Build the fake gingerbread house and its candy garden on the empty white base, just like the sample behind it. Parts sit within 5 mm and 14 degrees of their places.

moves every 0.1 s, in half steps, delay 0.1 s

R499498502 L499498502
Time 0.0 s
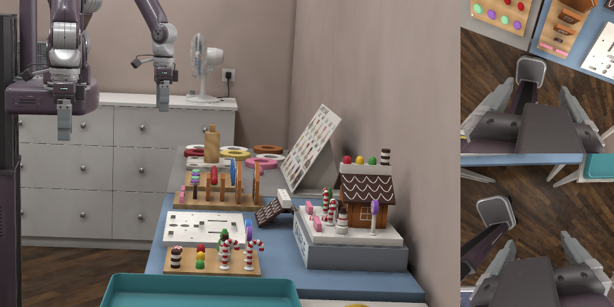C511 R407571664500600500521500402094e396463709 L448572802500600500520500402094e407462824

B501497499
B502489497
L500500500 B503479494
B505468491
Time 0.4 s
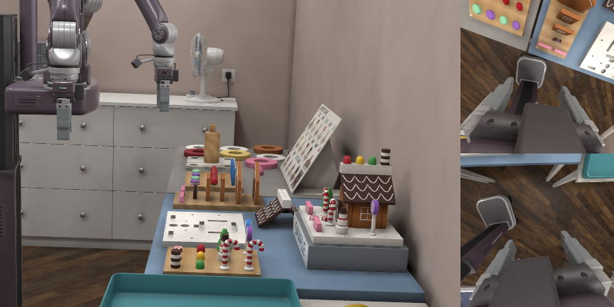C511 R407571662500600499520499402094e397463707 L449571800500600500520500402094e408462822

B507458487
B508449485
B509443484
B509440483
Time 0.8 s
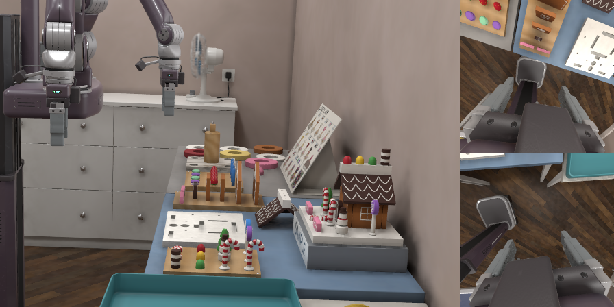C511 R409571642500600499517499401094e400463691 L456572779500600500516500401094e415463805

B510438481
B510438482
B510439482
B508443483
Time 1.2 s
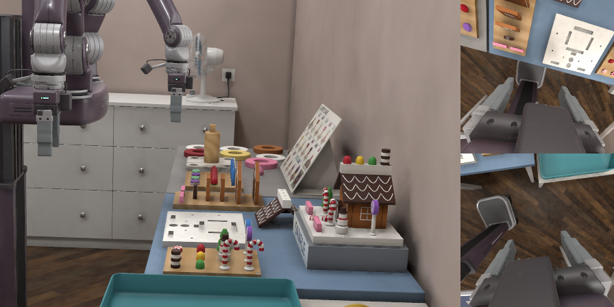C511 R410571615500600500511500401094e403463665 L464572749500600500511500401094e424463778

B507450485
B507458488
B506466490
B504477493
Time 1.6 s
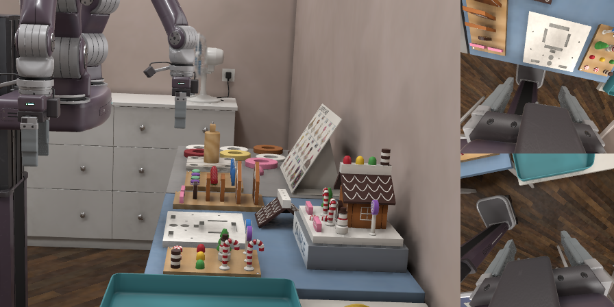C511 R409572593500600500507500400094e405462643 L470572725500600500506500400094e431462755

B502488497
hold
hold
hold
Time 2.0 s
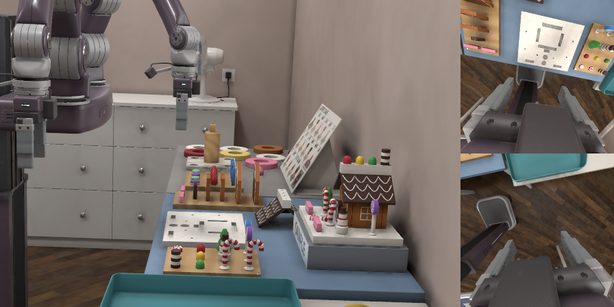C511 R409571589500600500506500400094e406462636 L471572721500600500506500400094e433462748

hold
hold
R502516499 L500512500500504500500
R505532506 L499526507500508500500
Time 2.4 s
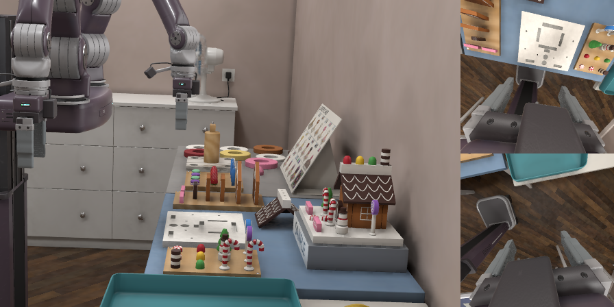C511 R409572589500600500506500400094e406463636 L471572720500600500505500400094e433463748

R516556521 L500544520500520500500
R530572532 L503554530500530500500
R548578546 L503556540500536500500
R561572556500502500460 L505552548500538500460
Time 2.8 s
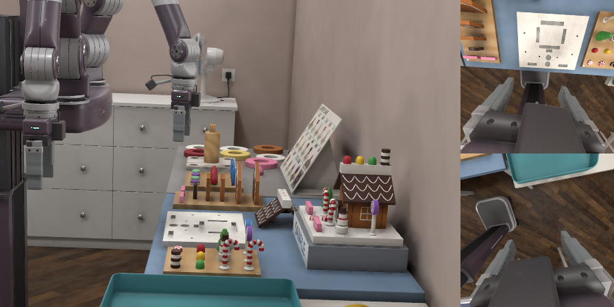C511 R414585593500600500506500400094e408468631 L471582724500600500489500401094e437466747

R569564565500502500460 L504546556500540500460
R572554570499500498461 L503540560499538498460
R575548573499500498500 L503536565499538498472
R577542572 L503532565500538500500
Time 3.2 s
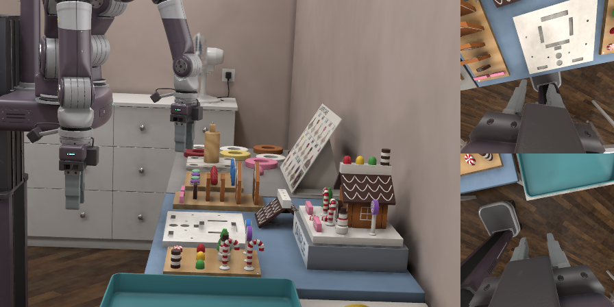C511 R429598606500600500505500400038e419475629 L472591736500600500462500408029e444471750

R580540573 L504530566502540499500
R582536573499502498500 L507526567502540499500
R583536574 L505524568500538500500
R581536575 L505522568500538500500
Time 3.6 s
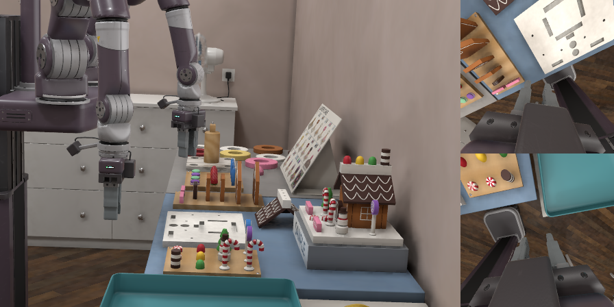C511 R446607621499600499504499400038e435481633 L474598750500600500437500422026e449475757

R581538575 L504522571502538499500
R580538573 L503522569501538497500
R579542572500502500500 L505522568501540497500
R576546569 L505522568502540499500
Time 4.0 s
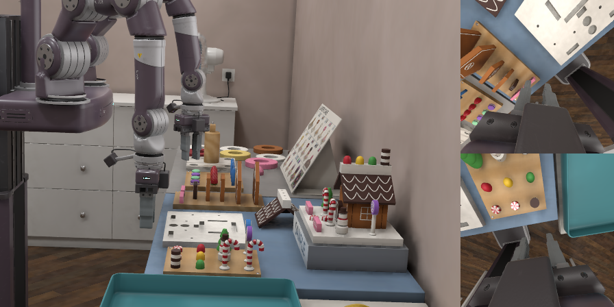C511 R464616636500600500504500400038e452489642 L475603764500600499418500443026e454479766

R562548559 L505524568502538499500
R547550545501500497500 L505526568500538500500
R526544528 L502528567500538500500
R510532513 L503532565502538499500
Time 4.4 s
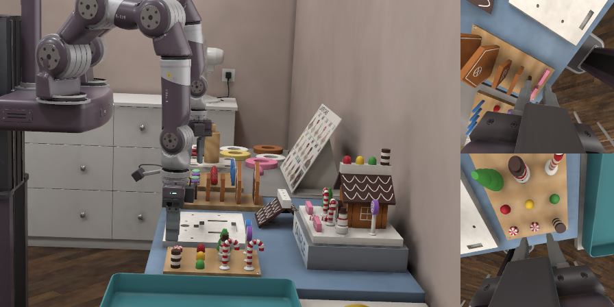C511 R476627647499600500503500400038e463500652 L477609778500600499405499468026e457483777

R503516503 L503536558502538499500
L504538551502536499500
L501534537502526499500
L500524520
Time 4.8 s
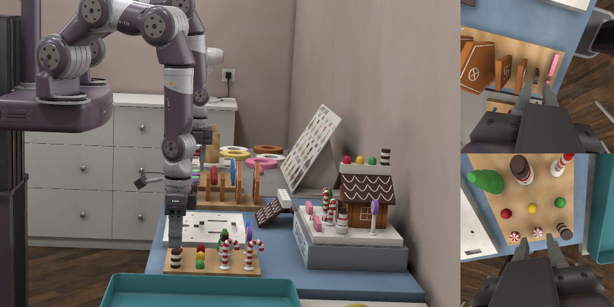C511 R477630648500600500503500400038e465504653 L478617789500600500400500494026e460491786

L499512507500504500500
hold
hold
hold
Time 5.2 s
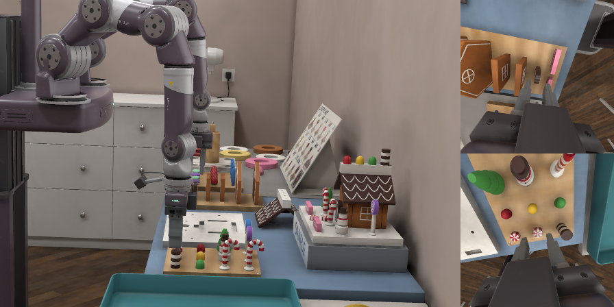C511 R477630648500600500503500400038e465504653 L478619791499600500400499497026e462494788

hold
hold
R496498502 L498498501
hold
hold
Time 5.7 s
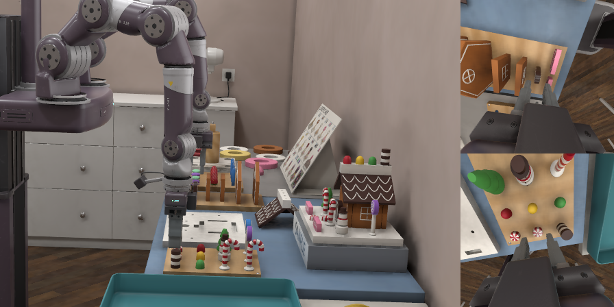C511 R477630648500600500503500400038e465504653 L478619791500600500400500497026e462494788

L498498501
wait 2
R499504498
R501512497
R505524497500498500500
R507532497
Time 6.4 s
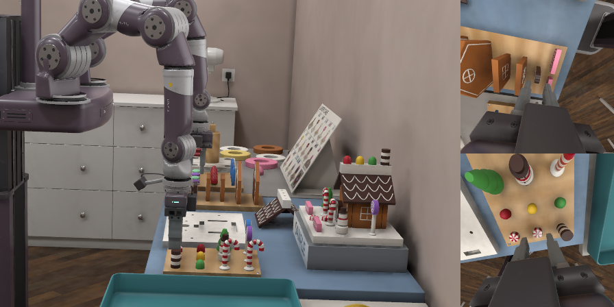C511 R477631648500600500503500400038e466505653 L478619791500600500400500497026e461494788

R504528498
R500518500
R498508501
R498504501
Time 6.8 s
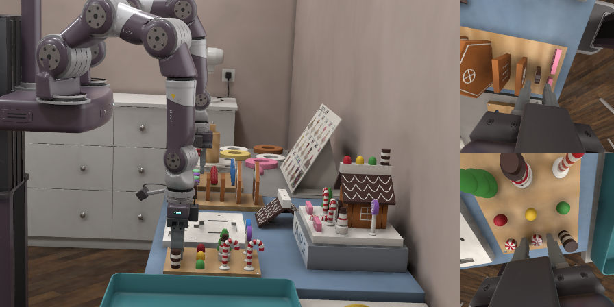C511 R478637647500600500504500400038e467511652 L478619791500600500400500497026e461494788

hold
hold
R498498501500500500462
hold
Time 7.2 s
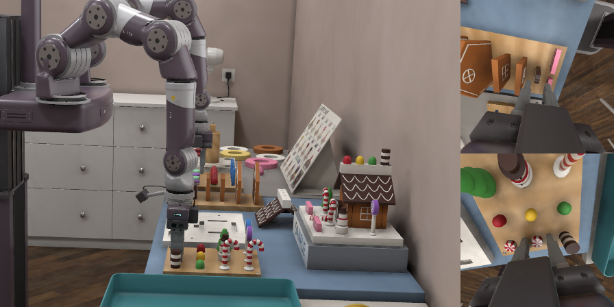C511 R478638647500600500504500400038e467512652 L478619791500600500400500497026e461494788

hold
hold
hold
hold
R498484501
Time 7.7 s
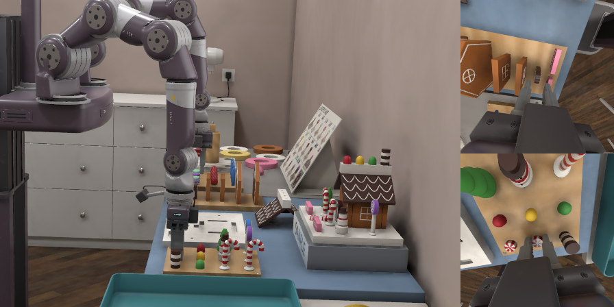C511 R478638647500600500504500400023e467512652 L478619791500600500400500497026e461494788

R497470503
R498464521
R498464543
R498470573e499472564 Le502500499
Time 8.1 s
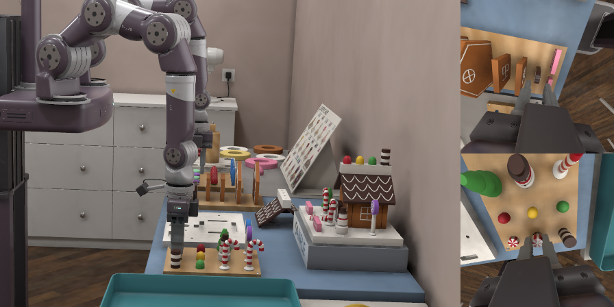C511 R478633649500600500504500400023e467507654 L478619791500600500400500497026e461494788

R497476598500498500500e491480586 Le504500498
R496484612e487488596 Le504500500
R496488616e486492599 Le504500500
R498490615e490496599
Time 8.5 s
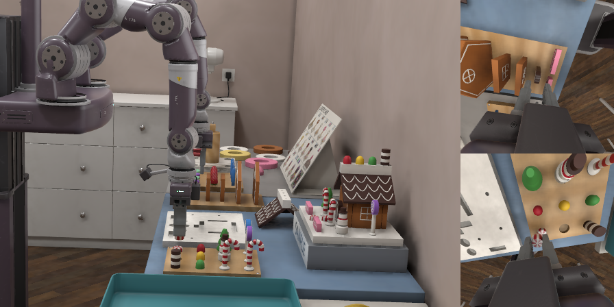C511 R478628668500600500505500400023e466502670 L478619791500600500400500497026e462494788

R498492615e491498596
R499496617500498500500e490502597
R497500614e484508591
R497506605e484512580 Le502500499
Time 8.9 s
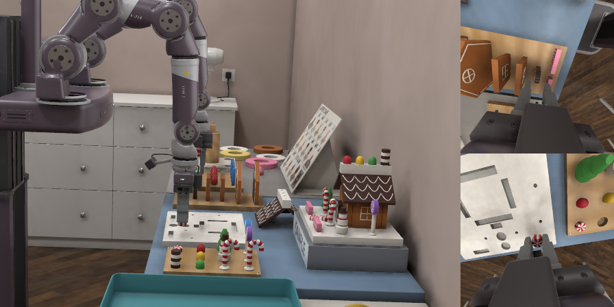C511 R478627692500600500505500400023e464502690 L478619791500600500400500497026e462494789

R496512588
R498516558
R499516531
R497510512
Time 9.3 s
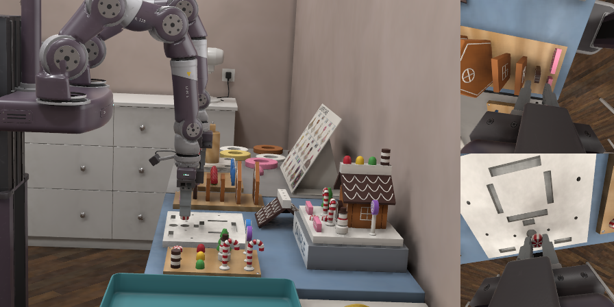C511 R478629710500600499506499400023e462505704 L478619791500600500400500497026e462494789

hold
R497500499
hold
hold
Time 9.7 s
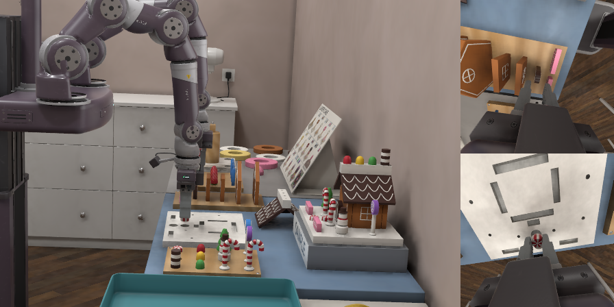C511 R478631712500600500506500400023e461506705 L478619791500600500400500497026e462494789

hold
hold
R498498496
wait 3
R500502500
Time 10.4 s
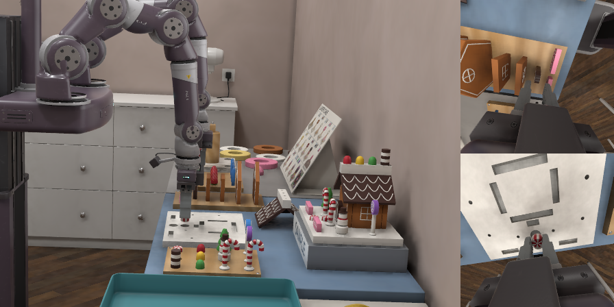C511 R478631712500600500506500400023e462506705 L478619791500600500400500497026e462494789

R499506503
R499508503
R499508503
R498510501
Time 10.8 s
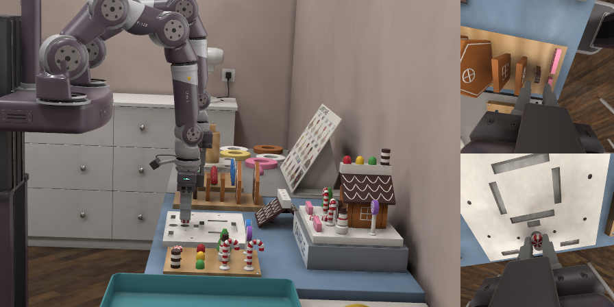C511 R478632712500600500506500400023e462507706 L478619791500600500400500497026e462494789

R497512499
R497510499
R499508498
R499508498
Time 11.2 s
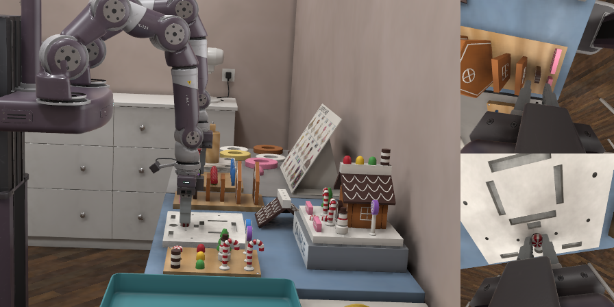C511 R478635712500600500506500400023e462510706 L478619791500600500400500497026e462494789

R499508498
R499508498
R499506498
hold
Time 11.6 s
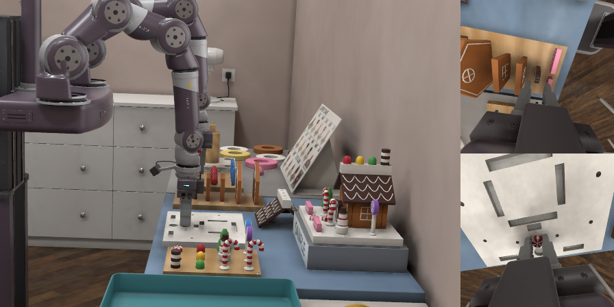C511 R478637712500600500506500400023e463511706 L478619791500600500400500497026e462494789

hold
R497500499500500500516
hold
hold
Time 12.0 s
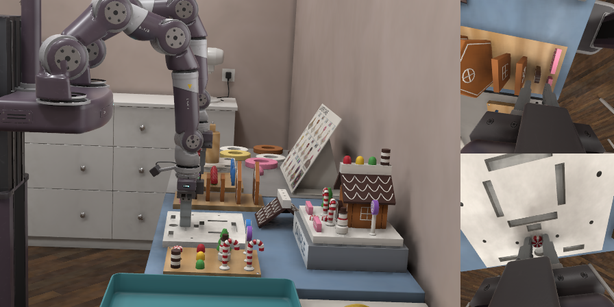C511 R478637712500600500506500400038e463512706 L478619791500600500400500497026e462494789

hold
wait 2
R499484498
R498472496
R497464479
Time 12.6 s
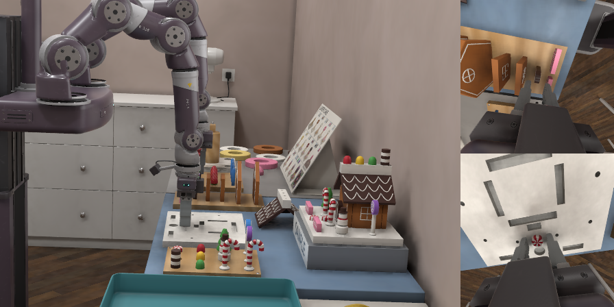C511 R478635712500600500506500400039e463511706 L478619791500600500400500497026e462494789

R498466457
R500474428
R500482403
R497490389
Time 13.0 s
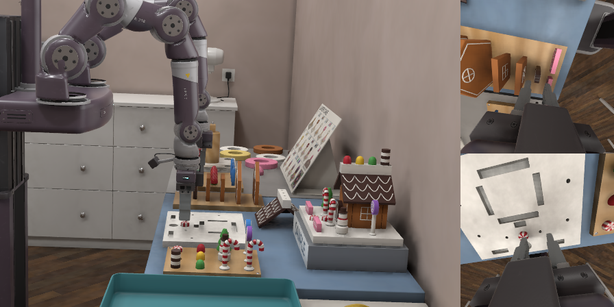C511 R478629701500600500506500400039e463504699 L478619791500600500400500497026e462494789

R498494386500502500500
R498500384
R498504386
R497510398
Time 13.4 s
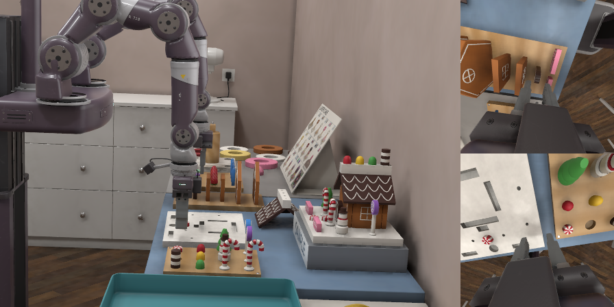C511 R478628677500600500505500400039e465502680 L478619791500600500400500497026e462494789

R498516415500502500500
R500518443
R499518470
R499510489
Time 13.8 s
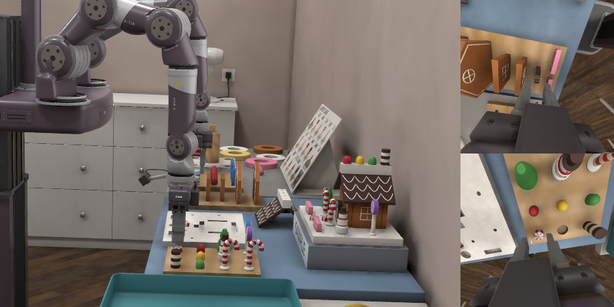C511 R478632662500600500504500400039e466505665 L478619791500600500400500497026e462494789

hold
hold
R498500501
hold
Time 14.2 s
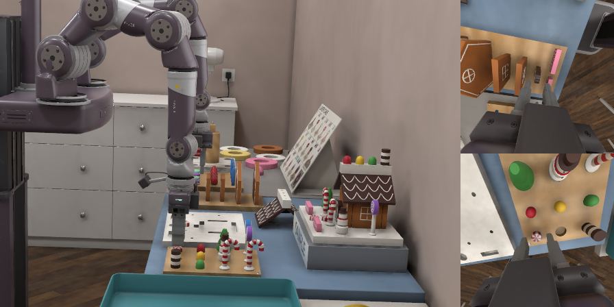C511 R478633661500600500504500400039e466507664 L478619791500600500400500497026e462494789

hold
R498508501
R497518503
R497520503
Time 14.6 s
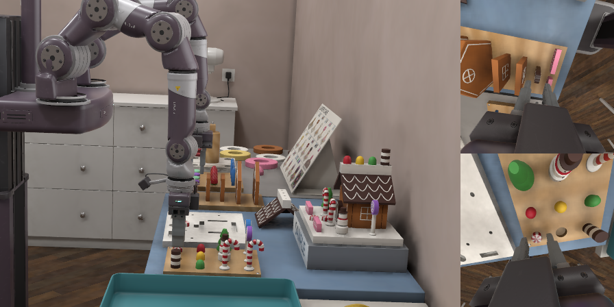C511 R478634661500600500504500400039e466508664 L478619791500600500400500497026e462494789

R498518501
R499512498
R497506499
hold
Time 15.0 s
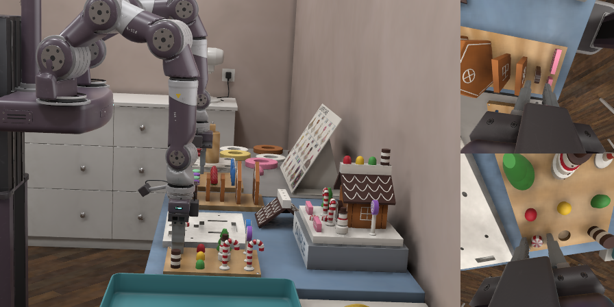C511 R478638661500600500504500400039e467512664 L478619791500600500400500497026e462494789

hold
R498498501500500500462
hold
hold
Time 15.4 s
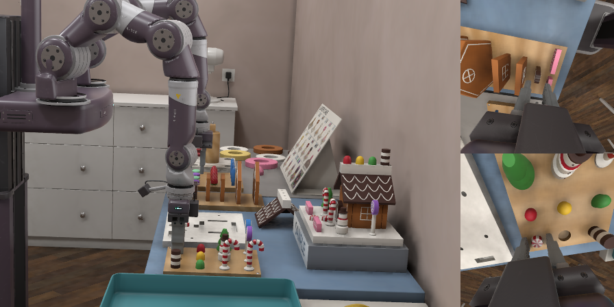C511 R477638661500600500504500400024e467512664 L478619791500600500400500497026e462494789

hold
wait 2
R500484500
R499472503
R495464518
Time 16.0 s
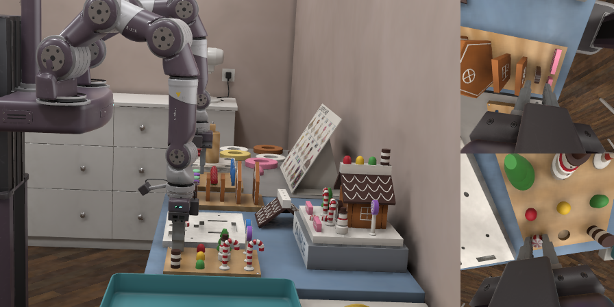C511 R478636661500600500504500400023e467511664 L478619791500600500400500497026e462494789

R492464539
R488470569500498500500
R483478593
R483486607
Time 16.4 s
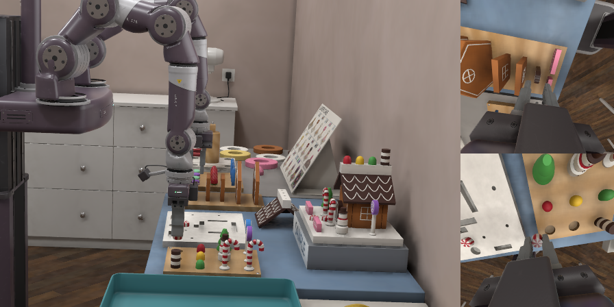C511 R476630672500600500505500400023e466504671 L478619791500600500400500497026e462494789

R483490611
R484496613
R486500612500498500500
R488506603
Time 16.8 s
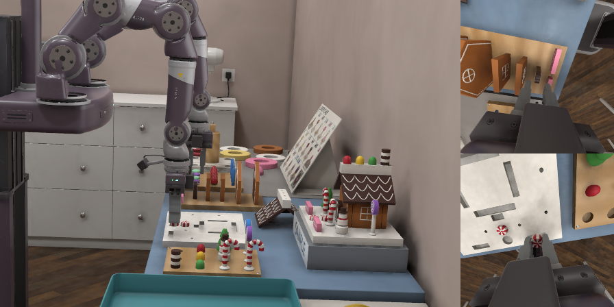C511 R472629695500600499505499400023e465502692 L478619791500600500400500497026e462494789

R491512586
R495516557
R496516530
R498510510
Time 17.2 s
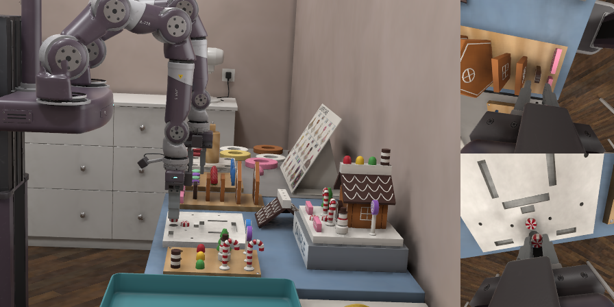C511 R470632711500600499506499400023e463505708 L478619791500600500400500497026e462494789

R499504503
hold
hold
R500502500
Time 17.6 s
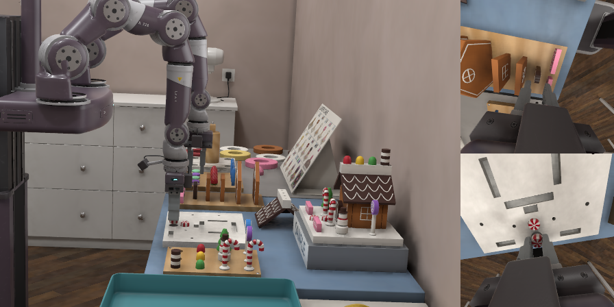C511 R470633712500600500506500400023e462507709 L478619791500600500400500497026e462494789

R498504501
R498506501
R497506499
R499508498
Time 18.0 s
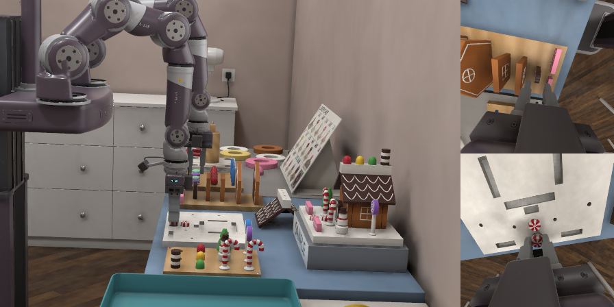C511 R470634712500600500506500400023e462508709 L478619791500600500400500497026e462494789

R499508498
R497508499
R497508499
R497508499
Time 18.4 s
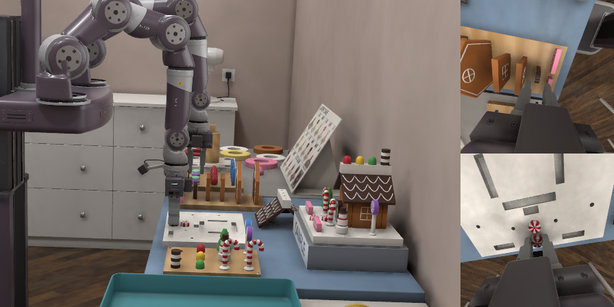C511 R470636712500600500506500400023e462510709 L478619791500600500400500497026e462494789

R499506498
hold
hold
R499500498500500500515
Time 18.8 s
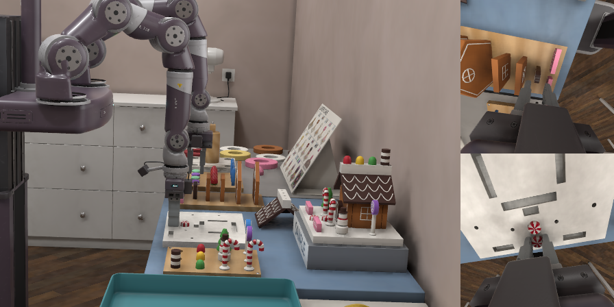C511 R470637712500600500506500400023e462511709 L478619791500600500400500497026e462494789

hold
R497500499
hold
hold
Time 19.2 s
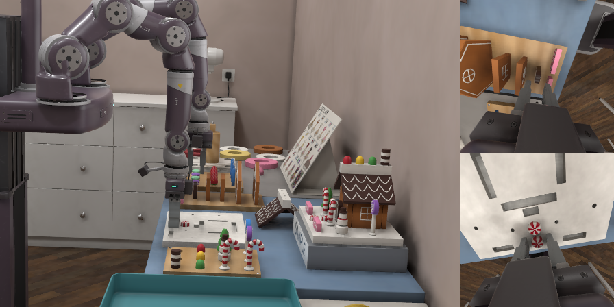C511 R470637712500600500506500400038e462511709 L478619791500600500400500497026e462494789

hold
hold
R499486498
R500472496
R509458485502490499500
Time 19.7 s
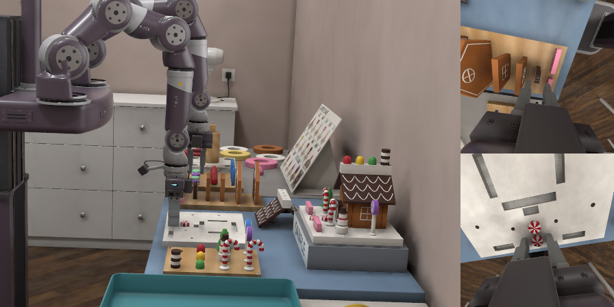C511 R470635712500600500506500400038e462510709 L478619791500600500400500497026e462494789

R521452473502478499500
R530454460500468500500
R537464450500462500488
R539470447500460500500
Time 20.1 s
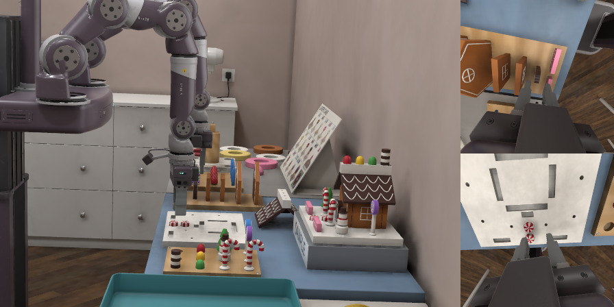C511 R475626706500600500523500403035e464501703 L478619791500600500400500497026e462494789

R539474445498460501500
R540476444500460500500
R540478444500460500500
R542478443500462500500e519486454 Le498500501
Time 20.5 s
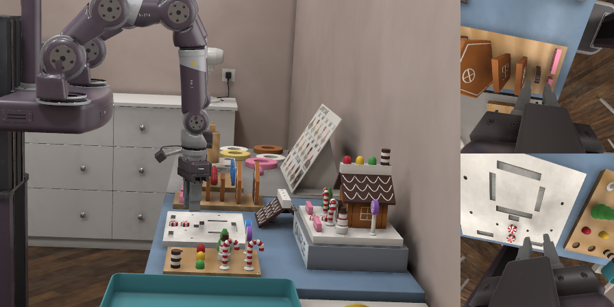C511 R484621694500600501550501413026e468496693 L478619791500600500400500497026e462494789

R542480443500462500500
R542480443500460500500
R543482445499460498500
R543480445499462498500
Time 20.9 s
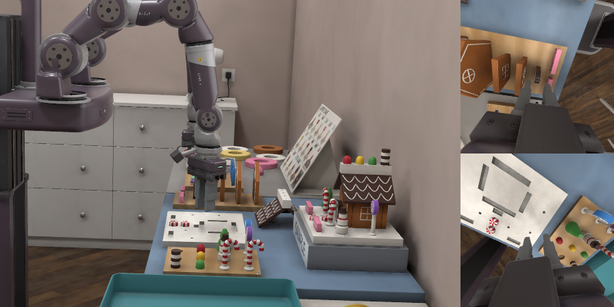C511 R493617683500600501573501431026e471494683 L478619791499600500400499497026e462494789

R542482443498462501500
R544482442498460501500
R543484445499460498500
R545482444499460498500
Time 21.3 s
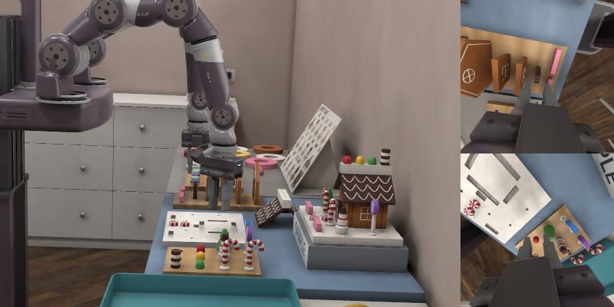C511 R503613671499600500589501455026e471494674 L478619791500600500400500497026e462494789

R543484445499462498500
R542486443499462498500
R542488443500460500500
R543492445500462500500
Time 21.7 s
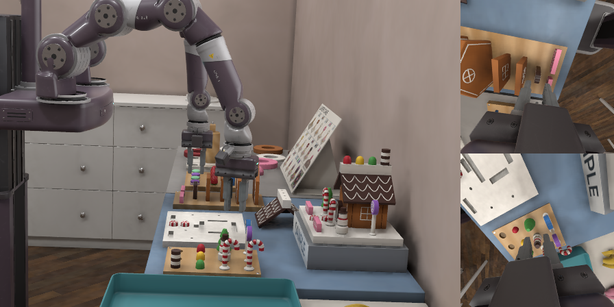C511 R512610659500600500598500482026e472496667 L478619791500600500400500497026e462494789

R540496449499464498500
R529502462499476498500
R518506476499488498500
R507506490
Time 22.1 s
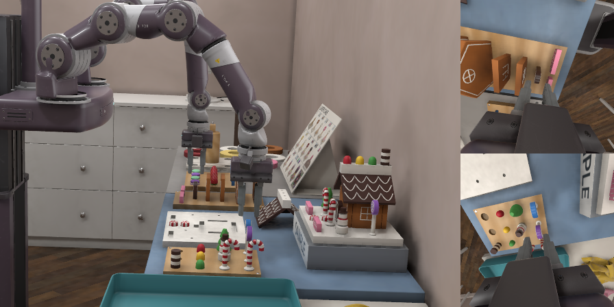C511 R520610649500600500600500503026e474501661 L478619791500600500400500497026e462494789

hold
R498498501
R498498501500500500500
hold
L497500499
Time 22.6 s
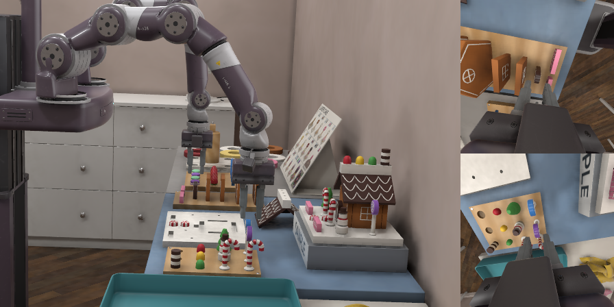C511 R520611648500600500600500504026e475503660 L478619791500600500400500497026e462494789

L497510499
L498524496
L497538495499498498500
L497546495
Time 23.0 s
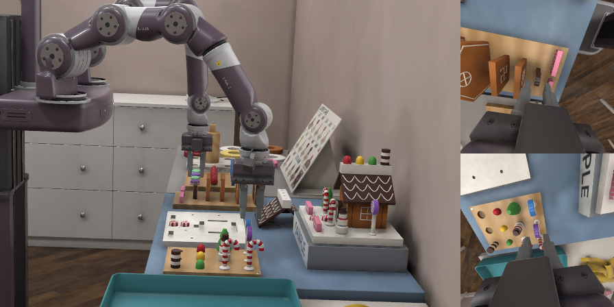C511 R520611648500600500600500504026e475503660 L478622790500600500400500497026e463496788

L499540498
L498528501
L498514501
L497506499
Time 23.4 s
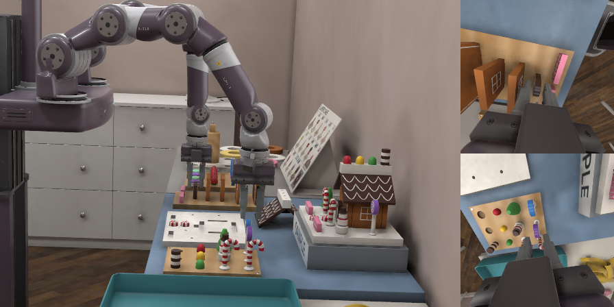C511 R520611648500600500600500504026e475503660 L478630790500600500400500496026e465504789

hold
L498500501
L498500501500500500474
L498498501
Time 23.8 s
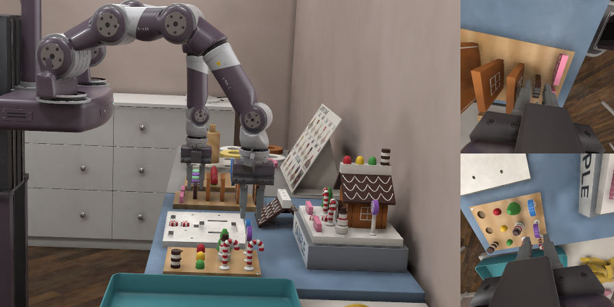C511 R520611648500600500600500504026e475503660 L478631790500600500400500496022e466505789

hold
L498498501
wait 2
L498484501
L498472496
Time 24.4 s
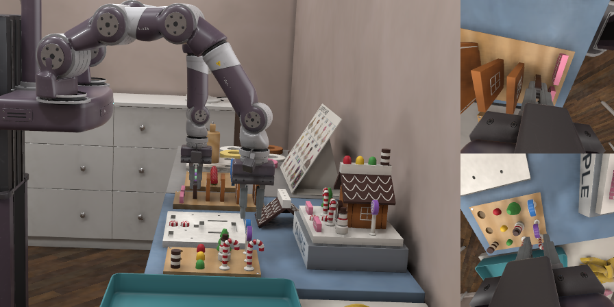C511 R520611648500600500600500504026e475503660 L478631790500600500400500496011e466505789

L500466476
L503468450
L505472421
L507478400
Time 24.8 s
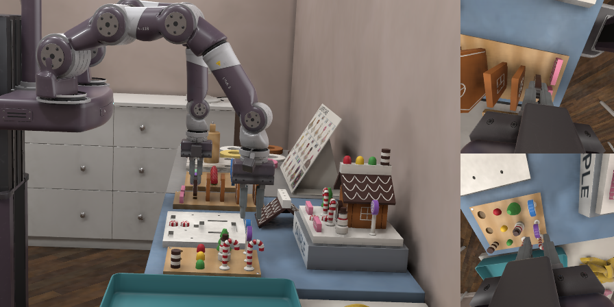C511 R520611648500600500600500504026e475503660 L478625785500600500400500496011e465499784

L508484388500498500500
L508488384
L509490381
L509492381
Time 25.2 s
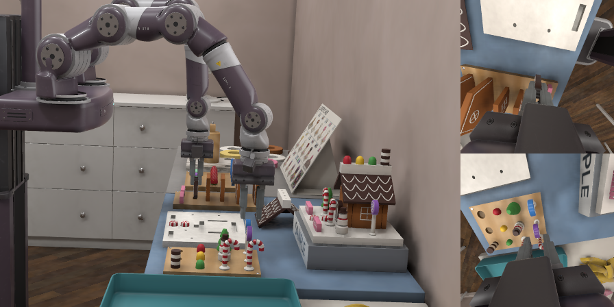C511 R520611648500600500600500504026e475503660 L480621763500600501400500495011e465496765

L508494382
L508496382
L508498382498498501500
L509502386
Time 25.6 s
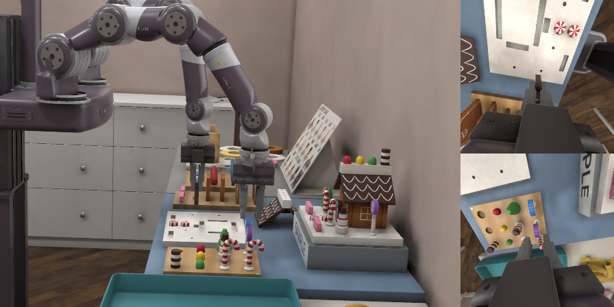C511 R520611648500600500600500504026e475503660 L482620738500600501400500495011e461497747

L506506398
L506510412
L503514439
L500516467
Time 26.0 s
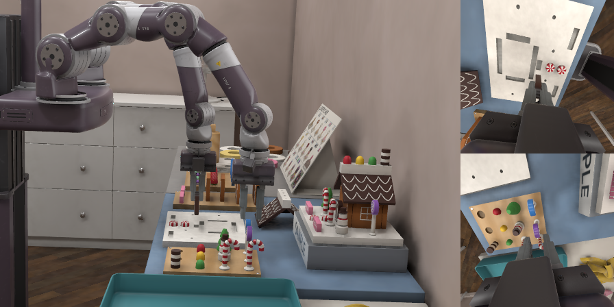C511 R520611648500600500600500504026e475503660 L483622717500600501400500494011e458502734

L499510487
hold
hold
hold
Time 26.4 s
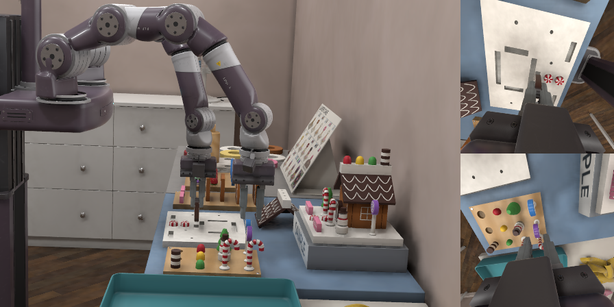C511 R520611648500600500600500504026e475503661 L484624712500600500400500494011e457505731

L498500501
hold
L498504501
L498508501
L498512501
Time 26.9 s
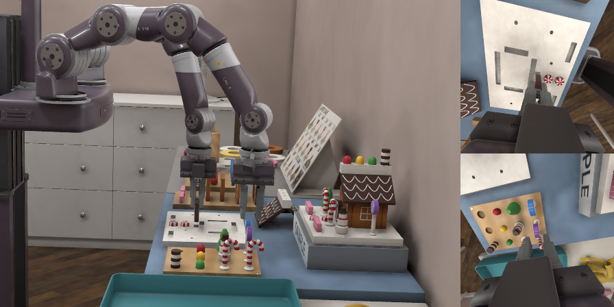C511 R520611648500600500600500504026e475503660 L484624712500600500400500494011e457505731

L499512503
L497512503
L496510502
L498508501
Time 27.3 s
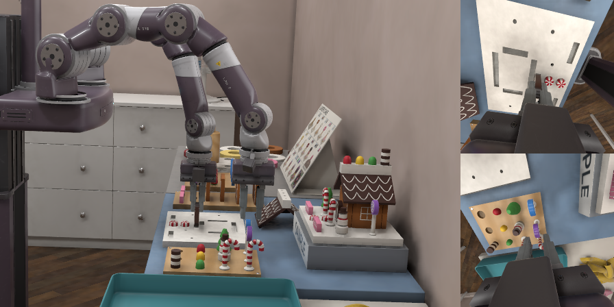C511 R520611648500600500600500504026e475503660 L484627712500600500400500494011e458508731

L498506501
L499506503
L497506503
hold
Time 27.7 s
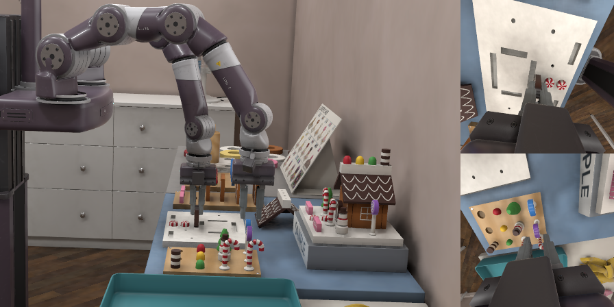C511 R520611648500600500600500504026e475503660 L484629712500600500400500494011e458510731

L498500501
hold
hold
L496498502500500500515
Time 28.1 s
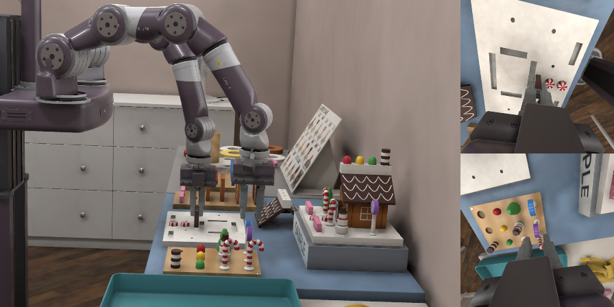C511 R520611648500600500600500504026e475503660 L484630712500600500400500494011e458510730

hold
hold
L499498503
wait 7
L497482503
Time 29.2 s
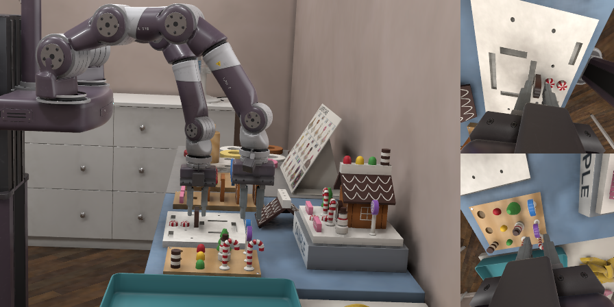C511 R520611648500600500600500504026e475503660 L484630712500600500400500494026e458510730

L497464503
L501450511
L505446524
L516450550
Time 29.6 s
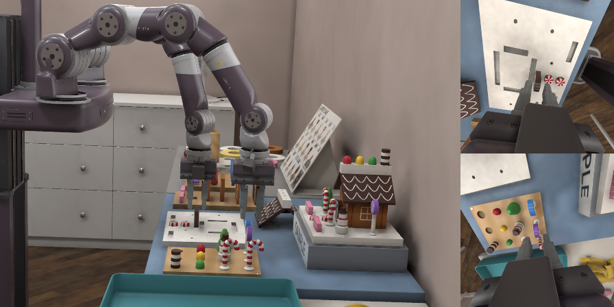C511 R520611648500600500600500504026e475503660 L484624713500600500400500494026e457505732

L523458575
L530464594
L532468604
L535470609500502500500
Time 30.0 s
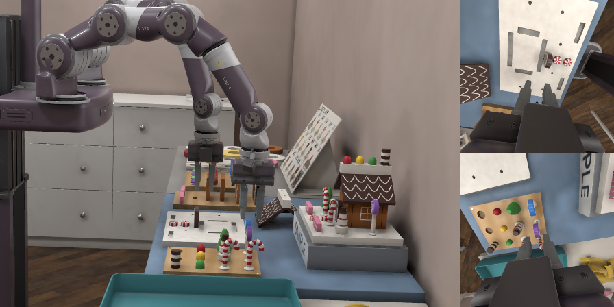C511 R520611648500600500600500504026e475503660 L489615726500600500400500494026e460496742

L535472609
L536474611
L536474611
L537476609
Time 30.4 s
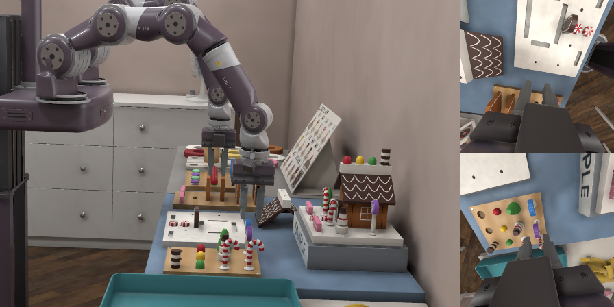C511 R520611648500600500600500504026e475503660 L496609749500600499400499495026e463491758

L536478611
L536480611
L537482610
L534488603502502499500
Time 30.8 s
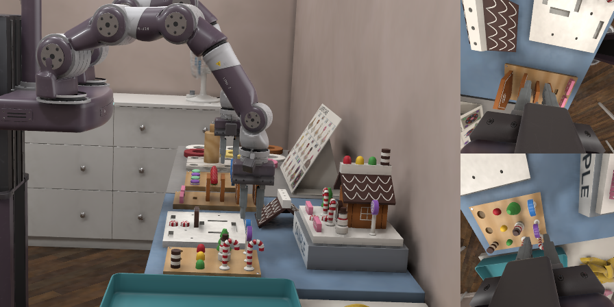C511 R520611648500600500600500504026e475503660 L504604771500600499400499495026e465490773

L527496589
L520502563
L510508537
L503508516
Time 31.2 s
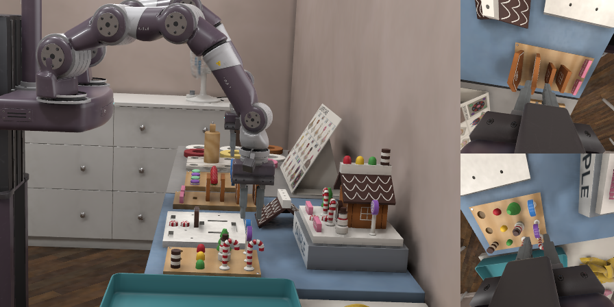C511 R520611648500600500600500504026e475503660 L511603789500600499400500496026e466493784

hold
hold
hold
L498498501
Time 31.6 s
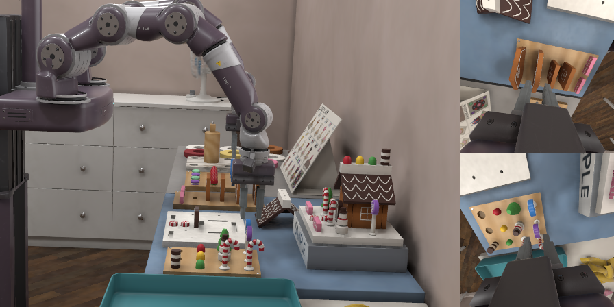C511 R520611648500600500600500504026e475502660 L512605791500600500400500496026e466494785

L498500501
L498506501
L497516499
L499530498
L499538498
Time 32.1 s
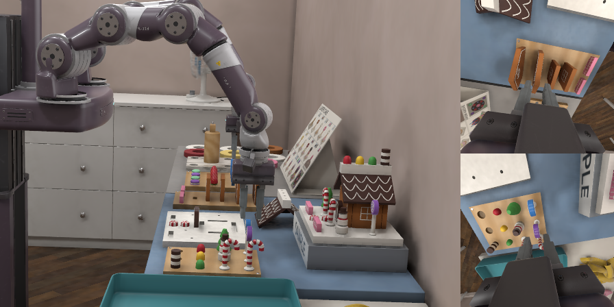C511 R520611648500600500600500504026e475503660 L512606791500600500400500496026e467496785

L498532501
L498520501
L498510501
L497504499
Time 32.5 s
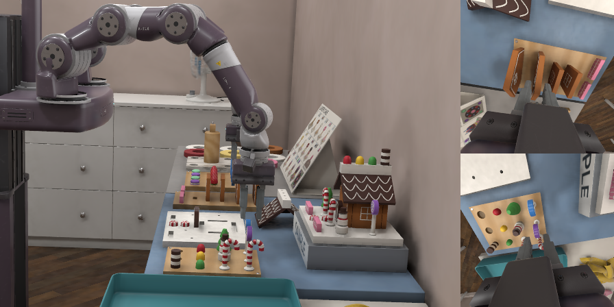C511 R520611648500600500600500504026e475502660 L512613791500600500400500496026e469501786

hold
hold
L498498501500500500474
hold
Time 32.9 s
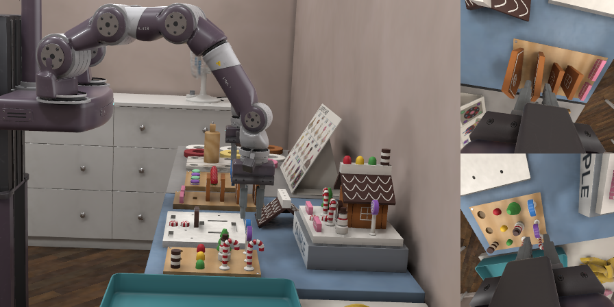C511 R520611648500600500600500504026e475502660 L512614791500600500400500496026e469502785

hold
hold
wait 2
L498486501
L497474499
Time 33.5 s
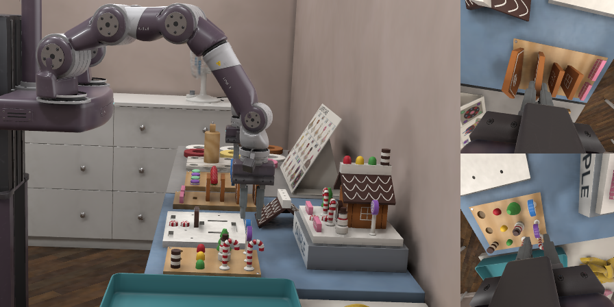C511 R520611648500600500600500504026e475503660 L512614791500600500400500496011e469502786

L498466481
L497466460
L495470432
L493480408500500500500
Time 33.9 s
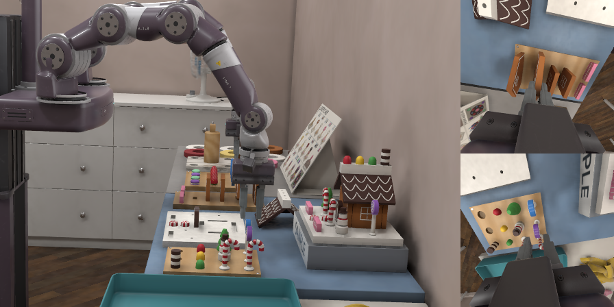C511 R520611648500600500600500504026e475502660 L512607785500600500400500496011e468497783

L489486395
L486490392
L479492391
L475494393
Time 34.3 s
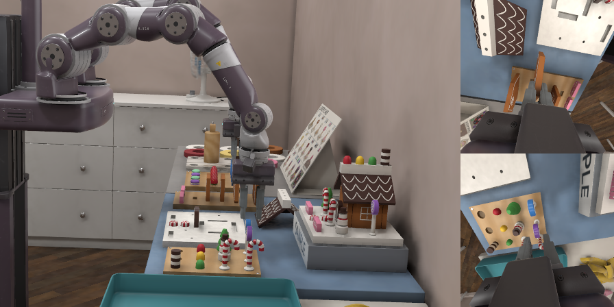C511 R520611648500600500600500504026e475503660 L509605764500600501400500496011e466493770

L470494393498498501500
L464496393
L461498395
L458500398
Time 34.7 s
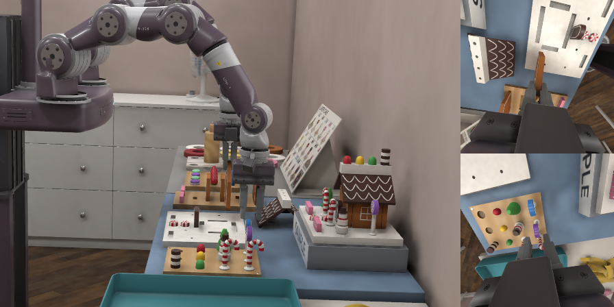C511 R520611648500600500600500504026e475503660 L503604741500600501400500495011e463491756

L454502400
L449506404
L453510416
L458512431
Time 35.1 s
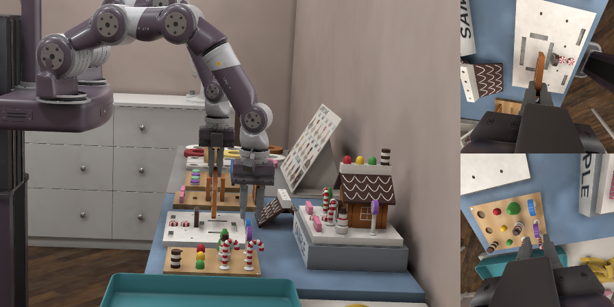C511 R520611648500600500600500504026e475503660 L493605721500600501400500495011e458491742

L471514456
L483514477499498498500
L492508493
hold
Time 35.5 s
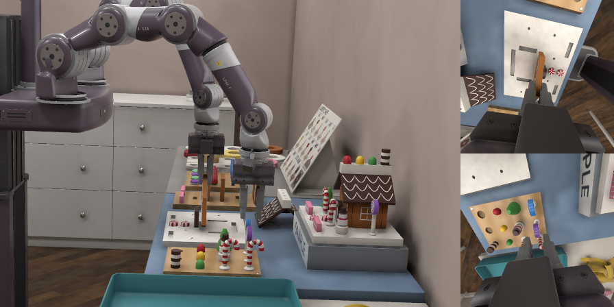C511 R520611648500600500600500504026e475503661 L488608712500600500400500494011e455494735

hold
L496500502
L494502501
L494504501500502500500
L494504501
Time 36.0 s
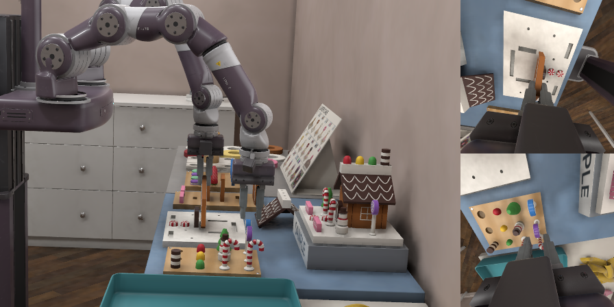C511 R520611648500600500600500504026e475503660 L488609712500600500400500494011e455494735

L496504502
L496504502
L498506501
L498506501
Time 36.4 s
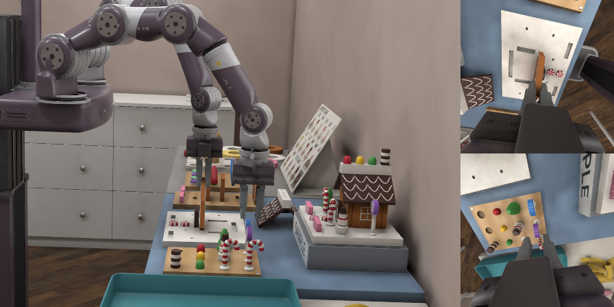C511 R520611648500600500600500504026e475503660 L487610712500600500400500495011e455495734

L499506503
L497508503
L496508502
L498504501
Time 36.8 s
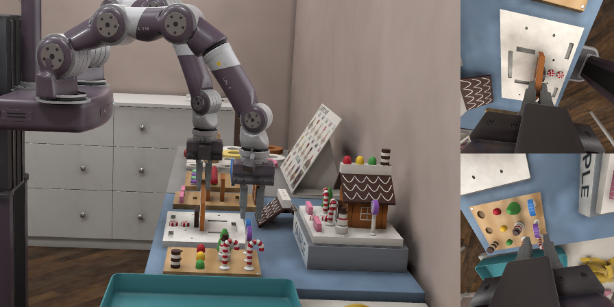C511 R520611648500600500600500504026e475503660 L487612712500600500400500495011e456497734

L498502501
hold
hold
L498500501500500500515
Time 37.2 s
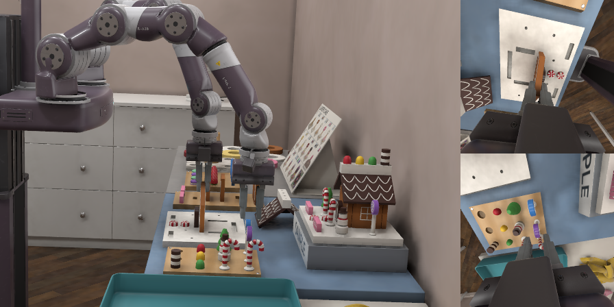C511 R520611648500600500600500504026e475503660 L487613712500600500400500495011e456497734

hold
hold
hold
hold
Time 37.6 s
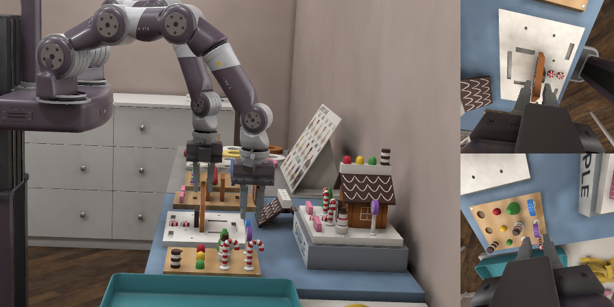C511 R520611648500600500600500504026e475503660 L487613712500600500400500495026e456497734

hold
hold
L499484503
L497468503
L497452508
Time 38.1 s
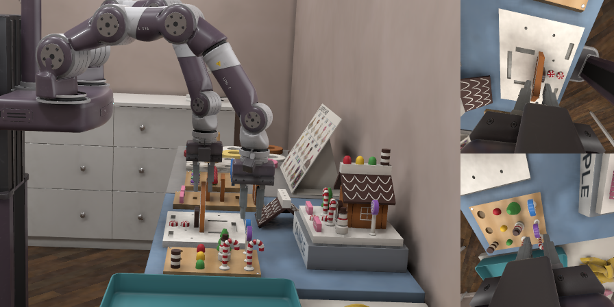C511 R520611648500600500600500504026e475503660 L487612712500600500400500495026e456497734

L499448518
L504460542
L509480567
L511494592
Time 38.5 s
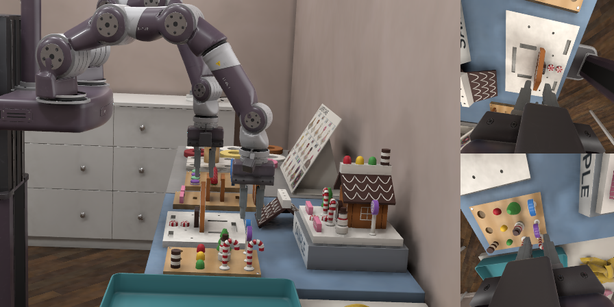C511 R520611648500600500600500504026e475503660 L488603716501600500400501495026e454489738

L512502609
L514506617
L513510619
L513512619
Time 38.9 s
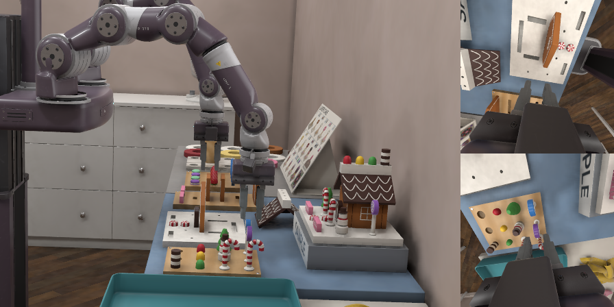C511 R520611648500600500600500504026e475503660 L491603736500600500400500495026e457486750

L513514615
L514516617502502499500
L514518617
L514522617
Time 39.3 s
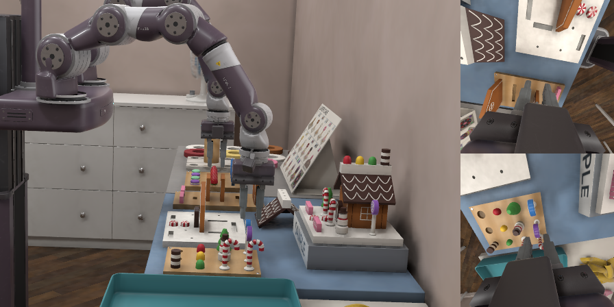C511 R520611648500600500600500504026e475503660 L495606760500600499400500495026e461487766

L515526614
L511532601
L509534582
L505532555
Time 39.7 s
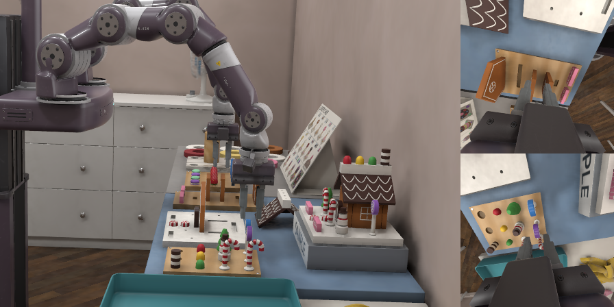C511 R520611648500600500600500504026e475503660 L498612783500600499400500496026e464493781

L504526527
L501516511
hold
hold
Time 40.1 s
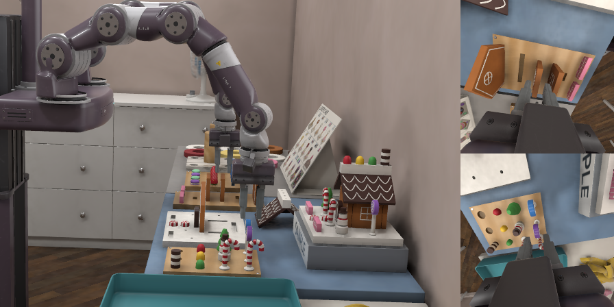C511 R520611648500600500600500504026e475503660 L499617791500600500400500496026e466499786

L497498499500500500500
hold
L500506500
L500514500
L497526499
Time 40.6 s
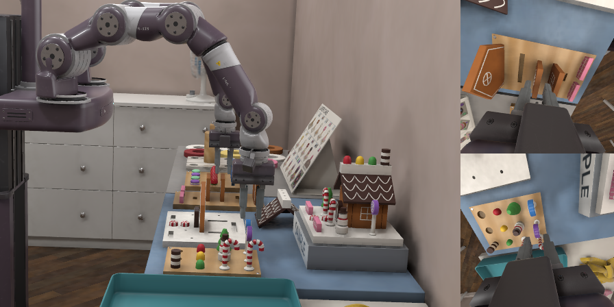C511 R520611648500600500600500504026e475503660 L499618791500600500400500496026e466499786

L497534499
L498530501
L498518501
L498510501
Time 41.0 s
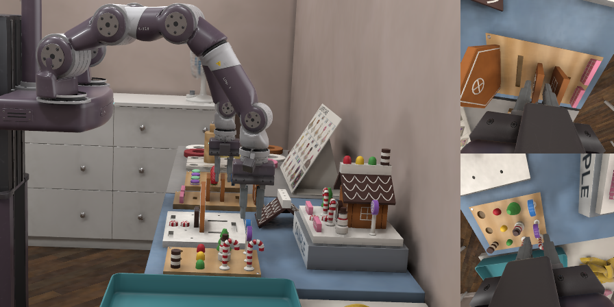C511 R520611648500600500600500504026e475503660 L499625791500600500400500496026e468505786

L498504501
hold
L498500501500502500474
hold
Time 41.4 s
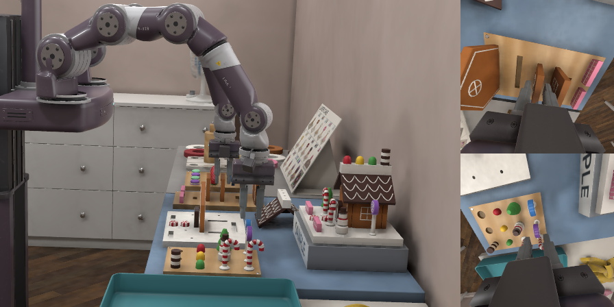C511 R520611648500600500600500504026e475503660 L499626791500600500400500496026e468506786

L497498499500500500500
hold
hold
L498498501
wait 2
L498484501
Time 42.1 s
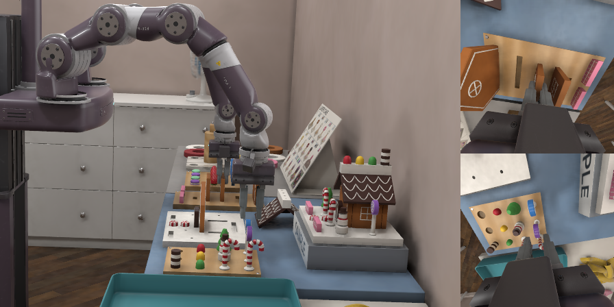C511 R520611648500600500600500504026e475503660 L499626791500600500400500496011e468506786

L500468496500498500500
L506464475500488500500
L511470451500478500500
L516476433500470500500
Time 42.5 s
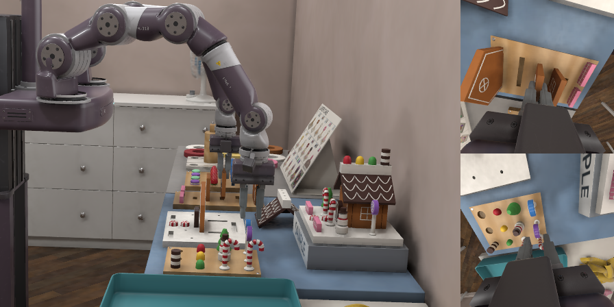C511 R520611648500600500600500504026e475503660 L500620787500600500400500490011e467502785

L517484426500464500500
L516490424500462500500
L513492423497460499500
L511494422497460499500
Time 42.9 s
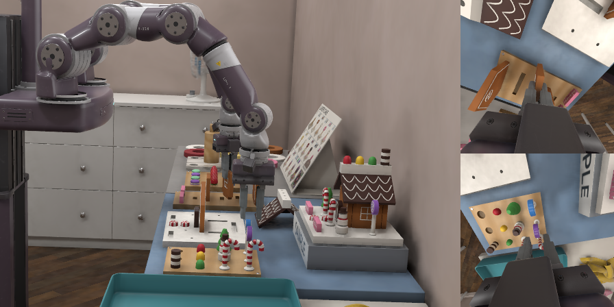C511 R520611648500600500600500504026e475503660 L504618772500600501406500465011e468500774

L509494423498460501500
L506494422500460500500
L506496422499460498500
L504496421499460498500
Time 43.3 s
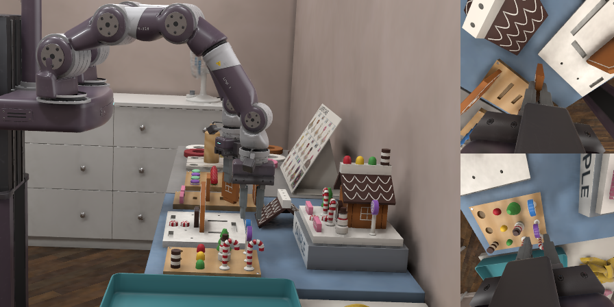C511 R520611648500600500600500504026e475502660 L506617755500600501420500439011e468501763

L502496422498460501500
L500496423498460501500
L497498422497460499500
L495498423499460498500
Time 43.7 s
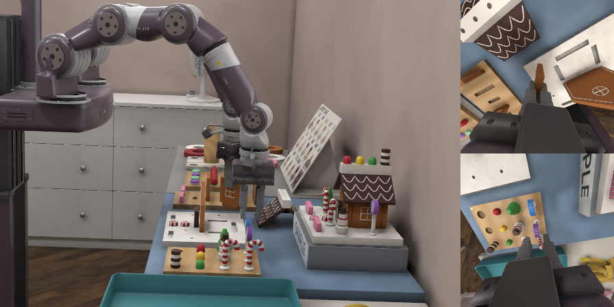C511 R520611648500600500600500504026e475503660 L506616738500600501441500419011e467503753

L494498424500460500500
L492498425498460501500
L489502424497460499500
L488502422499460498500
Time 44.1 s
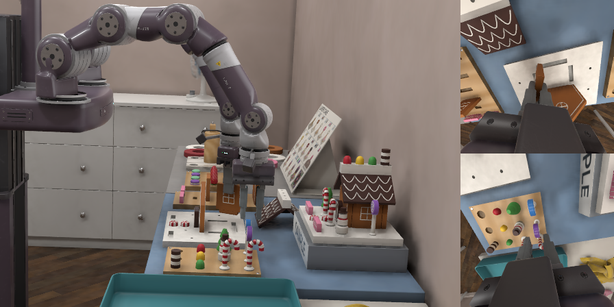C511 R520611648500600500600500504026e475503660 L505616722500600501467500405011e465506743

L486502423499460498500
L484506426498460501500
L484510431498462501500
L487514449497474499500
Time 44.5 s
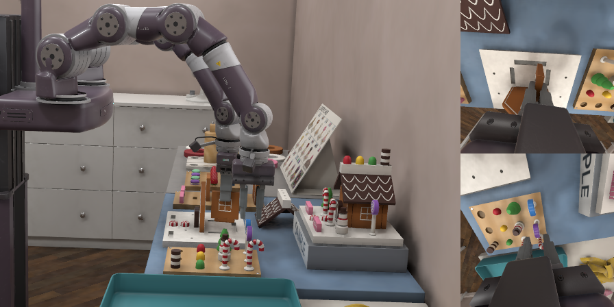C511 R520611648500600500600500504026e475502660 L502618706499600501496501400011e461511734

L491514467499486498500
L494510487
hold
hold
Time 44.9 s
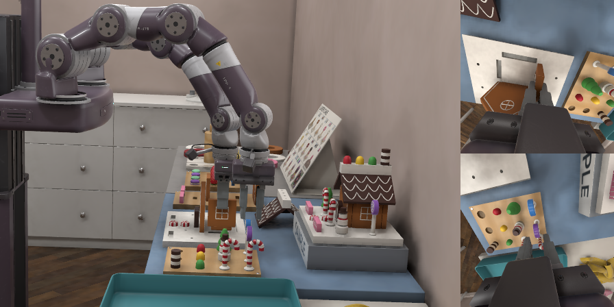C511 R520611648500600500600500504026e475502661 L501621699500600501505501400011e460516729

hold
L494498501
L491500500
L489502501
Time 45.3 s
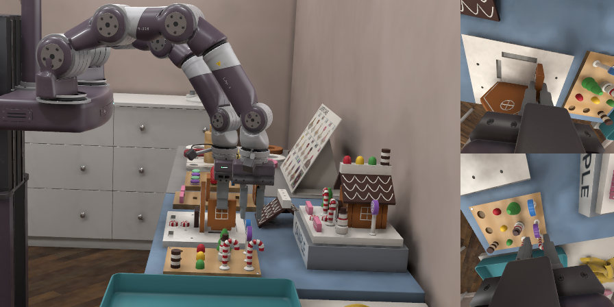C511 R520611648500600500600500504026e475502661 L500621699500600500505500400011e460515729

L490504502
hold
L496502502
L498504501
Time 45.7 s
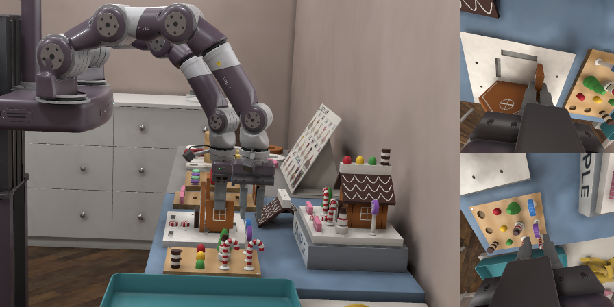C511 R520611648500600500600500504026e475503661 L499622699500600501505501400011e459515729

L498506501
L498506501
L499508503
L497508503
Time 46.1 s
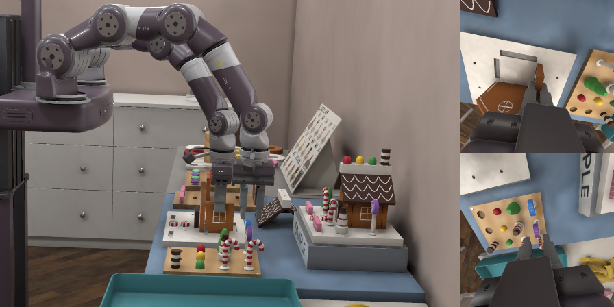C511 R520611648500600500600500504026e475503661 L499623699500600501505501400011e459517728

L497506503
hold
L498498501
hold
hold
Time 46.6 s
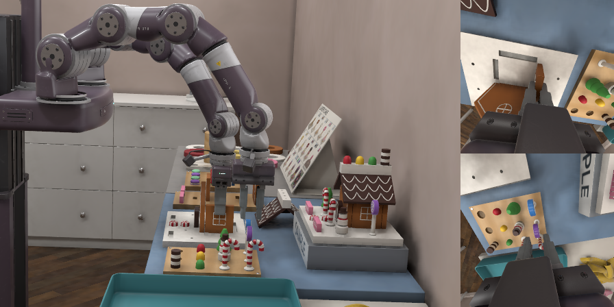C511 R520611648500600500600500504026e475503661 L499625699500600501505501400011e460518728

L496498502500498500515
hold
hold
L499498503
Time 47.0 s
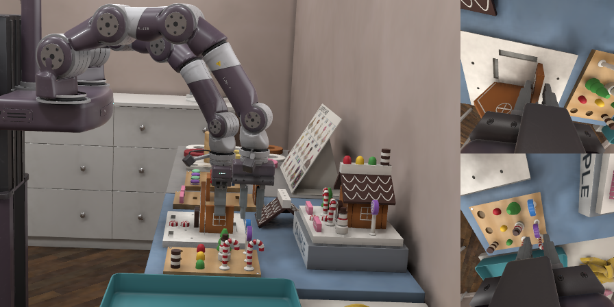C511 R520611648500600500600500504026e475502661 L499625699500600501506501400026e460518728

hold
hold
hold
L498486501
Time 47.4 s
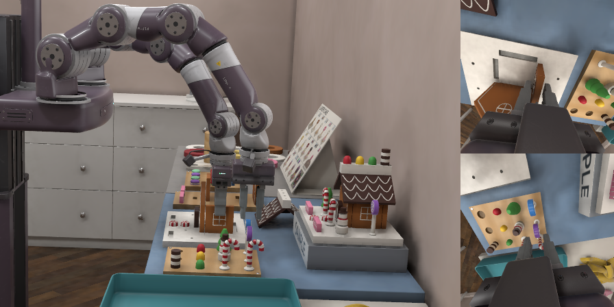C511 R520611648500600500600500504026e475503661 L499625699500600501506501400026e460518728

L497470503
L498456510500502500500
L500448520500506500500
L503458540500518500500
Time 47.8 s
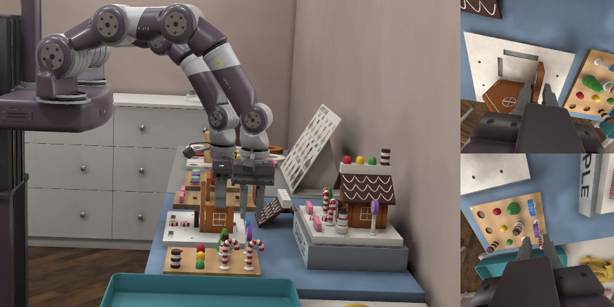C511 R520611648500600500600500504026e475503661 L499618700500600501505501400026e459513729

L504474562500530500500
L504486575500536500500
L504488580500538500500
L500492581500538500500
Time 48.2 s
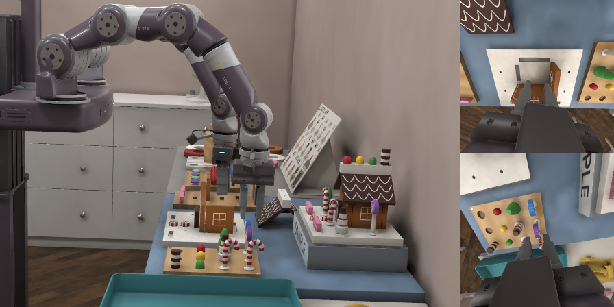C511 R520611648500600500600500504026e475503661 L501613713500600500484500401026e460505736

L497494580501538502500
L496496579501540502500
L495498579502540499500
L494496578502538499500
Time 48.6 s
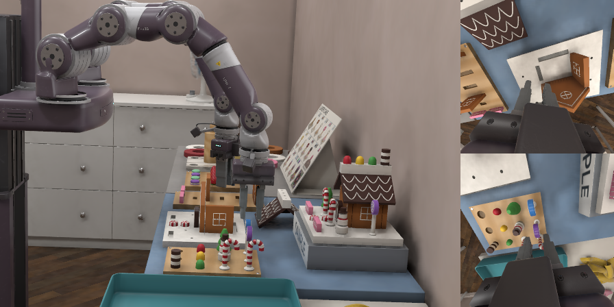C511 R520611648500600500600500504026e475503660 L501612729500600500456499410026e463500745

L492496578500538500500
L490498579500540500500
L488500578502540499500
L485500577502540499500
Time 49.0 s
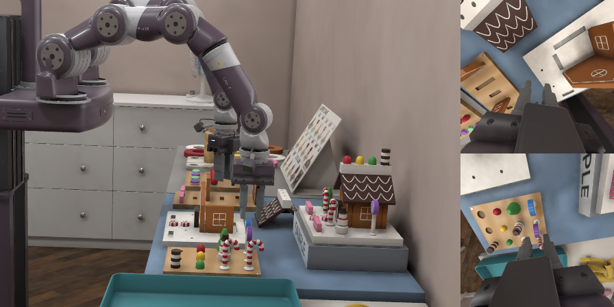C511 R520611648500600500600500504026e475503660 L500612746500600499433500426026e464496755

L485498577502538499500
L482500576501538502500
L480500577501540502500
L478502576502540499500
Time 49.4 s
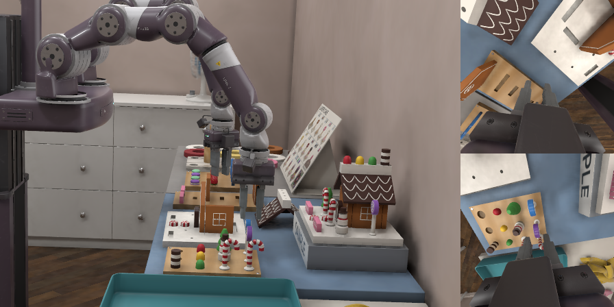C511 R520611648500600500600500504026e475503660 L497613762500600499415499448026e464494765

L478502576502540499500
L475504575500538500500
L475506575500538500500
L472510574502538499500
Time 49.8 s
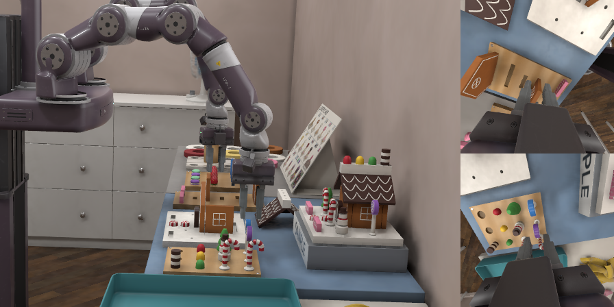C511 R520611648500600500600500504026e475503660 L493614778500600499403500474026e463493776

L475512566502536499500
L480514547502524499500
L486516526502512499500
L492510512
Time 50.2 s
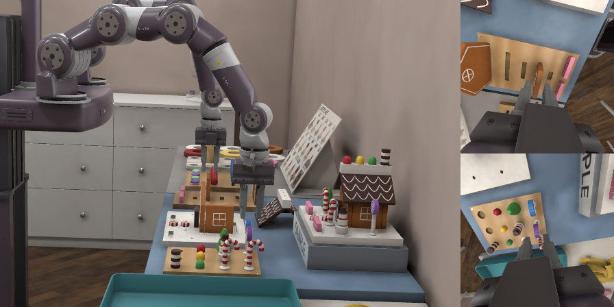C511 R520611648500600500600500504026e475503660 L488617790500600500400500495026e462494786

hold
hold
hold
hold
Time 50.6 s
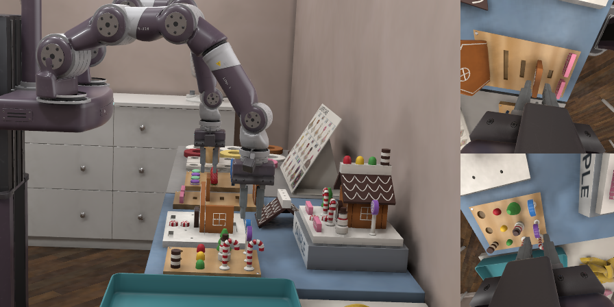C511 R520611648500600500600500504026e475503660 L488618790500600500400500496026e462495787

hold
L499498498
hold
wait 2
L498506501
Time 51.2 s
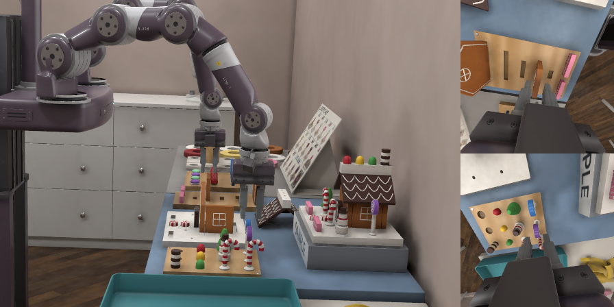C511 R520611648500600500600500504026e475503660 L488617790501600500400501496026e462495786

L500514500
L500526500
L498534501
L497530499
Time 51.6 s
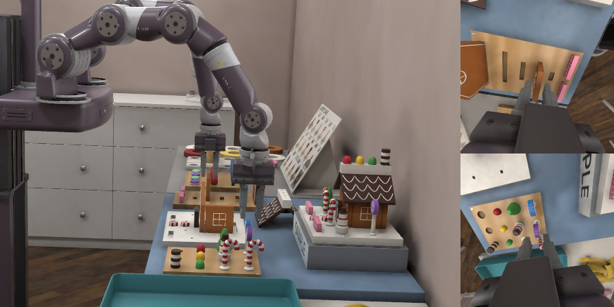C511 R520611648500600500600500504026e475503660 L488622790500600500400500496026e464498786

L498518501500500500500
L498510501
hold
L497502499
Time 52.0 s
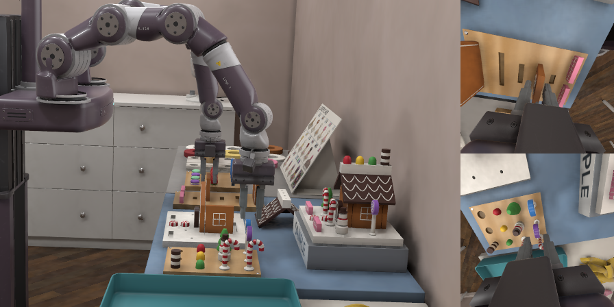C511 R520611648500600500600500504026e475503660 L488626790500600500400500496026e465502787

L497500499500500500474
hold
L498498501
hold
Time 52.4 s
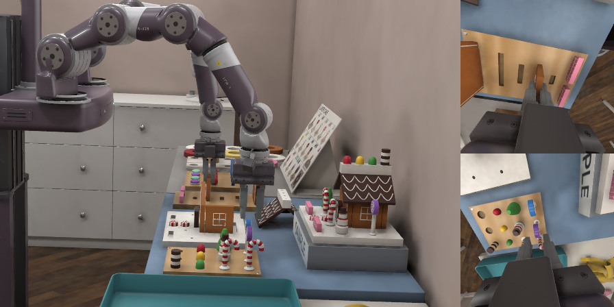C511 R520611648500600500600500504026e475503660 L488626790500600500400500496011e465503787

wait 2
L498484501
L499472498500498500500
L501466484500488500500
L503468468500476500500
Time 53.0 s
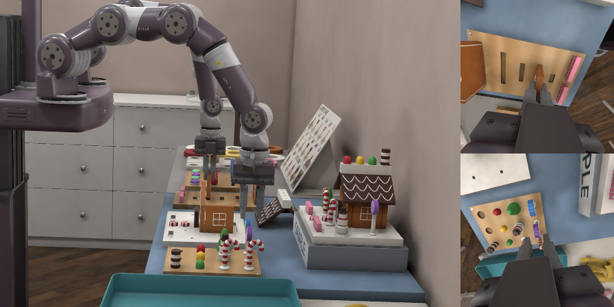C511 R520611648500600500600500504026e475503660 L489622790500600500400500495011e464500786

L506474455500468500500
L509484447498464501500
L510490445498462501500
L508492446500460500500
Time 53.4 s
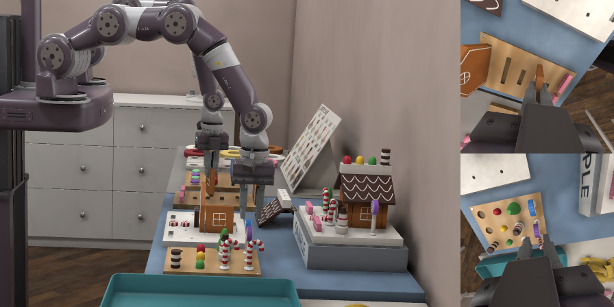C511 R520611648500600500600500504026e475503660 L490618780500600500404500471011e464496780

L509492447499460498500
L508494446499460498500
L508494446498460501500
L508496446498460501500
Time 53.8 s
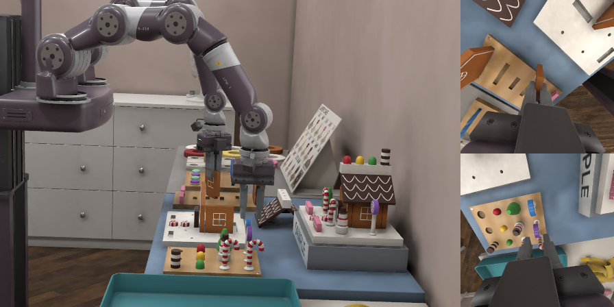C511 R520611648500600500600500504026e475503660 L492617768500600501416501445011e464495771

L510496445498460501500
L508496446499462498500
L509496447499462498500
L509498447500460500500
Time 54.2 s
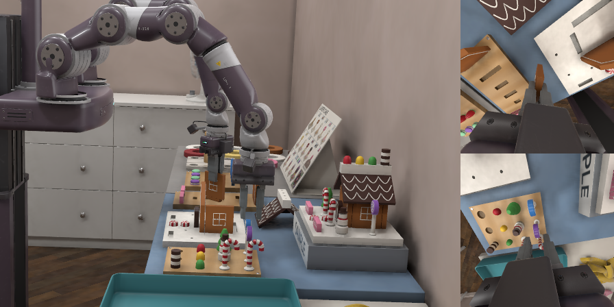C511 R520611648500600500600500504026e475503660 L494616757500600501436501424011e464496763

L508500446498460501500
L508498446497460499500
L509498447499460498500
L509500447500462500500
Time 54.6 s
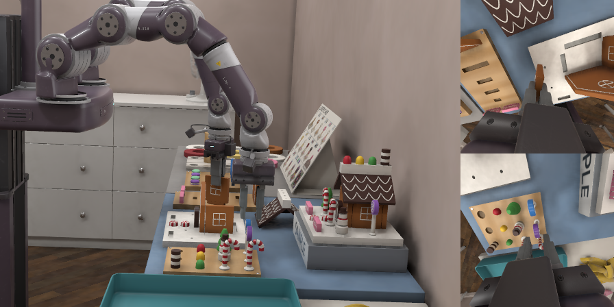C511 R520611648500600500600500504026e475503660 L496616745500600500460500408011e464498756

L508502446500462500500
L509504447498460501500
L510506449497460499500
L508510450499462498500
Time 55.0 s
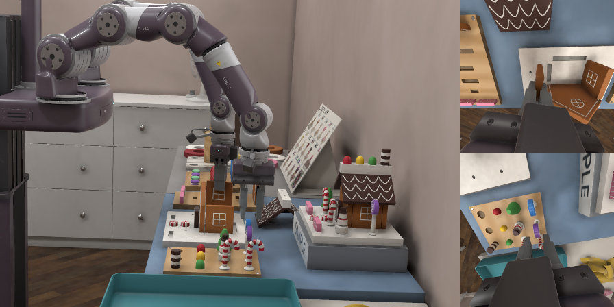C511 R520611648500600500600500504026e475503660 L499617733499600501488500401011e464501749

L505514463499474498500
L501516478499484498500
hold
hold
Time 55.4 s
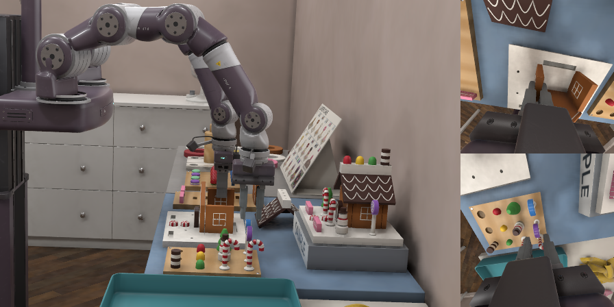C511 R520611648500600500600500504026e475503660 L500621726500600501506501400011e463506744

L499498503
hold
hold
L495500503
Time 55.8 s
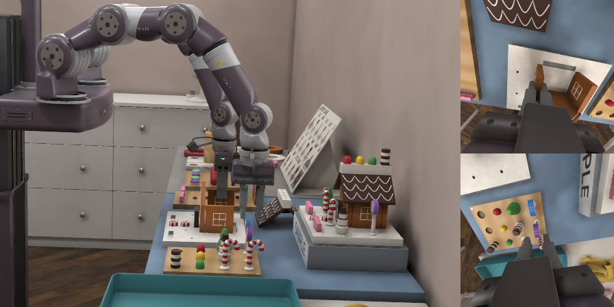C511 R520611648500600500600500504026e475503660 L500621726500600500506500400011e464506743

L490500502
L488502503
L490504502
L494504501
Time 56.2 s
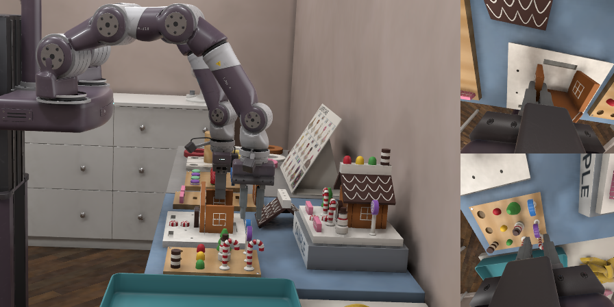C511 R520611648500600500600500504026e475503660 L498621726500600500506500400011e463506743

L496504502
L498504501
L499506503
L498506501
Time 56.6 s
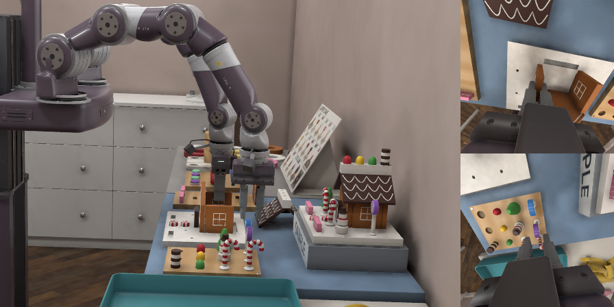C511 R520611648500600500600500504026e475503660 L498623726500600500506500400011e463507743

L498508501
L496508502
L497506503
hold
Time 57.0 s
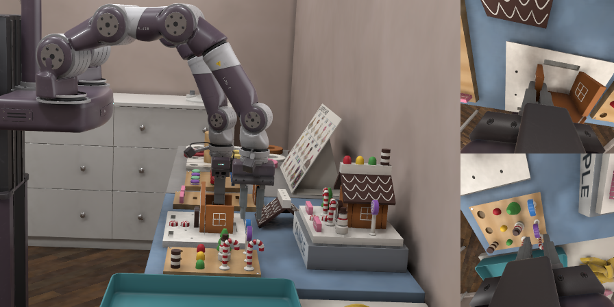C511 R520611648500600500600500504026e475503660 L498625726500600500506500400011e464509743

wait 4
L497498503
hold
hold
L497498503501500502515
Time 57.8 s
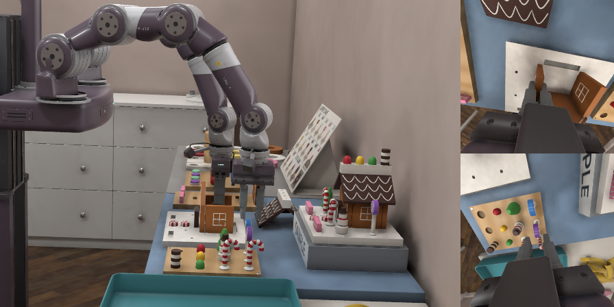C511 R520611648500600500600500504026e475503660 L498625726500600500505500400011e464509743

hold
hold
hold
hold
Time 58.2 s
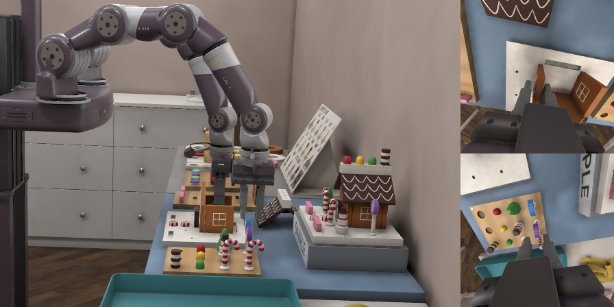C511 R520611648500600500600500504026e475503660 L498625727499600500506500400026e464509743

hold
hold
L498486501
L499472503
L499454507499502498500
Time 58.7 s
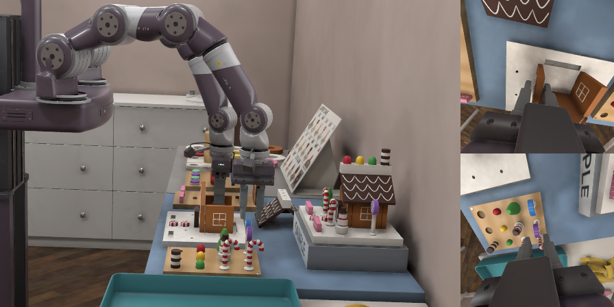C511 R520611648500600500600500504026e475503660 L498624727499600500506500400026e464508743

L502446514500506500500
L509452529500518500500
L516466543500532500500
L519476551500538500500
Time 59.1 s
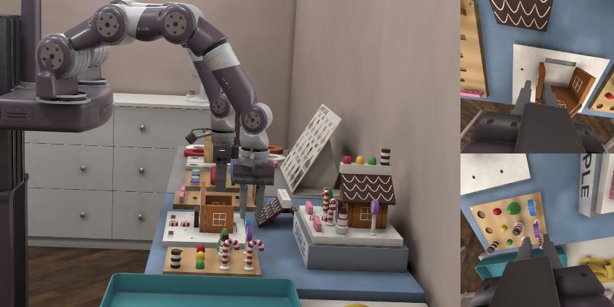C511 R520611648500600500600500504026e475503660 L499615729500600500499500400026e462500746

L520480553500538500500
L519482555500538500500
L520482557502538499500
L519484555502538499500
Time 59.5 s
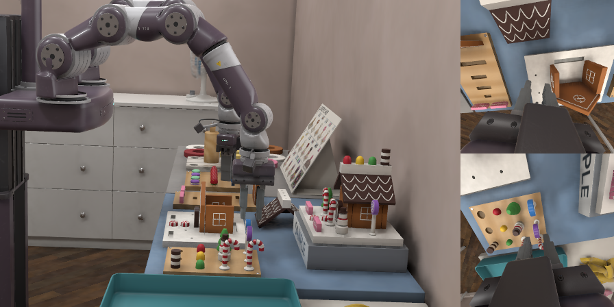C511 R520611648500600500600500504026e475503660 L504610740500600499472499404026e464497753

L521486554500538500500
L521488554501538502500
L521488556502538499500
L521486556502538499500
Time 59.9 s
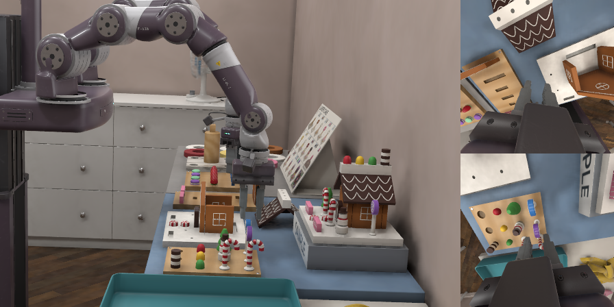C511 R520611648500600500600500504026e475503660 L508608751500600500446499416026e466496761

L520486557500538500500
L519488555500538500500
L521488554500538500500
L521490554502538499500
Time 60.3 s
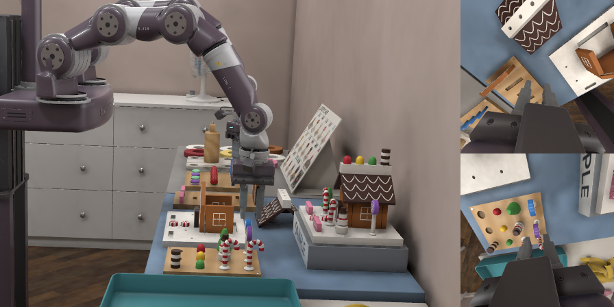C511 R520611648500600500600500504026e475503660 L513605763500600500425500433026e467496768

L519490555502538499500
L520490557500538500500
L521490556499538498500
L520494557500538500500
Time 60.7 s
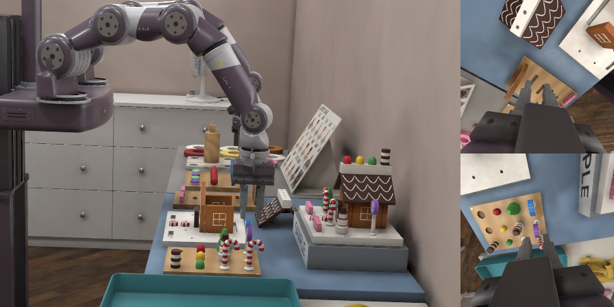C511 R520611648500600500600500504026e475503660 L518603774500600500410500457026e468498775

L521494556502538499500
L519500555502538499500
L520502553499536498500
L513506538499524498500
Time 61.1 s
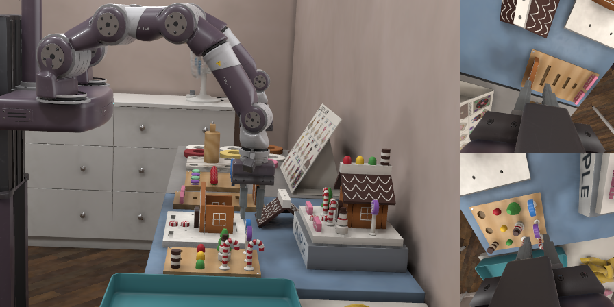C511 R520611648500600500600500504026e475502660 L523603786499600500401500483026e469501781

L506510523502512499500
L503508512502506499500
hold
hold
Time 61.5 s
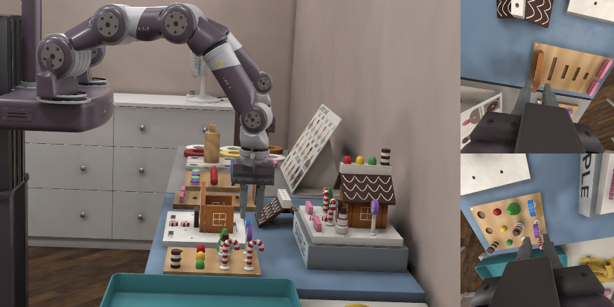C511 R520611648500600500600500504026e475502660 L526604792500600500400500496026e470505785

hold
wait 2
L497500499
L497500497
hold
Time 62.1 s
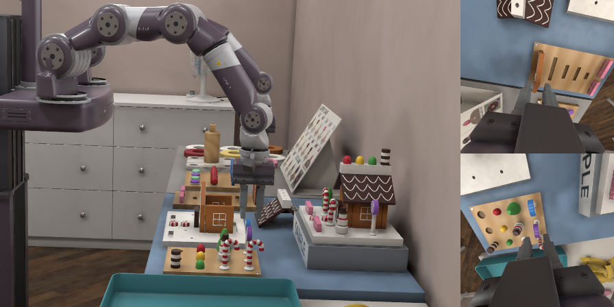C511 R520611648500600500600500504026e475502660 L526605792500600500400500496026e471505785

hold
hold
L496506502
L496514502
L496528502
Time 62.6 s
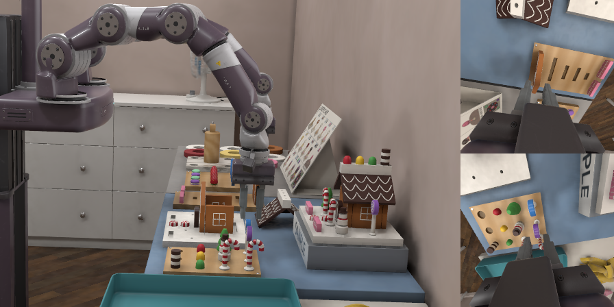C511 R520611648500600500600500504026e475502660 L525606791500600500400500496026e471505785

L498536501
L498530501
L498518501
L496510502
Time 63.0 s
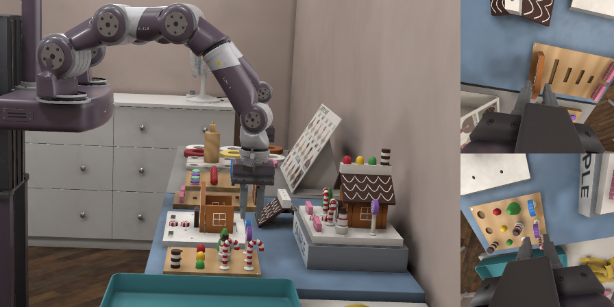C511 R520611648500600500600500504026e475502660 L525612791500600500400500496026e472511785

L498506501
hold
hold
hold
L496498500500500500474
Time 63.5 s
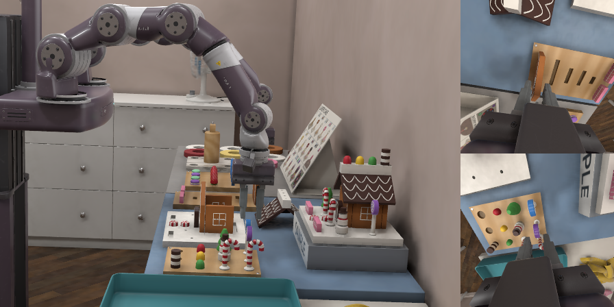C511 R520611648500600500600500504026e475502660 L526614792500600500400500496026e472512785

hold
hold
hold
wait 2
L498482501
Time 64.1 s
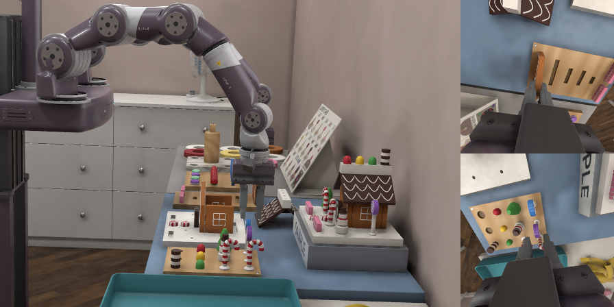C511 R520611648500600500600500504026e475502660 L525614791500600500400500496011e472512785

L497466495
L493462475
L487468449
L484474422
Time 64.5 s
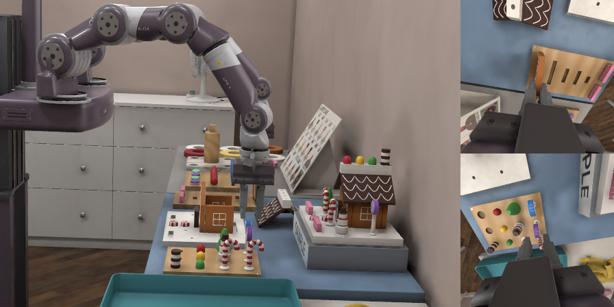C511 R520611648500600500600500504026e475502660 L525608788500600500400500496011e471507784

L480482399
L480488388500498500500
L478490385
L477492387
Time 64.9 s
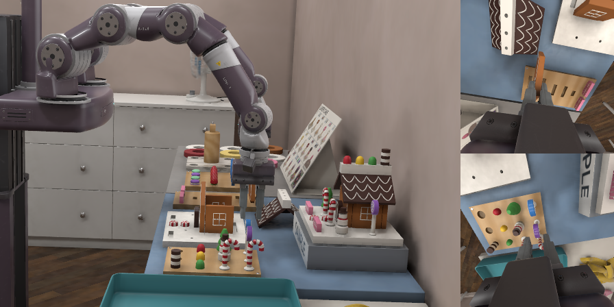C511 R520611648500600500600500504026e475502660 L521605767500600501400500495011e469501772

L478494385
L477498387
L478498385
L479500387
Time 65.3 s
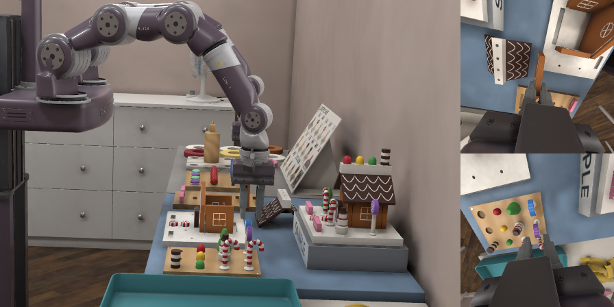C511 R520611648500600500600500504026e475502660 L516604743500600501400500495011e467499758

L480502388
L480508399
L481512412498498501500
L486516440
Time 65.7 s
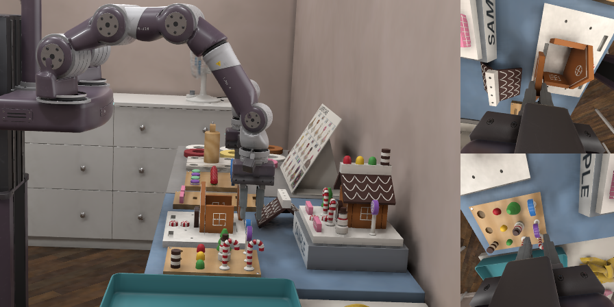C511 R520611648500600500600500504026e475502660 L512606720500600501400500495011e464502744

L492516464497500499500
L496510486
hold
hold
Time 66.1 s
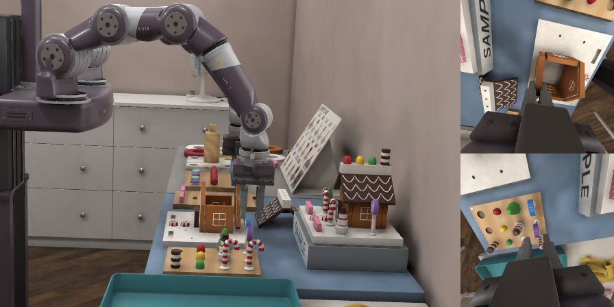C511 R520611648500600500600500504026e475502661 L511608713500600500400500494011e463507739

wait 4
L497498503
hold
hold
hold
L495498503
L492500502
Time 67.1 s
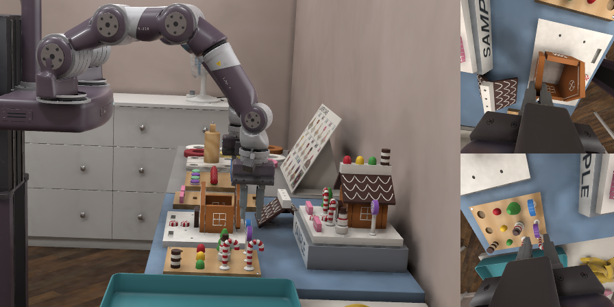C511 R520611648500600500600500504026e475502660 L511608713500600500400500494011e463507739

L489502501
L491504500
L494504501
L496504502
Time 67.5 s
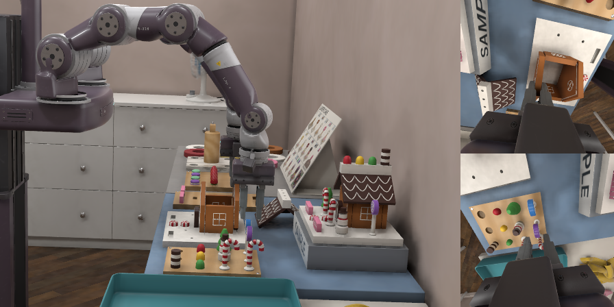C511 R520611648500600500600500504026e475502660 L509609713500600500400500494011e463506739

L497504503
L499506503
L498506501
L496506502
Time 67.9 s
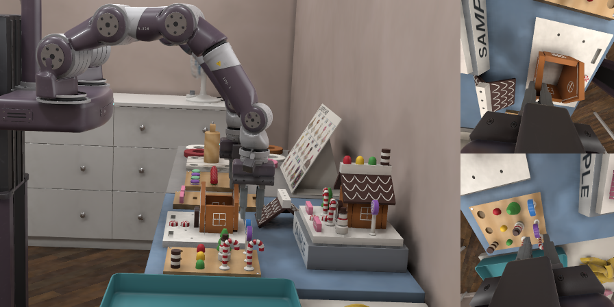C511 R520611648500600500600500504026e475502660 L509611713500600500400500494011e463507739

L496506502
L497506503
hold
hold
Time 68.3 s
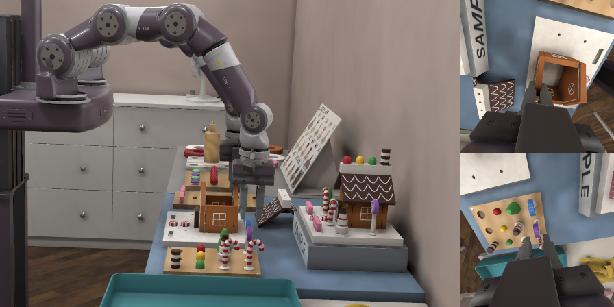C511 R520611648500600500600500504026e475502660 L509613713500600500400500494011e463509738

hold
L498498501500500500515
hold
hold
hold
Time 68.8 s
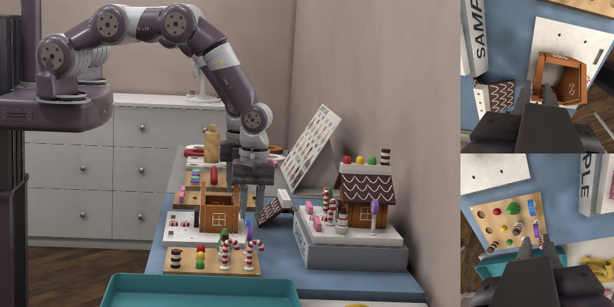C511 R520611648500600500600500504026e475502660 L509613713500600500400500494026e464509738

hold
hold
L497498503
L497490503
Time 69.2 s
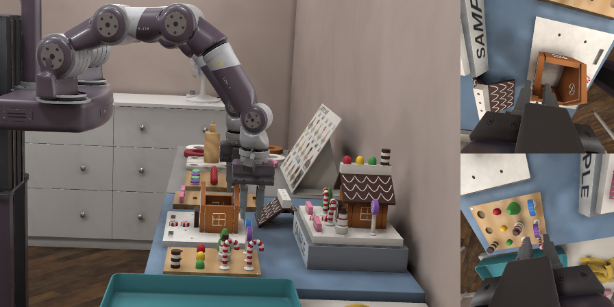C511 R520611648500600500600500504026e475502660 L509613713500600500400500494026e463509738

L496476502
L495460504
L492452510
L483460525
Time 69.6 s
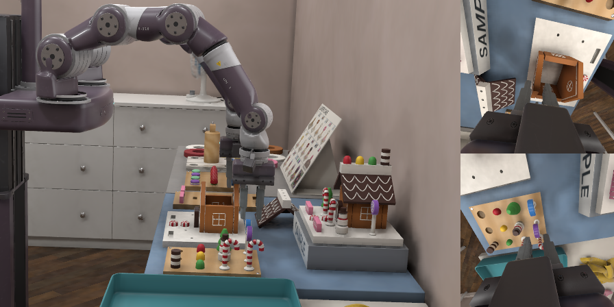C511 R520611648500600500600500504026e475502660 L509609713500600500400500494026e463505739

L471480546
L458500566
L446514584
L440522594
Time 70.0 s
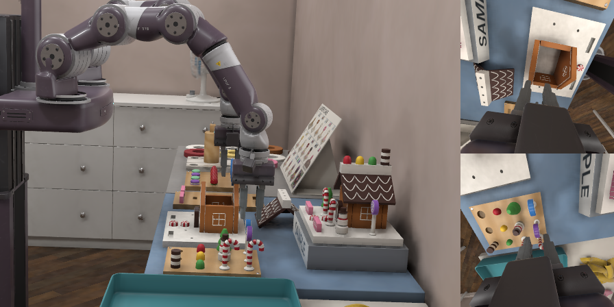C511 R520611648500600500600500504026e475503660 L504604722500600500400500494026e460496744

L439526596
L435530598
L437532597
L439532596
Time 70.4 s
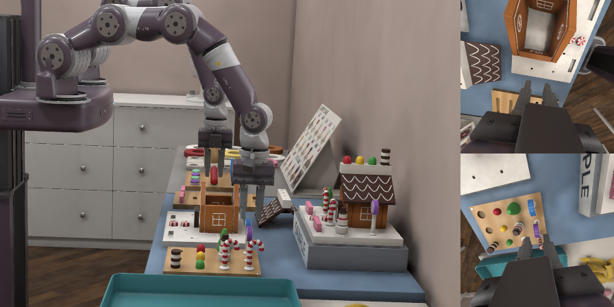C511 R520611648500600500600500504026e475503660 L492610742500600499400500494026e459491753

L439534596502502499500
L438538595
L441540591
L445544587501500502500
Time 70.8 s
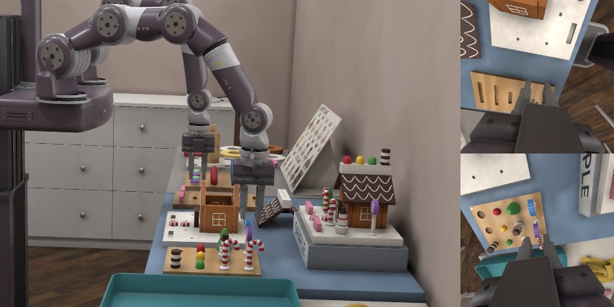C511 R520611648500600500600500504026e475503660 L479617762501600500400501495026e460493765

L450548578
L461546560e515542552
Re501500502 L476538535e516536535
L492524517
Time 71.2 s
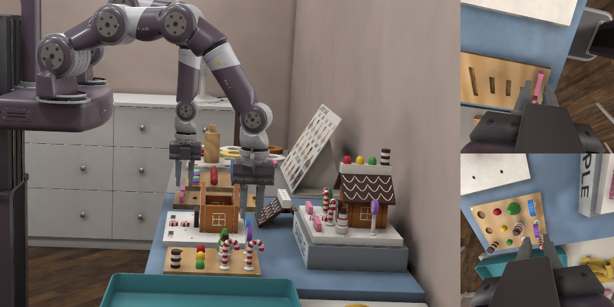C511 R520611648500600500600500504026e475503660 L469627778500600500400500495026e463500778

L496512506
hold
hold
hold
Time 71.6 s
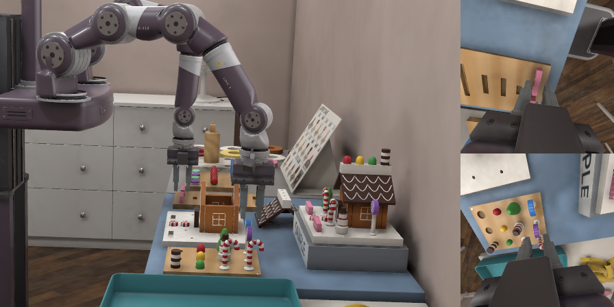C511 R520611648500600500600500504026e475502660 L468630780500600500400500495026e464504780

hold
hold
L499498498
hold
hold
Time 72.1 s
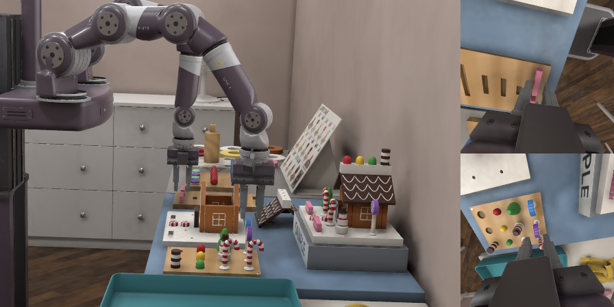C511 R520611648500600500600500504026e475503660 L468630780500600500400500495026e464504780

L498500501
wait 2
L498504501500502500500
L498512501
L498522501
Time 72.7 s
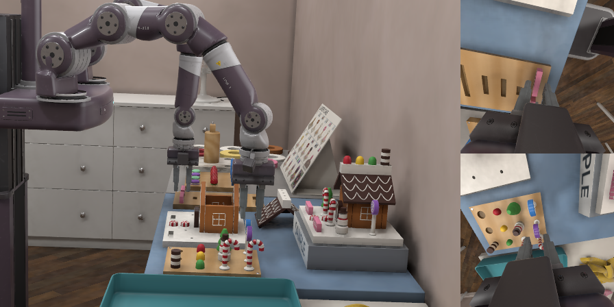C511 R520611648500600500600500504026e475503660 L468631780500600500400500496026e464504780

L498528501
L498524501
L498516501
L498508501
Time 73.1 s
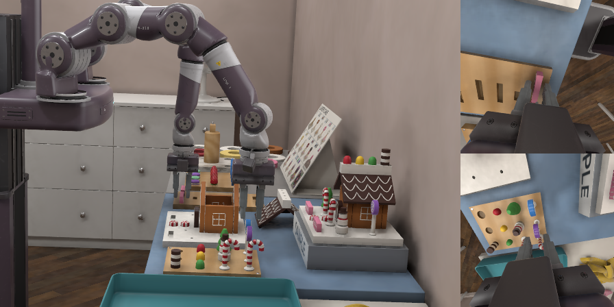C511 R520611648500600500600500504026e475503660 L468636780499600500400499496026e465509780

L498504501
L498502501
hold
hold
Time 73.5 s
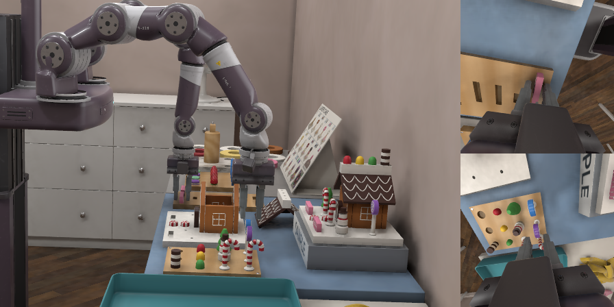C511 R520611648500600500600500504026e475502660 L468638780500600500400500496026e466511780

L498498501500502500474
hold
hold
hold
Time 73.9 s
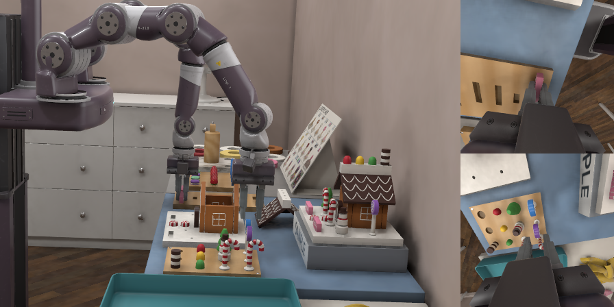C511 R520611648500600500600500504026e475502660 L468638780500600500400500497011e466511780

hold
hold
L498486501
L498472496
L498466477
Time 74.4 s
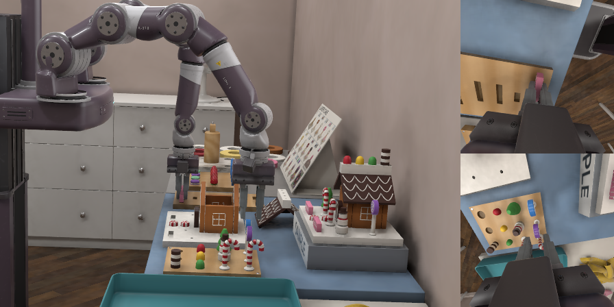C511 R520611648500600500600500504026e475503660 L468636780500600500400500497011e465510780

L500466452
L499470421
L501474401500498500500
Re498502501 L500480390e490484401
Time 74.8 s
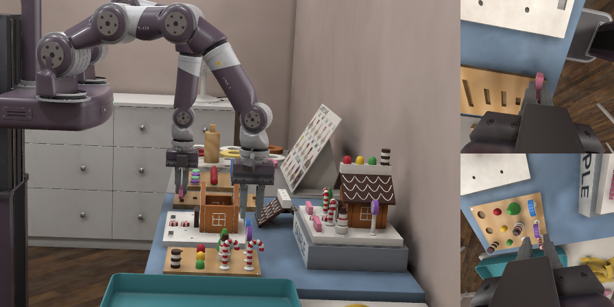C511 R520611648500600500600500504026e475502660 L468630767500600501400500497011e464503771

L501484387e482488403
L500486385e467490409
Re502504499 L501486383e452496419
Re504502498 L505486381e448500425
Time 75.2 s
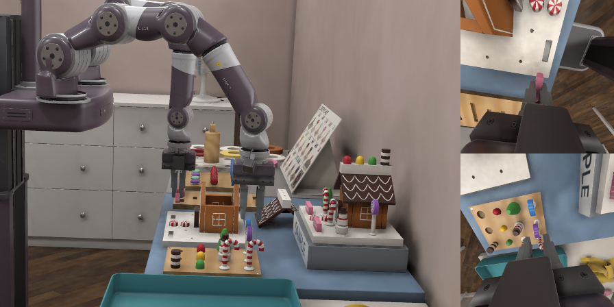C511 R520611648500600500600500504026e474503660 L468627744500600500400500496011e461500750

L504488384499498498500
L498492386
L499498384
L501502383
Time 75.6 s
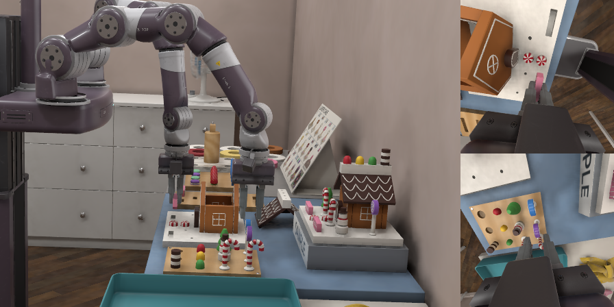C511 R520611648500600500600500504026e475503660 L468625719500600501400500495011e452501734

L500508385
L499520402
L499530421498498501500
L499530454
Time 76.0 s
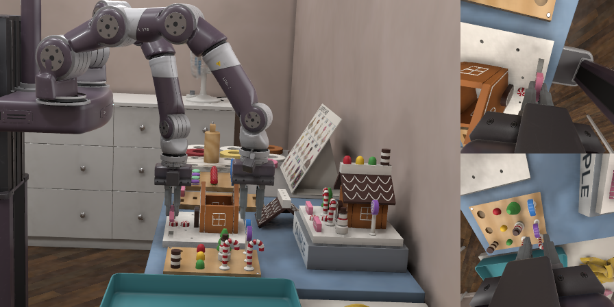C511 R520611648500600500600500504026e475503661 L468628697500600501400500495011e447507722

L499526478
L499514494
L500504500
hold
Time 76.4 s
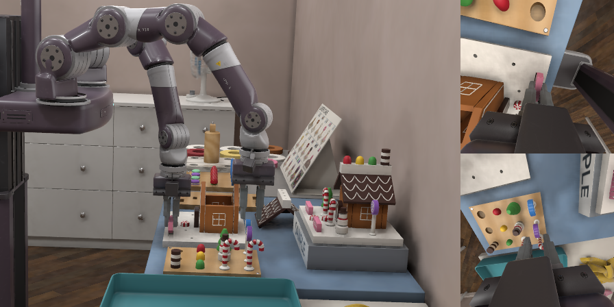C511 R520611648500600500600500504026e475503661 L468632692500600500400500494011e446514718

hold
L498502501
L498504501
L498506501
L499506503
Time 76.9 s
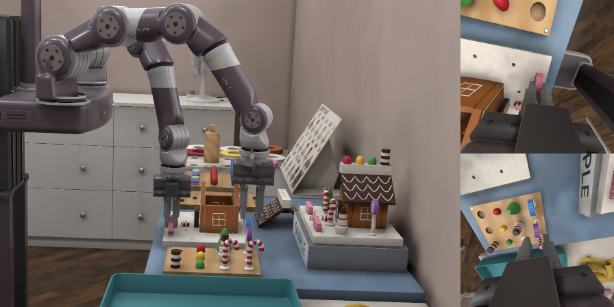C511 R520611648500600500600500504026e475503661 L468633692500600500400500494011e446515718

L499506503
L499506503
L498508501
L498508501
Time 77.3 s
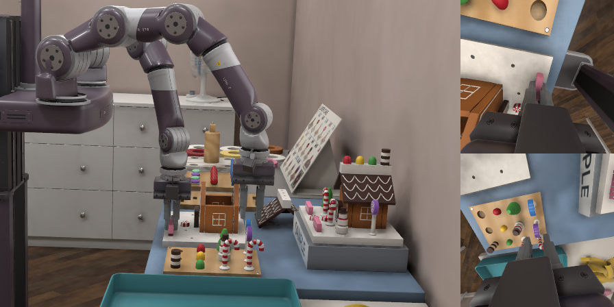C511 R520611648500600500600500504026e475503661 L468635692500600500400500494011e446517718

L498508501
L498504501
hold
hold
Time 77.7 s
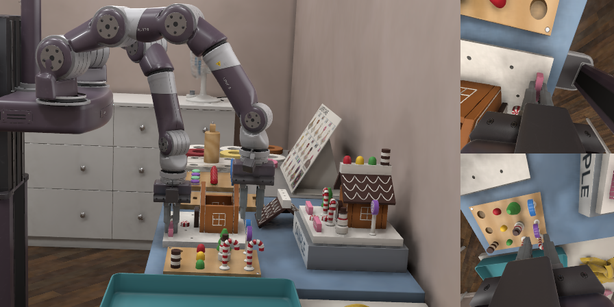C511 R520611648500600500600500504026e475503661 L468637692500600500400500494011e446518718

hold
L499500503
L499500503499500498515
hold
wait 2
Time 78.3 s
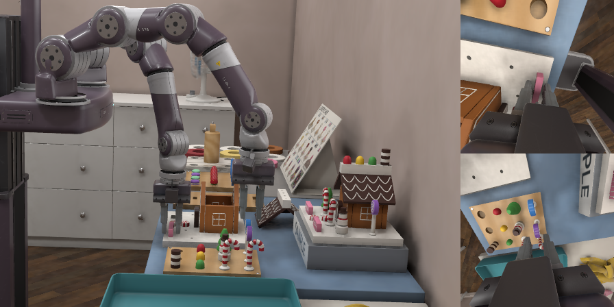C511 R520611648500600500600500504026e475503661 L468637692500600500400500494026e446518718

hold
hold
L496484502
L497470503
L499458512
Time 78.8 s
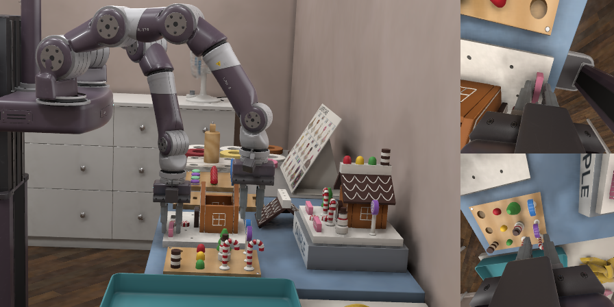C511 R520611648500600500600500504026e475503661 L468636692500600500400500494026e446517718

L497456528
L496464554
L498476578501502502500
L497486598
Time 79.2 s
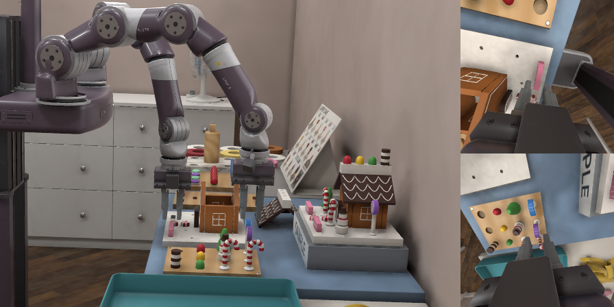C511 R520611648500600500600500504026e475503661 L468628698501600499400501494026e447508722

L496490612
L496494616
L496496616
L494496617502500499500
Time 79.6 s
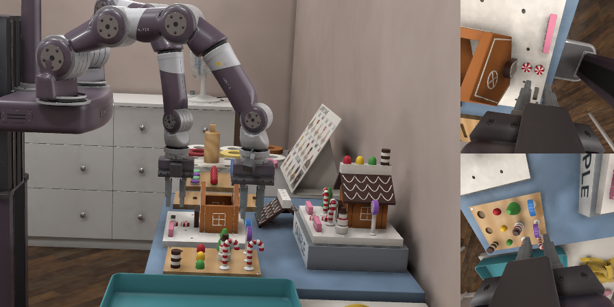C511 R520611648500600500600500504026e475503660 L468626720500600499400500495026e452502733

L496498616
L496500616
L496500616
L496500616500502500500
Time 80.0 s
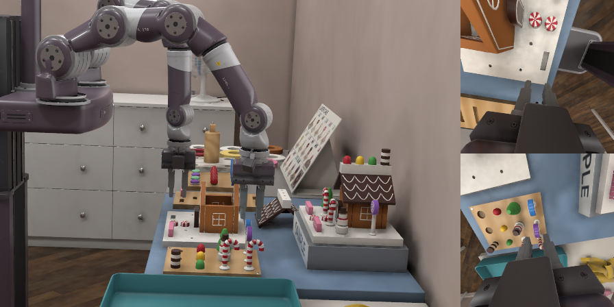C511 R520611648500600500600500504026e475503660 L468625744500600500400500495026e457499749

L499500617
L501500616
L501502616
L501504618
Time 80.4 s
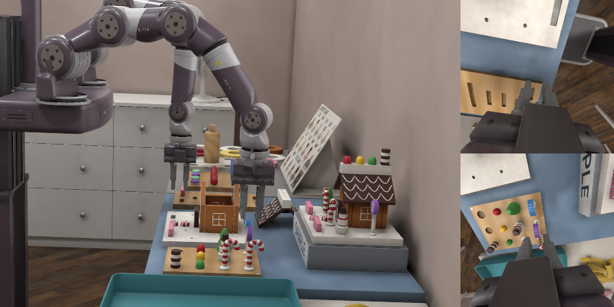C511 R520611648500600500600500504026e475503660 L467626768500600499400500496026e460499770

L502506614
L501510603
L501512588
L502514563
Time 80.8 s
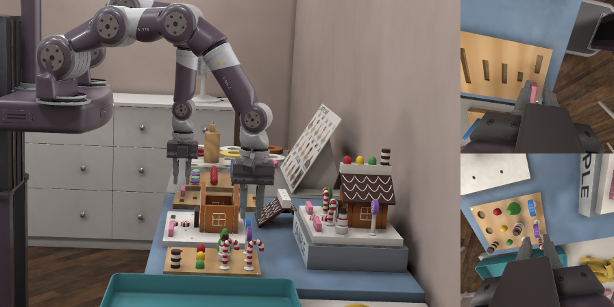C511 R520611648500600500600500504026e475503660 L467628791500600499400500496026e460501790

L503514536
L503508516
L501502506502502499500
hold
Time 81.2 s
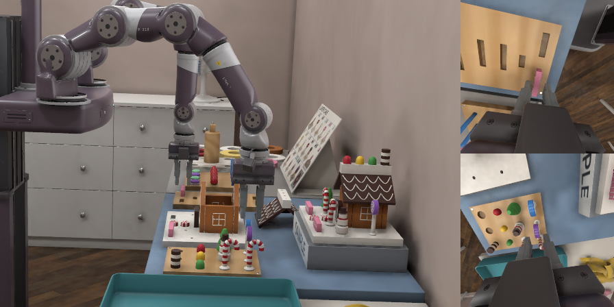C511 R520611648500600500600500504026e475503660 L468631799500600499400500496026e459504798

hold
L498504501
L497512499
L497522499
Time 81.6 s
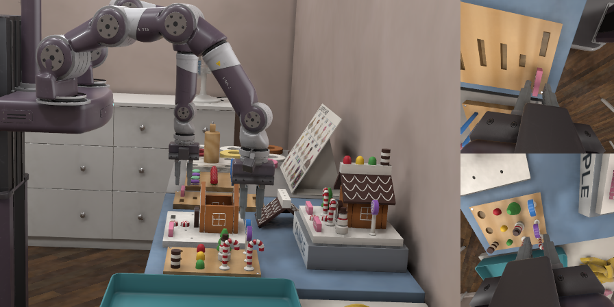C511 R520611648500600500600500504026e475503660 L468631800500600500400500497026e459505798

L498528501
L498524501
L498514501
L497508499
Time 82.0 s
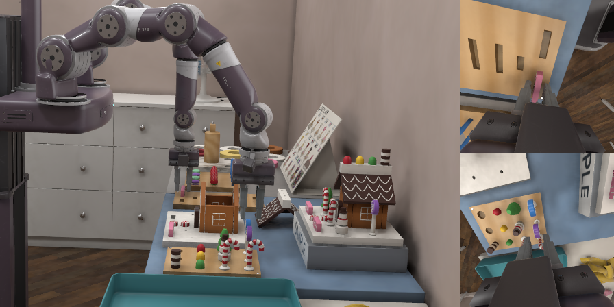C511 R520611648500600500600500504026e475503660 L468636800500600500400500497026e459510798

L497504499
hold
hold
hold
L498500501500500500474
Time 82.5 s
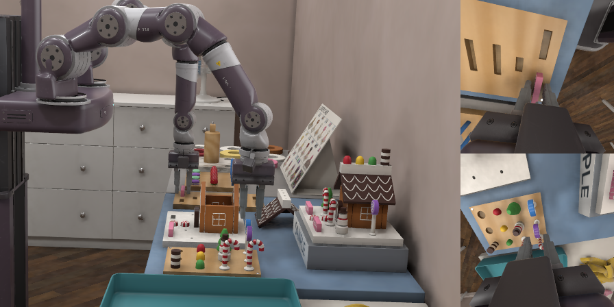C511 R520611648500600500600500504026e475503660 L468638800500600500400500497026e458511797

hold
hold
hold
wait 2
L498486501
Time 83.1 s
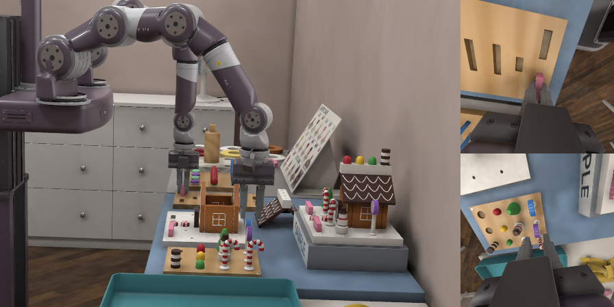C511 R520611648500600500600500504026e475503660 L468638800500600500400500497011e459511797

L498474496
L498468481
L498468461
L496474434
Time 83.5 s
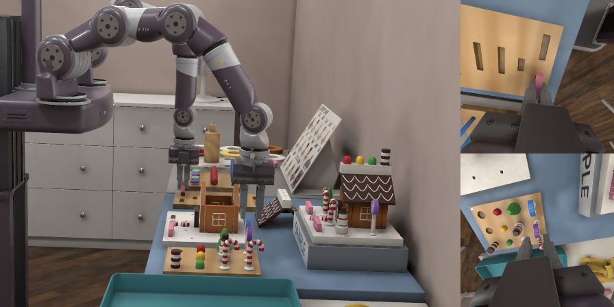C511 R520611648500600500600500504026e475503660 L468633797500600500400500497011e458507796

L495480412
L495486399
L495490392498498501500
L494496391
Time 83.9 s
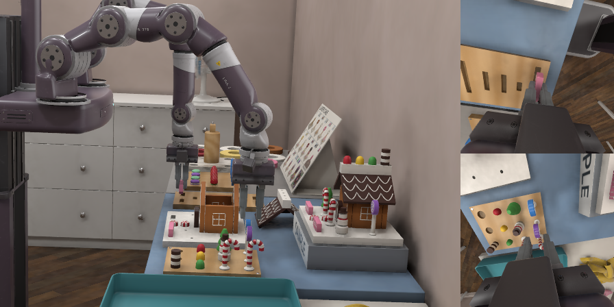C511 R520611648500600500600500504026e475503660 L468629779500600501400500497011e457503781

L492498391
L493500393
L492500391
L493504393499498498500
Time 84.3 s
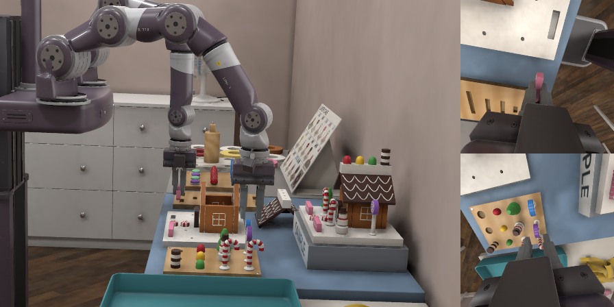C511 R520611648500600500600500504026e475503660 L467628756500600501400500496011e457502761

L493508398
L493512408
L493514426
L494516452
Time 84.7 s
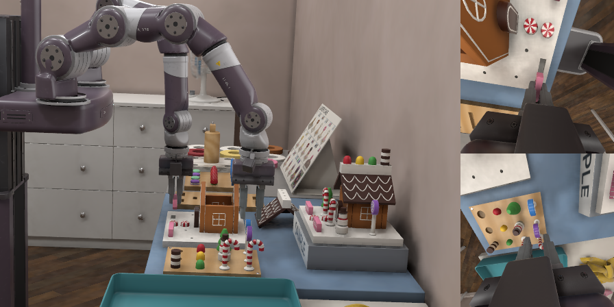C511 R520611648500600500600500504026e475503660 L467629735500600501400500495011e454504744

L496516473
L498510490
L497504499
hold
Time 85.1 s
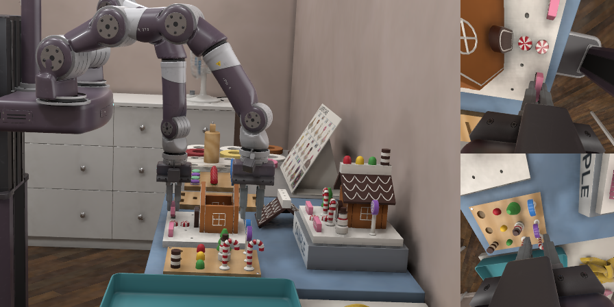C511 R520611648500600500600500504026e475503660 L466632730500600500400500495011e454507738

hold
L500502500
L500504500500498500500
L498506501
L498506501
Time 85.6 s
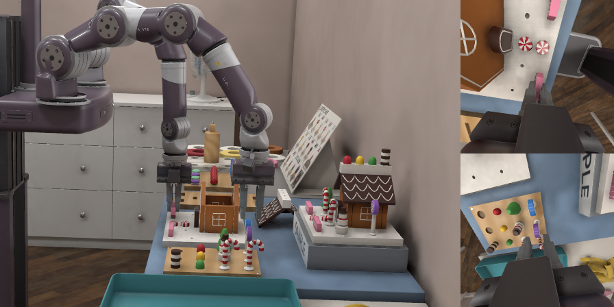C511 R520611648500600500600500504026e475503660 L466633730500600500400500494011e454507738

L498508501
L498508501
L498508501
L498508501
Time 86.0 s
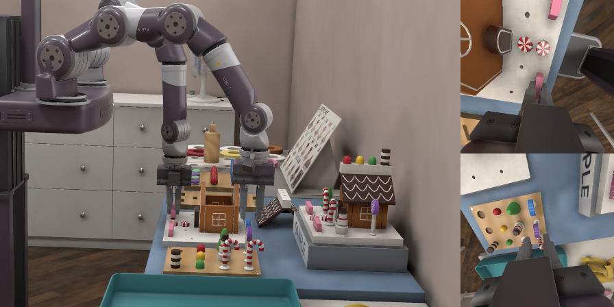C511 R520611648500600500600500504026e475503660 L466635730500600500400500494011e454509738

L499506503
L499506503
hold
L498500501
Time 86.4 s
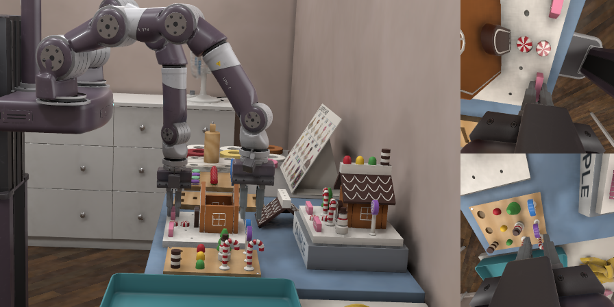C511 R520611648500600500600500504026e475503660 L466637730500600500400500494011e455511738

hold
hold
L498500501500500500515
hold
hold
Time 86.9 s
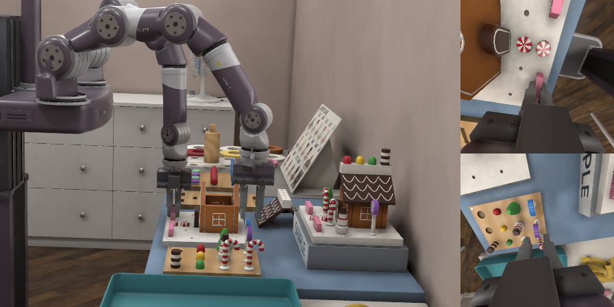C511 R520611648500600500600500504026e475503660 L466637730500600500400500494015e455511738

hold
hold
hold
hold
L498486501
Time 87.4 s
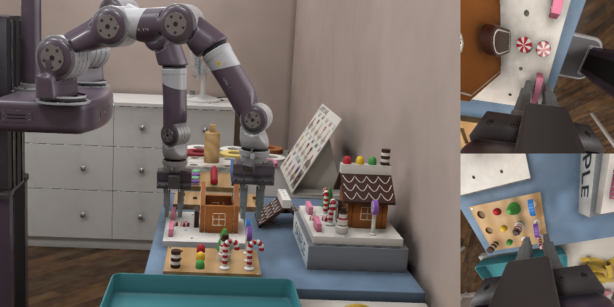C511 R520611648500600500600500504026e475503660 L466637730500600500400500494026e455511738

L499472503
L504458509
L513452518500498500500
L533454533500496500500
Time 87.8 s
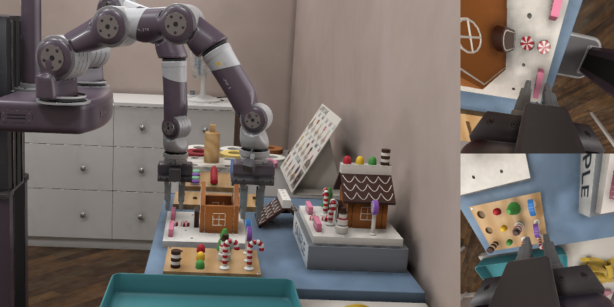C511 R520611648500600500600500504026e475503660 L467631731500600500400500494026e454507739

L549460550500494500512
L563466566500492500500
L574470574500490500500
L575474578500490500500
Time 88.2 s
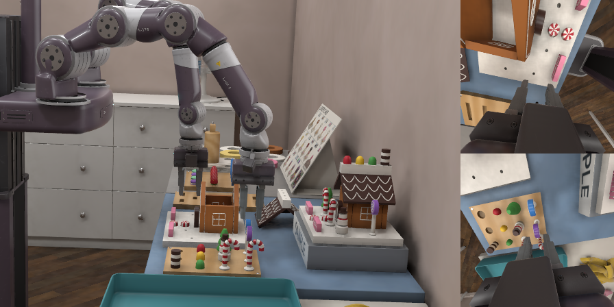C511 R520611648500600500600500504026e475503660 L479623741500600500401500489038e457499748

L577474577502490499500
L575476578502490499500
L575478578502490499500
L578478579502490499500
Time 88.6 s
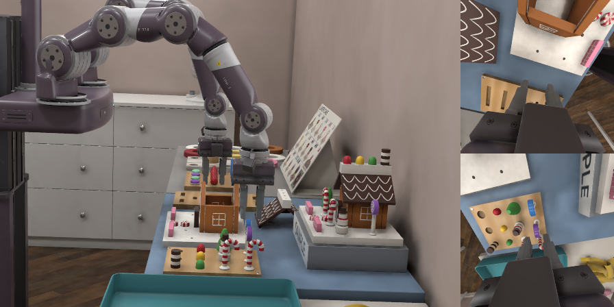C511 R520611648500600500600500504026e475503660 L495618757500600499402500482038e463498762

L578480579502490499500
L578482579502490499500
L574486576500490500500
L567492568500492500500
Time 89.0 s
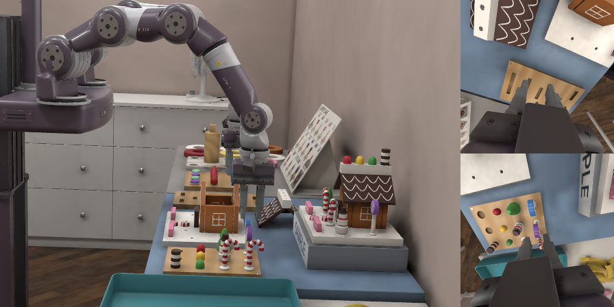C511 R520611648500600500600500504026e475503660 L512614773500600500403500475038e467502773

L554500556502494499500
L535508539
L521510521501498497500
L506508508
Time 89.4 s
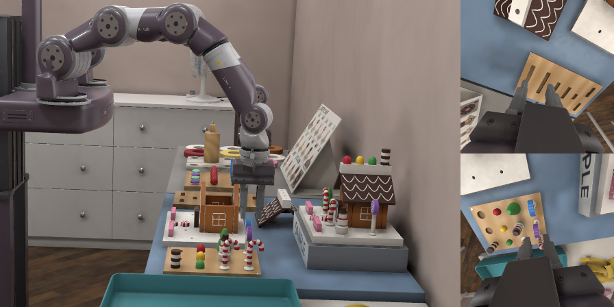C511 R520611648500600500600500504026e475502660 L522614783499600500404499471038e471509780

hold
hold
hold
R497508503
R498520505 L498498501
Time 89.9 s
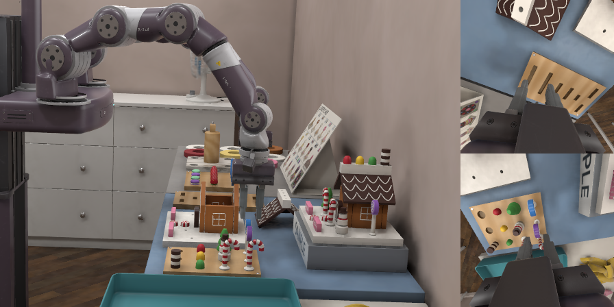C511 R520611648500600500600500504026e475502660 L523615783500600500404500471038e471511780

R496536506
R498544505
R497540503
R496526502
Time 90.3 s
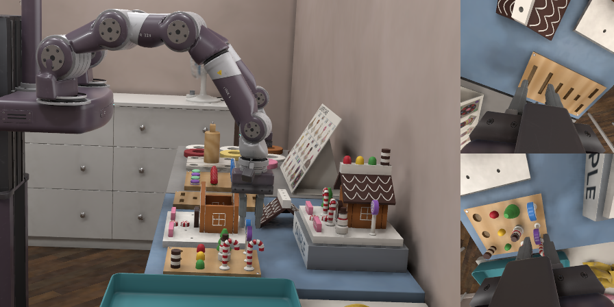C511 R520618649500600500600500504026e476508661 L523615784500600500404500471038e471511780

R496512502
R498506501
hold
hold
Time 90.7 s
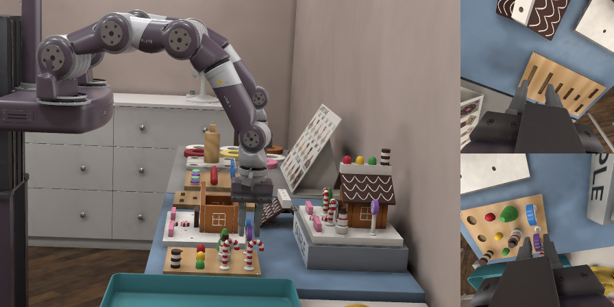C511 R520622649500600500600500504026e477511661 L523615783500600500404500471038e471511780

hold
R498498501500500500474
hold
hold
hold
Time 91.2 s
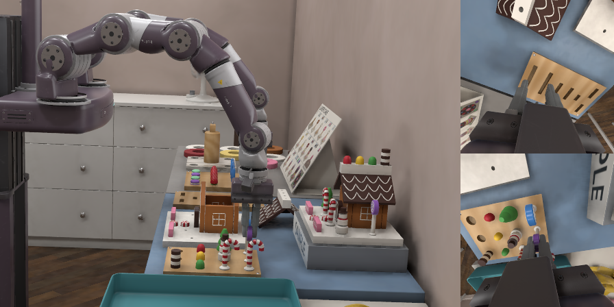C511 R520623649500600500600500504011e477512661 L523615783500600500404500471038e471511780

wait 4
R496496502
hold
R496496502
hold
hold
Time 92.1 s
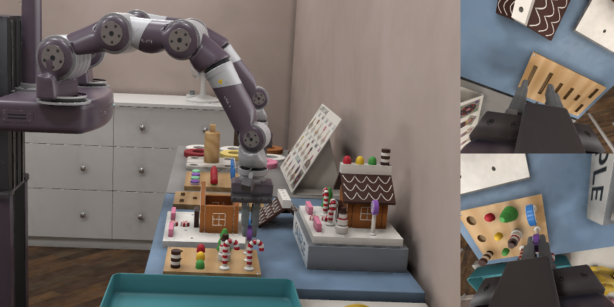C511 R520622650500600500600500504011e477511661 L523615783500600500404500471038e471511780

R496486502
R496470502
R492444506
R483424512
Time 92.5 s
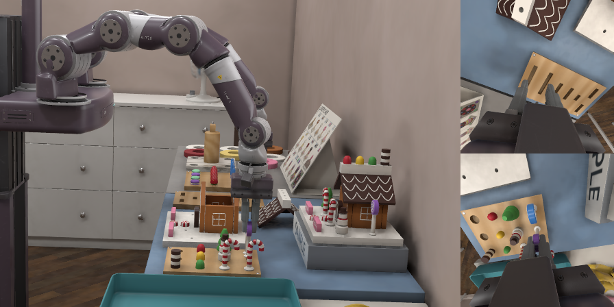C511 R520618650500600500600500504011e476509661 L523615783500600500404500471038e471511780

R468420526
R452428540 L498498501
R440446561
R439464579501498502500
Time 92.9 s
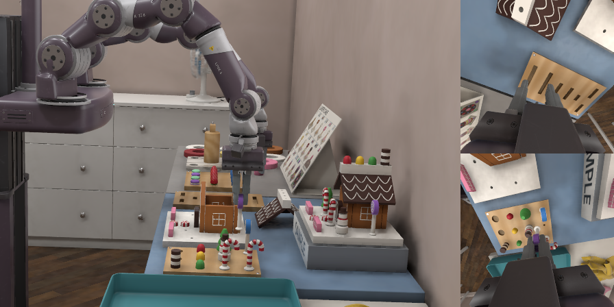C511 R512603656501600500600499504011e471493664 L523615783500600500404500471038e471511780

R449484594
R459502602
R475526593
R488544580500498500500
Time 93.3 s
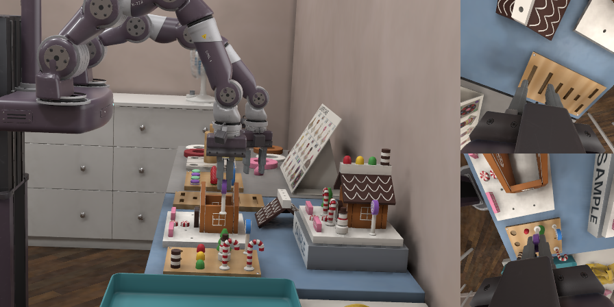C511 R503601675500600500600500505011e467484676 L523615784500600500404500471038e471511780

R496562559
R500566538
R498552519
R498532505
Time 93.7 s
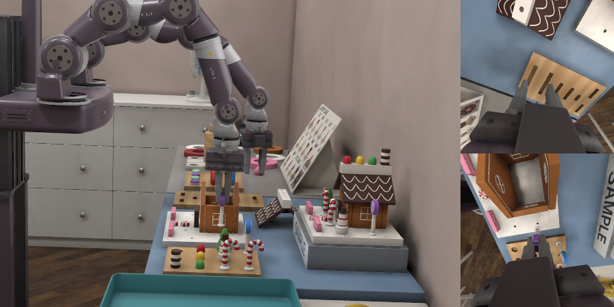C511 R503614686499600500600501506011e471493684 L523615784500600500404500471038e471511780

R496516502
hold
hold
hold
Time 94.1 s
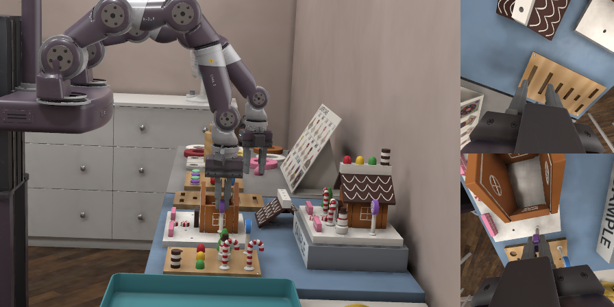C511 R503617687500600500600500506011e472497685 L523615784500600500404500471038e471511780

R499502498
R501506497
R499508498
R500506500
R498506501
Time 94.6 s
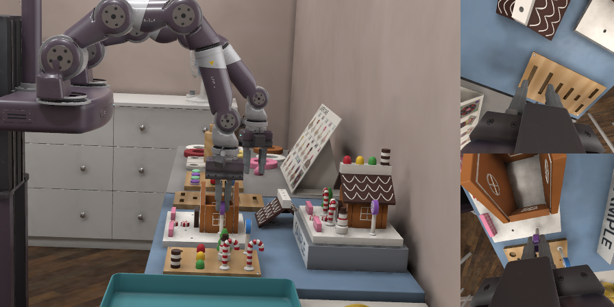C511 R503618686500600500600500506011e473498685 L523615784500600500404500471038e471511780

R498508501
R497508499
R497508499
R497508499
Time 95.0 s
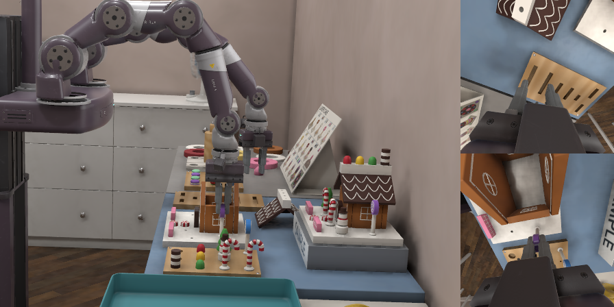C511 R503620686500600500600500506011e473500685 L523615784500600500404500471038e471511780

R498506501
hold
hold
R497498499500500500515
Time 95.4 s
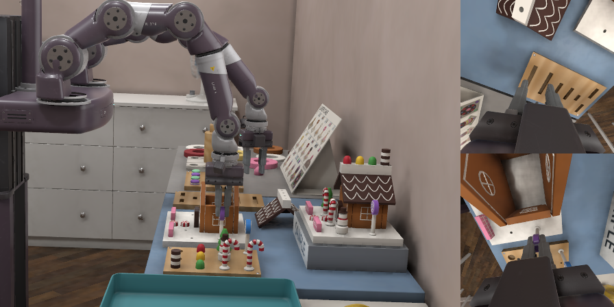C511 R503622686500600500600500506011e474501685 L523615784500600500404500471038e471511780

hold
hold
hold
hold
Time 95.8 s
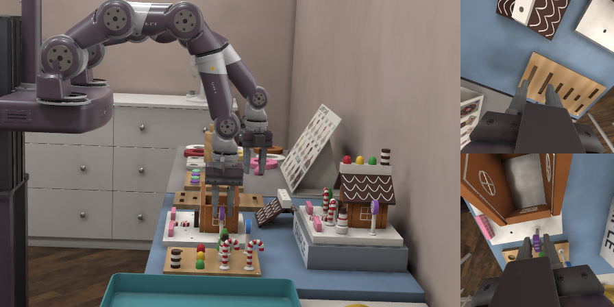C511 R503622686500600500600500506026e474501685 L523615784500600500404500471038e471511780

hold
hold
R498486501
R500472500
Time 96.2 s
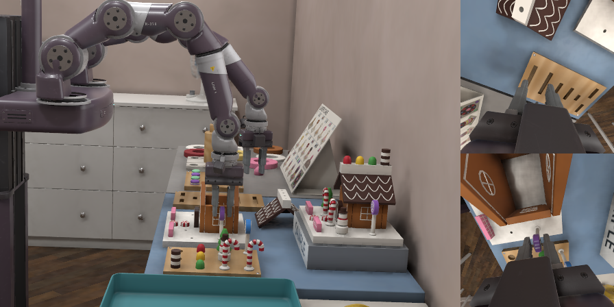C511 R503622686500600500600500506026e474501685 L523615784500600500404500471038e471511780

R501454497
R503446492
R515452475
R530468455
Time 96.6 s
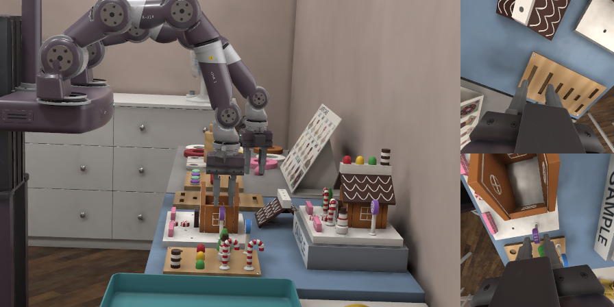C511 R504613686500600500600500506026e471494684 L523615784500600500404500471038e471511780

R549482434502502499500
R558494421
R553506423500502500500
R541516437
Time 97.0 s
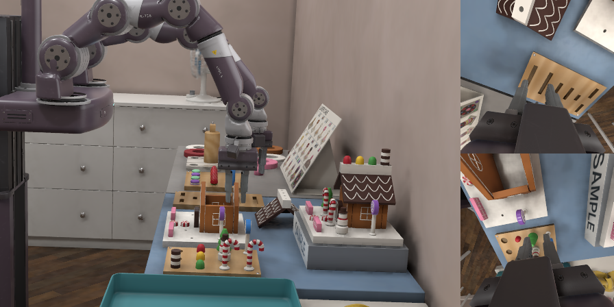C511 R513609673500600501600500505026e473495675 L523615784500600500404500471038e471511780

R526520462
R512520483
R502512495
hold
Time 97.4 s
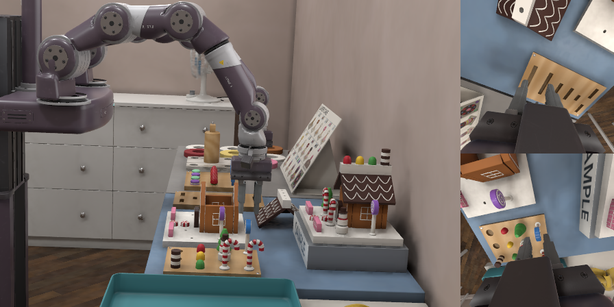C511 R519613664500600501600500504026e475502670 L523615783500600500404500471038e471511780

hold
hold
R498506501
R498516501
R498528501
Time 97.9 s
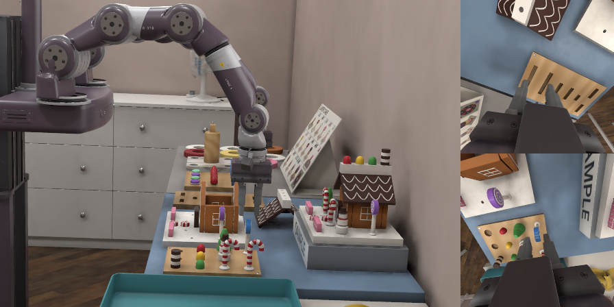C511 R519614664500600500600500504026e476503670 L523615783500600500404500471038e471511780

R498536501
R498530501
R498520501
R496510500
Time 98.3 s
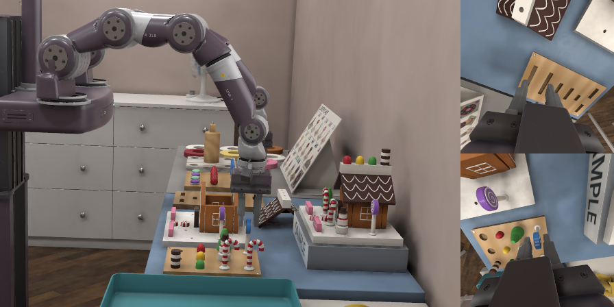C511 R520621664500600500600500504026e477508669 L523615783500600500404500471038e471511780

R497504499
R498500501
hold
R498498501500500500474
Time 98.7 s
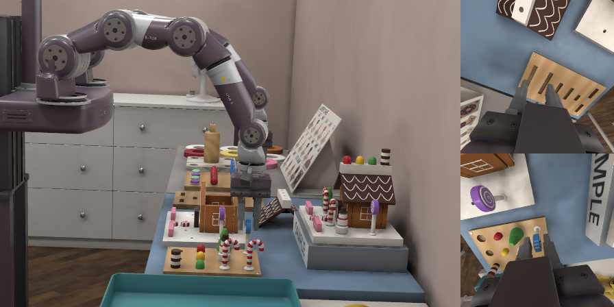C511 R519623664500600500600500504026e477510669 L523615783500600500404500471038e471511780

hold
hold
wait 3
R498486501
R498468501
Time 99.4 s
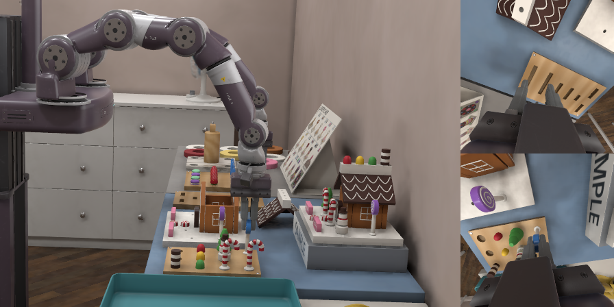C511 R519623664500600500600500504011e478510669 L523615783500600500404500471038e471511780

R495440504
R493420508
R487404519
R478402534
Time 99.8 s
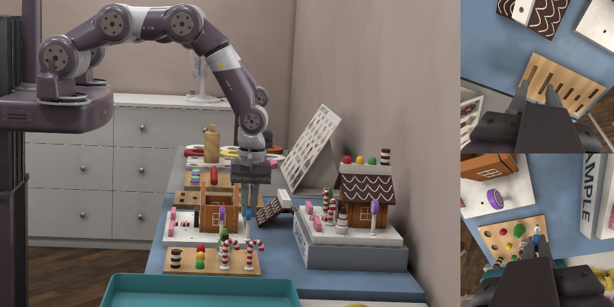C511 R519612664500600500600500504011e475501670 L523615783500600500404500471038e471511780

R468416554
R461434573
R457460588
R455482598
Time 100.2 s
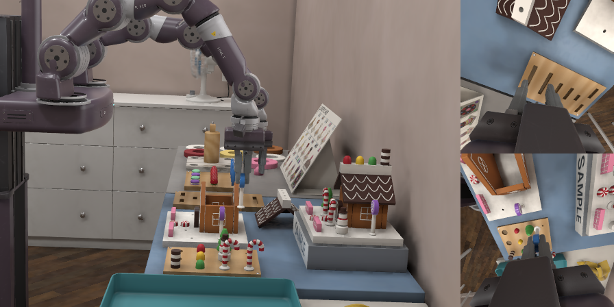C511 R513595675501600500600499504011e468485677 L523615783500600500404500471038e471511780

R458496605
R461500606
R466502608501498502500
R469504611
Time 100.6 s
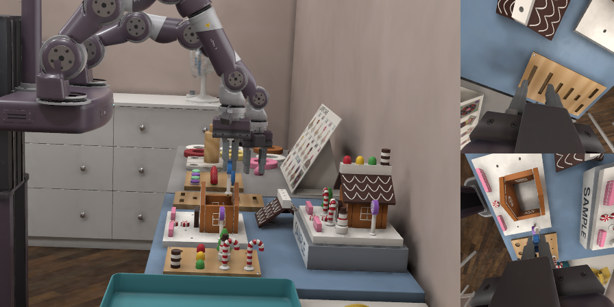C511 R505593696500600500600500504011e463480690 L523615784500600500404500471038e471511780

R477504612
R481506612502500499500
R487516610
R490532603
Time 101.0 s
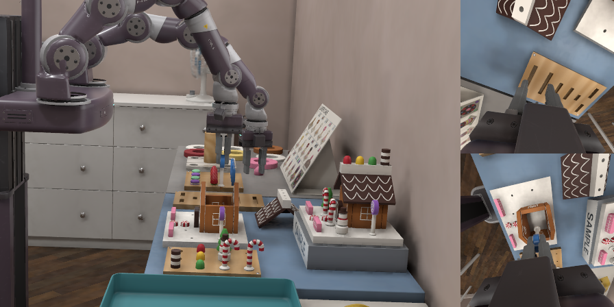C511 R501594719500600499600500505011e460482704 L523615784500600500404500471038e471511780

R495554590
R498572573502498499500
R498580547
R498576525
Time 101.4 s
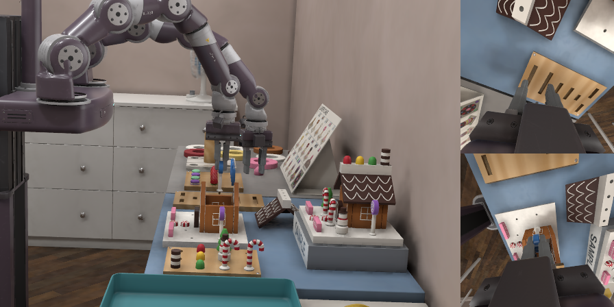C511 R500604738499600499600501506011e462493716 L523615784500600500404500471038e471511780

R498556510
R499536503
hold
R497504499
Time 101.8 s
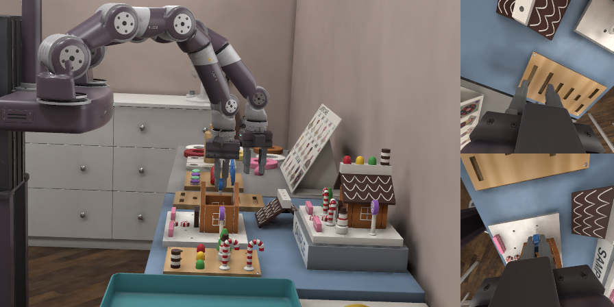C511 R500617742500600500600500506011e464504720 L523615784500600500404500471038e471511780

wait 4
R499498498
R500498496
hold
hold
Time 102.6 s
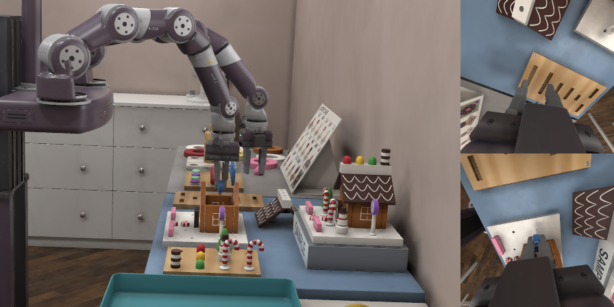C511 R500617742500600500600500506011e464504719 L523615784500600500404500471038e471511780

hold
R497500499
R497504497
R497506497
R499504498
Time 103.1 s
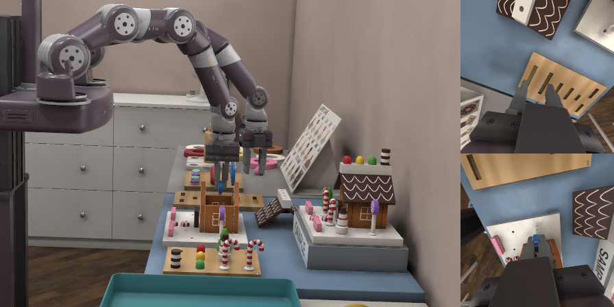C511 R500618741500600500600500506011e464505719 L523615784500600500404500471038e471511780

R499506498
R497508499
R497508497
R497508497
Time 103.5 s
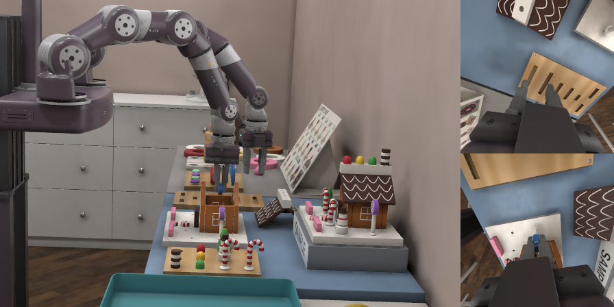C511 R500620741500600500600500506011e465506720 L523615784500600500404500471038e471511780

R498506496
R499506498
hold
hold
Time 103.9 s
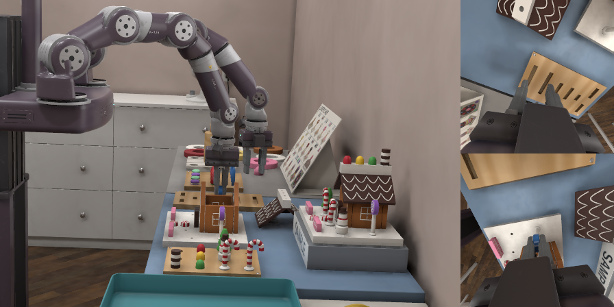C511 R500621741500600500600500506011e465508720 L523615784500600500404500471038e471511780

hold
R497498497500500500515
hold
hold
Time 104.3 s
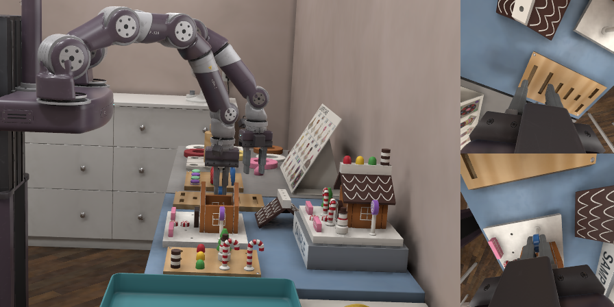C511 R500622741500600500600500506025e465508720 L523615784500600500404500471038e471511780

R499498498
hold
hold
hold
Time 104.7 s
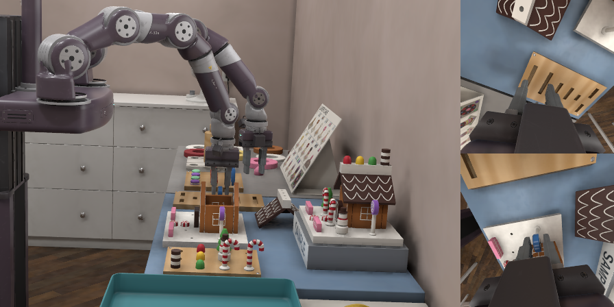C511 R500622741500600500600500506026e465508720 L523615784500600500404500471038e471511780

R497486499
R497470499500502500500
R498448496500504500500
R498432492500508500500
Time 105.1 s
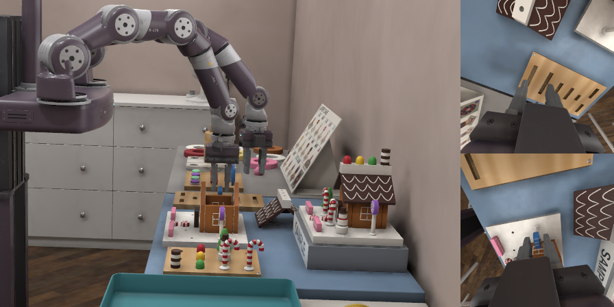C511 R500618741500600500600500505026e465506719 L523615784500600500404500471038e471511780

R501430478500520500500
R502440462500532500500
R504454447500538500500
R503468435500540500518
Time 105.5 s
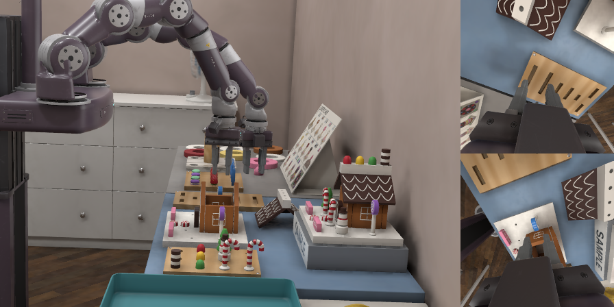C511 R500604736500600500599500488026e462494715 L523615784500600500404500471038e471511780

R502480428498540501500
R503488426498538501500
R505496425500538500500
R503500426500538500500
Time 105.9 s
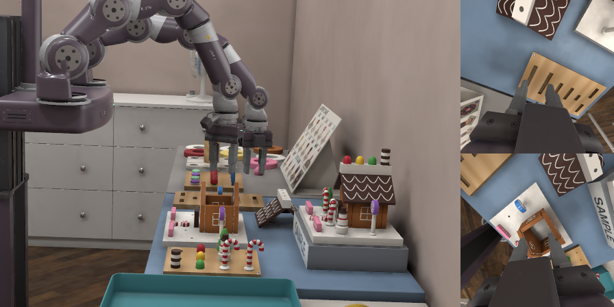C511 R501601721500600500592500461044e463488706 L523615784500600500404500471038e471511780

R502504427498538501500
R504506428498538501500
R503510426498538501500
R503510426500538500500
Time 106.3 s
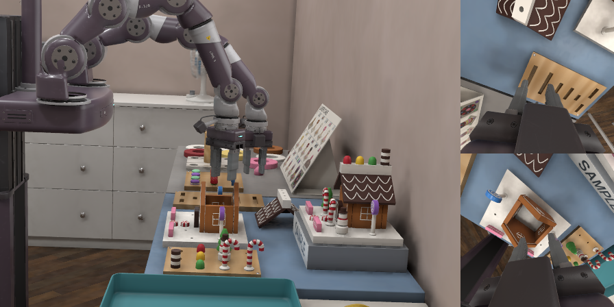C511 R502602706500600500577501437044e465487697 L523615784500600500404500471038e471511780

R504512428499538498500
R504512428497538499500
R504516428498538501500
R504516428500538500500
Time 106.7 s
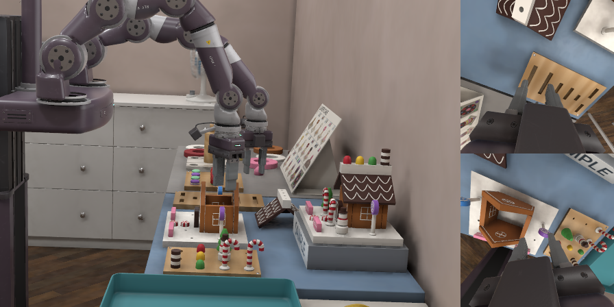C511 R504605690500600500557500418044e467488688 L523615784500600500404500471038e471511780

R503518430499538498500
R501520431497538499500
R501524431498538501500
R503528435500538500500
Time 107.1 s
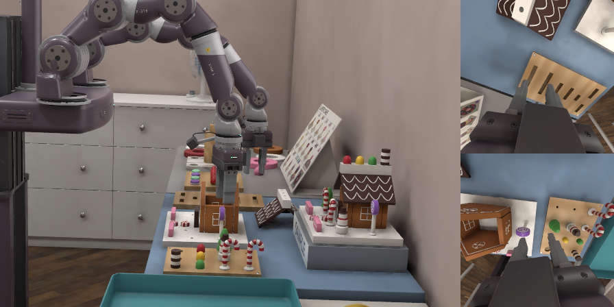C511 R505610675500600500532500405044e470491678 L523615784500600500404500471038e471511780

R504536441499536498500
R502542451497534499500
R501536469497522499500
R500524485500512500500
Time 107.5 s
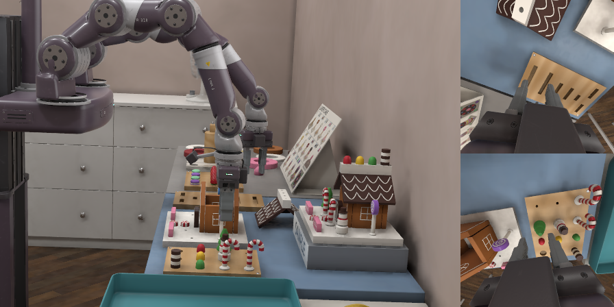C511 R506618664500600500507500400044e472498669 L523615783500600500404500471038e471511780

R498510496
hold
hold
R498498501
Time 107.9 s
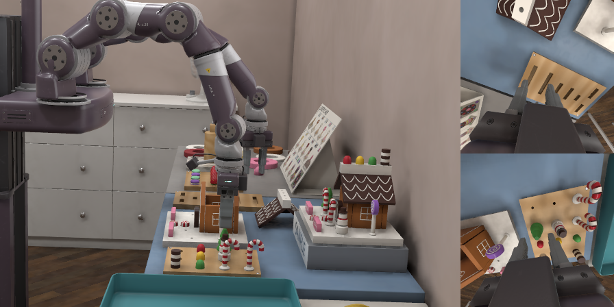C511 R506620663500600500504500400044e473502668 L523615783500600500404500471038e471511780

hold
hold
Re508496503
R497498503
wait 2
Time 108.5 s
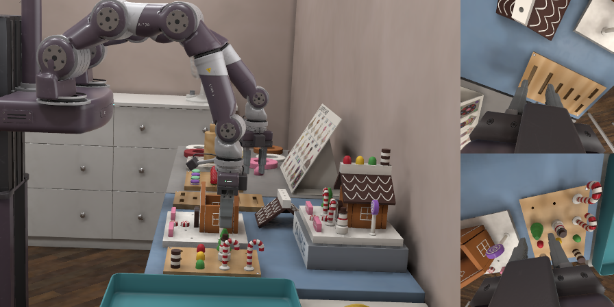C511 R506620663500600500504500400044e474501668 L523615783500600500404500471038e471511780

hold
R497506499
R497514499
R496528502
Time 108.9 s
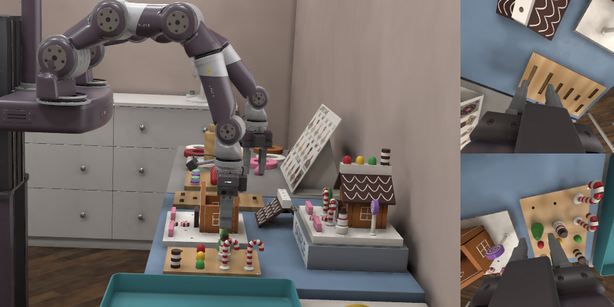C511 R505621663500600500504500400044e474502668 L523615784500600500404500471038e471511780

R498538501
R496544502
R498540501
R498528501
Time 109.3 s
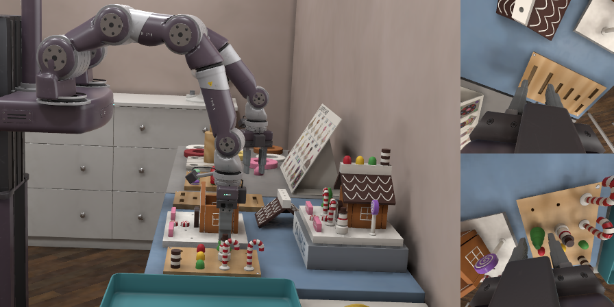C511 R505630663499600500504500400044e476509668 L523615783500600500404500471038e471511780

R498516501
R497508499
R497504499
hold
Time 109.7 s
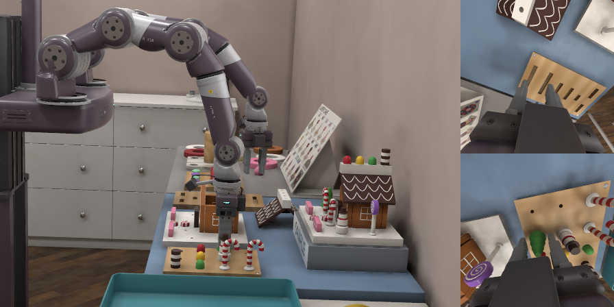C511 R505633663500600500504500400044e476513668 L523615783500600500404500471038e471511780

R498500501
R498498501499498498460
R498498501499498498460
R498498501500500500471
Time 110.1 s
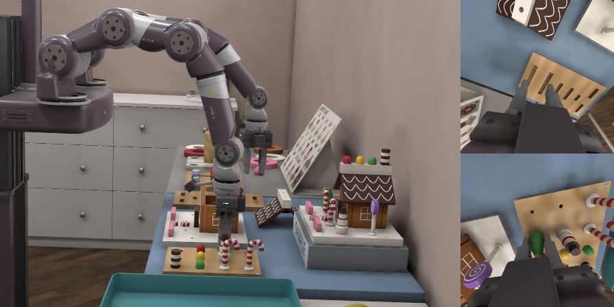C511 R505634663500600500505500400029e476513668 L523615783500600500404500471038e471511780

hold
hold
hold
R498484501
R496470502
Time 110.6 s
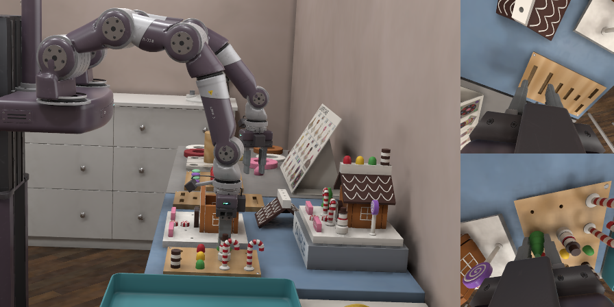C511 R505634663500600500504500400029e476513668 L523615783500600500404500471038e471511780

R488448508
R477432517
R459428534
R441438554
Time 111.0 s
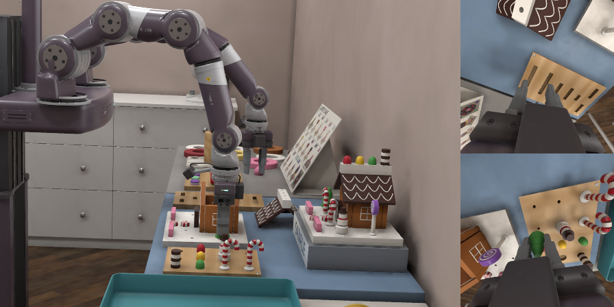C511 R503624665501600500504500400029e474504669 L523615783500600500404500471038e471511780

R431452569
R428464579
R431474589501498502500
R439482596
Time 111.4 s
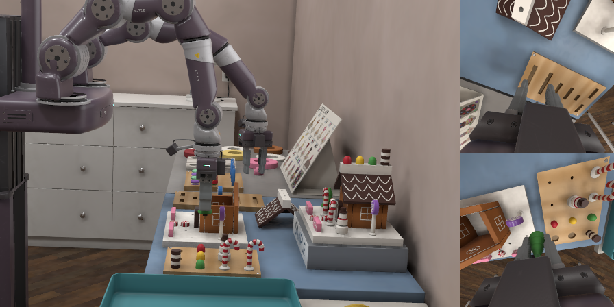C511 R491614678501600500504500400029e468491679 L523615784500600500404500471038e471511780

R447488601
R457494603
R468498607
R478504611
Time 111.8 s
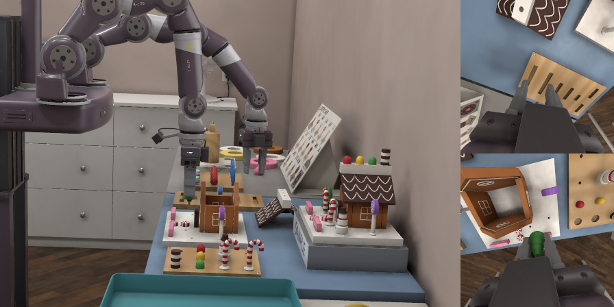C511 R480611699500600500505500400029e463487695 L523615784500600500404500471038e471511780

R490510612
R498518611
R507530607
R512540598502498499500
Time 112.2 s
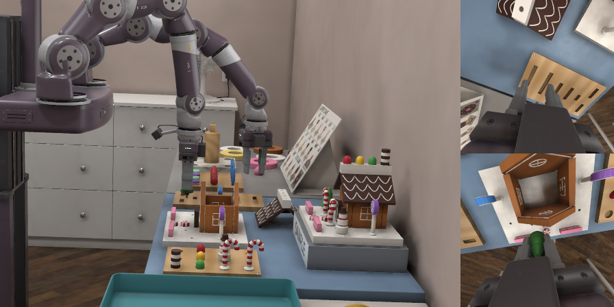C511 R478614722500600500505500400029e459490712 L523615784500600500404500471038e471511780

R514552577
R511558552
R504548529502500499500
R501532511
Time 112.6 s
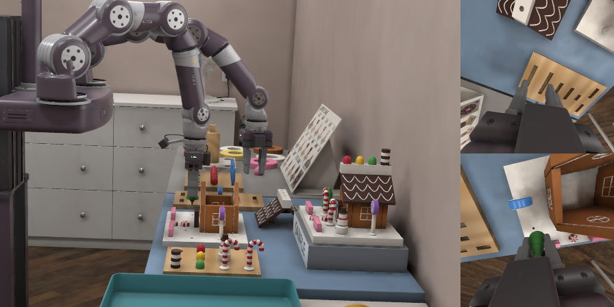C511 R481624738500600499506499400029e459502723 L523615784500600500404500471038e471511780

R499514503
hold
hold
hold
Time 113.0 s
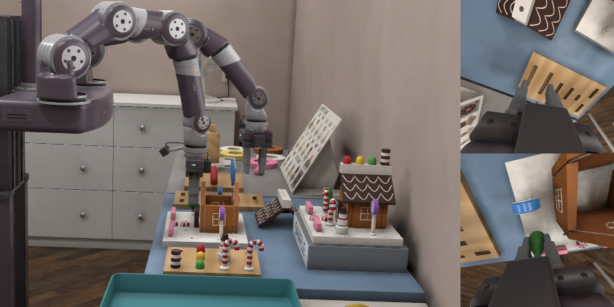C511 R481628740500600500506500400029e460507724 L523615784500600500404500471038e471511780

R499500498
hold
R498502496
R497504497
R497506497
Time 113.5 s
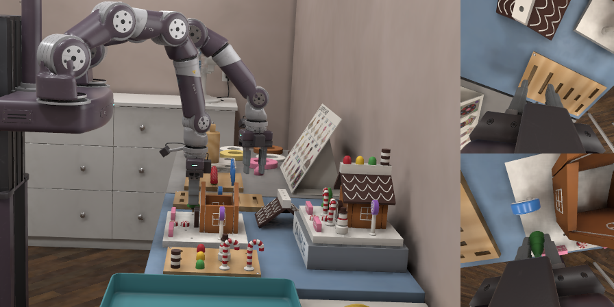C511 R481629740500600500506500400029e460507724 L523615784500600500404500471038e471511780

R499506498
R499508498
R497508499
R497508499
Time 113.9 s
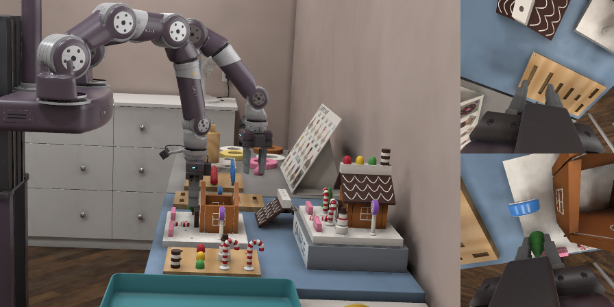C511 R481630740500600500506500400029e460509724 L523615784500600500404500471038e471511780

R499508498
R499506498
R497506499
hold
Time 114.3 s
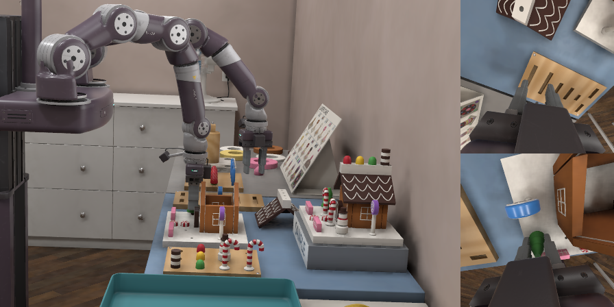C511 R481632740500600500506500400029e460510724 L523615784500600500404500471038e471511780

hold
hold
hold
R499500498500500500515
hold
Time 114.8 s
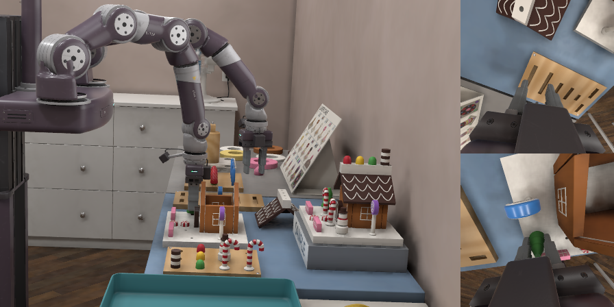C511 R481633740500600500506500400034e460511725 L523615784500600500404500471038e471511780

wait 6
R498498496
hold
hold
hold
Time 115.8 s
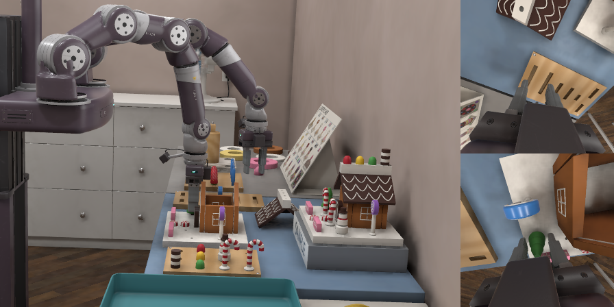C511 R481633739500600500506500400044e460511724 L523615784500600500404500471038e471511780

R497486499
R497472497
R497452495
R496438486
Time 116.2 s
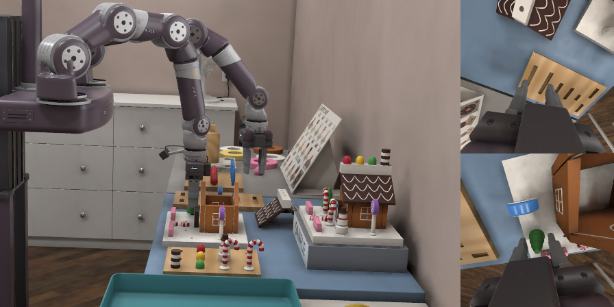C511 R481629739500600500506500400044e460508724 L523615784500600500404500471038e471511780

R490440465
R486452440
R485464414
R485474399500500500495
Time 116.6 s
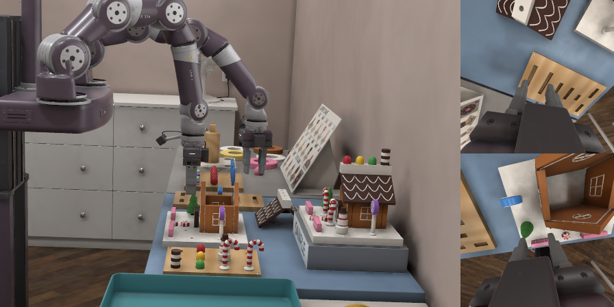C511 R479618731500600500506500400044e459497719 L523615784500600500404500471038e471511780

R489482389
R495488388498502501500
R501490387
R508494388
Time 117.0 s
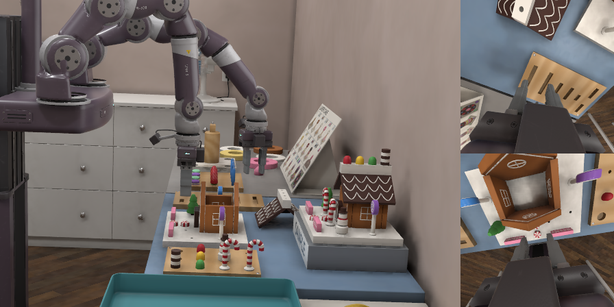C511 R478615708500600500505500400039e461490705 L523615784500600500404500471038e471511780

R518498391
R525498392
R535500394
R541502398
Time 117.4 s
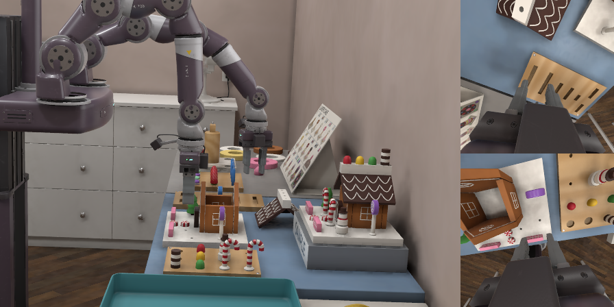C511 R482614686500600500505500400039e466489687 L523615784500600500404500471038e471511780

R548502399
R554502402500502500500
R560506406
R564510414
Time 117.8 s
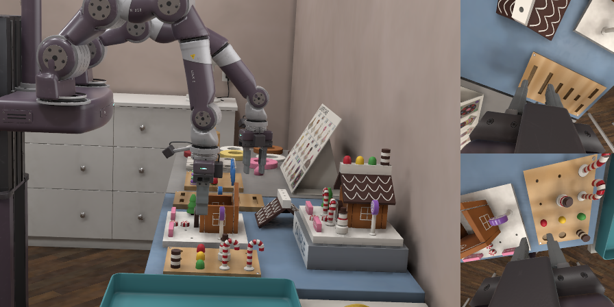C511 R492615665500600501504501400039e468492670 L523615784500600500404500471038e471511780

R562512423
R553514438
R536514459
R520514477
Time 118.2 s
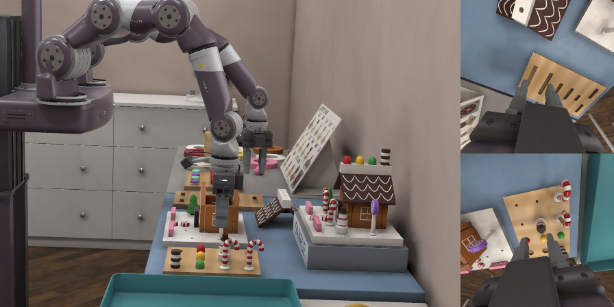C511 R504618650499600501504501400039e471499660 L523615783500600500404500471038e471511780

R509508491
hold
hold
hold
hold
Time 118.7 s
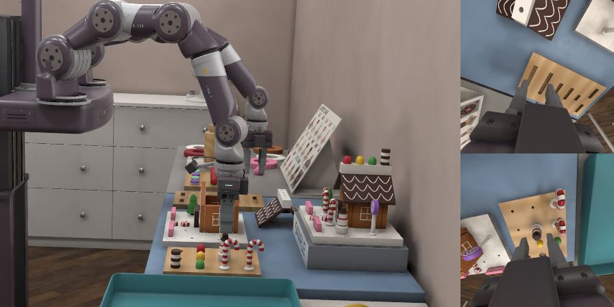C511 R506619648500600500504500400039e472502659 L523615783500600500404500471038e471511780

hold
R497498503
hold
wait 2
R498508501
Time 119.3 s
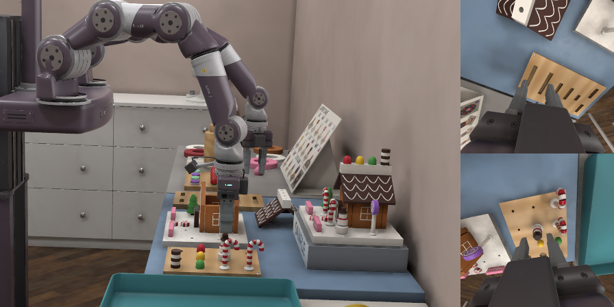C511 R506619649500600500504500400039e472502659 L523615783500600500404500471038e471511780

R498522501
R498538501
R498544501
R498538501
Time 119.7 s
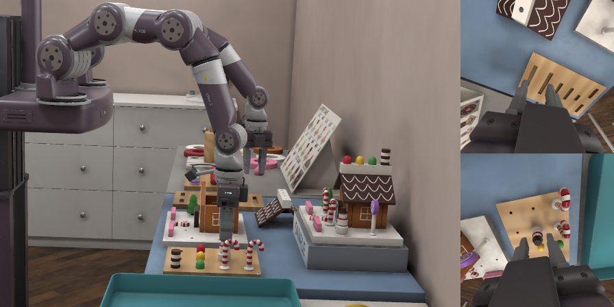C511 R506625649499600500504500400039e473506659 L523615783500600500404500471038e471511780

R498526501
R496514502
R498506501
hold
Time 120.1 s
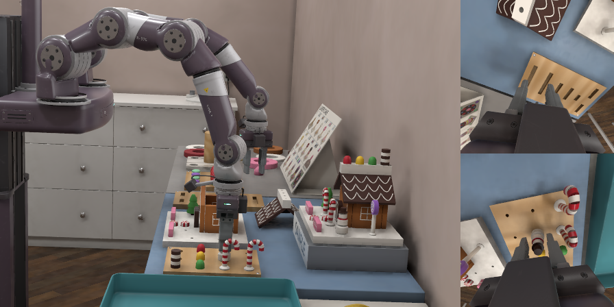C511 R506631649500600500504500400039e474512658 L523615783500600500404500471038e471511780

hold
R497498499500500500461
hold
hold
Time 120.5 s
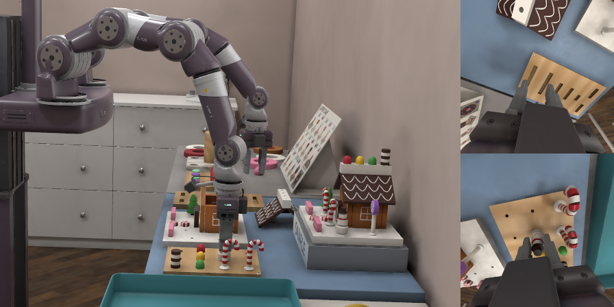C511 R506631649500600500504500400024e474512658 L523615783500600500404500471038e471511780

hold
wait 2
R496486502
R497474503
R492460512
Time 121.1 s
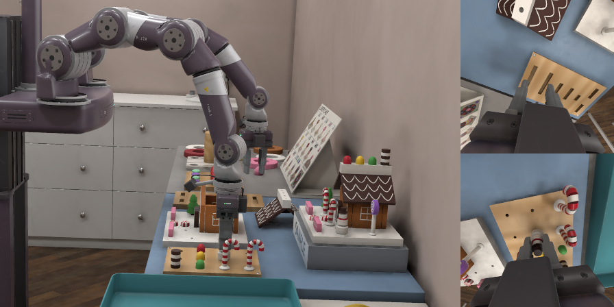C511 R506629649500600500504500400024e474511658 L523615783500600500404500471038e471511780

R485456525
R471460546
R458472568500500500500
R448482583
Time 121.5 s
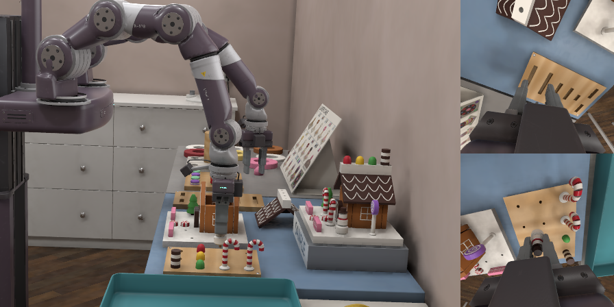C511 R502622656500600500504500400024e472503662 L523615783500600500404500471038e471511780

R446492589500498500500
R444500589
R445506587
R451514575
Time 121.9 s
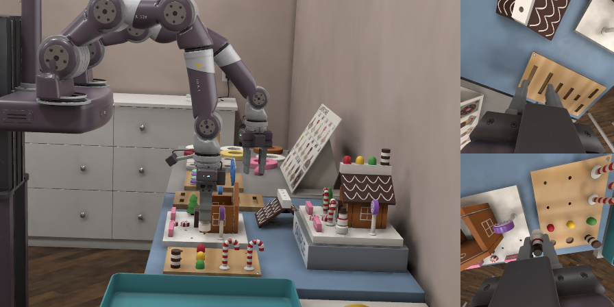C511 R491621674501600499505499400024e471497674 L523615784500600500404500471038e471511780

R460518562e507512549 Le500506500
R474520538501498502500
R487518519
R494512507
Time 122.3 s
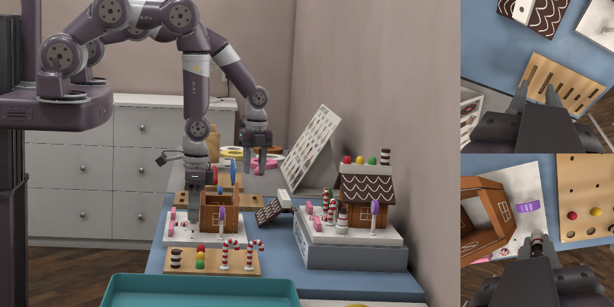C511 R485624685500600500506500400024e471498684 L523615784500600500404500471038e471511780

hold
hold
hold
R497502499
R497506499
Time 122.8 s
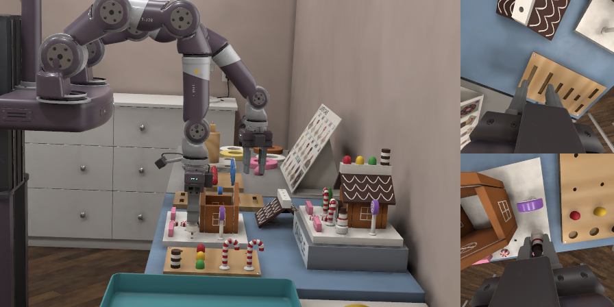C511 R484626686500600500506500400024e472500685 L523615784500600500404500471038e471511780

R497508499
R499508498
R500508500
R498506501
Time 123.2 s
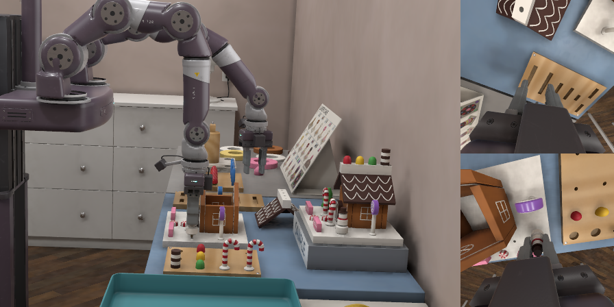C511 R484627686500600500506500400024e472502685 L523615784500600500404500471038e471511780

R497508499
R497508499
R498506501
R498504501
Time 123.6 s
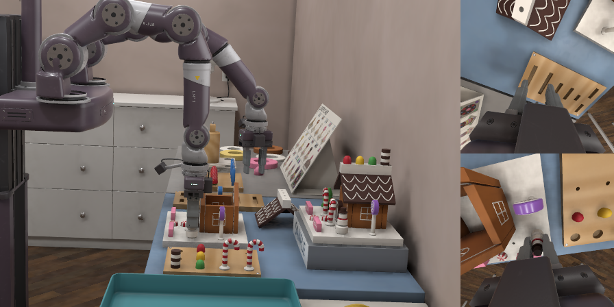C511 R484629686500600500506500400024e473504685 L523615784500600500404500471038e471511780

hold
R497500499
hold
hold
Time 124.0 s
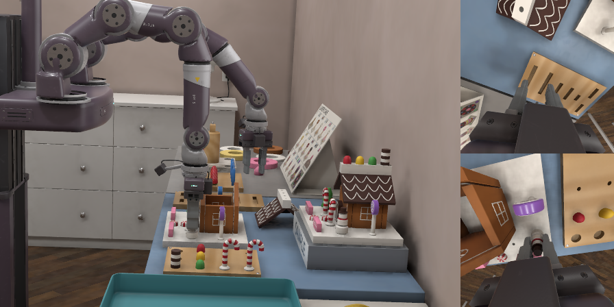C511 R484630686500600500506500400024e473504685 L523615784500600500404500471038e471511780

R497500499500500500516
hold
hold
hold
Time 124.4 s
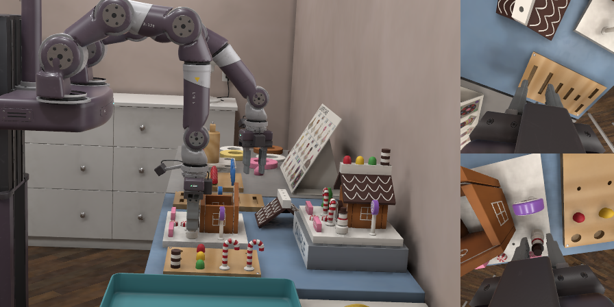C511 R484630686500600500506500400040e473504685 L523615784500600500404500471038e471511780

hold
hold
R498486501
R500470500
R500452496
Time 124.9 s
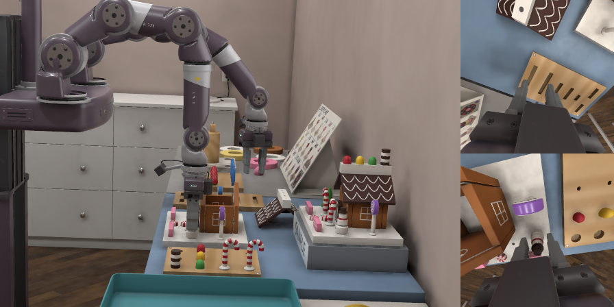C511 R484629686500600500506500400040e473504685 L523615784500600500404500471038e471511780

R503446488
R515450465
R527462439500502500487
R537474417
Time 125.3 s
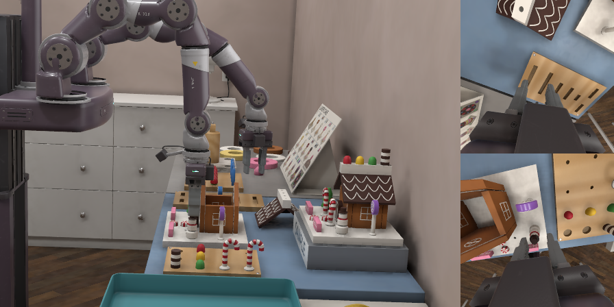C511 R486619683500600500506500400040e470494682 L523615784500600500404500471038e471511780

R544480403
R547484397
R547488397500502500500
R548492394
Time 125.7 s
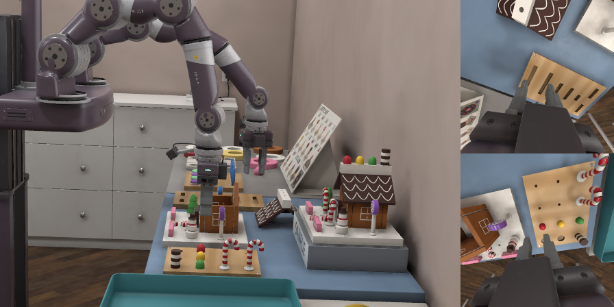C511 R495615663500600501505501400027e469493668 L523615783500600500404500471038e471511780

R547494397
R542502408
R535508422
R522514448
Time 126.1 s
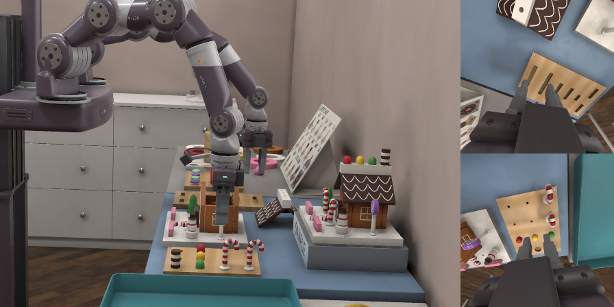C511 R504614642500600501505501400027e470498655 L523615783500600500404500471038e471511780

R512516473
R504510489
hold
R498498501
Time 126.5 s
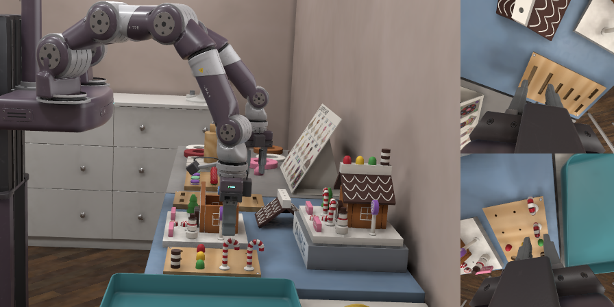C511 R508617635499600501505501400027e471503650 L523615783500600500404500471038e471511780

hold
hold
R498506501
R498516501
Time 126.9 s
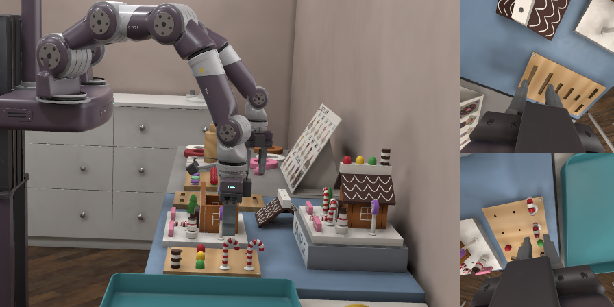C511 R508617635500600500505500400027e471503650 L523615783500600500404500471038e471511780

R498530501
R496538502
R496532502
R498518501
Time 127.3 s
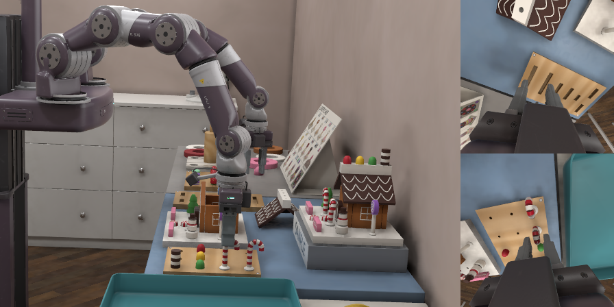C511 R508624635500600500505500400027e472508650 L523615783500600500404500471038e471511780

R498510501
R499504503
hold
R498498501
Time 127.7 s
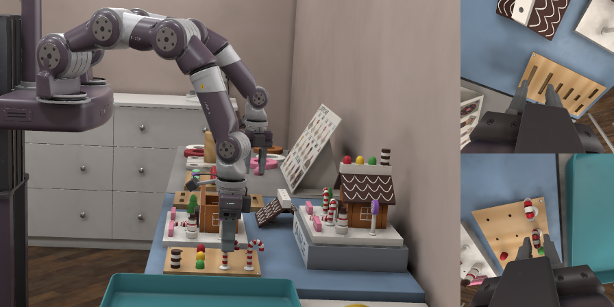C511 R508626635500600500505500400027e472511650 L523615783500600500404500471038e471511780

R498498501500500500474
hold
hold
hold
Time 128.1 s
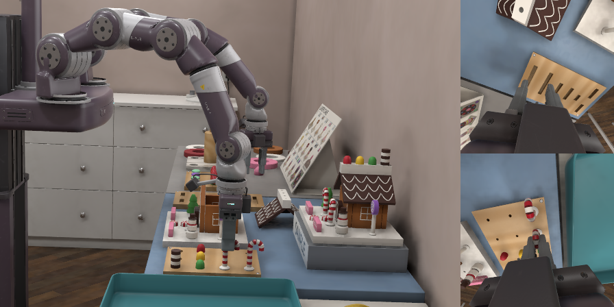C511 R508626635500600500505500400011e472511650 L523615783500600500404500471038e471511780

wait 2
R496482502
R494464505499498498500
R482452524499488498500
R470450545500476500500
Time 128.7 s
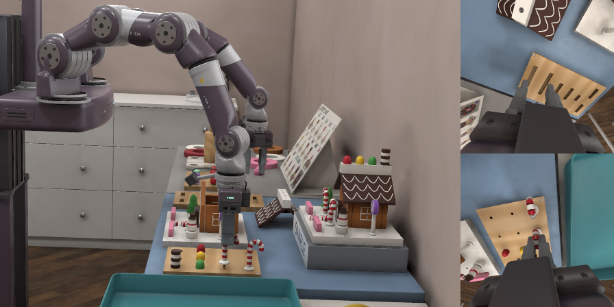C511 R507622635501600500506500400011e472508650 L523615783500600500404500471038e471511780

R461454564501468502500
R457458575501462502500
R455464580501460502500
R455470580501460502500
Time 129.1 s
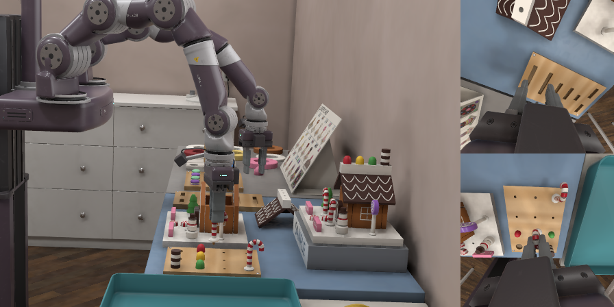C511 R499613649501600500530499404011e469495658 L523615783500600500404500471038e471511780

R458472581501458502500
R459472583501458502500
R461474584503460501500
R465476587502460499500
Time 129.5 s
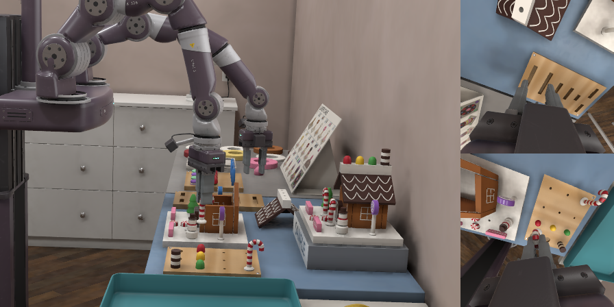C511 R491607666500600499556499417011e466486669 L523615783500600500404500471038e471511780

R465478587500460500500
R468480588501458502500
R471482590503458501500
R474486591503460501500
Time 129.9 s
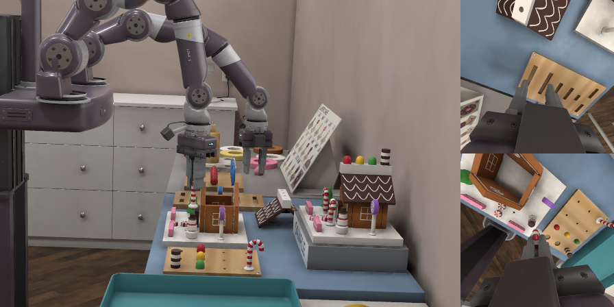C511 R485603684500600499578499437011e462480682 L523615784500600500404500471038e471511780

R476490590503460501500
R478496591501460502500
R483506592500460500500
R484516591502458499500
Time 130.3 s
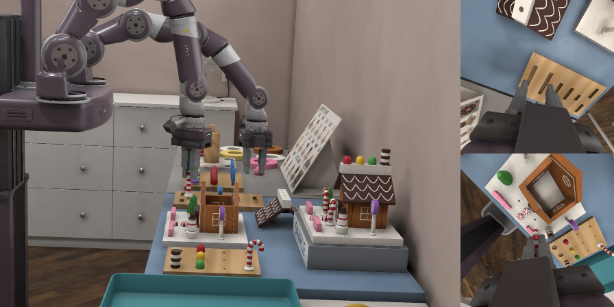C511 R480602703500600499592500462011e458479695 L523615784500600500404500471038e471511780

R486532585503458501500
R489548578503460501500
R492564559502462499500
R493570538502464499500
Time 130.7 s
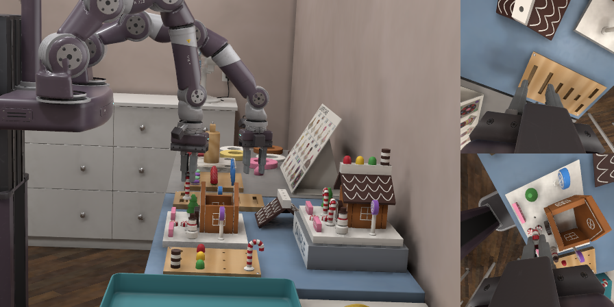C511 R478609720500600499599500490011e458485709 L523615784500600500404500471038e471511780

R496560520502474499500
R497542508502486499500
R499520503
hold
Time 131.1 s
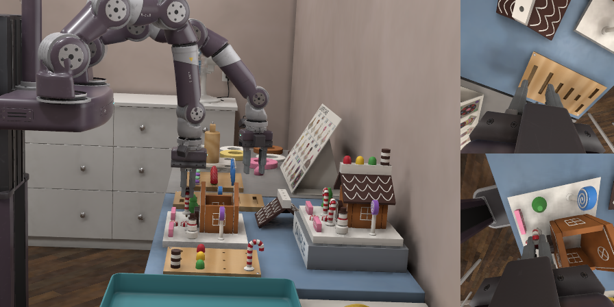C511 R478621724500600500600500506011e461496714 L523615784500600500404500471038e471511780

hold
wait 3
R498500496
hold
hold
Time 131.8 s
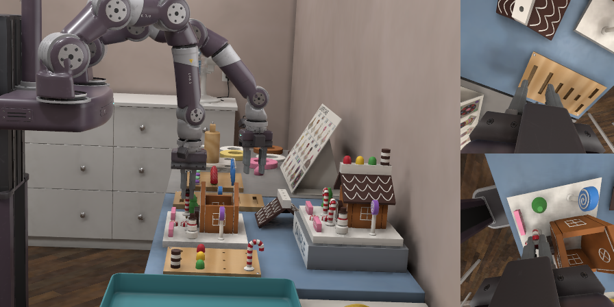C511 R478621724500600500600500506011e461497715 L523615784500600500404500471038e471511780

hold
R497502499
R497504497
R497506497
R497506499
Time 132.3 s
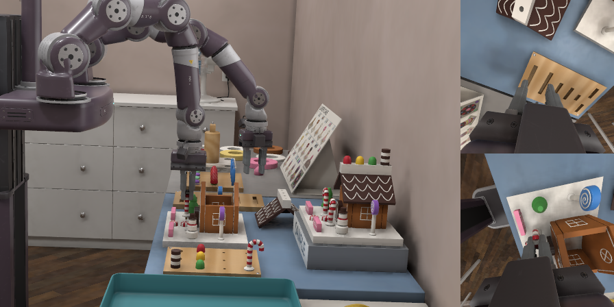C511 R478622724500600500600500506011e461498715 L523615784500600500404500471038e471511780

R497508499
R499508498
R499508498
R499510498
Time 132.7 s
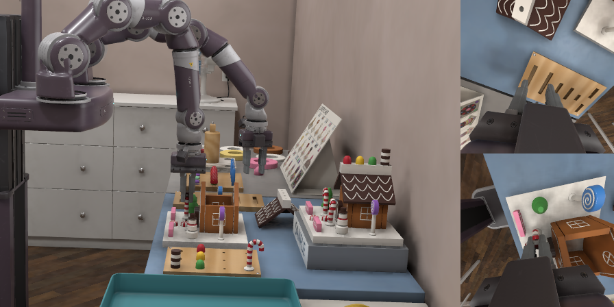C511 R478624724500600500600500506011e462499715 L523615784500600500404500471038e471511780

R497508499
R497506499
hold
hold
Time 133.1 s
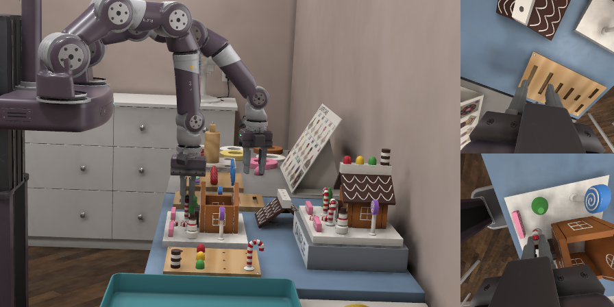C511 R478625724500600500600500506011e462501715 L523615784500600500404500471038e471511780

R499500498500500500515
hold
hold
hold
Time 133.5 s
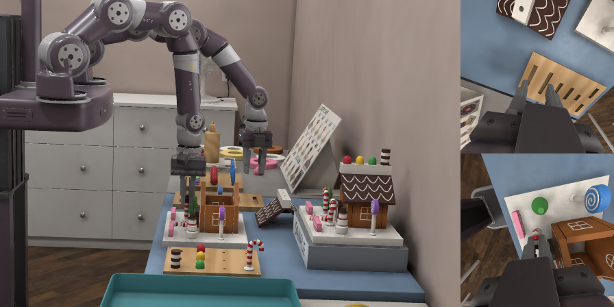C511 R478625724500600500600500506011e462501715 L523615784500600500404500471038e471511780

hold
R497498499
hold
hold
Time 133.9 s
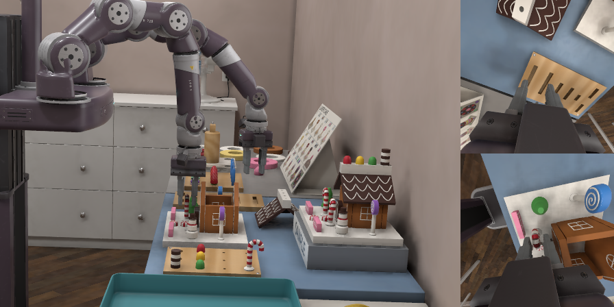C511 R478626724500600500600500506026e462501715 L523615784500600500404500471038e471511780

hold
R499486498
R499470498
R498444496500504500500
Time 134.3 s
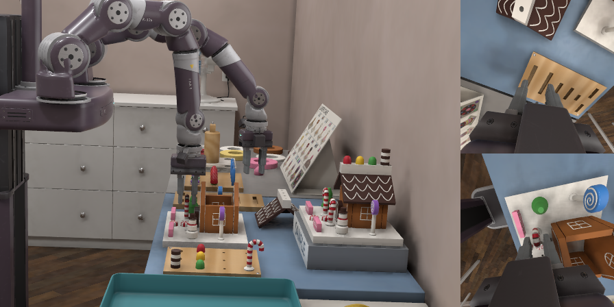C511 R478624724500600500600500506026e462500715 L523615784500600500404500471038e471511780

R502424495500510500500
R509418481500522500500
R516424464500532500500
R527442444500538500500
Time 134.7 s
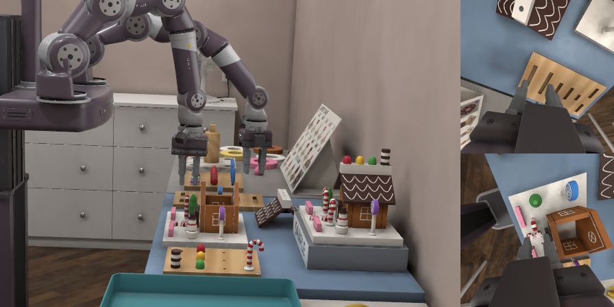C511 R479609721500600500600500495026e458488711 L523615784500600500404500471038e471511780

R534462430498540501500
R538480421498540501500
R541494417500540500500
R541502417500540500500
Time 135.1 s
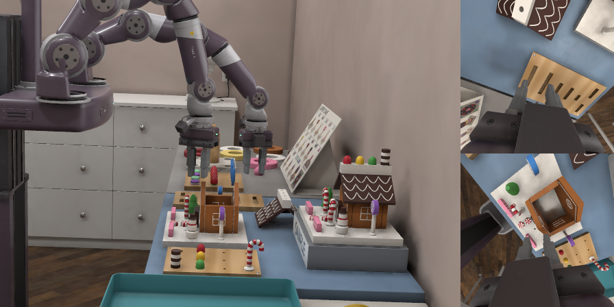C511 R486602707500600500594500467026e459481700 L523615784500600500404500471038e471512780

R539506416498540501500
R539508416497540499500
R540508415497540499500
R541508417499538498500
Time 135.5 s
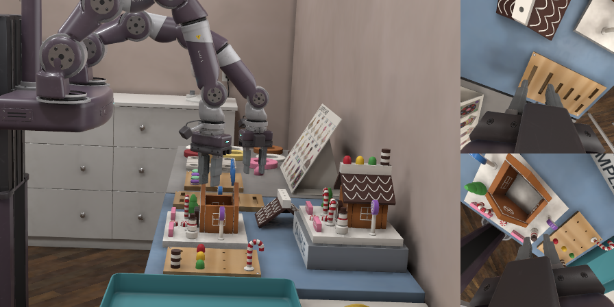C511 R495603689500600500581500441026e464483688 L523615784500600500404500471038e471511780

R541508417499538498500
R540508415498540501500
R540508415498540501500
R541508417499540498500
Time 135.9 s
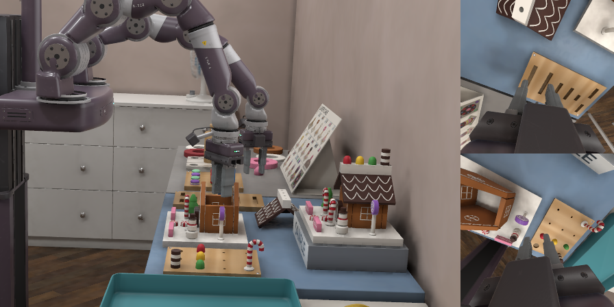C511 R503605672499600501562501421026e468487676 L523615784500600500404500471038e471511780

R540510415499540498500
R540510415497540499500
R540510415497540499500
R541512417497540499500
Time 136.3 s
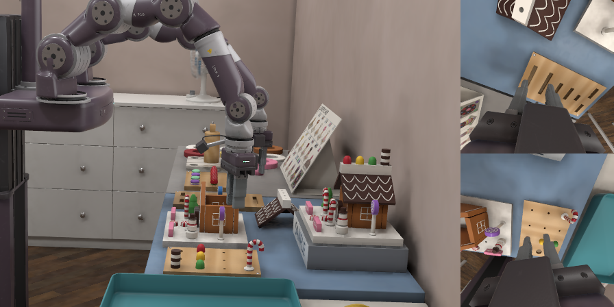C511 R512607655500600501537501407026e471494665 L523615783500600500404500471038e471511780

R538518421499538498500
R534528430499536498500
R528536441499534498500
R517534461497522499500
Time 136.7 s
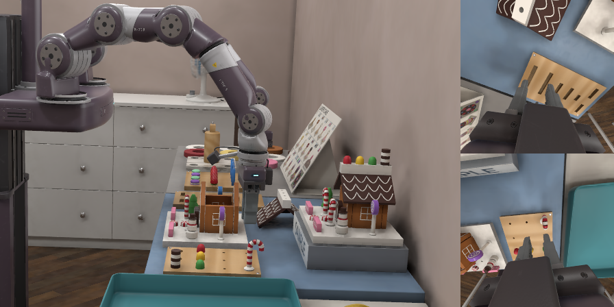C511 R520612639500600501511501401026e473504656 L523615783500600500404500471038e471511780

R509526481
hold
R498502501
hold
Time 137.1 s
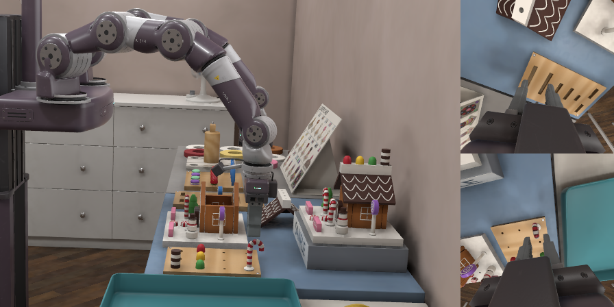C511 R522617635500600500504500400026e474511653 L523615783500600500404500471038e471511780

hold
R498498501500502500500
hold
R498502501
R498510501
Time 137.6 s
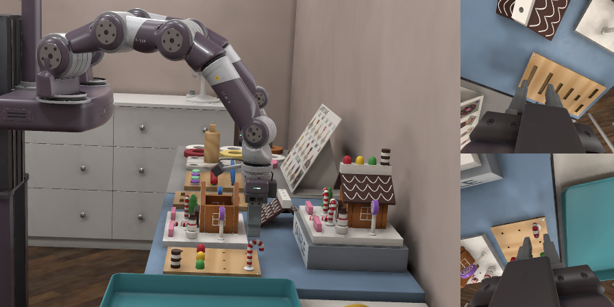C511 R522617635500600500503500400026e474511653 L523615783500600500404500471038e471511780

R498522501
R496534502
R498536501
R496528502
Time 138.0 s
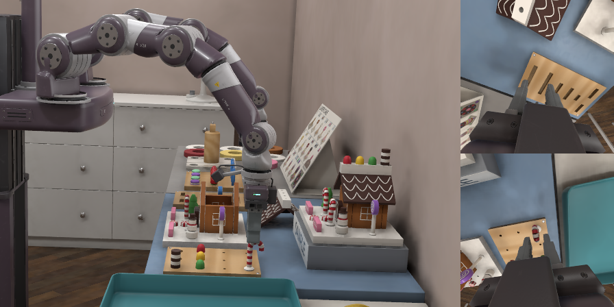C511 R522621635500600500503500400026e475516653 L523615783500600500404500471038e471511780

R498514501
R498506501
hold
hold
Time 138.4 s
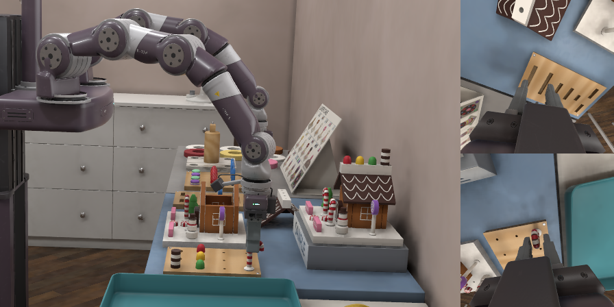C511 R522626635500600500503500400026e475520652 L523615783500600500404500471038e471511780

R498498501500500500474
hold
hold
hold
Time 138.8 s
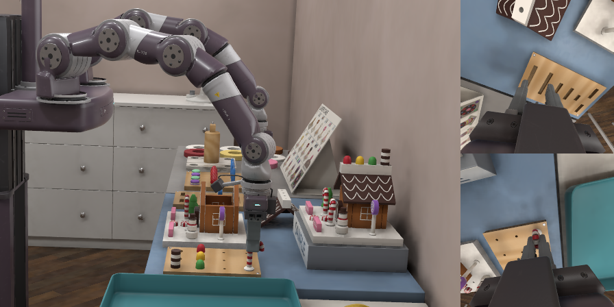C511 R522626635500600500503500400011e475520652 L523615783500600500404500471038e471511780

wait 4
R495498504
hold
hold
hold
R496484502
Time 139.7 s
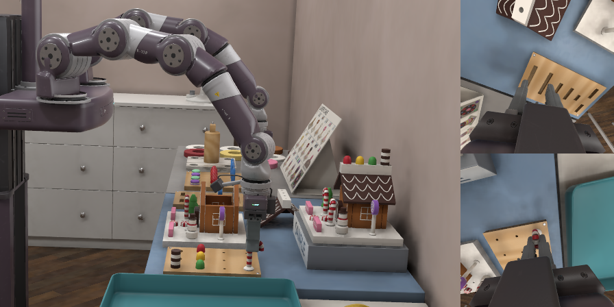C511 R522626635500600500503500400011e475520653 L523615783500600500404500471038e471511780

R495468504
R488452517500510500500
R477444532500522500500
R467448548500532500500
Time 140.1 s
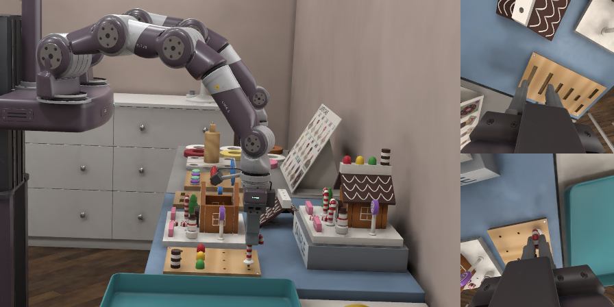C511 R521621636500600500501500400011e475514653 L523615783500600500404500471038e471511780

R460458558500538500500
R457468564501540502500
R455474565501540502500
R454478567501540502500
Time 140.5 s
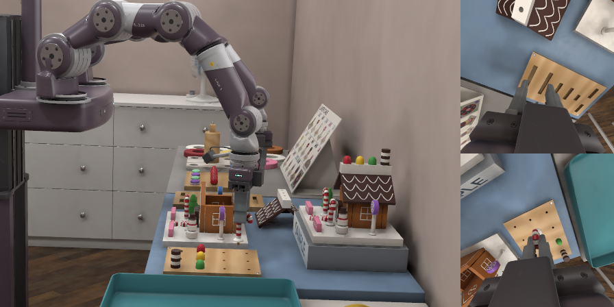C511 R514612647501600499476500403011e472500660 L523615783500600500404500471038e471511780

R452480568501540502500
R452482568501540502500
R454480567500540500500
R456482567500540500500
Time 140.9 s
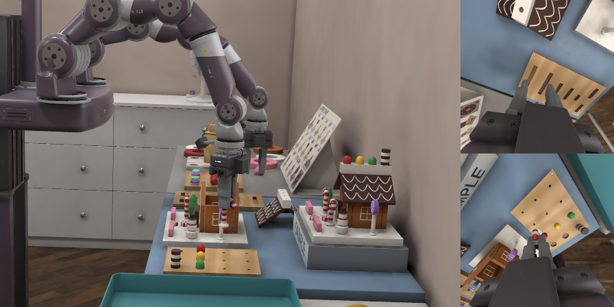C511 R504608662500600500449499414011e469491668 L523615783500600500404500471038e471511780

R454482567500540500500
R454482567502540499500
R453482566503540501500
R453484566501540502500
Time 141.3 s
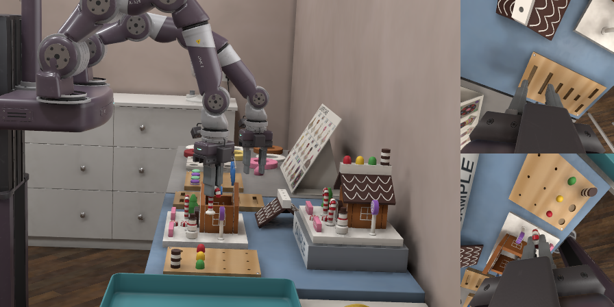C511 R495605676501600499427500432011e465485677 L523615784500600500404500471038e471511780

R454488567501540502500
R454498567500540500500
R455512565500540500500
R460532558500540500500
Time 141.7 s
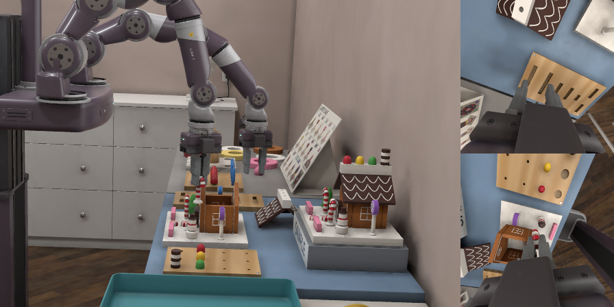C511 R486603689500600499410500456011e461481687 L523615784500600500404500471038e471511780

R467550548502540499500
R477564532502538499500
R484566518502536499500
R493554508502524499500
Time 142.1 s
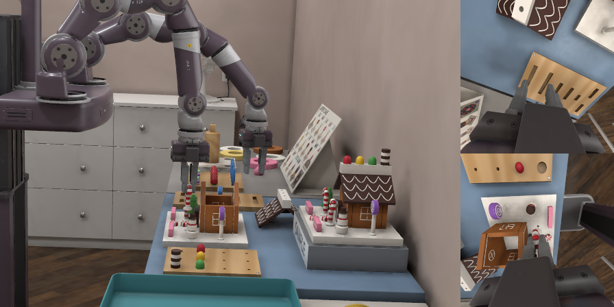C511 R480613700500600499402500483011e463488696 L523615784500600500404500471038e471511780

R497534503501512497500
R496516500
hold
hold
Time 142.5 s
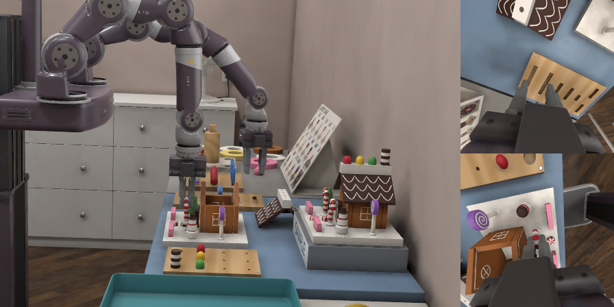C511 R479621701500600500400500495011e466495698 L523615784500600500404500471038e471511780

R500498500
hold
R497502499
R497506497500498500500
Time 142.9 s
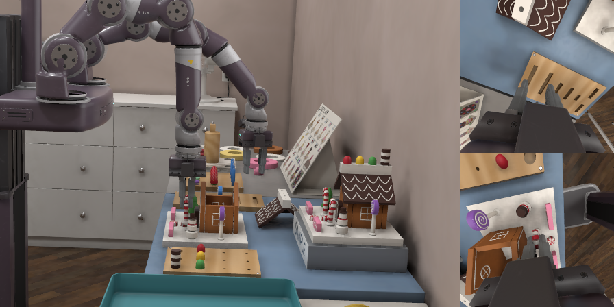C511 R479621701500600500400500494011e466495698 L523615784500600500404500471038e471511780

R497508499
R497508499
R497508499
R497508499
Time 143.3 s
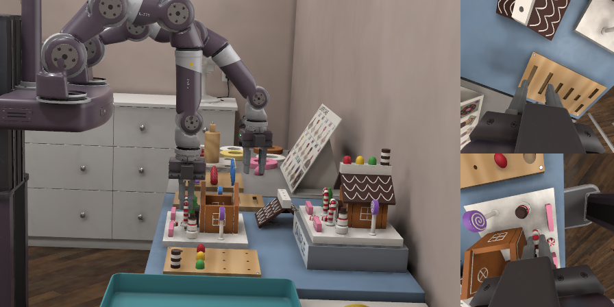C511 R479623701500600500400500494011e466497698 L523615784500600500404500471038e471511780

R498508501
R497508499
R497506499
R497506499
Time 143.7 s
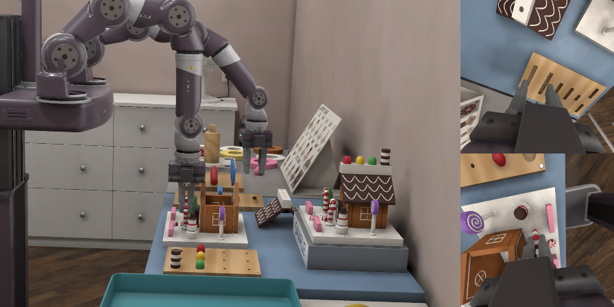C511 R479625701501600500400501494011e467499698 L523615784500600500404500471038e471511780

hold
hold
R497500499498500501515
Re512500503
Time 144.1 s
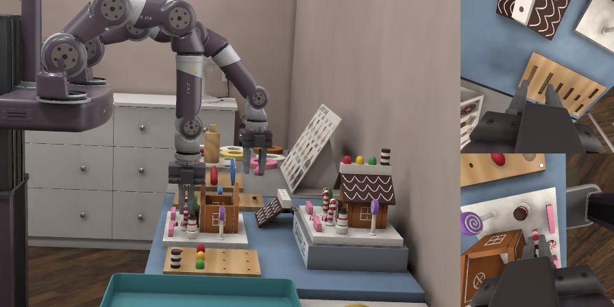C511 R479626701501600500400501494011e467500698 L523615784500600500404500471038e471511780

R498498501500500500500
hold
hold
hold
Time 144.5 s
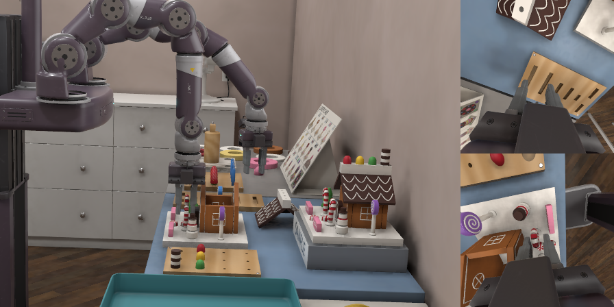C511 R479626701500600500400500494026e467500698 L523615784500600500404500471038e471511780

hold
R499500498
hold
R498500496
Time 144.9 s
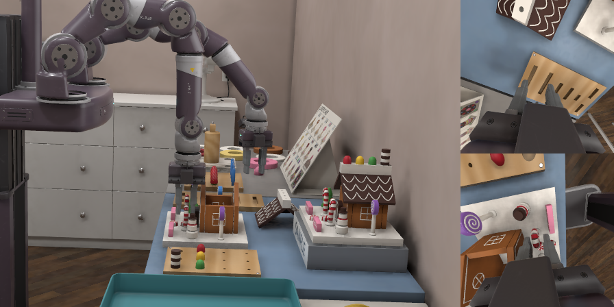C511 R479626701500600500400500494026e467500698 L523615784500600500404500471038e471511780

R499498498
hold
hold
hold
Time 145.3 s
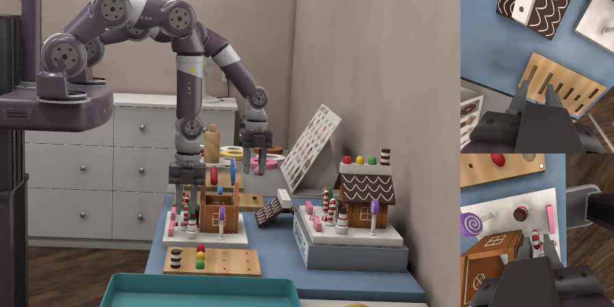C511 R479626701500600500400500494026e467500698 L523615784500600500404500471038e471511780

R497486499
R499472498
R499456494500496500500
R499448489500490500500
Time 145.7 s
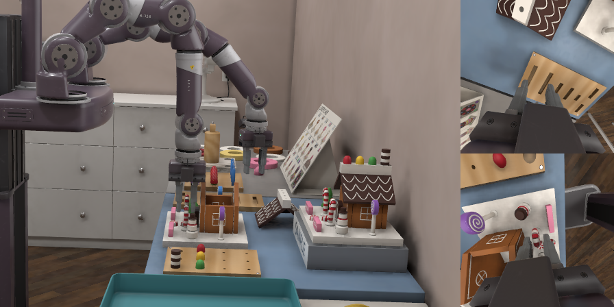C511 R479623701500600500400500494026e466497698 L523615784500600500404500471038e471511780

R501458473500480500500
R501474455500470500510
R505486445501462502500
R507492444500460500500
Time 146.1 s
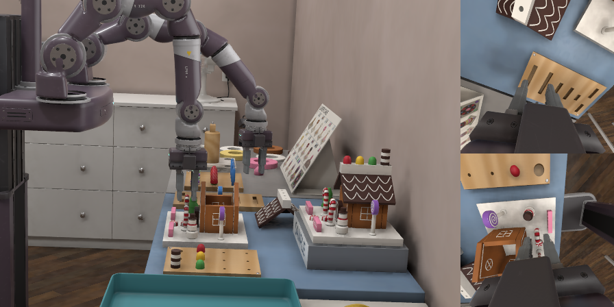C511 R479615695500600500402500480026e464490692 L523615784500600500404500471038e471511780

R505498443500460500500
R503498444500460500500
R505500443500460500500
R505502443498460501500
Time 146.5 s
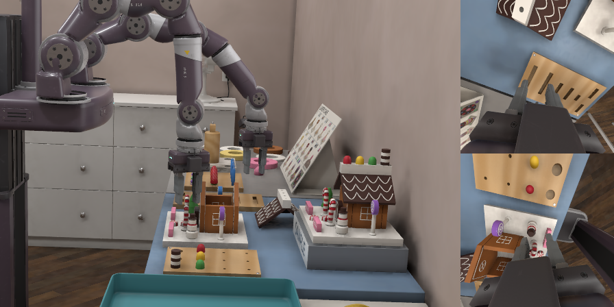C511 R481614683500600501412500453036e465489682 L523615784500600500404500471038e471511780

R505504443498460501500
R505504445500460500500
R505508445499462498500
R504512446499462498500
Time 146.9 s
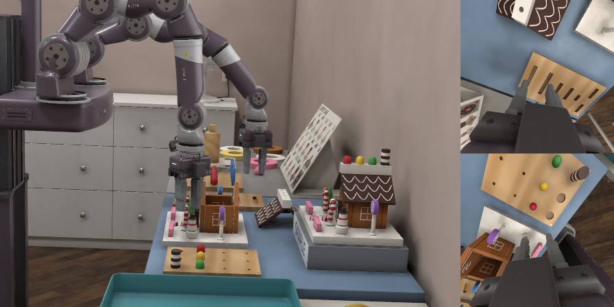C511 R482615671500600500429500430036e466490673 L523615784500600500404500471038e471511780

R505518449500460500500
R506524455500462500500
R501528469500472500500
R500524485499482498500
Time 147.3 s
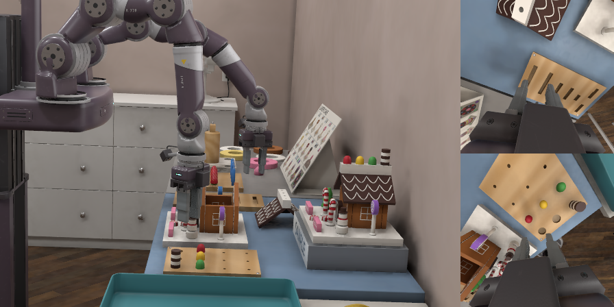C511 R484619660500600501451500413036e467494664 L523615783500600500404500471038e471511780

R497512495
R497502499
R498498501500500500500
hold
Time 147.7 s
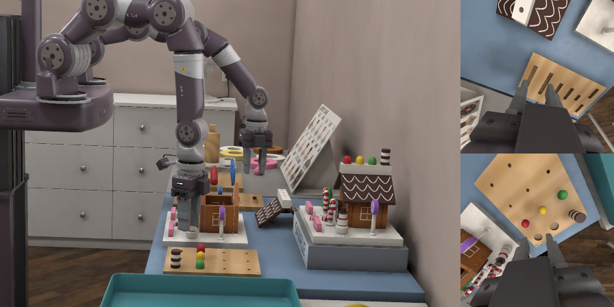C511 R484622658500600500458500409036e468497662 L523615783500600500404500471038e471511780

hold
hold
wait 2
R497498503
hold
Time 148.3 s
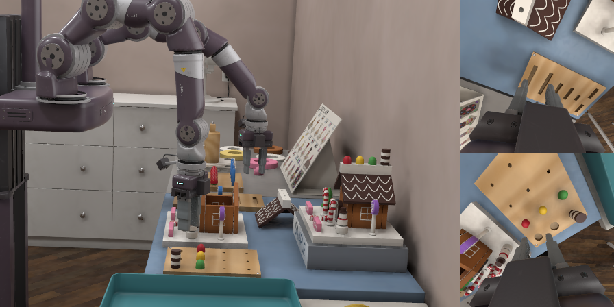C511 R484622658500600500458500409036e468497662 L523615783500600500404500471038e471511780

R498498501
hold
hold
B502500495
B507497481
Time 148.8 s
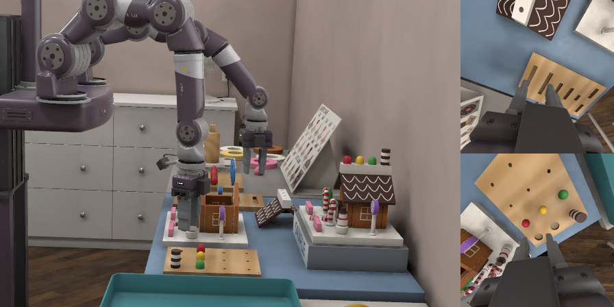C511 R484622658500600500458500409036e468497663 L523615783500600500404500471038e471511780

B514494463
B520492449
B522491442
B521491444
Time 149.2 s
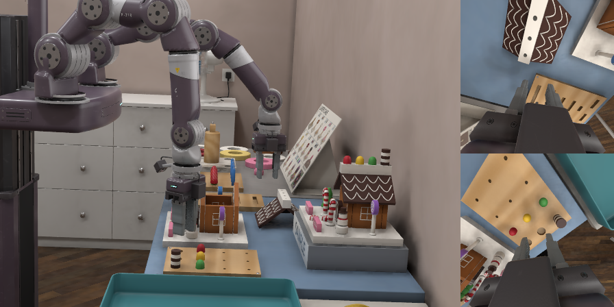C511 R482622646500600500448500414036e467498653 L535615765500600500402500482038e481512770

B518493454
B511496472
hold
hold
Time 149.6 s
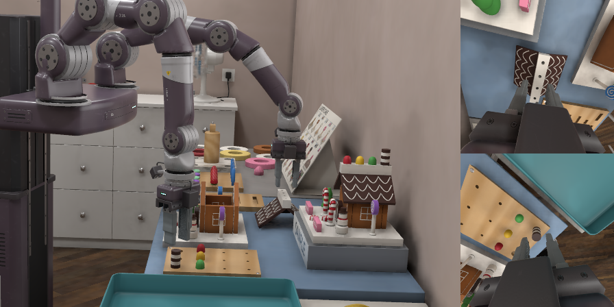C511 R479623632500600501439501421036e464497640 L546615745500600500400500494038e493511754

hold
hold
hold
hold
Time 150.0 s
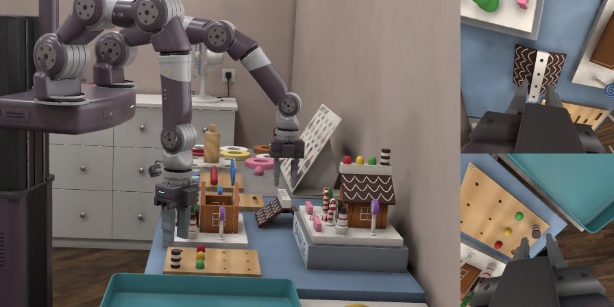C511 R478622633500600500439500421036e464497640 L545615746500600500400500493038e493511754

hold
hold
L496506501
L496520501
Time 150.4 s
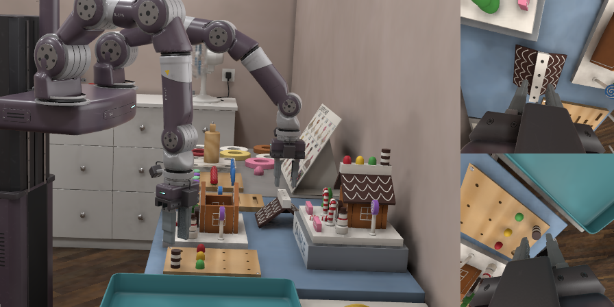C511 R479622633500600500439500421036e464497640 L545615746500600500400500493038e493511754

L497534500
L497542500
L497536500
L498524501
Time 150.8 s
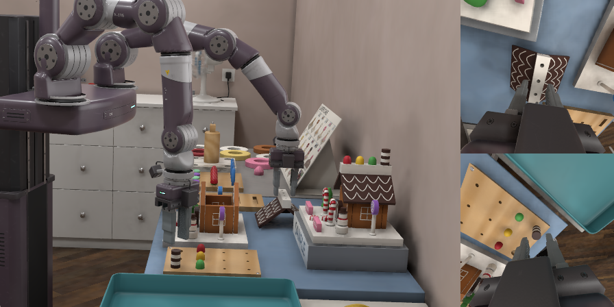C511 R479622633500600500439500421036e464497640 L545623745500600500400500493038e494517754

L498512501
L498504501
hold
hold
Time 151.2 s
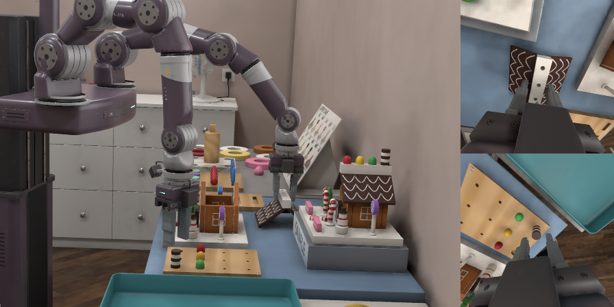C511 R479622633500600500439500421036e464497640 L545626745500600500400500493038e495520754

L497500500500502500462
hold
L498498501500500500500
hold
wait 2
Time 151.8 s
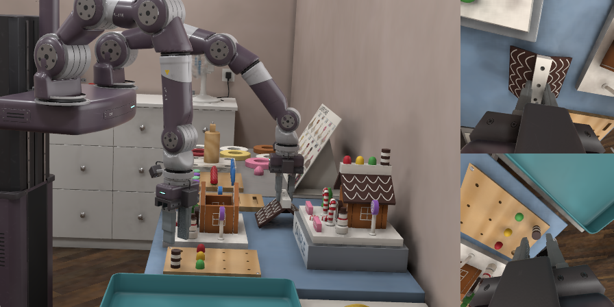C511 R479622633500600500439500421036e464497640 L545626745500600500400500494023e495520754

L496486501
L496470501500496500500
L496448498500482500500
L493432498500470500500
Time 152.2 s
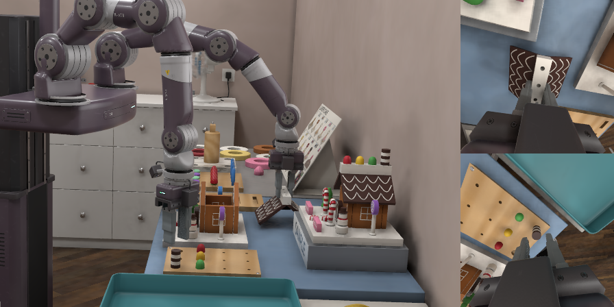C511 R479622633500600500439500421036e464497640 L545622745500600500400500491024e494518754

L491424495500464500500
L485426491500462500500
L480428487500462500500
L475430484498460501500
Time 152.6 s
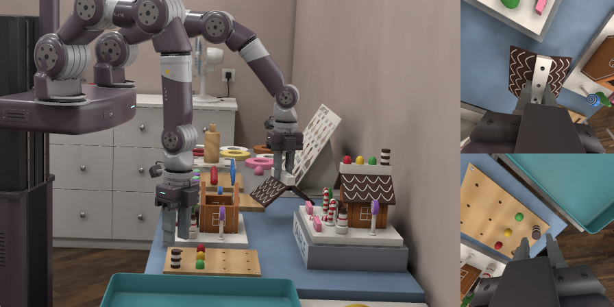C511 R479622633500600500439500421036e464497640 L542607744501600500406501465024e491505753

L469434479500460503500
L463438475501462502500
L457444470500462500500
L452452467498462501500
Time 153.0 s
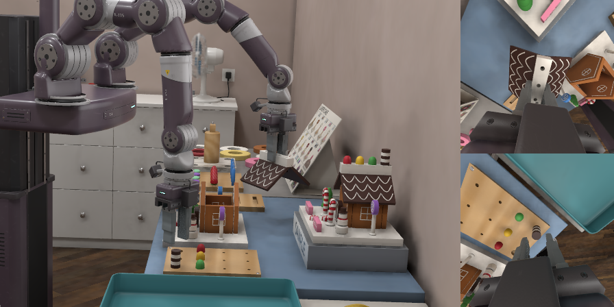C511 R479622633500600500439500421036e464497640 L536594739501600501419501441024e486492751

L446460463498462501500
L444468460500462500500
L441474460500460500500
L441480460500460503500
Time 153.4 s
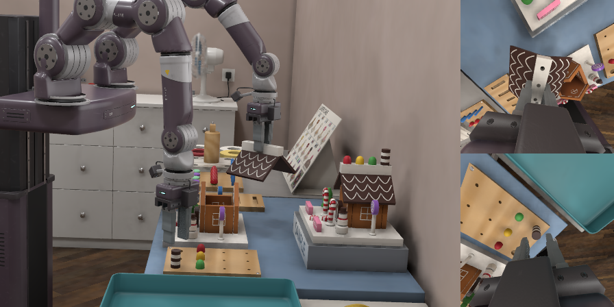C511 R479622633500600500439500421036e464497640 L525587731501600500439501421024e478482747

L440484458500462503500
L439490456498462501500
L439496456500462500500
L440504458500462500500
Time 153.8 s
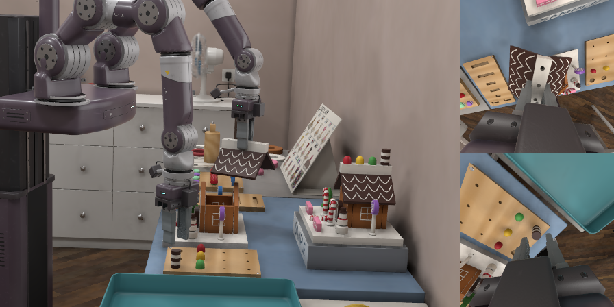C511 R479622633500600500439500421036e464497640 L513584723501600500464501407024e470476743

L442516461498462501500
L448528465498462501500
L458544472498462501500
L471552482500466500500
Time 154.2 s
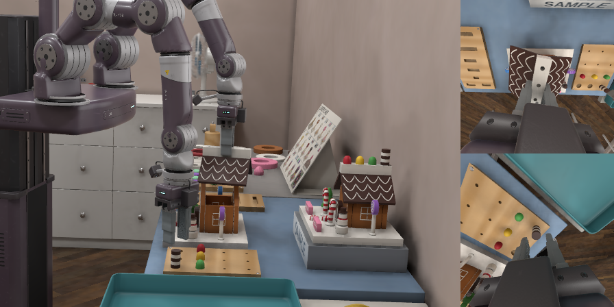C511 R478622633500600500439500421036e464497640 L501589714500600501491501400024e466475737

L484544492499478498500
L493530498499490498500
L496514501
hold
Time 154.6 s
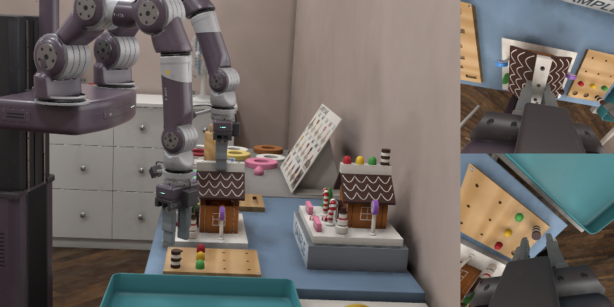C511 R479622633500600500439500421036e464497640 L498598712500600501505501400024e467481733

hold
hold
L498504504500498500500
L499510506
L498516504
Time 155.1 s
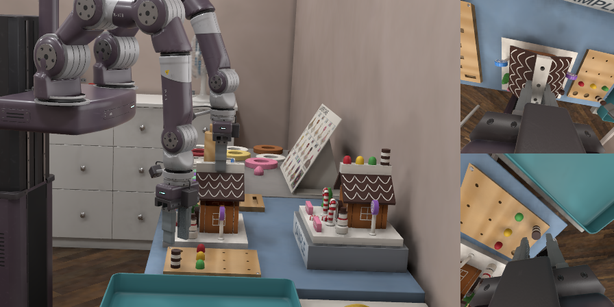C511 R479622633500600500439500421036e464497640 L498598713500600501506501400024e468482733

L498516504
L498514501
L498508501
L498508501
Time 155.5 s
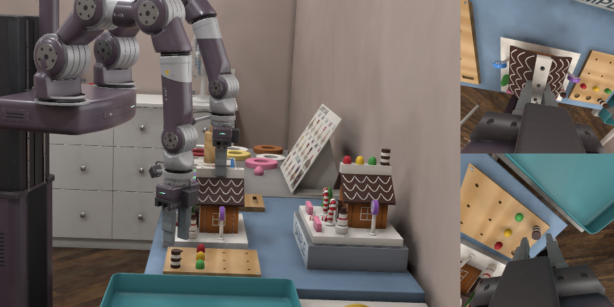C511 R479622633500600500439500421036e464497640 L498602713500600501506501400024e469484732

L498508501
L498506501
L498504501
hold
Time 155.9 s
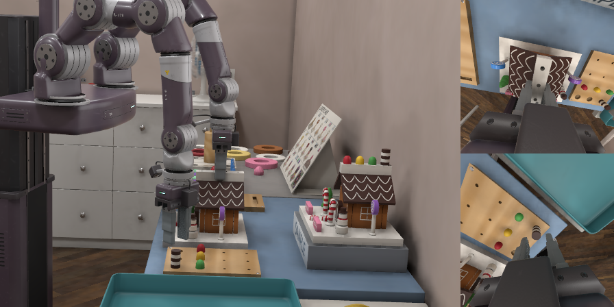C511 R479622633500600500439500421036e464497640 L498604713500600501506501400024e470486732

hold
hold
L498498504500500500514
hold
hold
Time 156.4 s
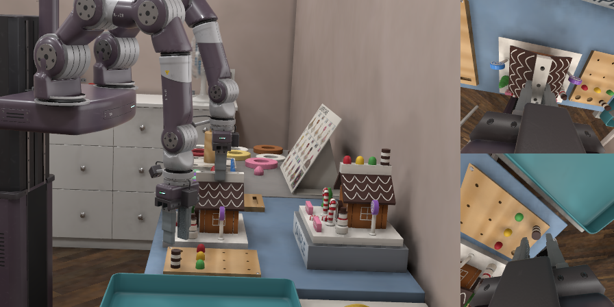C511 R479622633500600500439500421036e464497640 L498604713500600501506501400035e470486732

hold
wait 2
L498486501
L498472501
L499456508
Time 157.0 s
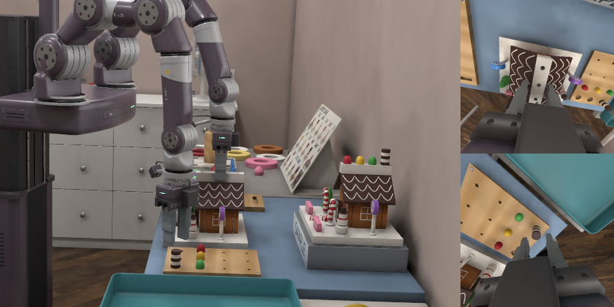C511 R479622633500600500439500421036e464497640 L498603713500600501506501400038e470485732

L497448522
L498452552
L498462580500500500540
L497472601500500500540
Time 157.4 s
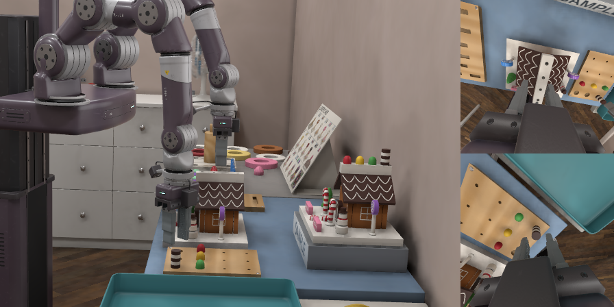C511 R478622633500600500439501421036e464497640 L498594718501600500506500400038e466478737

L499476610500500500540
L499478617501500502524
L498482618
L496486616
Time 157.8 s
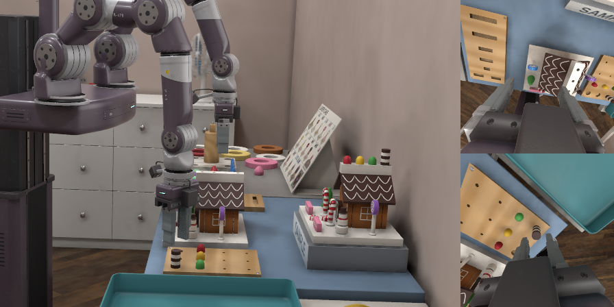C511 R479622633500600500439500421036e464497640 L499589740500600499506499400094e465471751

L496490616
L497496604
L497504588
L498512560
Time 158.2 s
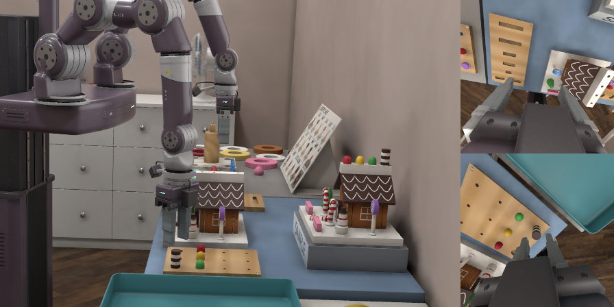C511 R479622633500600500439500421036e464497640 L499587762500600499506499400094e464469764

L497514532
L498510514
hold
hold
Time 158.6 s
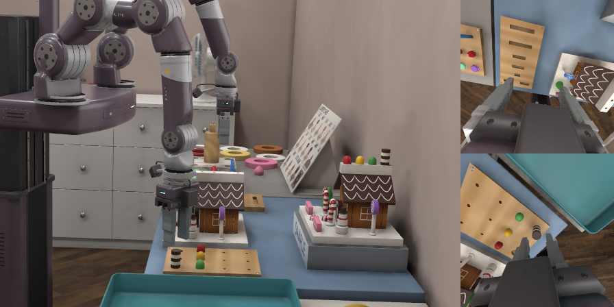C511 R479622633500600500439500421036e464497640 L499589771500600500506500400094e465471769

hold
hold
R498510501
R500522503
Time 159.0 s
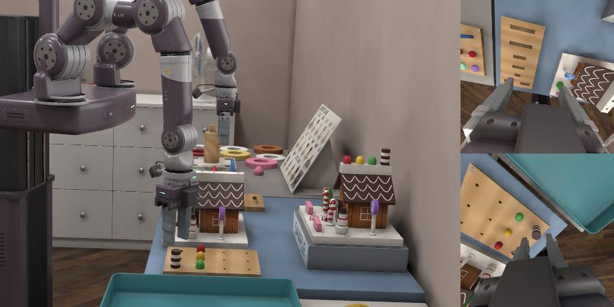C511 R479622633500600500439500421036e464497640 L499589771500600500506500400094e465471769

R498538504
R498544504
R497540502
R498526501
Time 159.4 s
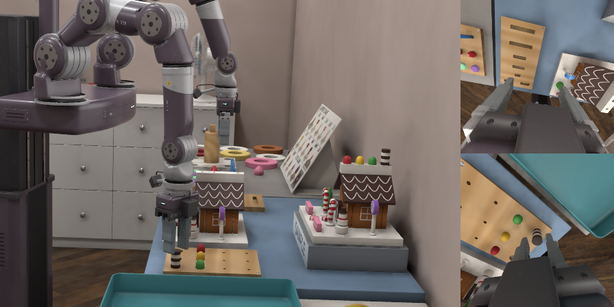C511 R479630633500600500439500421036e466504640 L499589771500600500506500400094e465471769

R497514500
R498506501
hold
R498498501
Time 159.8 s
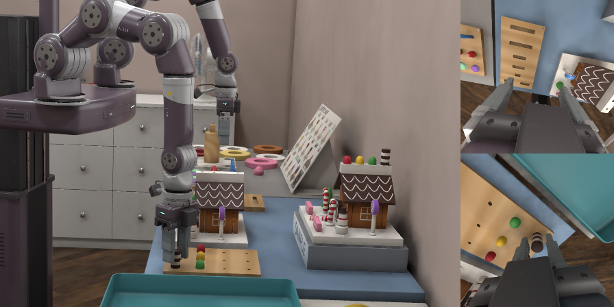C511 R479634633500600500439500421036e467508639 L499589771500600500506500400094e465471769

R497498500500500500464
hold
hold
hold
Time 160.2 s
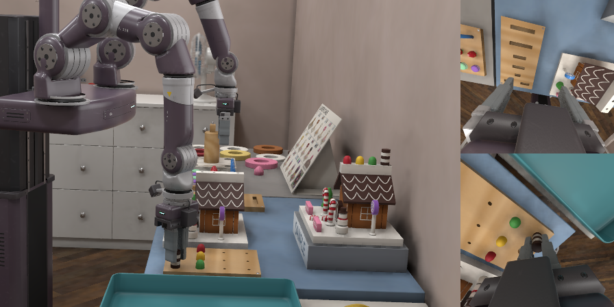C511 R479634633500600500439500421021e467508639 L499589771500600500506500400094e465471769

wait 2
R498486501
R500472503
R506456518
R512444536
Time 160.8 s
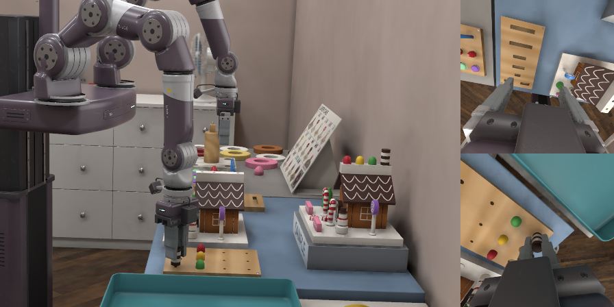C511 R479631634500600500439500421021e467506640 L499589771500600501506501400094e465471769

R521438560
R529438576
R533442586500498500500
R536446589
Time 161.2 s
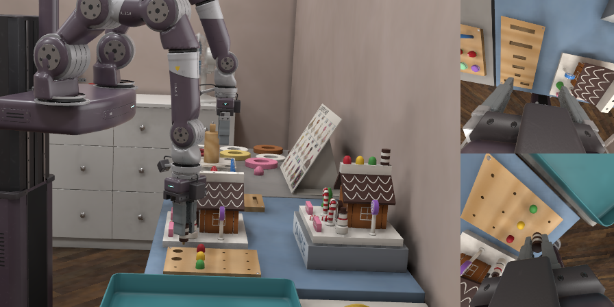C511 R483619645500600500439500421021e467495650 L499589771500600501506501400094e465471769

R535450592
R536450593
R536452593
R536454593
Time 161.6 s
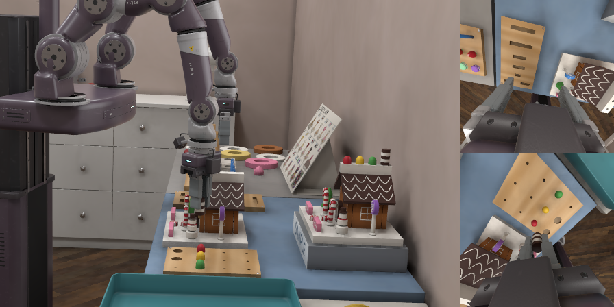C511 R491609663500600499440500420021e467486666 L499589771500600501506501400094e465471769

R536454596
R538456595503498500500
R536456593
R536456596
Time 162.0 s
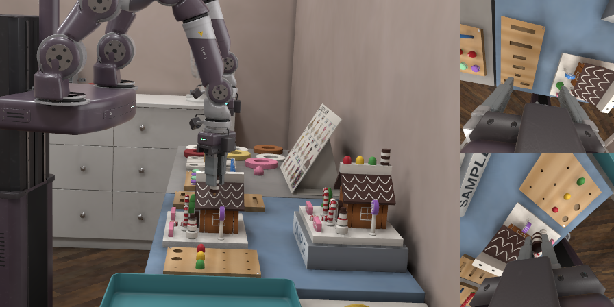C511 R499599683500600500440500420021e465481679 L499589771500600500506500400094e465471769

R537460598
R538464595
R533470586
R528478572
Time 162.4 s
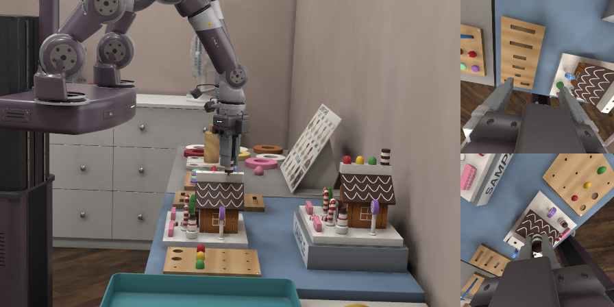C511 R507591703500600500440500420021e464481690 L499589771500600500506500400094e465471769

R518492549
R509502528
R503504510
hold
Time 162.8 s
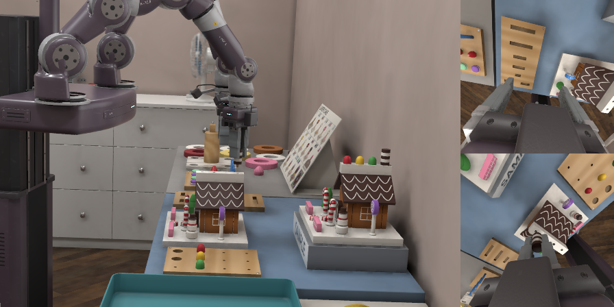C511 R511589714500600500440500420021e464484696 L499589771500600500506500400094e465471769

hold
hold
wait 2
R496498495
hold
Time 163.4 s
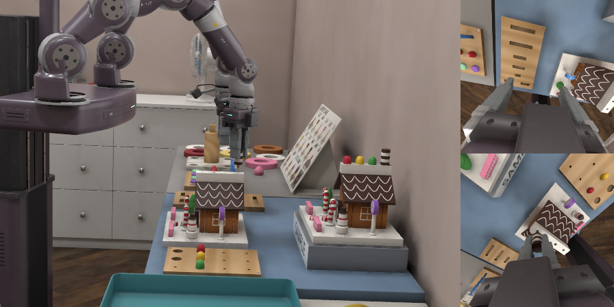C511 R512589715500600501440501420021e465484696 L499589771500600500506500400094e465471769

hold
hold
R499504498500498500500
R499510498
R498514497
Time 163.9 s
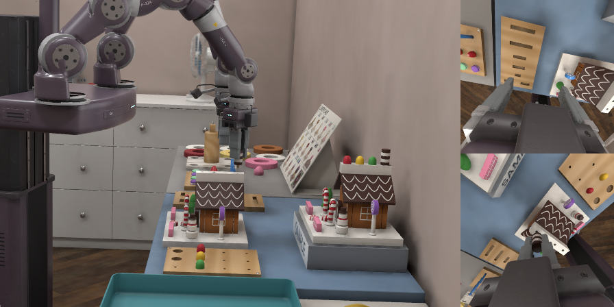C511 R511589714500600501440500420021e465484696 L499589771500600500506500400094e465471769

R496514498
R496512498
R497510500
R499508498
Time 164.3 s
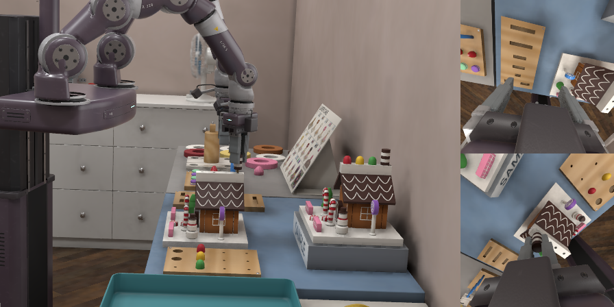C511 R511592714500600501441500419021e466486696 L499589771500600500506500400094e465471769

R498508497
R498506497
R496504498
R497502500
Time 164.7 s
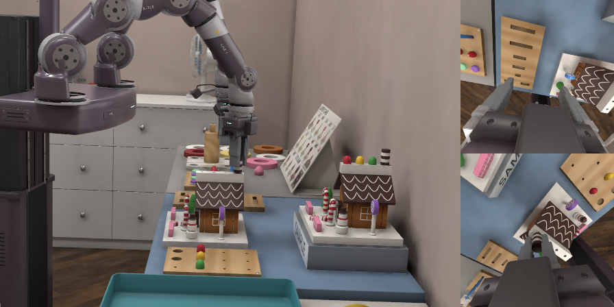C511 R511594714500600501441500419021e466487696 L499589771500600500506500400094e465471769

hold
hold
hold
R498498497500498500515
hold
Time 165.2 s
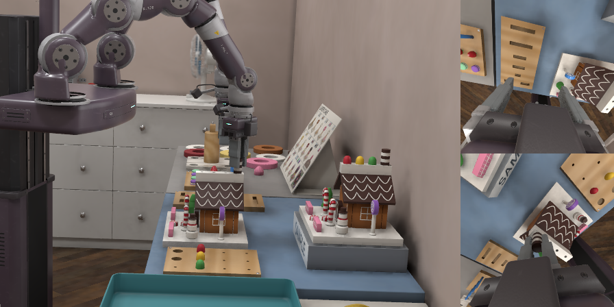C511 R511595714500600501441500419021e466488696 L499589771500600500506500400094e465471769

hold
hold
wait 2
R497482500
R499464498
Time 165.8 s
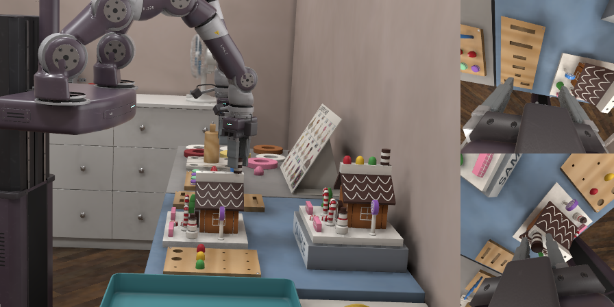C511 R511595714500600500441500419036e466488696 L499589771500600500506500400094e465471769

R497452490
R492454476500498500500
R487474454500492500500
R482498431500486500500
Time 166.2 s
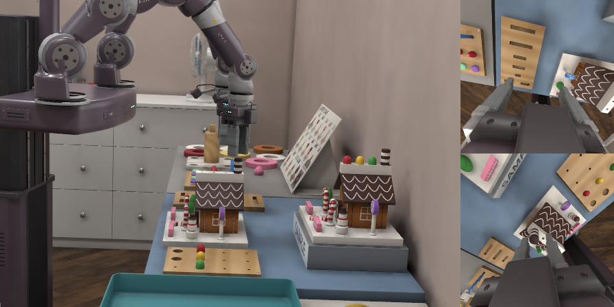C511 R511586711500600501443501418036e464482694 L499589771500600500506500400094e465471769

R478518409500480500500
R475530398500478500500
R473538392500476500500
R474540394498476501500
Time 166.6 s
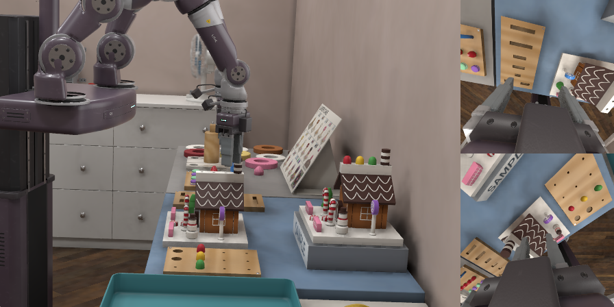C511 R506591692500600501455501411036e463479685 L499589771500600500506500400094e465471769

R472544395497476500500
R472546395499478498500
R473548397500478500500
R475548398500476500500
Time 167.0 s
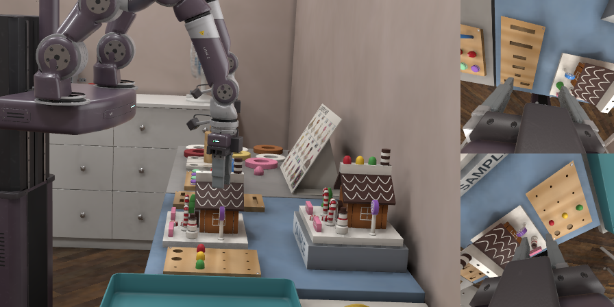C511 R501600670500600501471501404036e466482672 L499589771500600500506500400094e465471769

R476552400497476500500
R476558400497476500500
R477562404499476498500
R479568410499476498500
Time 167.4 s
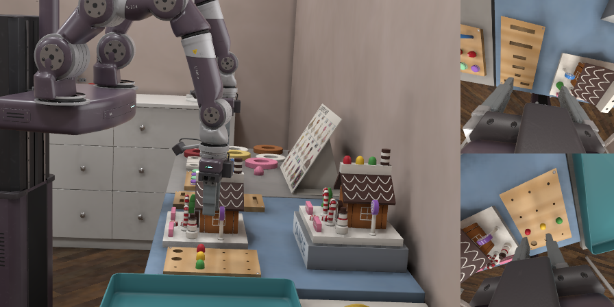C511 R496612649500600501488501401036e468490657 L499589771500600500506500400094e465471769

R481572426497478500500
R484572444497482500500
R492556466499488498500
R495540484499494498500
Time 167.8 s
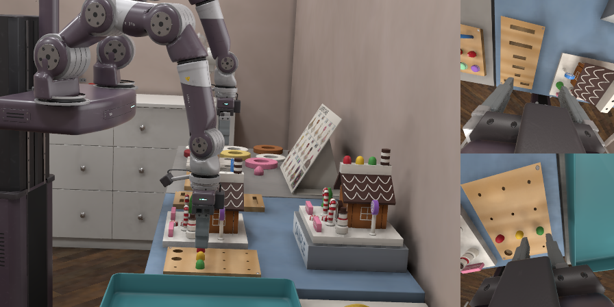C511 R493627635500600501502501400036e470503645 L499589771500600500506500400094e465471769

R498520497
hold
hold
hold
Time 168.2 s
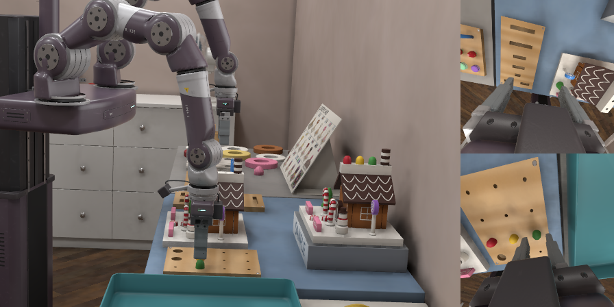C511 R493631634500600501504501400036e470508643 L499589771500600500506500400094e465471769

hold
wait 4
R500506503
R500512503
R500522503
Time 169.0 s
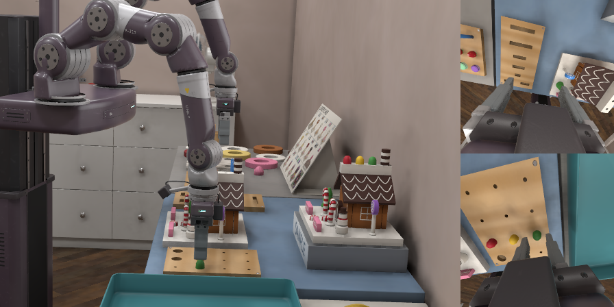C511 R493632634500600500504500400036e471508643 L499589771500600500506500400094e465471769

R500528500
R498524501
R500516500
R498508501
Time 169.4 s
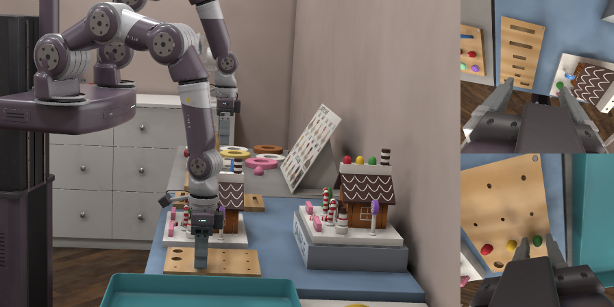C511 R493637634500600500504500400036e472513643 L499589771500600500506500400094e465471769

R498504501
hold
hold
R497498500500498500464
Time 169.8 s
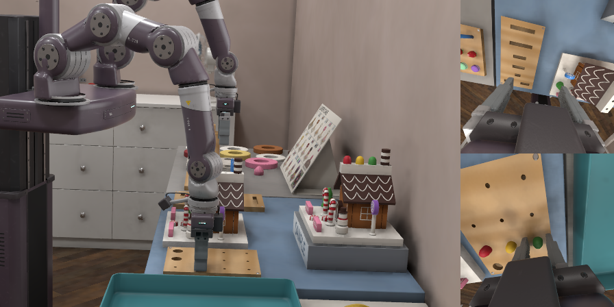C511 R493638634500600500504500400036e472515643 L499589771500600500506500400094e465471769

hold
R497498500500500500500
hold
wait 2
R500486500
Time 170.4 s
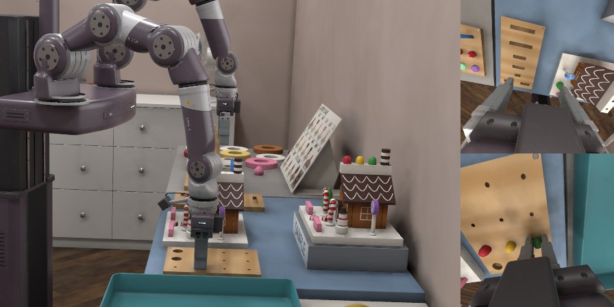C511 R493638634500600500504500400019e472515643 L499589771500600500506500400094e465471769

R501470504
R501452522
R502440542
R506436566
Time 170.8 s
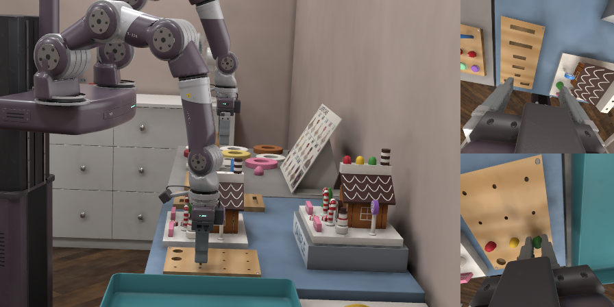C511 R493632636500600500504500400019e471510645 L499589771500600501506501400094e465471769

R510434585
R510440595501498502500
R510444598
R511446603
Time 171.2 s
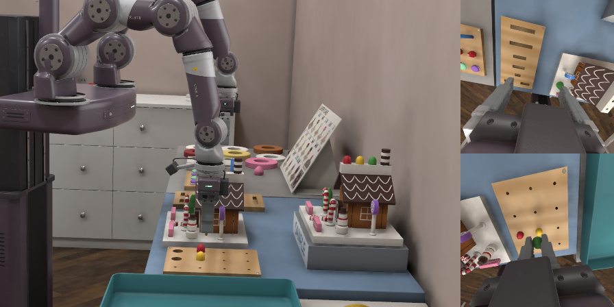C511 R495619652500600500505500400019e471497657 L499589771500600501506501400094e465471769

R511448603
R512450604502498499500
R511450603
R512450604501498502500
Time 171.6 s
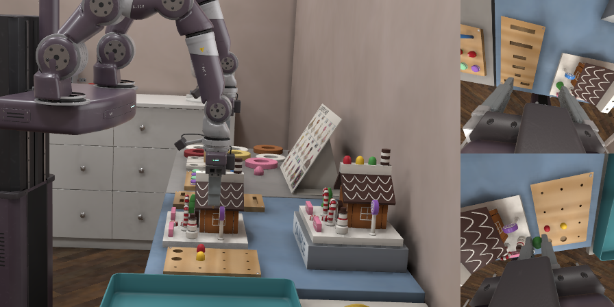C511 R498609673500600500506500400019e468488673 L499589771500600501506501400094e465471769

R512452604
R513456606
R512458604
R510466595
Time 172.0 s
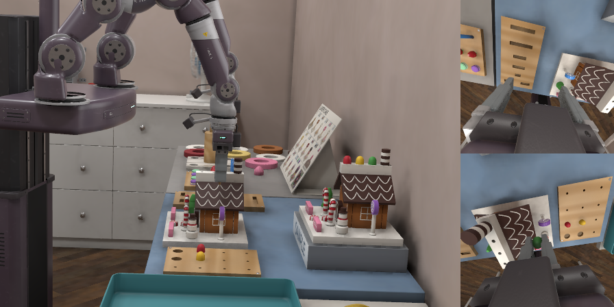C511 R501599695500600499507499400019e465483686 L499589771500600500506500400094e465471769

R510476581502498499500
R506492556
R504500535
R499504516
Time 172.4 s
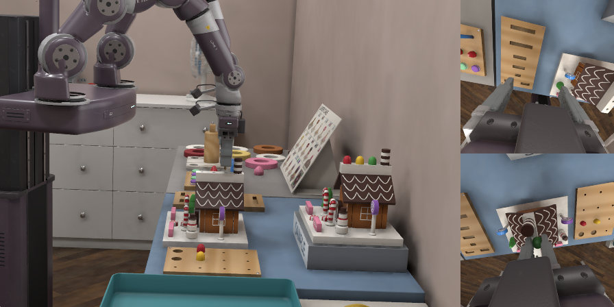C511 R503594712500600500507499400019e462483696 L499589771500600500506500400094e465471769

hold
hold
hold
hold
R498498497
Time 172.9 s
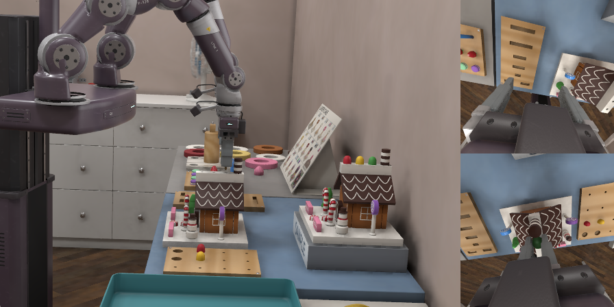C511 R504595714500600500507500400019e463484697 L499589771500600500506500400094e465471769

hold
R498498497
R498498497
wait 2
R499502498500502500500
R499504498
R499506498
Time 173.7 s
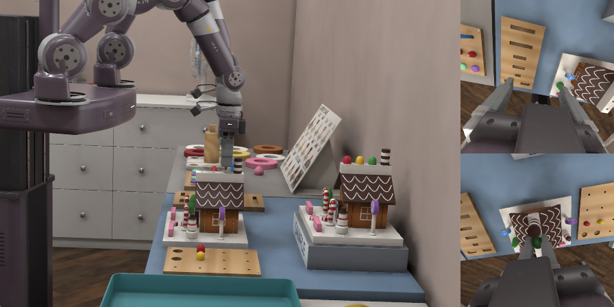C511 R504595714500600500507500400019e463484697 L499589771500600500506500400094e465471769

R497504500
R496506498
R496508498
R499508498
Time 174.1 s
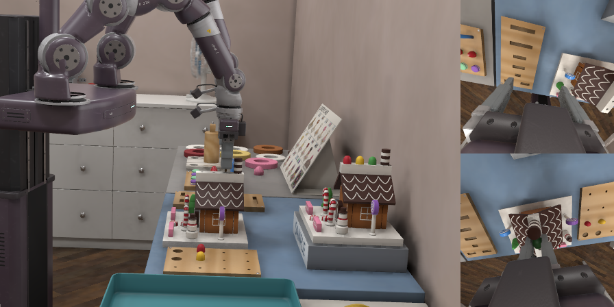C511 R504596714500600500506500400019e463485697 L499589771500600500506500400094e465471769

R499508498
R499508498
R496506498
hold
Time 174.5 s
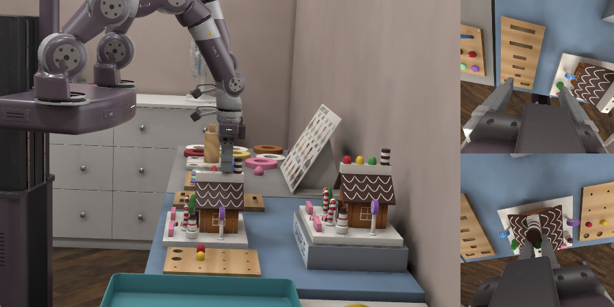C511 R504598714500600500506500400019e464487697 L499589771500600500506500400094e465471769

hold
R499498498
hold
R499498498500502500515
hold
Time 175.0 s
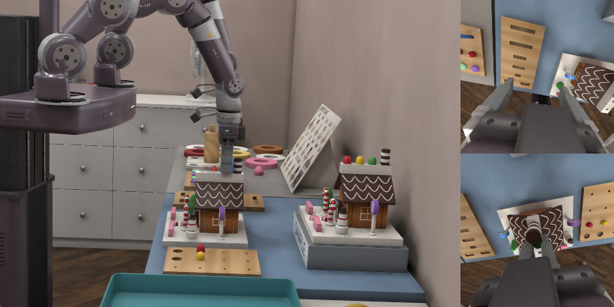C511 R504599714500600500507500400019e464487697 L499589771500600500506500400094e465471769

hold
hold
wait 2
R499486498
R498470497
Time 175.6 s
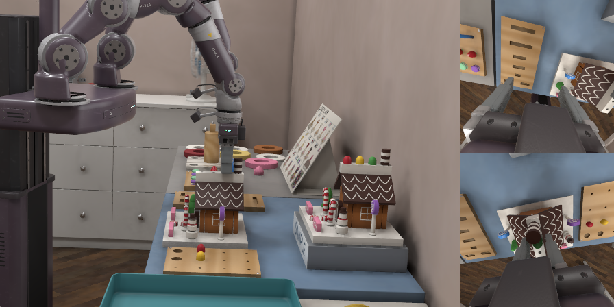C511 R504599714500600500506500400034e464487697 L499589771500600500506500400094e465471769

R495458491
R494456479
R490474457
R487496434
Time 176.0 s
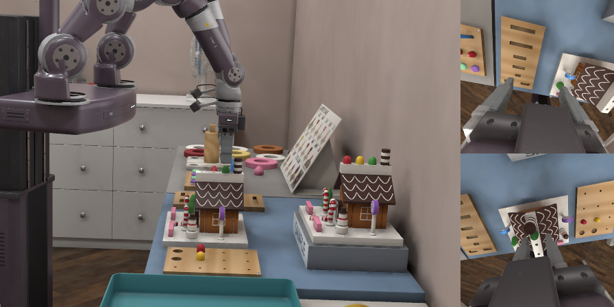C511 R503591711501600500506500400034e461481695 L499589771500600500506500400094e465471769

R484518414
R481532401
R479540395
R479544395500500500500
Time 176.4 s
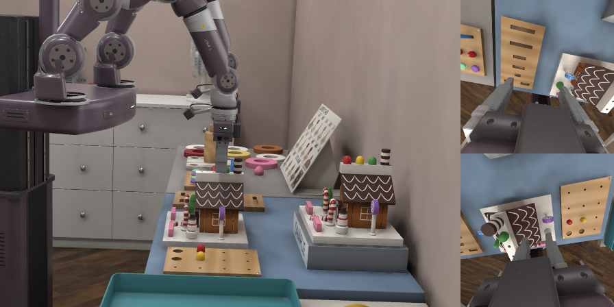C511 R500595692500600501506501400034e462480686 L499589771500600500506500400094e465471769

R479548397
R479552397
R481554401
R480558402499502498500
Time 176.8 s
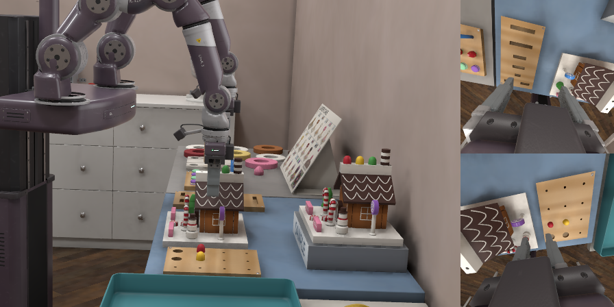C511 R496606671500600501506501400034e466485673 L499589771500600500506500400094e465471769

R481566406
R482572415
R487574434
R490570455
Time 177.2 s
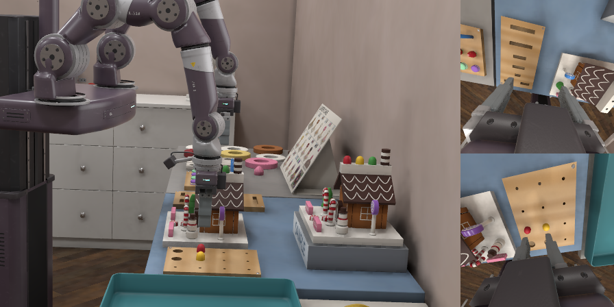C511 R493620653500600501505501400034e470496659 L499589771500600500506500400094e465471769

R493552475
R497532490
R499516498
hold
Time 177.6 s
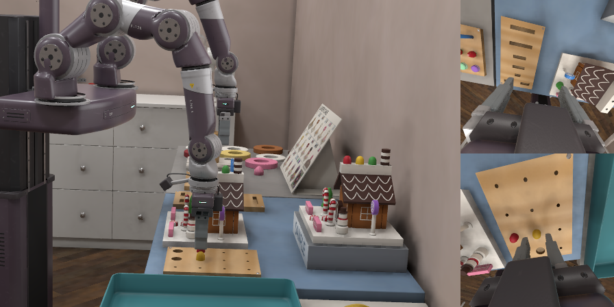C511 R492630648500600501505501400034e472506653 L499589771500600500506500400094e465471769

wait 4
R498498501
hold
hold
hold
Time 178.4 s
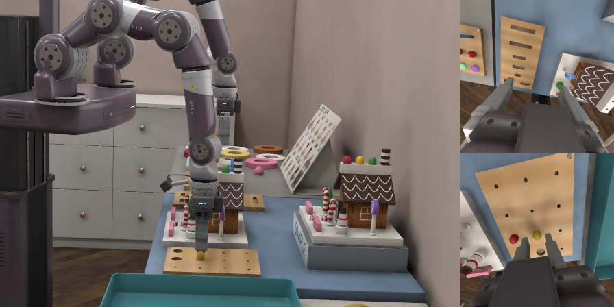C511 R492630648500600500505500400034e472507653 L499589771500600500506500400094e465471769

R498506501500502500500
R498514501
R497522502
R498526501
R498524501
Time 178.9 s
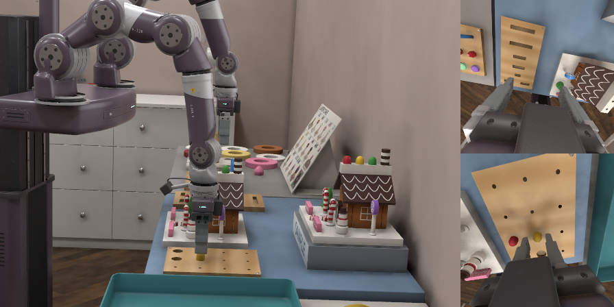C511 R492633648500600500504500400034e473509653 L499589771500600500506500400094e465471769

R497516500
R497508500
R497504500
hold
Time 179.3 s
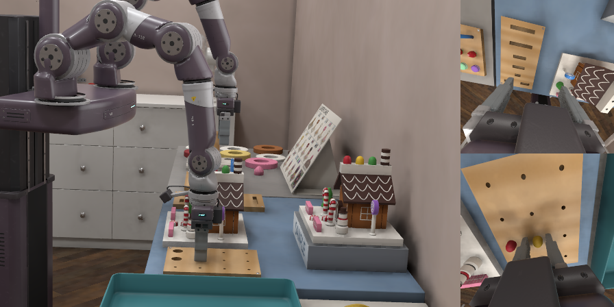C511 R492638648500600501504500400034e474513653 L499589771500600500506500400094e465471769

hold
R498498501500500500466
hold
hold
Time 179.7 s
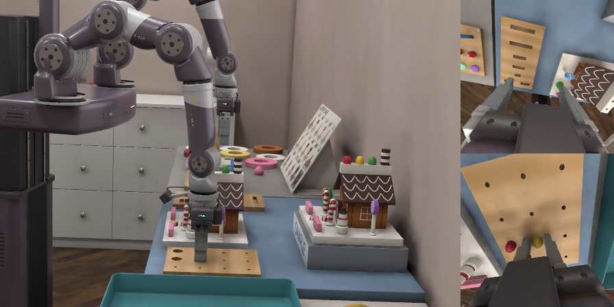C511 R492638648500600500504500400020e474514653 L499589771500600500506500400094e465471769

hold
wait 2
R498486501
R500470503
R499448516
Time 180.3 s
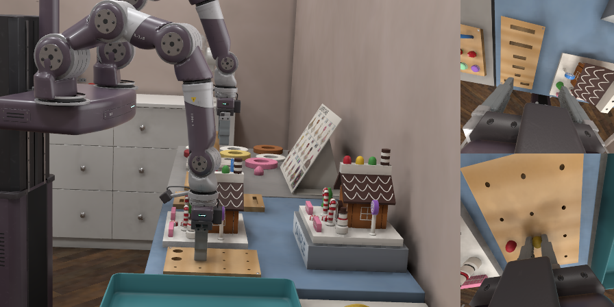C511 R492637648500600500504500400019e474513653 L499589771500600500506500400094e465471769

R500430533
R501422557
R501424577
R503428589
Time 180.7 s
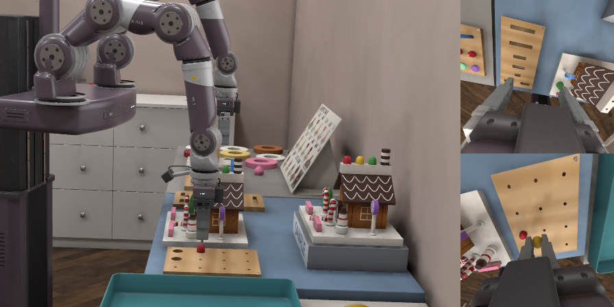C511 R493624655501600500504500400019e472501659 L499589771500600501506501400094e465471769

R502434594501498502500
R505438598
R504442600
R503446602
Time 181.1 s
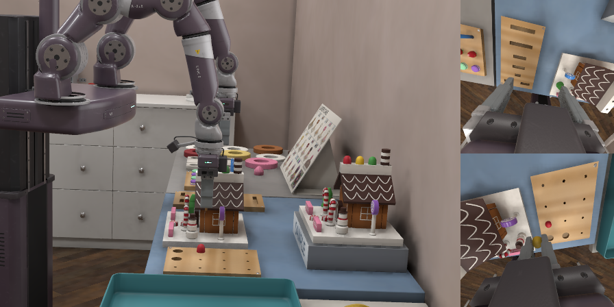C511 R494610674500600500505500400019e467488674 L499589771500600500506501400094e465471769

R503448602
R503450602
R504452600
R505460592501498502500
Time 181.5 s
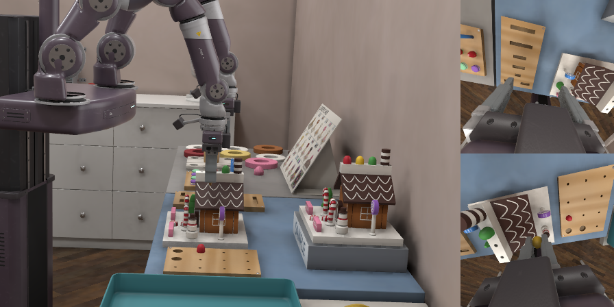C511 R495600695500600500505500400019e462481687 L499589771500600500506500400094e465471769

R503472579
R500490556
R500502533502500499500
hold
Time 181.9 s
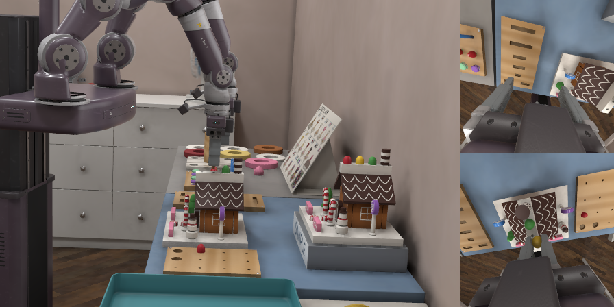C511 R495594712500600500505500400019e459480696 L499589771500600500506500400094e465471769

hold
hold
hold
hold
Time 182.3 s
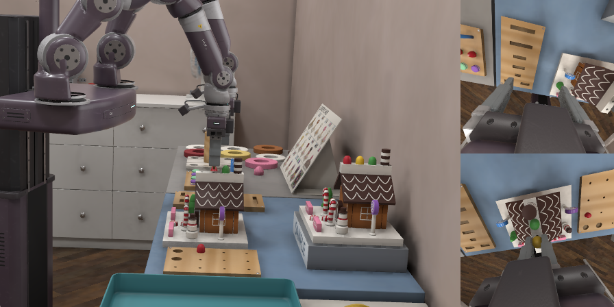C511 R496595713500600500505500400019e459481697 L499589771500600500506500400094e465471769

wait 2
R496502498
R496504498
R499506498
R499504498
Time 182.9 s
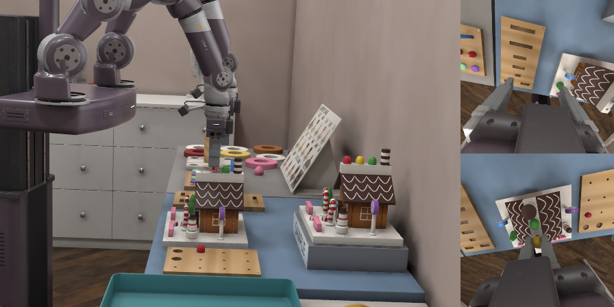C511 R495595713500600500505500400019e459481697 L499589771500600500506500400094e465471769

R499506498
R496508498
R496508498
R497508500
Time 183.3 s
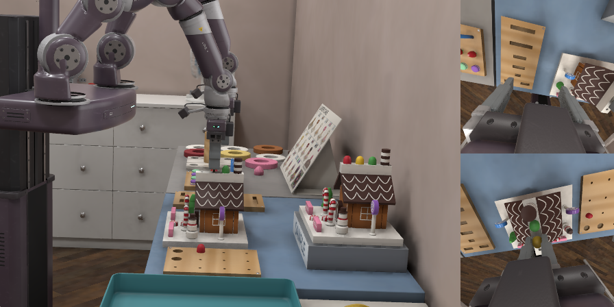C511 R496597713500600500505500400019e460482697 L499589771500600500506500400094e465471769

R499508498
R499506498
hold
hold
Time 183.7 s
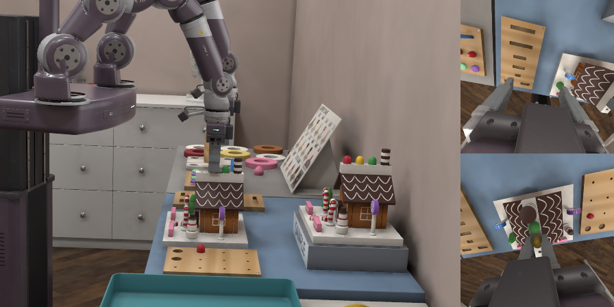C511 R496599713500600500505500400019e461484697 L499589771500600500506500400094e465471769

hold
R497498500500500500515
hold
hold
hold
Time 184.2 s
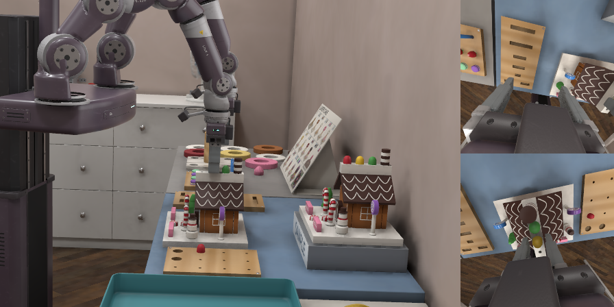C511 R495599713500600500505500400034e461484698 L499589771500600500506500400094e465471769

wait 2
R498484497
R498468497
R497460487
R495462474
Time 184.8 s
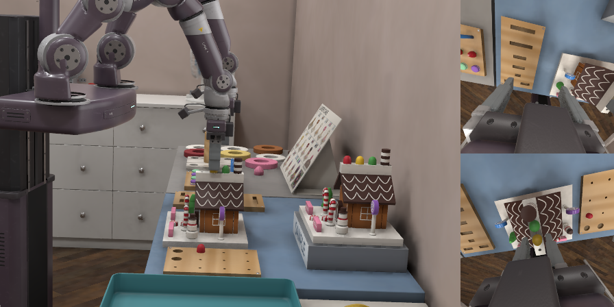C511 R496596713500600500505500400034e459481697 L499589771500600500506500400094e465471769

R494478449
R491498423
R491516403
R491524391500502500500
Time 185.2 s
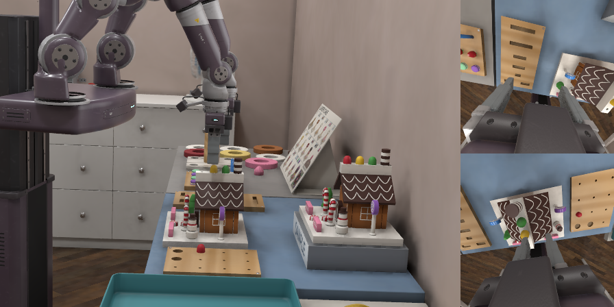C511 R495591704500600501506501400034e458477690 L499589771500600500506500400094e465471769

R490534389e526510439 Le498500501
R490542392
R490556399
R490570409
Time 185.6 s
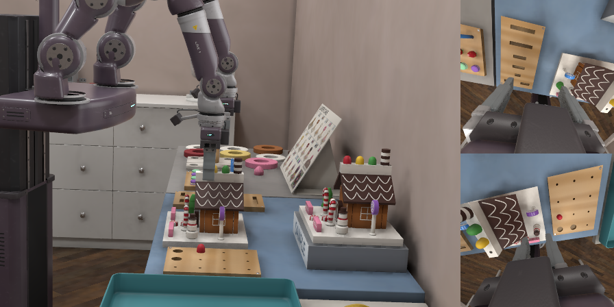C511 R493598681500600501505501400034e463479678 L499589771500600500506500400094e465471769

R491586426
R493596442
R493596462499502498500
R496586478
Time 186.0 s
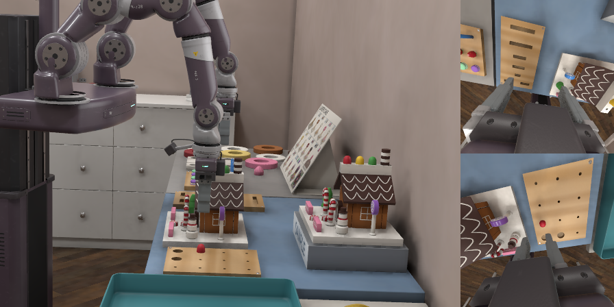C511 R492616665499600501505501400034e470492667 L499589771500600500506500400094e465471769

R497564490
R496540495
R497518500
R498506501
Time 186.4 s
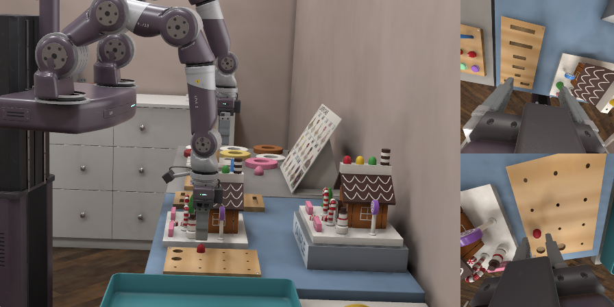C511 R492630662499600501504501400034e474505664 L499589771500600500506500400094e465471769

hold
hold
hold
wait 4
R498504501
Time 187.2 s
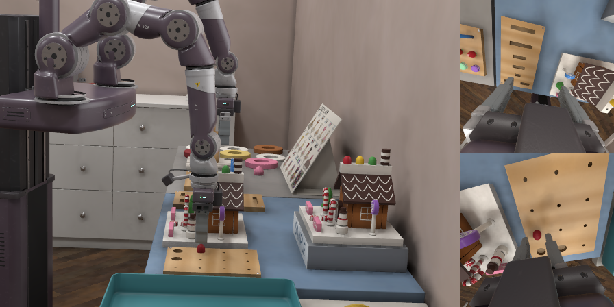C511 R492631662500600501504501400034e474506664 L499589771500600500506500400094e465471769

R498512501
R500522500
R500528500
R497524500
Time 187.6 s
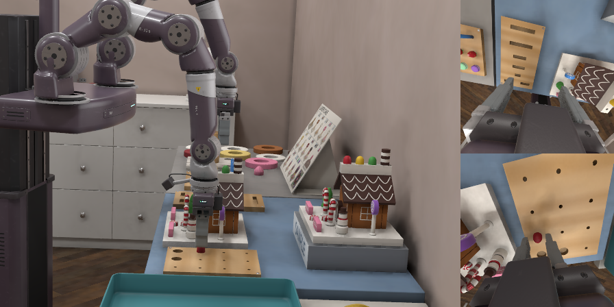C511 R492634662500600501504501400034e475509664 L499589771500600500506500400094e465471769

R499514498
R499508498
hold
R498502501
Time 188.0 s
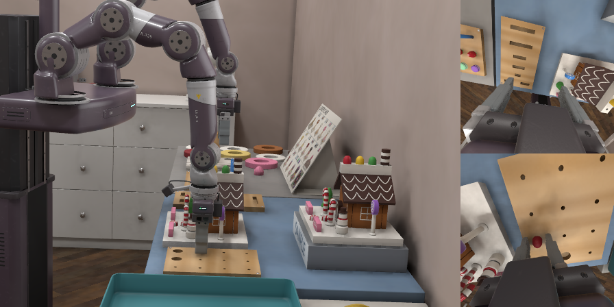C511 R492638662500600501504501400034e476513664 L499589771500600500506500400094e465471769

R498500501500500500466
hold
hold
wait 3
R499486498
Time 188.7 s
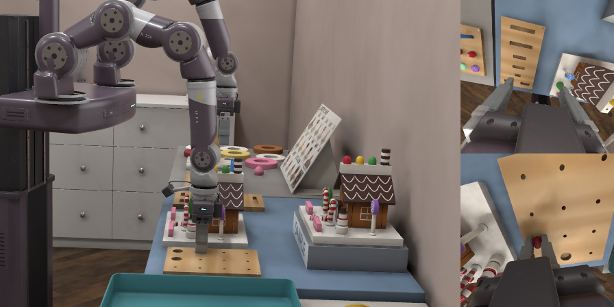C511 R492638662500600501504501400019e476513664 L499589771500600500506500400094e465471769

R498468501
R497442510
R496420524500498500500
R494410545
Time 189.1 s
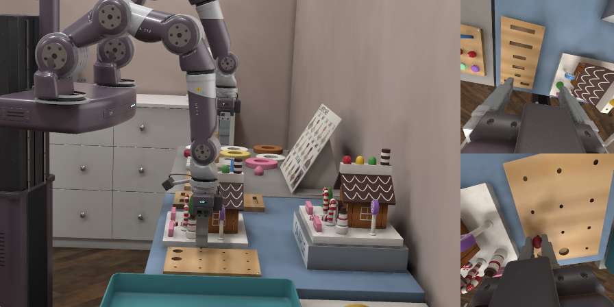C511 R492632663500600501504501400019e474507665 L499589771500600500506500400094e465471769

R492412565
R491418580
R491424590
R489434594
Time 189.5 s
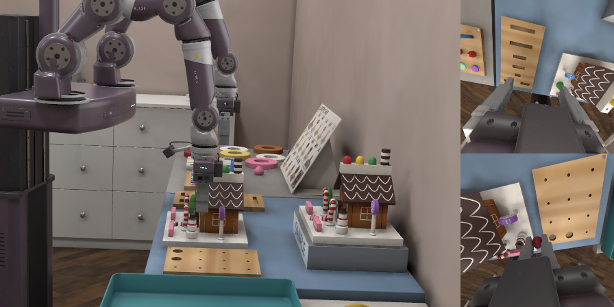C511 R491613675501600500505500400019e469490675 L499589771500600500506501400094e465471769

R490438596
R489440597
R489446597501498502500
R490456589
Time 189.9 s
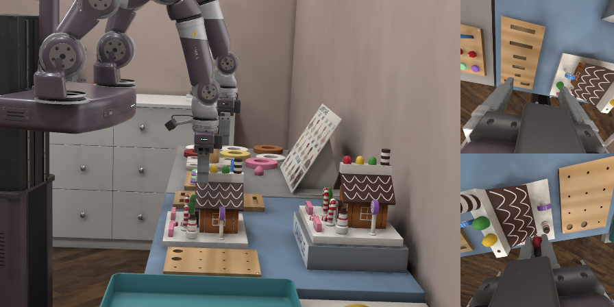C511 R489600695500600500505500400019e461480688 L499589771500600500506500400094e465471769

R492468575
R493486553
R495502529
R497506512
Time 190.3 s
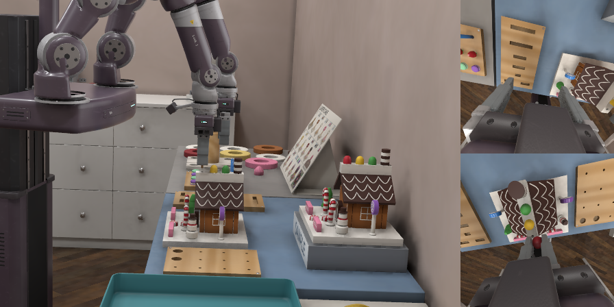C511 R488594711500600500505500400019e456476696 L499589771500600500506500400094e465471769

hold
R497498500
hold
hold
hold
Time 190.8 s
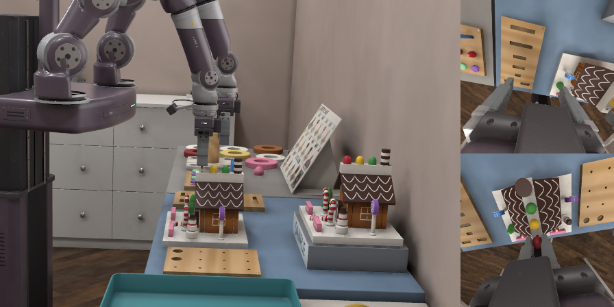C511 R488595713500600501505501400019e456477697 L499589771500600500506500400094e465471769

R499502498
R499504498
R497506500
R497506500
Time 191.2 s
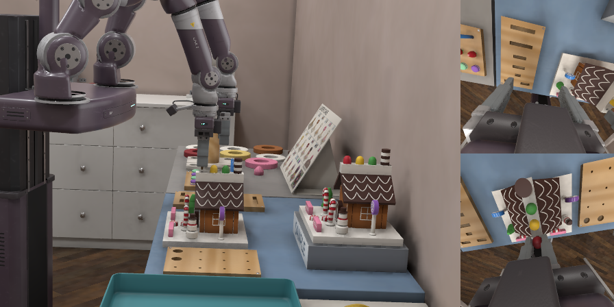C511 R488595713500600501505501400019e456478697 L499589771500600500506500400094e465471769

R496508498
R498508497
R499508498
R499508498
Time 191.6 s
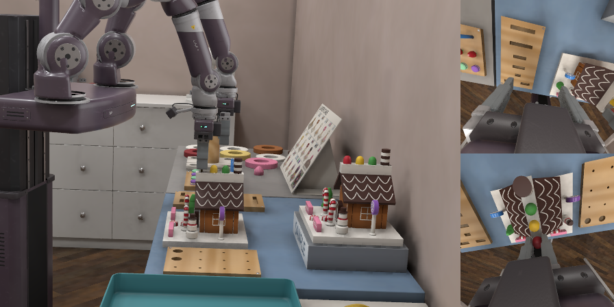C511 R488597713500600501505501400019e457479698 L499589771500600500506500400094e465471769

R497508500
R497506500
hold
hold
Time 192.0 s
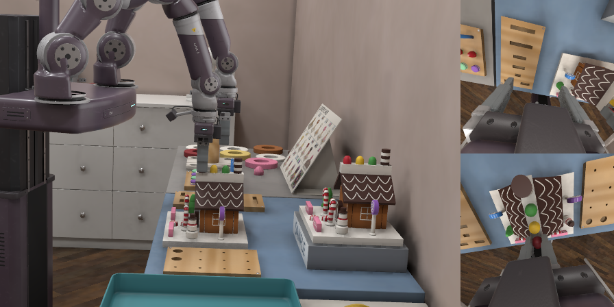C511 R488599713500600501505501400019e458480698 L499589771500600500506500400094e465471769

R498498497
hold
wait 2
R497498500500500500515
hold
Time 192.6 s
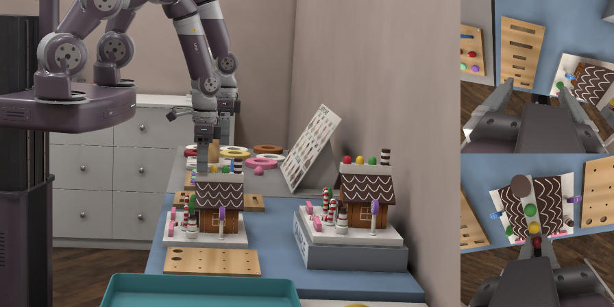C511 R488599713500600501505501400019e458480698 L499589771500600500506500400094e465471769

hold
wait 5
R498498497
hold
hold
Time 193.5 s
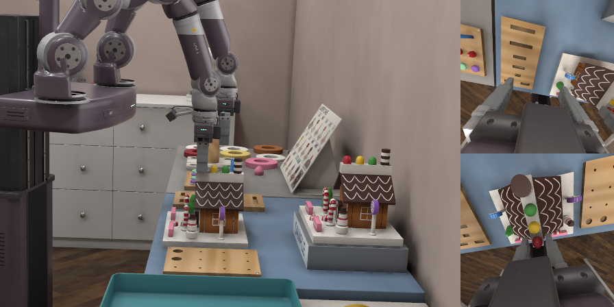C511 R488599713500600501505501400034e458480698 L499589771500600500506500400094e465471769

hold
R499486498
R498472497
R500458490
R506452478
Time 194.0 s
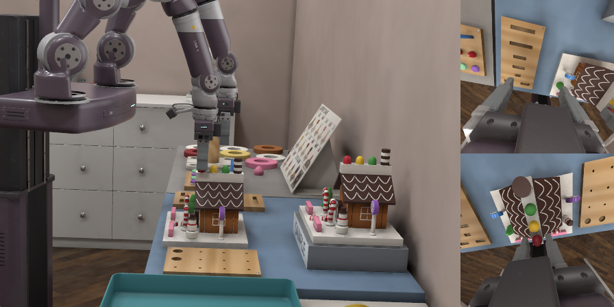C511 R488596713500600501505501400034e457478698 L499589771500600500506500400094e465471769

R517458449
R527470424500502500540
R534480403500502500540
R537484393500500500540
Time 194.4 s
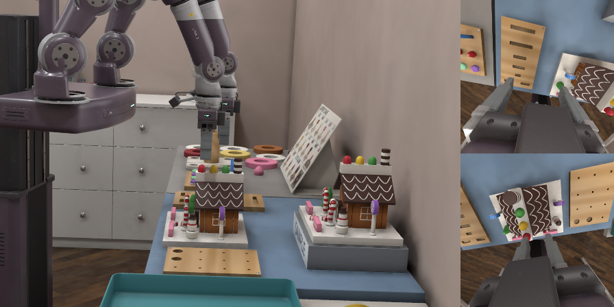C511 R491588703500600501505501400042e455473690 L499589771500600500506500400094e465471769

R537488388497500500522
R539492389497500500500
R539496389
R538498392
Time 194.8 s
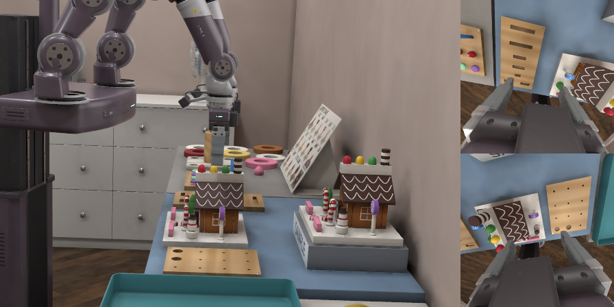C511 R499585681500600501505501400094e458472677 L499589771500600500506500400094e465471769

R533506402
R528510415499500498500
R517514444
R510516470
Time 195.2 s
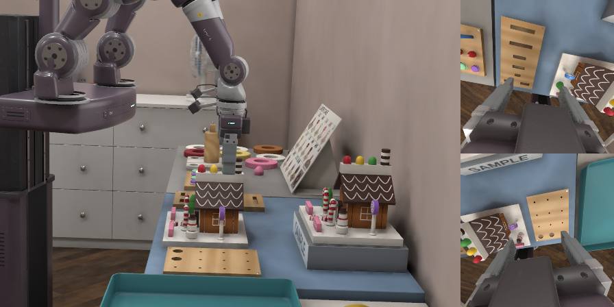C511 R506586660500600501505501400094e462476665 L499589771500600500506500400094e465471769

R501512489
R500504497
hold
hold
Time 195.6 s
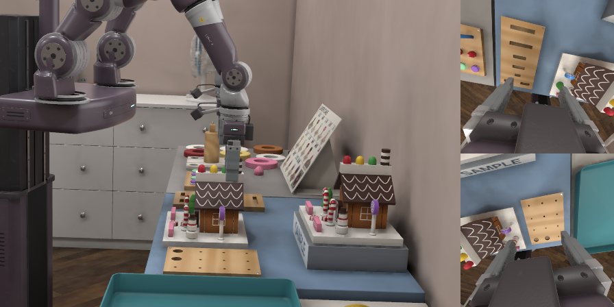C511 R508589656500600501505501400094e464478663 L499589771500600500506500400094e465471769

hold
hold
hold
R498498501
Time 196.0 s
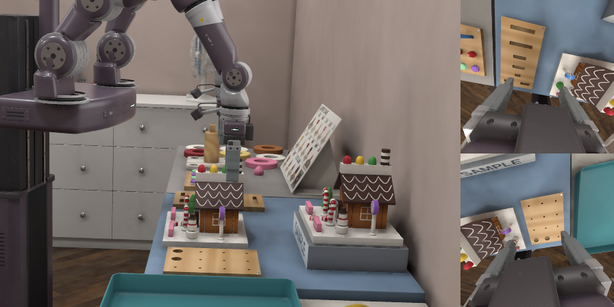C511 R508589656500600500505500400094e464478663 L499589771500600500506500400094e465471769

hold
hold
hold
hold
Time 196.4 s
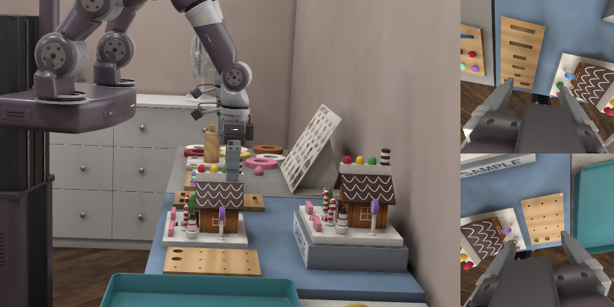C511 R508589656500600500505500400094e464478663 L499589771500600500506500400094e465471769

done
